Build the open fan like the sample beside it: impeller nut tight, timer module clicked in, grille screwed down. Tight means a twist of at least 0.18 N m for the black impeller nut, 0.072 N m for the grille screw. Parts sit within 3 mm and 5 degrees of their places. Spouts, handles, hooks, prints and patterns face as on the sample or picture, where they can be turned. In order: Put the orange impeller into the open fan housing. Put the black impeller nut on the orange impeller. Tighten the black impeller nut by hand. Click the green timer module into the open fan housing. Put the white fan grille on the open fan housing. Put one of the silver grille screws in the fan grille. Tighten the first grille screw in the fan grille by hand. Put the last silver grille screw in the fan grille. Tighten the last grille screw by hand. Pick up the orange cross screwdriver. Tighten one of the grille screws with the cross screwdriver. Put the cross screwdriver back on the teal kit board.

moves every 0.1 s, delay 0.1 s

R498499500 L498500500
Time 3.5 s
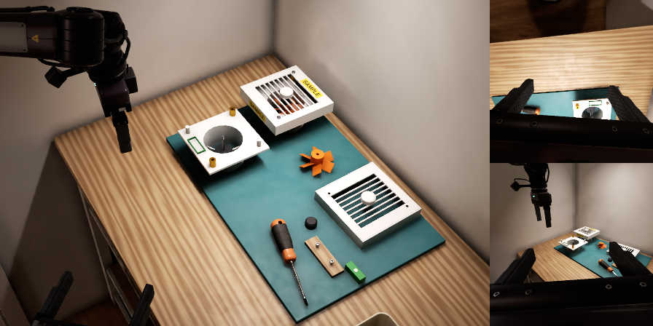C548 R448694370524507597597493477110e399742261 L438711464500600500466500594110e362648453

R498498500 L498498501
R498494501e501493500 L499494501e503496499
R499488501e500487500 L499489500e503490500
R499483500e500483500 L498484500e502484500
R498480500e501479500 L498480501e503481499
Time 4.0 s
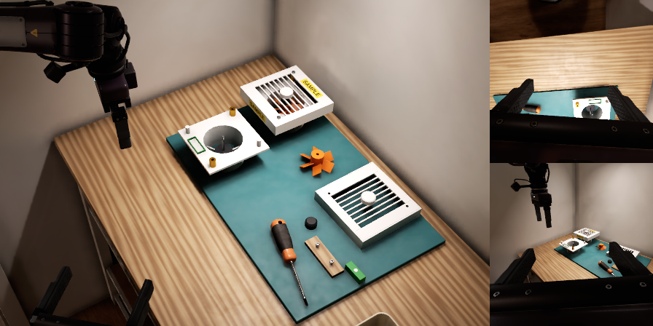C548 R448689370524507597597493477110e399737261 L438707464500600500466500594110e362643453

R498475500e502475499 L498475501e504479496
R498472500e503473498 L498473500e505479494
R499475500e502475499 L499475500e504480496
R499479501e501478500 L499479500e503480499
R498480501e500479500 L498480501e503480500
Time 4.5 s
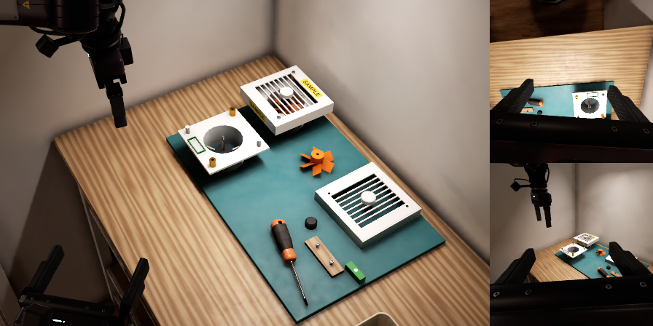C548 R448676370524507597597493477110e400724260 L438693464500600500466500594110e363631452

R498479501e500479500 L498479501e503480499
R498478500e501478500 L498479500e503480499
R498478500e501478500 L498479500e503481499
R498480500e500479500 L498480500e503481500
R498480500e500479500 L499480500e503481499
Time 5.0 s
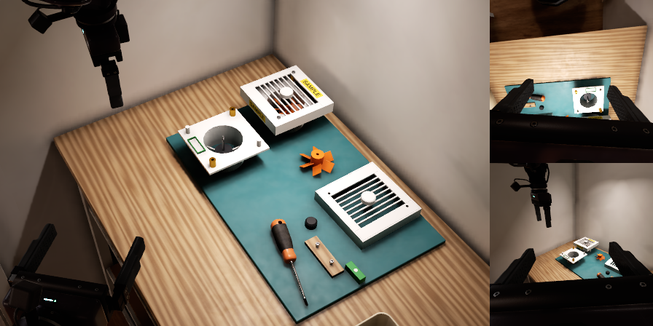C548 R448664370524507597597493477110e400713260 L438682464500600500466500594110e362619452

R498479501e501478500 L499480500e503481499
R498477501e502477499 L498478501e503480498
R499478500e501478500 L498479501e503481499
R499479500e500479500 L498479500e503481499
R498479500e500478500 L498479500e503481499
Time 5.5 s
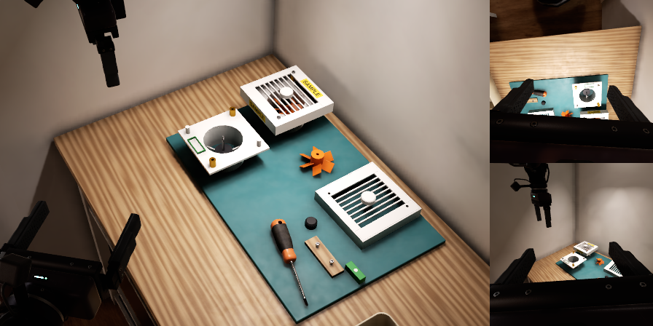C548 R448653370524507597597493477110e400701261 L438670464500600500466500594110e363608452

R498480501e500478500 L498479500e503481499
R498480501e500479500 L498480501e503481500
R498482500e499481500 L498483501e502481502
R498486500e498485501 L498487501e502484504
R498492501e499491501 L498493501e502492502
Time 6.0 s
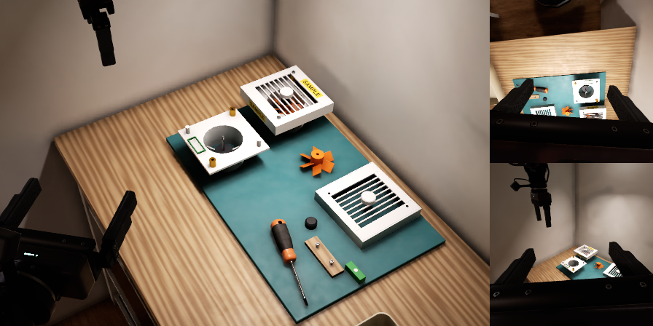C548 R448643370524507597597493477110e399691261 L438660464500600500466500594110e362597453

hold
hold
hold
hold
hold
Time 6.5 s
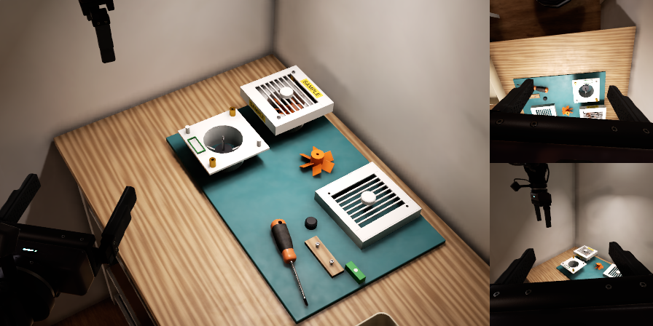C548 R448643370524507597597493477110e399691261 L438660464500600500466500594110e362596454

L498499500
L498501500500501500500
R498499500 L499504499500503500500
L500507498500506501500
L500511496500508502500
L501515494501511502500e511507501
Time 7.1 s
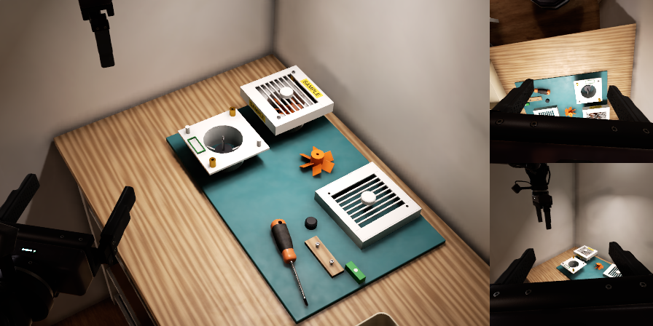C548 R448642370524507597597493477110e399691261 L439663463498600500474499597110e363597454

L501518493501514503500e513510503
L501521492500516503500e514511503
L501524490500519504500e514512503
L501527489500521504500e516513503
L501530487499523504500e516514503
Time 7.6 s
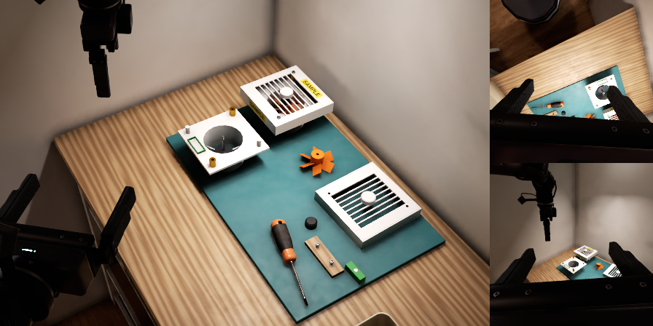C548 R448642370524507597597493477110e399691261 L440676457492600503507497600110e370603456

L500532484499526504500e517517504
L500534482498529504500e518519504
L499536480497531504500e518521504
L498538477496532504500e518522504
L497539475495534504500e518524504
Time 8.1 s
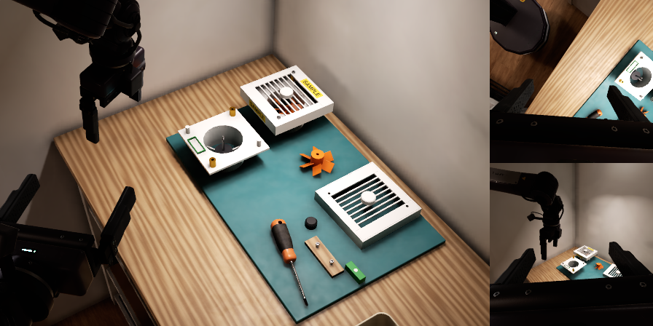C548 R448643370524507597597493477110e399691261 L441693448486599505554503584110e376610458

L497539473494536503500e518527505
L495539469494538502500e517530505
L494538466492539501500e516531504
L493537464491540500500e514532504
L492535462490541499500e513534504
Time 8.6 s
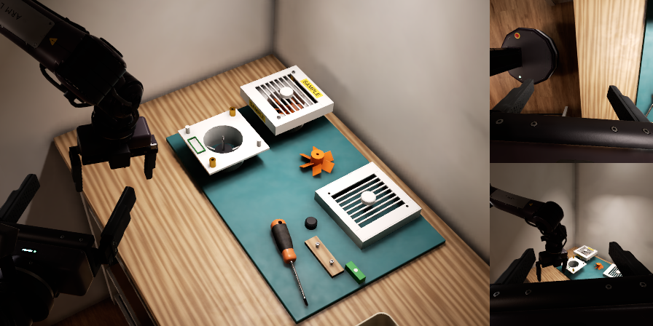C548 R448642370524507597597493477110e399691261 L439717429485599503597514519110e386628462

L491533459489541498500e512536504
L490530457488541496500e510538504
L489527456488542494500e508538502
L490523455488541493500e506542503
L490518454487540491500e504541502
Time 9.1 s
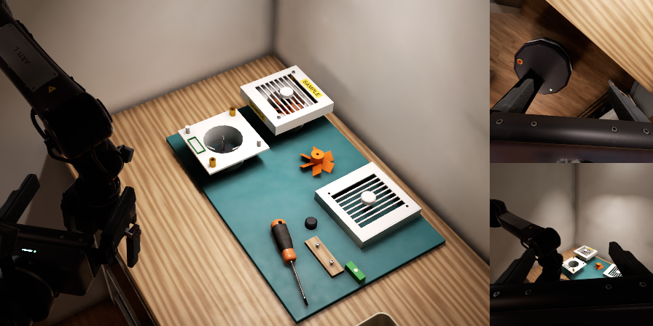C548 R448642370524507597597493477110e399691261 L434733405491599491581502442110e391649464

L491514455487539489500e501542500
L492510456487538486500e498544500
L493506458487536484500e495543500
L495501461488534482500e492543500
L497496465490531480500e490542498
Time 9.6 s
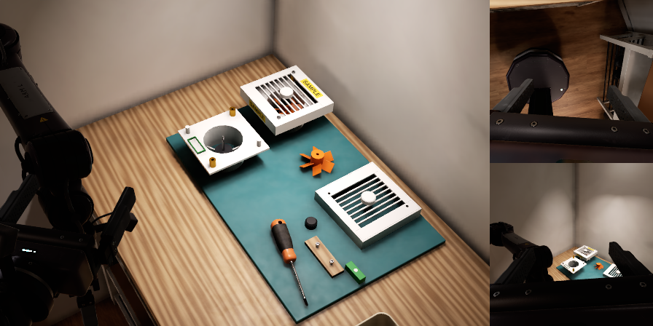C548 R448642370524507597597493477110e399691261 L430738381504595470520470407110e389672464

L499493470491528479500e487542497
L502491475493526478500e484541496
L504490481495523477500e482540495
L506488487496520476500e479538495
L507487493498518476500e476538494
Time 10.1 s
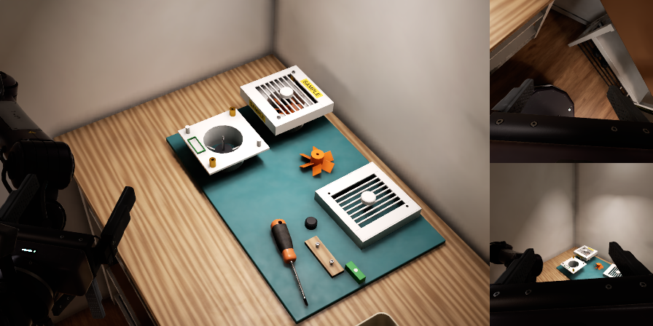C548 R448642370524507597597493477110e399691261 L432733368524585452462463415110e380695462

L508487498500515477500e474537492
L507487501500511478500e471536490
L506487503500508480500e469535488
L504487505499505483500e468532486
L503486506497502486500e467529484
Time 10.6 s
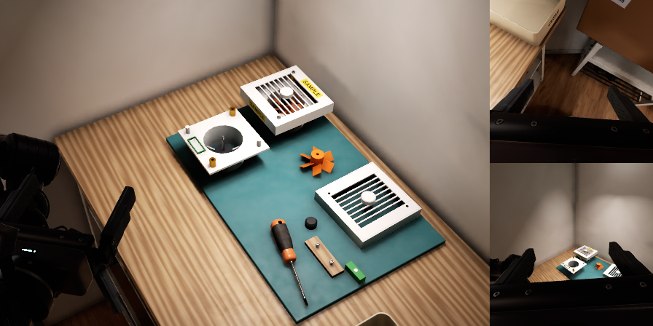C548 R448642370524507597597493477110e399691261 L436726368544571445435483426110e364714456

L502487507495500489500e466526483
L501488509494497491500e465523482
L501490513494495492500e465521482
L500492517495494493500e465518482
L500495521496493494500e466514481
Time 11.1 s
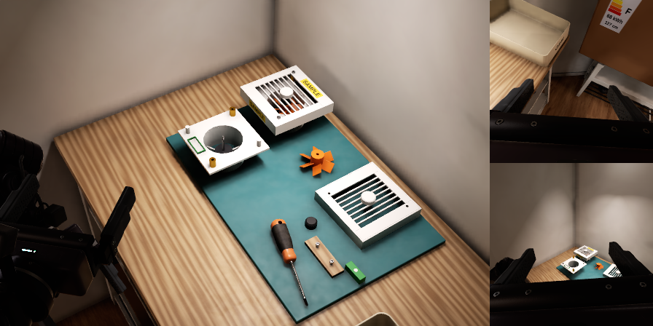C548 R448642370524507597597493477110e399691261 L438721375559557442437486423110e345726447

L499498524497493495500e466511482
L498501526498492496500e467509482
L497503528499492496500e468506483
L495506530501492497500e469504484
L493508530502491498500e472502484
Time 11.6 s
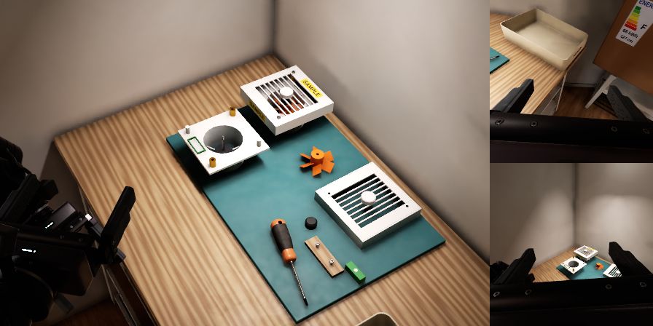C548 R448642370524507597597493477110e399690261 L437722389570551450448489415110e326730438

L492509530502492499500e474501485
L491509529503492500500e476499486
L490510527504493500500e478497488
L489510525504494501500e480497489
L489510524503494501500e482497490
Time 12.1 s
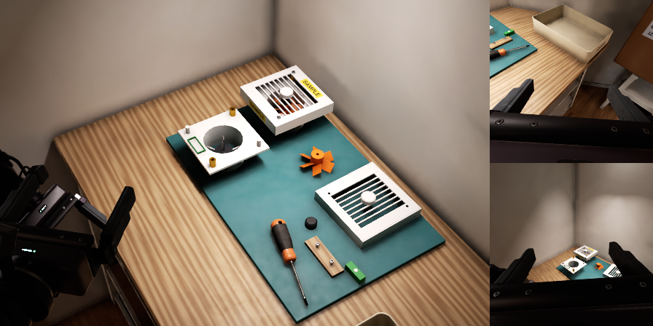C548 R448642370524507597597493477110e399690261 L432728405576553463460494408110e312730431

L490509522503495501500e484497491
L490508519503496501500e486497492
L490507516503496501500e488497494
L491506513503497501500e490498495
L493504510502498501500e494498496
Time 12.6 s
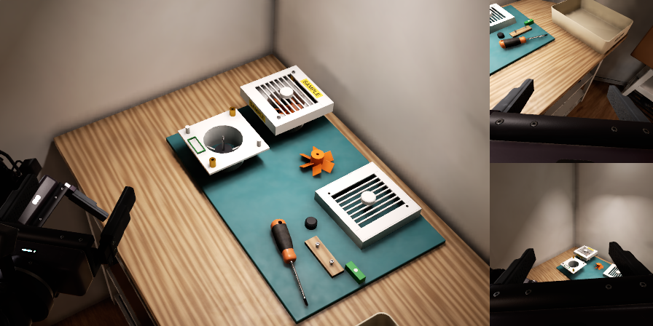C548 R448642370524507597597493477110e399690261 L428732414578556472467499405110e304728427

L495503508501498501500e496498497
L496502505e497499498
L497501503501499500500e499500499
hold
L499499500500500500500
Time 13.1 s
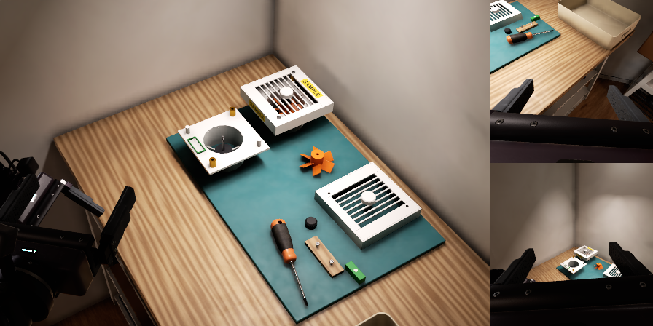C548 R448642370524507597597493477110e399690261 L426733417578558475470500405110e302727426

hold
hold
B501500503
B503499510
B506497519
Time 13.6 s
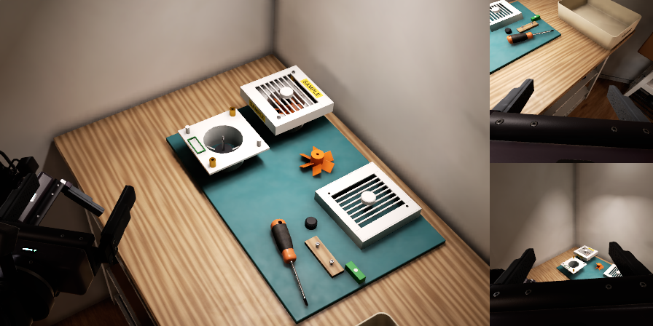C548 R448642371522507597597493478110e401690262 L426733418578557476471500404110e302727426

B510495528
B513494537
B515494544
B517493552
B520492559
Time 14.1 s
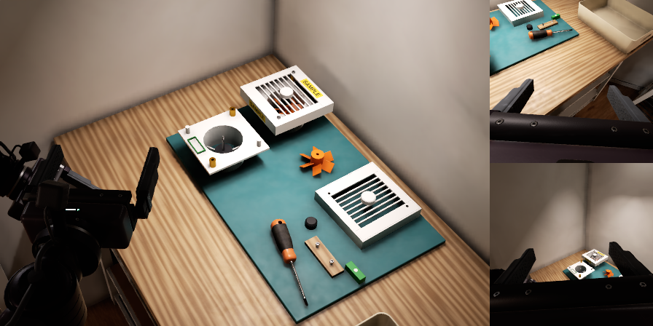C548 R455642389508507599600493493110e424690273 L426733431581558488485500401110e302727421

B522491564
B523491569
B524491573
B526490577
B527490579
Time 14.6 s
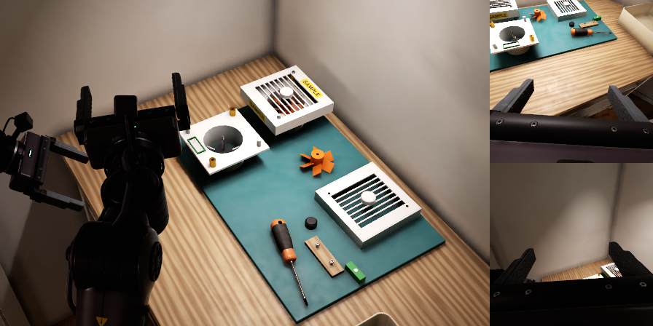C548 R458642422481507598598493520110e459690302 L418733455581558510512500401110e302727412

B527490580
B527490580
B527489579
B526490578
B525490575
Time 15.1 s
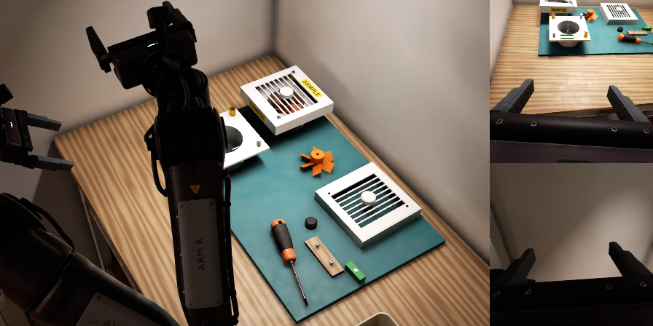C548 R451642459452507587587493548110e488690345 L403733479574558534542500409110e305727402

B523491570
B522491565
B520492560
B518493553
B515494546
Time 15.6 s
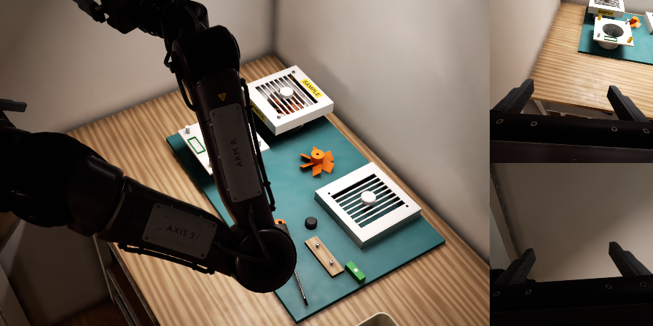C548 R437643486432507573573493568110e501690384 L386733493564558551562500422110e310727395

B513494539
B510495530
B507497521
B504498513
hold
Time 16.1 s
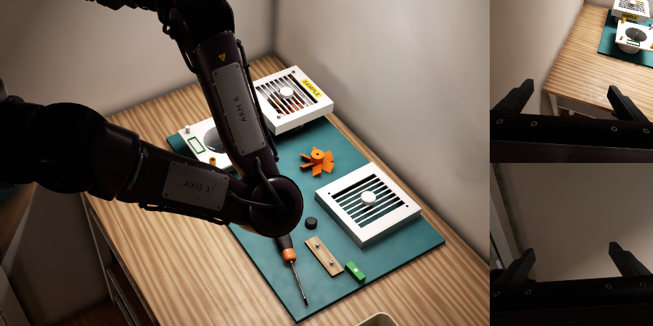C548 R429643496425507566565493575110e503691402 L378733498558558557570500429110e312727392

hold
hold
hold
hold
R504505500499501500460
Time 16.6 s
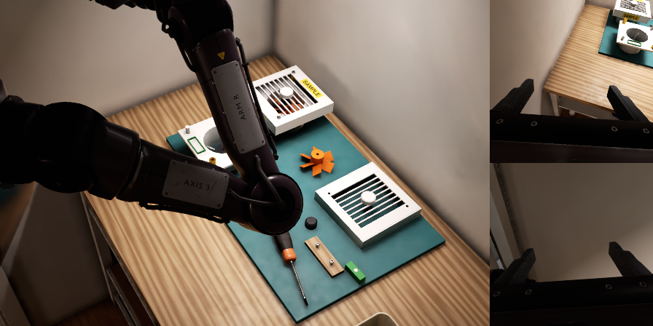C548 R429642496425507566565493575110e503690402 L378733498558558558570500429110e312727393

R511513500498503499460
R521524500497506499460
R531534501495508498500
R538542501493509498500
R541546502492510497460
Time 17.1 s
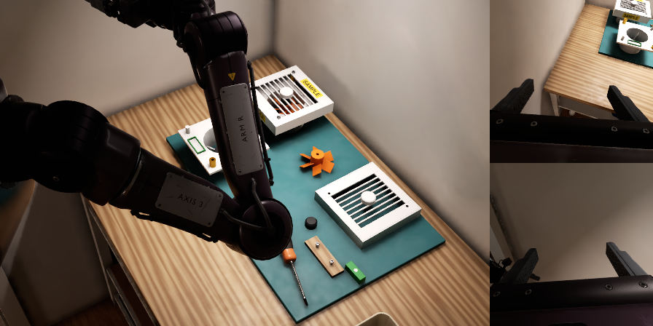C548 R443658497433514573574498568087e498700393 L378733498558558558570500429110e312727393

R542547503493511497467
R542546503493511497500
R542547502492511497500
R542547501492511497500
R542547501493511498500
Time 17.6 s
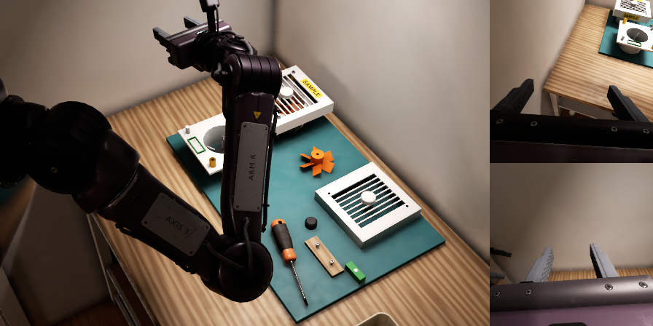C548 R468684498450528582586502551054e490705380 L378733498558558558570500429110e312727393

R543546502493511498500
R543546502492511497500
R543547501492511497500
R543547501493511497500
R542546501493511497500
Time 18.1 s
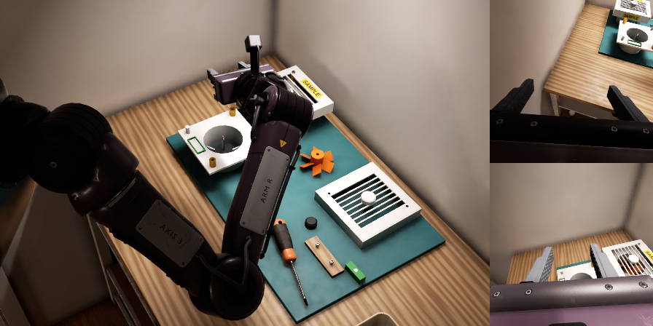C548 R492711499469541586595504532054e488706374 L378733498558558558570500429110e312727393

R543546501493511498500
R543547500492511498500e501501504
R543546500492511497500
R543545501493511497500
R543545500493511497500
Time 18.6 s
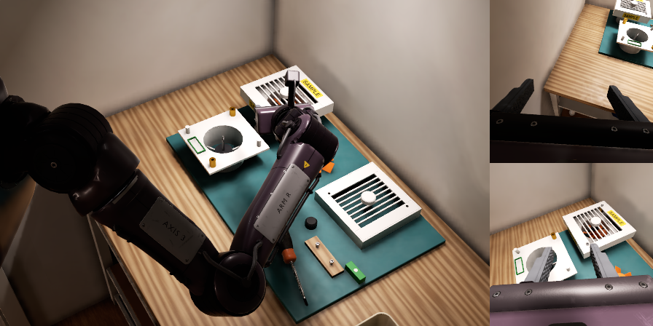C548 R517737500488554583599504512054e489705376 L378733498558558558570500429110e312727393

R542545500493511497500
R540542500493511498500e504502517
R535537500494510498500e503503519
R525526500496507498500e502502515
R515515499498504499500
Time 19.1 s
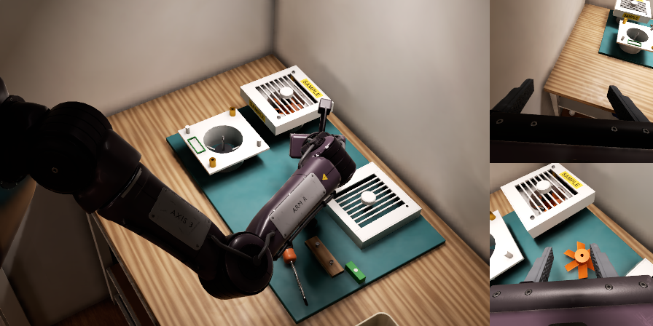C548 R537759500504563577600501494054e492706385 L378733498558558558570500429110e312727393

R505506499499502499500
hold
R499498499
hold
R499499500
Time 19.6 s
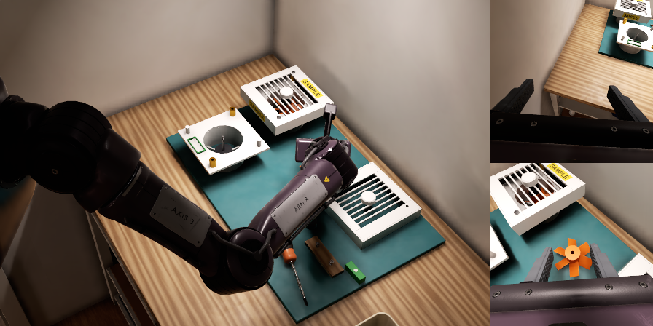C548 R539761499506564576600500492054e492706385 L378733498558558558570500429110e312727393

R499503502
R499507505
R499513510
R500518512
R500517509
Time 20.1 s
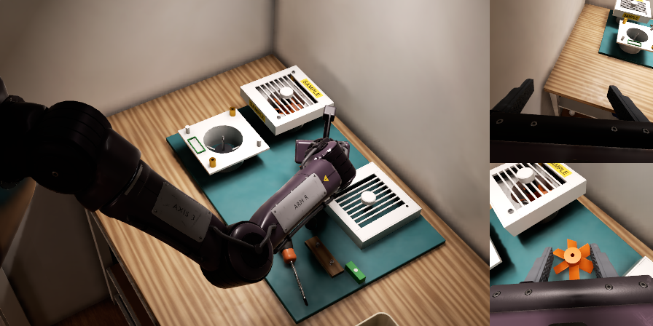C548 R539767504506564577600500493054e492707391 L378733498558558558570500429110e312727393

R499514504
R499510501500500500500
R499507499500500501460
R499503499500500500460
R499501499500500500460
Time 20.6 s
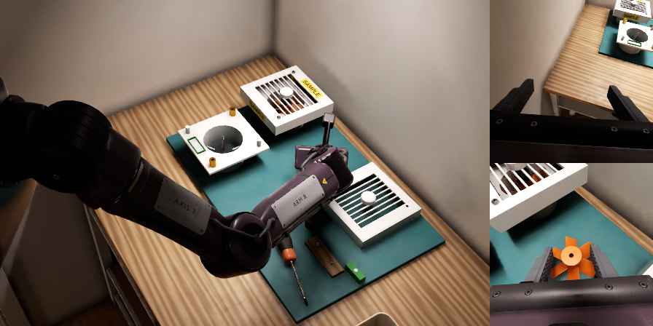C548 R539773505506564576600500493054e491708394 L378733498558558558570500429110e312727393

R499499499
R499498499500500500460
R499498499500500500466
hold
hold
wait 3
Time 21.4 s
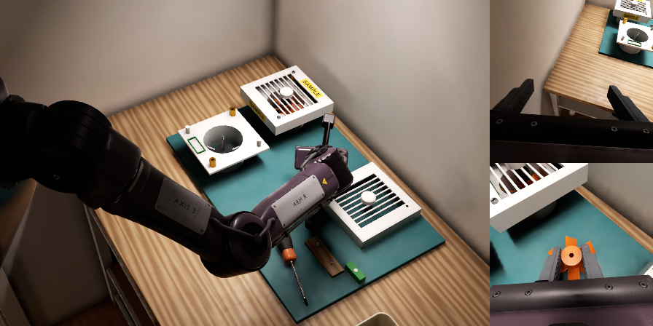C548 R539773505505564576600501492028e491708394 L378733498558558558570500429110e312727393

hold
R498498498
R498497498
hold
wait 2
R499492500
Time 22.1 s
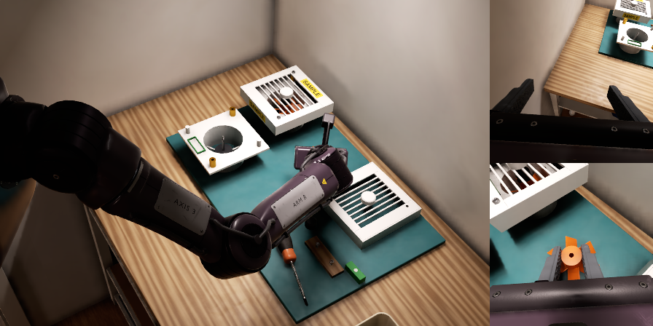C548 R539772505505564576600501492028e491708394 L378733498558558558570500429110e312727393

R497484499
R493473499500499499500e502497492
R488464500500497500500e503496491
R482455501500496500500e506492491
R475451502499494500500e508490492
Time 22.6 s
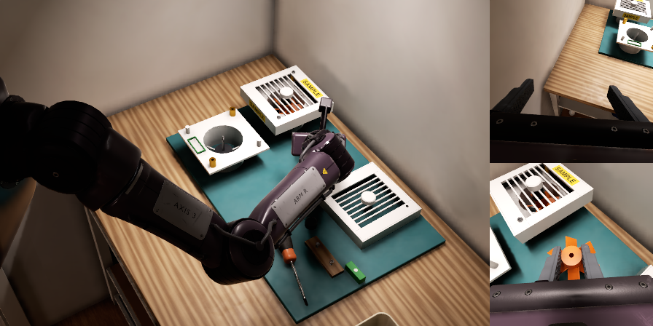C548 R536759505504564576600501495028e492706390 L378733498558558558570500429110e312727393

R465455503499490500500e507490496
R455464504499487500500e505493499
R447477506500485500500
R442491506500483501500
R440503505500482501500
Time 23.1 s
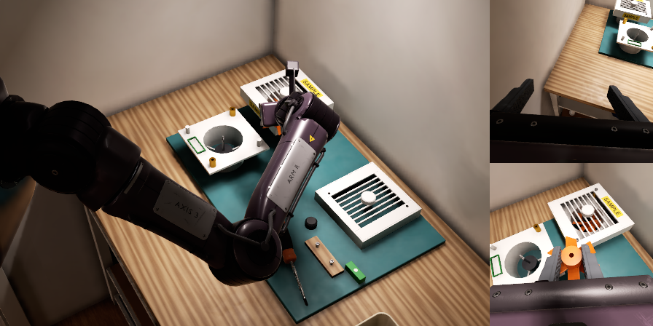C548 R509741508484566574598500520028e495702388 L378733498558558558570500429110e312727393

R442511505501481501500e497506510
R450517504501482501500e495508512
R459520502501485501500
R472517501501490500500
R484512500501494500500
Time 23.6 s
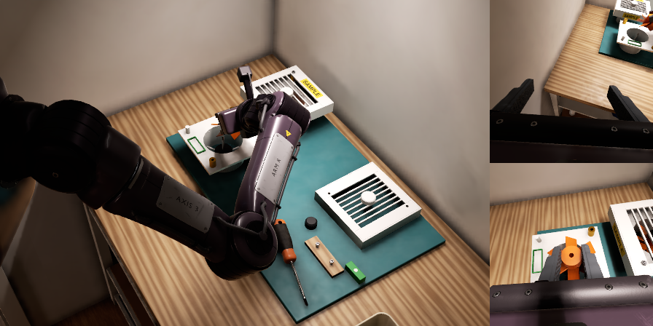C548 R485750511463565567588501548028e493705392 L378733498558558558570500429110e312727393

R492505499
R497501498500499500500
hold
hold
R499501500
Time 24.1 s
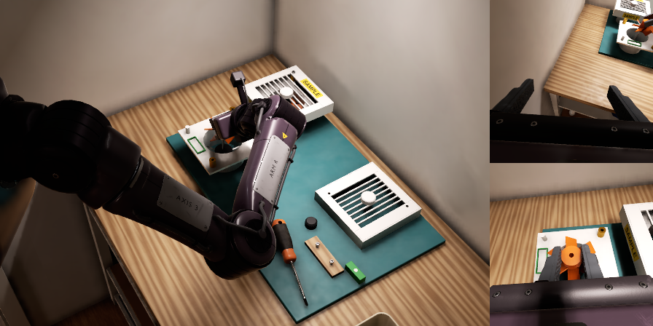C548 R483752511461564566587501550028e493705393 L378733498558558558570500429110e312727392

R500503501
R500504501
R499503500500500500500
R499504500
R499505500
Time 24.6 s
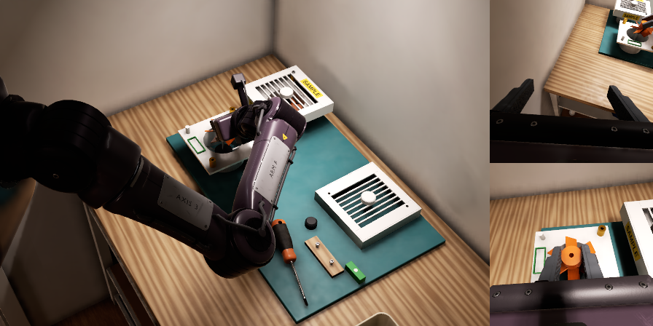C548 R484754512461564566587501550028e493706394 L378733498558558558570500429110e312727393

R499505499
R499506499
R499510499
R499514499
R499517499
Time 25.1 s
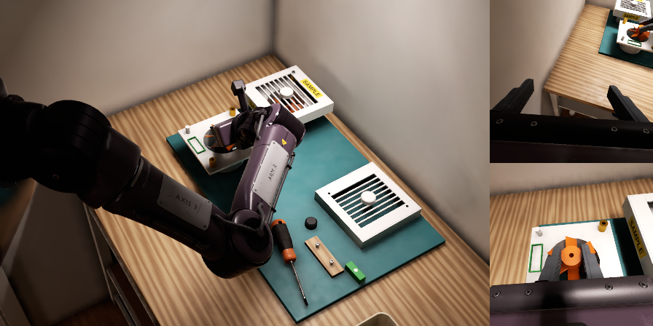C548 R484760512461564566586501550028e492707394 L378733498558558558570500429110e312727392

R499518499
R499514499e495506504
R499508499
hold
hold
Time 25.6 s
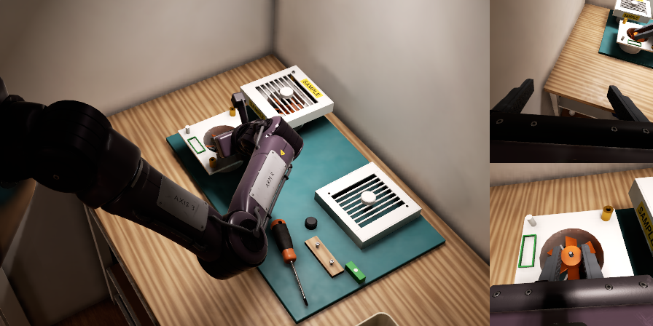C548 R484767512461564566587501550028e490709395 L378733498558558558570500429110e312727393

R499499499
hold
hold
hold
R499499499500500500516
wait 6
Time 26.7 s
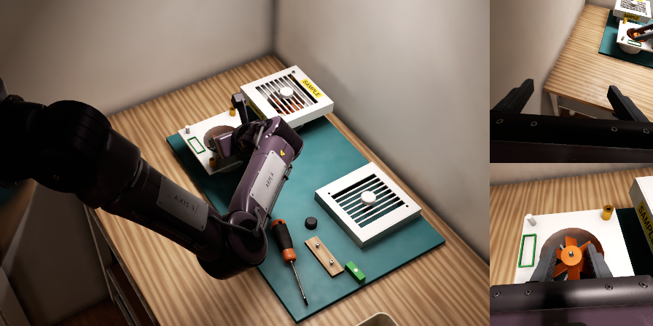C548 R484767512461564566587501550044e490709395 L378733498558558558570500429110e312727393

hold
R501492497 L506501500500501500460
R503484494500500500496 L515503503500503500460
R508476488498499498500 L530506506500506500460e502506523
R513472482495497494500 L544509509500509499460e491506539
R523470473492495489500 L553511510500510500460e483504555
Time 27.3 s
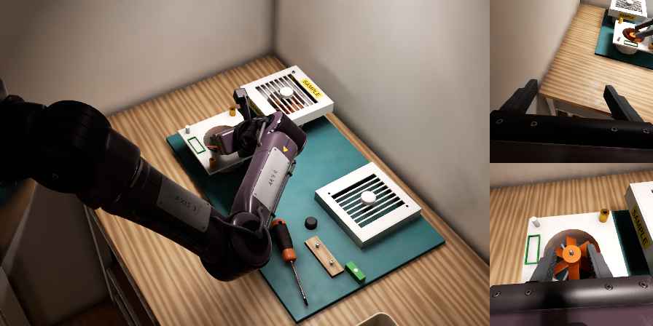C548 R487759508462567564586500551041e494704392 L388735500562558553566500424084e312729403

R532472464488492486500 L556513511500511500460e488501563
R539481457486491485500 L558513512500511500473e504500559
R544492453485490484500e524450494 L558513512500511500500e518497554
R545500450485489485500e523441495 L560512511501512499500e522493553
R546504450485490485500e518443499 L559512511501512499500e529490549
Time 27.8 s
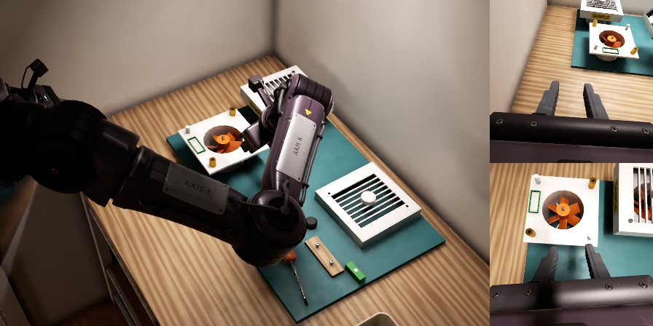C548 R507750487475588540576492565040e507679387 L420743507571558540549500413036e316728434

R543514452484489485500e511455507 L558513511500512499500e533485548
R538522457483489486500e509458517 L556511510500511499500e537481545
R530524467486491488500e507444529 L545509509500509500500e532481537
R522521476490494491500e502440539 L534507507500507500500e526482528
R513521479491494493500e497457544 L528505505500506499500
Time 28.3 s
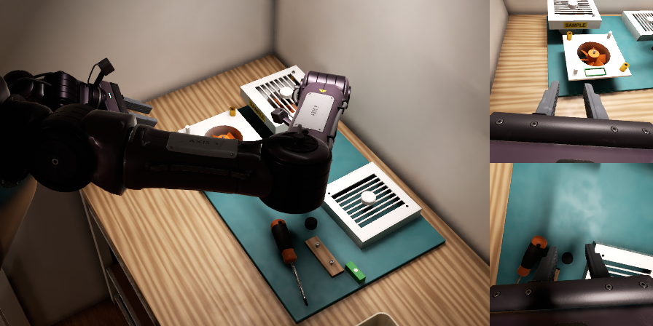C548 R528760465493599511560496580040e512652398 L450750513578558525531500405036e332719454

R510517484493495495500e495476538 L524503503500505499500e523484517
R507515488495496496500e496491529 L519503502500504500500e518483517
R504509493 L511501502e511487513
R501502496499499499500
hold
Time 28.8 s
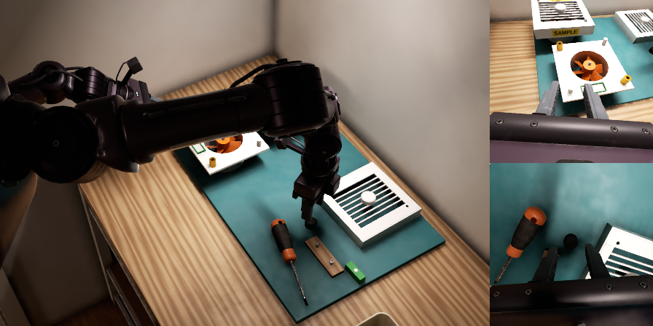C548 R532769459499600500555500584040e510646409 L460752515579558520524500403036e339714460

R498497499
hold
hold
hold
R500498498
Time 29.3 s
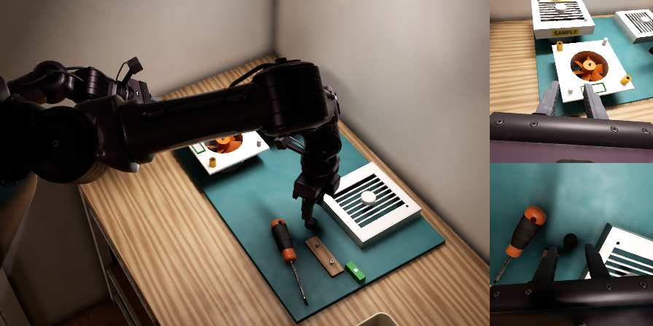C548 R532769459500600500554500584040e510646409 L460752515579557520524500403036e339714461

R500498497 L499498498
L498498498
hold
hold
R499506499 L505505501
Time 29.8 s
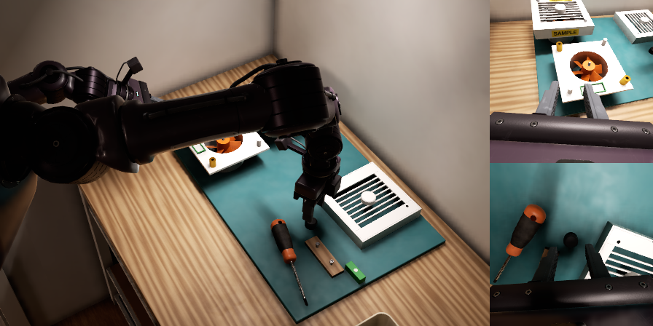C548 R532769459500600500554500584040e510646409 L460752514579557520524500403036e339714461

R498513498 L510511502
R499518498 L513515502501501500500e516488508
R499519499501500499500e497506519 L512518502e516486510
R498516499e495502523 L507516502e513489507
R498510499500500500460e494500523 L501512500500500499464e509494503
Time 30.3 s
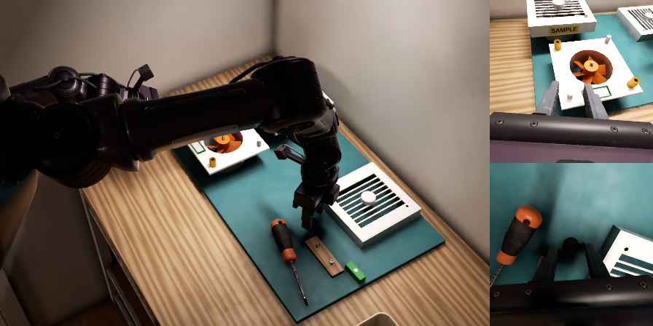C548 R532778459500600500554500584040e509648417 L466760516579558519523500403036e346709463

R498504499e495500515 L499505499e506496501
hold
hold
hold
hold
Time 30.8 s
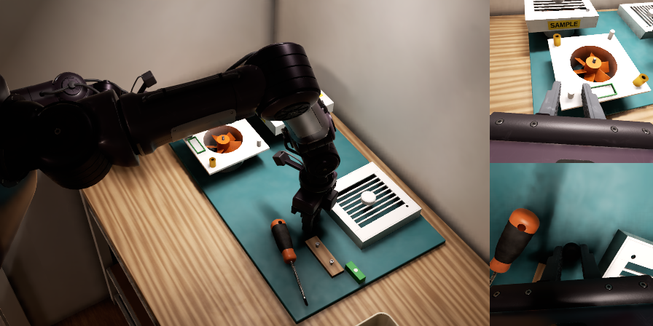C548 R532780459500600500554500584025e508647420 L466762516580557519523500403016e346709464

L498499499
hold
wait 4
R498498500
hold
hold
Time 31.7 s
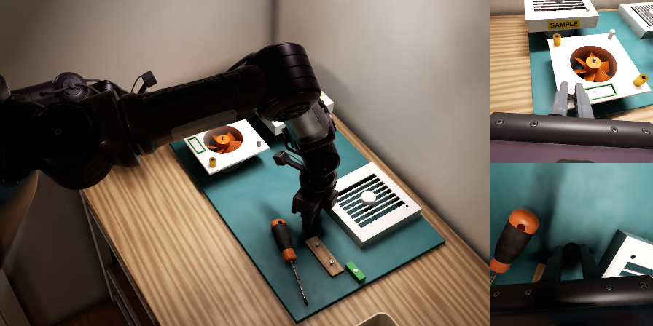C548 R532780459500600500554500584025e508647420 L466762516580557519523500403009e346709464

hold
R499493499
R498485500
R495474502
R493464505
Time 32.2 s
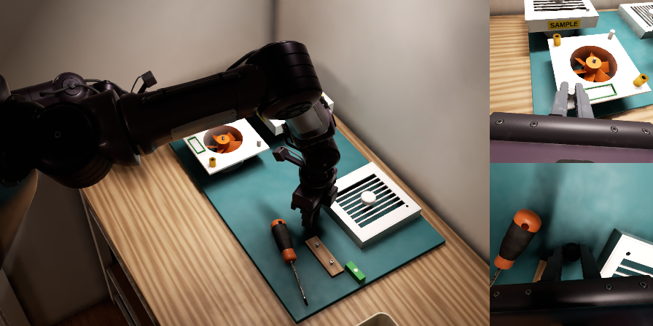C548 R531774460500600500554500584025e508644418 L466762516580557519523500403009e346709464

R490455508
R488450510
R487451511
R489458509
R492470506
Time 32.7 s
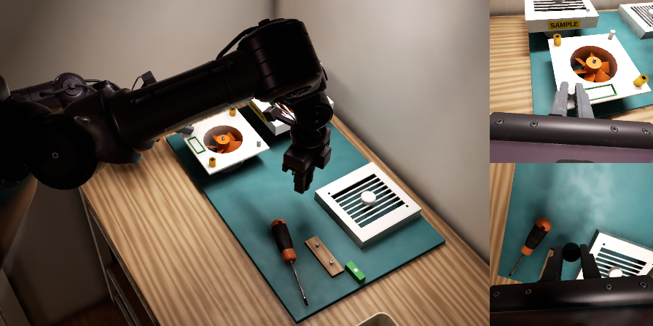C548 R526750465500600500554500584025e505629411 L466762516580557519523500403009e346709464

R495482503
R497491501
L498499499500500501500
hold
hold
hold
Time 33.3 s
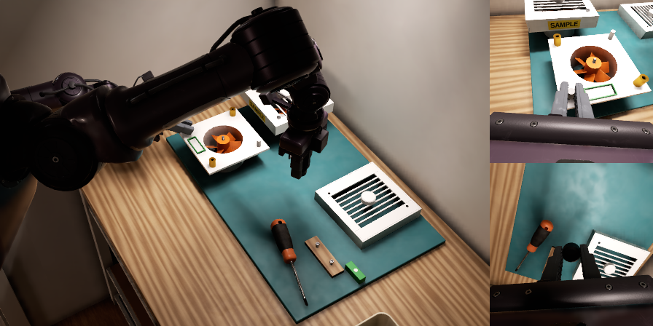C548 R525745466500600500554500584025e504626411 L466762516580557519523500403009e346709464

R500498498500501499500
R502497496
R504496493500502500500
R506496491500503500500e503505493
R508496490500504500500e504506490
R508497488500504500500e504506490
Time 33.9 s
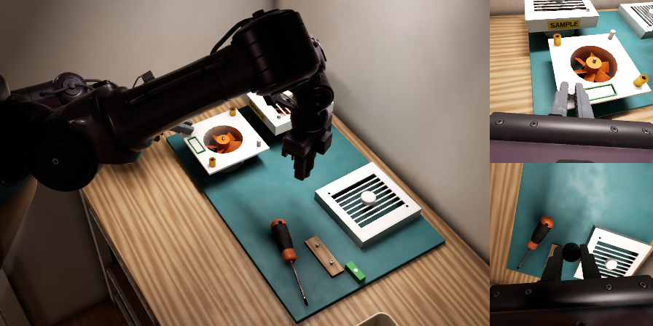C548 R527744464500600500558500582025e505627407 L466762516580557519523500403009e346709464

R507498487500504500500e505509488
R505500487500504500500e506512486
R503501487500504500500e507516485
R501503488500504500500e507519484
R498505490500503499500e507522486
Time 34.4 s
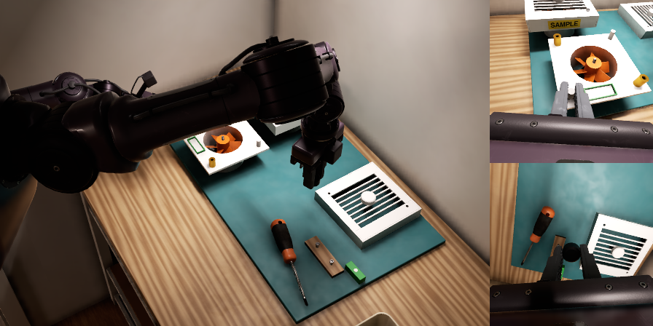C548 R531745458500600500564500577025e508633398 L466762516580557519523500403009e346709464

R495506493500502499500e506523487 L499499499
R492506495e505524489
R491507496e505527491
R490507498e504525493
R488508500e503523497
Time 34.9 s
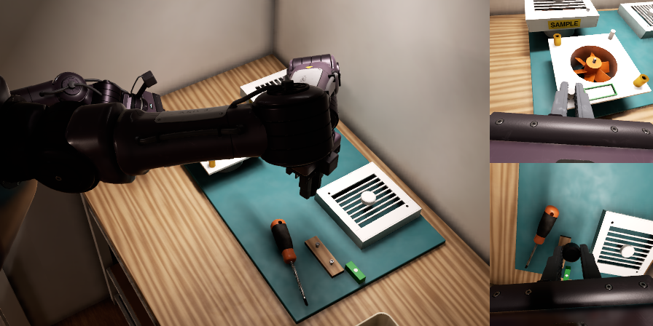C548 R528749455501600500566500575025e510644391 L466762516580557519523500403009e346709464

R486508502500499500500e503525497
R485507504e503524499
R483508506500499500500e502522504
R482509507500498500500e501520508
R481508510500498500500
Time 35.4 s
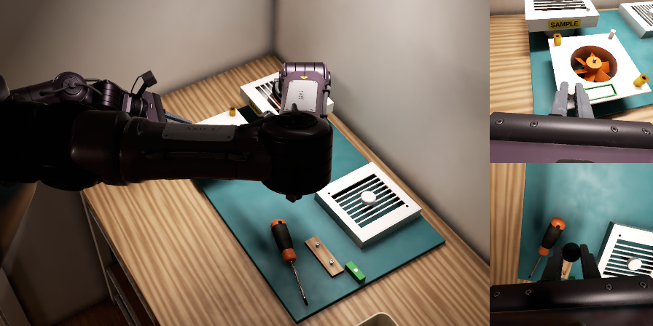C548 R520754458500600500565500576025e511655391 L466762516580557519523500403009e346709464

R481506511
R482506512e501518511
R483504514e500515514
R484502516500499500500e500511516
R485501515500499500500e501505518
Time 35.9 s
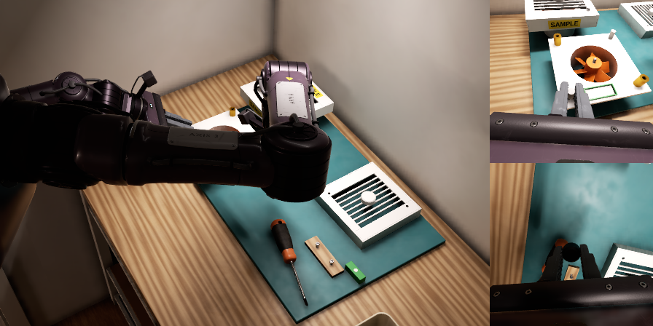C548 R511757466500600500563500577025e511662398 L466762516580557519523500403009e346708464

R487498516e499505518
R487495517500499500500e499503519
R489494516500498500500e499499519
R492492516e498500519
R494490515500499500500e498499518
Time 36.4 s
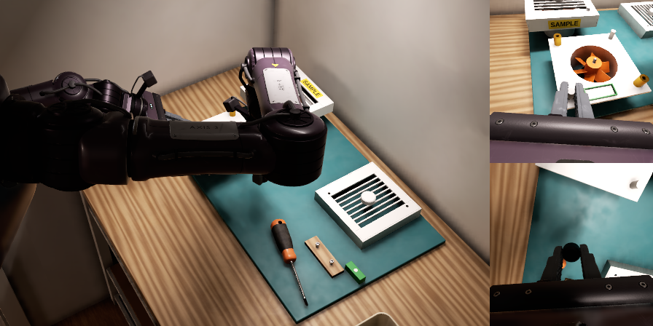C548 R505756475500600500561500579025e511663406 L466762516580557519523500403009e346708464

R496490513500498500500e498497517
R498488513e498496516
R498488511500498500500e498495514
R500488510e498493513
R501488509e498494511
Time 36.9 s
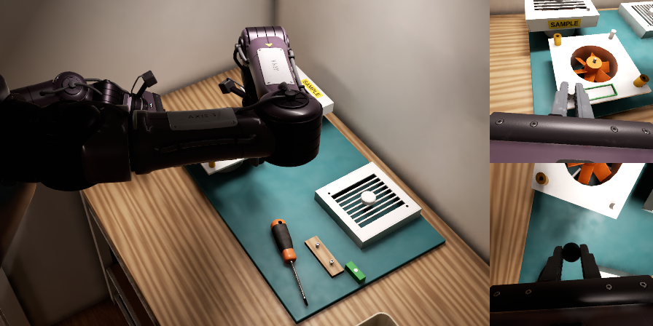C548 R504751482500600500559500581025e510660413 L466762516580557519523500403009e346708464

R501489507e498495508
R501491505500499500500e498494507
R500492505
R500493503
R500495501
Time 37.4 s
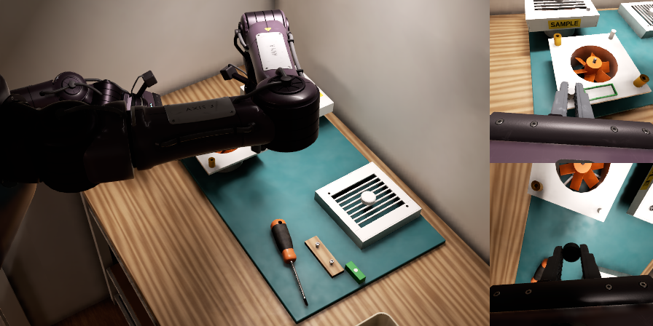C548 R505746486500600500558500581025e510657415 L466762516580557519524500403009e346709464

hold
hold
R498499500
R496501503
R491504507
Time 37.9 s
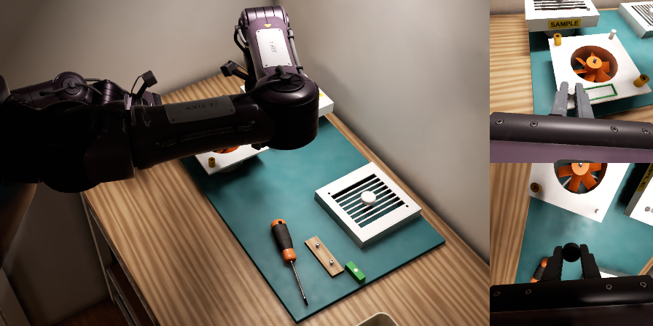C548 R505745487500600500558500581025e509657417 L466762516580557519524500403009e346709464

R484509514
R477514522
R471518529
R468520532
R470519530
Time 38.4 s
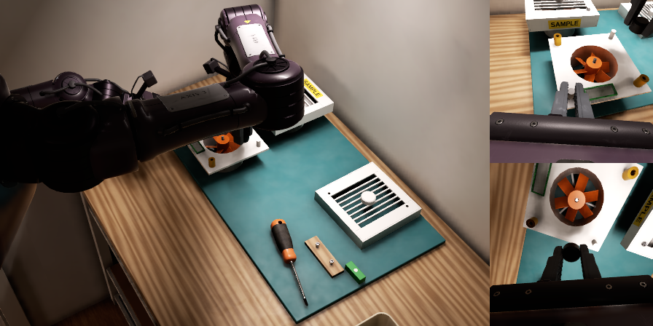C548 R493754501500600499558501581025e503661432 L466762516580557519523500403009e346709464

R474516525
R482510517
R489505510
R495502504
R498500500
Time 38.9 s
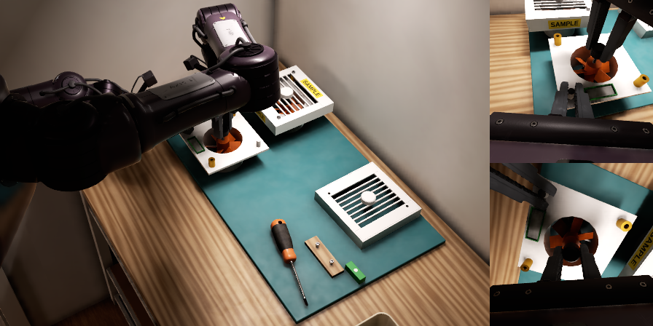C548 R484760510500600500558500581025e497664442 L466762516580557519523500403009e346709464

hold
hold
R499502498501500499500
R499505498
R499506498
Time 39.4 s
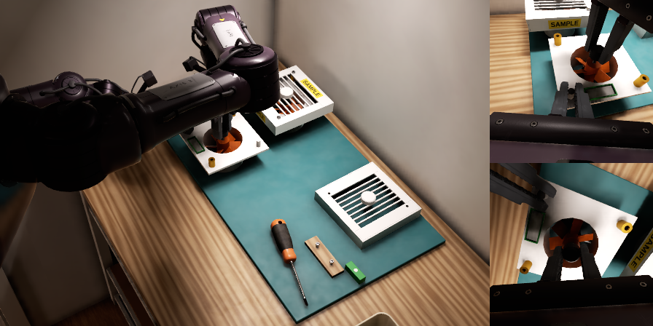C548 R484761510501600500558499581025e497664442 L466762516580557519524500403009e346709464

R499505499
R499504499
R499503499
R499502499
hold
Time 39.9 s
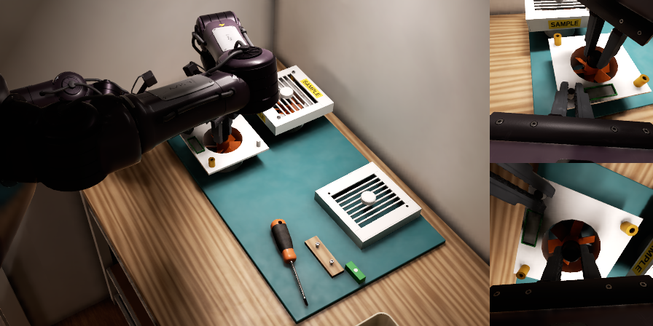C548 R484764510500600500558500581025e497665443 L466762516579558519524500403009e346709464

hold
R499499499500523500500e497501504
R499499499500547500500
R499499499501555500500
R499499499501555500500
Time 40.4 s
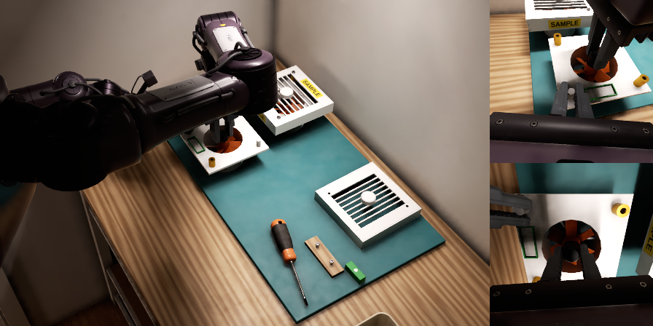C548 R484764510500600500592500538025e497667442 L466762516579558519524500403009e346709464

R499499499500555500500
R499499499500555500500
R499499499501555500500
R499499499501556500500
R499499499501556500500
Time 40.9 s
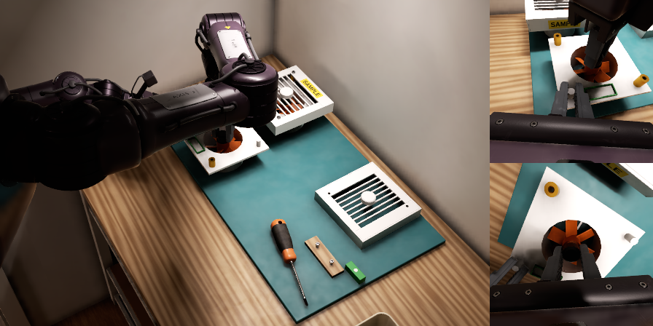C548 R484764510500600500579500439025e497672441 L466762516579558519524500403009e346709464

R499499499501555500500
R499499499501555500500e498505501
R499499499501555500500
R499499499501555500500
R499499499501555500500e498503501
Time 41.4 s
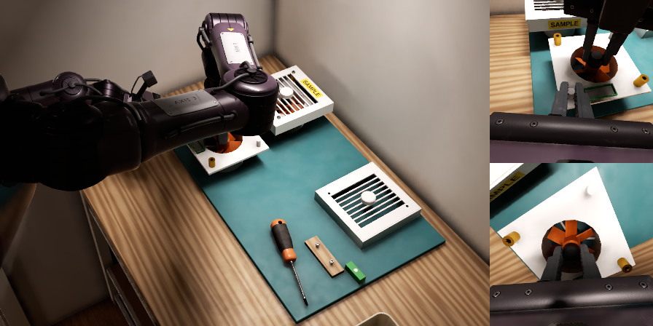C548 R484764510500600500487500401025e496675440 L466762516580557519523500403009e346709464

R499499499501555500500
R499499499501556500500e499501500
R499499499501556500500e499498502
R499499499501555500500
R499499499501555500500e498500504
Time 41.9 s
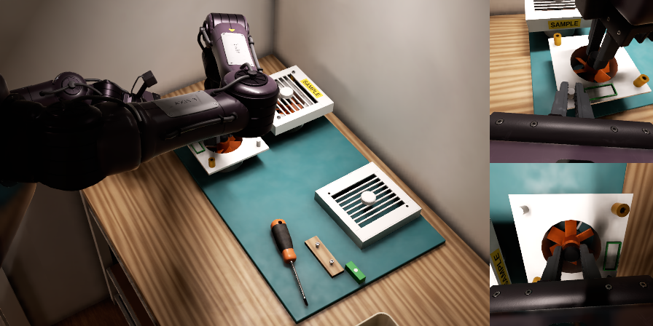C548 R484764510500600500407500462025e497675440 L466762516580557519523500403009e346709464

R499499499501555500500
R499499499501555499500e498502502
R499499499501556499500e498499504
R499499499501555500500
R499499499500551500500
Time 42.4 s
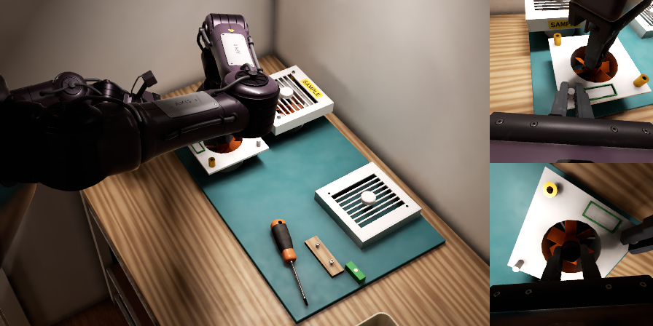C548 R484764510501600501421500561025e497675439 L466762516580557519524500403009e346709464

R499499499500532500500
R499499499500512500500
hold
hold
R499499498500500500510
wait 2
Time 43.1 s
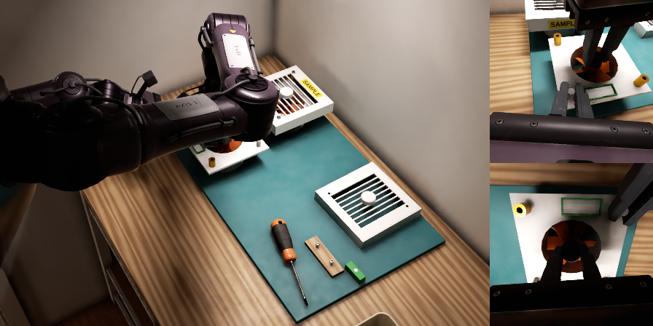C548 R484764510501600500442500582025e496677439 L466762516579558519524500403009e346709464

hold
R499499499
hold
R499499499500496500500
R499499499500477500500
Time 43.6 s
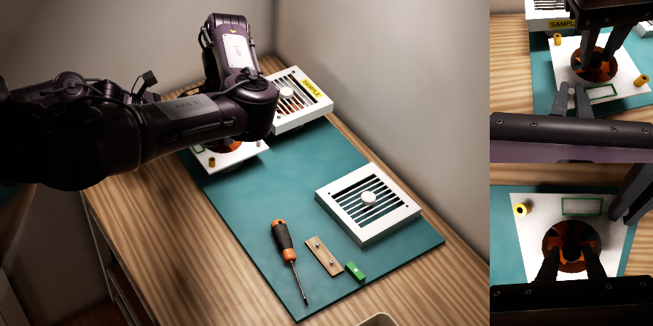C548 R485764510501600500440500580035e496677439 L466762516579558519524500403009e346709464

R499498499500457500500e499492504
R499498499500447500500
R499499499500445499500
R499500499500446499500
R499499499500446500500
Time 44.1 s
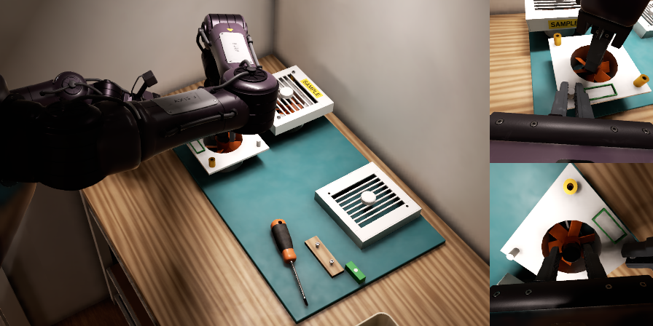C548 R484764510501600501400501499035e497673440 L466762516579558519524500403009e346708464

R499498498500445500500
R499498499500445499500e499490504
R499499499500446499500
R499499499500446500500
R499499499500446500500
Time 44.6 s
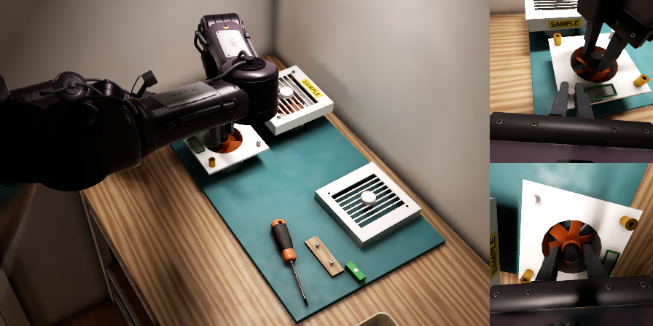C548 R485764510500600501450501414035e497669441 L466762516579558519524500403009e346709464

R499499499500446499500
R498498499500445499500
R498498499500445499500e497491506
R499499499500446500500
R499499499500446500500
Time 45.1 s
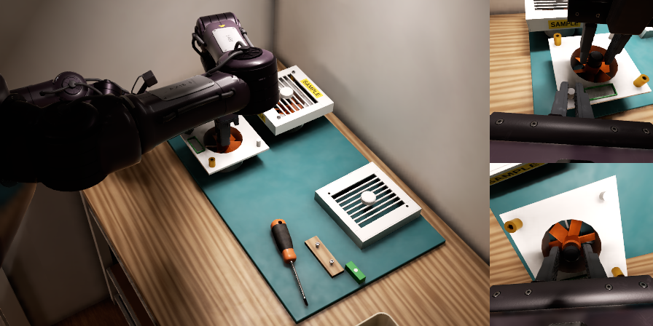C548 R484764510500600501549501413035e497665443 L466762516579558519524500403009e346709464

R500499499500446499500
R499499499500446499500
R499499499500445500500e495489508
R499499499500445500500
R499498499500446499500
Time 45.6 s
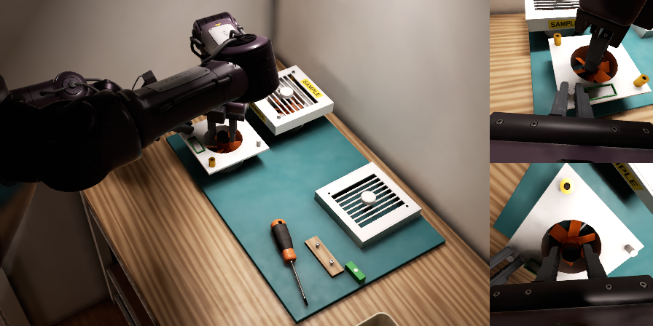C548 R485764510500600501600500498035e496659445 L466762516579558519524500403009e346708464

R499499498500446499500
R499498499500446500500
R499499499500446500500
R499499499500445499500e496497505
R499499499500449499465
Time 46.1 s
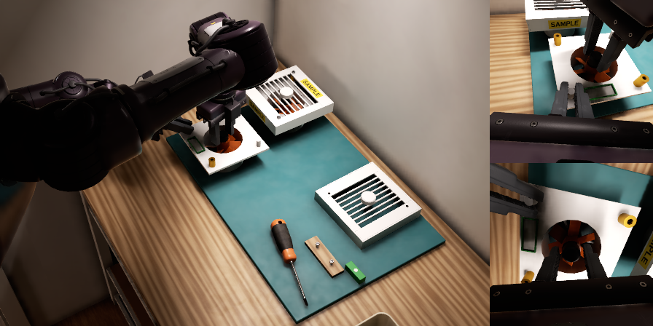C548 R484764510500600501553499585035e495655446 L466762516579558519524500403009e346709464

R499499498499469500500
R499498499500489500500
hold
hold
hold
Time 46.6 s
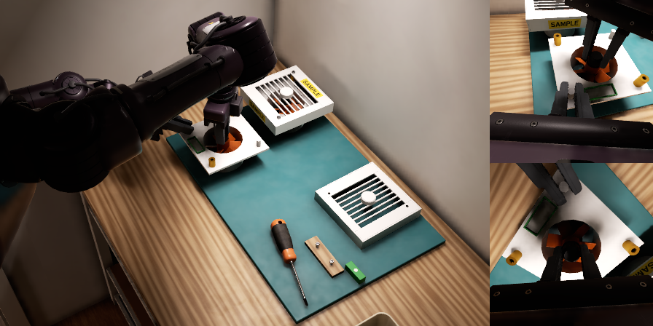C548 R484764510500600501527499596025e494654447 L466762516579558519524500403009e346709464

R499499499500504500500
R499499499500523500500
R499499499500544500500
R499499499501553500500
R499499499501554500500
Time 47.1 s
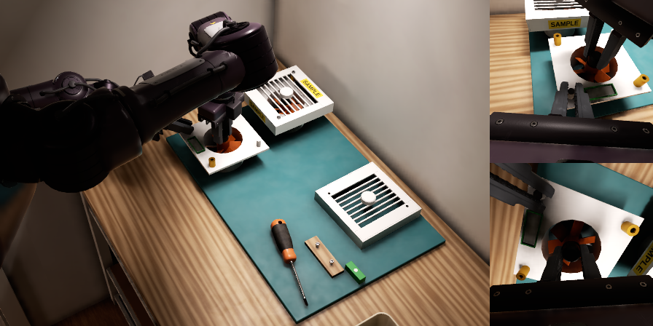C548 R484764510501600500574499568025e495658445 L466762516579558519524500403009e346709464

R499499499500554500500
R499499499501555500500
R499499499501555500500
R499499499501554500500
R499499499501554500500e499507500
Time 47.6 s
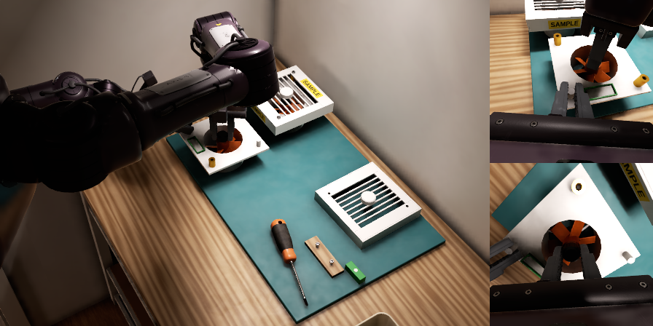C548 R484764510501600500596499471025e496663443 L466762516579558519524500403009e346709464

R499499499501554500500
R499499499501555500500
R499499499501555500500
R499499499501554501500
R499499499501554501500
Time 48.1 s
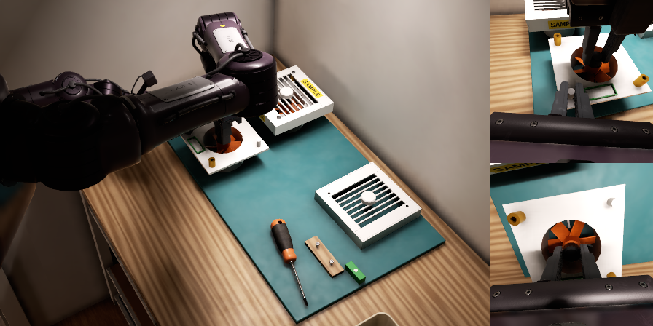C548 R485764510501600500524500403025e497668442 L466762516580557519523500403009e346708464

R499499499501554500500e499506499
R499499499501555500500
R499499499501555500500
R499499499501554500500
R499499499501554500500
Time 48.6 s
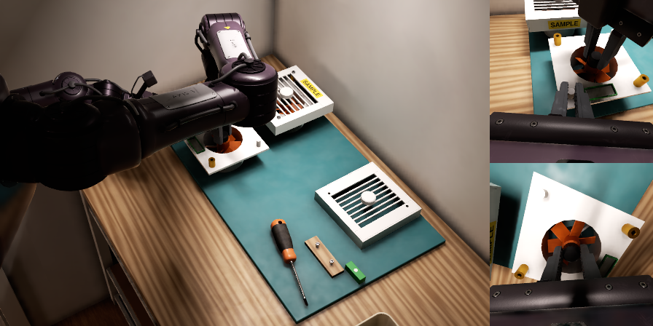C548 R484764510500600500429500430025e497672441 L466762516580557519523500403009e346709464

R499499499501554500500
R499499499501555500500e498505501
R499499499501555500500
R499499499501554500500
R499499499500554500500e497503503
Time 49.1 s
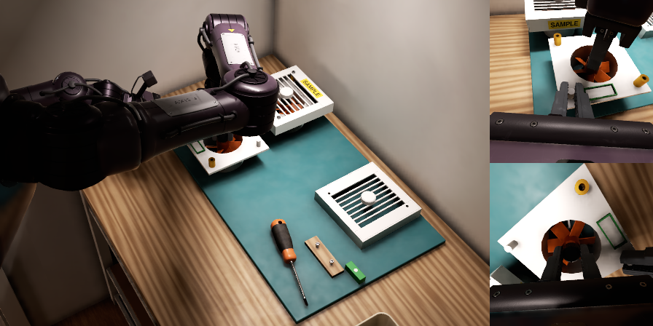C548 R484764510500600500403500525025e497675440 L466762516580557519523500403009e346709464

R499499499500555500500
R499499499500551499500e497503502
R499499499500531499500
R499499499500511499500
hold
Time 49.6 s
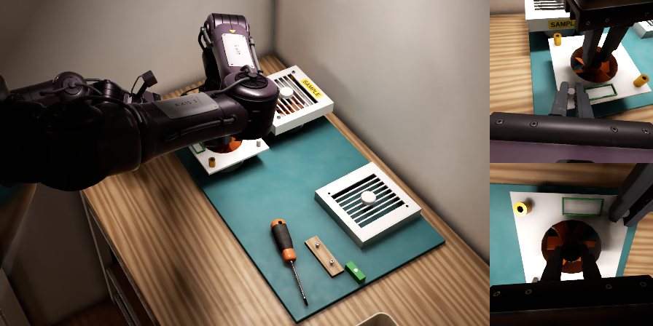C548 R484764510500600500442500581025e496676440 L466762516580557519524500403009e346709464

hold
R499499499500500500510
R499499499500500500509
hold
hold
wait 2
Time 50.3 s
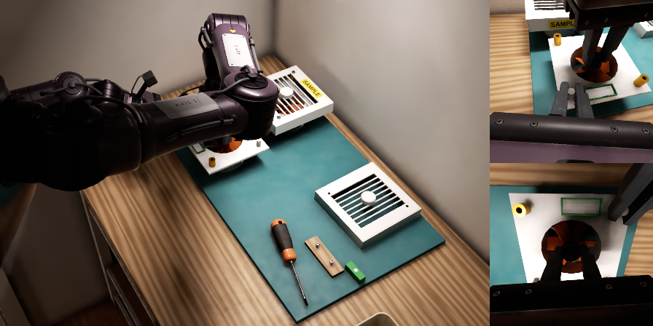C548 R484764510500600500442500582025e496676440 L466762516579558519524500403009e346709464

hold
hold
R499499498500496499500
R499499498500477499500
R499498499500456500500
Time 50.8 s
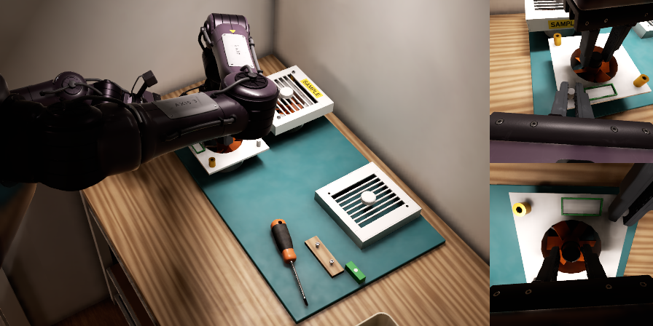C548 R484765510501600500437500577034e496676440 L466762516579558519524500403009e346709464

R499498499500447500500
R499499499500446500500e499491505
R499499499500446500500
R499498499500446499500
R499499498500445499500
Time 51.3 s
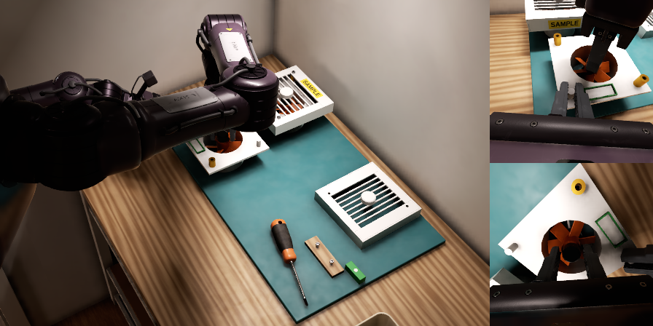C548 R485764510500600500401500489034e497672441 L466762516579558519524500403009e346709464

R499499499500445500500
R499499499500446500500
R499499499500446499500e497491507
R499498499500446499500
R499498499500446500500
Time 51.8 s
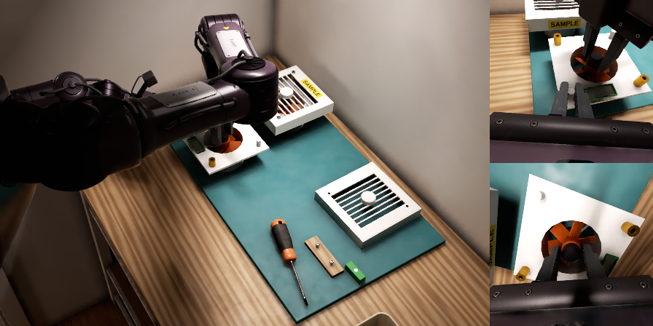C548 R485764510501600501459501409034e497667442 L466762516579558519524500403009e346708464

R499499498500445500500
R499499499500445499500
R499499499500446499500
R498499499500446500500e496491508
R499499499500445500500
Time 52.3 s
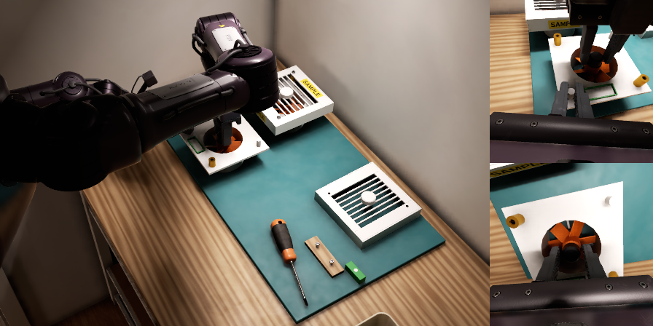C548 R485764510500600500549500413034e497665443 L466762516579558519524500403009e346708464

R499498499500445499500
R499499499500446499500
R499499499500446500500
R499499499500446500500
R499499498500446499500e494488507
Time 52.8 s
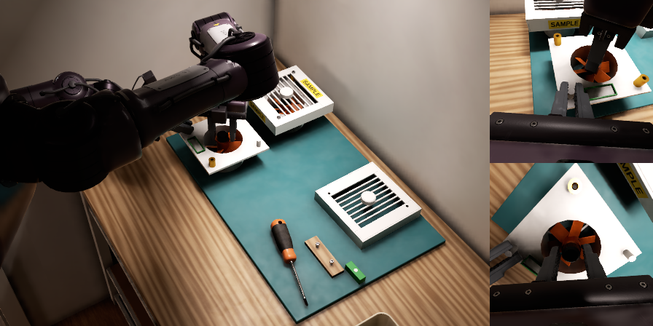C548 R485765510500600500600500508034e496659445 L466762516579558519524500403009e346709464

R499498499500445499500
R499498500500445500500e496495506
R499499499499446500500
R500499498500450500466e498502502
R499498499500469500500
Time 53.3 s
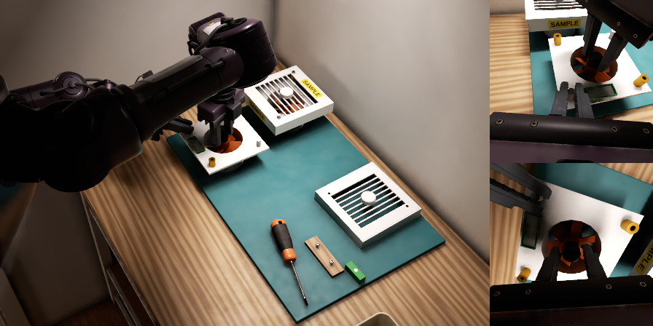C548 R485765510500600500553500585034e494655447 L466762516579558519524500403009e346709464

R499499498500489500500
hold
hold
hold
R499499499500504500500
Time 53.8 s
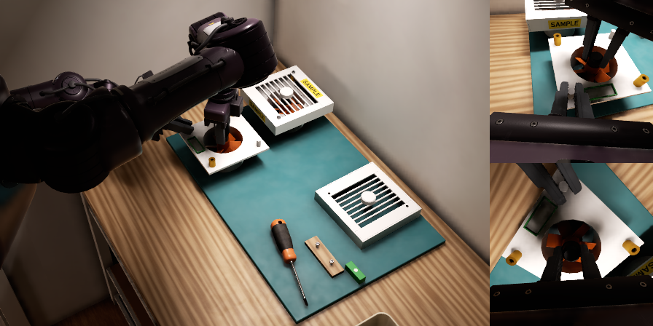C548 R485764510500600501528500596025e495655446 L466762516579558519524500403009e346709464

R499499499500523500500
R499499499500544500500
R499499499500553500500
R499499499500554500500
R499499499500554500500
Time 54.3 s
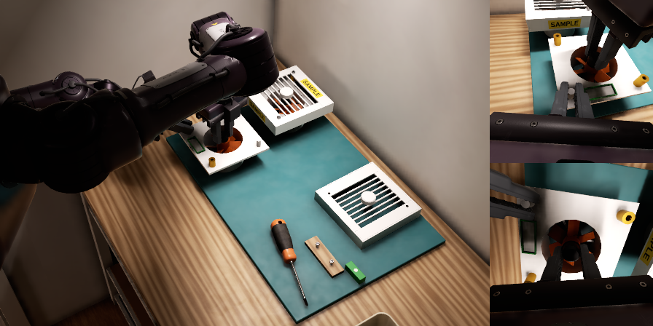C548 R485764510500600500586500551025e496659445 L466762516579558519524500403009e346709464

R499499499501554500500
R499499499501555500500
R499499499500555500500
R499499499501554500500
R499499499501554500500
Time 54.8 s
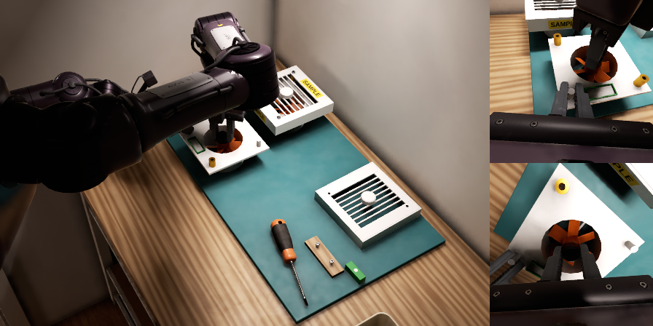C548 R484764510501600500588500452025e497665443 L466762516580557519523500403009e346709464

R499499499501555501500
R499499499501555501500e498507502
R499499499501554501500
R499500499501554501500
R499500499501555500500
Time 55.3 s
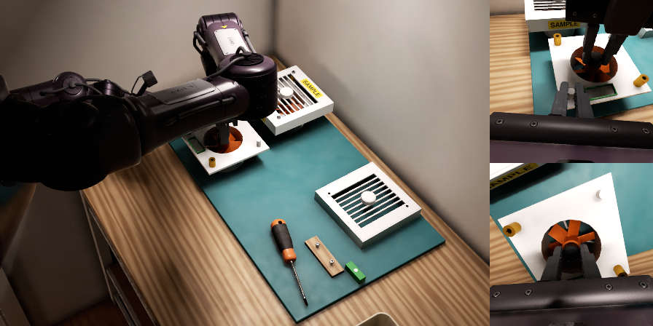C548 R484764510500600500504500400025e497669442 L466762516580557519523500403009e346709464

R499499499501555500500
R499499499501554500500
R499500499501554500500
R499500499501555500500e498505501
R499500499501555500500
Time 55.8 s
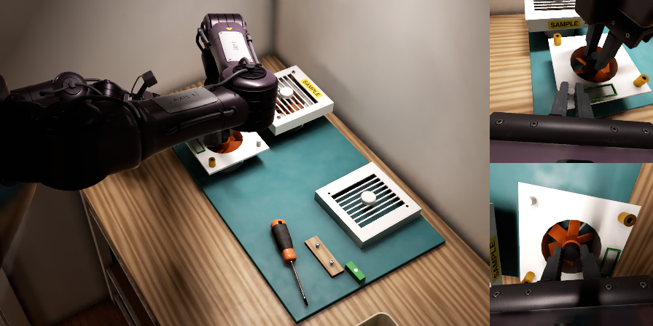C548 R484764510500600500416500446025e496673441 L466762516580557519523500403009e346709464

R499500499501554500500
R499500499501554500500
R499499498501555500500e498505501
R499499498501555500500e499500502
R499499498500554500500
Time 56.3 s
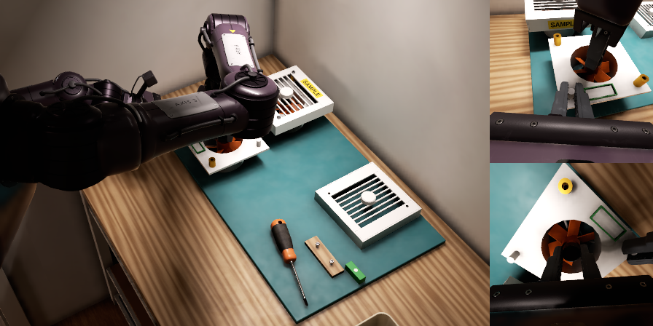C548 R485764510500600500411500545025e497675440 L466762516580557519523500403009e346709464

R499500499500550500500
R499499499500532500500
hold
hold
hold
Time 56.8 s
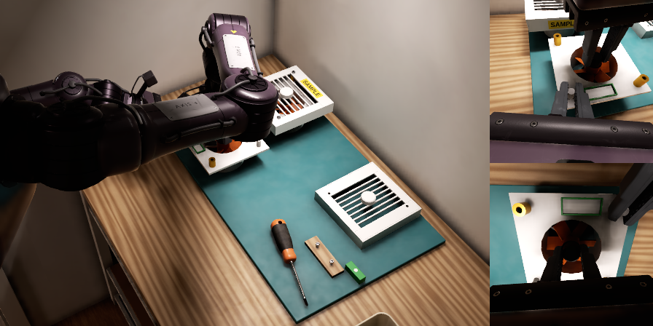C548 R485765510500600500442500582025e496677439 L466762516580557519523500403009e346709464

R499499498500500500510
R499499498500500500509
hold
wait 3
R498499500501488500500
R498499500501466500500
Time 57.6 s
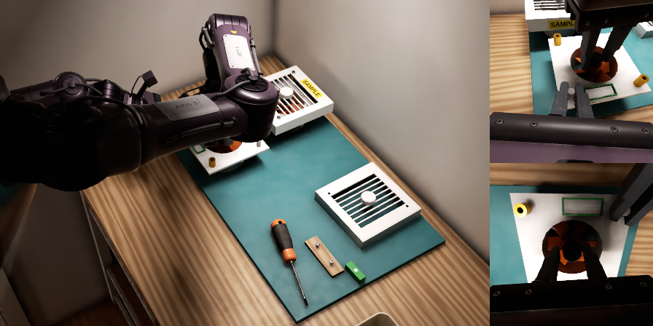C548 R485765510500600500440500580034e496677439 L466762516580557519524500403009e346709464

R499499499500450499500e499491505
R500498499500446499500
R499498499500446500500
R499499499499446500500
R499499499500445499500
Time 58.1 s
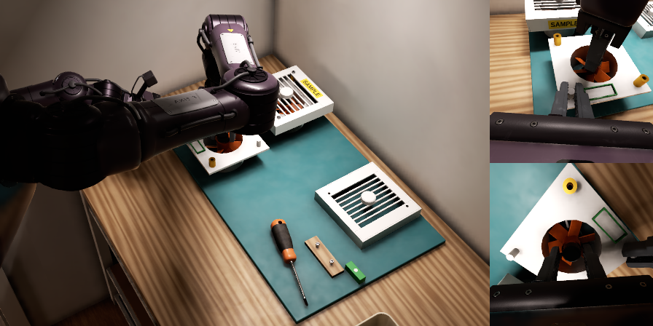C548 R485765510500600500400500500034e497673440 L466762516580557519524500403009e346709464

R499499499500445499500
R499499498500446499500
R498499499500446500500e498491506
R499498499500445500500
R499498499500445499500
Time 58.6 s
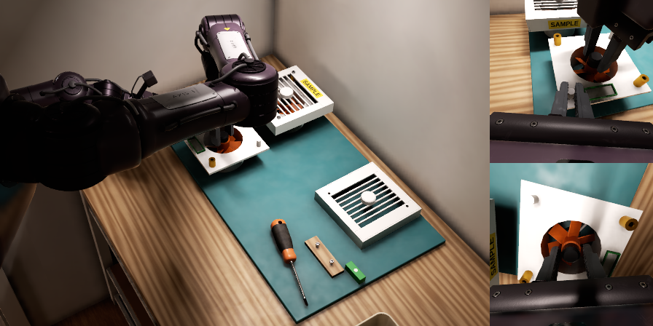C548 R485765510500600500449500414034e497669441 L466762516580557519524500403009e346709464

R499499499500446499500
R499499499500446500500
R499499499500446500500
R499499499500445499500e496491508
R499498499500445499500
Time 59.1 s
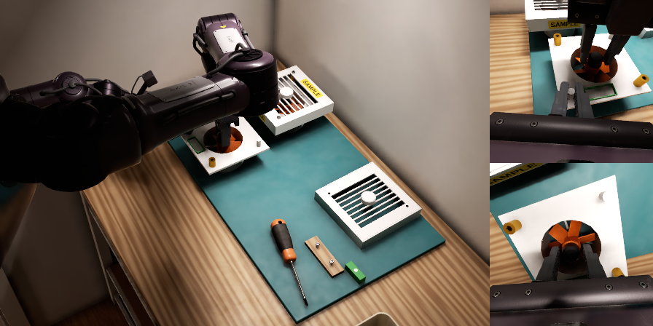C548 R485765510500600501548500412034e497665443 L466762516579557519524500403009e346709464

R499498499500446500500
R499499498500446500500
R499499499500446499500
R499499499500445499500
R498499499500445500500e495489508
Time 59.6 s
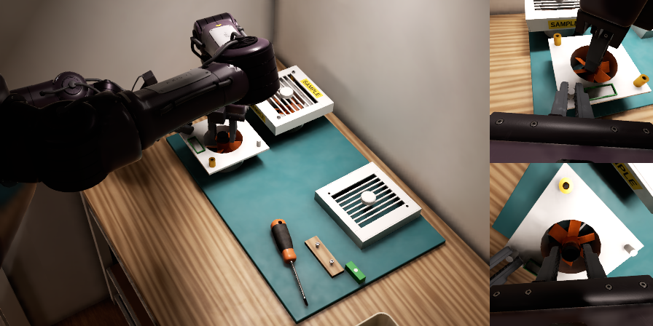C548 R485765510501600501600499497034e496660444 L466762516579558519524500403009e346709464

R499499499500446500500
R499498499500446499500
R499499499500446499500
R499499499499446500500e495499506
R499499499499458500466
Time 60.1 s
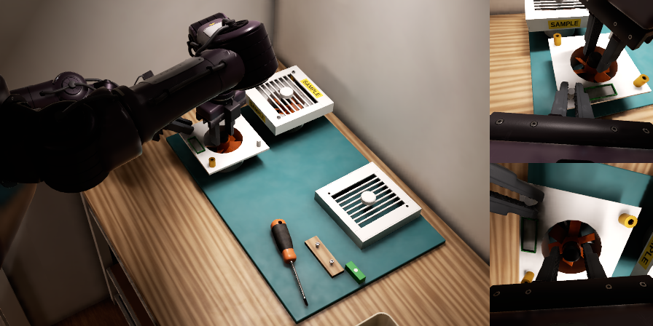C548 R484765510501600501554499584034e494655446 L466762516580557519524500403009e346709464

R499499498500480500500
hold
hold
R499499499500500500500
R499499499
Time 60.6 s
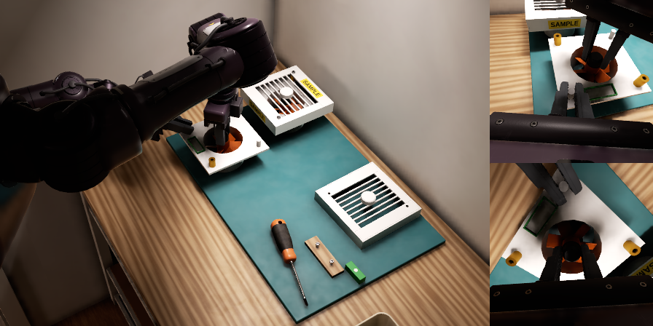C548 R485765510500600501528499596025e494655446 L466762516579558519523500403009e346709464

R499499499500512500500
R499499499500534500500
R499499499500550500500
R499499499500554500500
R499499499500554500500
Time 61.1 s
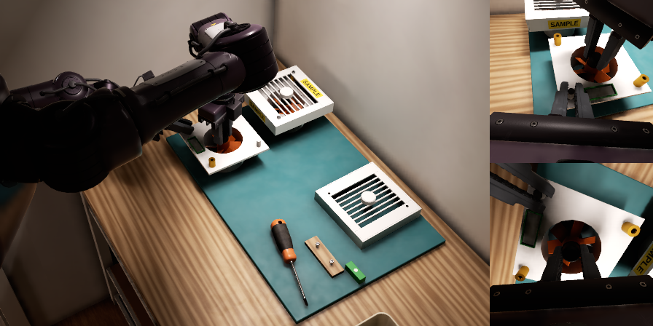C548 R485765510501600500574499568024e496659445 L466762516579558519523500403009e346709464

R499499499501555501500
R499499499501555501500
R499499499500554500500e498508501
R499499499500554500500
R499499499500554501500
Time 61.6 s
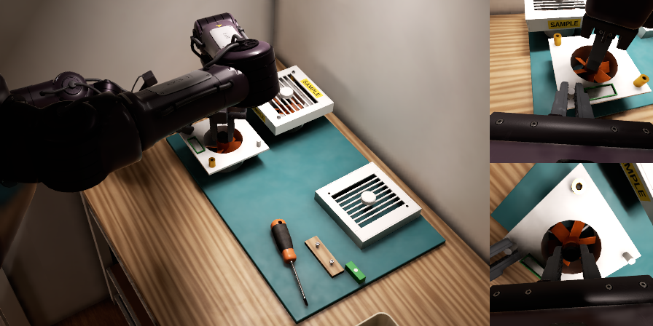C548 R485765510501600500596499471024e496664443 L466762516580557519523500403009e346709464

R499499499501555501500
R499499499501555500500
R499499499501554500500
R499499499501554500500e498506501
R499499499501555501500
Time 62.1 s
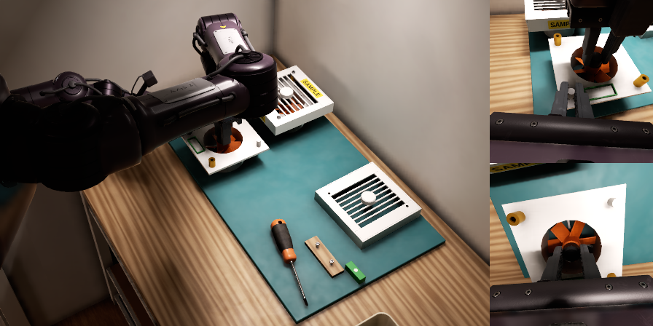C548 R485765510501600500524500403024e497668442 L466762516580557519523500403009e346709464

R499499499501555501500
R499499499501554500500
R499499499501554500500
R499499499501554500500
R499499499501554500500
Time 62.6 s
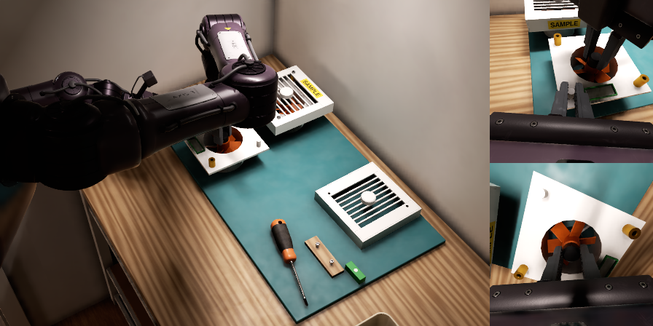C548 R485765510500600500429500430024e497673441 L466762516580557519523500403009e346709464

R499499499501555500500e498505501
R499499499501555500500
R499499499501554500500
R499499499501554500500
R499499499500554500500e498500502
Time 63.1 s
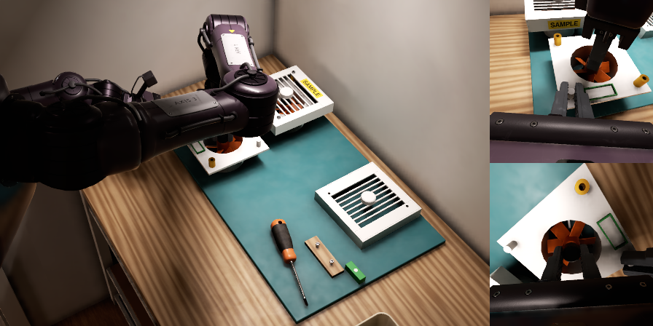C548 R485765510500600500403500525024e496676439 L466762516580557519523500403009e346708464

R499499499500554500500
R499499499500542500500
R499499499500521500500
hold
hold
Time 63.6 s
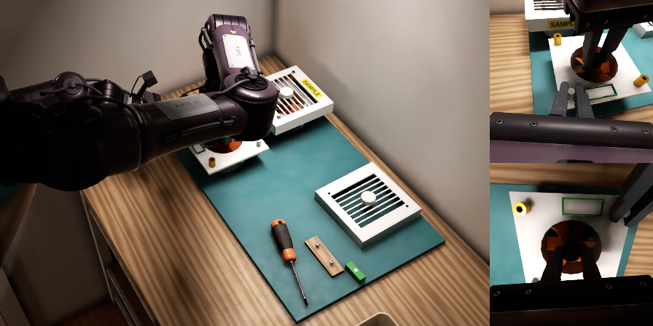C548 R485765510500600500442500582024e496677440 L466762516580557519524500403009e346709464

R499499499500500500510
hold
hold
hold
R498499499500496500500
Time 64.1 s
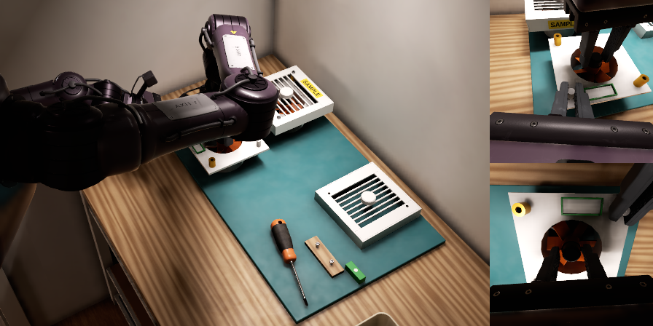C548 R485765510500600500442500582034e496677440 L466762516580557519524500403009e346709464

R498499499500477499500
R499498499500456499500e499493504
R499498499500447500500
R499499499500446500500
R499499498500446500500
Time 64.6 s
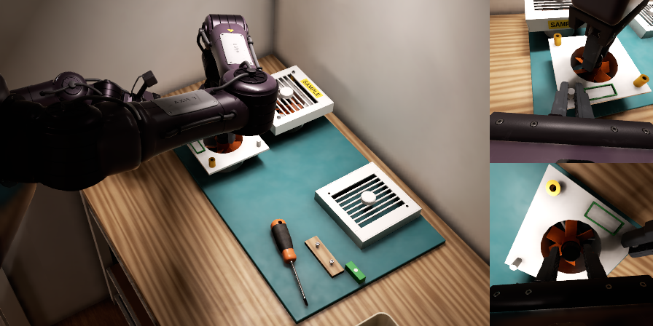C548 R484765510500600500402500520034e497674440 L466762516580557519524500403009e346709464

R499498498500445500500e499492505
R499499499500445499500
R499499500500446499500
R499499499500446500500
R499499499500446500500
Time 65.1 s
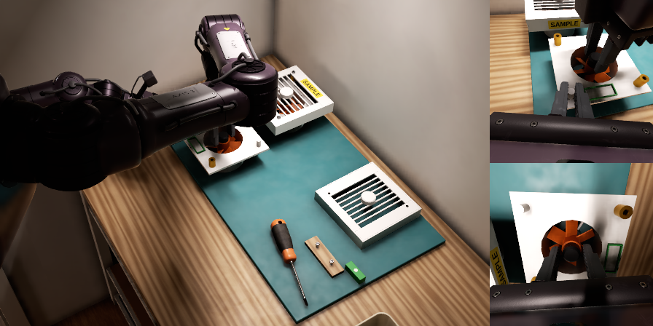C548 R484765510500600500433500426034e497670441 L466762516580557519524500403009e346709464

R499499499500446499500e497490507
R498499499500445499500
R499498499500445499500
R499499498500446500500
R499498499500446500500
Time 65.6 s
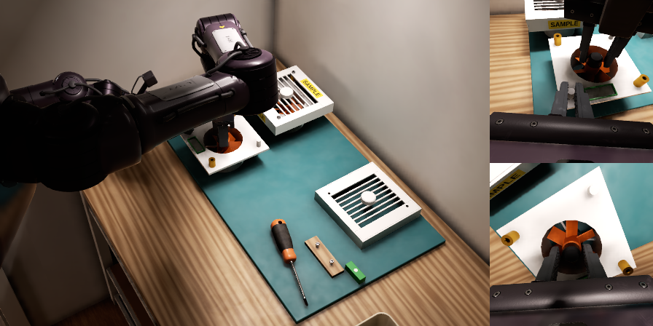C548 R484765510500600501530500404034e497665443 L466762516580557519523500403009e346709464

R499499499500446499500
R499499499500446499500
R499499498499445500500e495490507
R499498499500445500500
R499498500500446500500
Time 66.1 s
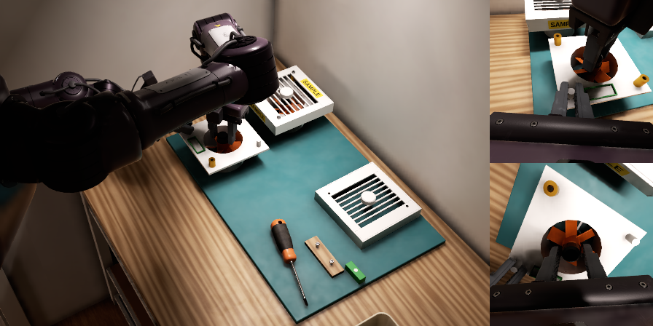C548 R484765510500600500597500477034e496660444 L466762516580557519524500403009e346709464

R499499499500446500500
R499499499500446499500
R499499499500446499500
R499499499500446500500
R499499498500445500500
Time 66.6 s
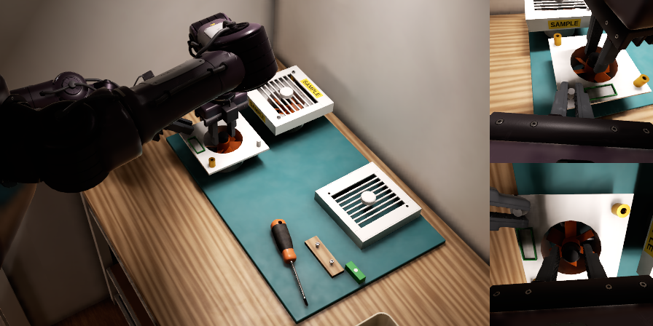C548 R485765510500600500570500572034e495656446 L466762516580557519523500403009e346709464

R499498499500449500465e497498504
R499499499500469500500
R499500499500489500500
R499499499
hold
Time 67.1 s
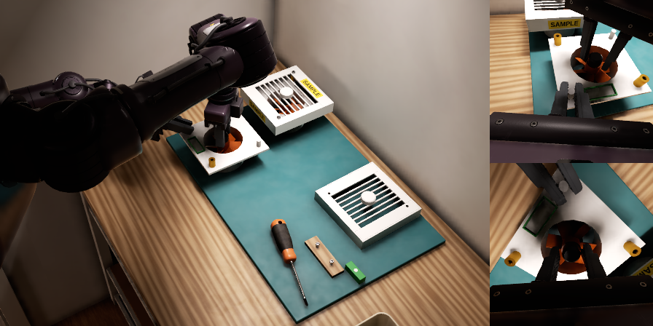C548 R485765510500600500527500596027e494655447 L466762516580557519523500403009e346709464

hold
R499498499500504499500
R499498499500523500500
R499498499500543500500
R499498499500552500500
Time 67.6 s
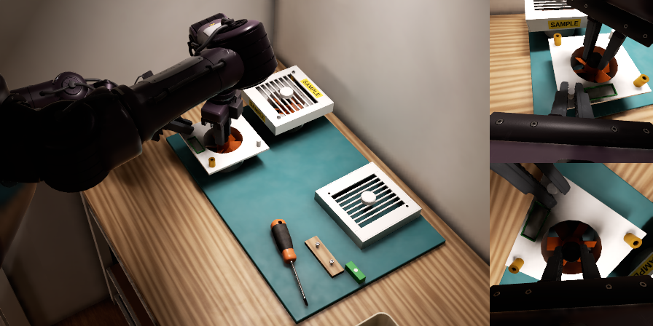C548 R485765510500600500558500582024e495657446 L466762516580557519523500403009e346709464

R499498499501554500500
R499498499501553500500
R499498499500553500500
R499498499501554500500
R499498499501554500500
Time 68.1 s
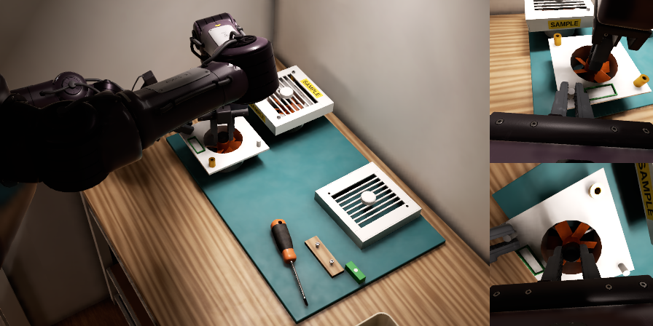C548 R485765510500600500600500494024e496663444 L466762516580557519523500403009e346709464

R499498499501553500500
R499498499501553500500e499507500
R499498499501554500500
R499499499500554500500
R499499499500553500500
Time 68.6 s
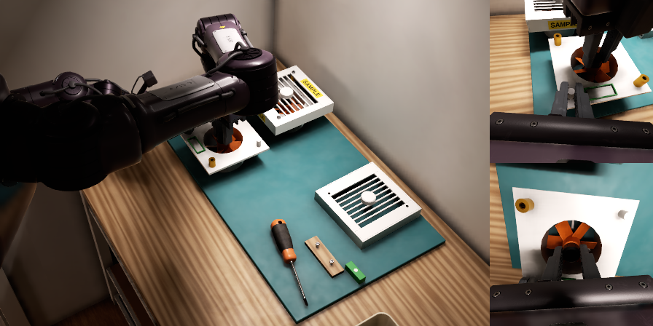C548 R485765510501600500547500412024e497667442 L466762516580557519524500403009e346709464

R499499499501553500500
R499498499501554500500
R499498499501554500500e498505502
R499498499501554500500
R499499499501553500500
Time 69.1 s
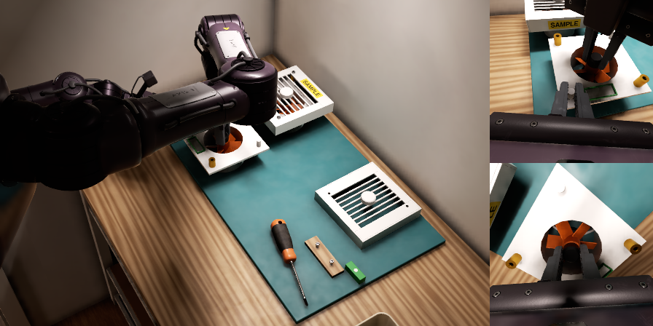C548 R485765510501600500459500409024e497670442 L466762516580557519523500403009e346709464

R499499499501553500500
R499499499501553500500
R499499499501554500500
R499499499501555500500
R499499499501556501500e498505501
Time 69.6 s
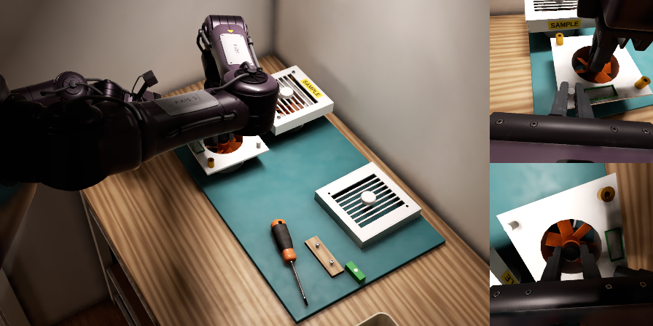C548 R484765510501600500400501495025e496675440 L467762516580557519523500403010e347708464

R499499499500553501500
R499499499500533500500
hold
hold
hold
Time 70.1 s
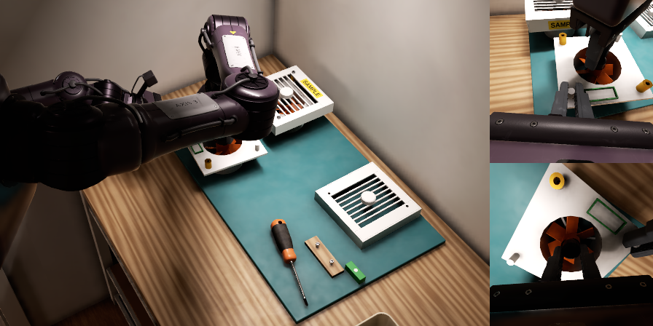C548 R485765510501600500409501542024e496676440 L466762516580557519523500403009e346708464

R498499500500499500500
R498499500500497500516 L498499498500500500525
R498499499501497500500
hold
R499499498500499500500 L499499498
hold
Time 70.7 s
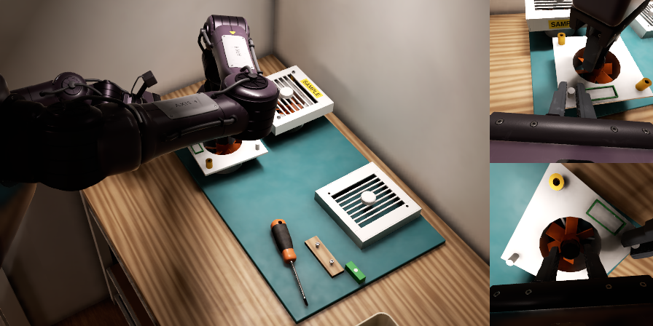C548 R484765510500600501408500539040e496676440 L466763516579557519524500403028e346709464

hold
hold
hold
hold
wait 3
R500492499e500494502 L497492498
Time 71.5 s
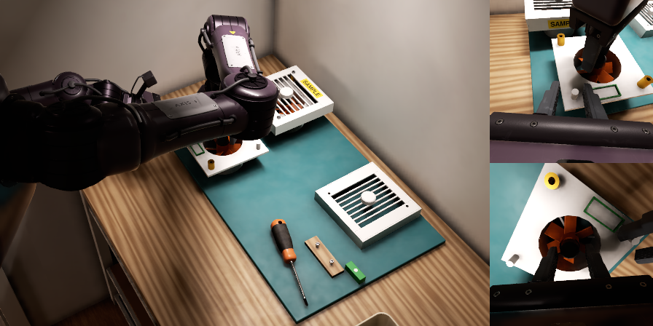C548 R485765510500600500408500539040e496676440 L466762516580557519523500403034e346709464

R501484498500499499530e502487502 L493485498500499499500
R510478492501492498500e508480497 L481481497500496500500
R520477485501484496500e513480487 L469481496500491500500
R534480476502474493500e519484472 L455485495500485500500
R545485469503466490500e522486461 L444490495500479500500
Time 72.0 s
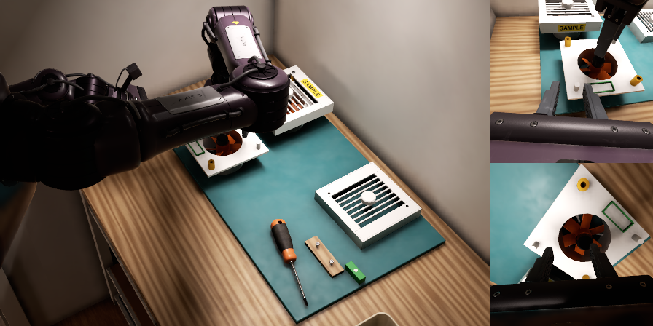C548 R494755504507600503401506516067e503667432 L453754515576557530536500407034e330715460

R549490464502462488500 L438494495500476499500
R549493461501461487500 L437494495500476499500
R546496459499462487500 L436494495500476500500
R543498457497462486500 L435495495500475500500e460500478
R540499455496462484500 L435495495500475500500e465497481
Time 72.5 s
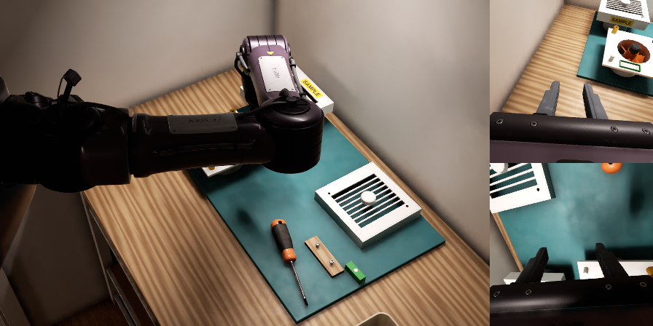C548 R520752482524596514420528448070e511660403 L419750512556557560573499432034e303720447

R538498452496463483500 L435495495500475500500e469493488
R535498448494463483500 L434495494501475500500e473490494
R532498447492464482500 L434495494501475500500
R528501446491464481500 L438496495500477501500
R525505446490464480500 L445496496500479501500
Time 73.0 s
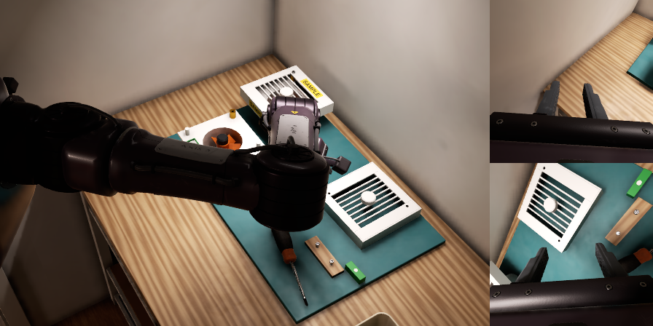C548 R539752454541588525483534407070e507651372 L384747509525557578596499471034e288715444

R521514448489465479500 L459498497500484501500
R517522451488467478500 L475499498500490501500
R513525457488471480500 L488500500
R510523464490476483500 L496500501
R506517476493483487500
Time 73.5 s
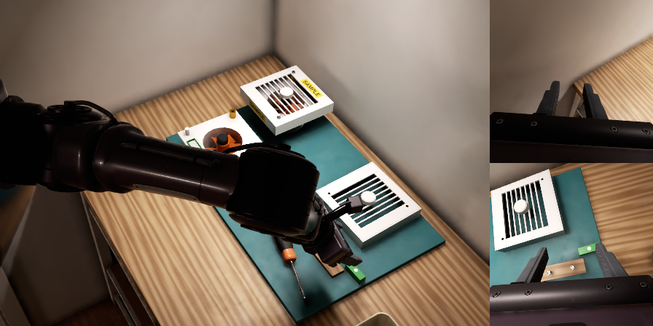C548 R548764428554577534546507411070e504642368 L372746508512558581599499486034e288714445

R502510486496490492500
R500503493499495496500
R499500498500498499500
hold
hold
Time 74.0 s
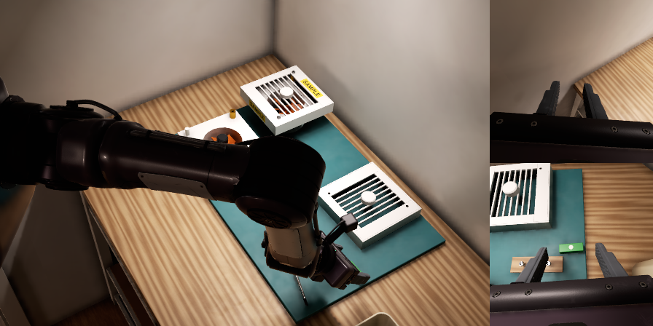C548 R549767424556574537555500416070e505643371 L372747508511558581599500486034e288714445

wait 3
R499499500
hold
R499499500
hold
hold
R503505503
R508511506
R511516507500501500500
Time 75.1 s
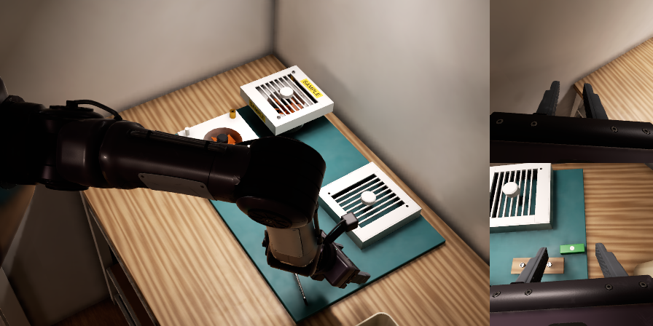C548 R550769426556574537555500416070e506646373 L372746508511557581599500486034e289714445

R510518506
R506516504
R501512501500500500460
R499506499500500500460
R499500499500500499460
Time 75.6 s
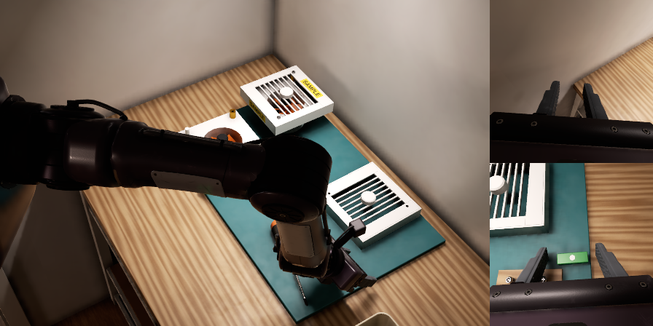C548 R554777428556574536554500416070e509652379 L372747509511558581599500486034e289714445

hold
R499499500500500500500
R499499500500500500460
R499499500500500500460
R499499499500500500490
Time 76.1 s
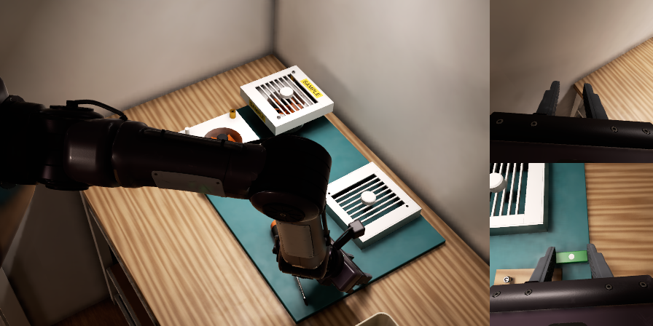C548 R554777428557574536554500416045e509652380 L372747509511558581599500486034e289714445

R499499499500500500490
R499499499500500500490
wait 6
R499499498
hold
hold
hold
R499492500
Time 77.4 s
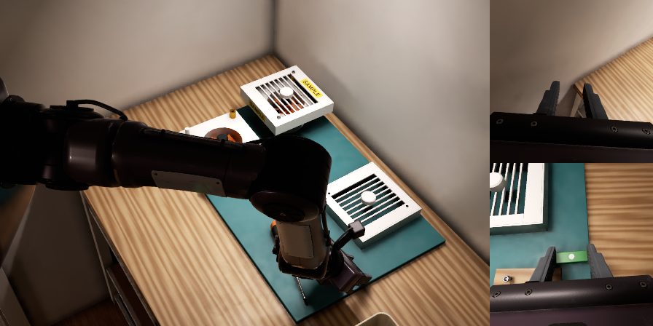C548 R554777428556574536554500416045e509652380 L372747509511558581599500486034e289714445

R499482501
R496468508e491483476
R492456516
R488450523500501500500
R486449528
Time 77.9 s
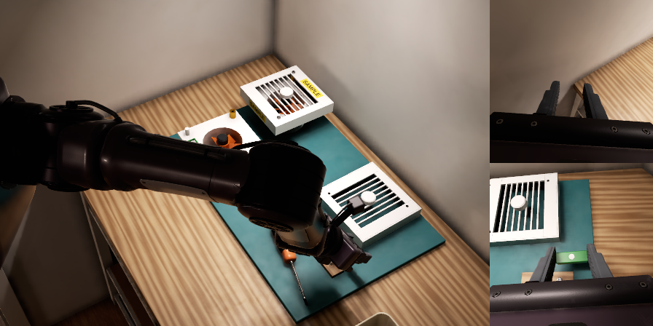C548 R551759435557574535553500415045e504643368 L372746508511557581599500486034e288714445

R481456536500501500500
R475467544500501500500
R470482548500501500500e511518516
R467493549500501500500e516527527
R463498549500501500500
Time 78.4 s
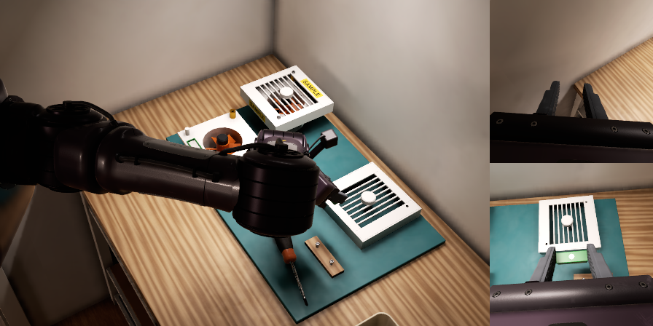C548 R537744459557575535552500415045e506647371 L372747509511558581599500486034e289714445

R459499547500501500500
R456499544500501500500
R453499541
R451499537500502500500
R451499533
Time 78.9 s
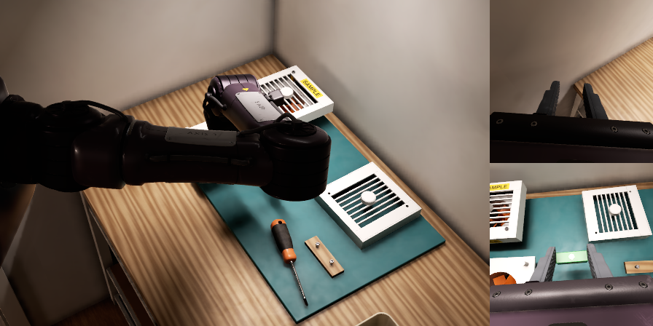C548 R513744484557575534550500414045e511662401 L372747509511558581599500486034e289714445

R460499525
R470500515499501499500
R474500511e489505539
R474500511e488487543
R467504514500501501500e480473554 L499499499
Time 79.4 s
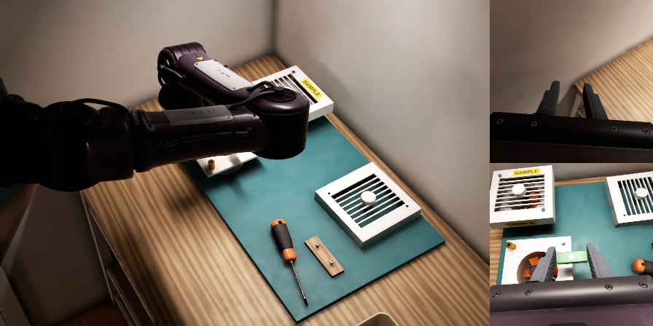C548 R496745494558574533549500413045e506665426 L372747508511557581599500486034e289714445

R457510518e467472565
R453516518500501499500e455482566
R456524514500501499500e452492557
R464526509e456497542
R476519505e470500526
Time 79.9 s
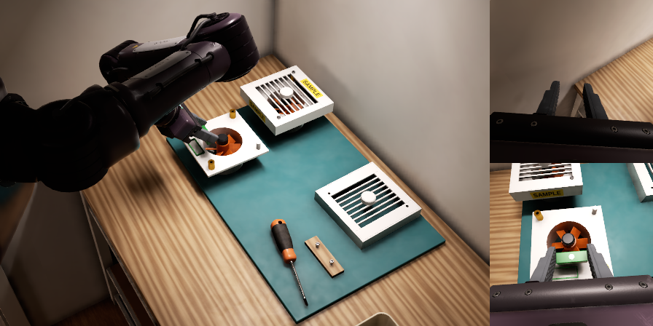C548 R474755504559574532548499412045e484657457 L372747509511558581599500486034e289714445

R487511501
hold
hold
R499499500
hold
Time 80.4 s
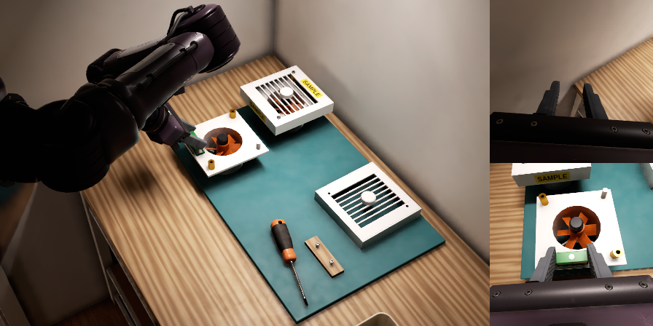C548 R471758504559574532548500412045e480658460 L372747509511558581599500486034e289714445

R499501499
R500503499
R501505499
R500505499
R500505499
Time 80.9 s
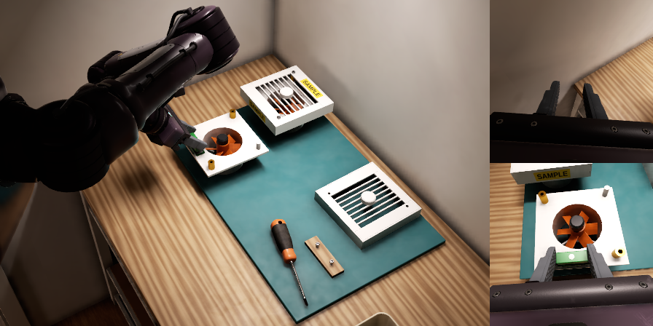C548 R471760504559574532548500412045e480659460 L372747509511558581599500486034e289714445

R500504499
R499503499
hold
hold
R499504499
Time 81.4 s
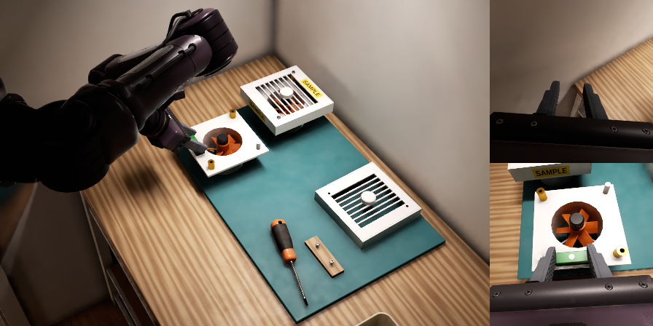C548 R471762504559574532548500412045e480660460 L372747509511557581599500486034e289714445

R500508499
R500511499
R500514499
R502514499499501501500
hold
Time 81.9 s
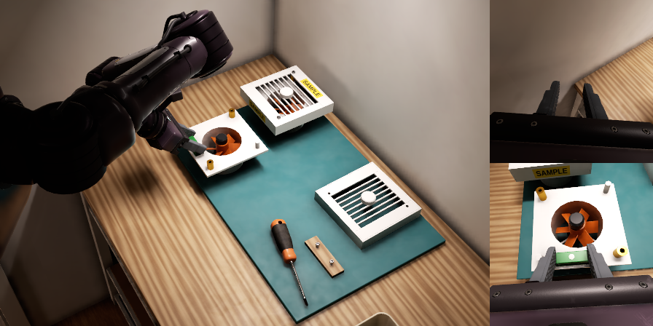C548 R471762504561572532548499412045e478661461 L372746508511557581599499486034e289714445

hold
hold
R502510500
R502505500
R502501500
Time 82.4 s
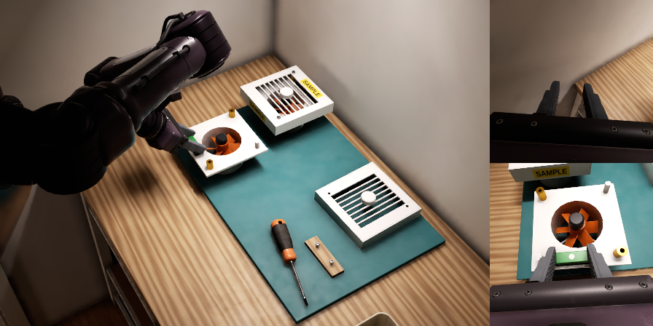C548 R471762504561573531547499412045e478661461 L372747508511557581599500486034e289714445

R501498499
R500497499
hold
hold
hold
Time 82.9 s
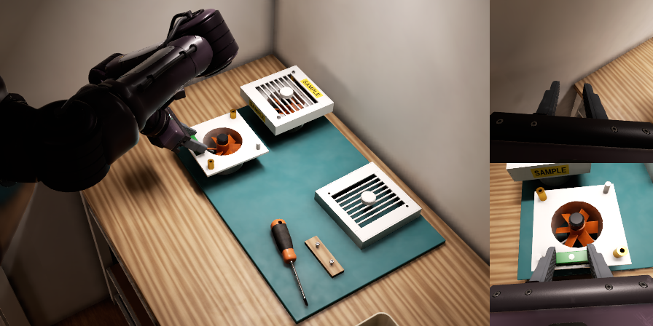C548 R471762504559575531547499412045e480660460 L372747509511558581599500486034e289714445

hold
R499499499
R499500499
hold
hold
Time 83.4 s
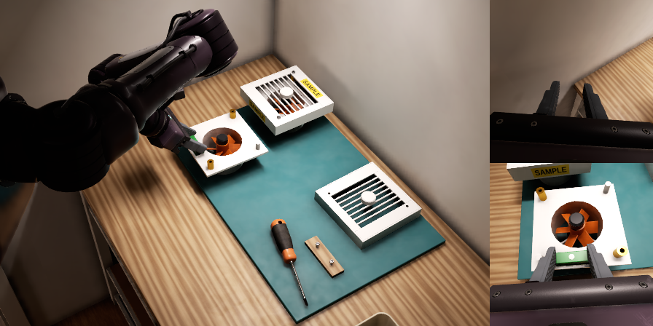C548 R471762504559574531547500412045e479660460 L372747509511558581599500486034e289714445

R500499499500500500517
hold
hold
hold
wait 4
R497493498
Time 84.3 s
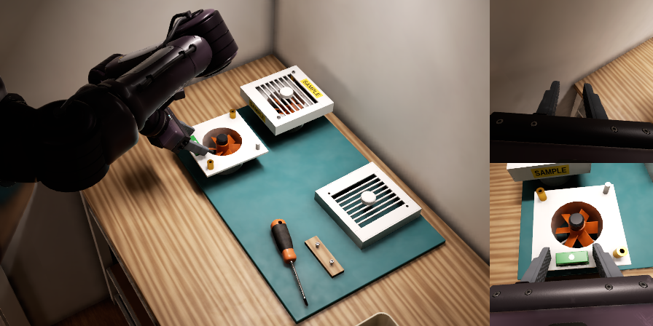C548 R471762504559574531547500412062e480660460 L372747509511558581599500486034e289714445

R497487496500500500496
R505481492500501500500e505484498
R516479488500503500500e509477493
R533483484500505500500e520478483
R549489481500506500500e532487472
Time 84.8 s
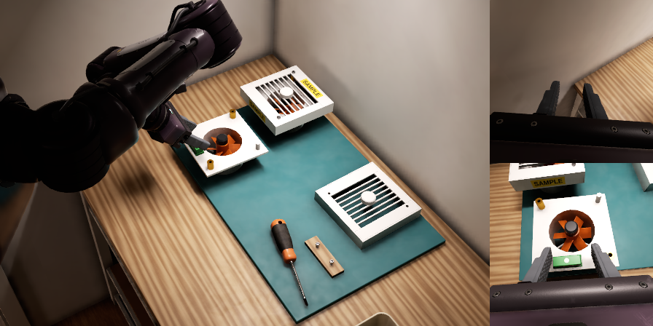C548 R475754501560575530545500411058e485652456 L372747509511558581599500486034e289715445

R556493480500507500500e538497463
R557495480500507500500e535497459
R556497480500507501500e534503453
R555497480500507500500e532513449
R555498479500507499500e526517449
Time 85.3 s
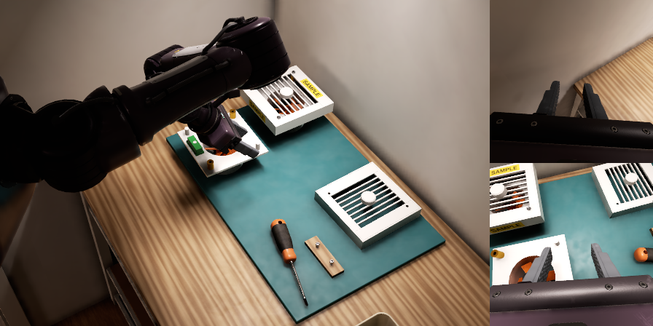C548 R506751490562575521533500405058e504652431 L372747509511558581599500486034e289714445

R556499479500507500500e519514451
R555502480500507500500e513512458 Le501501499
R554505481500507499500e509510467
R554510480501507499500
R552514481501507499500
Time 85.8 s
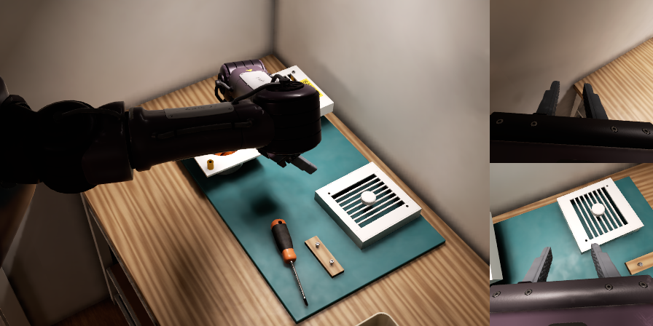C548 R537753479565575512519499402058e511658409 L372746509511558581599500486034e289714445

R548514482500507499500
R541513485500506500500
R528509490501503500500
R516505493501502499500
R506501496
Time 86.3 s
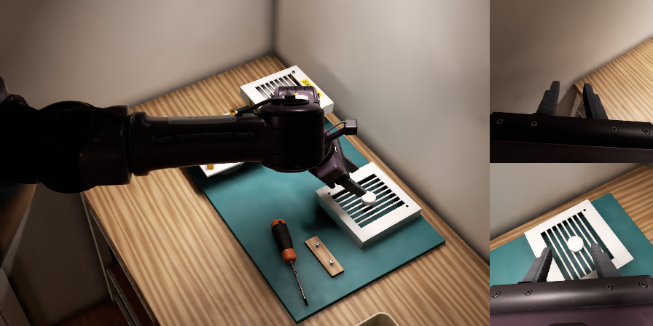C548 R559760471566574506509500400058e511660406 L372747509511558581599500486034e288714445

hold
hold
hold
R499499499
R502502499
R507508499
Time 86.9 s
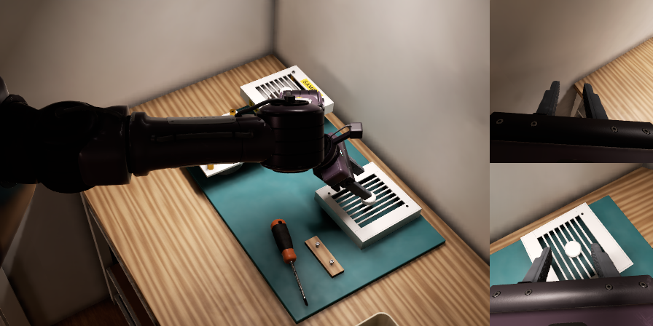C548 R560761470567574506509500400058e511660407 L372747509511558581599500486034e288714445

R511513500
R513517500
R509518500500500501500
R504514500
R500508499500500500460e498508505
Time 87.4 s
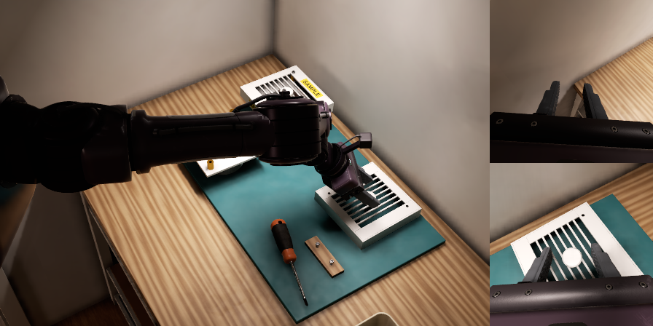C548 R566769470566575505508500400058e510663413 L372747509511558581599500486034e288714445

R499503498500500500460
R499499498500500500460
hold
hold
R499499499500500500460
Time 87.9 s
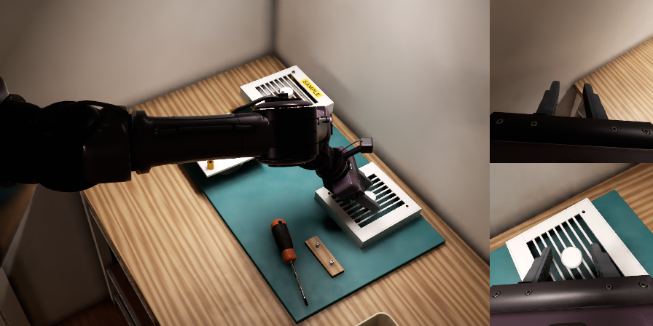C548 R566771470566575505508500400043e510665413 L372747509511557581599500486034e288714445

R499499499500500500464
hold
hold
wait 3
R498491500
R497481501500499500500
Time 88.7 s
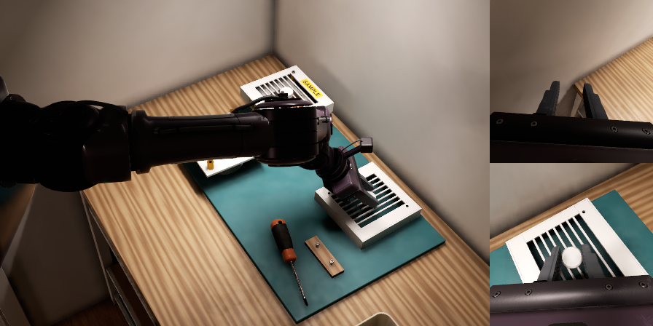C548 R566770470566575505509499400031e510664412 L372747509511558581599500486034e288714445

R494467504500497500500
R490454507499495501500
R485445512499493502500
R480443515499491503500
R471450522498486504500
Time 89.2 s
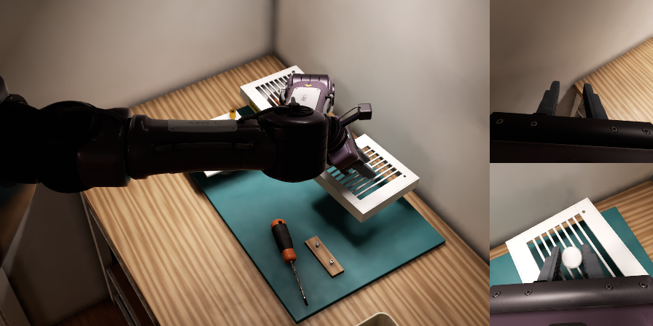C548 R560746476563577512520499402031e512658399 L372746509511557581599500486034e288714445

R461461529497480504500
R451478534497475505500
R444492536498471505500
R440498535499470504500
R438499531500470504500
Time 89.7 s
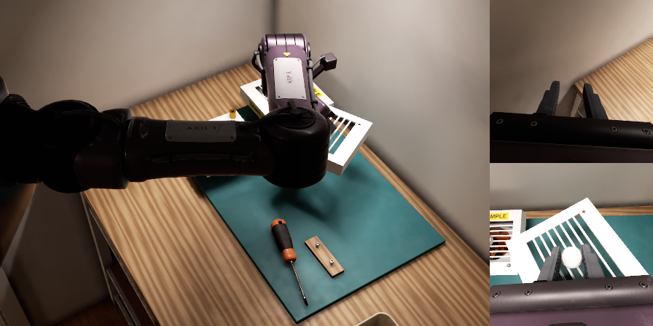C548 R533736494545583534563498422031e512657399 L372747509511558581599500486034e288714445

R436499527502469503500
R435499523503469501500
R434502519504469500500
R436508516506469499500
R444520512507470498500e500502506
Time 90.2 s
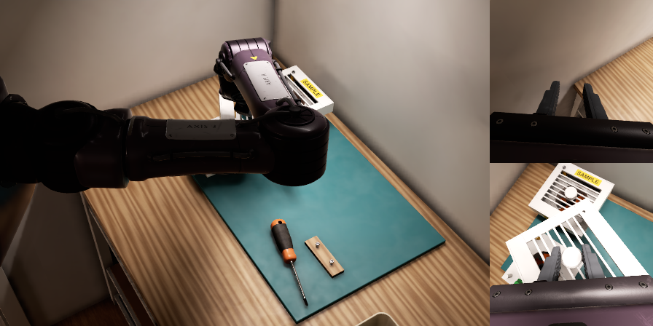C548 R499737508516581557596501471031e512658400 L372747509511558581599500486034e289714445

R455529508507473498500e500503510
R470525504506481499500
R484517501504489499500
R493508499502495499500
hold
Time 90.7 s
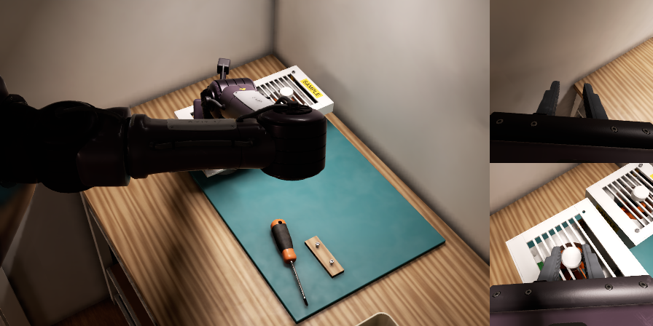C548 R484749511499575566600500502031e511659403 L372747509511558581599500486034e289714445

hold
hold
R499503499
R499507499
R499509499501499500500
R499510499
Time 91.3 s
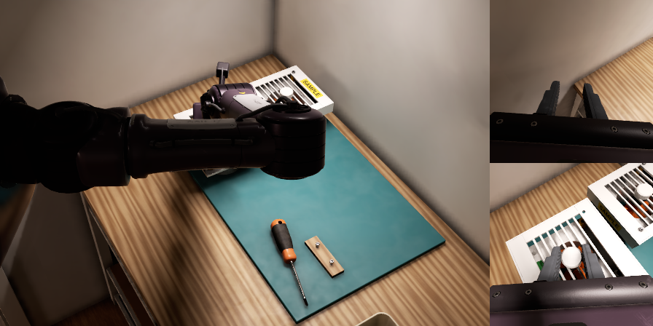C548 R484751510499575566600500502031e511660404 L372747509511558581599500486034e289714445

R499511498500500500500
R499511499
R499508499
R499505499
R499501499
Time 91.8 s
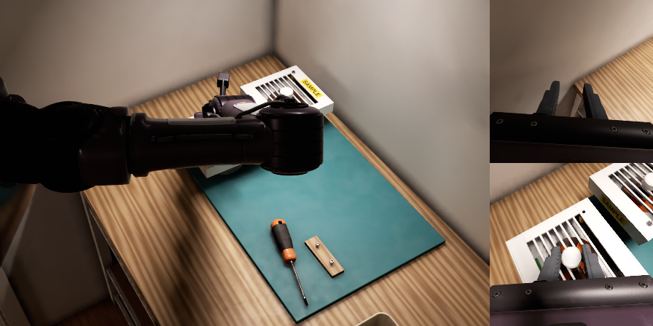C548 R484757510499575566600500502031e511661407 L372747509511558581599500486034e289714445

hold
hold
R499500499500500500515
hold
hold
hold
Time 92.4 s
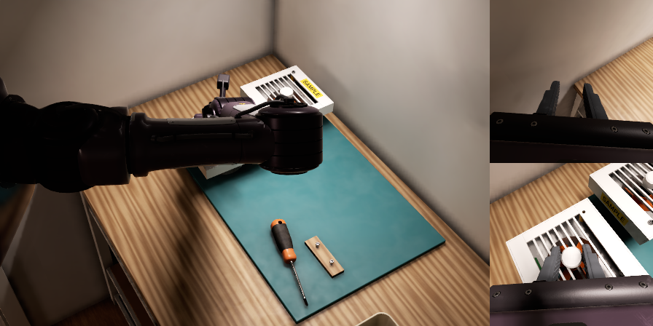C548 R484758510499575567600500502045e511661407 L372747509511558581599500486034e289714445

hold
hold
hold
R499498499
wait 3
R499493497
R500486493500500500478
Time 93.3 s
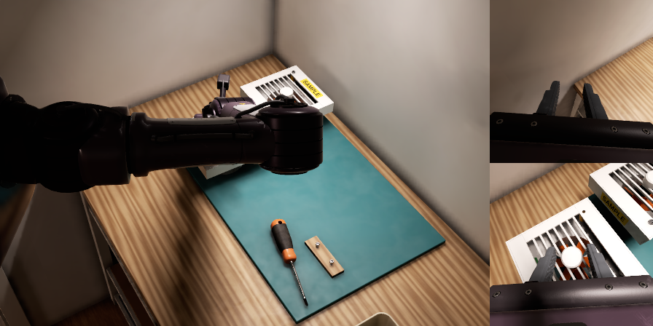C548 R484757510499575566600500502046e511661406 L372747509511558581599500486034e289714445

R505481486498499500500
R511480477495498499500
R522484466491497497500
R531490458488496496500
R536494454486495496500
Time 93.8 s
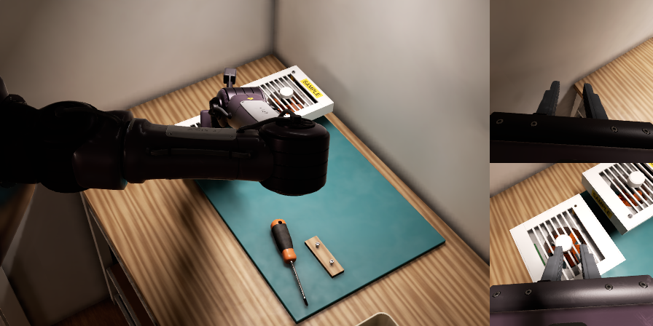C548 R492749498499581559600497506024e511658389 L372747509511557581599500486034e289714445

R537497452485494496500
R538499452485494497500e495501478
R538501451484494497500e495503482
R537506451484494497500
R536512452484494497500
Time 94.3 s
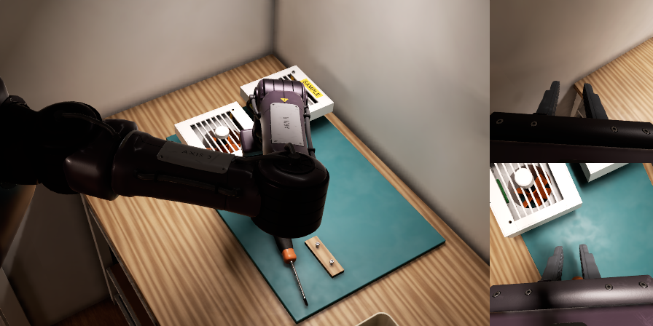C548 R512748472499594534598495518024e508658377 L372746509511557581599500486034e289714445

R535520453484493498500
R533525457485493498500
R529527462486494498500
R524526467488495498500
R516519476491497499500
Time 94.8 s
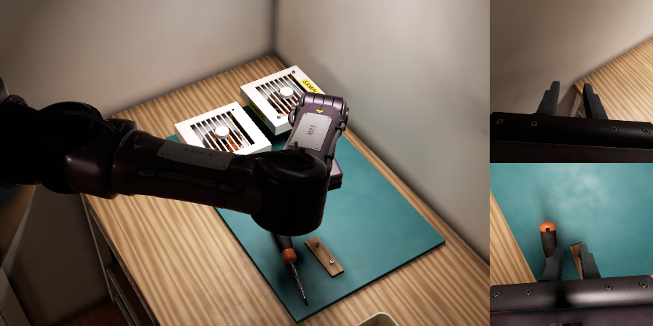C548 R530761448499600507595499531024e510657381 L372747509511558581599500486034e288714445

R509510485495498499500
R504503493498499499500
hold
hold
hold
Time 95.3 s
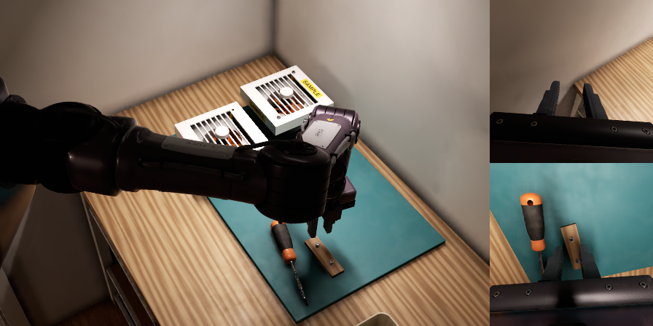C548 R534765443500600500594500533024e510658383 L372747509511558581599500486034e288714445

hold
hold
R498499500
hold
R499499500
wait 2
R499506499
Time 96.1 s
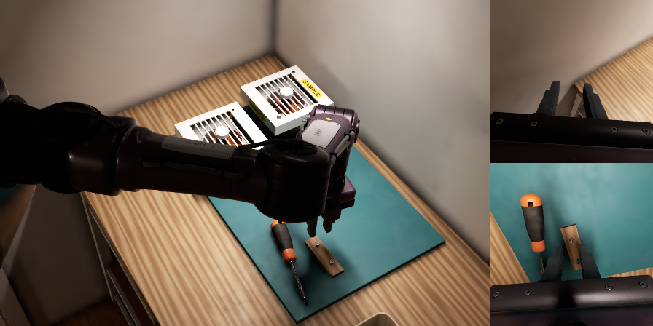C548 R534765443500600500594500533024e510658384 L372747509511558581599500486034e288714445

R499514498
R500518498
R500519498
R499516499
R499512499
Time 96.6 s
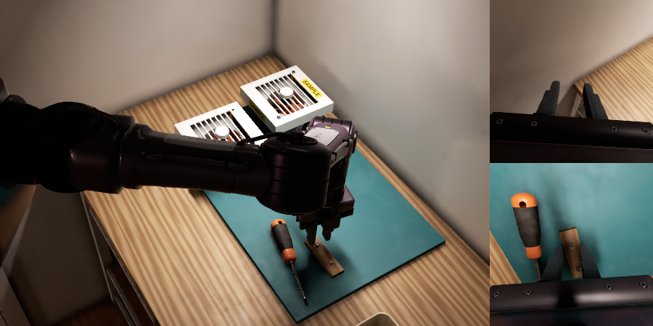C548 R534774443500600500594500533024e511659389 L372747509511558581599500486034e288714445

R499505499500499500500
R499501499500499500476
hold
hold
hold
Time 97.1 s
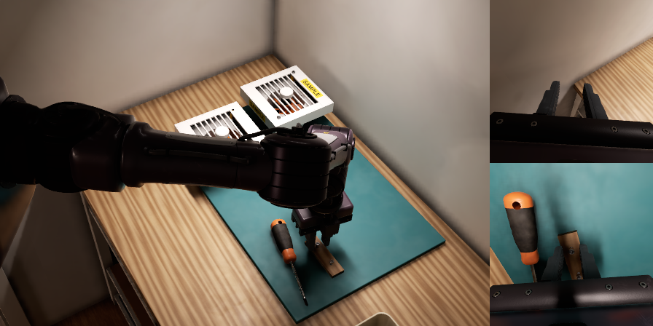C548 R534777443500600500594500534021e511659390 L372747509511557581599500486034e288714445

hold
hold
hold
hold
R499491499
R497482500
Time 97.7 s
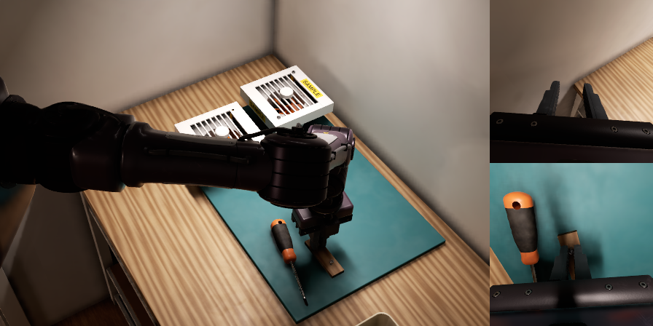C548 R534775443500600500594500534008e511659389 L372747509511558581599500486034e288714445

R491473505
R484466512
R473462519
R464462526
R458467531
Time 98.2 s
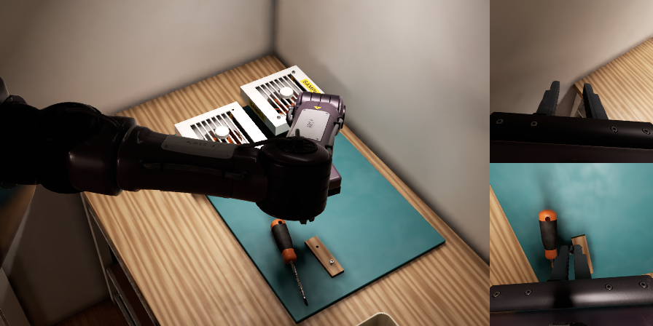C548 R523758451500600500594500534008e510657385 L372746509511557581599500486034e288714445

R454474535
R452484537
R451494537
R449500537e498499549 Le501500501
R449503537
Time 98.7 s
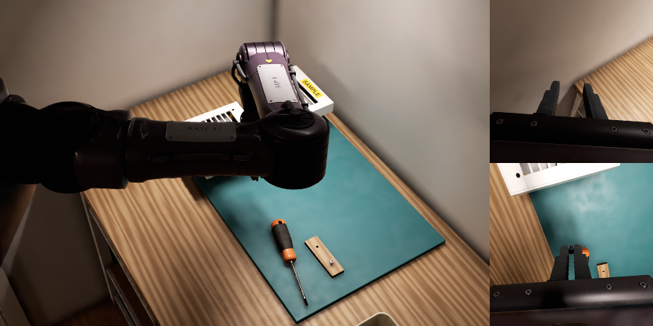C548 R497751472500600499594500534008e511658404 L372747509511558581599500486034e289714445

R454504536
R458507530
R469506521
R481503513
R491501505
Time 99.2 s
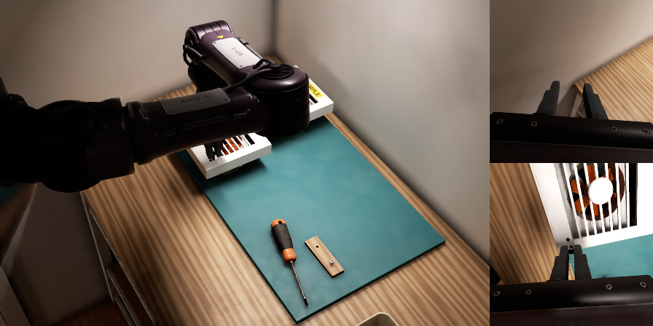C548 R479754487500600500594500534008e507659424 L372747509511558581599500486034e289714445

hold
hold
hold
R500501499
R500503499501500500500
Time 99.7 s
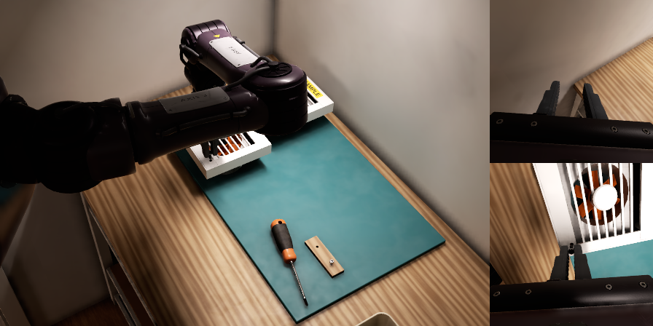C548 R478754488500600500594500534008e507659425 L372747509511558581599500486034e289714445

R500504499
R499504499
R499504500
R499504500
R499502499
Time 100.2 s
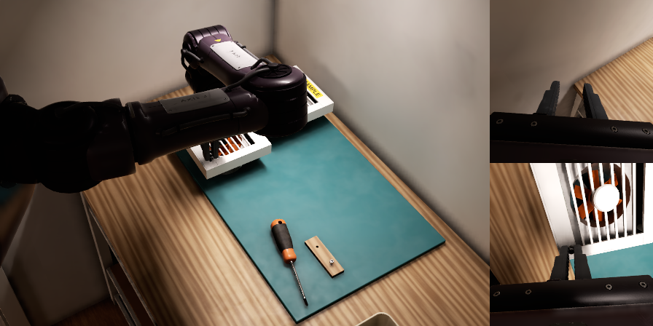C548 R478757488499600501594500534008e507660425 L372747509511558581599500486034e289714445

hold
hold
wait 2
R499500499
R499502499
R499503499
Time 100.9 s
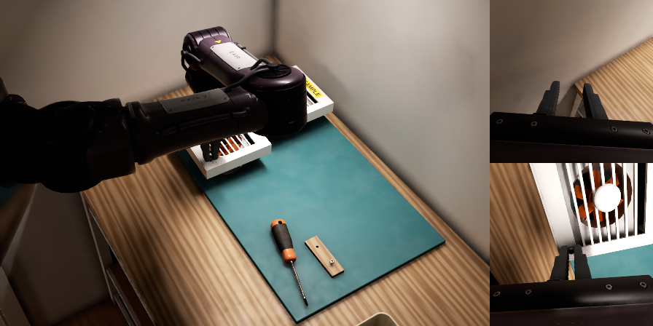C548 R478758488499600501594500534008e507660425 L372747509511558581599500486034e289714445

R499502499500504500500
R499501500500523500500
R499499500500544500500
R499499500500554500500e499502502
R499499500500556500500
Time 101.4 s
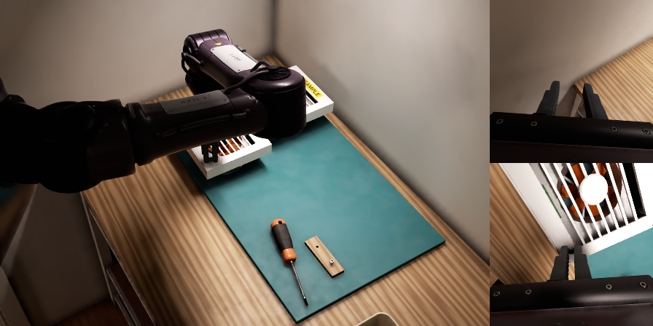C548 R478759487500600501599500489008e507662425 L372747509511557581599500486034e289714445

R499499500500556499500
R499499500501556499500
R499499500501556500500
R499499500500556500500e499503502
R499499500500556500500
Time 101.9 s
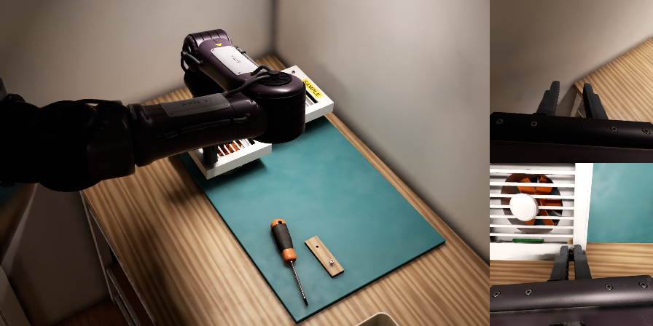C548 R478759487501600500539500408008e506664425 L372747509511558581599500486034e289714445

R499499500500556500500
R499499500500556500500e499503502
R499499500500556499500
R499499500500556499500
R499499500500556500500
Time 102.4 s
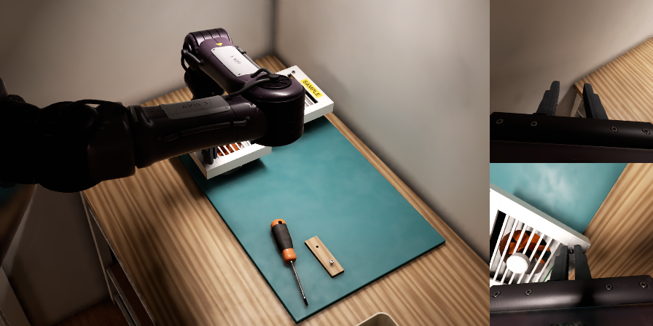C548 R478759488501600499438500421008e506666425 L372747509511558581599500486034e289714445

R500499500500556500500e499501502
R500499500500557500500
R500499500501557500500
R500500499501556499500
R500499499500556500500
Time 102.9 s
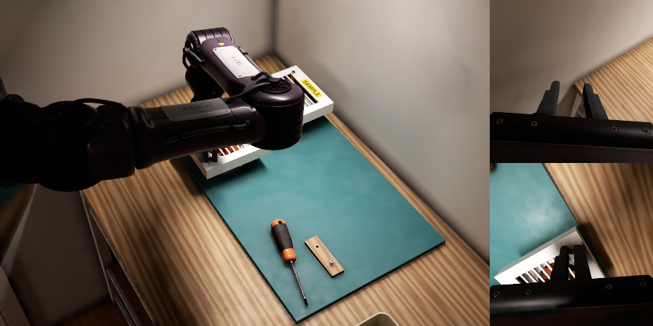C548 R478759488500600499401500516008e506668424 L372747509511557581599500486034e289714445

R500499500500552500500
R499499500500533500500
R499499500
hold
hold
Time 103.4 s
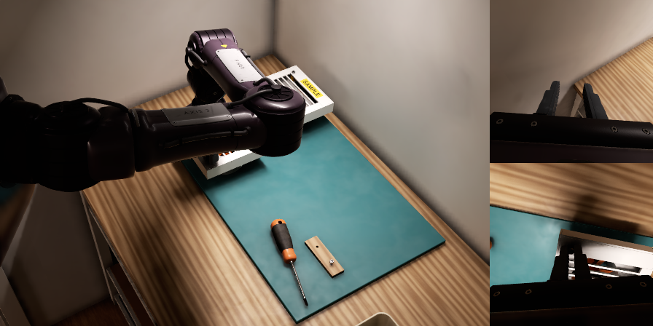C548 R478759488499600499428500570008e506669424 L372747509511557581599500486034e289714445

R499499500500500500510
R499499500500500500507
hold
hold
hold
hold
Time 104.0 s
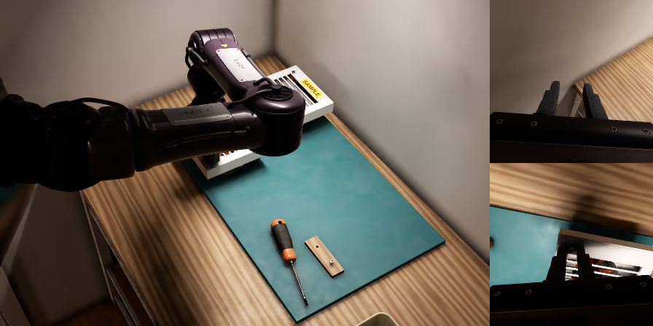C548 R478759488499600499429500570015e506669424 L372747509511558581599500486034e289714445

R499499498501487499500e500496502
R499499498501464499500
R499499499500449500500
R499499499500444500500
R499499499500444500500
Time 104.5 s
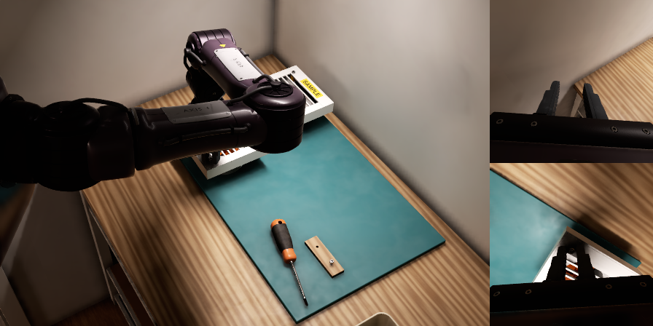C548 R478759488500600499402500521015e506667424 L372747509511557581599500486034e289714445

R499499499500443500500e499494505
R499499499500443500500
R499499500501443500500
R499499499500444500500
R499499499500444500500
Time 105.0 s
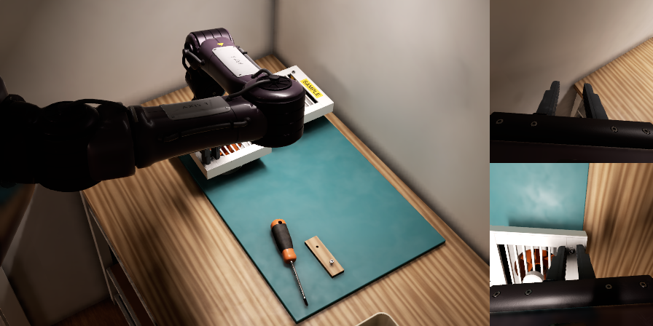C548 R478759488500600500436500423015e506665425 L372747509511558581599500486034e289714445

R499499499500444500500
R499499499500443500500
R499499499501443500500e500493502
R499499499501444500500
R499498499500444500500
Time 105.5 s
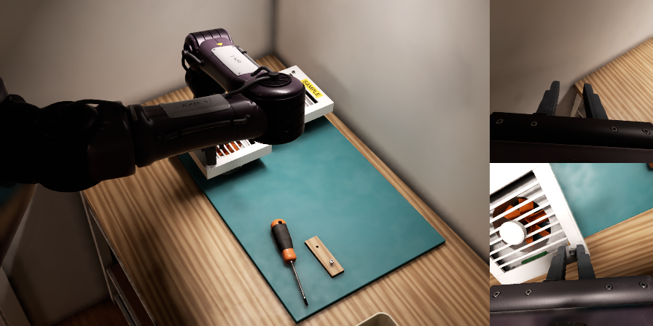C548 R478759488500600500537500407015e507663425 L372747509511558581599500486034e289714445

R499499499500444500500
R499499500500443500500
R499499499500443500500
R499499499500444500500e499493504
R499499499500444500500
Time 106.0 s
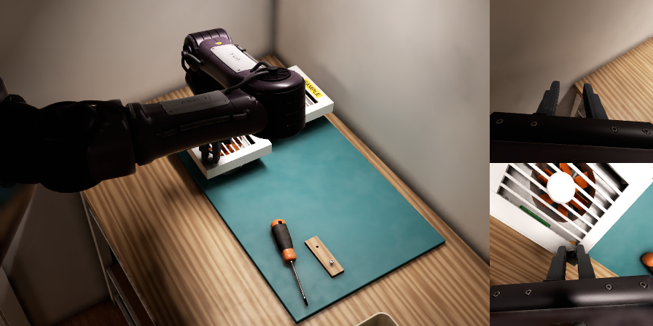C548 R478759488500600500599500488015e506661426 L372747509511558581599500486034e289715445

R499498499500444500500
R499499499500443500500
R499499499500443500500
R499499499500444500500
R499499499500444500500
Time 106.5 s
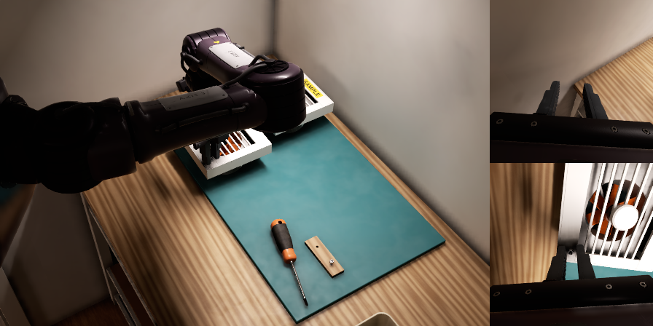C548 R478759488500600500558500581015e506659427 L372747509511558581599500486034e289715445

R499499499500444500500e498494505
R499498499500456500485
R499499499500479500500
R499499499500495500500
R499499499
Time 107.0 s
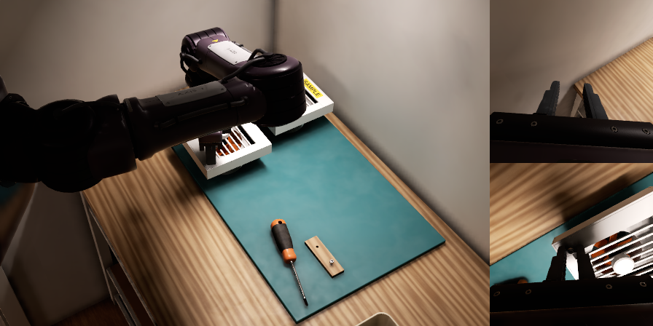C548 R478759488500600500490500600010e506657427 L372747509511557581599500486034e289714445

hold
hold
R499499499500513500500
R499499499500536500500
R499499499500551500500
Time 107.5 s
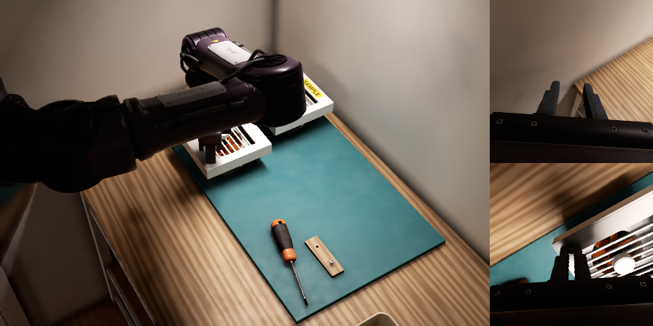C548 R478759488500600499498501600007e506657427 L372747509511558581599500486034e289714445

R499499499500555499500
R499499499500556499500e500502500
R499499500500557500500
R499499500500557500500
R499499500501556499500
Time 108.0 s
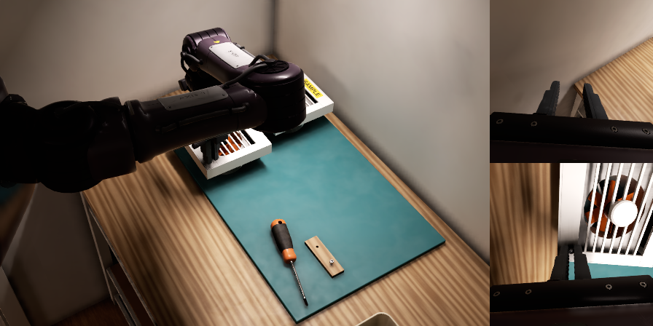C548 R478759488500600499590501544007e506660426 L372747509511558581599500486034e289714445

R500500499501556499500
R500500499500556500500e499503502
R500500499500557500500
R499499500500557500500
R499499500500557500500
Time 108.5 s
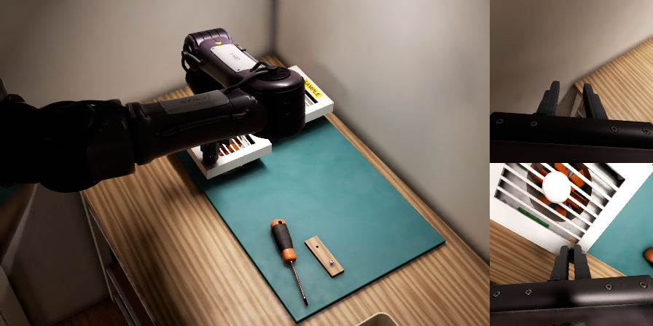C548 R478759487500600500582500442007e507663425 L372747509511557581599500486034e289714445

R499500500500556499500
R500500500500556499500e499502502
R500499499500556500500
R500500499500557500500
R499500500500557500500
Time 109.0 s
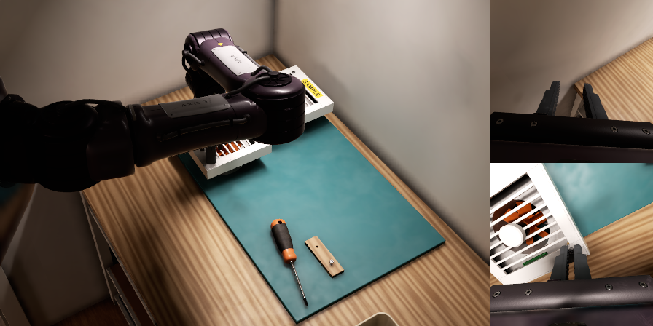C548 R478759487500600500489500401007e507665424 L372747509511558581599500486034e289714445

R499500500500557500500
R499500500500556500500e499503502
R499500499500556500500
R499500499500556500500
R499500499500557500500
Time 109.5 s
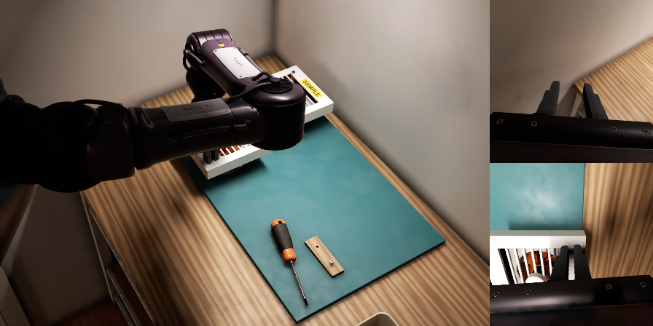C548 R478759488500600500407500463007e507667424 L372747509511558581599500486034e289715445

R499500499500557500500e499502502
R499500499500557500500
R499500499500556500500
R499500499500543500500
R499499499500521500500
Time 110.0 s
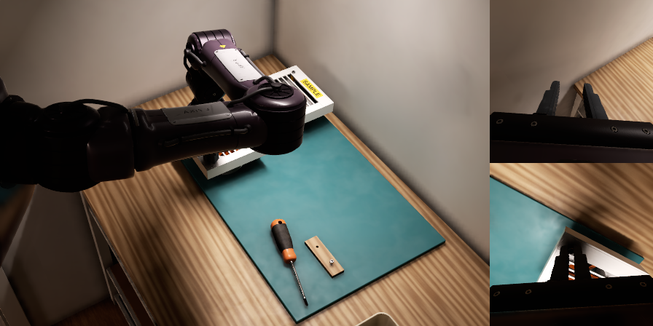C548 R478759488500600500422500562007e507668423 L372747509511558581599500486034e289715445

hold
hold
R499499500500500500510
R499499500500500500507
hold
hold
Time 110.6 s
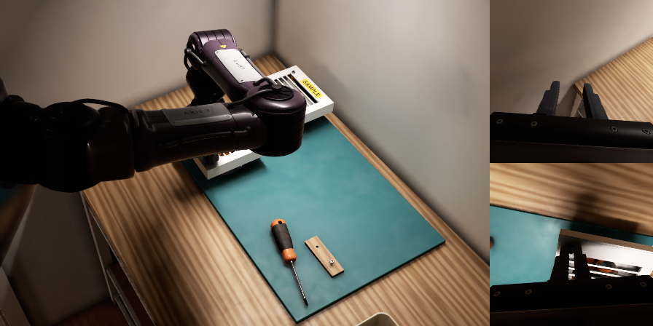C548 R478759488500600500428500570007e506669423 L372747509511557581599500486034e289715445

hold
R499500499
R499500498500496500500
R499499498500476500500
R499499499500455500500e499495504
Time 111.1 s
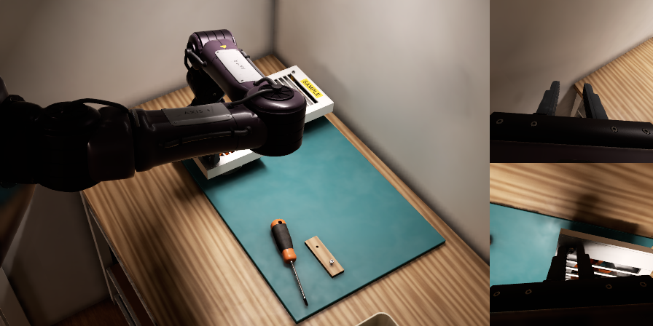C548 R479759488500600500418500558014e506668423 L372747509511558581599500486034e289715445

R499499499500446500500
R499499499500444500500
R498499499500443500500
R499498500501443500500
R499499499501443500500
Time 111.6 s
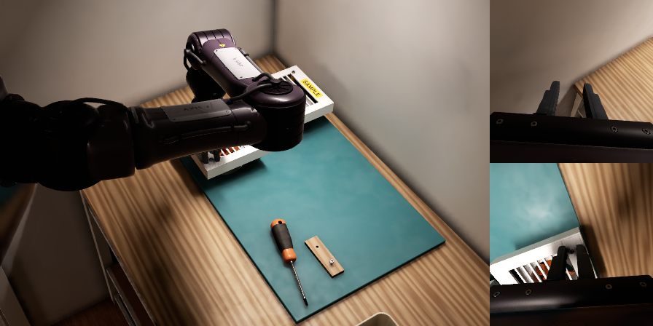C548 R478759488500600500409499457014e506666424 L372747509511558581599500486034e289714445

R499499499500444500500e499494505
R499499499500444500500
R499499500501443500500
R499499499500443500500
R499499498500444499500
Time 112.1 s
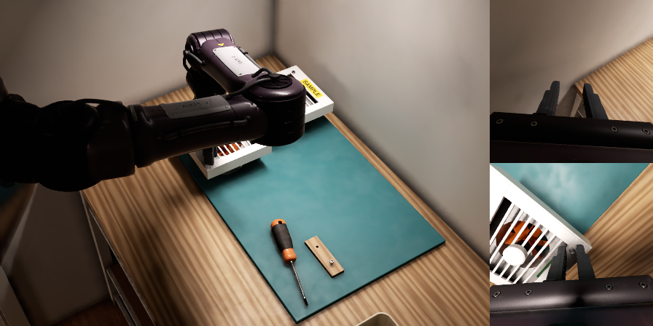C548 R478759488499600500494499400014e506664425 L372747509511558581599500486034e289714445

R499499499501444500500
R499499500501444500500e499495504
R500499499500443500500
R499499499500443500500
R499499499500444500500
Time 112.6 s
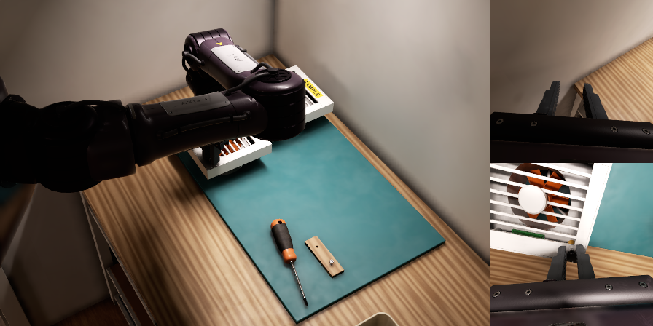C548 R479759488500600500585500447014e506662425 L372747509511558581599500486034e289714445

R499499499500444500500
R499499499500443500500e499495503
R499499499501443500500
R499498500501444500500
R499499499500444500500
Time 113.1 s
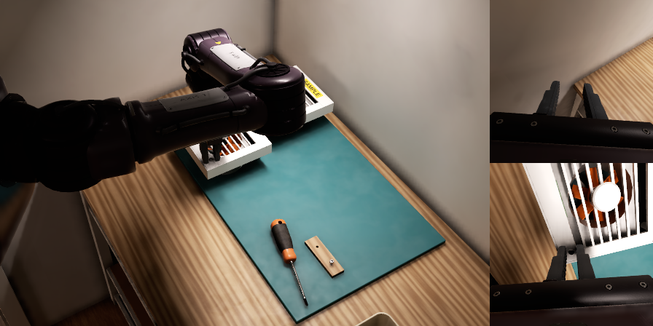C548 R479759488500600500587500549014e506660426 L372747509511557581599500486034e289714445

R499499499500443500500e498495506
R500499499500444500500
R499499499500444500500
R499499498500448500486
R499499499500467500500
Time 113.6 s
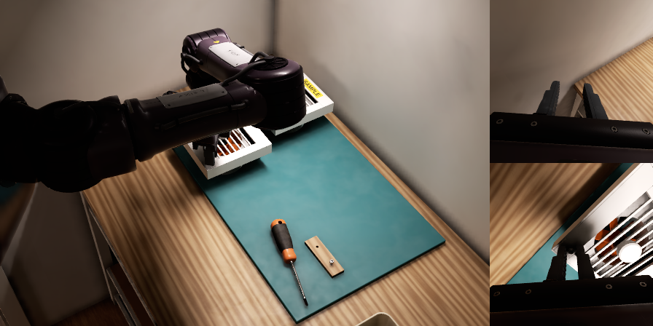C548 R479759488500600500501500600014e506658427 L372747509511558581599500486034e289714445

R499499499500488500500
hold
hold
hold
hold
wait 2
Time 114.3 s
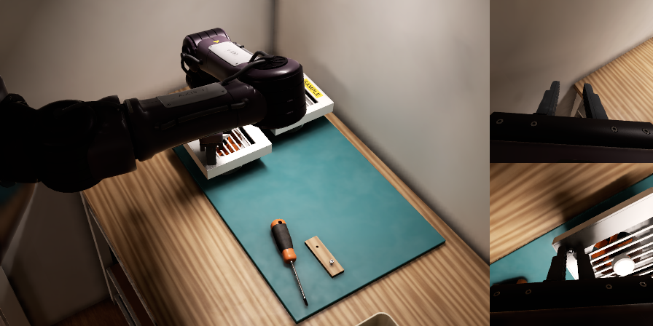C548 R479759487500600500490500600008e506658427 L372747509511558581599500486034e289714445

hold
R499499499500504500500
R499499499500524500500e499499503
R499499499500545500500
R499499500500554499500
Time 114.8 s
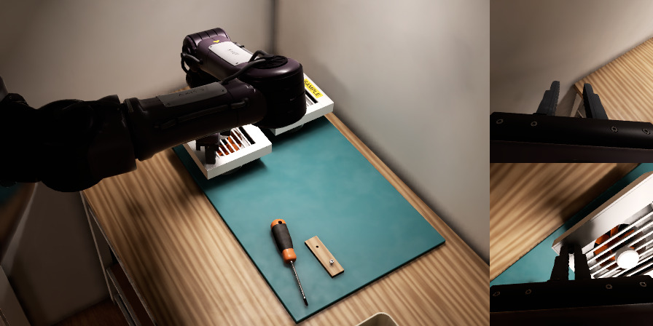C548 R479759487499600499526501597007e506658427 L372747509511557581599500486034e289714445

R499499500500556499500
R499499500501557500500
R499499500501557500500
R499499500500556499500e500502500
R499499500500556499500
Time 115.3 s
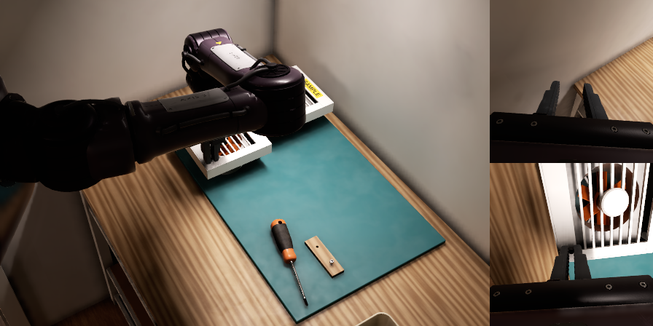C548 R478759487500600500597501524007e506661426 L372747509511558581599500486034e289714445

R499499500500556499500
R500500500500557500500
R500500500501557500500e500502500
R500499500501557499500
R500499500500557499500
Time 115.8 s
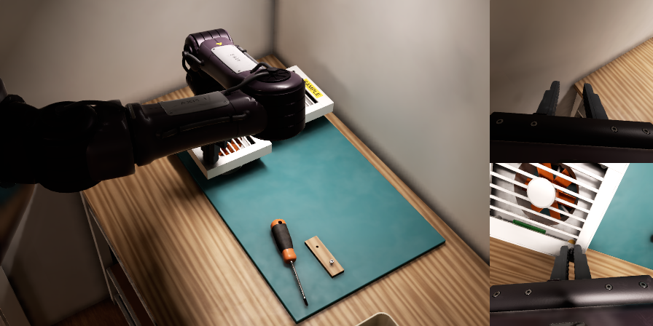C548 R478759487500600500567500426007e507663425 L372747509511558581599500486034e289714445

R499500500500556500500
R499500500500556500500
R499499500500556500500
R499499499500557500500e499502502
R499500499500557500500
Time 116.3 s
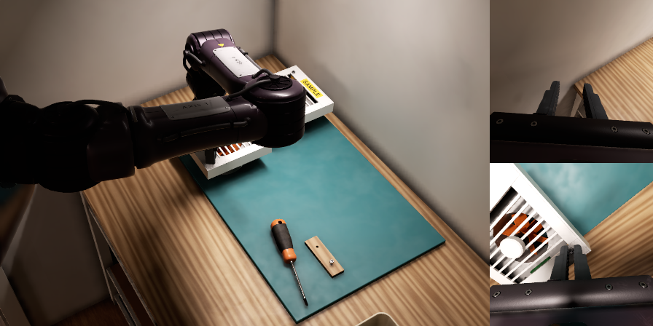C548 R479759488500600500467500406007e507665424 L372747509511558581599500486034e289715445

R499500499500556500500
R499499499500556500500
R499499499500556500500
R499500499500557500500e499501502
R499500499500557500500
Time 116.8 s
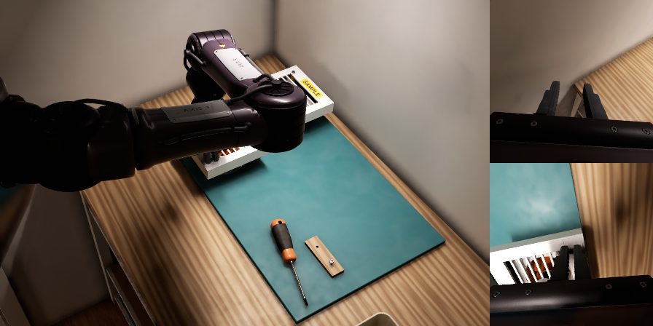C548 R479759488500600500401500484007e507667424 L372746509511557581599500486034e289714445

R499500499500556500500
R499500499500556500500
R499500499500553500500
R499499499500533500500
R499499499500511500500
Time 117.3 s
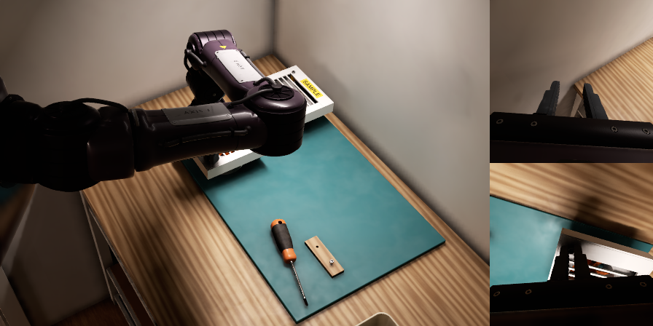C548 R479759488500600500427500569007e506669423 L372747509511558581599500486034e289714445

hold
hold
R499499499500500500510
R499499499500500500507
hold
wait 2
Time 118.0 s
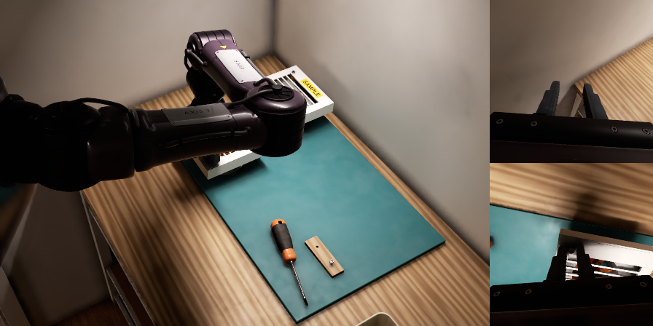C548 R479759487500600500428500570017e506669423 L372747509511558581599500486034e289714445

hold
R498499499500487500500
R498499499500464500500
R499499500500449500500e499495505
R499499500500445500500
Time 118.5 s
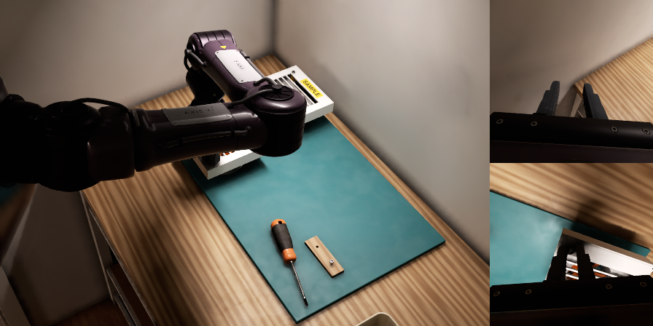C548 R478759487500600500408500540014e506667424 L372747509511558581599500486034e289714445

R499499499500444500500
R499499499500443500500
R499499499500443500500
R499499499500444500500e499496504
R499499499501444500500
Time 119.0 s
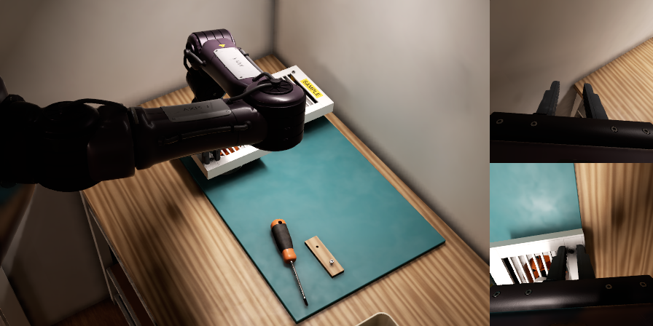C548 R478759488500600499421499439014e506666424 L372747509511558581599500486034e289714445

R499499499501443500500
R499499498500443500500
R499499499500444500500e499496504
R499499500500444500500
R499499499500443500500
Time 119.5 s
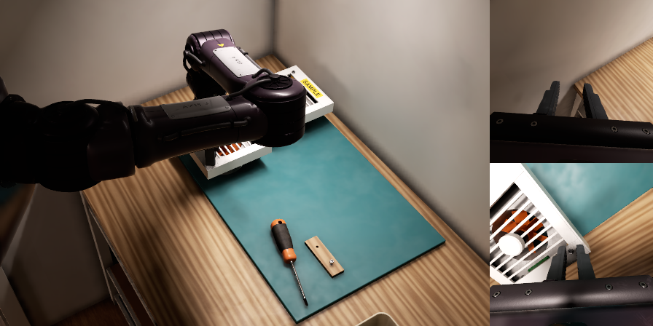C548 R478759487499600500516500401014e506664425 L372747509511558581599500486034e289714445

R499499499501444500500
R499499499501444500500e499494504
R500499499500444499500
R499499500500443500500
R499499499500443500500
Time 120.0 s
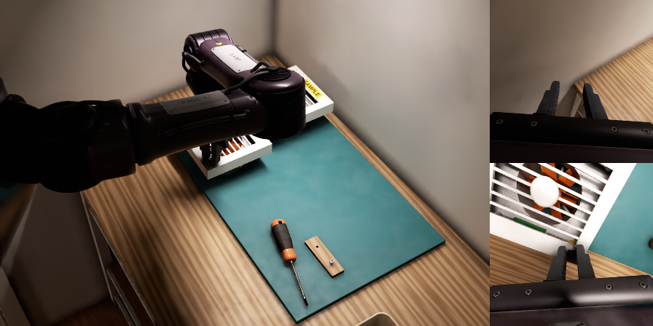C548 R479759488500600500594500466014e506662426 L372747509511557581599500486034e289714445

R499499499501444500500
R499499499500444500500
R499499498500444500500e498495506
R499499499500443500500
R499499500500443500500
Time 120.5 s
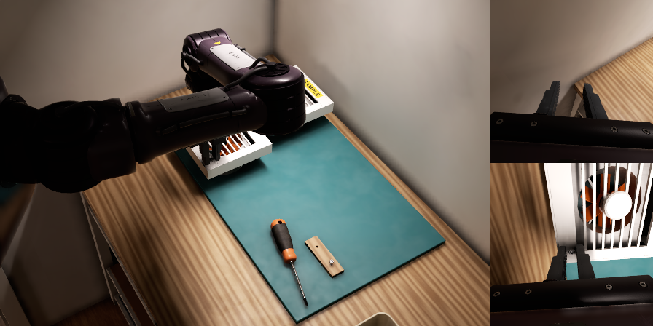C548 R479759488500600500575500567014e506659426 L372747509511557581599500486034e289714445

R499499499500443500500
R500499499500444500500e499494502
R500499498500457500486
R499498499500479500500
hold
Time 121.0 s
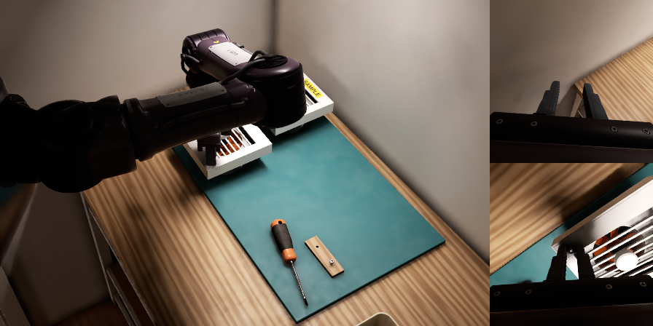C548 R479759487500600500492500600014e506657427 L372747509511558581599500486034e289714445

hold
hold
hold
R499500499500513500500
R499500499500535500500
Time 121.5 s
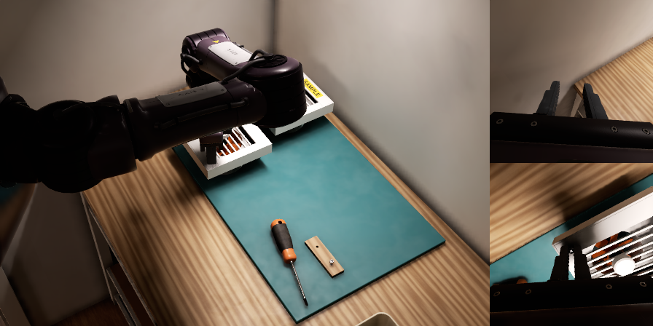C548 R479759487500600500493500600007e506658427 L372747509511558581599500486034e289714445

R499500499500551500500
R499500499500556500500
R499500499500557500500e500502500
R499500500500557500500
R499500500500556500500
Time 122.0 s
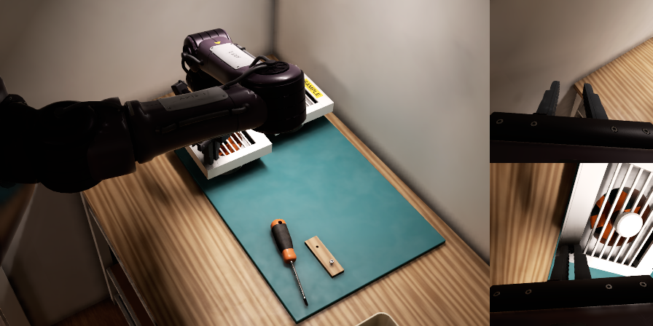C548 R479759487500600500578500562007e506660426 L372747509511558581599500486034e289714445

R499500500500556500500
R499500500500557500500
R499500500500557499500
R499500500500556499500e499502502
R499500500500556500500
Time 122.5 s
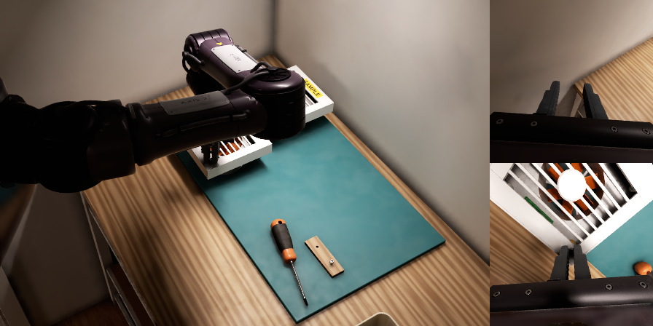C548 R479759487500600499592500461007e506662425 L372747509511557581599500486034e289714445

R499500500500557500500
R499500500500557499500
R499500500500556499500
R500500499500556499500e500501500
R500500499500557500500
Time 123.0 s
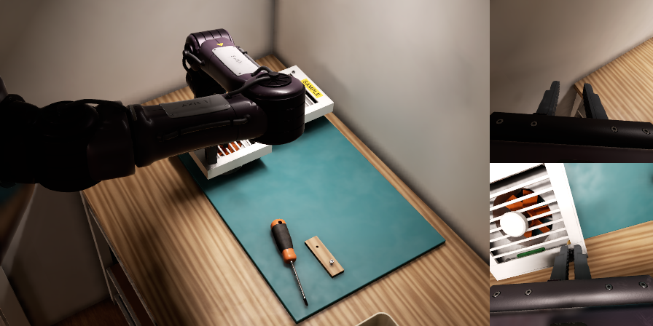C548 R478759487500600499510499400007e506664425 L372747509511558581599500486034e289714445

R500500499500557500500
R499500499500556499500
R499500499500556499500
R499500499500556500500
R499500499500557500500e499502502
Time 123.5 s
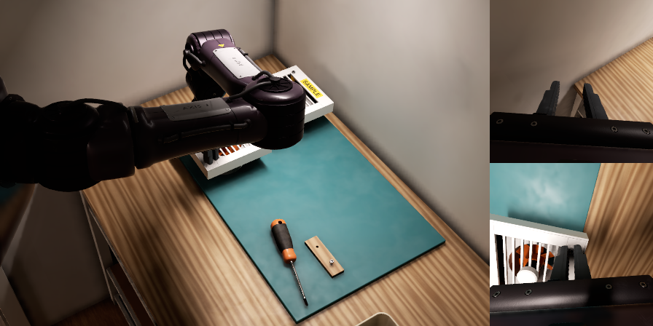C548 R479759488500600500417500444007e506667424 L372747509511558581599500486034e289714445

R499500499500557500500
R499500499500556500500
R499500499500556500500
R499500499500557500500
R499500499500544500500
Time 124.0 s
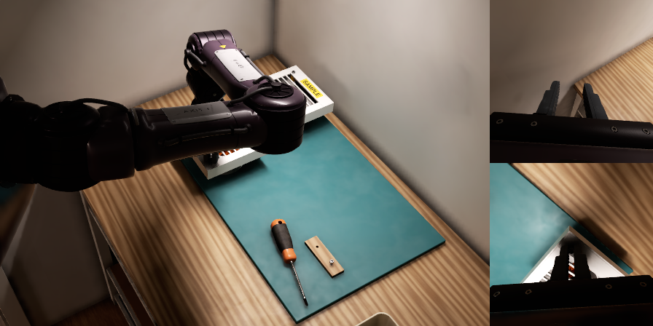C548 R479759488500600500411500546007e506669423 L372747509511558581599500486034e289714445

R499500499500521500500
hold
hold
R499500499500500500510
R499500499500500500507
hold
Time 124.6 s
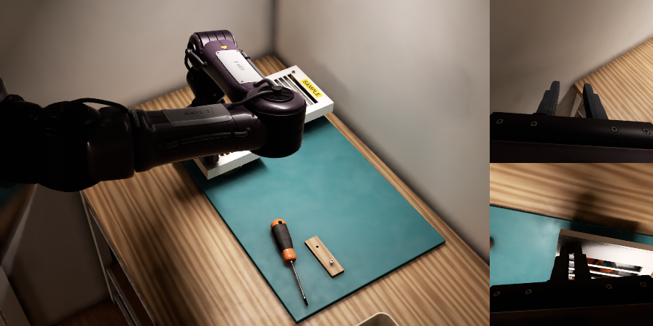C548 R479759488500600500429500570007e506669423 L372747509511558581599500486034e289714445

hold
hold
hold
R499498499500495500500e499497504
R499498499500476500500e499495505
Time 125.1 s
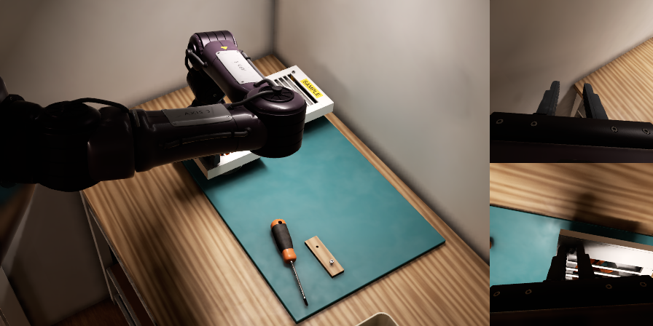C548 R479759487500600500427500568014e506668423 L372747509511558581599500486034e289714445

R499499499501455500500
R499499499500445500500
R499499499500444500500
R499499499500444500500
R499499499501443500500
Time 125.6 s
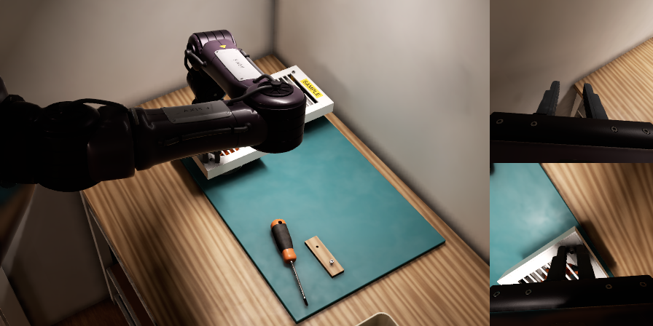C548 R479759487500600499402499478014e507667424 L372747509511558581599500486034e289714445

R498499500501443500500e499495504
R499499499500444499500
R499499499500444499500
R499499499500444500500
R499499499500444500500
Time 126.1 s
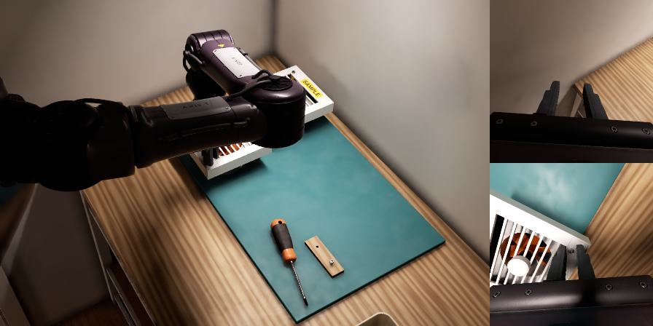C548 R479759487500600500473500404014e506665424 L372747509511558581599500486034e289714445

R499499499500443500500e499493505
R499499499500443500500
R499498500500444500500
R499499499500444500500
R499499499501443500500
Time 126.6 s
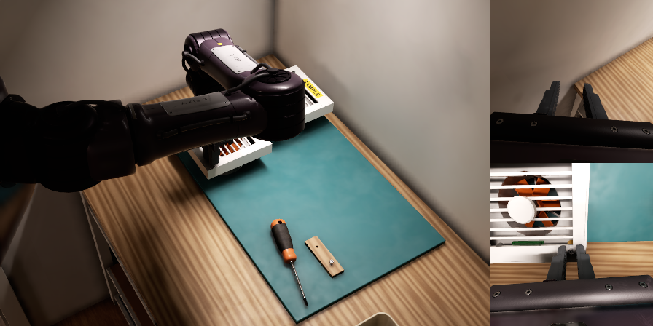C548 R479759488500600499572500430014e506663425 L372747509511558581599500486034e289714445

R499499499501443500500
R499499499500444500500
R499499499500444500500e498495506
R499499499500444500500
R499499500500443500500
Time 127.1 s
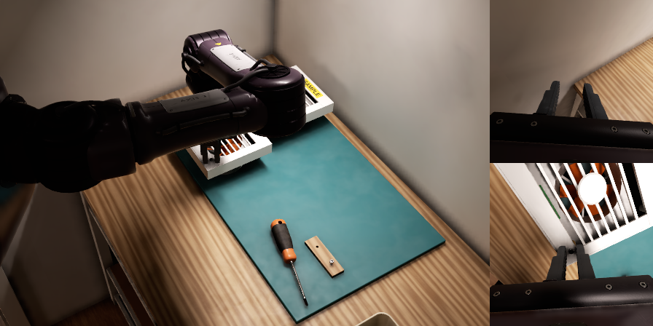C548 R479759487500600500598500519014e506661426 L372747509511558581599500486034e289714445

R499499499500443500500
R500499499500444500500
R500499499500444500500e499493503
R499499499500443500500
R498498499500447500486
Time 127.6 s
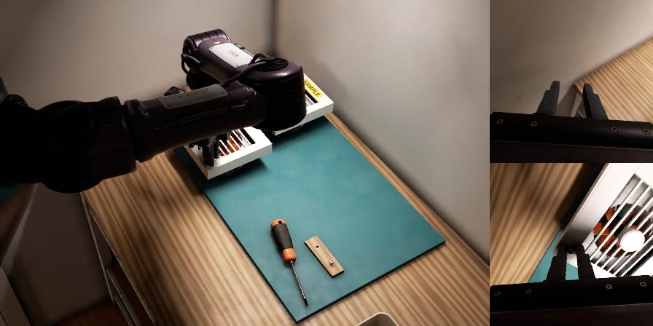C548 R479759488500600500519500598014e506658427 L372747509511558581599500486034e289714445

R499499499500467500500
R499499499
hold
hold
hold
R499499499500504500500
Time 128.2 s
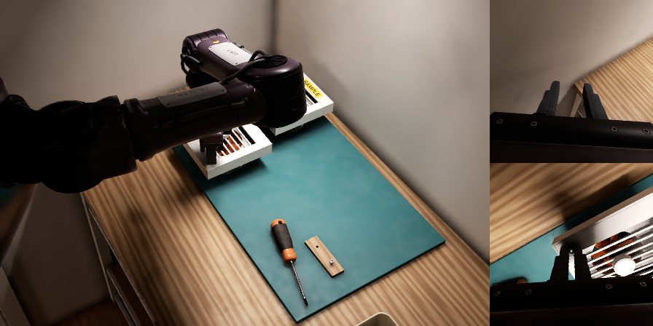C548 R479759488500600500490500600007e506657427 L372747509511558581599500486034e289714445

R499499499500524500500
R499499499500545500500
R499499499500554500500
R499499499500556500500e500502500
R499499499500557500500
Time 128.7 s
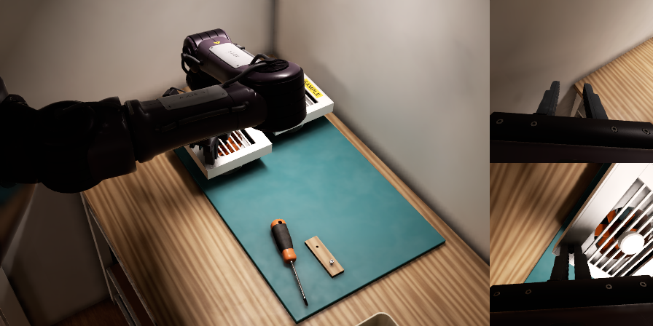C548 R479759487500600500554500584007e506659426 L372747509511558581599500486034e289714445

R499499499500557499500
R499499500500556499500
R499499500500556500500
R499499500501557500500
R500499500500557500500e499503502
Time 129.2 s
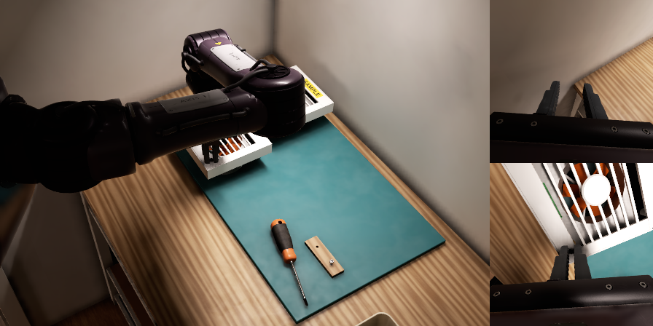C548 R479759487500600500600500492007e507662425 L372747509511558581599500486034e289714445

R499499500500556500500
R499499500500556499500
R499499500500557499500
R499499500500557500500e499502502
R499500499500557500500
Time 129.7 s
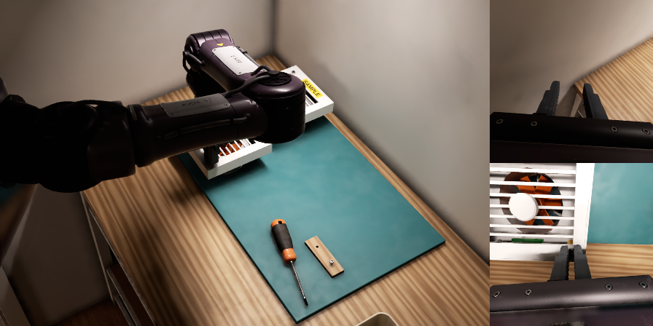C548 R479759487500600499541500409007e506664425 L372747509511558581599500486034e289714445

R499499499500556499500
R499499499500556499500
R499500499500557500500
R499499499500557500500e499502502
R499499499500556500500
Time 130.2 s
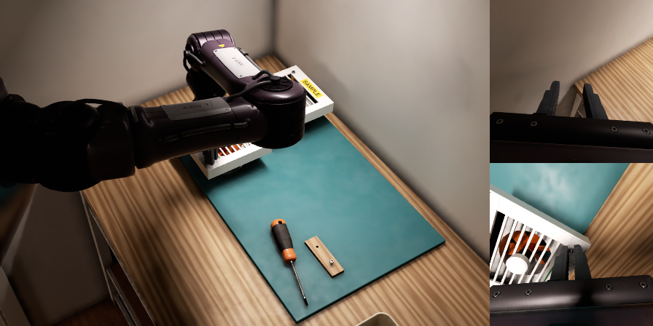C548 R479759488500600500439500421007e507666424 L372747509511558581599500486034e289714445

R499499499500556500500
R499500499500556500500
R499500499500556500500
R499500499500556500500e499502502
R499500499500557500500
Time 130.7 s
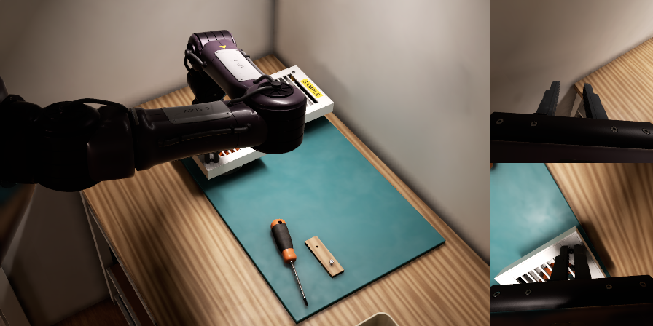C548 R479759488500600500401500515007e507668423 L372747509511557581599500486034e289714445

R498500499500553500500
R498499499500533500500
R498499499500511500500
hold
hold
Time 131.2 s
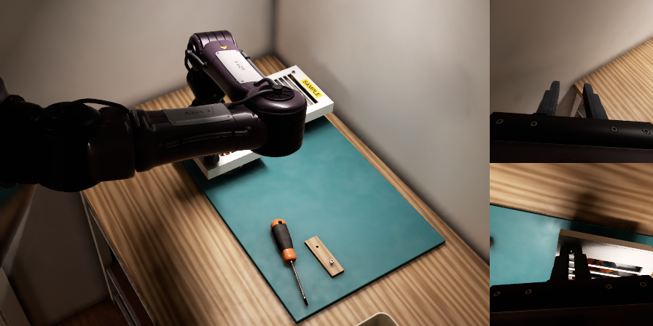C548 R479759488500600500428500570007e507669423 L372747509511558581599500486034e289715445

R499499499500500500510
R499499499500500500507
hold
hold
R499500499500487500500
R499499499500464500500
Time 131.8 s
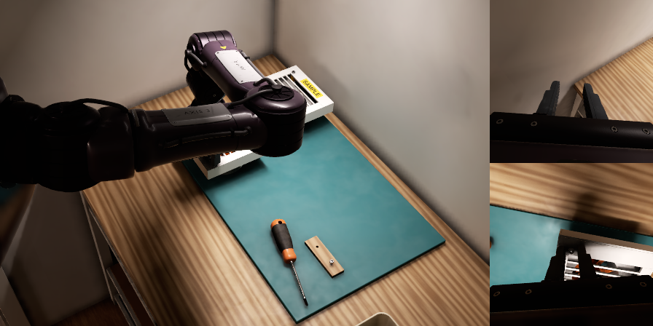C548 R479759487500600500427500568016e506669423 L372747509511558581599500486034e289715445

R499499499500449500500
R499499499500444500500e499496504
R499499499500443500500
R499499500500444500500
R499499499500444500500
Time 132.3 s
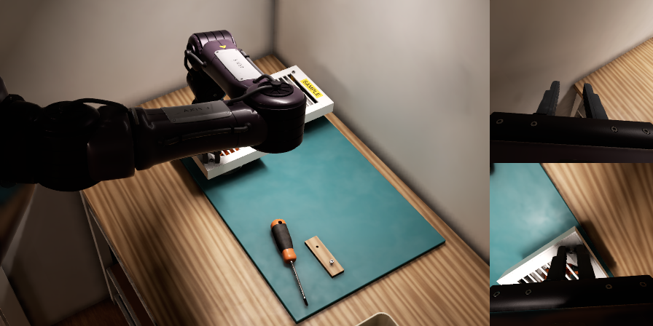C548 R479759487500600500403500477014e506667424 L372747509511558581599500486034e289714445

R499499499501444500500e500495502
R499499499501443500500
R499499499500443500500
R499499499500444500500
R499499499500444500500e499496504
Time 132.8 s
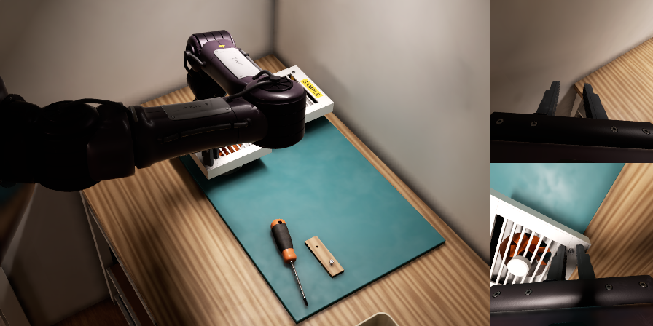C548 R479759487499600500473499404014e507665424 L372747509511557581599500486034e289714445

R499499499501443500500
R499499499501444500500
R499499499500444499500
R499499500500443499500e499495504
R499499499500443500500
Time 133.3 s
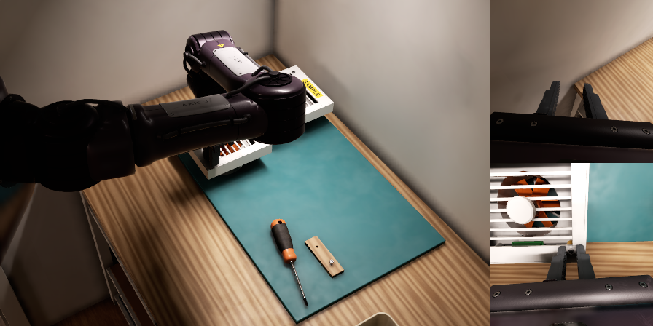C548 R479759487500600500572500430014e506663425 L372747509511557581599500486034e289714445

R499498499500444500500
R499499499500444500500
R499499499500444500500e499493504
R499499499500443500500
R499498500500443500500
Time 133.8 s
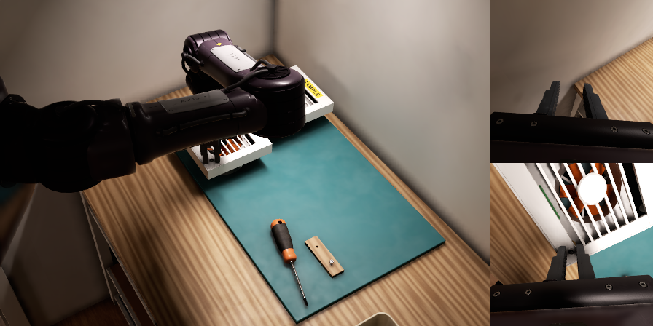C548 R479759487500600500596500530014e506660426 L372747509511558581599500486034e289715445

R499499499500444500500
R500499499500444500500
R500499499500444500500
R499499499500443500500e498495505
R498499499500456500485
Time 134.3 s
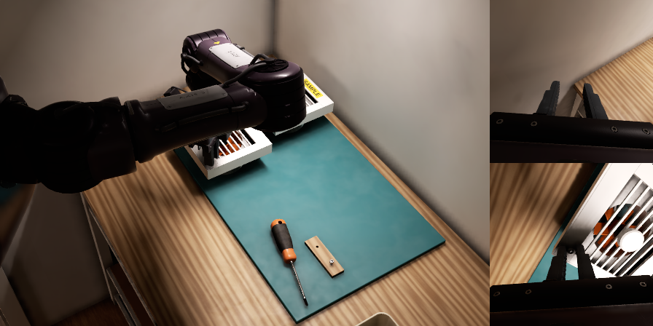C548 R479759487500600500520500598014e506658427 L372747509511557581599500486034e289714445

R499499499500479500500
hold
R499499499
hold
hold
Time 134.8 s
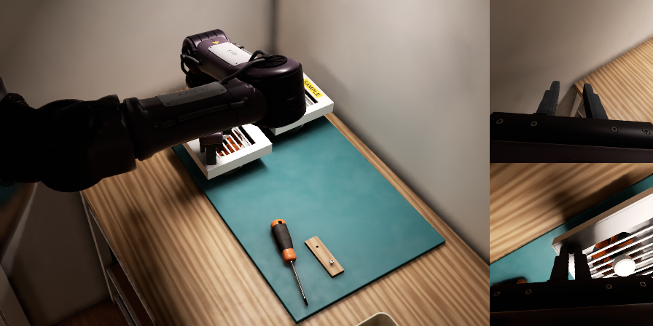C548 R479759487500600500490500600008e506658427 L372747509511558581599500486034e289714445

R499499499500512500500
R499499499500534500500
R499499499500550500500
R499499499500554500500
R499499499500554500500e500503500
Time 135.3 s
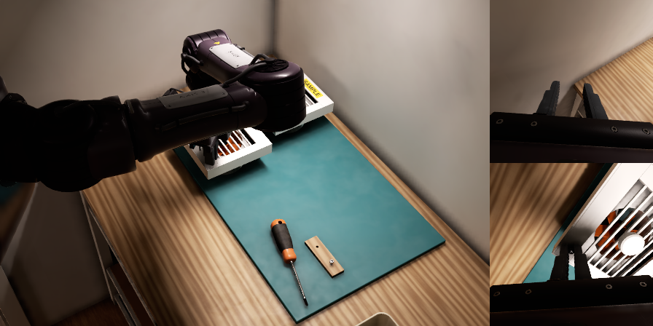C548 R479759487500600500552500585008e506660426 L372747509511558581599500486034e289714445

R499499499500555500500
R499499499500555500500
R499499499500555500500
R499499499500555500500e499503502
R499499499500555500500
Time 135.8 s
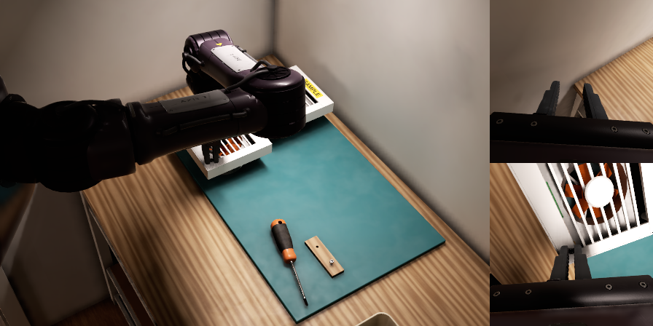C548 R479759487500600500600500498008e506662425 L372747509511558581599500486034e289714445

R499499499500554500500
R499499499500554500500
R499499499500554500500e499503502
R499499499500555500500
R499499499500555499500
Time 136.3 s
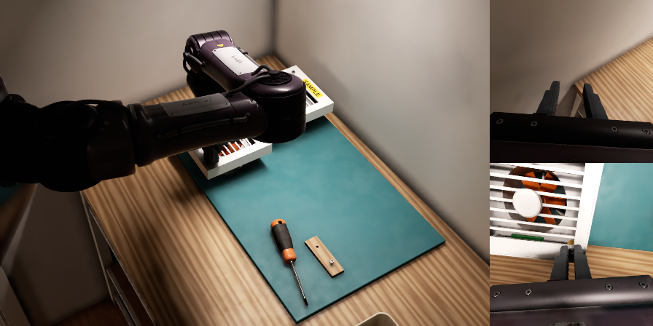C548 R479759487500600500549500413008e507664424 L372747509511558581599500486034e289714445

R499499499500554500500
R499499499500554500500e499502502
R499499499500555500500
R499499499500555500500
R499499499500555500500
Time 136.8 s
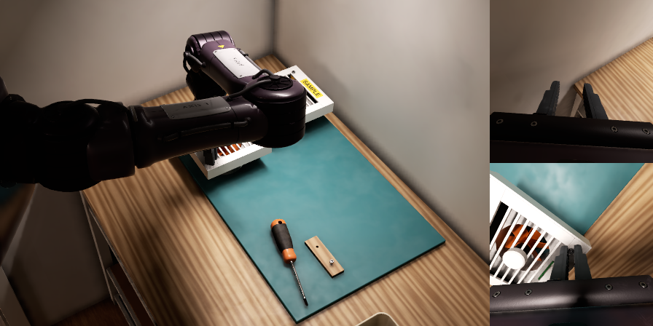C548 R479759487500600500450500413008e507665424 L372747509511558581599500486034e289714445

R499499499499555500500
R499499499500554500500e499502502
R499499499500554500500
R499499499500555500500
R499499499500542500500
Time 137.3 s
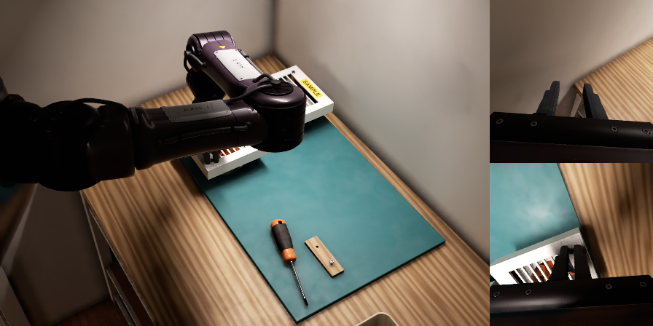C548 R479759487500600500400500499008e507667424 L372747509511558581599500486034e289714445

R499499499500520500500
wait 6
R499499498
hold
hold
R499499498500517500500
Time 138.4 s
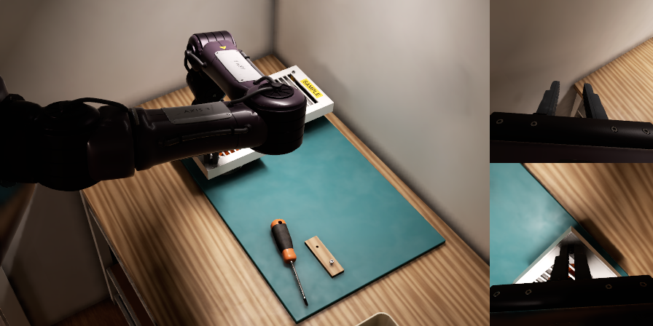C548 R479759487500600500401500517008e507668423 L372747509511558581599500486034e289714445

R499499499500533500500
R499499499500539500500e499500503
R499499499500537500500
R499499499500523500500
R500499499500508500500
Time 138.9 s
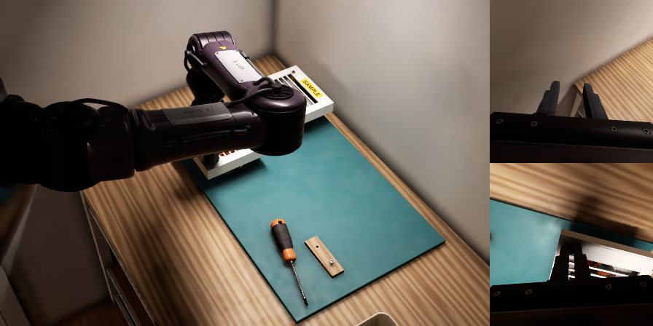C548 R479759487500600500427500569007e507668423 L372747509511558581599500486034e289714445

hold
hold
R500499499500500500510
R500499499500500500507
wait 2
R499500499
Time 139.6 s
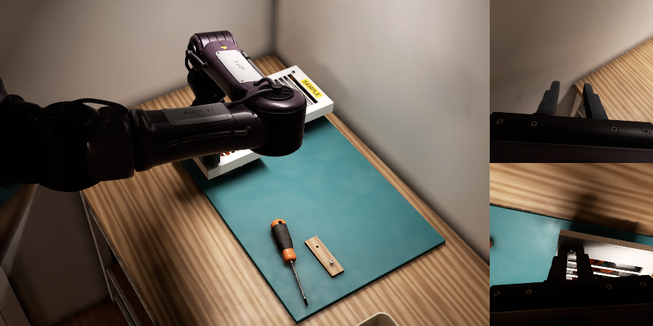C548 R479759487499600500428500570014e507668423 L372747509511557581599500486034e289714445

hold
R498499499500490499500
R498499499500472499500
R499499499500460500500
R499499499500457500500
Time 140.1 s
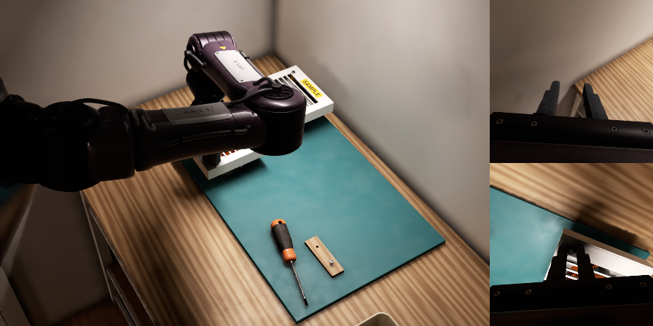C548 R479760487500600500408500540014e506668423 L372747509511558581599500486034e289714445

R499499499500457500500
R499499500500456500500
R499499500500466500486e500495502
R499499499500484500500
hold
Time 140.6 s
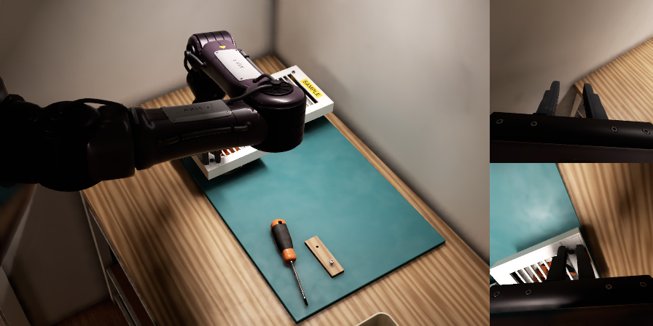C548 R479760487500600500403500477014e507666424 L372747509511558581599500486034e289714445

hold
hold
hold
hold
hold
R499499499500512500500
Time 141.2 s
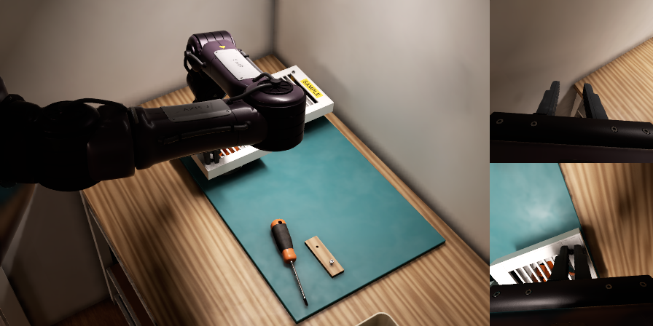C548 R479760487500600499403500477008e507667424 L372747509511558581599500486034e289714445

R499499499500533500500
R499499499500536500500
R499499499501519500500
R499499499501505500500
R499499499500501500500
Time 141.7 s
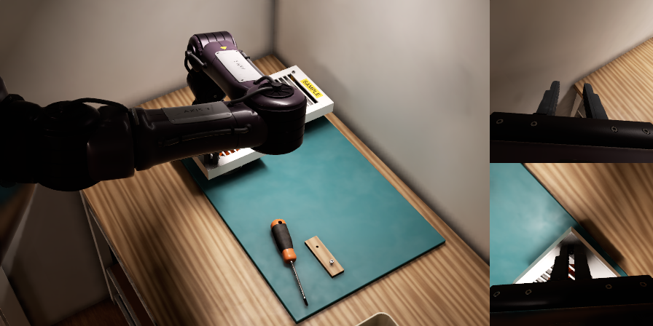C548 R479760487500600500401500517007e507667423 L372747509511558581599500486034e289714445

hold
hold
R499499499500517500500
R499499499500533500500
R499499500500539499500
R499499499500537499500
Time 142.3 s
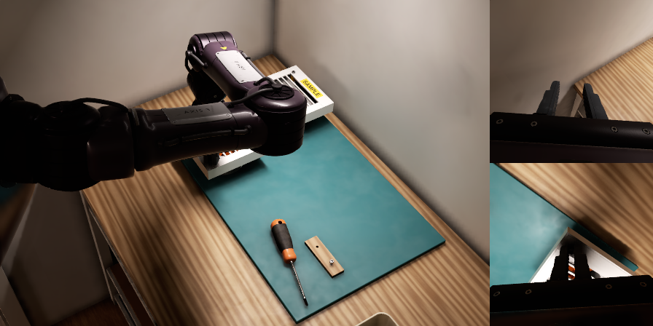C548 R479760487500600500412500547008e506669423 L372747509511558581599500486034e289714445

R499499499500523500500
hold
hold
R499499499500501500516
hold
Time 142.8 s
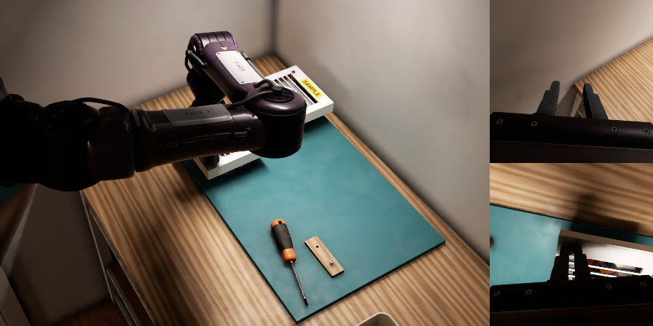C548 R479760487500600500428500569008e506669423 L372747509511558581599500486034e289714445

hold
hold
hold
hold
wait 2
R499492499
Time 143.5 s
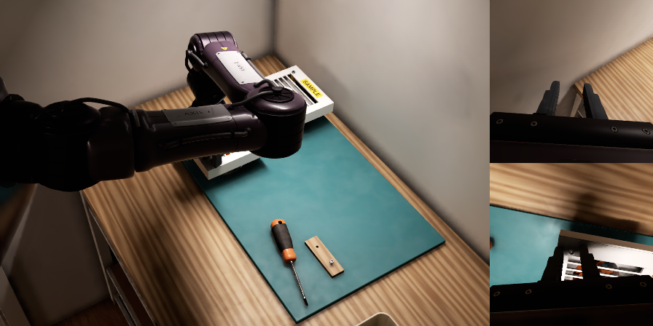C548 R479760487500600500429500570024e506669423 L372747509511558581599500486034e289714445

R501486498500499500500
R509484491500495500500
R518486482500490500500
R529495473501484500500
R538504465500480500500
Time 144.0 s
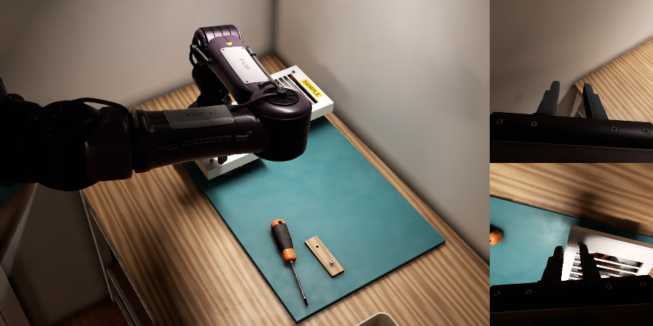C548 R484753482500600500421500562024e510665413 L372747509511558581599500486034e289714445

R542508461500478500500
R542509462500478500500
R542508462500478499500
R542508462500477499500
R542508462500477500500
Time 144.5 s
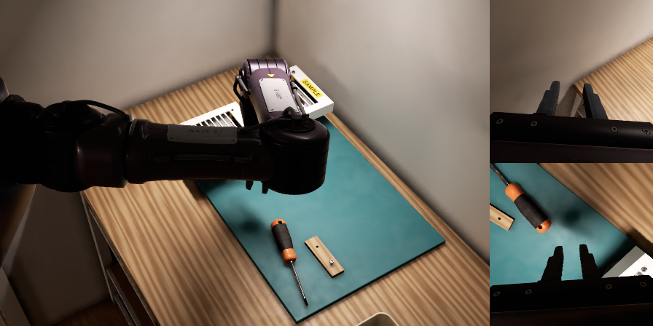C548 R508758461500600500403500525024e511658392 L372747509511557581599500486034e289714445

R543508462500478500500
R542508462500478500500e498492478
R541508463500478499500e498496482
R538507466501479499500e497495487
R533506470501482500500
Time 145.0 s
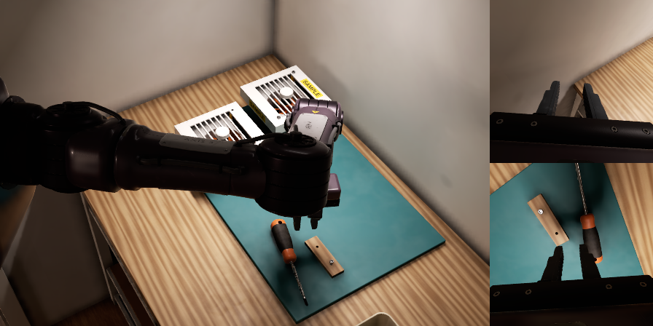C548 R531763441500600500401500483024e510653381 L372746509511557581599500486034e288714445

R523504478500487500500
R513501487500492499500
R505500494
hold
R499499499500500500500
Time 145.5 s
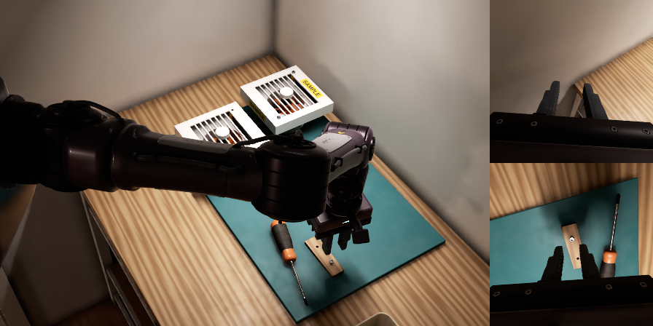C548 R540765432500600501406500466024e509652380 L372747509511558581599500486034e288714445

hold
R499500499
R499506499
R499513499
R498518499
R498520499
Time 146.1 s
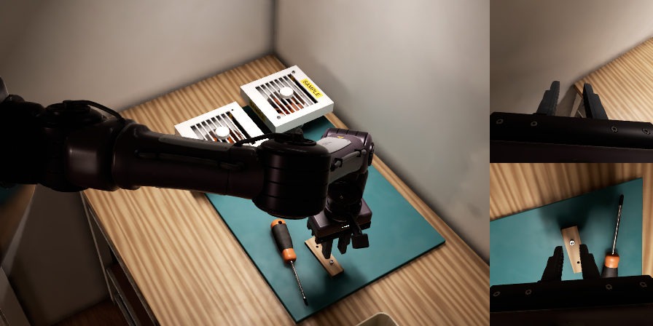C548 R540771432500600500406500466024e510654382 L372747509511558581599500486034e288714445

R499517499500500500500
R499512498
R499505499
R499500499500500500476
hold
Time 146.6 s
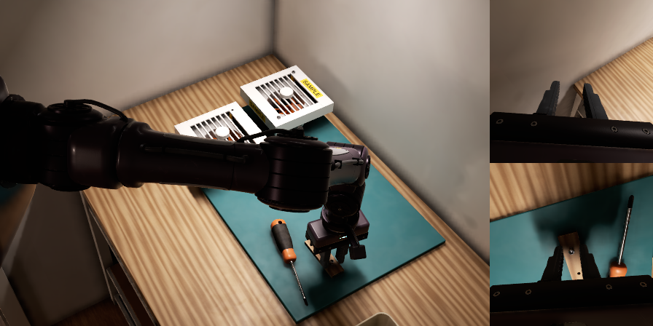C548 R540777432500600500406500466024e511656386 L372746509511557581599500486034e288714445

hold
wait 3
R499499499
hold
hold
R499492499
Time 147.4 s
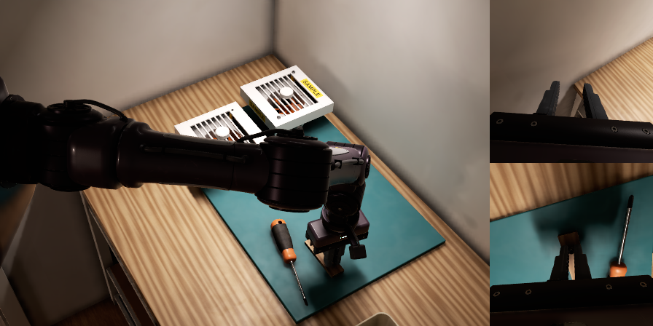C548 R540777432500600500406500466008e511656386 L372747509511558581599500486034e288714445

R499483500500499499500
R498475506500492499500
R497469513500484500500
R497465523500473500500
R496465533499462500500
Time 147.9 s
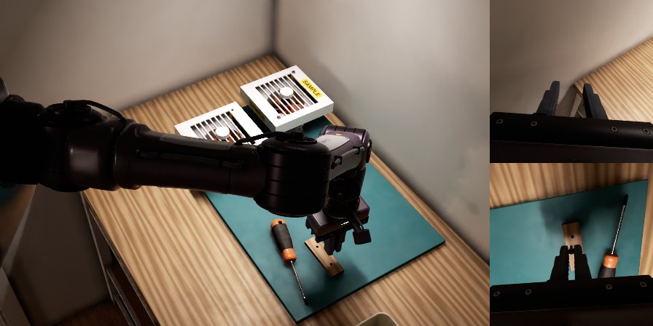C548 R540765436500600500413500450008e510653382 L372746508511557581599500486034e288714445

R494465541499455500500
R491467545500451500500
R488477550500449500500
R484488554500448500500
R480496556500448500500
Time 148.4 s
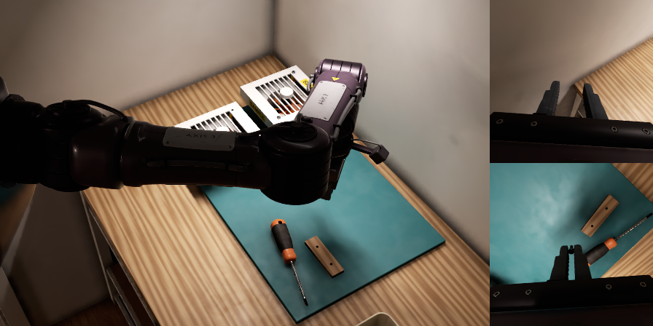C548 R536749461500600500485500401008e512660398 L372746509511557581599500486034e288714445

R476498556500448500500e495512552
R473499554500449499500e491509551
R471498554501449499500e487506550
R466500551501449500500e484498550
R463499550501448500500e480487551
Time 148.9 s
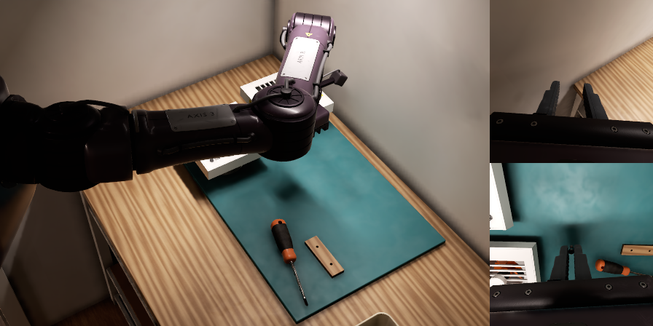C548 R522749492500600500574500433008e506663425 L372746509511558581599500486034e288714445

R461500548500449500500e474481553
R460501545500449500500e470485551 Le502503500
R461503541500450499500e467494545
R459508536501453500500e465500540 Le501497499
R464508529500460500500
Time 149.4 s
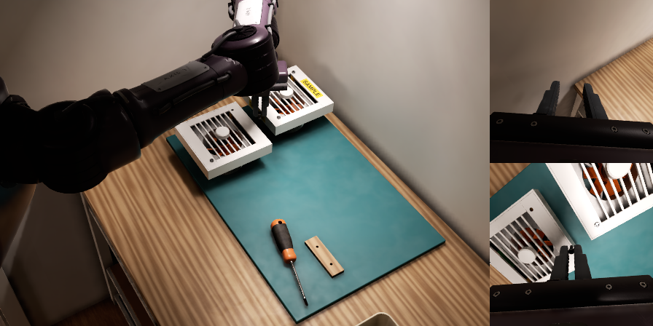C548 R501751518501600499597500523008e491657450 L372747509511558581599500486034e289715445

R471506523501468500500
R480506514501478500500
R488502508500487500500
R494500502500494500500
hold
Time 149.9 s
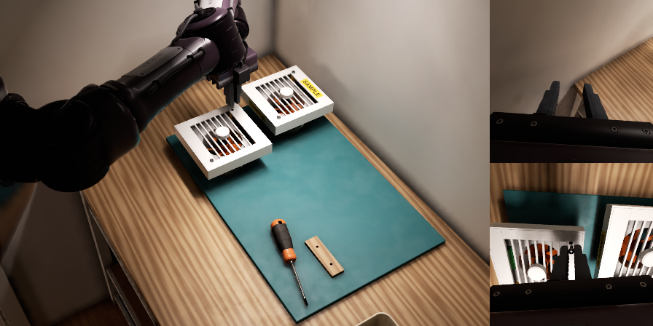C548 R490754528500600500577500563008e482658458 L372747509511558581599500486034e289715445

hold
hold
hold
R500502498499500501500
R500504498499500502500
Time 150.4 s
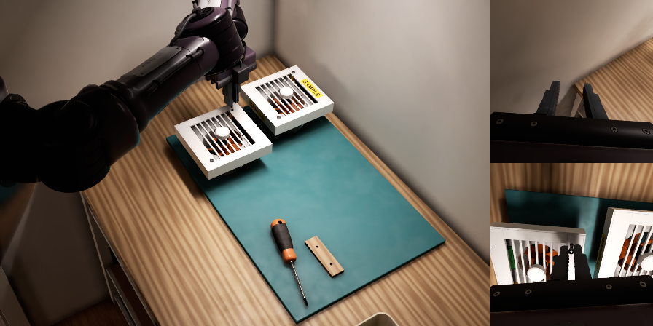C548 R490754528500600500577500564008e481659459 L372747509511558581599500486034e289715445

R500502498
hold
hold
hold
hold
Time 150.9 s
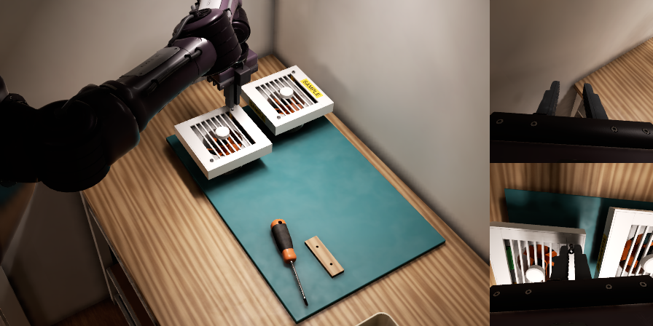C548 R490755528498600499577502564008e481659459 L372747509511558581599500486034e289715445

hold
R498501498
R498503497
R499504498
R499504498
hold
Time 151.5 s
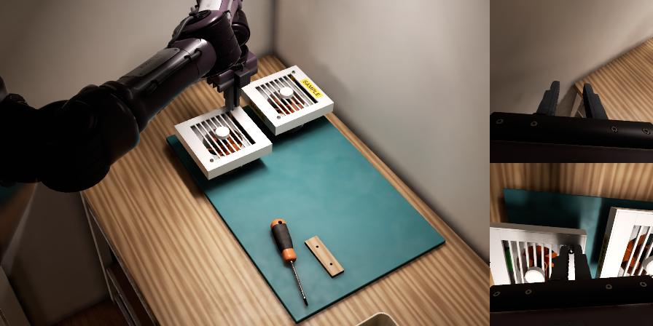C548 R490757528498600499577502564008e481660459 L372747509511558581599500486034e289715445

hold
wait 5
R500500497
R500501497
R499502497
R499503497500504500500
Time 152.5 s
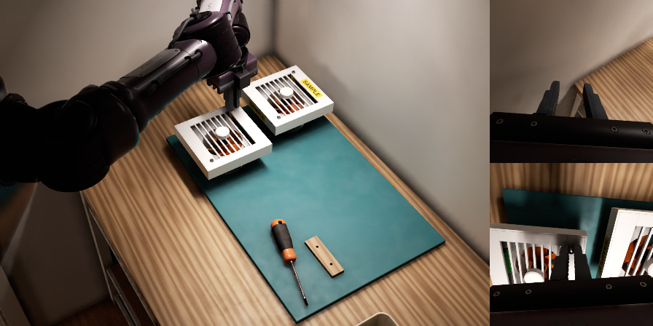C548 R490758528498600500577502564008e481661459 L372747509511558581599500486034e289715445

R499502497500523500500
R499500497499543500500
R499499497499552500500
R499499497500554500500
R499499497500554500500
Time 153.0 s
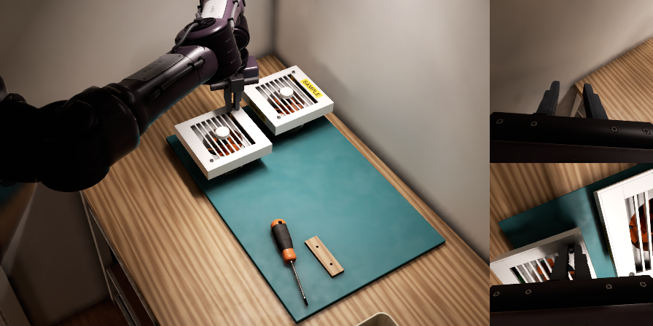C548 R490759528498600500600502504008e482664458 L372747509511558581599500486034e289715445

R499499497500553500500
R498499498500553500500
R498499498500554501500
R498499498500554501500
R498499497500554500500
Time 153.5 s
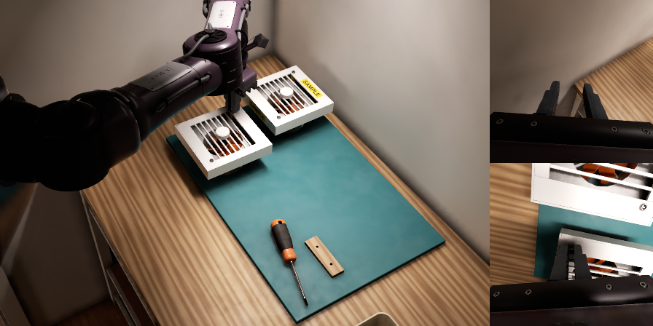C548 R490759528499600502556502417008e483669456 L372747509511558581599500486034e289715445

R499499497500554500500
R499500497500554500500
R499500497499553500500
R498499497499553500500
R498499497500554500500
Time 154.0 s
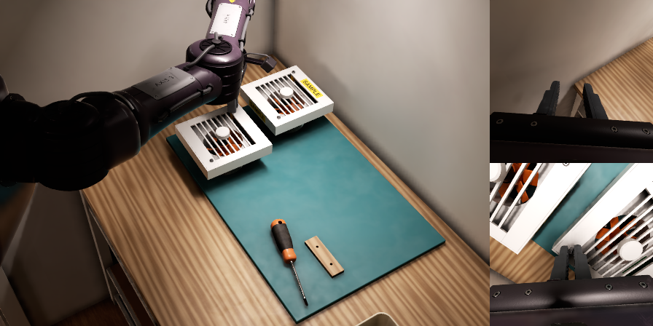C548 R490759528501600501459502409008e482672456 L372747509511558581599500486034e289715445

R498499497500554500500
R498500497500553501500
R498500497500554501500
R498499497499554500500
R498499497499554500500
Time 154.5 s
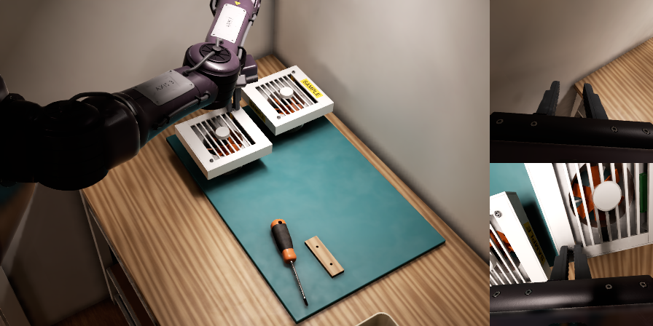C548 R490759528502600500401502488008e480675457 L372747509511558581599500486034e289715445

R498499497500553500500
R498499497500553500500
R498499497500554500500
R498499497500550500500
R498499497500531501500
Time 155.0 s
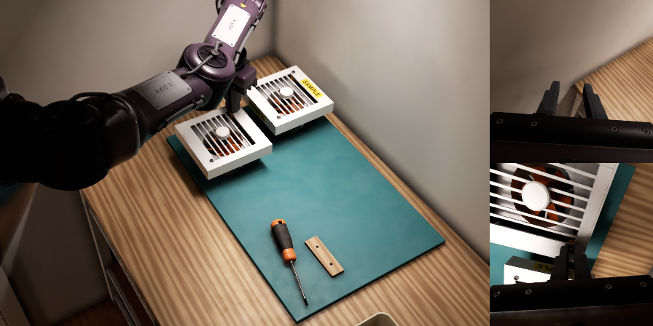C548 R490759528501600499438502578008e478677458 L372747509511558581599500486034e289715445

hold
R498499497500501500500
hold
hold
R498499497500500500510
R498499497500500500507
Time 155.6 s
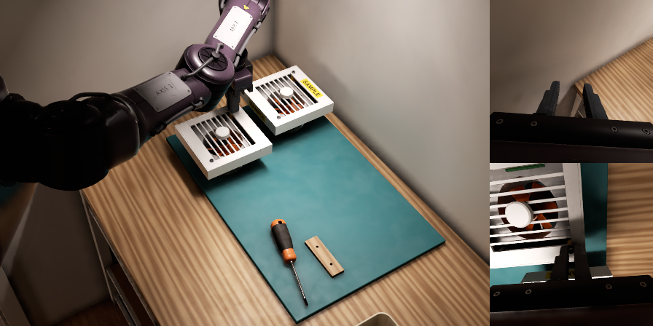C548 R490759528500600499453501588008e478677458 L372747509511558581599500486034e289715445

hold
hold
R498499498500499500500
hold
R499498499500496500500
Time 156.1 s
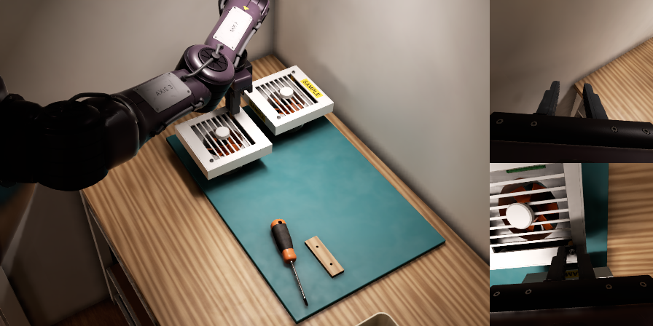C548 R490759528500600498453502588015e478677458 L372747509511558581599500486034e289715445

R499498498500476500500
R499498498500456500500
R499499498501447500500
R499499498501445500500e503494500
R499499497500444500500
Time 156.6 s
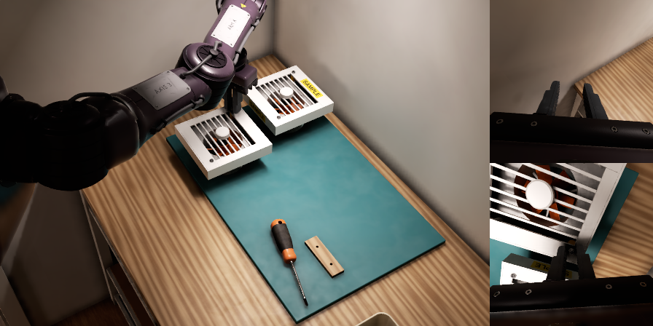C548 R490759528501600499409501541015e479675457 L372747509511558581599500486034e289715445

R499497499500445500500
R499498498500445500500
R499498498500445500500
R499499498500445500500
R498499499500445500500
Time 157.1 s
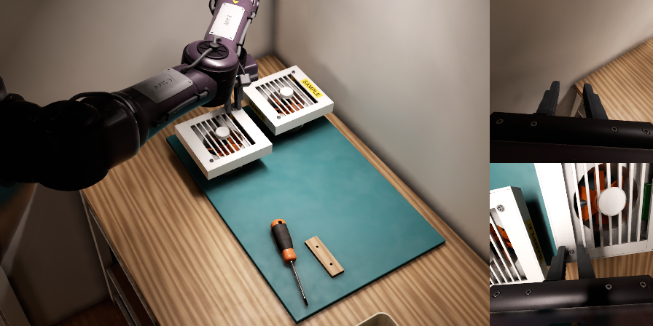C548 R490759528501600500419501441015e481673457 L372747509511558581599500486034e289715445

R498499499500445500500
R498498498500445501500
R499499498500445501500
R499499499501445500500e499490503
R499498498501445500500
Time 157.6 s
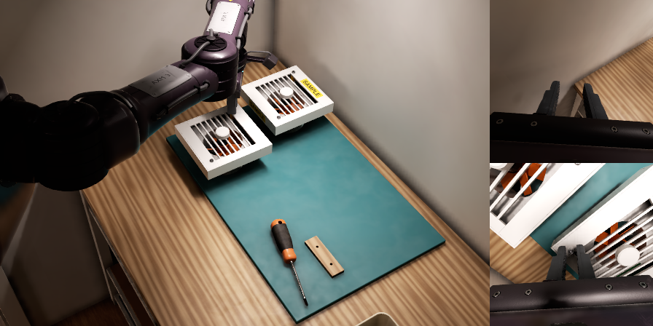C548 R490759528500600501511501401015e482669457 L372747509511558581599500486034e289715445

R499498497500445500500
R499499498500445500500
R499499499500445500500
R499498498500445499500
R498498498501445499500
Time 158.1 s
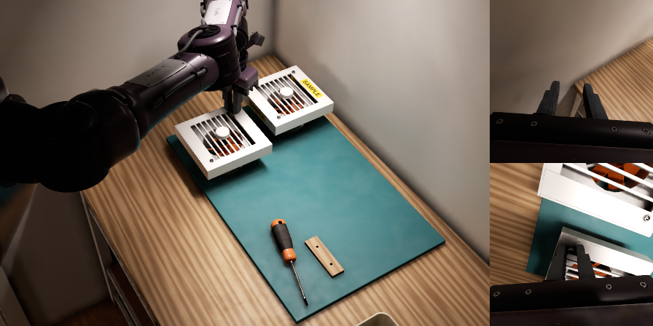C548 R490759528499600500592501460015e482665458 L372747509511558581599500486034e289715445

R499499498501445500500
R499499498500445500500
R499499499500445500500
R499499498500445500500
R499498498500445500500
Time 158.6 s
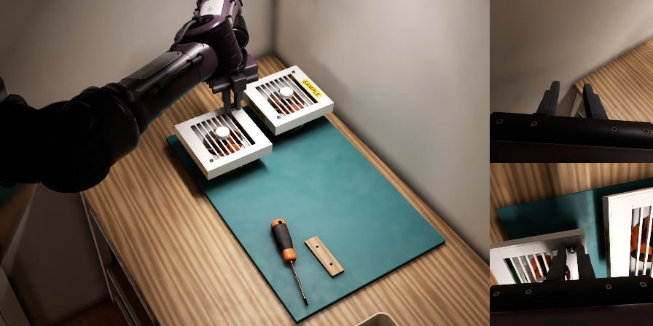C548 R490759528500600500580501559015e481660459 L372747509511558581599500486034e289715445

R499498498500449500485
R499499499501469500500
R499499499501489500500
hold
R499499498
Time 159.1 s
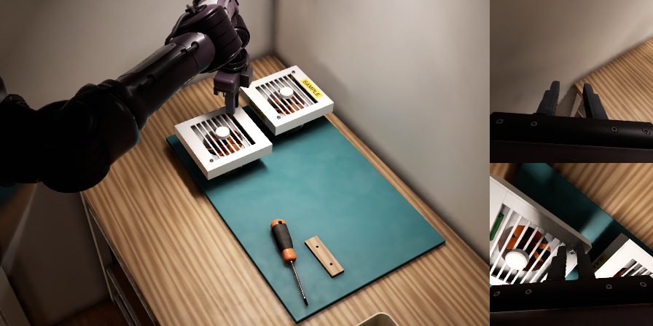C548 R490759528500600500533500595009e481657459 L372747509511558581599500486034e289715445

hold
R499499497500504500500
R499499497499524500500
R499499497499545500500
R498500497500554500500
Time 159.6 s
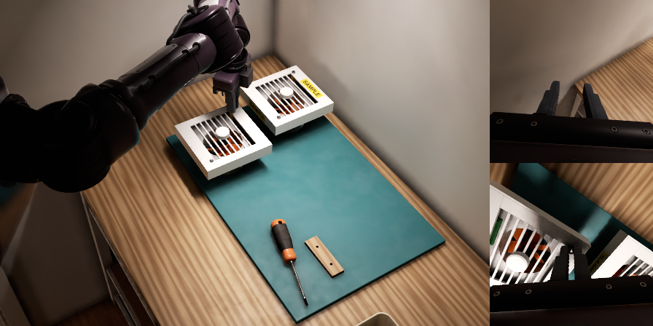C548 R490759528500600500547500588007e481658459 L372747509511558581599500486034e289715445

R498500497500555500500
R499500497499555500500
R499500497499555500500
R499500497500555500500
R499500497500555500500
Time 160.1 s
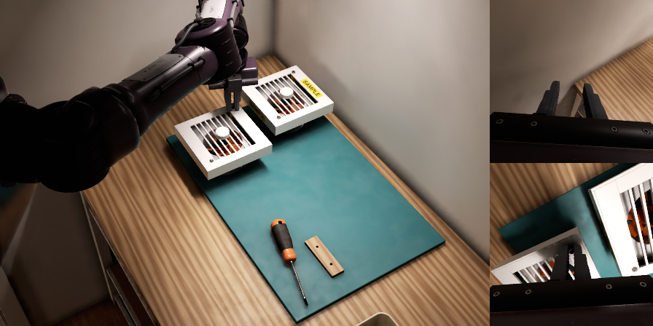C548 R490759528500600500600500505007e482664458 L372747509511558581599500486034e289715445

R499500497500555500500
R499500497500555500500
R499500497499555500500
R499500497499556500500e492503504
R499500497500556500500
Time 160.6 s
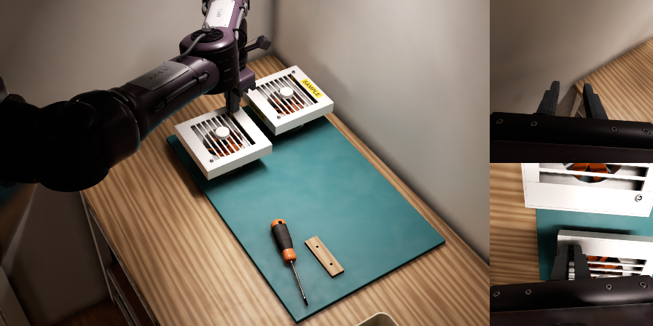C548 R490759528500600500545500411007e481668458 L372747509511558581599500486034e289715445

R499500497500555500500e496501503
R499500497500555500500
R499500497500555500500e496501505
R499500497500555500500
R499500497499555500500e493501504
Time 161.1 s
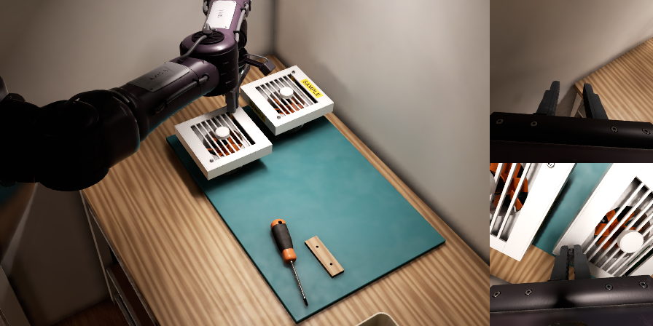C548 R490759528500600500445500416007e482668457 L372747509511558581599500486034e289715445

R499500497499555501500
R499500497500555500500e496502504
R499500497500555500500
R499500497500555500500e496502504
R499500497500555500500
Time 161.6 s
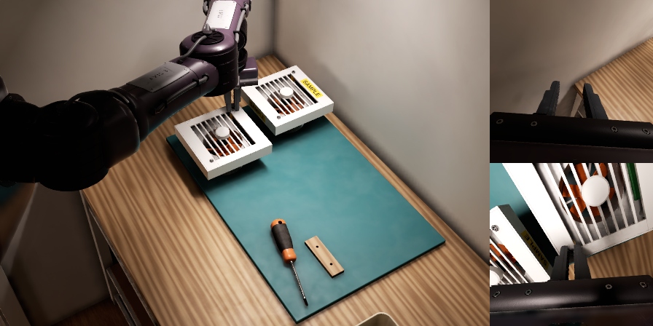C548 R490759528500600500400500506007e482669457 L372747509511558581599500486034e289715445

R499500498500555500500e495502503
R499500498499555500500
R499500497500551500500
R499500497500532500500
hold
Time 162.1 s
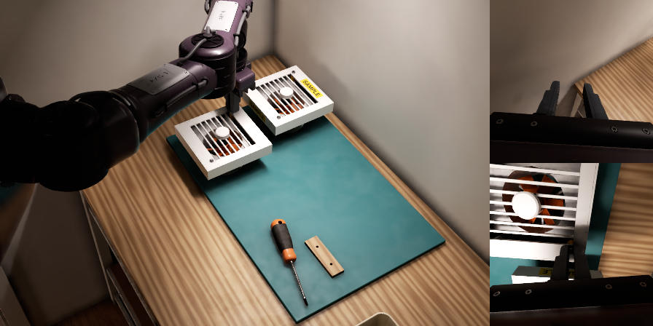C548 R490759528500600500449500586007e481671457 L372747509511558581599500486034e289715445

R499500497500502500500
hold
hold
R499500497500499500510
R499500497500499500507
hold
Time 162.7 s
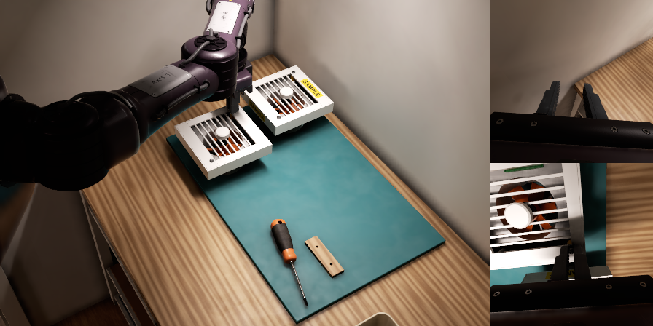C548 R490759528500600500453500588007e482671457 L372747509511558581599500486034e289715445

hold
R499498499500495500500
R499498500500476500500
R498498500500456500500e495490504
R498498498500447500500
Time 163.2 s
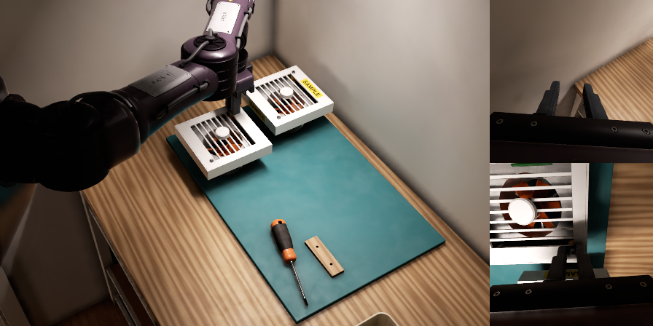C548 R490759528500600500433500574014e481669458 L372747509511558581599500486034e289715445

R499498498500445500500
R499499498501445500500
R499499498501445500500
R500498498500445500500
R499499498500445500500e494491506
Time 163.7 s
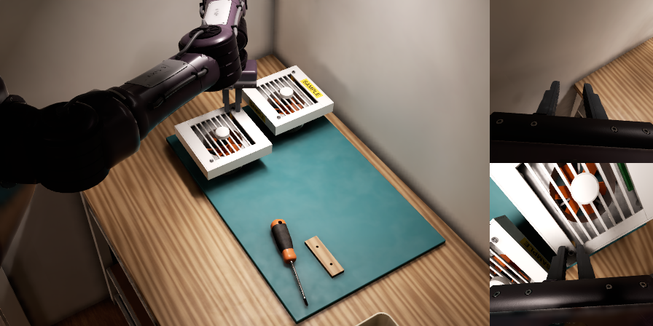C548 R490759528500600500402500479014e482665458 L372747509511557581599500486034e289715445

R498499499500445500500
R498498498500445499500
R499498498501445500500
R500499498501445500500
R499499498500445500500
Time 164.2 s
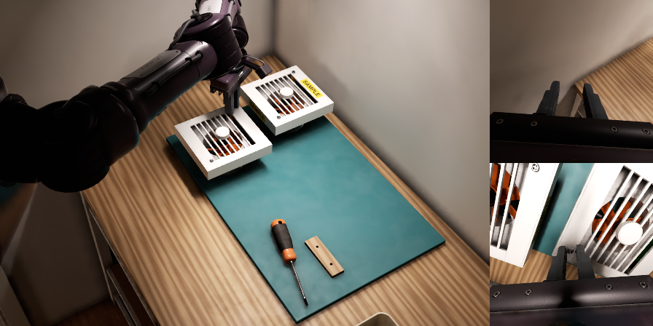C548 R490759528499600500469500405014e482660459 L372747509511558581599500486034e289715445

R499499499500445500500e493499505
R499499499500445500500
R499499498501445500500e498502501
R499498499501445500500
R500499498500445499500e496503503
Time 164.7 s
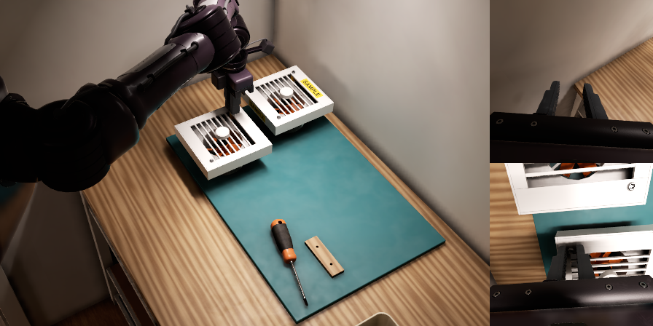C548 R490759528499600500567501426014e481658459 L372747509511557581599500486034e289714444

R499499498500445500500
R499499498500445500500e497504503
R499498499501445500500
R500500497500445500500e496503502
R500498498500445500500e496505502
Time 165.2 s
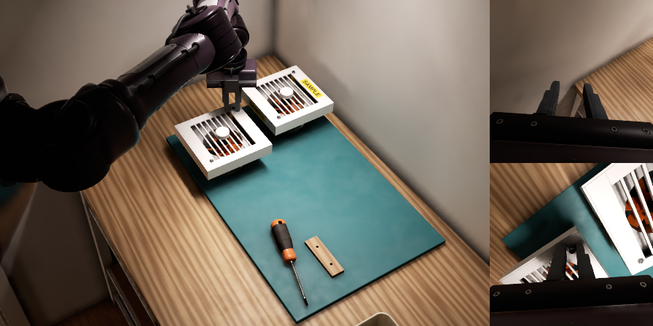C548 R490759528500600500598500521014e481658459 L372747509511558581599500486034e289715445

R499499499500445500500e496504503
R499499499501445500500e497502502 Le501500501
R498499499500448500486
R499499498500468500500
R499499498
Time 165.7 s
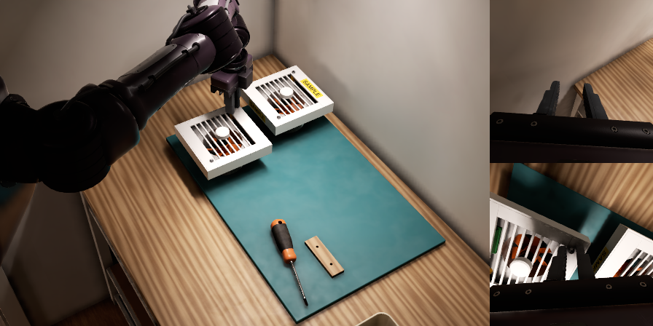C548 R490759528500600500537500593014e481657459 L372747509511558581599500486034e289715445

hold
hold
hold
R499499498500504500500
R499499498500523500500
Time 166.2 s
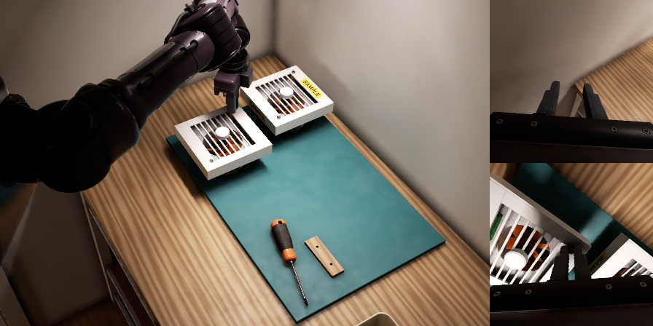C548 R490759528500600500534500594007e481657459 L372747509511558581599500486034e289715445

R499499498500544500500
R499499498500553500500
R499499498500555500500
R499499498500555500500
R499499498500555500500
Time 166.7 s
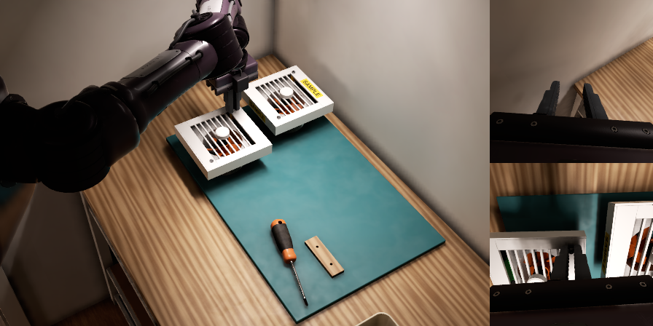C548 R490759528500600500594500535007e482662458 L372747509511558581599500486034e289715445

R499499498500555500500
R499499498500555500500
R499499498500555500500
R499499498500555500500
R499499498500555500500
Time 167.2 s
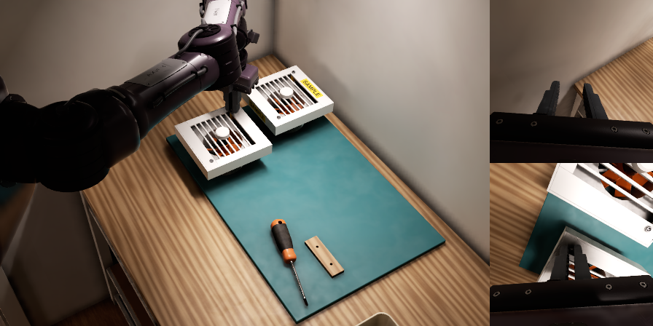C548 R490759528500600500577500437007e482667457 L372747509511558581599500486034e289715445

R499499498500555500500e495504503
R499499498500555500500
R499499498500555500500e495502503
R499499498500555500500
R499499497500555500500e495501505
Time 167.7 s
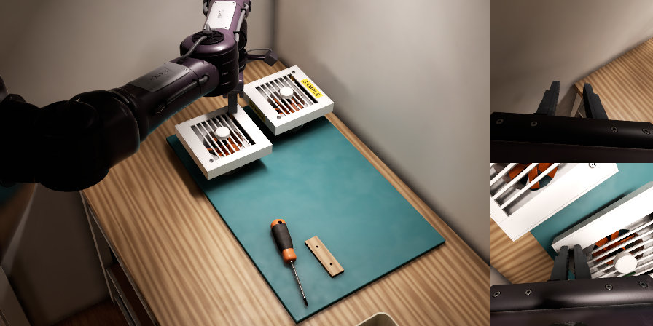C548 R490759528500600500484500401007e482669457 L372747509511558581599500486034e289715445

R499499497500555501500
R499499497500555501500e495501505
R499499497499555500500
R499499497499555500500e494502505
R498499497500555500500
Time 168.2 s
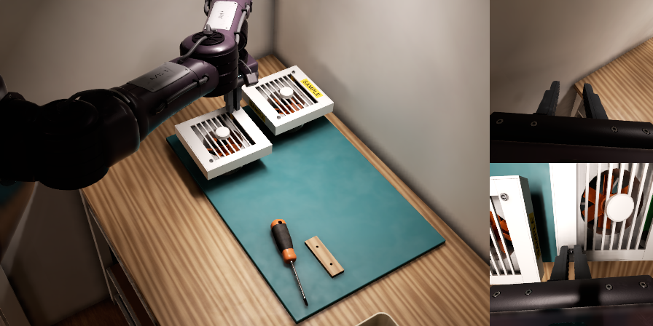C548 R490759528500600500406500465007e481669457 L372747509511558581599500486034e289714445

R498499497500555500500e496501504
R498499497500555501500
R498499497500555500500
R499499497499555500500
R498499497499551501500
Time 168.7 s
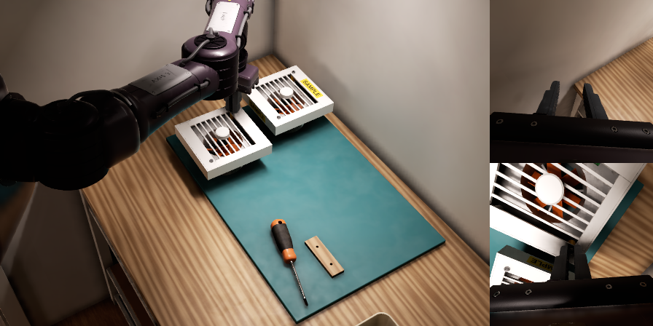C548 R490759528500600500423500563008e481671457 L372747509511558581599500486034e289714445

R498499498500532500500
R498499498500511500500
hold
R498499498500500500500
hold
R498499498500500500510
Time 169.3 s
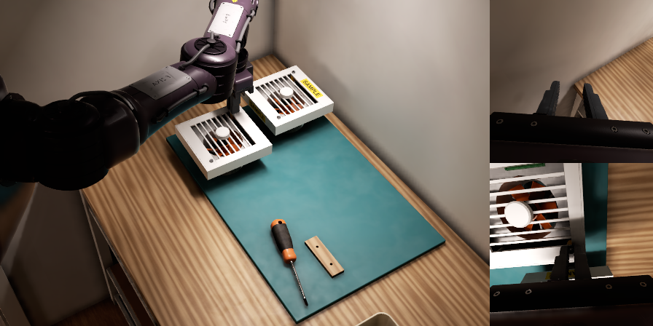C548 R490759528500600500453500588008e480672457 L372747509511558581599500486034e289714445

R498499497500500500507
hold
hold
hold
hold
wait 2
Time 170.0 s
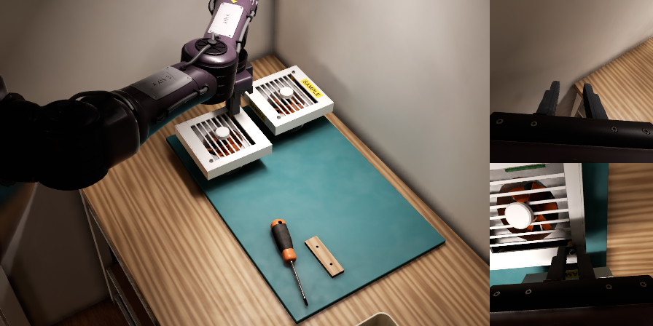C548 R490759528500600500453500588015e481672457 L372747509511557581599500486034e289714445

R499498499500496500500
R499498499500476500500
R499499498501456500500
R499499498501447500500
R499499498500445500500e496489505
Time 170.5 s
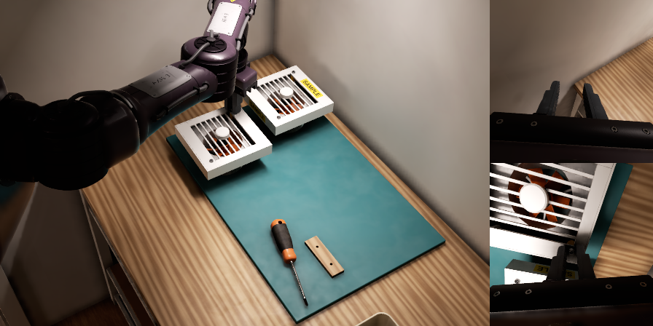C548 R490759528500600500413500550015e481671457 L372747509511558581599500486034e289714445

R498498498500445500500
R499498498500445500500
R499499498500445500500
R499499499501445500500
R499499498501445500500
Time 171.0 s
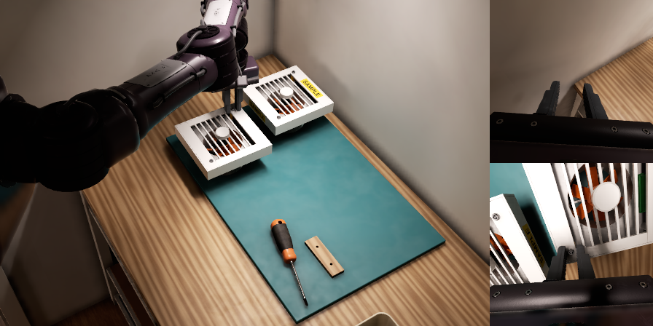C548 R490759528499600500414499450015e481666458 L372747509511558581599500486034e289715445

R499498498501445499500e498490504
R499498498500445499500
R499498498500445500500
R499499498500445500500
R499499499500445500500
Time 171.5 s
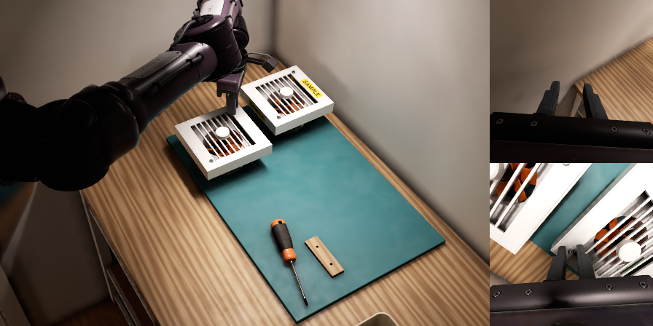C548 R490759528500600500501500400015e481661459 L372747509511558581599500486034e289714445

R499499499501445500500
R499499498501445500500e499498502
R500499498500446500500
R499499498500445500500e495501503
R499498499501445500500e498501502
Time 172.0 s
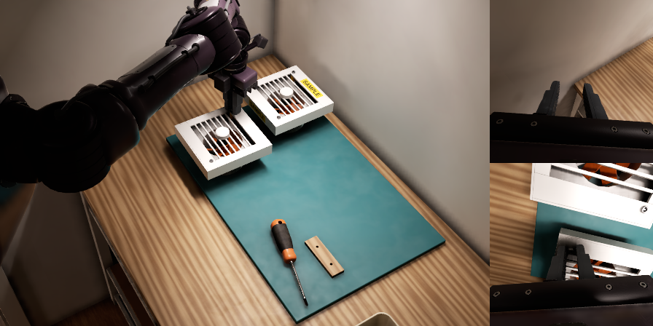C548 R490759528499600500587500450015e481658459 L372747509511558581599500486034e289715445

R500499498500445500500e497503503
R499499498500445500500e496503503 Le501500500
R499499498501445500500e498504501
R500498498501445500500
R499500497500445500500e496502504
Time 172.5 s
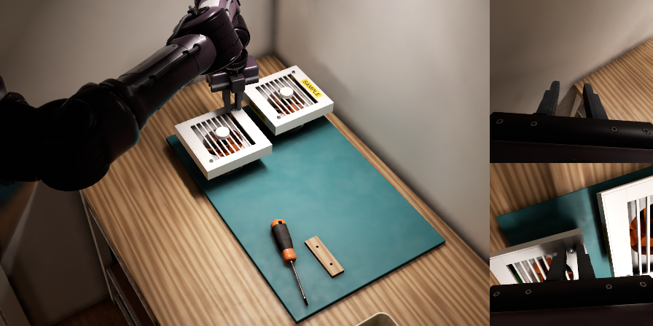C548 R491759527500600500586500550015e481658459 L372747509511557581599500486034e289714444

R498499499500445500500e495504503
R499499499500449500485
R499498499500468500500
hold
R499499498
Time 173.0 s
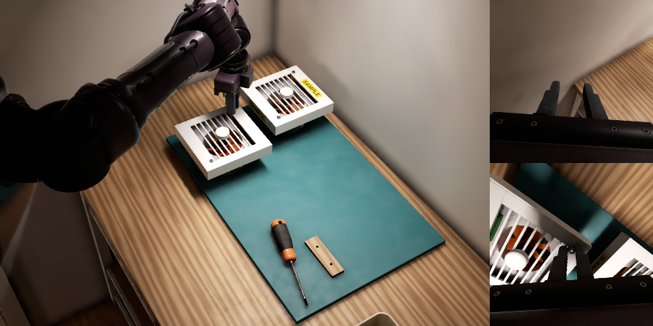C548 R490759528499600500533500594008e481657459 L372747509511558581599500486034e289715445

R499499498500500500500
hold
R499499498500504500500
R499499498500523500500
R499499498500544500500
R499499498500554500500
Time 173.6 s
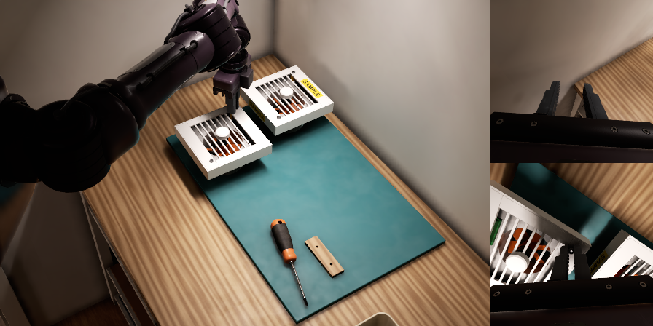C548 R490759528499600500555500584007e481659459 L372747509511558581599500486034e289715445

R499499498500555500500
R499499498500555500500
R499499498500555500500
R499499498500555500500
R499499498500555500500
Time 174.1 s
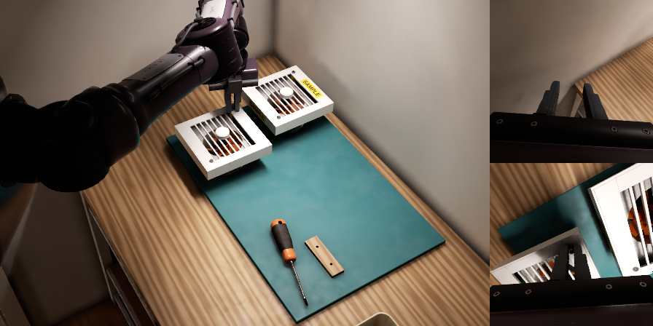C548 R490759528500600500600500505007e482663458 L372747509511558581599500486034e289715445

R499499498500555500500
R499499498500555500500
R499499498500555500500
R499499498499555500500
R499499498499555500500e493503503
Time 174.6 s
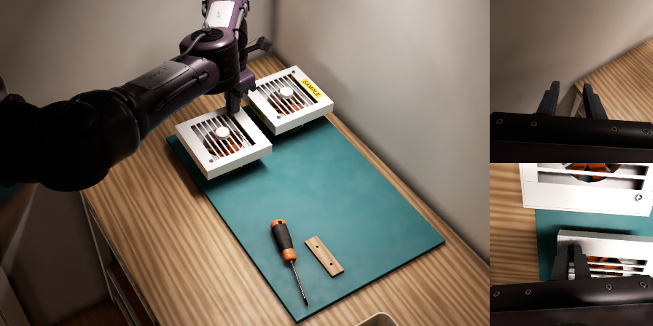C548 R490759528500600500545500411007e481669458 L372747509511558581599500486034e289715445

R499499498500555500500
R499499497500555500500e497501502
R499499497500555500500
R499499497500555500500e495501505
R499499497499555500500
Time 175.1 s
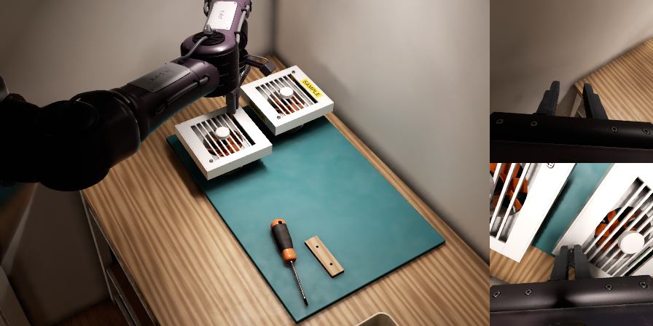C548 R490759528500600500445500416007e482669457 L372747509511558581599500486034e289714445

R499499497499555500500e493502504
R498499497500555500500
R498499497500555500500
R498499497500555500500
R498499497500555500500
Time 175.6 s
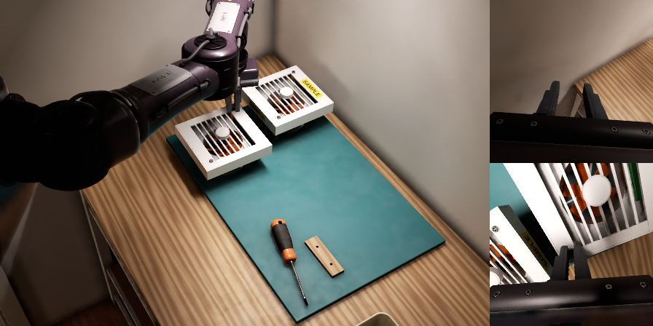C548 R491759528500600500400500506007e482671457 L372747509511558581599500486034e289714445

R499499497500555500500
R498499497500555501500
R498499498500551501500
R498499498500531500500
R498499498500511500500
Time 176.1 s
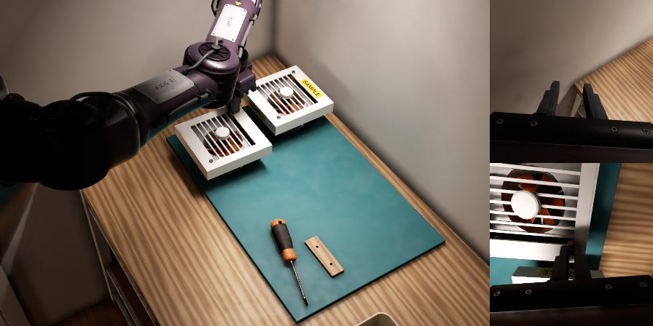C548 R491759528500600500449500586007e481674456 L372747509511558581599500486034e289714445

hold
hold
R498499497500500500510
R498499497500500500507
hold
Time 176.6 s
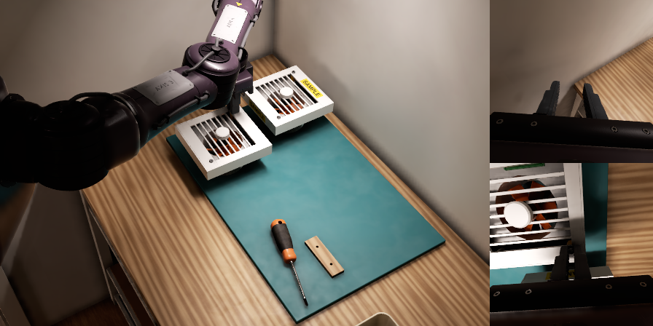C548 R491759528500600500453500588007e481674456 L372747509511558581599500486034e289714445

hold
hold
hold
R499498499500487500500
R499498499500465500500
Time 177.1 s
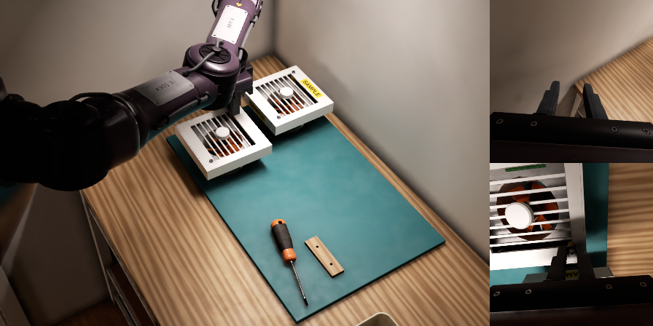C548 R490759527500600500451500587014e481674456 L372747509511558581599500486034e289714445

R499499499500450500500
R499499498500446500500e496492505
R499498498500445500500
R499498498500445500500
R498499498501445500500e499492504
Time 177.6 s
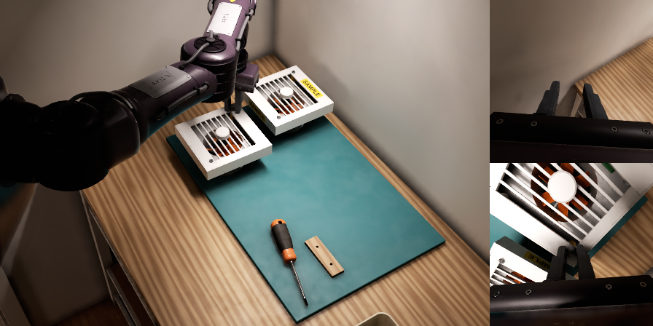C548 R491759528500600500401500510014e481671458 L372747509511558581599500486034e289715445

R499499498501445500500
R500498498500445500500
R499499498500445500500
R498499498501445500500
R499499498501445499500e499490504
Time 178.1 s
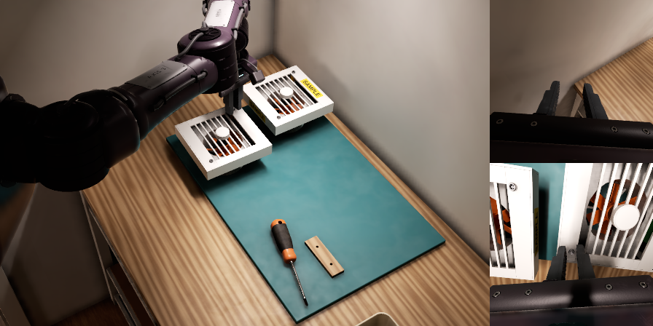C548 R490759528499600500433499426014e481667458 L372747509511557581599500486034e289714445

R500498498500445499500
R499498498500445500500
R498499498500445500500
R499499498500445500500
R499499499501445500500
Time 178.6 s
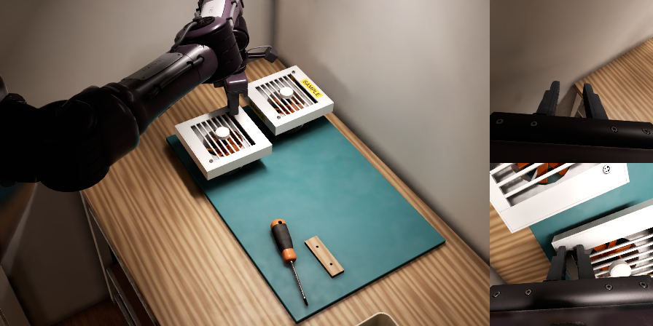C548 R490759527500600500541500409014e481661459 L372747509511558581599500486034e289714445

R499499499501445500500
R499499498500445500500
R499498498500445500500e495499502
R499498498500445500500e496503501
R500499498500445500500e496504503
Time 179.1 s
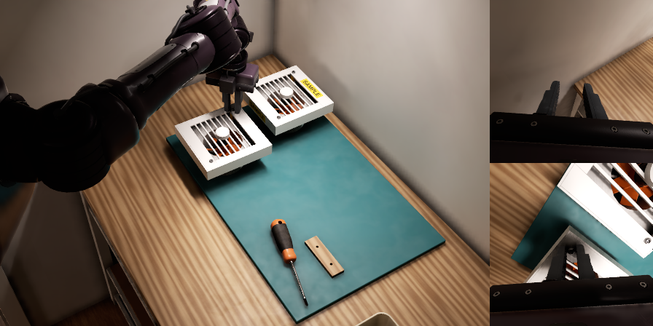C548 R490759527500600500600500490014e481658459 L372747509511558581599500486034e289715445

R499499499501445500500e498503502
R499499498501445500500e498503501
R499499498500445500500 Le501500501
R499499498500445500500
R499499499500458500486
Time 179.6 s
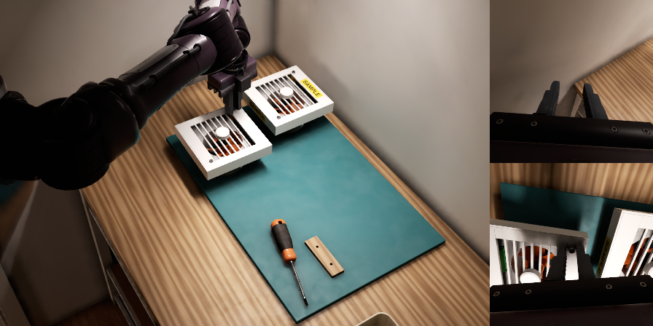C548 R490760527500600500558500581014e481657459 L372747509511558581599500486034e289715445

R499498499500480500500
R499499498500495500500
hold
hold
hold
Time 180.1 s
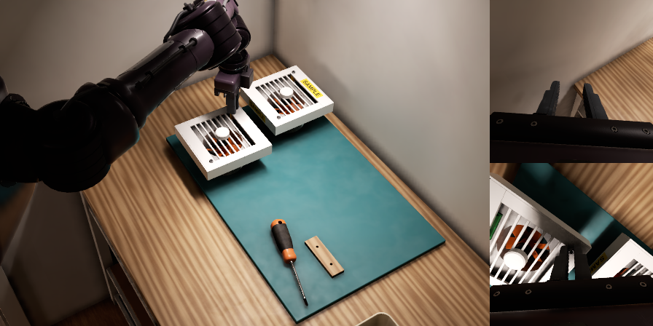C548 R490759528499600500533500594008e481656459 L372747509511558581599500486034e289715445

R499499498500513500500
R499499498500535500500
R499499498500550500500
R499499498500554500500
R499499498500555500500
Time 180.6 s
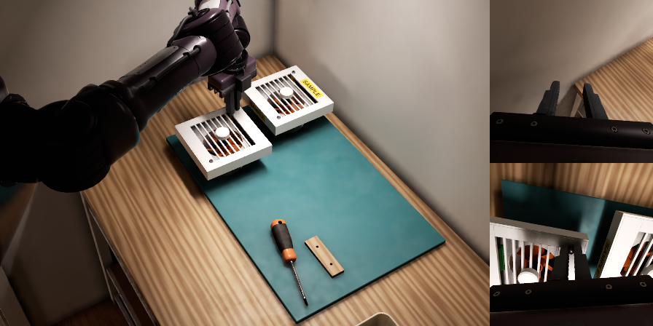C548 R490759528499600500584500554008e482660459 L372747509511558581599500486034e289715445

R499499498500555500500
R499499498500555500500
R499499498500555500500
R499499498500555500500
R499499498500555500500
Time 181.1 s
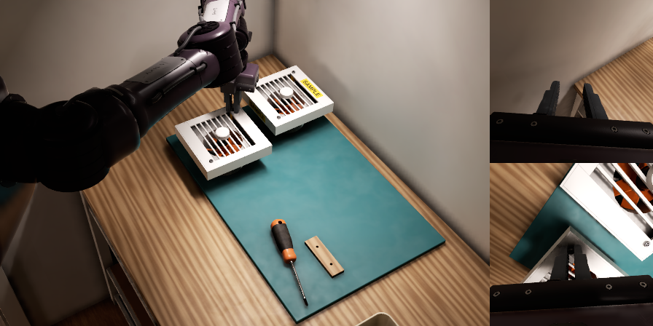C548 R490759528500600500589500454008e482665458 L372747509511558581599500486034e289715445

R499499498500555500500
R499499498500555500500
R499499498500555500500
R499499498500555500500e494504504
R499499498500555500500
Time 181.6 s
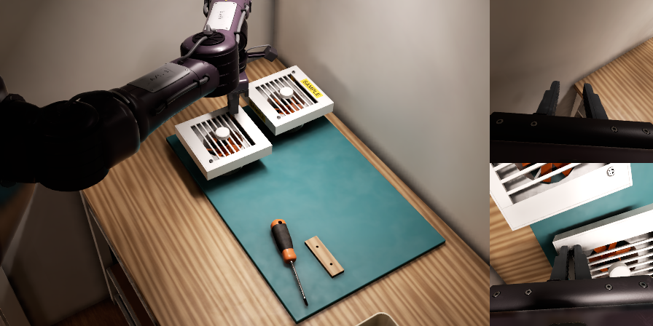C548 R491759528500600500504500400008e482669457 L372747509511558581599500486034e289714445

R499499498500555500500e495501504
R499499498500555500500
R499499498500555500500
R499499498500555500500
R498499498500555500500
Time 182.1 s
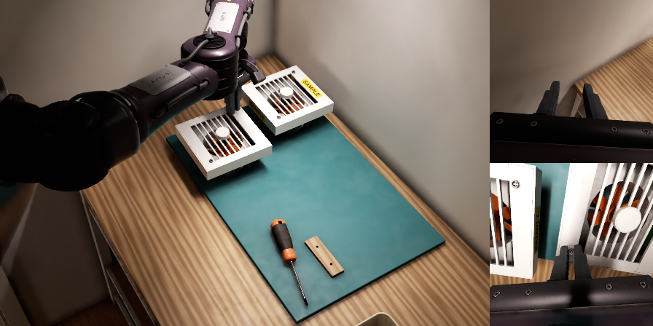C548 R491759528500600500416500446008e481671457 L372747509511558581599500486034e289715445

R498499498500555500500
R498499498500555501500
R498499498500555501500
R498499498500555500500
R498499498500555500500
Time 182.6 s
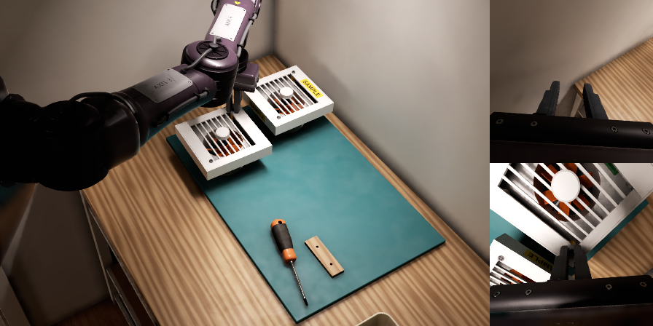C548 R491759528500600500411500547008e480674457 L372747509511558581599500486034e289714445

R498499498500554500500
R498499498500542500500
R499499498500521500500
hold
hold
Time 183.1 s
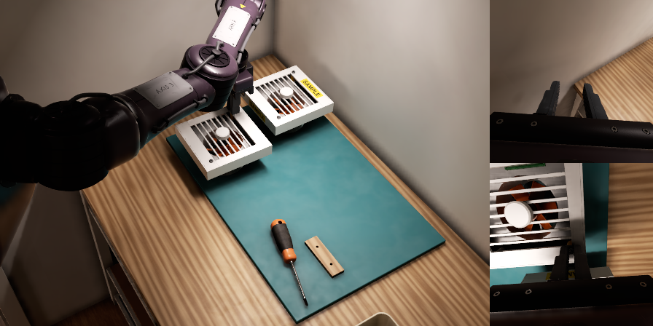C548 R491759528500600500453500588008e480676457 L372747509511558581599500486034e289714445

R499499498500500500510
R498499498500500500507
hold
hold
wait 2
R499498498501496500500
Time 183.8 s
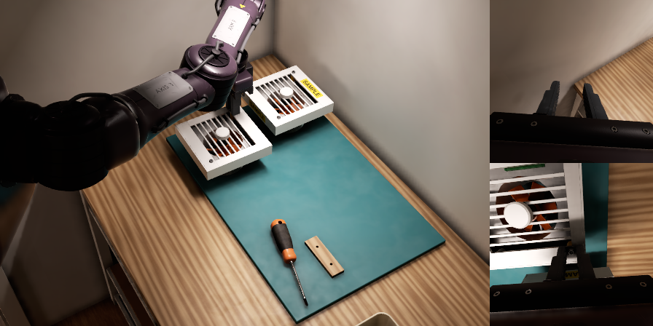C548 R490760528500600499453500588015e480676457 L372747509511558581599500486034e289715445

R499498498501476500500e500495502
R500499497500456500500
R499498498500447500500
R498499498500445500500
R499499498501445500500
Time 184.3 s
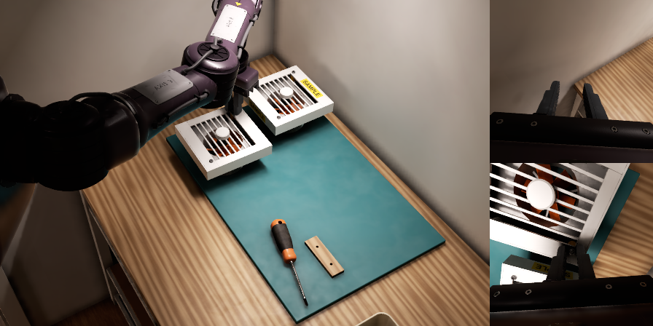C548 R490759528500600500409500541015e481673457 L372747509511558581599500486034e289714445

R499499498501445500500
R499498498500445500500
R499498499500445500500
R499499499500445500500e496490504
R499499498501445499500
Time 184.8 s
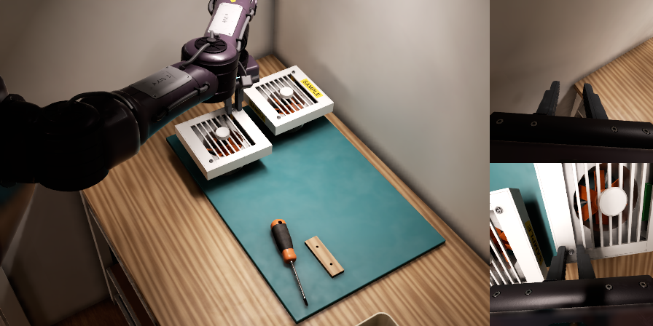C548 R491759528499600500419499441015e481670457 L372747509511558581599500486034e289715445

R499498498501445500500
R499499498500445500500
R499499499500445500500e493491505
R498499498500445500500
R498498498501445500500
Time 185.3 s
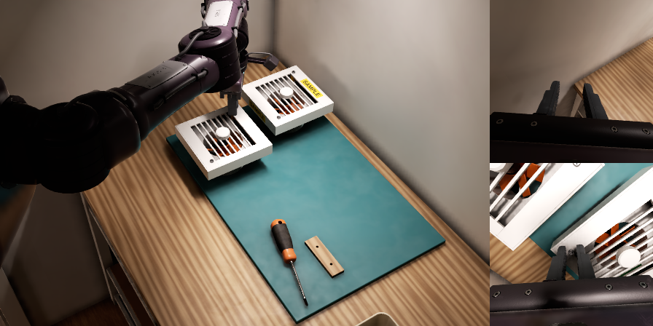C548 R491759528499600500510500401015e482665458 L372747509511558581599500486034e289715445

R499499498501445500500
R500499498500445499500
R499499499500445499500
R499499499500445500500
R499498498500445500500
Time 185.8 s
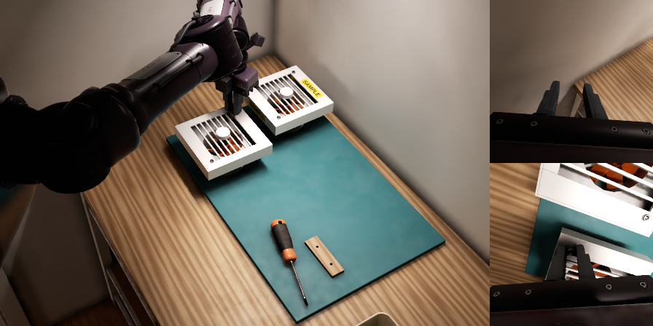C548 R491760527500600500591500459015e481660459 L372747509511558581599500486034e289715445

R499498498501445500500
R499499498501445500500e498499501
R499499498500445500500e496505503
R499500498500445500500
R499499499500444500500e495500503
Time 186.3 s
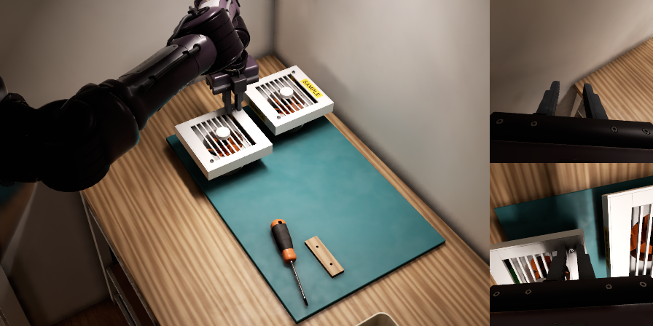C548 R490759527500600500581500559015e481658459 L372747509511557581599500486034e289714445

R499498499500448500485
R499499498500468500500
hold
R500499498500499500500
hold
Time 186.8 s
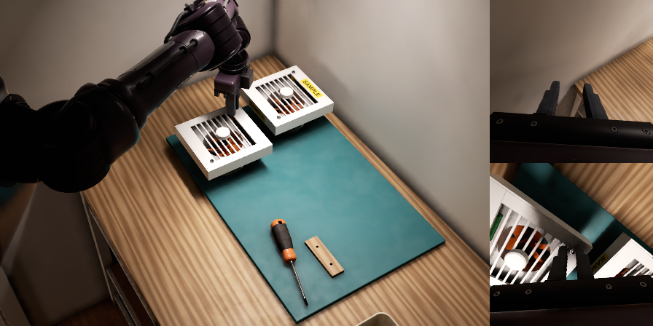C548 R490759527500600500533500594008e481657459 L372747509511558581599500486034e289715445

hold
R499499498500504500500
R499499498500523500500
R499499498500543500500
R499499498500551500500
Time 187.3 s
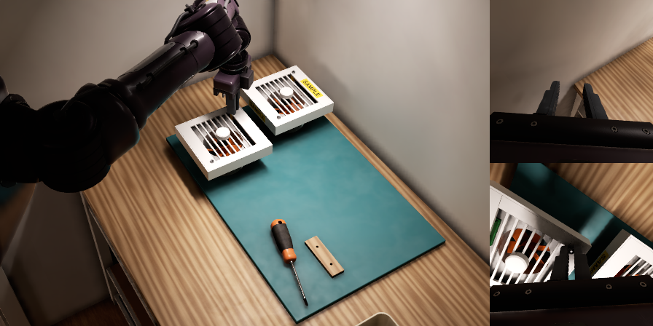C548 R491759527500600500555500584008e481659459 L372747509511558581599500486034e289715445

R499499498500552500500
R499499498500553500500
R499499498500553500500
R499499498500553500500
R499499498500553500500
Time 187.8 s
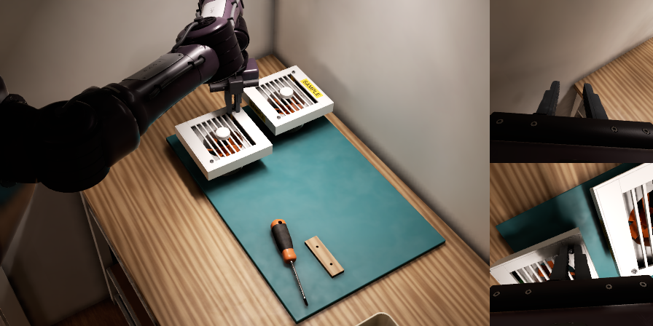C548 R491759527500600500600500499008e482664458 L372747509511558581599500486034e289715445

R499499498500553500500
R499499498500553500500
R499499498500553500500
R499499498500553500500
R499499498500553500500
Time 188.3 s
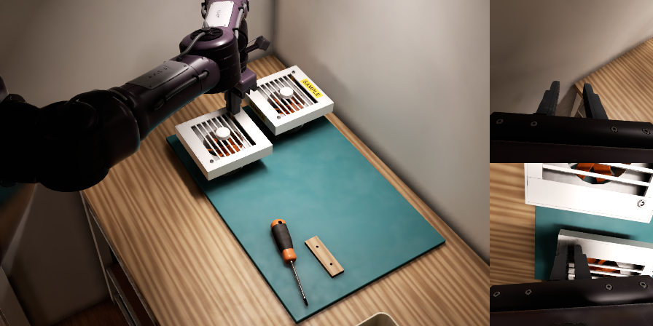C548 R491759527500600500552500415008e482668457 L372747509511558581599500486034e289715445

R499499498500553500500
R499499498500553500500e494503505
R499499498500553500500
R499499498500553500500
R498499498500553500500
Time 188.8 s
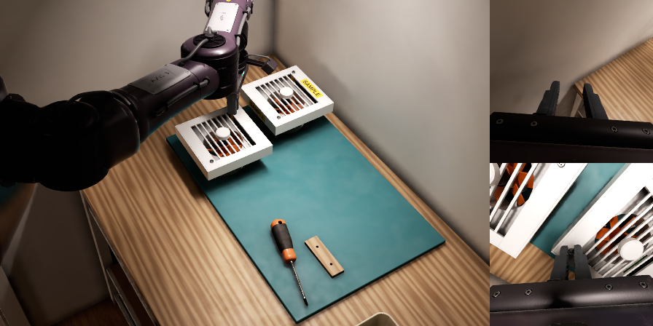C548 R491760528500600500456500410008e482671457 L372747509511558581599500486034e289714445

R498499498500553500500
R498499498500553500500
R498499498500553500500
R499499498500553500500
R499499498500553500500
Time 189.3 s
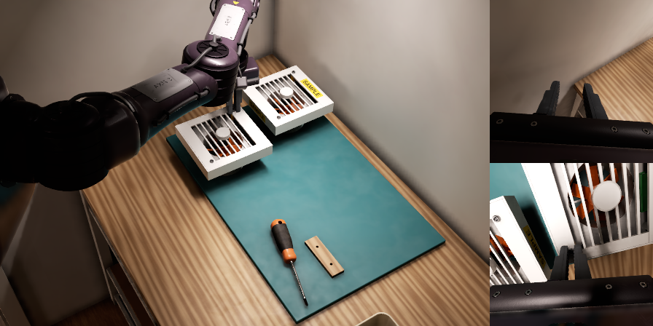C548 R491760528500600500401500490008e481674457 L372747509511558581599500486034e289714445

R498499498500550500500
R498499498500531500500
R498499498500511500500
hold
hold
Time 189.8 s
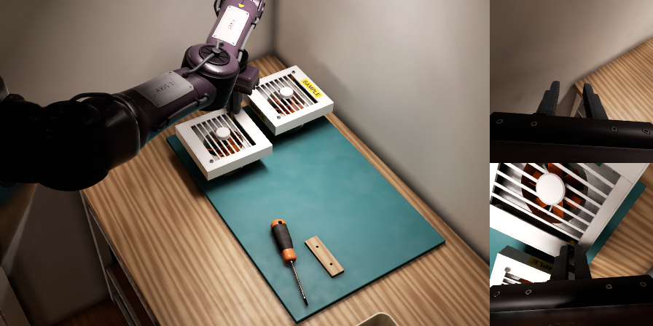C548 R491760528500600500411500546008e480675457 L372747509511558581599500486034e289714445

R498499498500516500500
R498499498500533500500
R498499498500539500500
R498499498500537500500
R498499498500523500500
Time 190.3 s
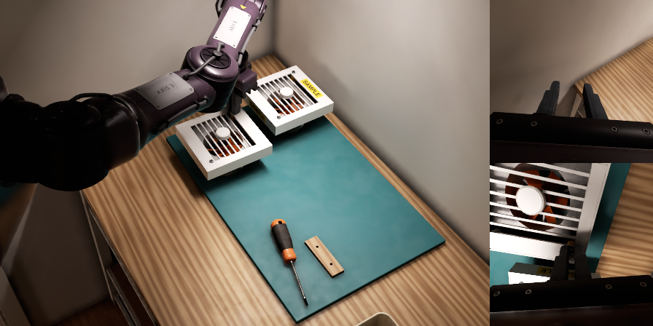C548 R491760527500600500435500576008e480676456 L372747509511558581599500486034e289714445

R498499498501508500500
hold
hold
R499499498500500501516
hold
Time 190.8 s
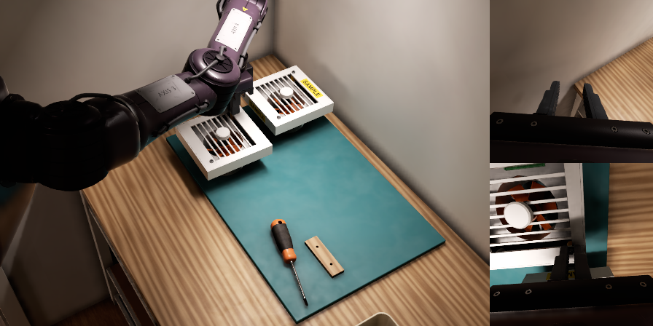C548 R491760527500600500453500588008e480677456 L372747509511558581599500486034e289714445

R499499498500500500500
hold
hold
hold
hold
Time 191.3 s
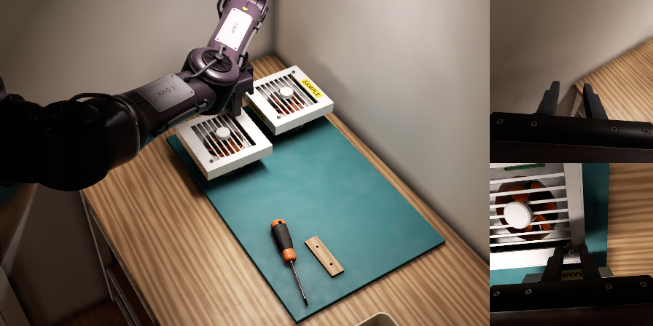C548 R491760528500600500453500588024e480677456 L372747509511558581599500486034e289714445

hold
R499493498e498493505
R498485498e502487503
R497477495e511480497
R495474489e517476492
R492473481e522475486
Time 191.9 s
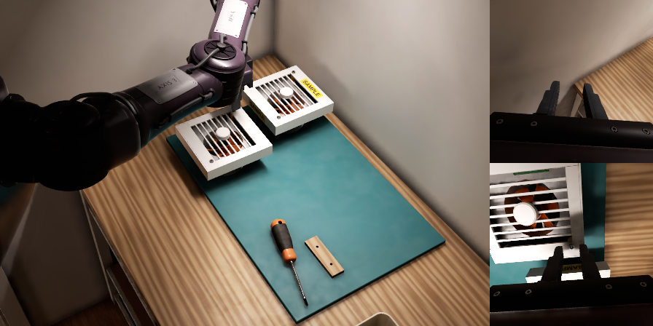C548 R490751526500600500453500588024e486669453 L372747509511558581599500486034e289714445

R489473474e524476481
R490479474e520481481
R492486482e510489491
R495493491e503495497
hold
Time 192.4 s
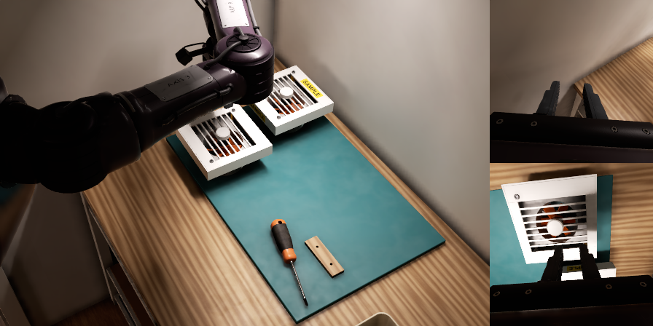C548 R486742516500600500453500588024e496660444 L372746509511557581599500486034e289714445

hold
hold
hold
hold
R499499498 B499499498
B495496487
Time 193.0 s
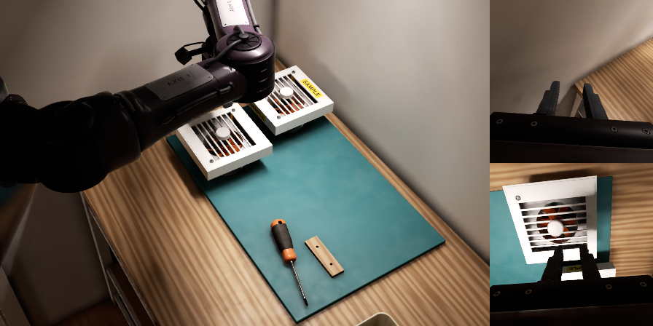C548 R486742516500600500453500588024e496660444 L372747509511557581599500486034e289715445

B490490469
B484485453
B480482444
B479481442
B481482447
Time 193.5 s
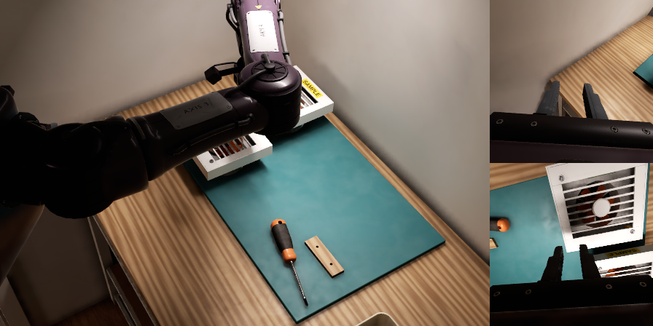C548 R509742489500600500467500594024e510660412 L396747499524558578596500471034e306715450

B486486459
B492493476
hold
hold
hold
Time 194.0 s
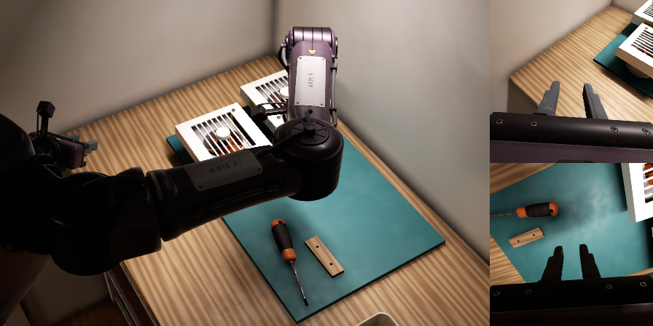C548 R523742469499600500477500597024e515660398 L412747491531558576592500462034e314714451

hold
hold
hold
hold
hold
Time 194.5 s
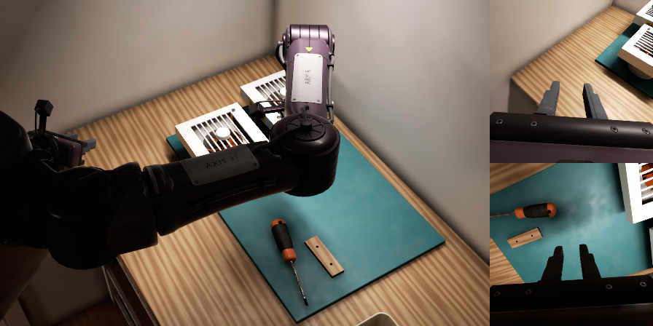C548 R523742469500600500477500597024e515660397 L412746491532557576592500462034e315715451

hold
hold
R499500498500496500526
R499500497500490500500e499493502
R498502496500481500500e500484503
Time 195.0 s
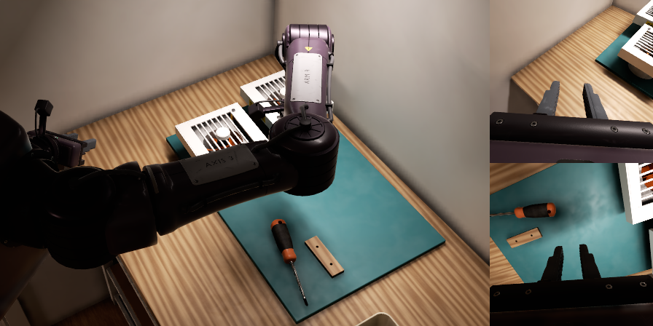C548 R523742469499600500472500596024e515659397 L411747491532558575592500462034e315715451

R497503496501472500500e499481501
R496505494501462500500e498482502
R497507491500454499500e500488499
R496508491500448499500e500492499
R496509491500446500500
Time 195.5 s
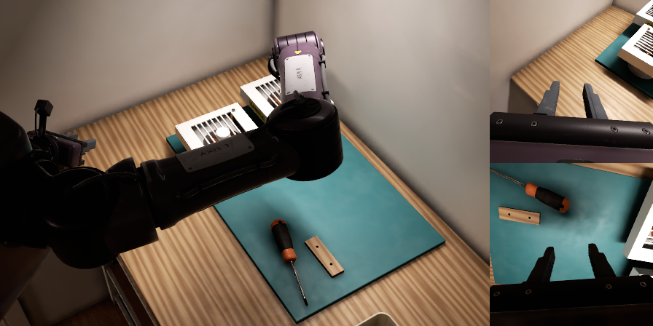C548 R522746466500600500418500557050e515651396 L411746491532557575592500462034e315715451

R497508491500445500500
R496508491500445500500
R496508491500446499500
R496509491500446499500
R496509491500445500500
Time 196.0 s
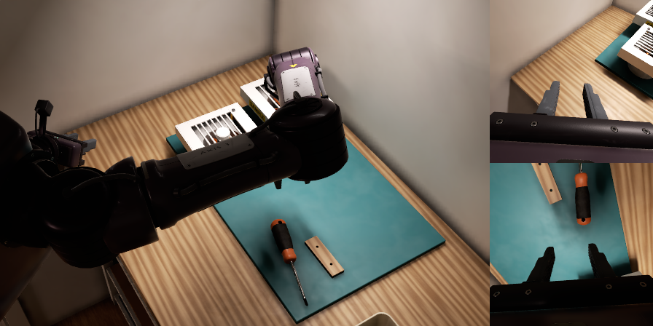C548 R520751461500600500409500458050e516649394 L411747491532558575592500462034e315715451

R496508491500445500500e501502498
R497508491500445500500e502506496
R496509490500446500500e502505496
R496508491500446500500e502505496
R496508492500445500500e502505497
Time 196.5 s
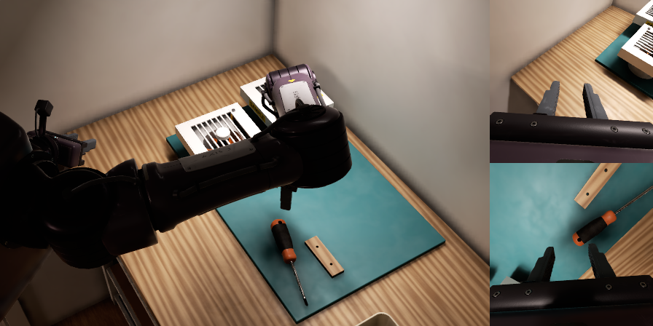C548 R519756457500600500490500400050e517651391 L411746491532558575592500462034e315715451

R496509491500445500500e501504498
R496508491501445500500e502506495
R496508491500445500500
R497508491500446499500e501505498
R497508492500447500500e502505497
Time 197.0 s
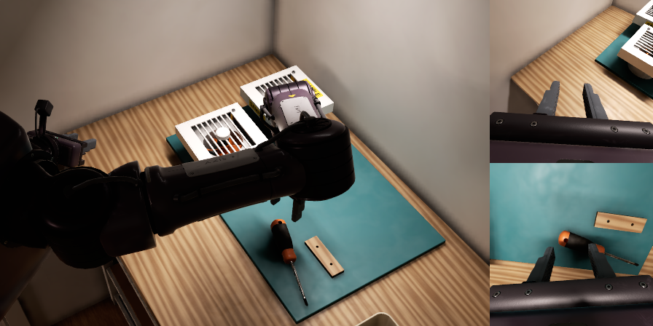C548 R517762452500600500581500442050e518654388 L412746491532557575592500462034e315715451

R496508492500450500500e501505498
R496506493500458500500e502503498
R497505494500467500500
R498503496500477500500
R498501498500486500500
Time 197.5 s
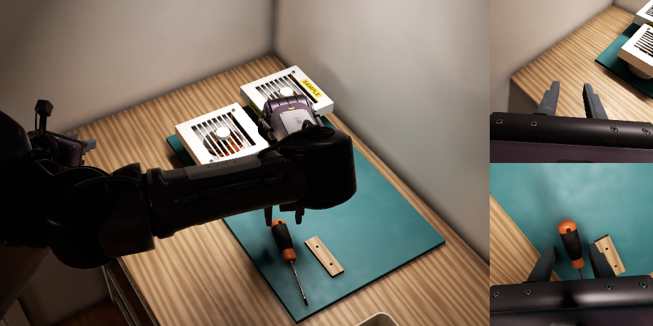C548 R516766449500600500599500516050e519655387 L411747491532557575592500462034e314714451

R499500498500494500500e499504501
R499499498
R499499499
hold
hold
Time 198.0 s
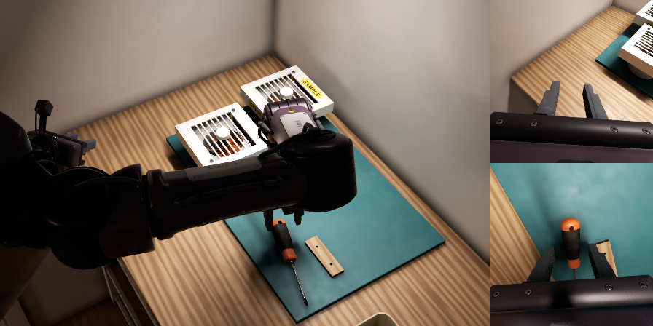C548 R516766448500600500597500525050e519656386 L411747491532558575592500462034e315715451

hold
R499499500
hold
R499499500
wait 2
R499504499
R499510499
R499517499501499500500
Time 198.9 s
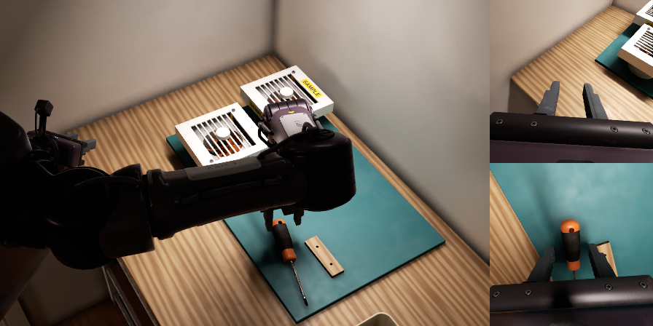C548 R516768449500600500597500525050e518657387 L411747491532558575592500462034e315715451

R499522499
R499521499
R498515499
R499511499
R499508499500500499460
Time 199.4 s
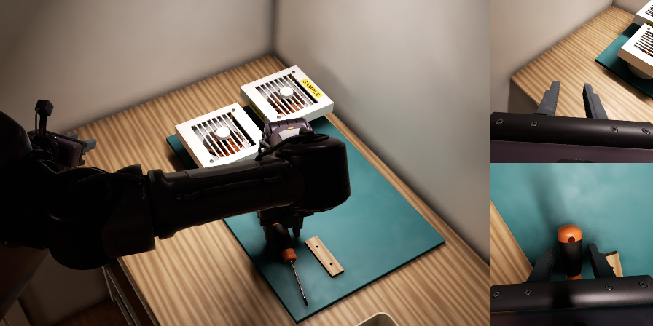C548 R516778448500600500597500525050e517661390 L411747491532558575592500462034e315715451

R499504500500500500460
R499500500500500500460
hold
R498499499500500500460
R499499499500500500467
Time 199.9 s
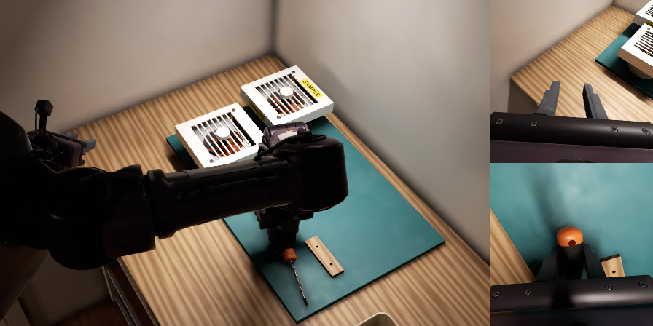C548 R516780449500600500597500525033e517662391 L411747491532558575592500462034e315715451

hold
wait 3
R499491499 L507498501500504500522
R499483500 L515496503499508500500
R499477501501500500500 L521495505499512500500
R497475501 L525495506499515500500
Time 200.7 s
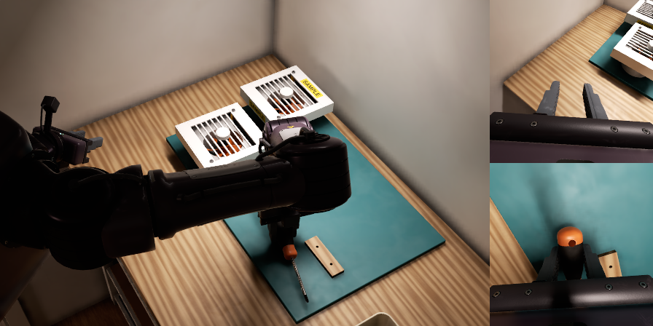C548 R516774449500600501597500526033e518659388 L418746493539558571588500452034e311713451

R498474501 L527495506498516500500e494508482
R497472503501499501500 L530495506498517500500
R496468507503499502500 L534496508499520499500
R496466510504499502500 L537496509499522498500
R495461513505499503500 L542497510499525498500
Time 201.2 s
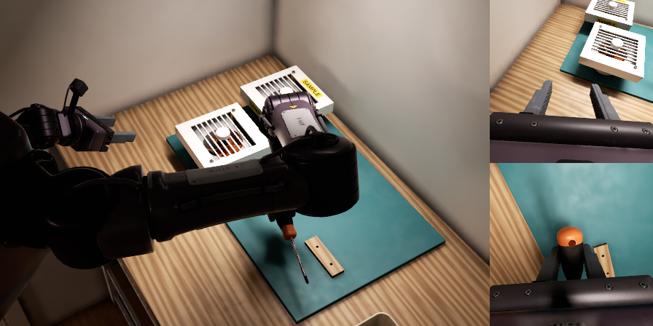C548 R515758452498600505596501527033e519654382 L436743497561559553566498425056e315718446

R491451520507498504500e500483493 L551498512500529497500
R490444524508498505500 L557499514500533495500
R490441525509498506500 L559501514501534493500
R489443525509498506500 L555502512502532492500
R489448524509498506500 L546503508503527492500
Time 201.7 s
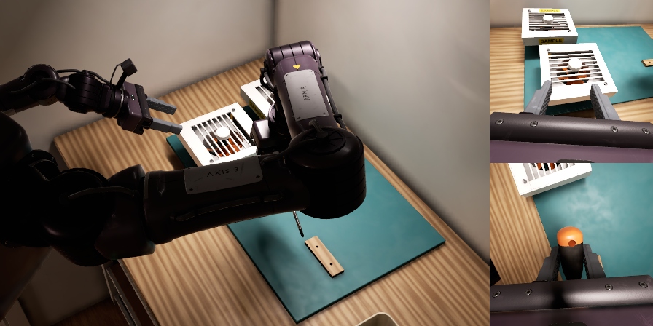C548 R510729465488597521595505531033e520646377 L466745505585552510514497401056e340713462

R489452526511497506500 L538503507503523493500e551464529
R485458537517496509500 L527502506502517494500e544465523
R480465550524495512500 L516500506502510496500
R477477559530495514500 L507501502501505498500
R476487564533495515500
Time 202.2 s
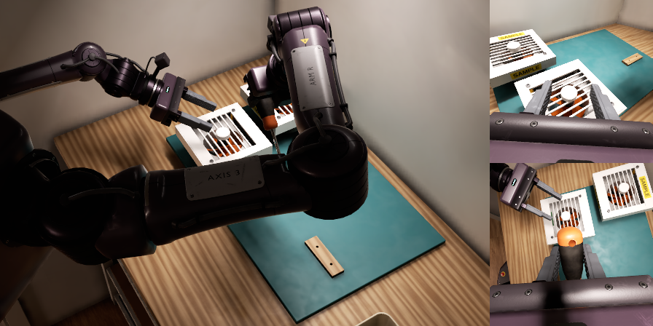C548 R502709489468579553591509541032e520647376 L480746508589544488486500401056e359700471

R476493564534495516500
R476495563535495515500
R478497560535497514500
R480501554533498513500
R485509539525499510500
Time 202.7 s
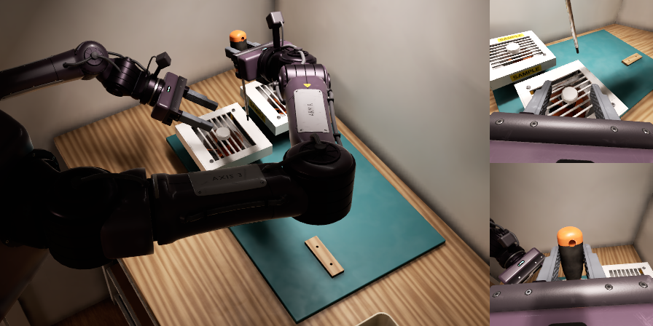C548 R491706523448523582585502553032e517666390 L480746508589544488487500401056e359700471

R490515524517500507500
R494517511509500504500
R496516503
R498508500501500500500
R498503499
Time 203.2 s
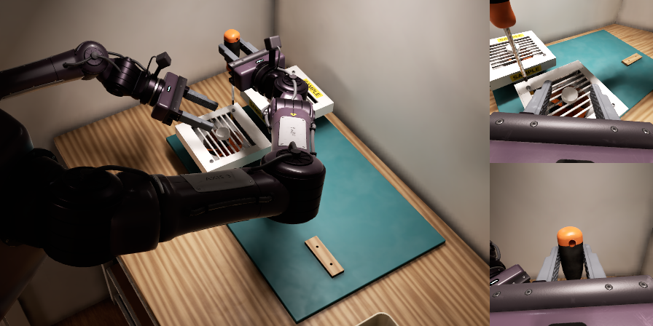C548 R489714530446506584584499554033e511679399 L480746508589544488487500401056e359700471

hold
hold
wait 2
L498498498
hold
hold
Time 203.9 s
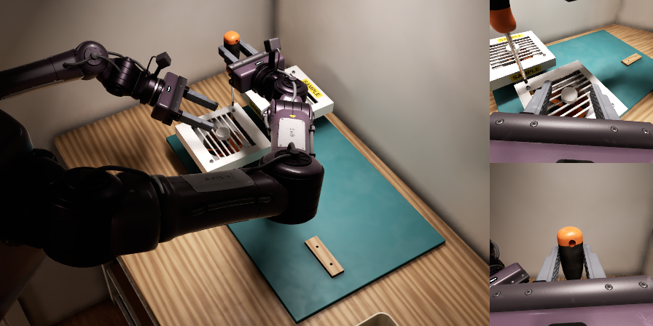C548 R489714530446506584584499554033e511679399 L480746508589544488486500401056e359700471

hold
L503505498
L509511498
L512515497
L511517497
L507516498
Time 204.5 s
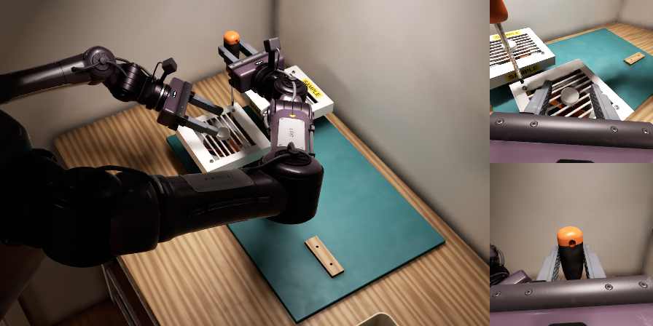C548 R489714530446506584584499554033e511679399 L485752507589544488486500401056e368698469

L501512499501500500460
L498505499501500500460
L497500498500500500460
hold
hold
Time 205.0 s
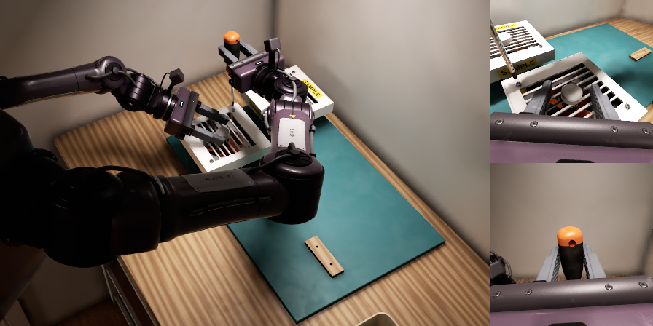C548 R489714530446506584584499554033e511679399 L486757507589544488486500401052e371697468

L498498498500500500460
L498498498500500500469
hold
hold
hold
hold
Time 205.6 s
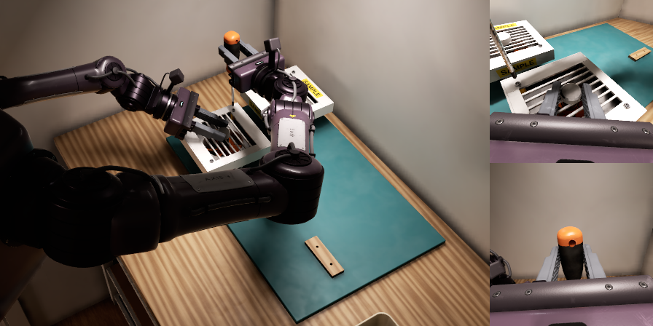C548 R489714530446506584584499554032e511679399 L486757507589544488486500401031e372697468

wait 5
R499501500
R499504500
R498506500
R498506499
R499505499
R499504499500502500500
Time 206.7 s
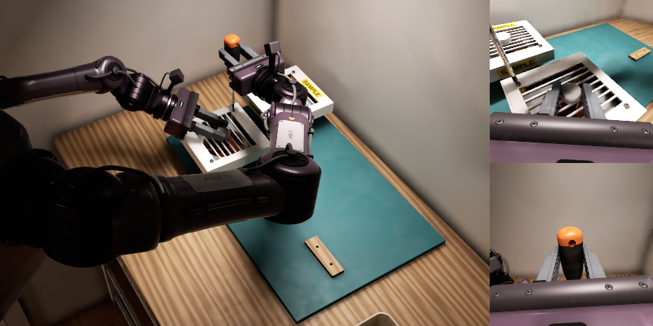C548 R489717530446506584584499554032e510680400 L486757507589544488486500401031e372697468

R499501500500509500500
R500500500501517500500
R501499499501520500500e504502490
R501499500500521501500
R501500501500521501500
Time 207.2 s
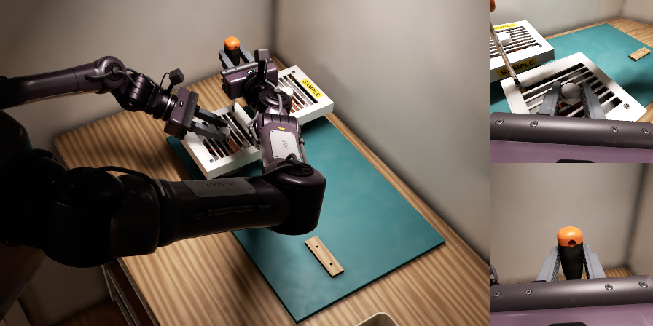C548 R490718530468506595595499532032e512681394 L486757507589544488486500401031e372697468

R501500500500519501500
R501500499500512501500
R499500499500505501500
hold
R498500499
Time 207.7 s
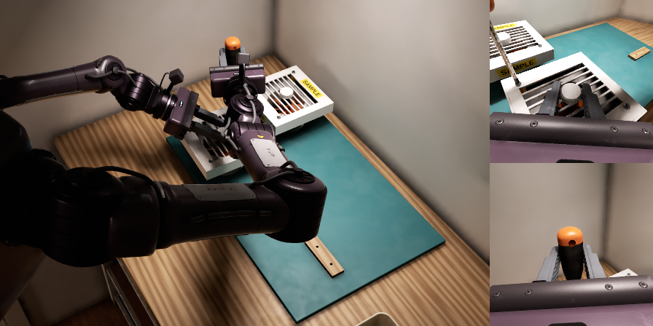C548 R491718531490506599599499510032e512683393 L486757507589544487485500401031e372696468

hold
R498500499500499500500
R497499499500497500500
R498495499
R498491500
R498487500
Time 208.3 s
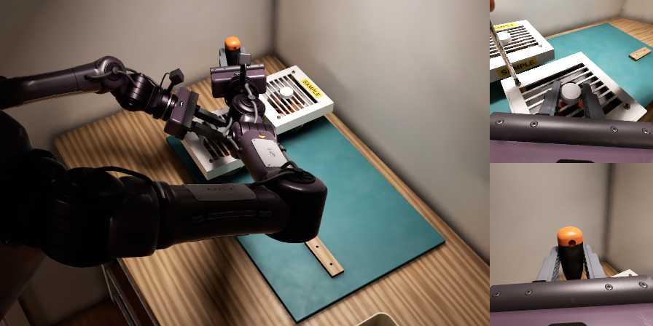C548 R490718531488506599599499512032e512682393 L486757507589544488486500401031e371697468

R499487499
hold
R499497499
hold
hold
R500497494
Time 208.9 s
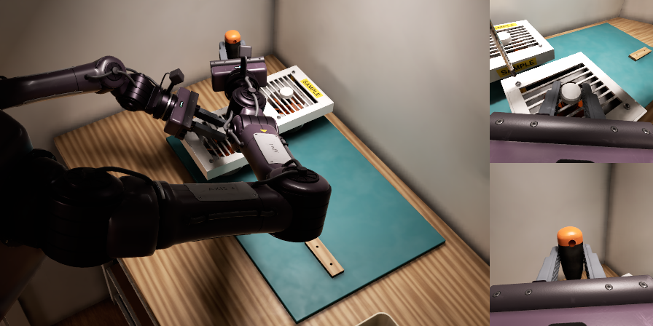C548 R490714531488506599599499513032e513681392 L486757507589544488486500401031e371697468

R504496486
R510494473
R514491462 L498498497
R513490453500501500500
R506491449
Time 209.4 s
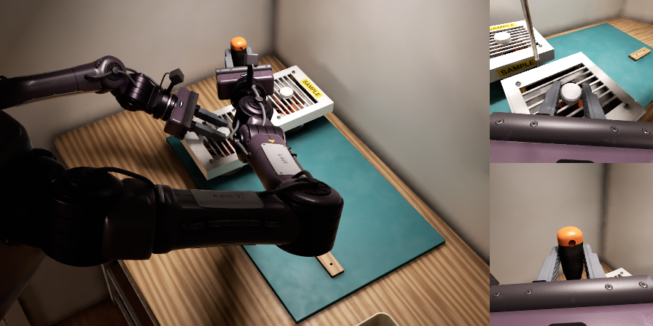C548 R495711517488506599599500512032e518676377 L486757507589544488486500401031e371697468

R486496453501501500500
R467502459
R461507466e500500489
R465509471
R475507479
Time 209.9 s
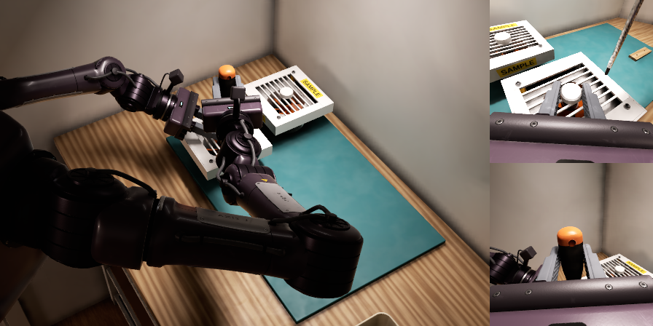C548 R484712495490506599599500510032e519673364 L486757507589544488486501401031e371697468

R485506487500501500500
R493503494
hold
R498499499
hold
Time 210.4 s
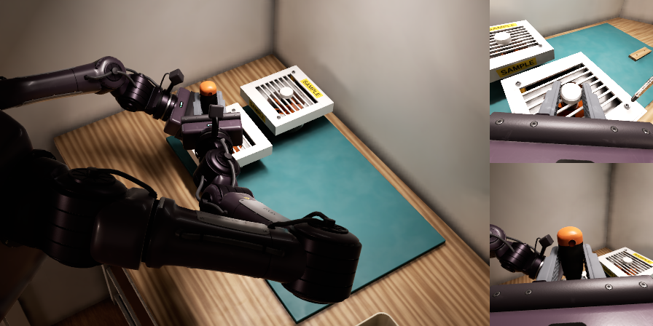C548 R479714490490506599600500510032e519674364 L486757507589544488486500401031e371697468

hold
R498502499
R498504499
R498505499
R498505499
R498505499
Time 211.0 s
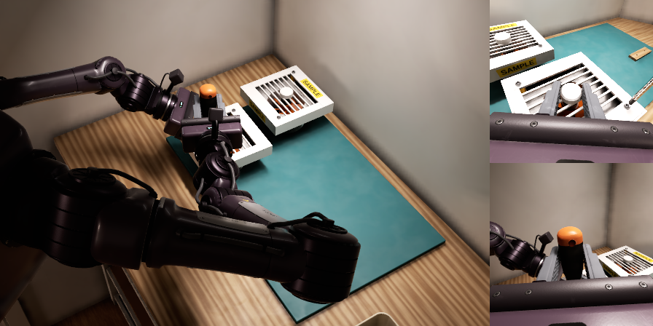C548 R478717490490506599600500510032e518676364 L486757507589544488486500401031e371697468

R499504499500501499500
R500502500500508499500
R501500500500517500500
R501499499501521500500
R501499499501520500500
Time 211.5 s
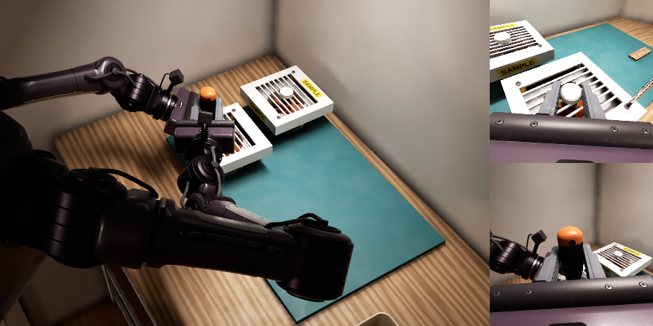C548 R479718490511506599599499489032e516682370 L486757507589544487486501401031e371697468

R502499499501521500500
R502500499501520500500
R501500499501513500500e486519522
hold
hold
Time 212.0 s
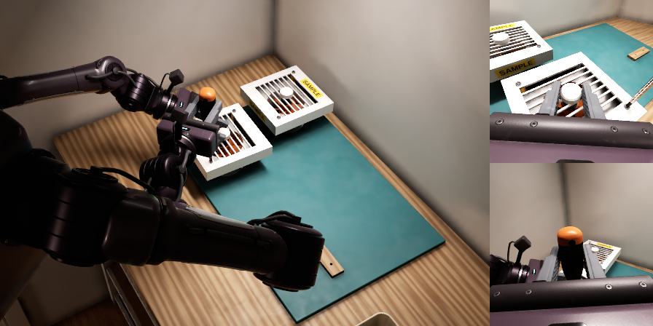C548 R480718490536506593593499464032e510693380 L486757507589544487485501401031e372696468

hold
R499500500500499500500
R499499501500497500500
R498496500
R498491500
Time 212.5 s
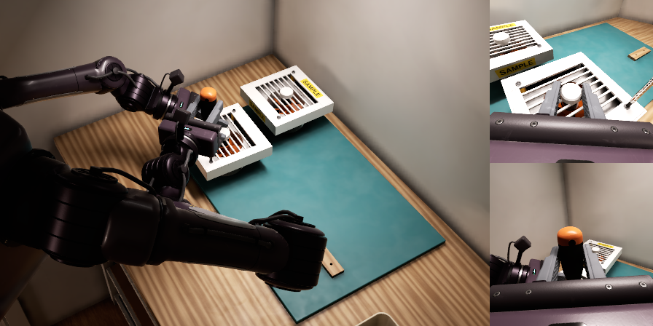C548 R480718490533506594594500467032e511692378 L486757507589544488486500401031e372696468

R498488500
R498488499
R498492499
hold
hold
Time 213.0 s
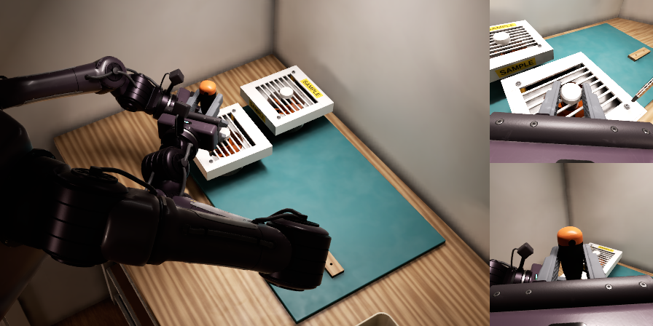C548 R480714490533506594594500467032e512690378 L486757507589544488486500401031e372696468

hold
L497498499500499500519
hold
L497498499500500500500
hold
hold
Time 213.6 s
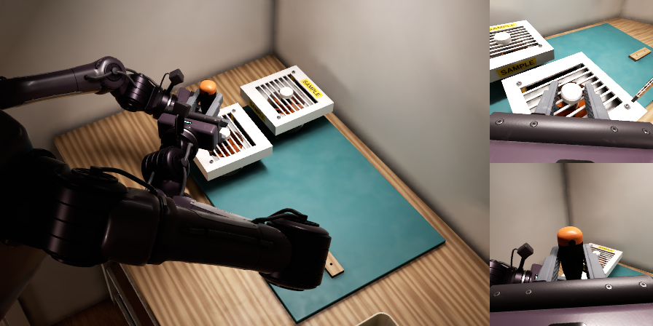C548 R480714490533506594594500467032e512690378 L486757507589544488486500401050e371697468

hold
hold
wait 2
R499492498 L496492498
R501489497498499499500 L493485498
R507501492489496500500 L487479497
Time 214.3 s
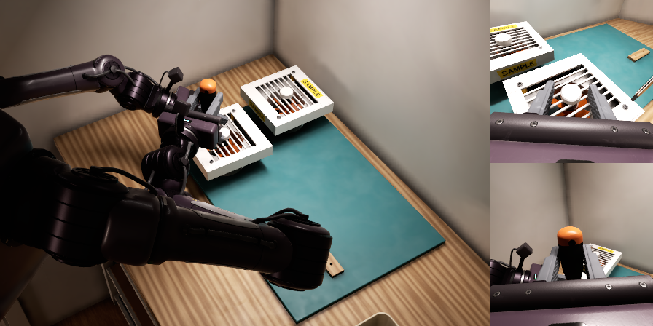C548 R480712489533507594595499467032e513689377 L485754507589544488486500401050e368698469

R514518484480493500500 L483474494e468506508
R518530479476492500500e516454460 L481474489e467506506
R519536477475492501500 L480477485
R520539477474493501500 L481481486
R521541476473492500500 L485486490
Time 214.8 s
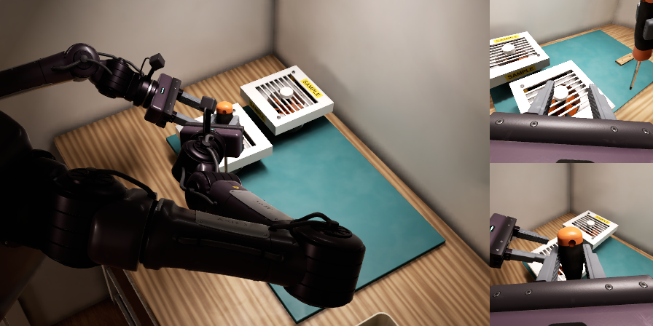C548 R489725481521542588598491481032e519671361 L476742502589544488487500401050e352702471

R522543474471491501500 L489490494
R525547471468491501500 L493494496
R527549468466490500500
R527549466466489501500
R527548465465490501500
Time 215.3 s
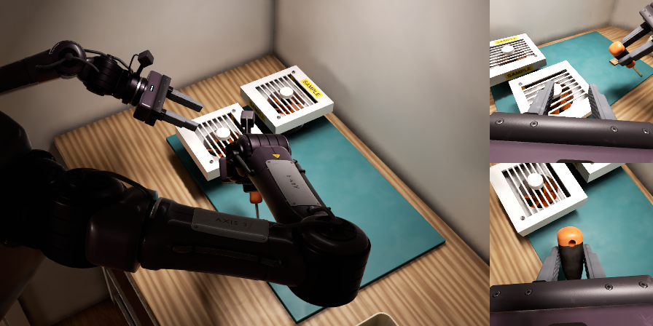C548 R504753464505587549599490508032e520667361 L473739500589544488487500401050e345703471

R525544466467490500500
R522539470471491500500e496510546
R516529477478493500500
R511516485486495500500
R504508491492497500500
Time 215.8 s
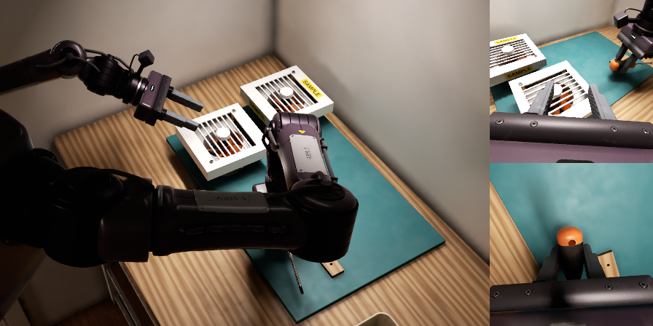C548 R516772450500600504597499524032e519671379 L473739500589544488486500401050e345703471

R500502496
hold
hold
L499499499
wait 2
L499499500
hold
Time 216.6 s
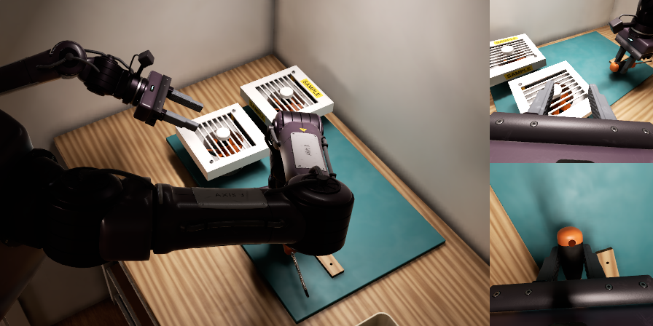C548 R516772449500600502597500525032e518672381 L473739500589544488486500401050e346703471

L499500500
hold
L499499499
R499500499
R499504499
R499509498499500499500
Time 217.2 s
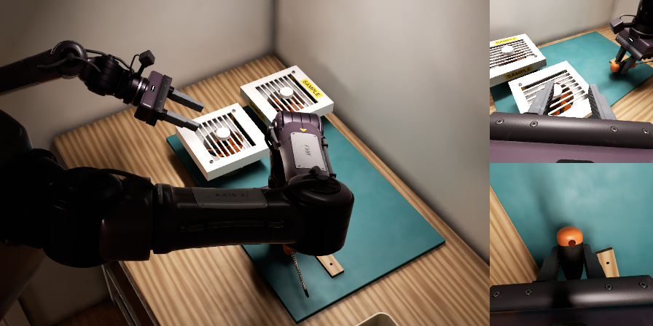C548 R516773449500600502597500525032e518672381 L473739500589544488486500401050e346703471

R499513498
R498513499
R498510499
R499505499
R499501499
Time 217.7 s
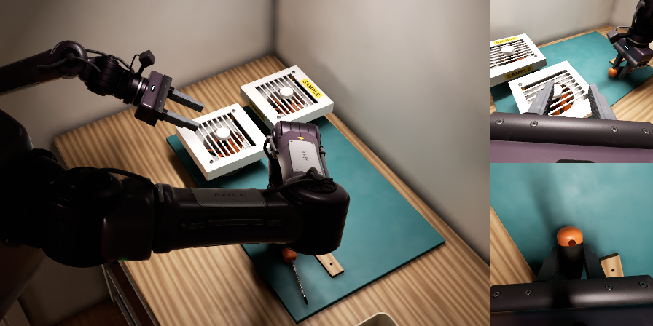C548 R516780449500600501597499525032e517675383 L473739500589544488486500401050e346703471

hold
hold
R499499499500500500518
hold
hold
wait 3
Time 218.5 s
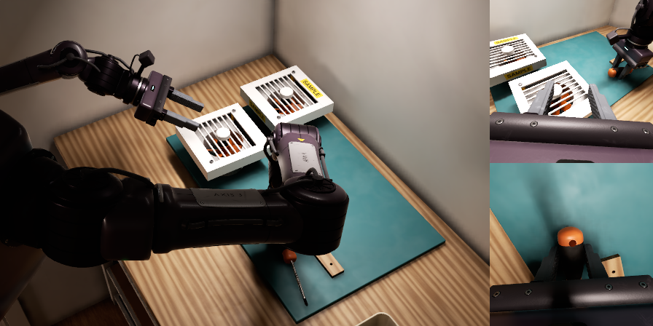C548 R516780449500600501597499525050e517675383 L473739500589544488486500401050e346703471

R498499500
hold
hold
R499493499
R499487499
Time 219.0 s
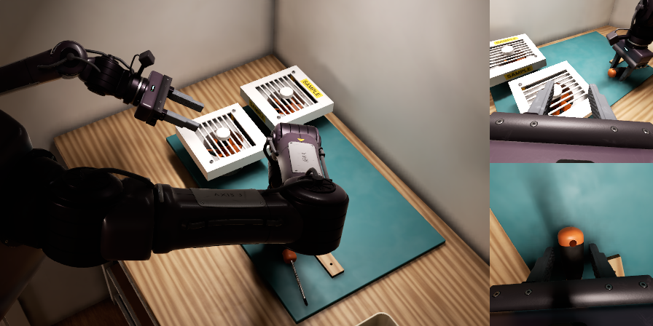C548 R516780449500600501597500525050e517674382 L473739500589544488486500401050e346703471

R497479497
R494472493
R488465487
R483463481
R482465479
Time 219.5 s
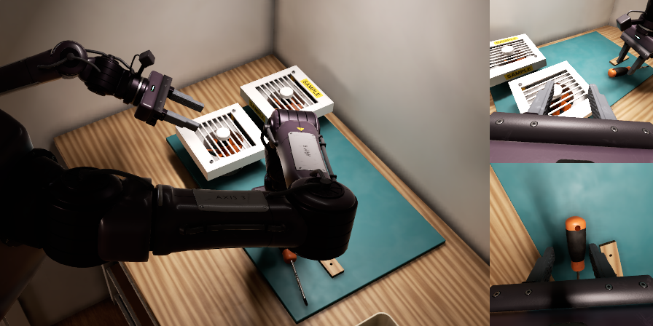C548 R513767446500600501597499525050e519670377 L473739500589544488486500401050e346703471

R484469481
R488478487
R492487492
R496494496
hold
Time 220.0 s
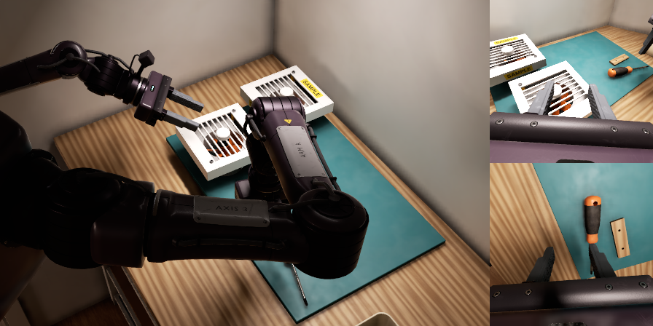C548 R506753437501600501597499525050e520665367 L473739500589544488486500401050e346703471

R499499499
hold
hold
hold
hold
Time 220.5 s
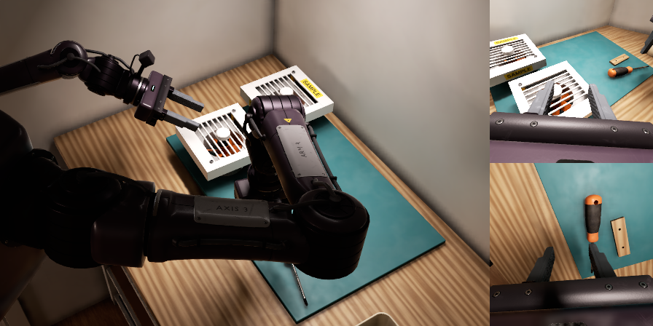C548 R506753437500600501597499525050e520665367 L473739500589544488486500401050e346703471

hold
hold
hold
hold
hold
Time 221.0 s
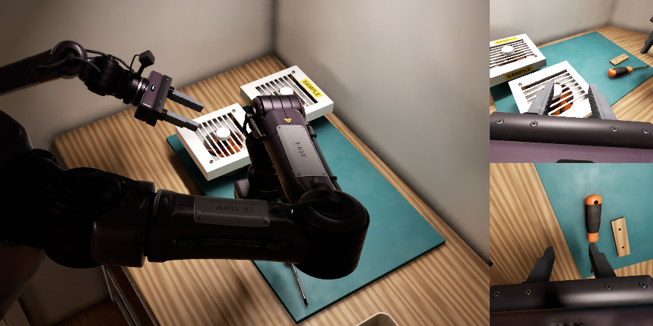C548 R506753437500600501597499525050e520665368 L473739500589544488486500401050e346703471

done
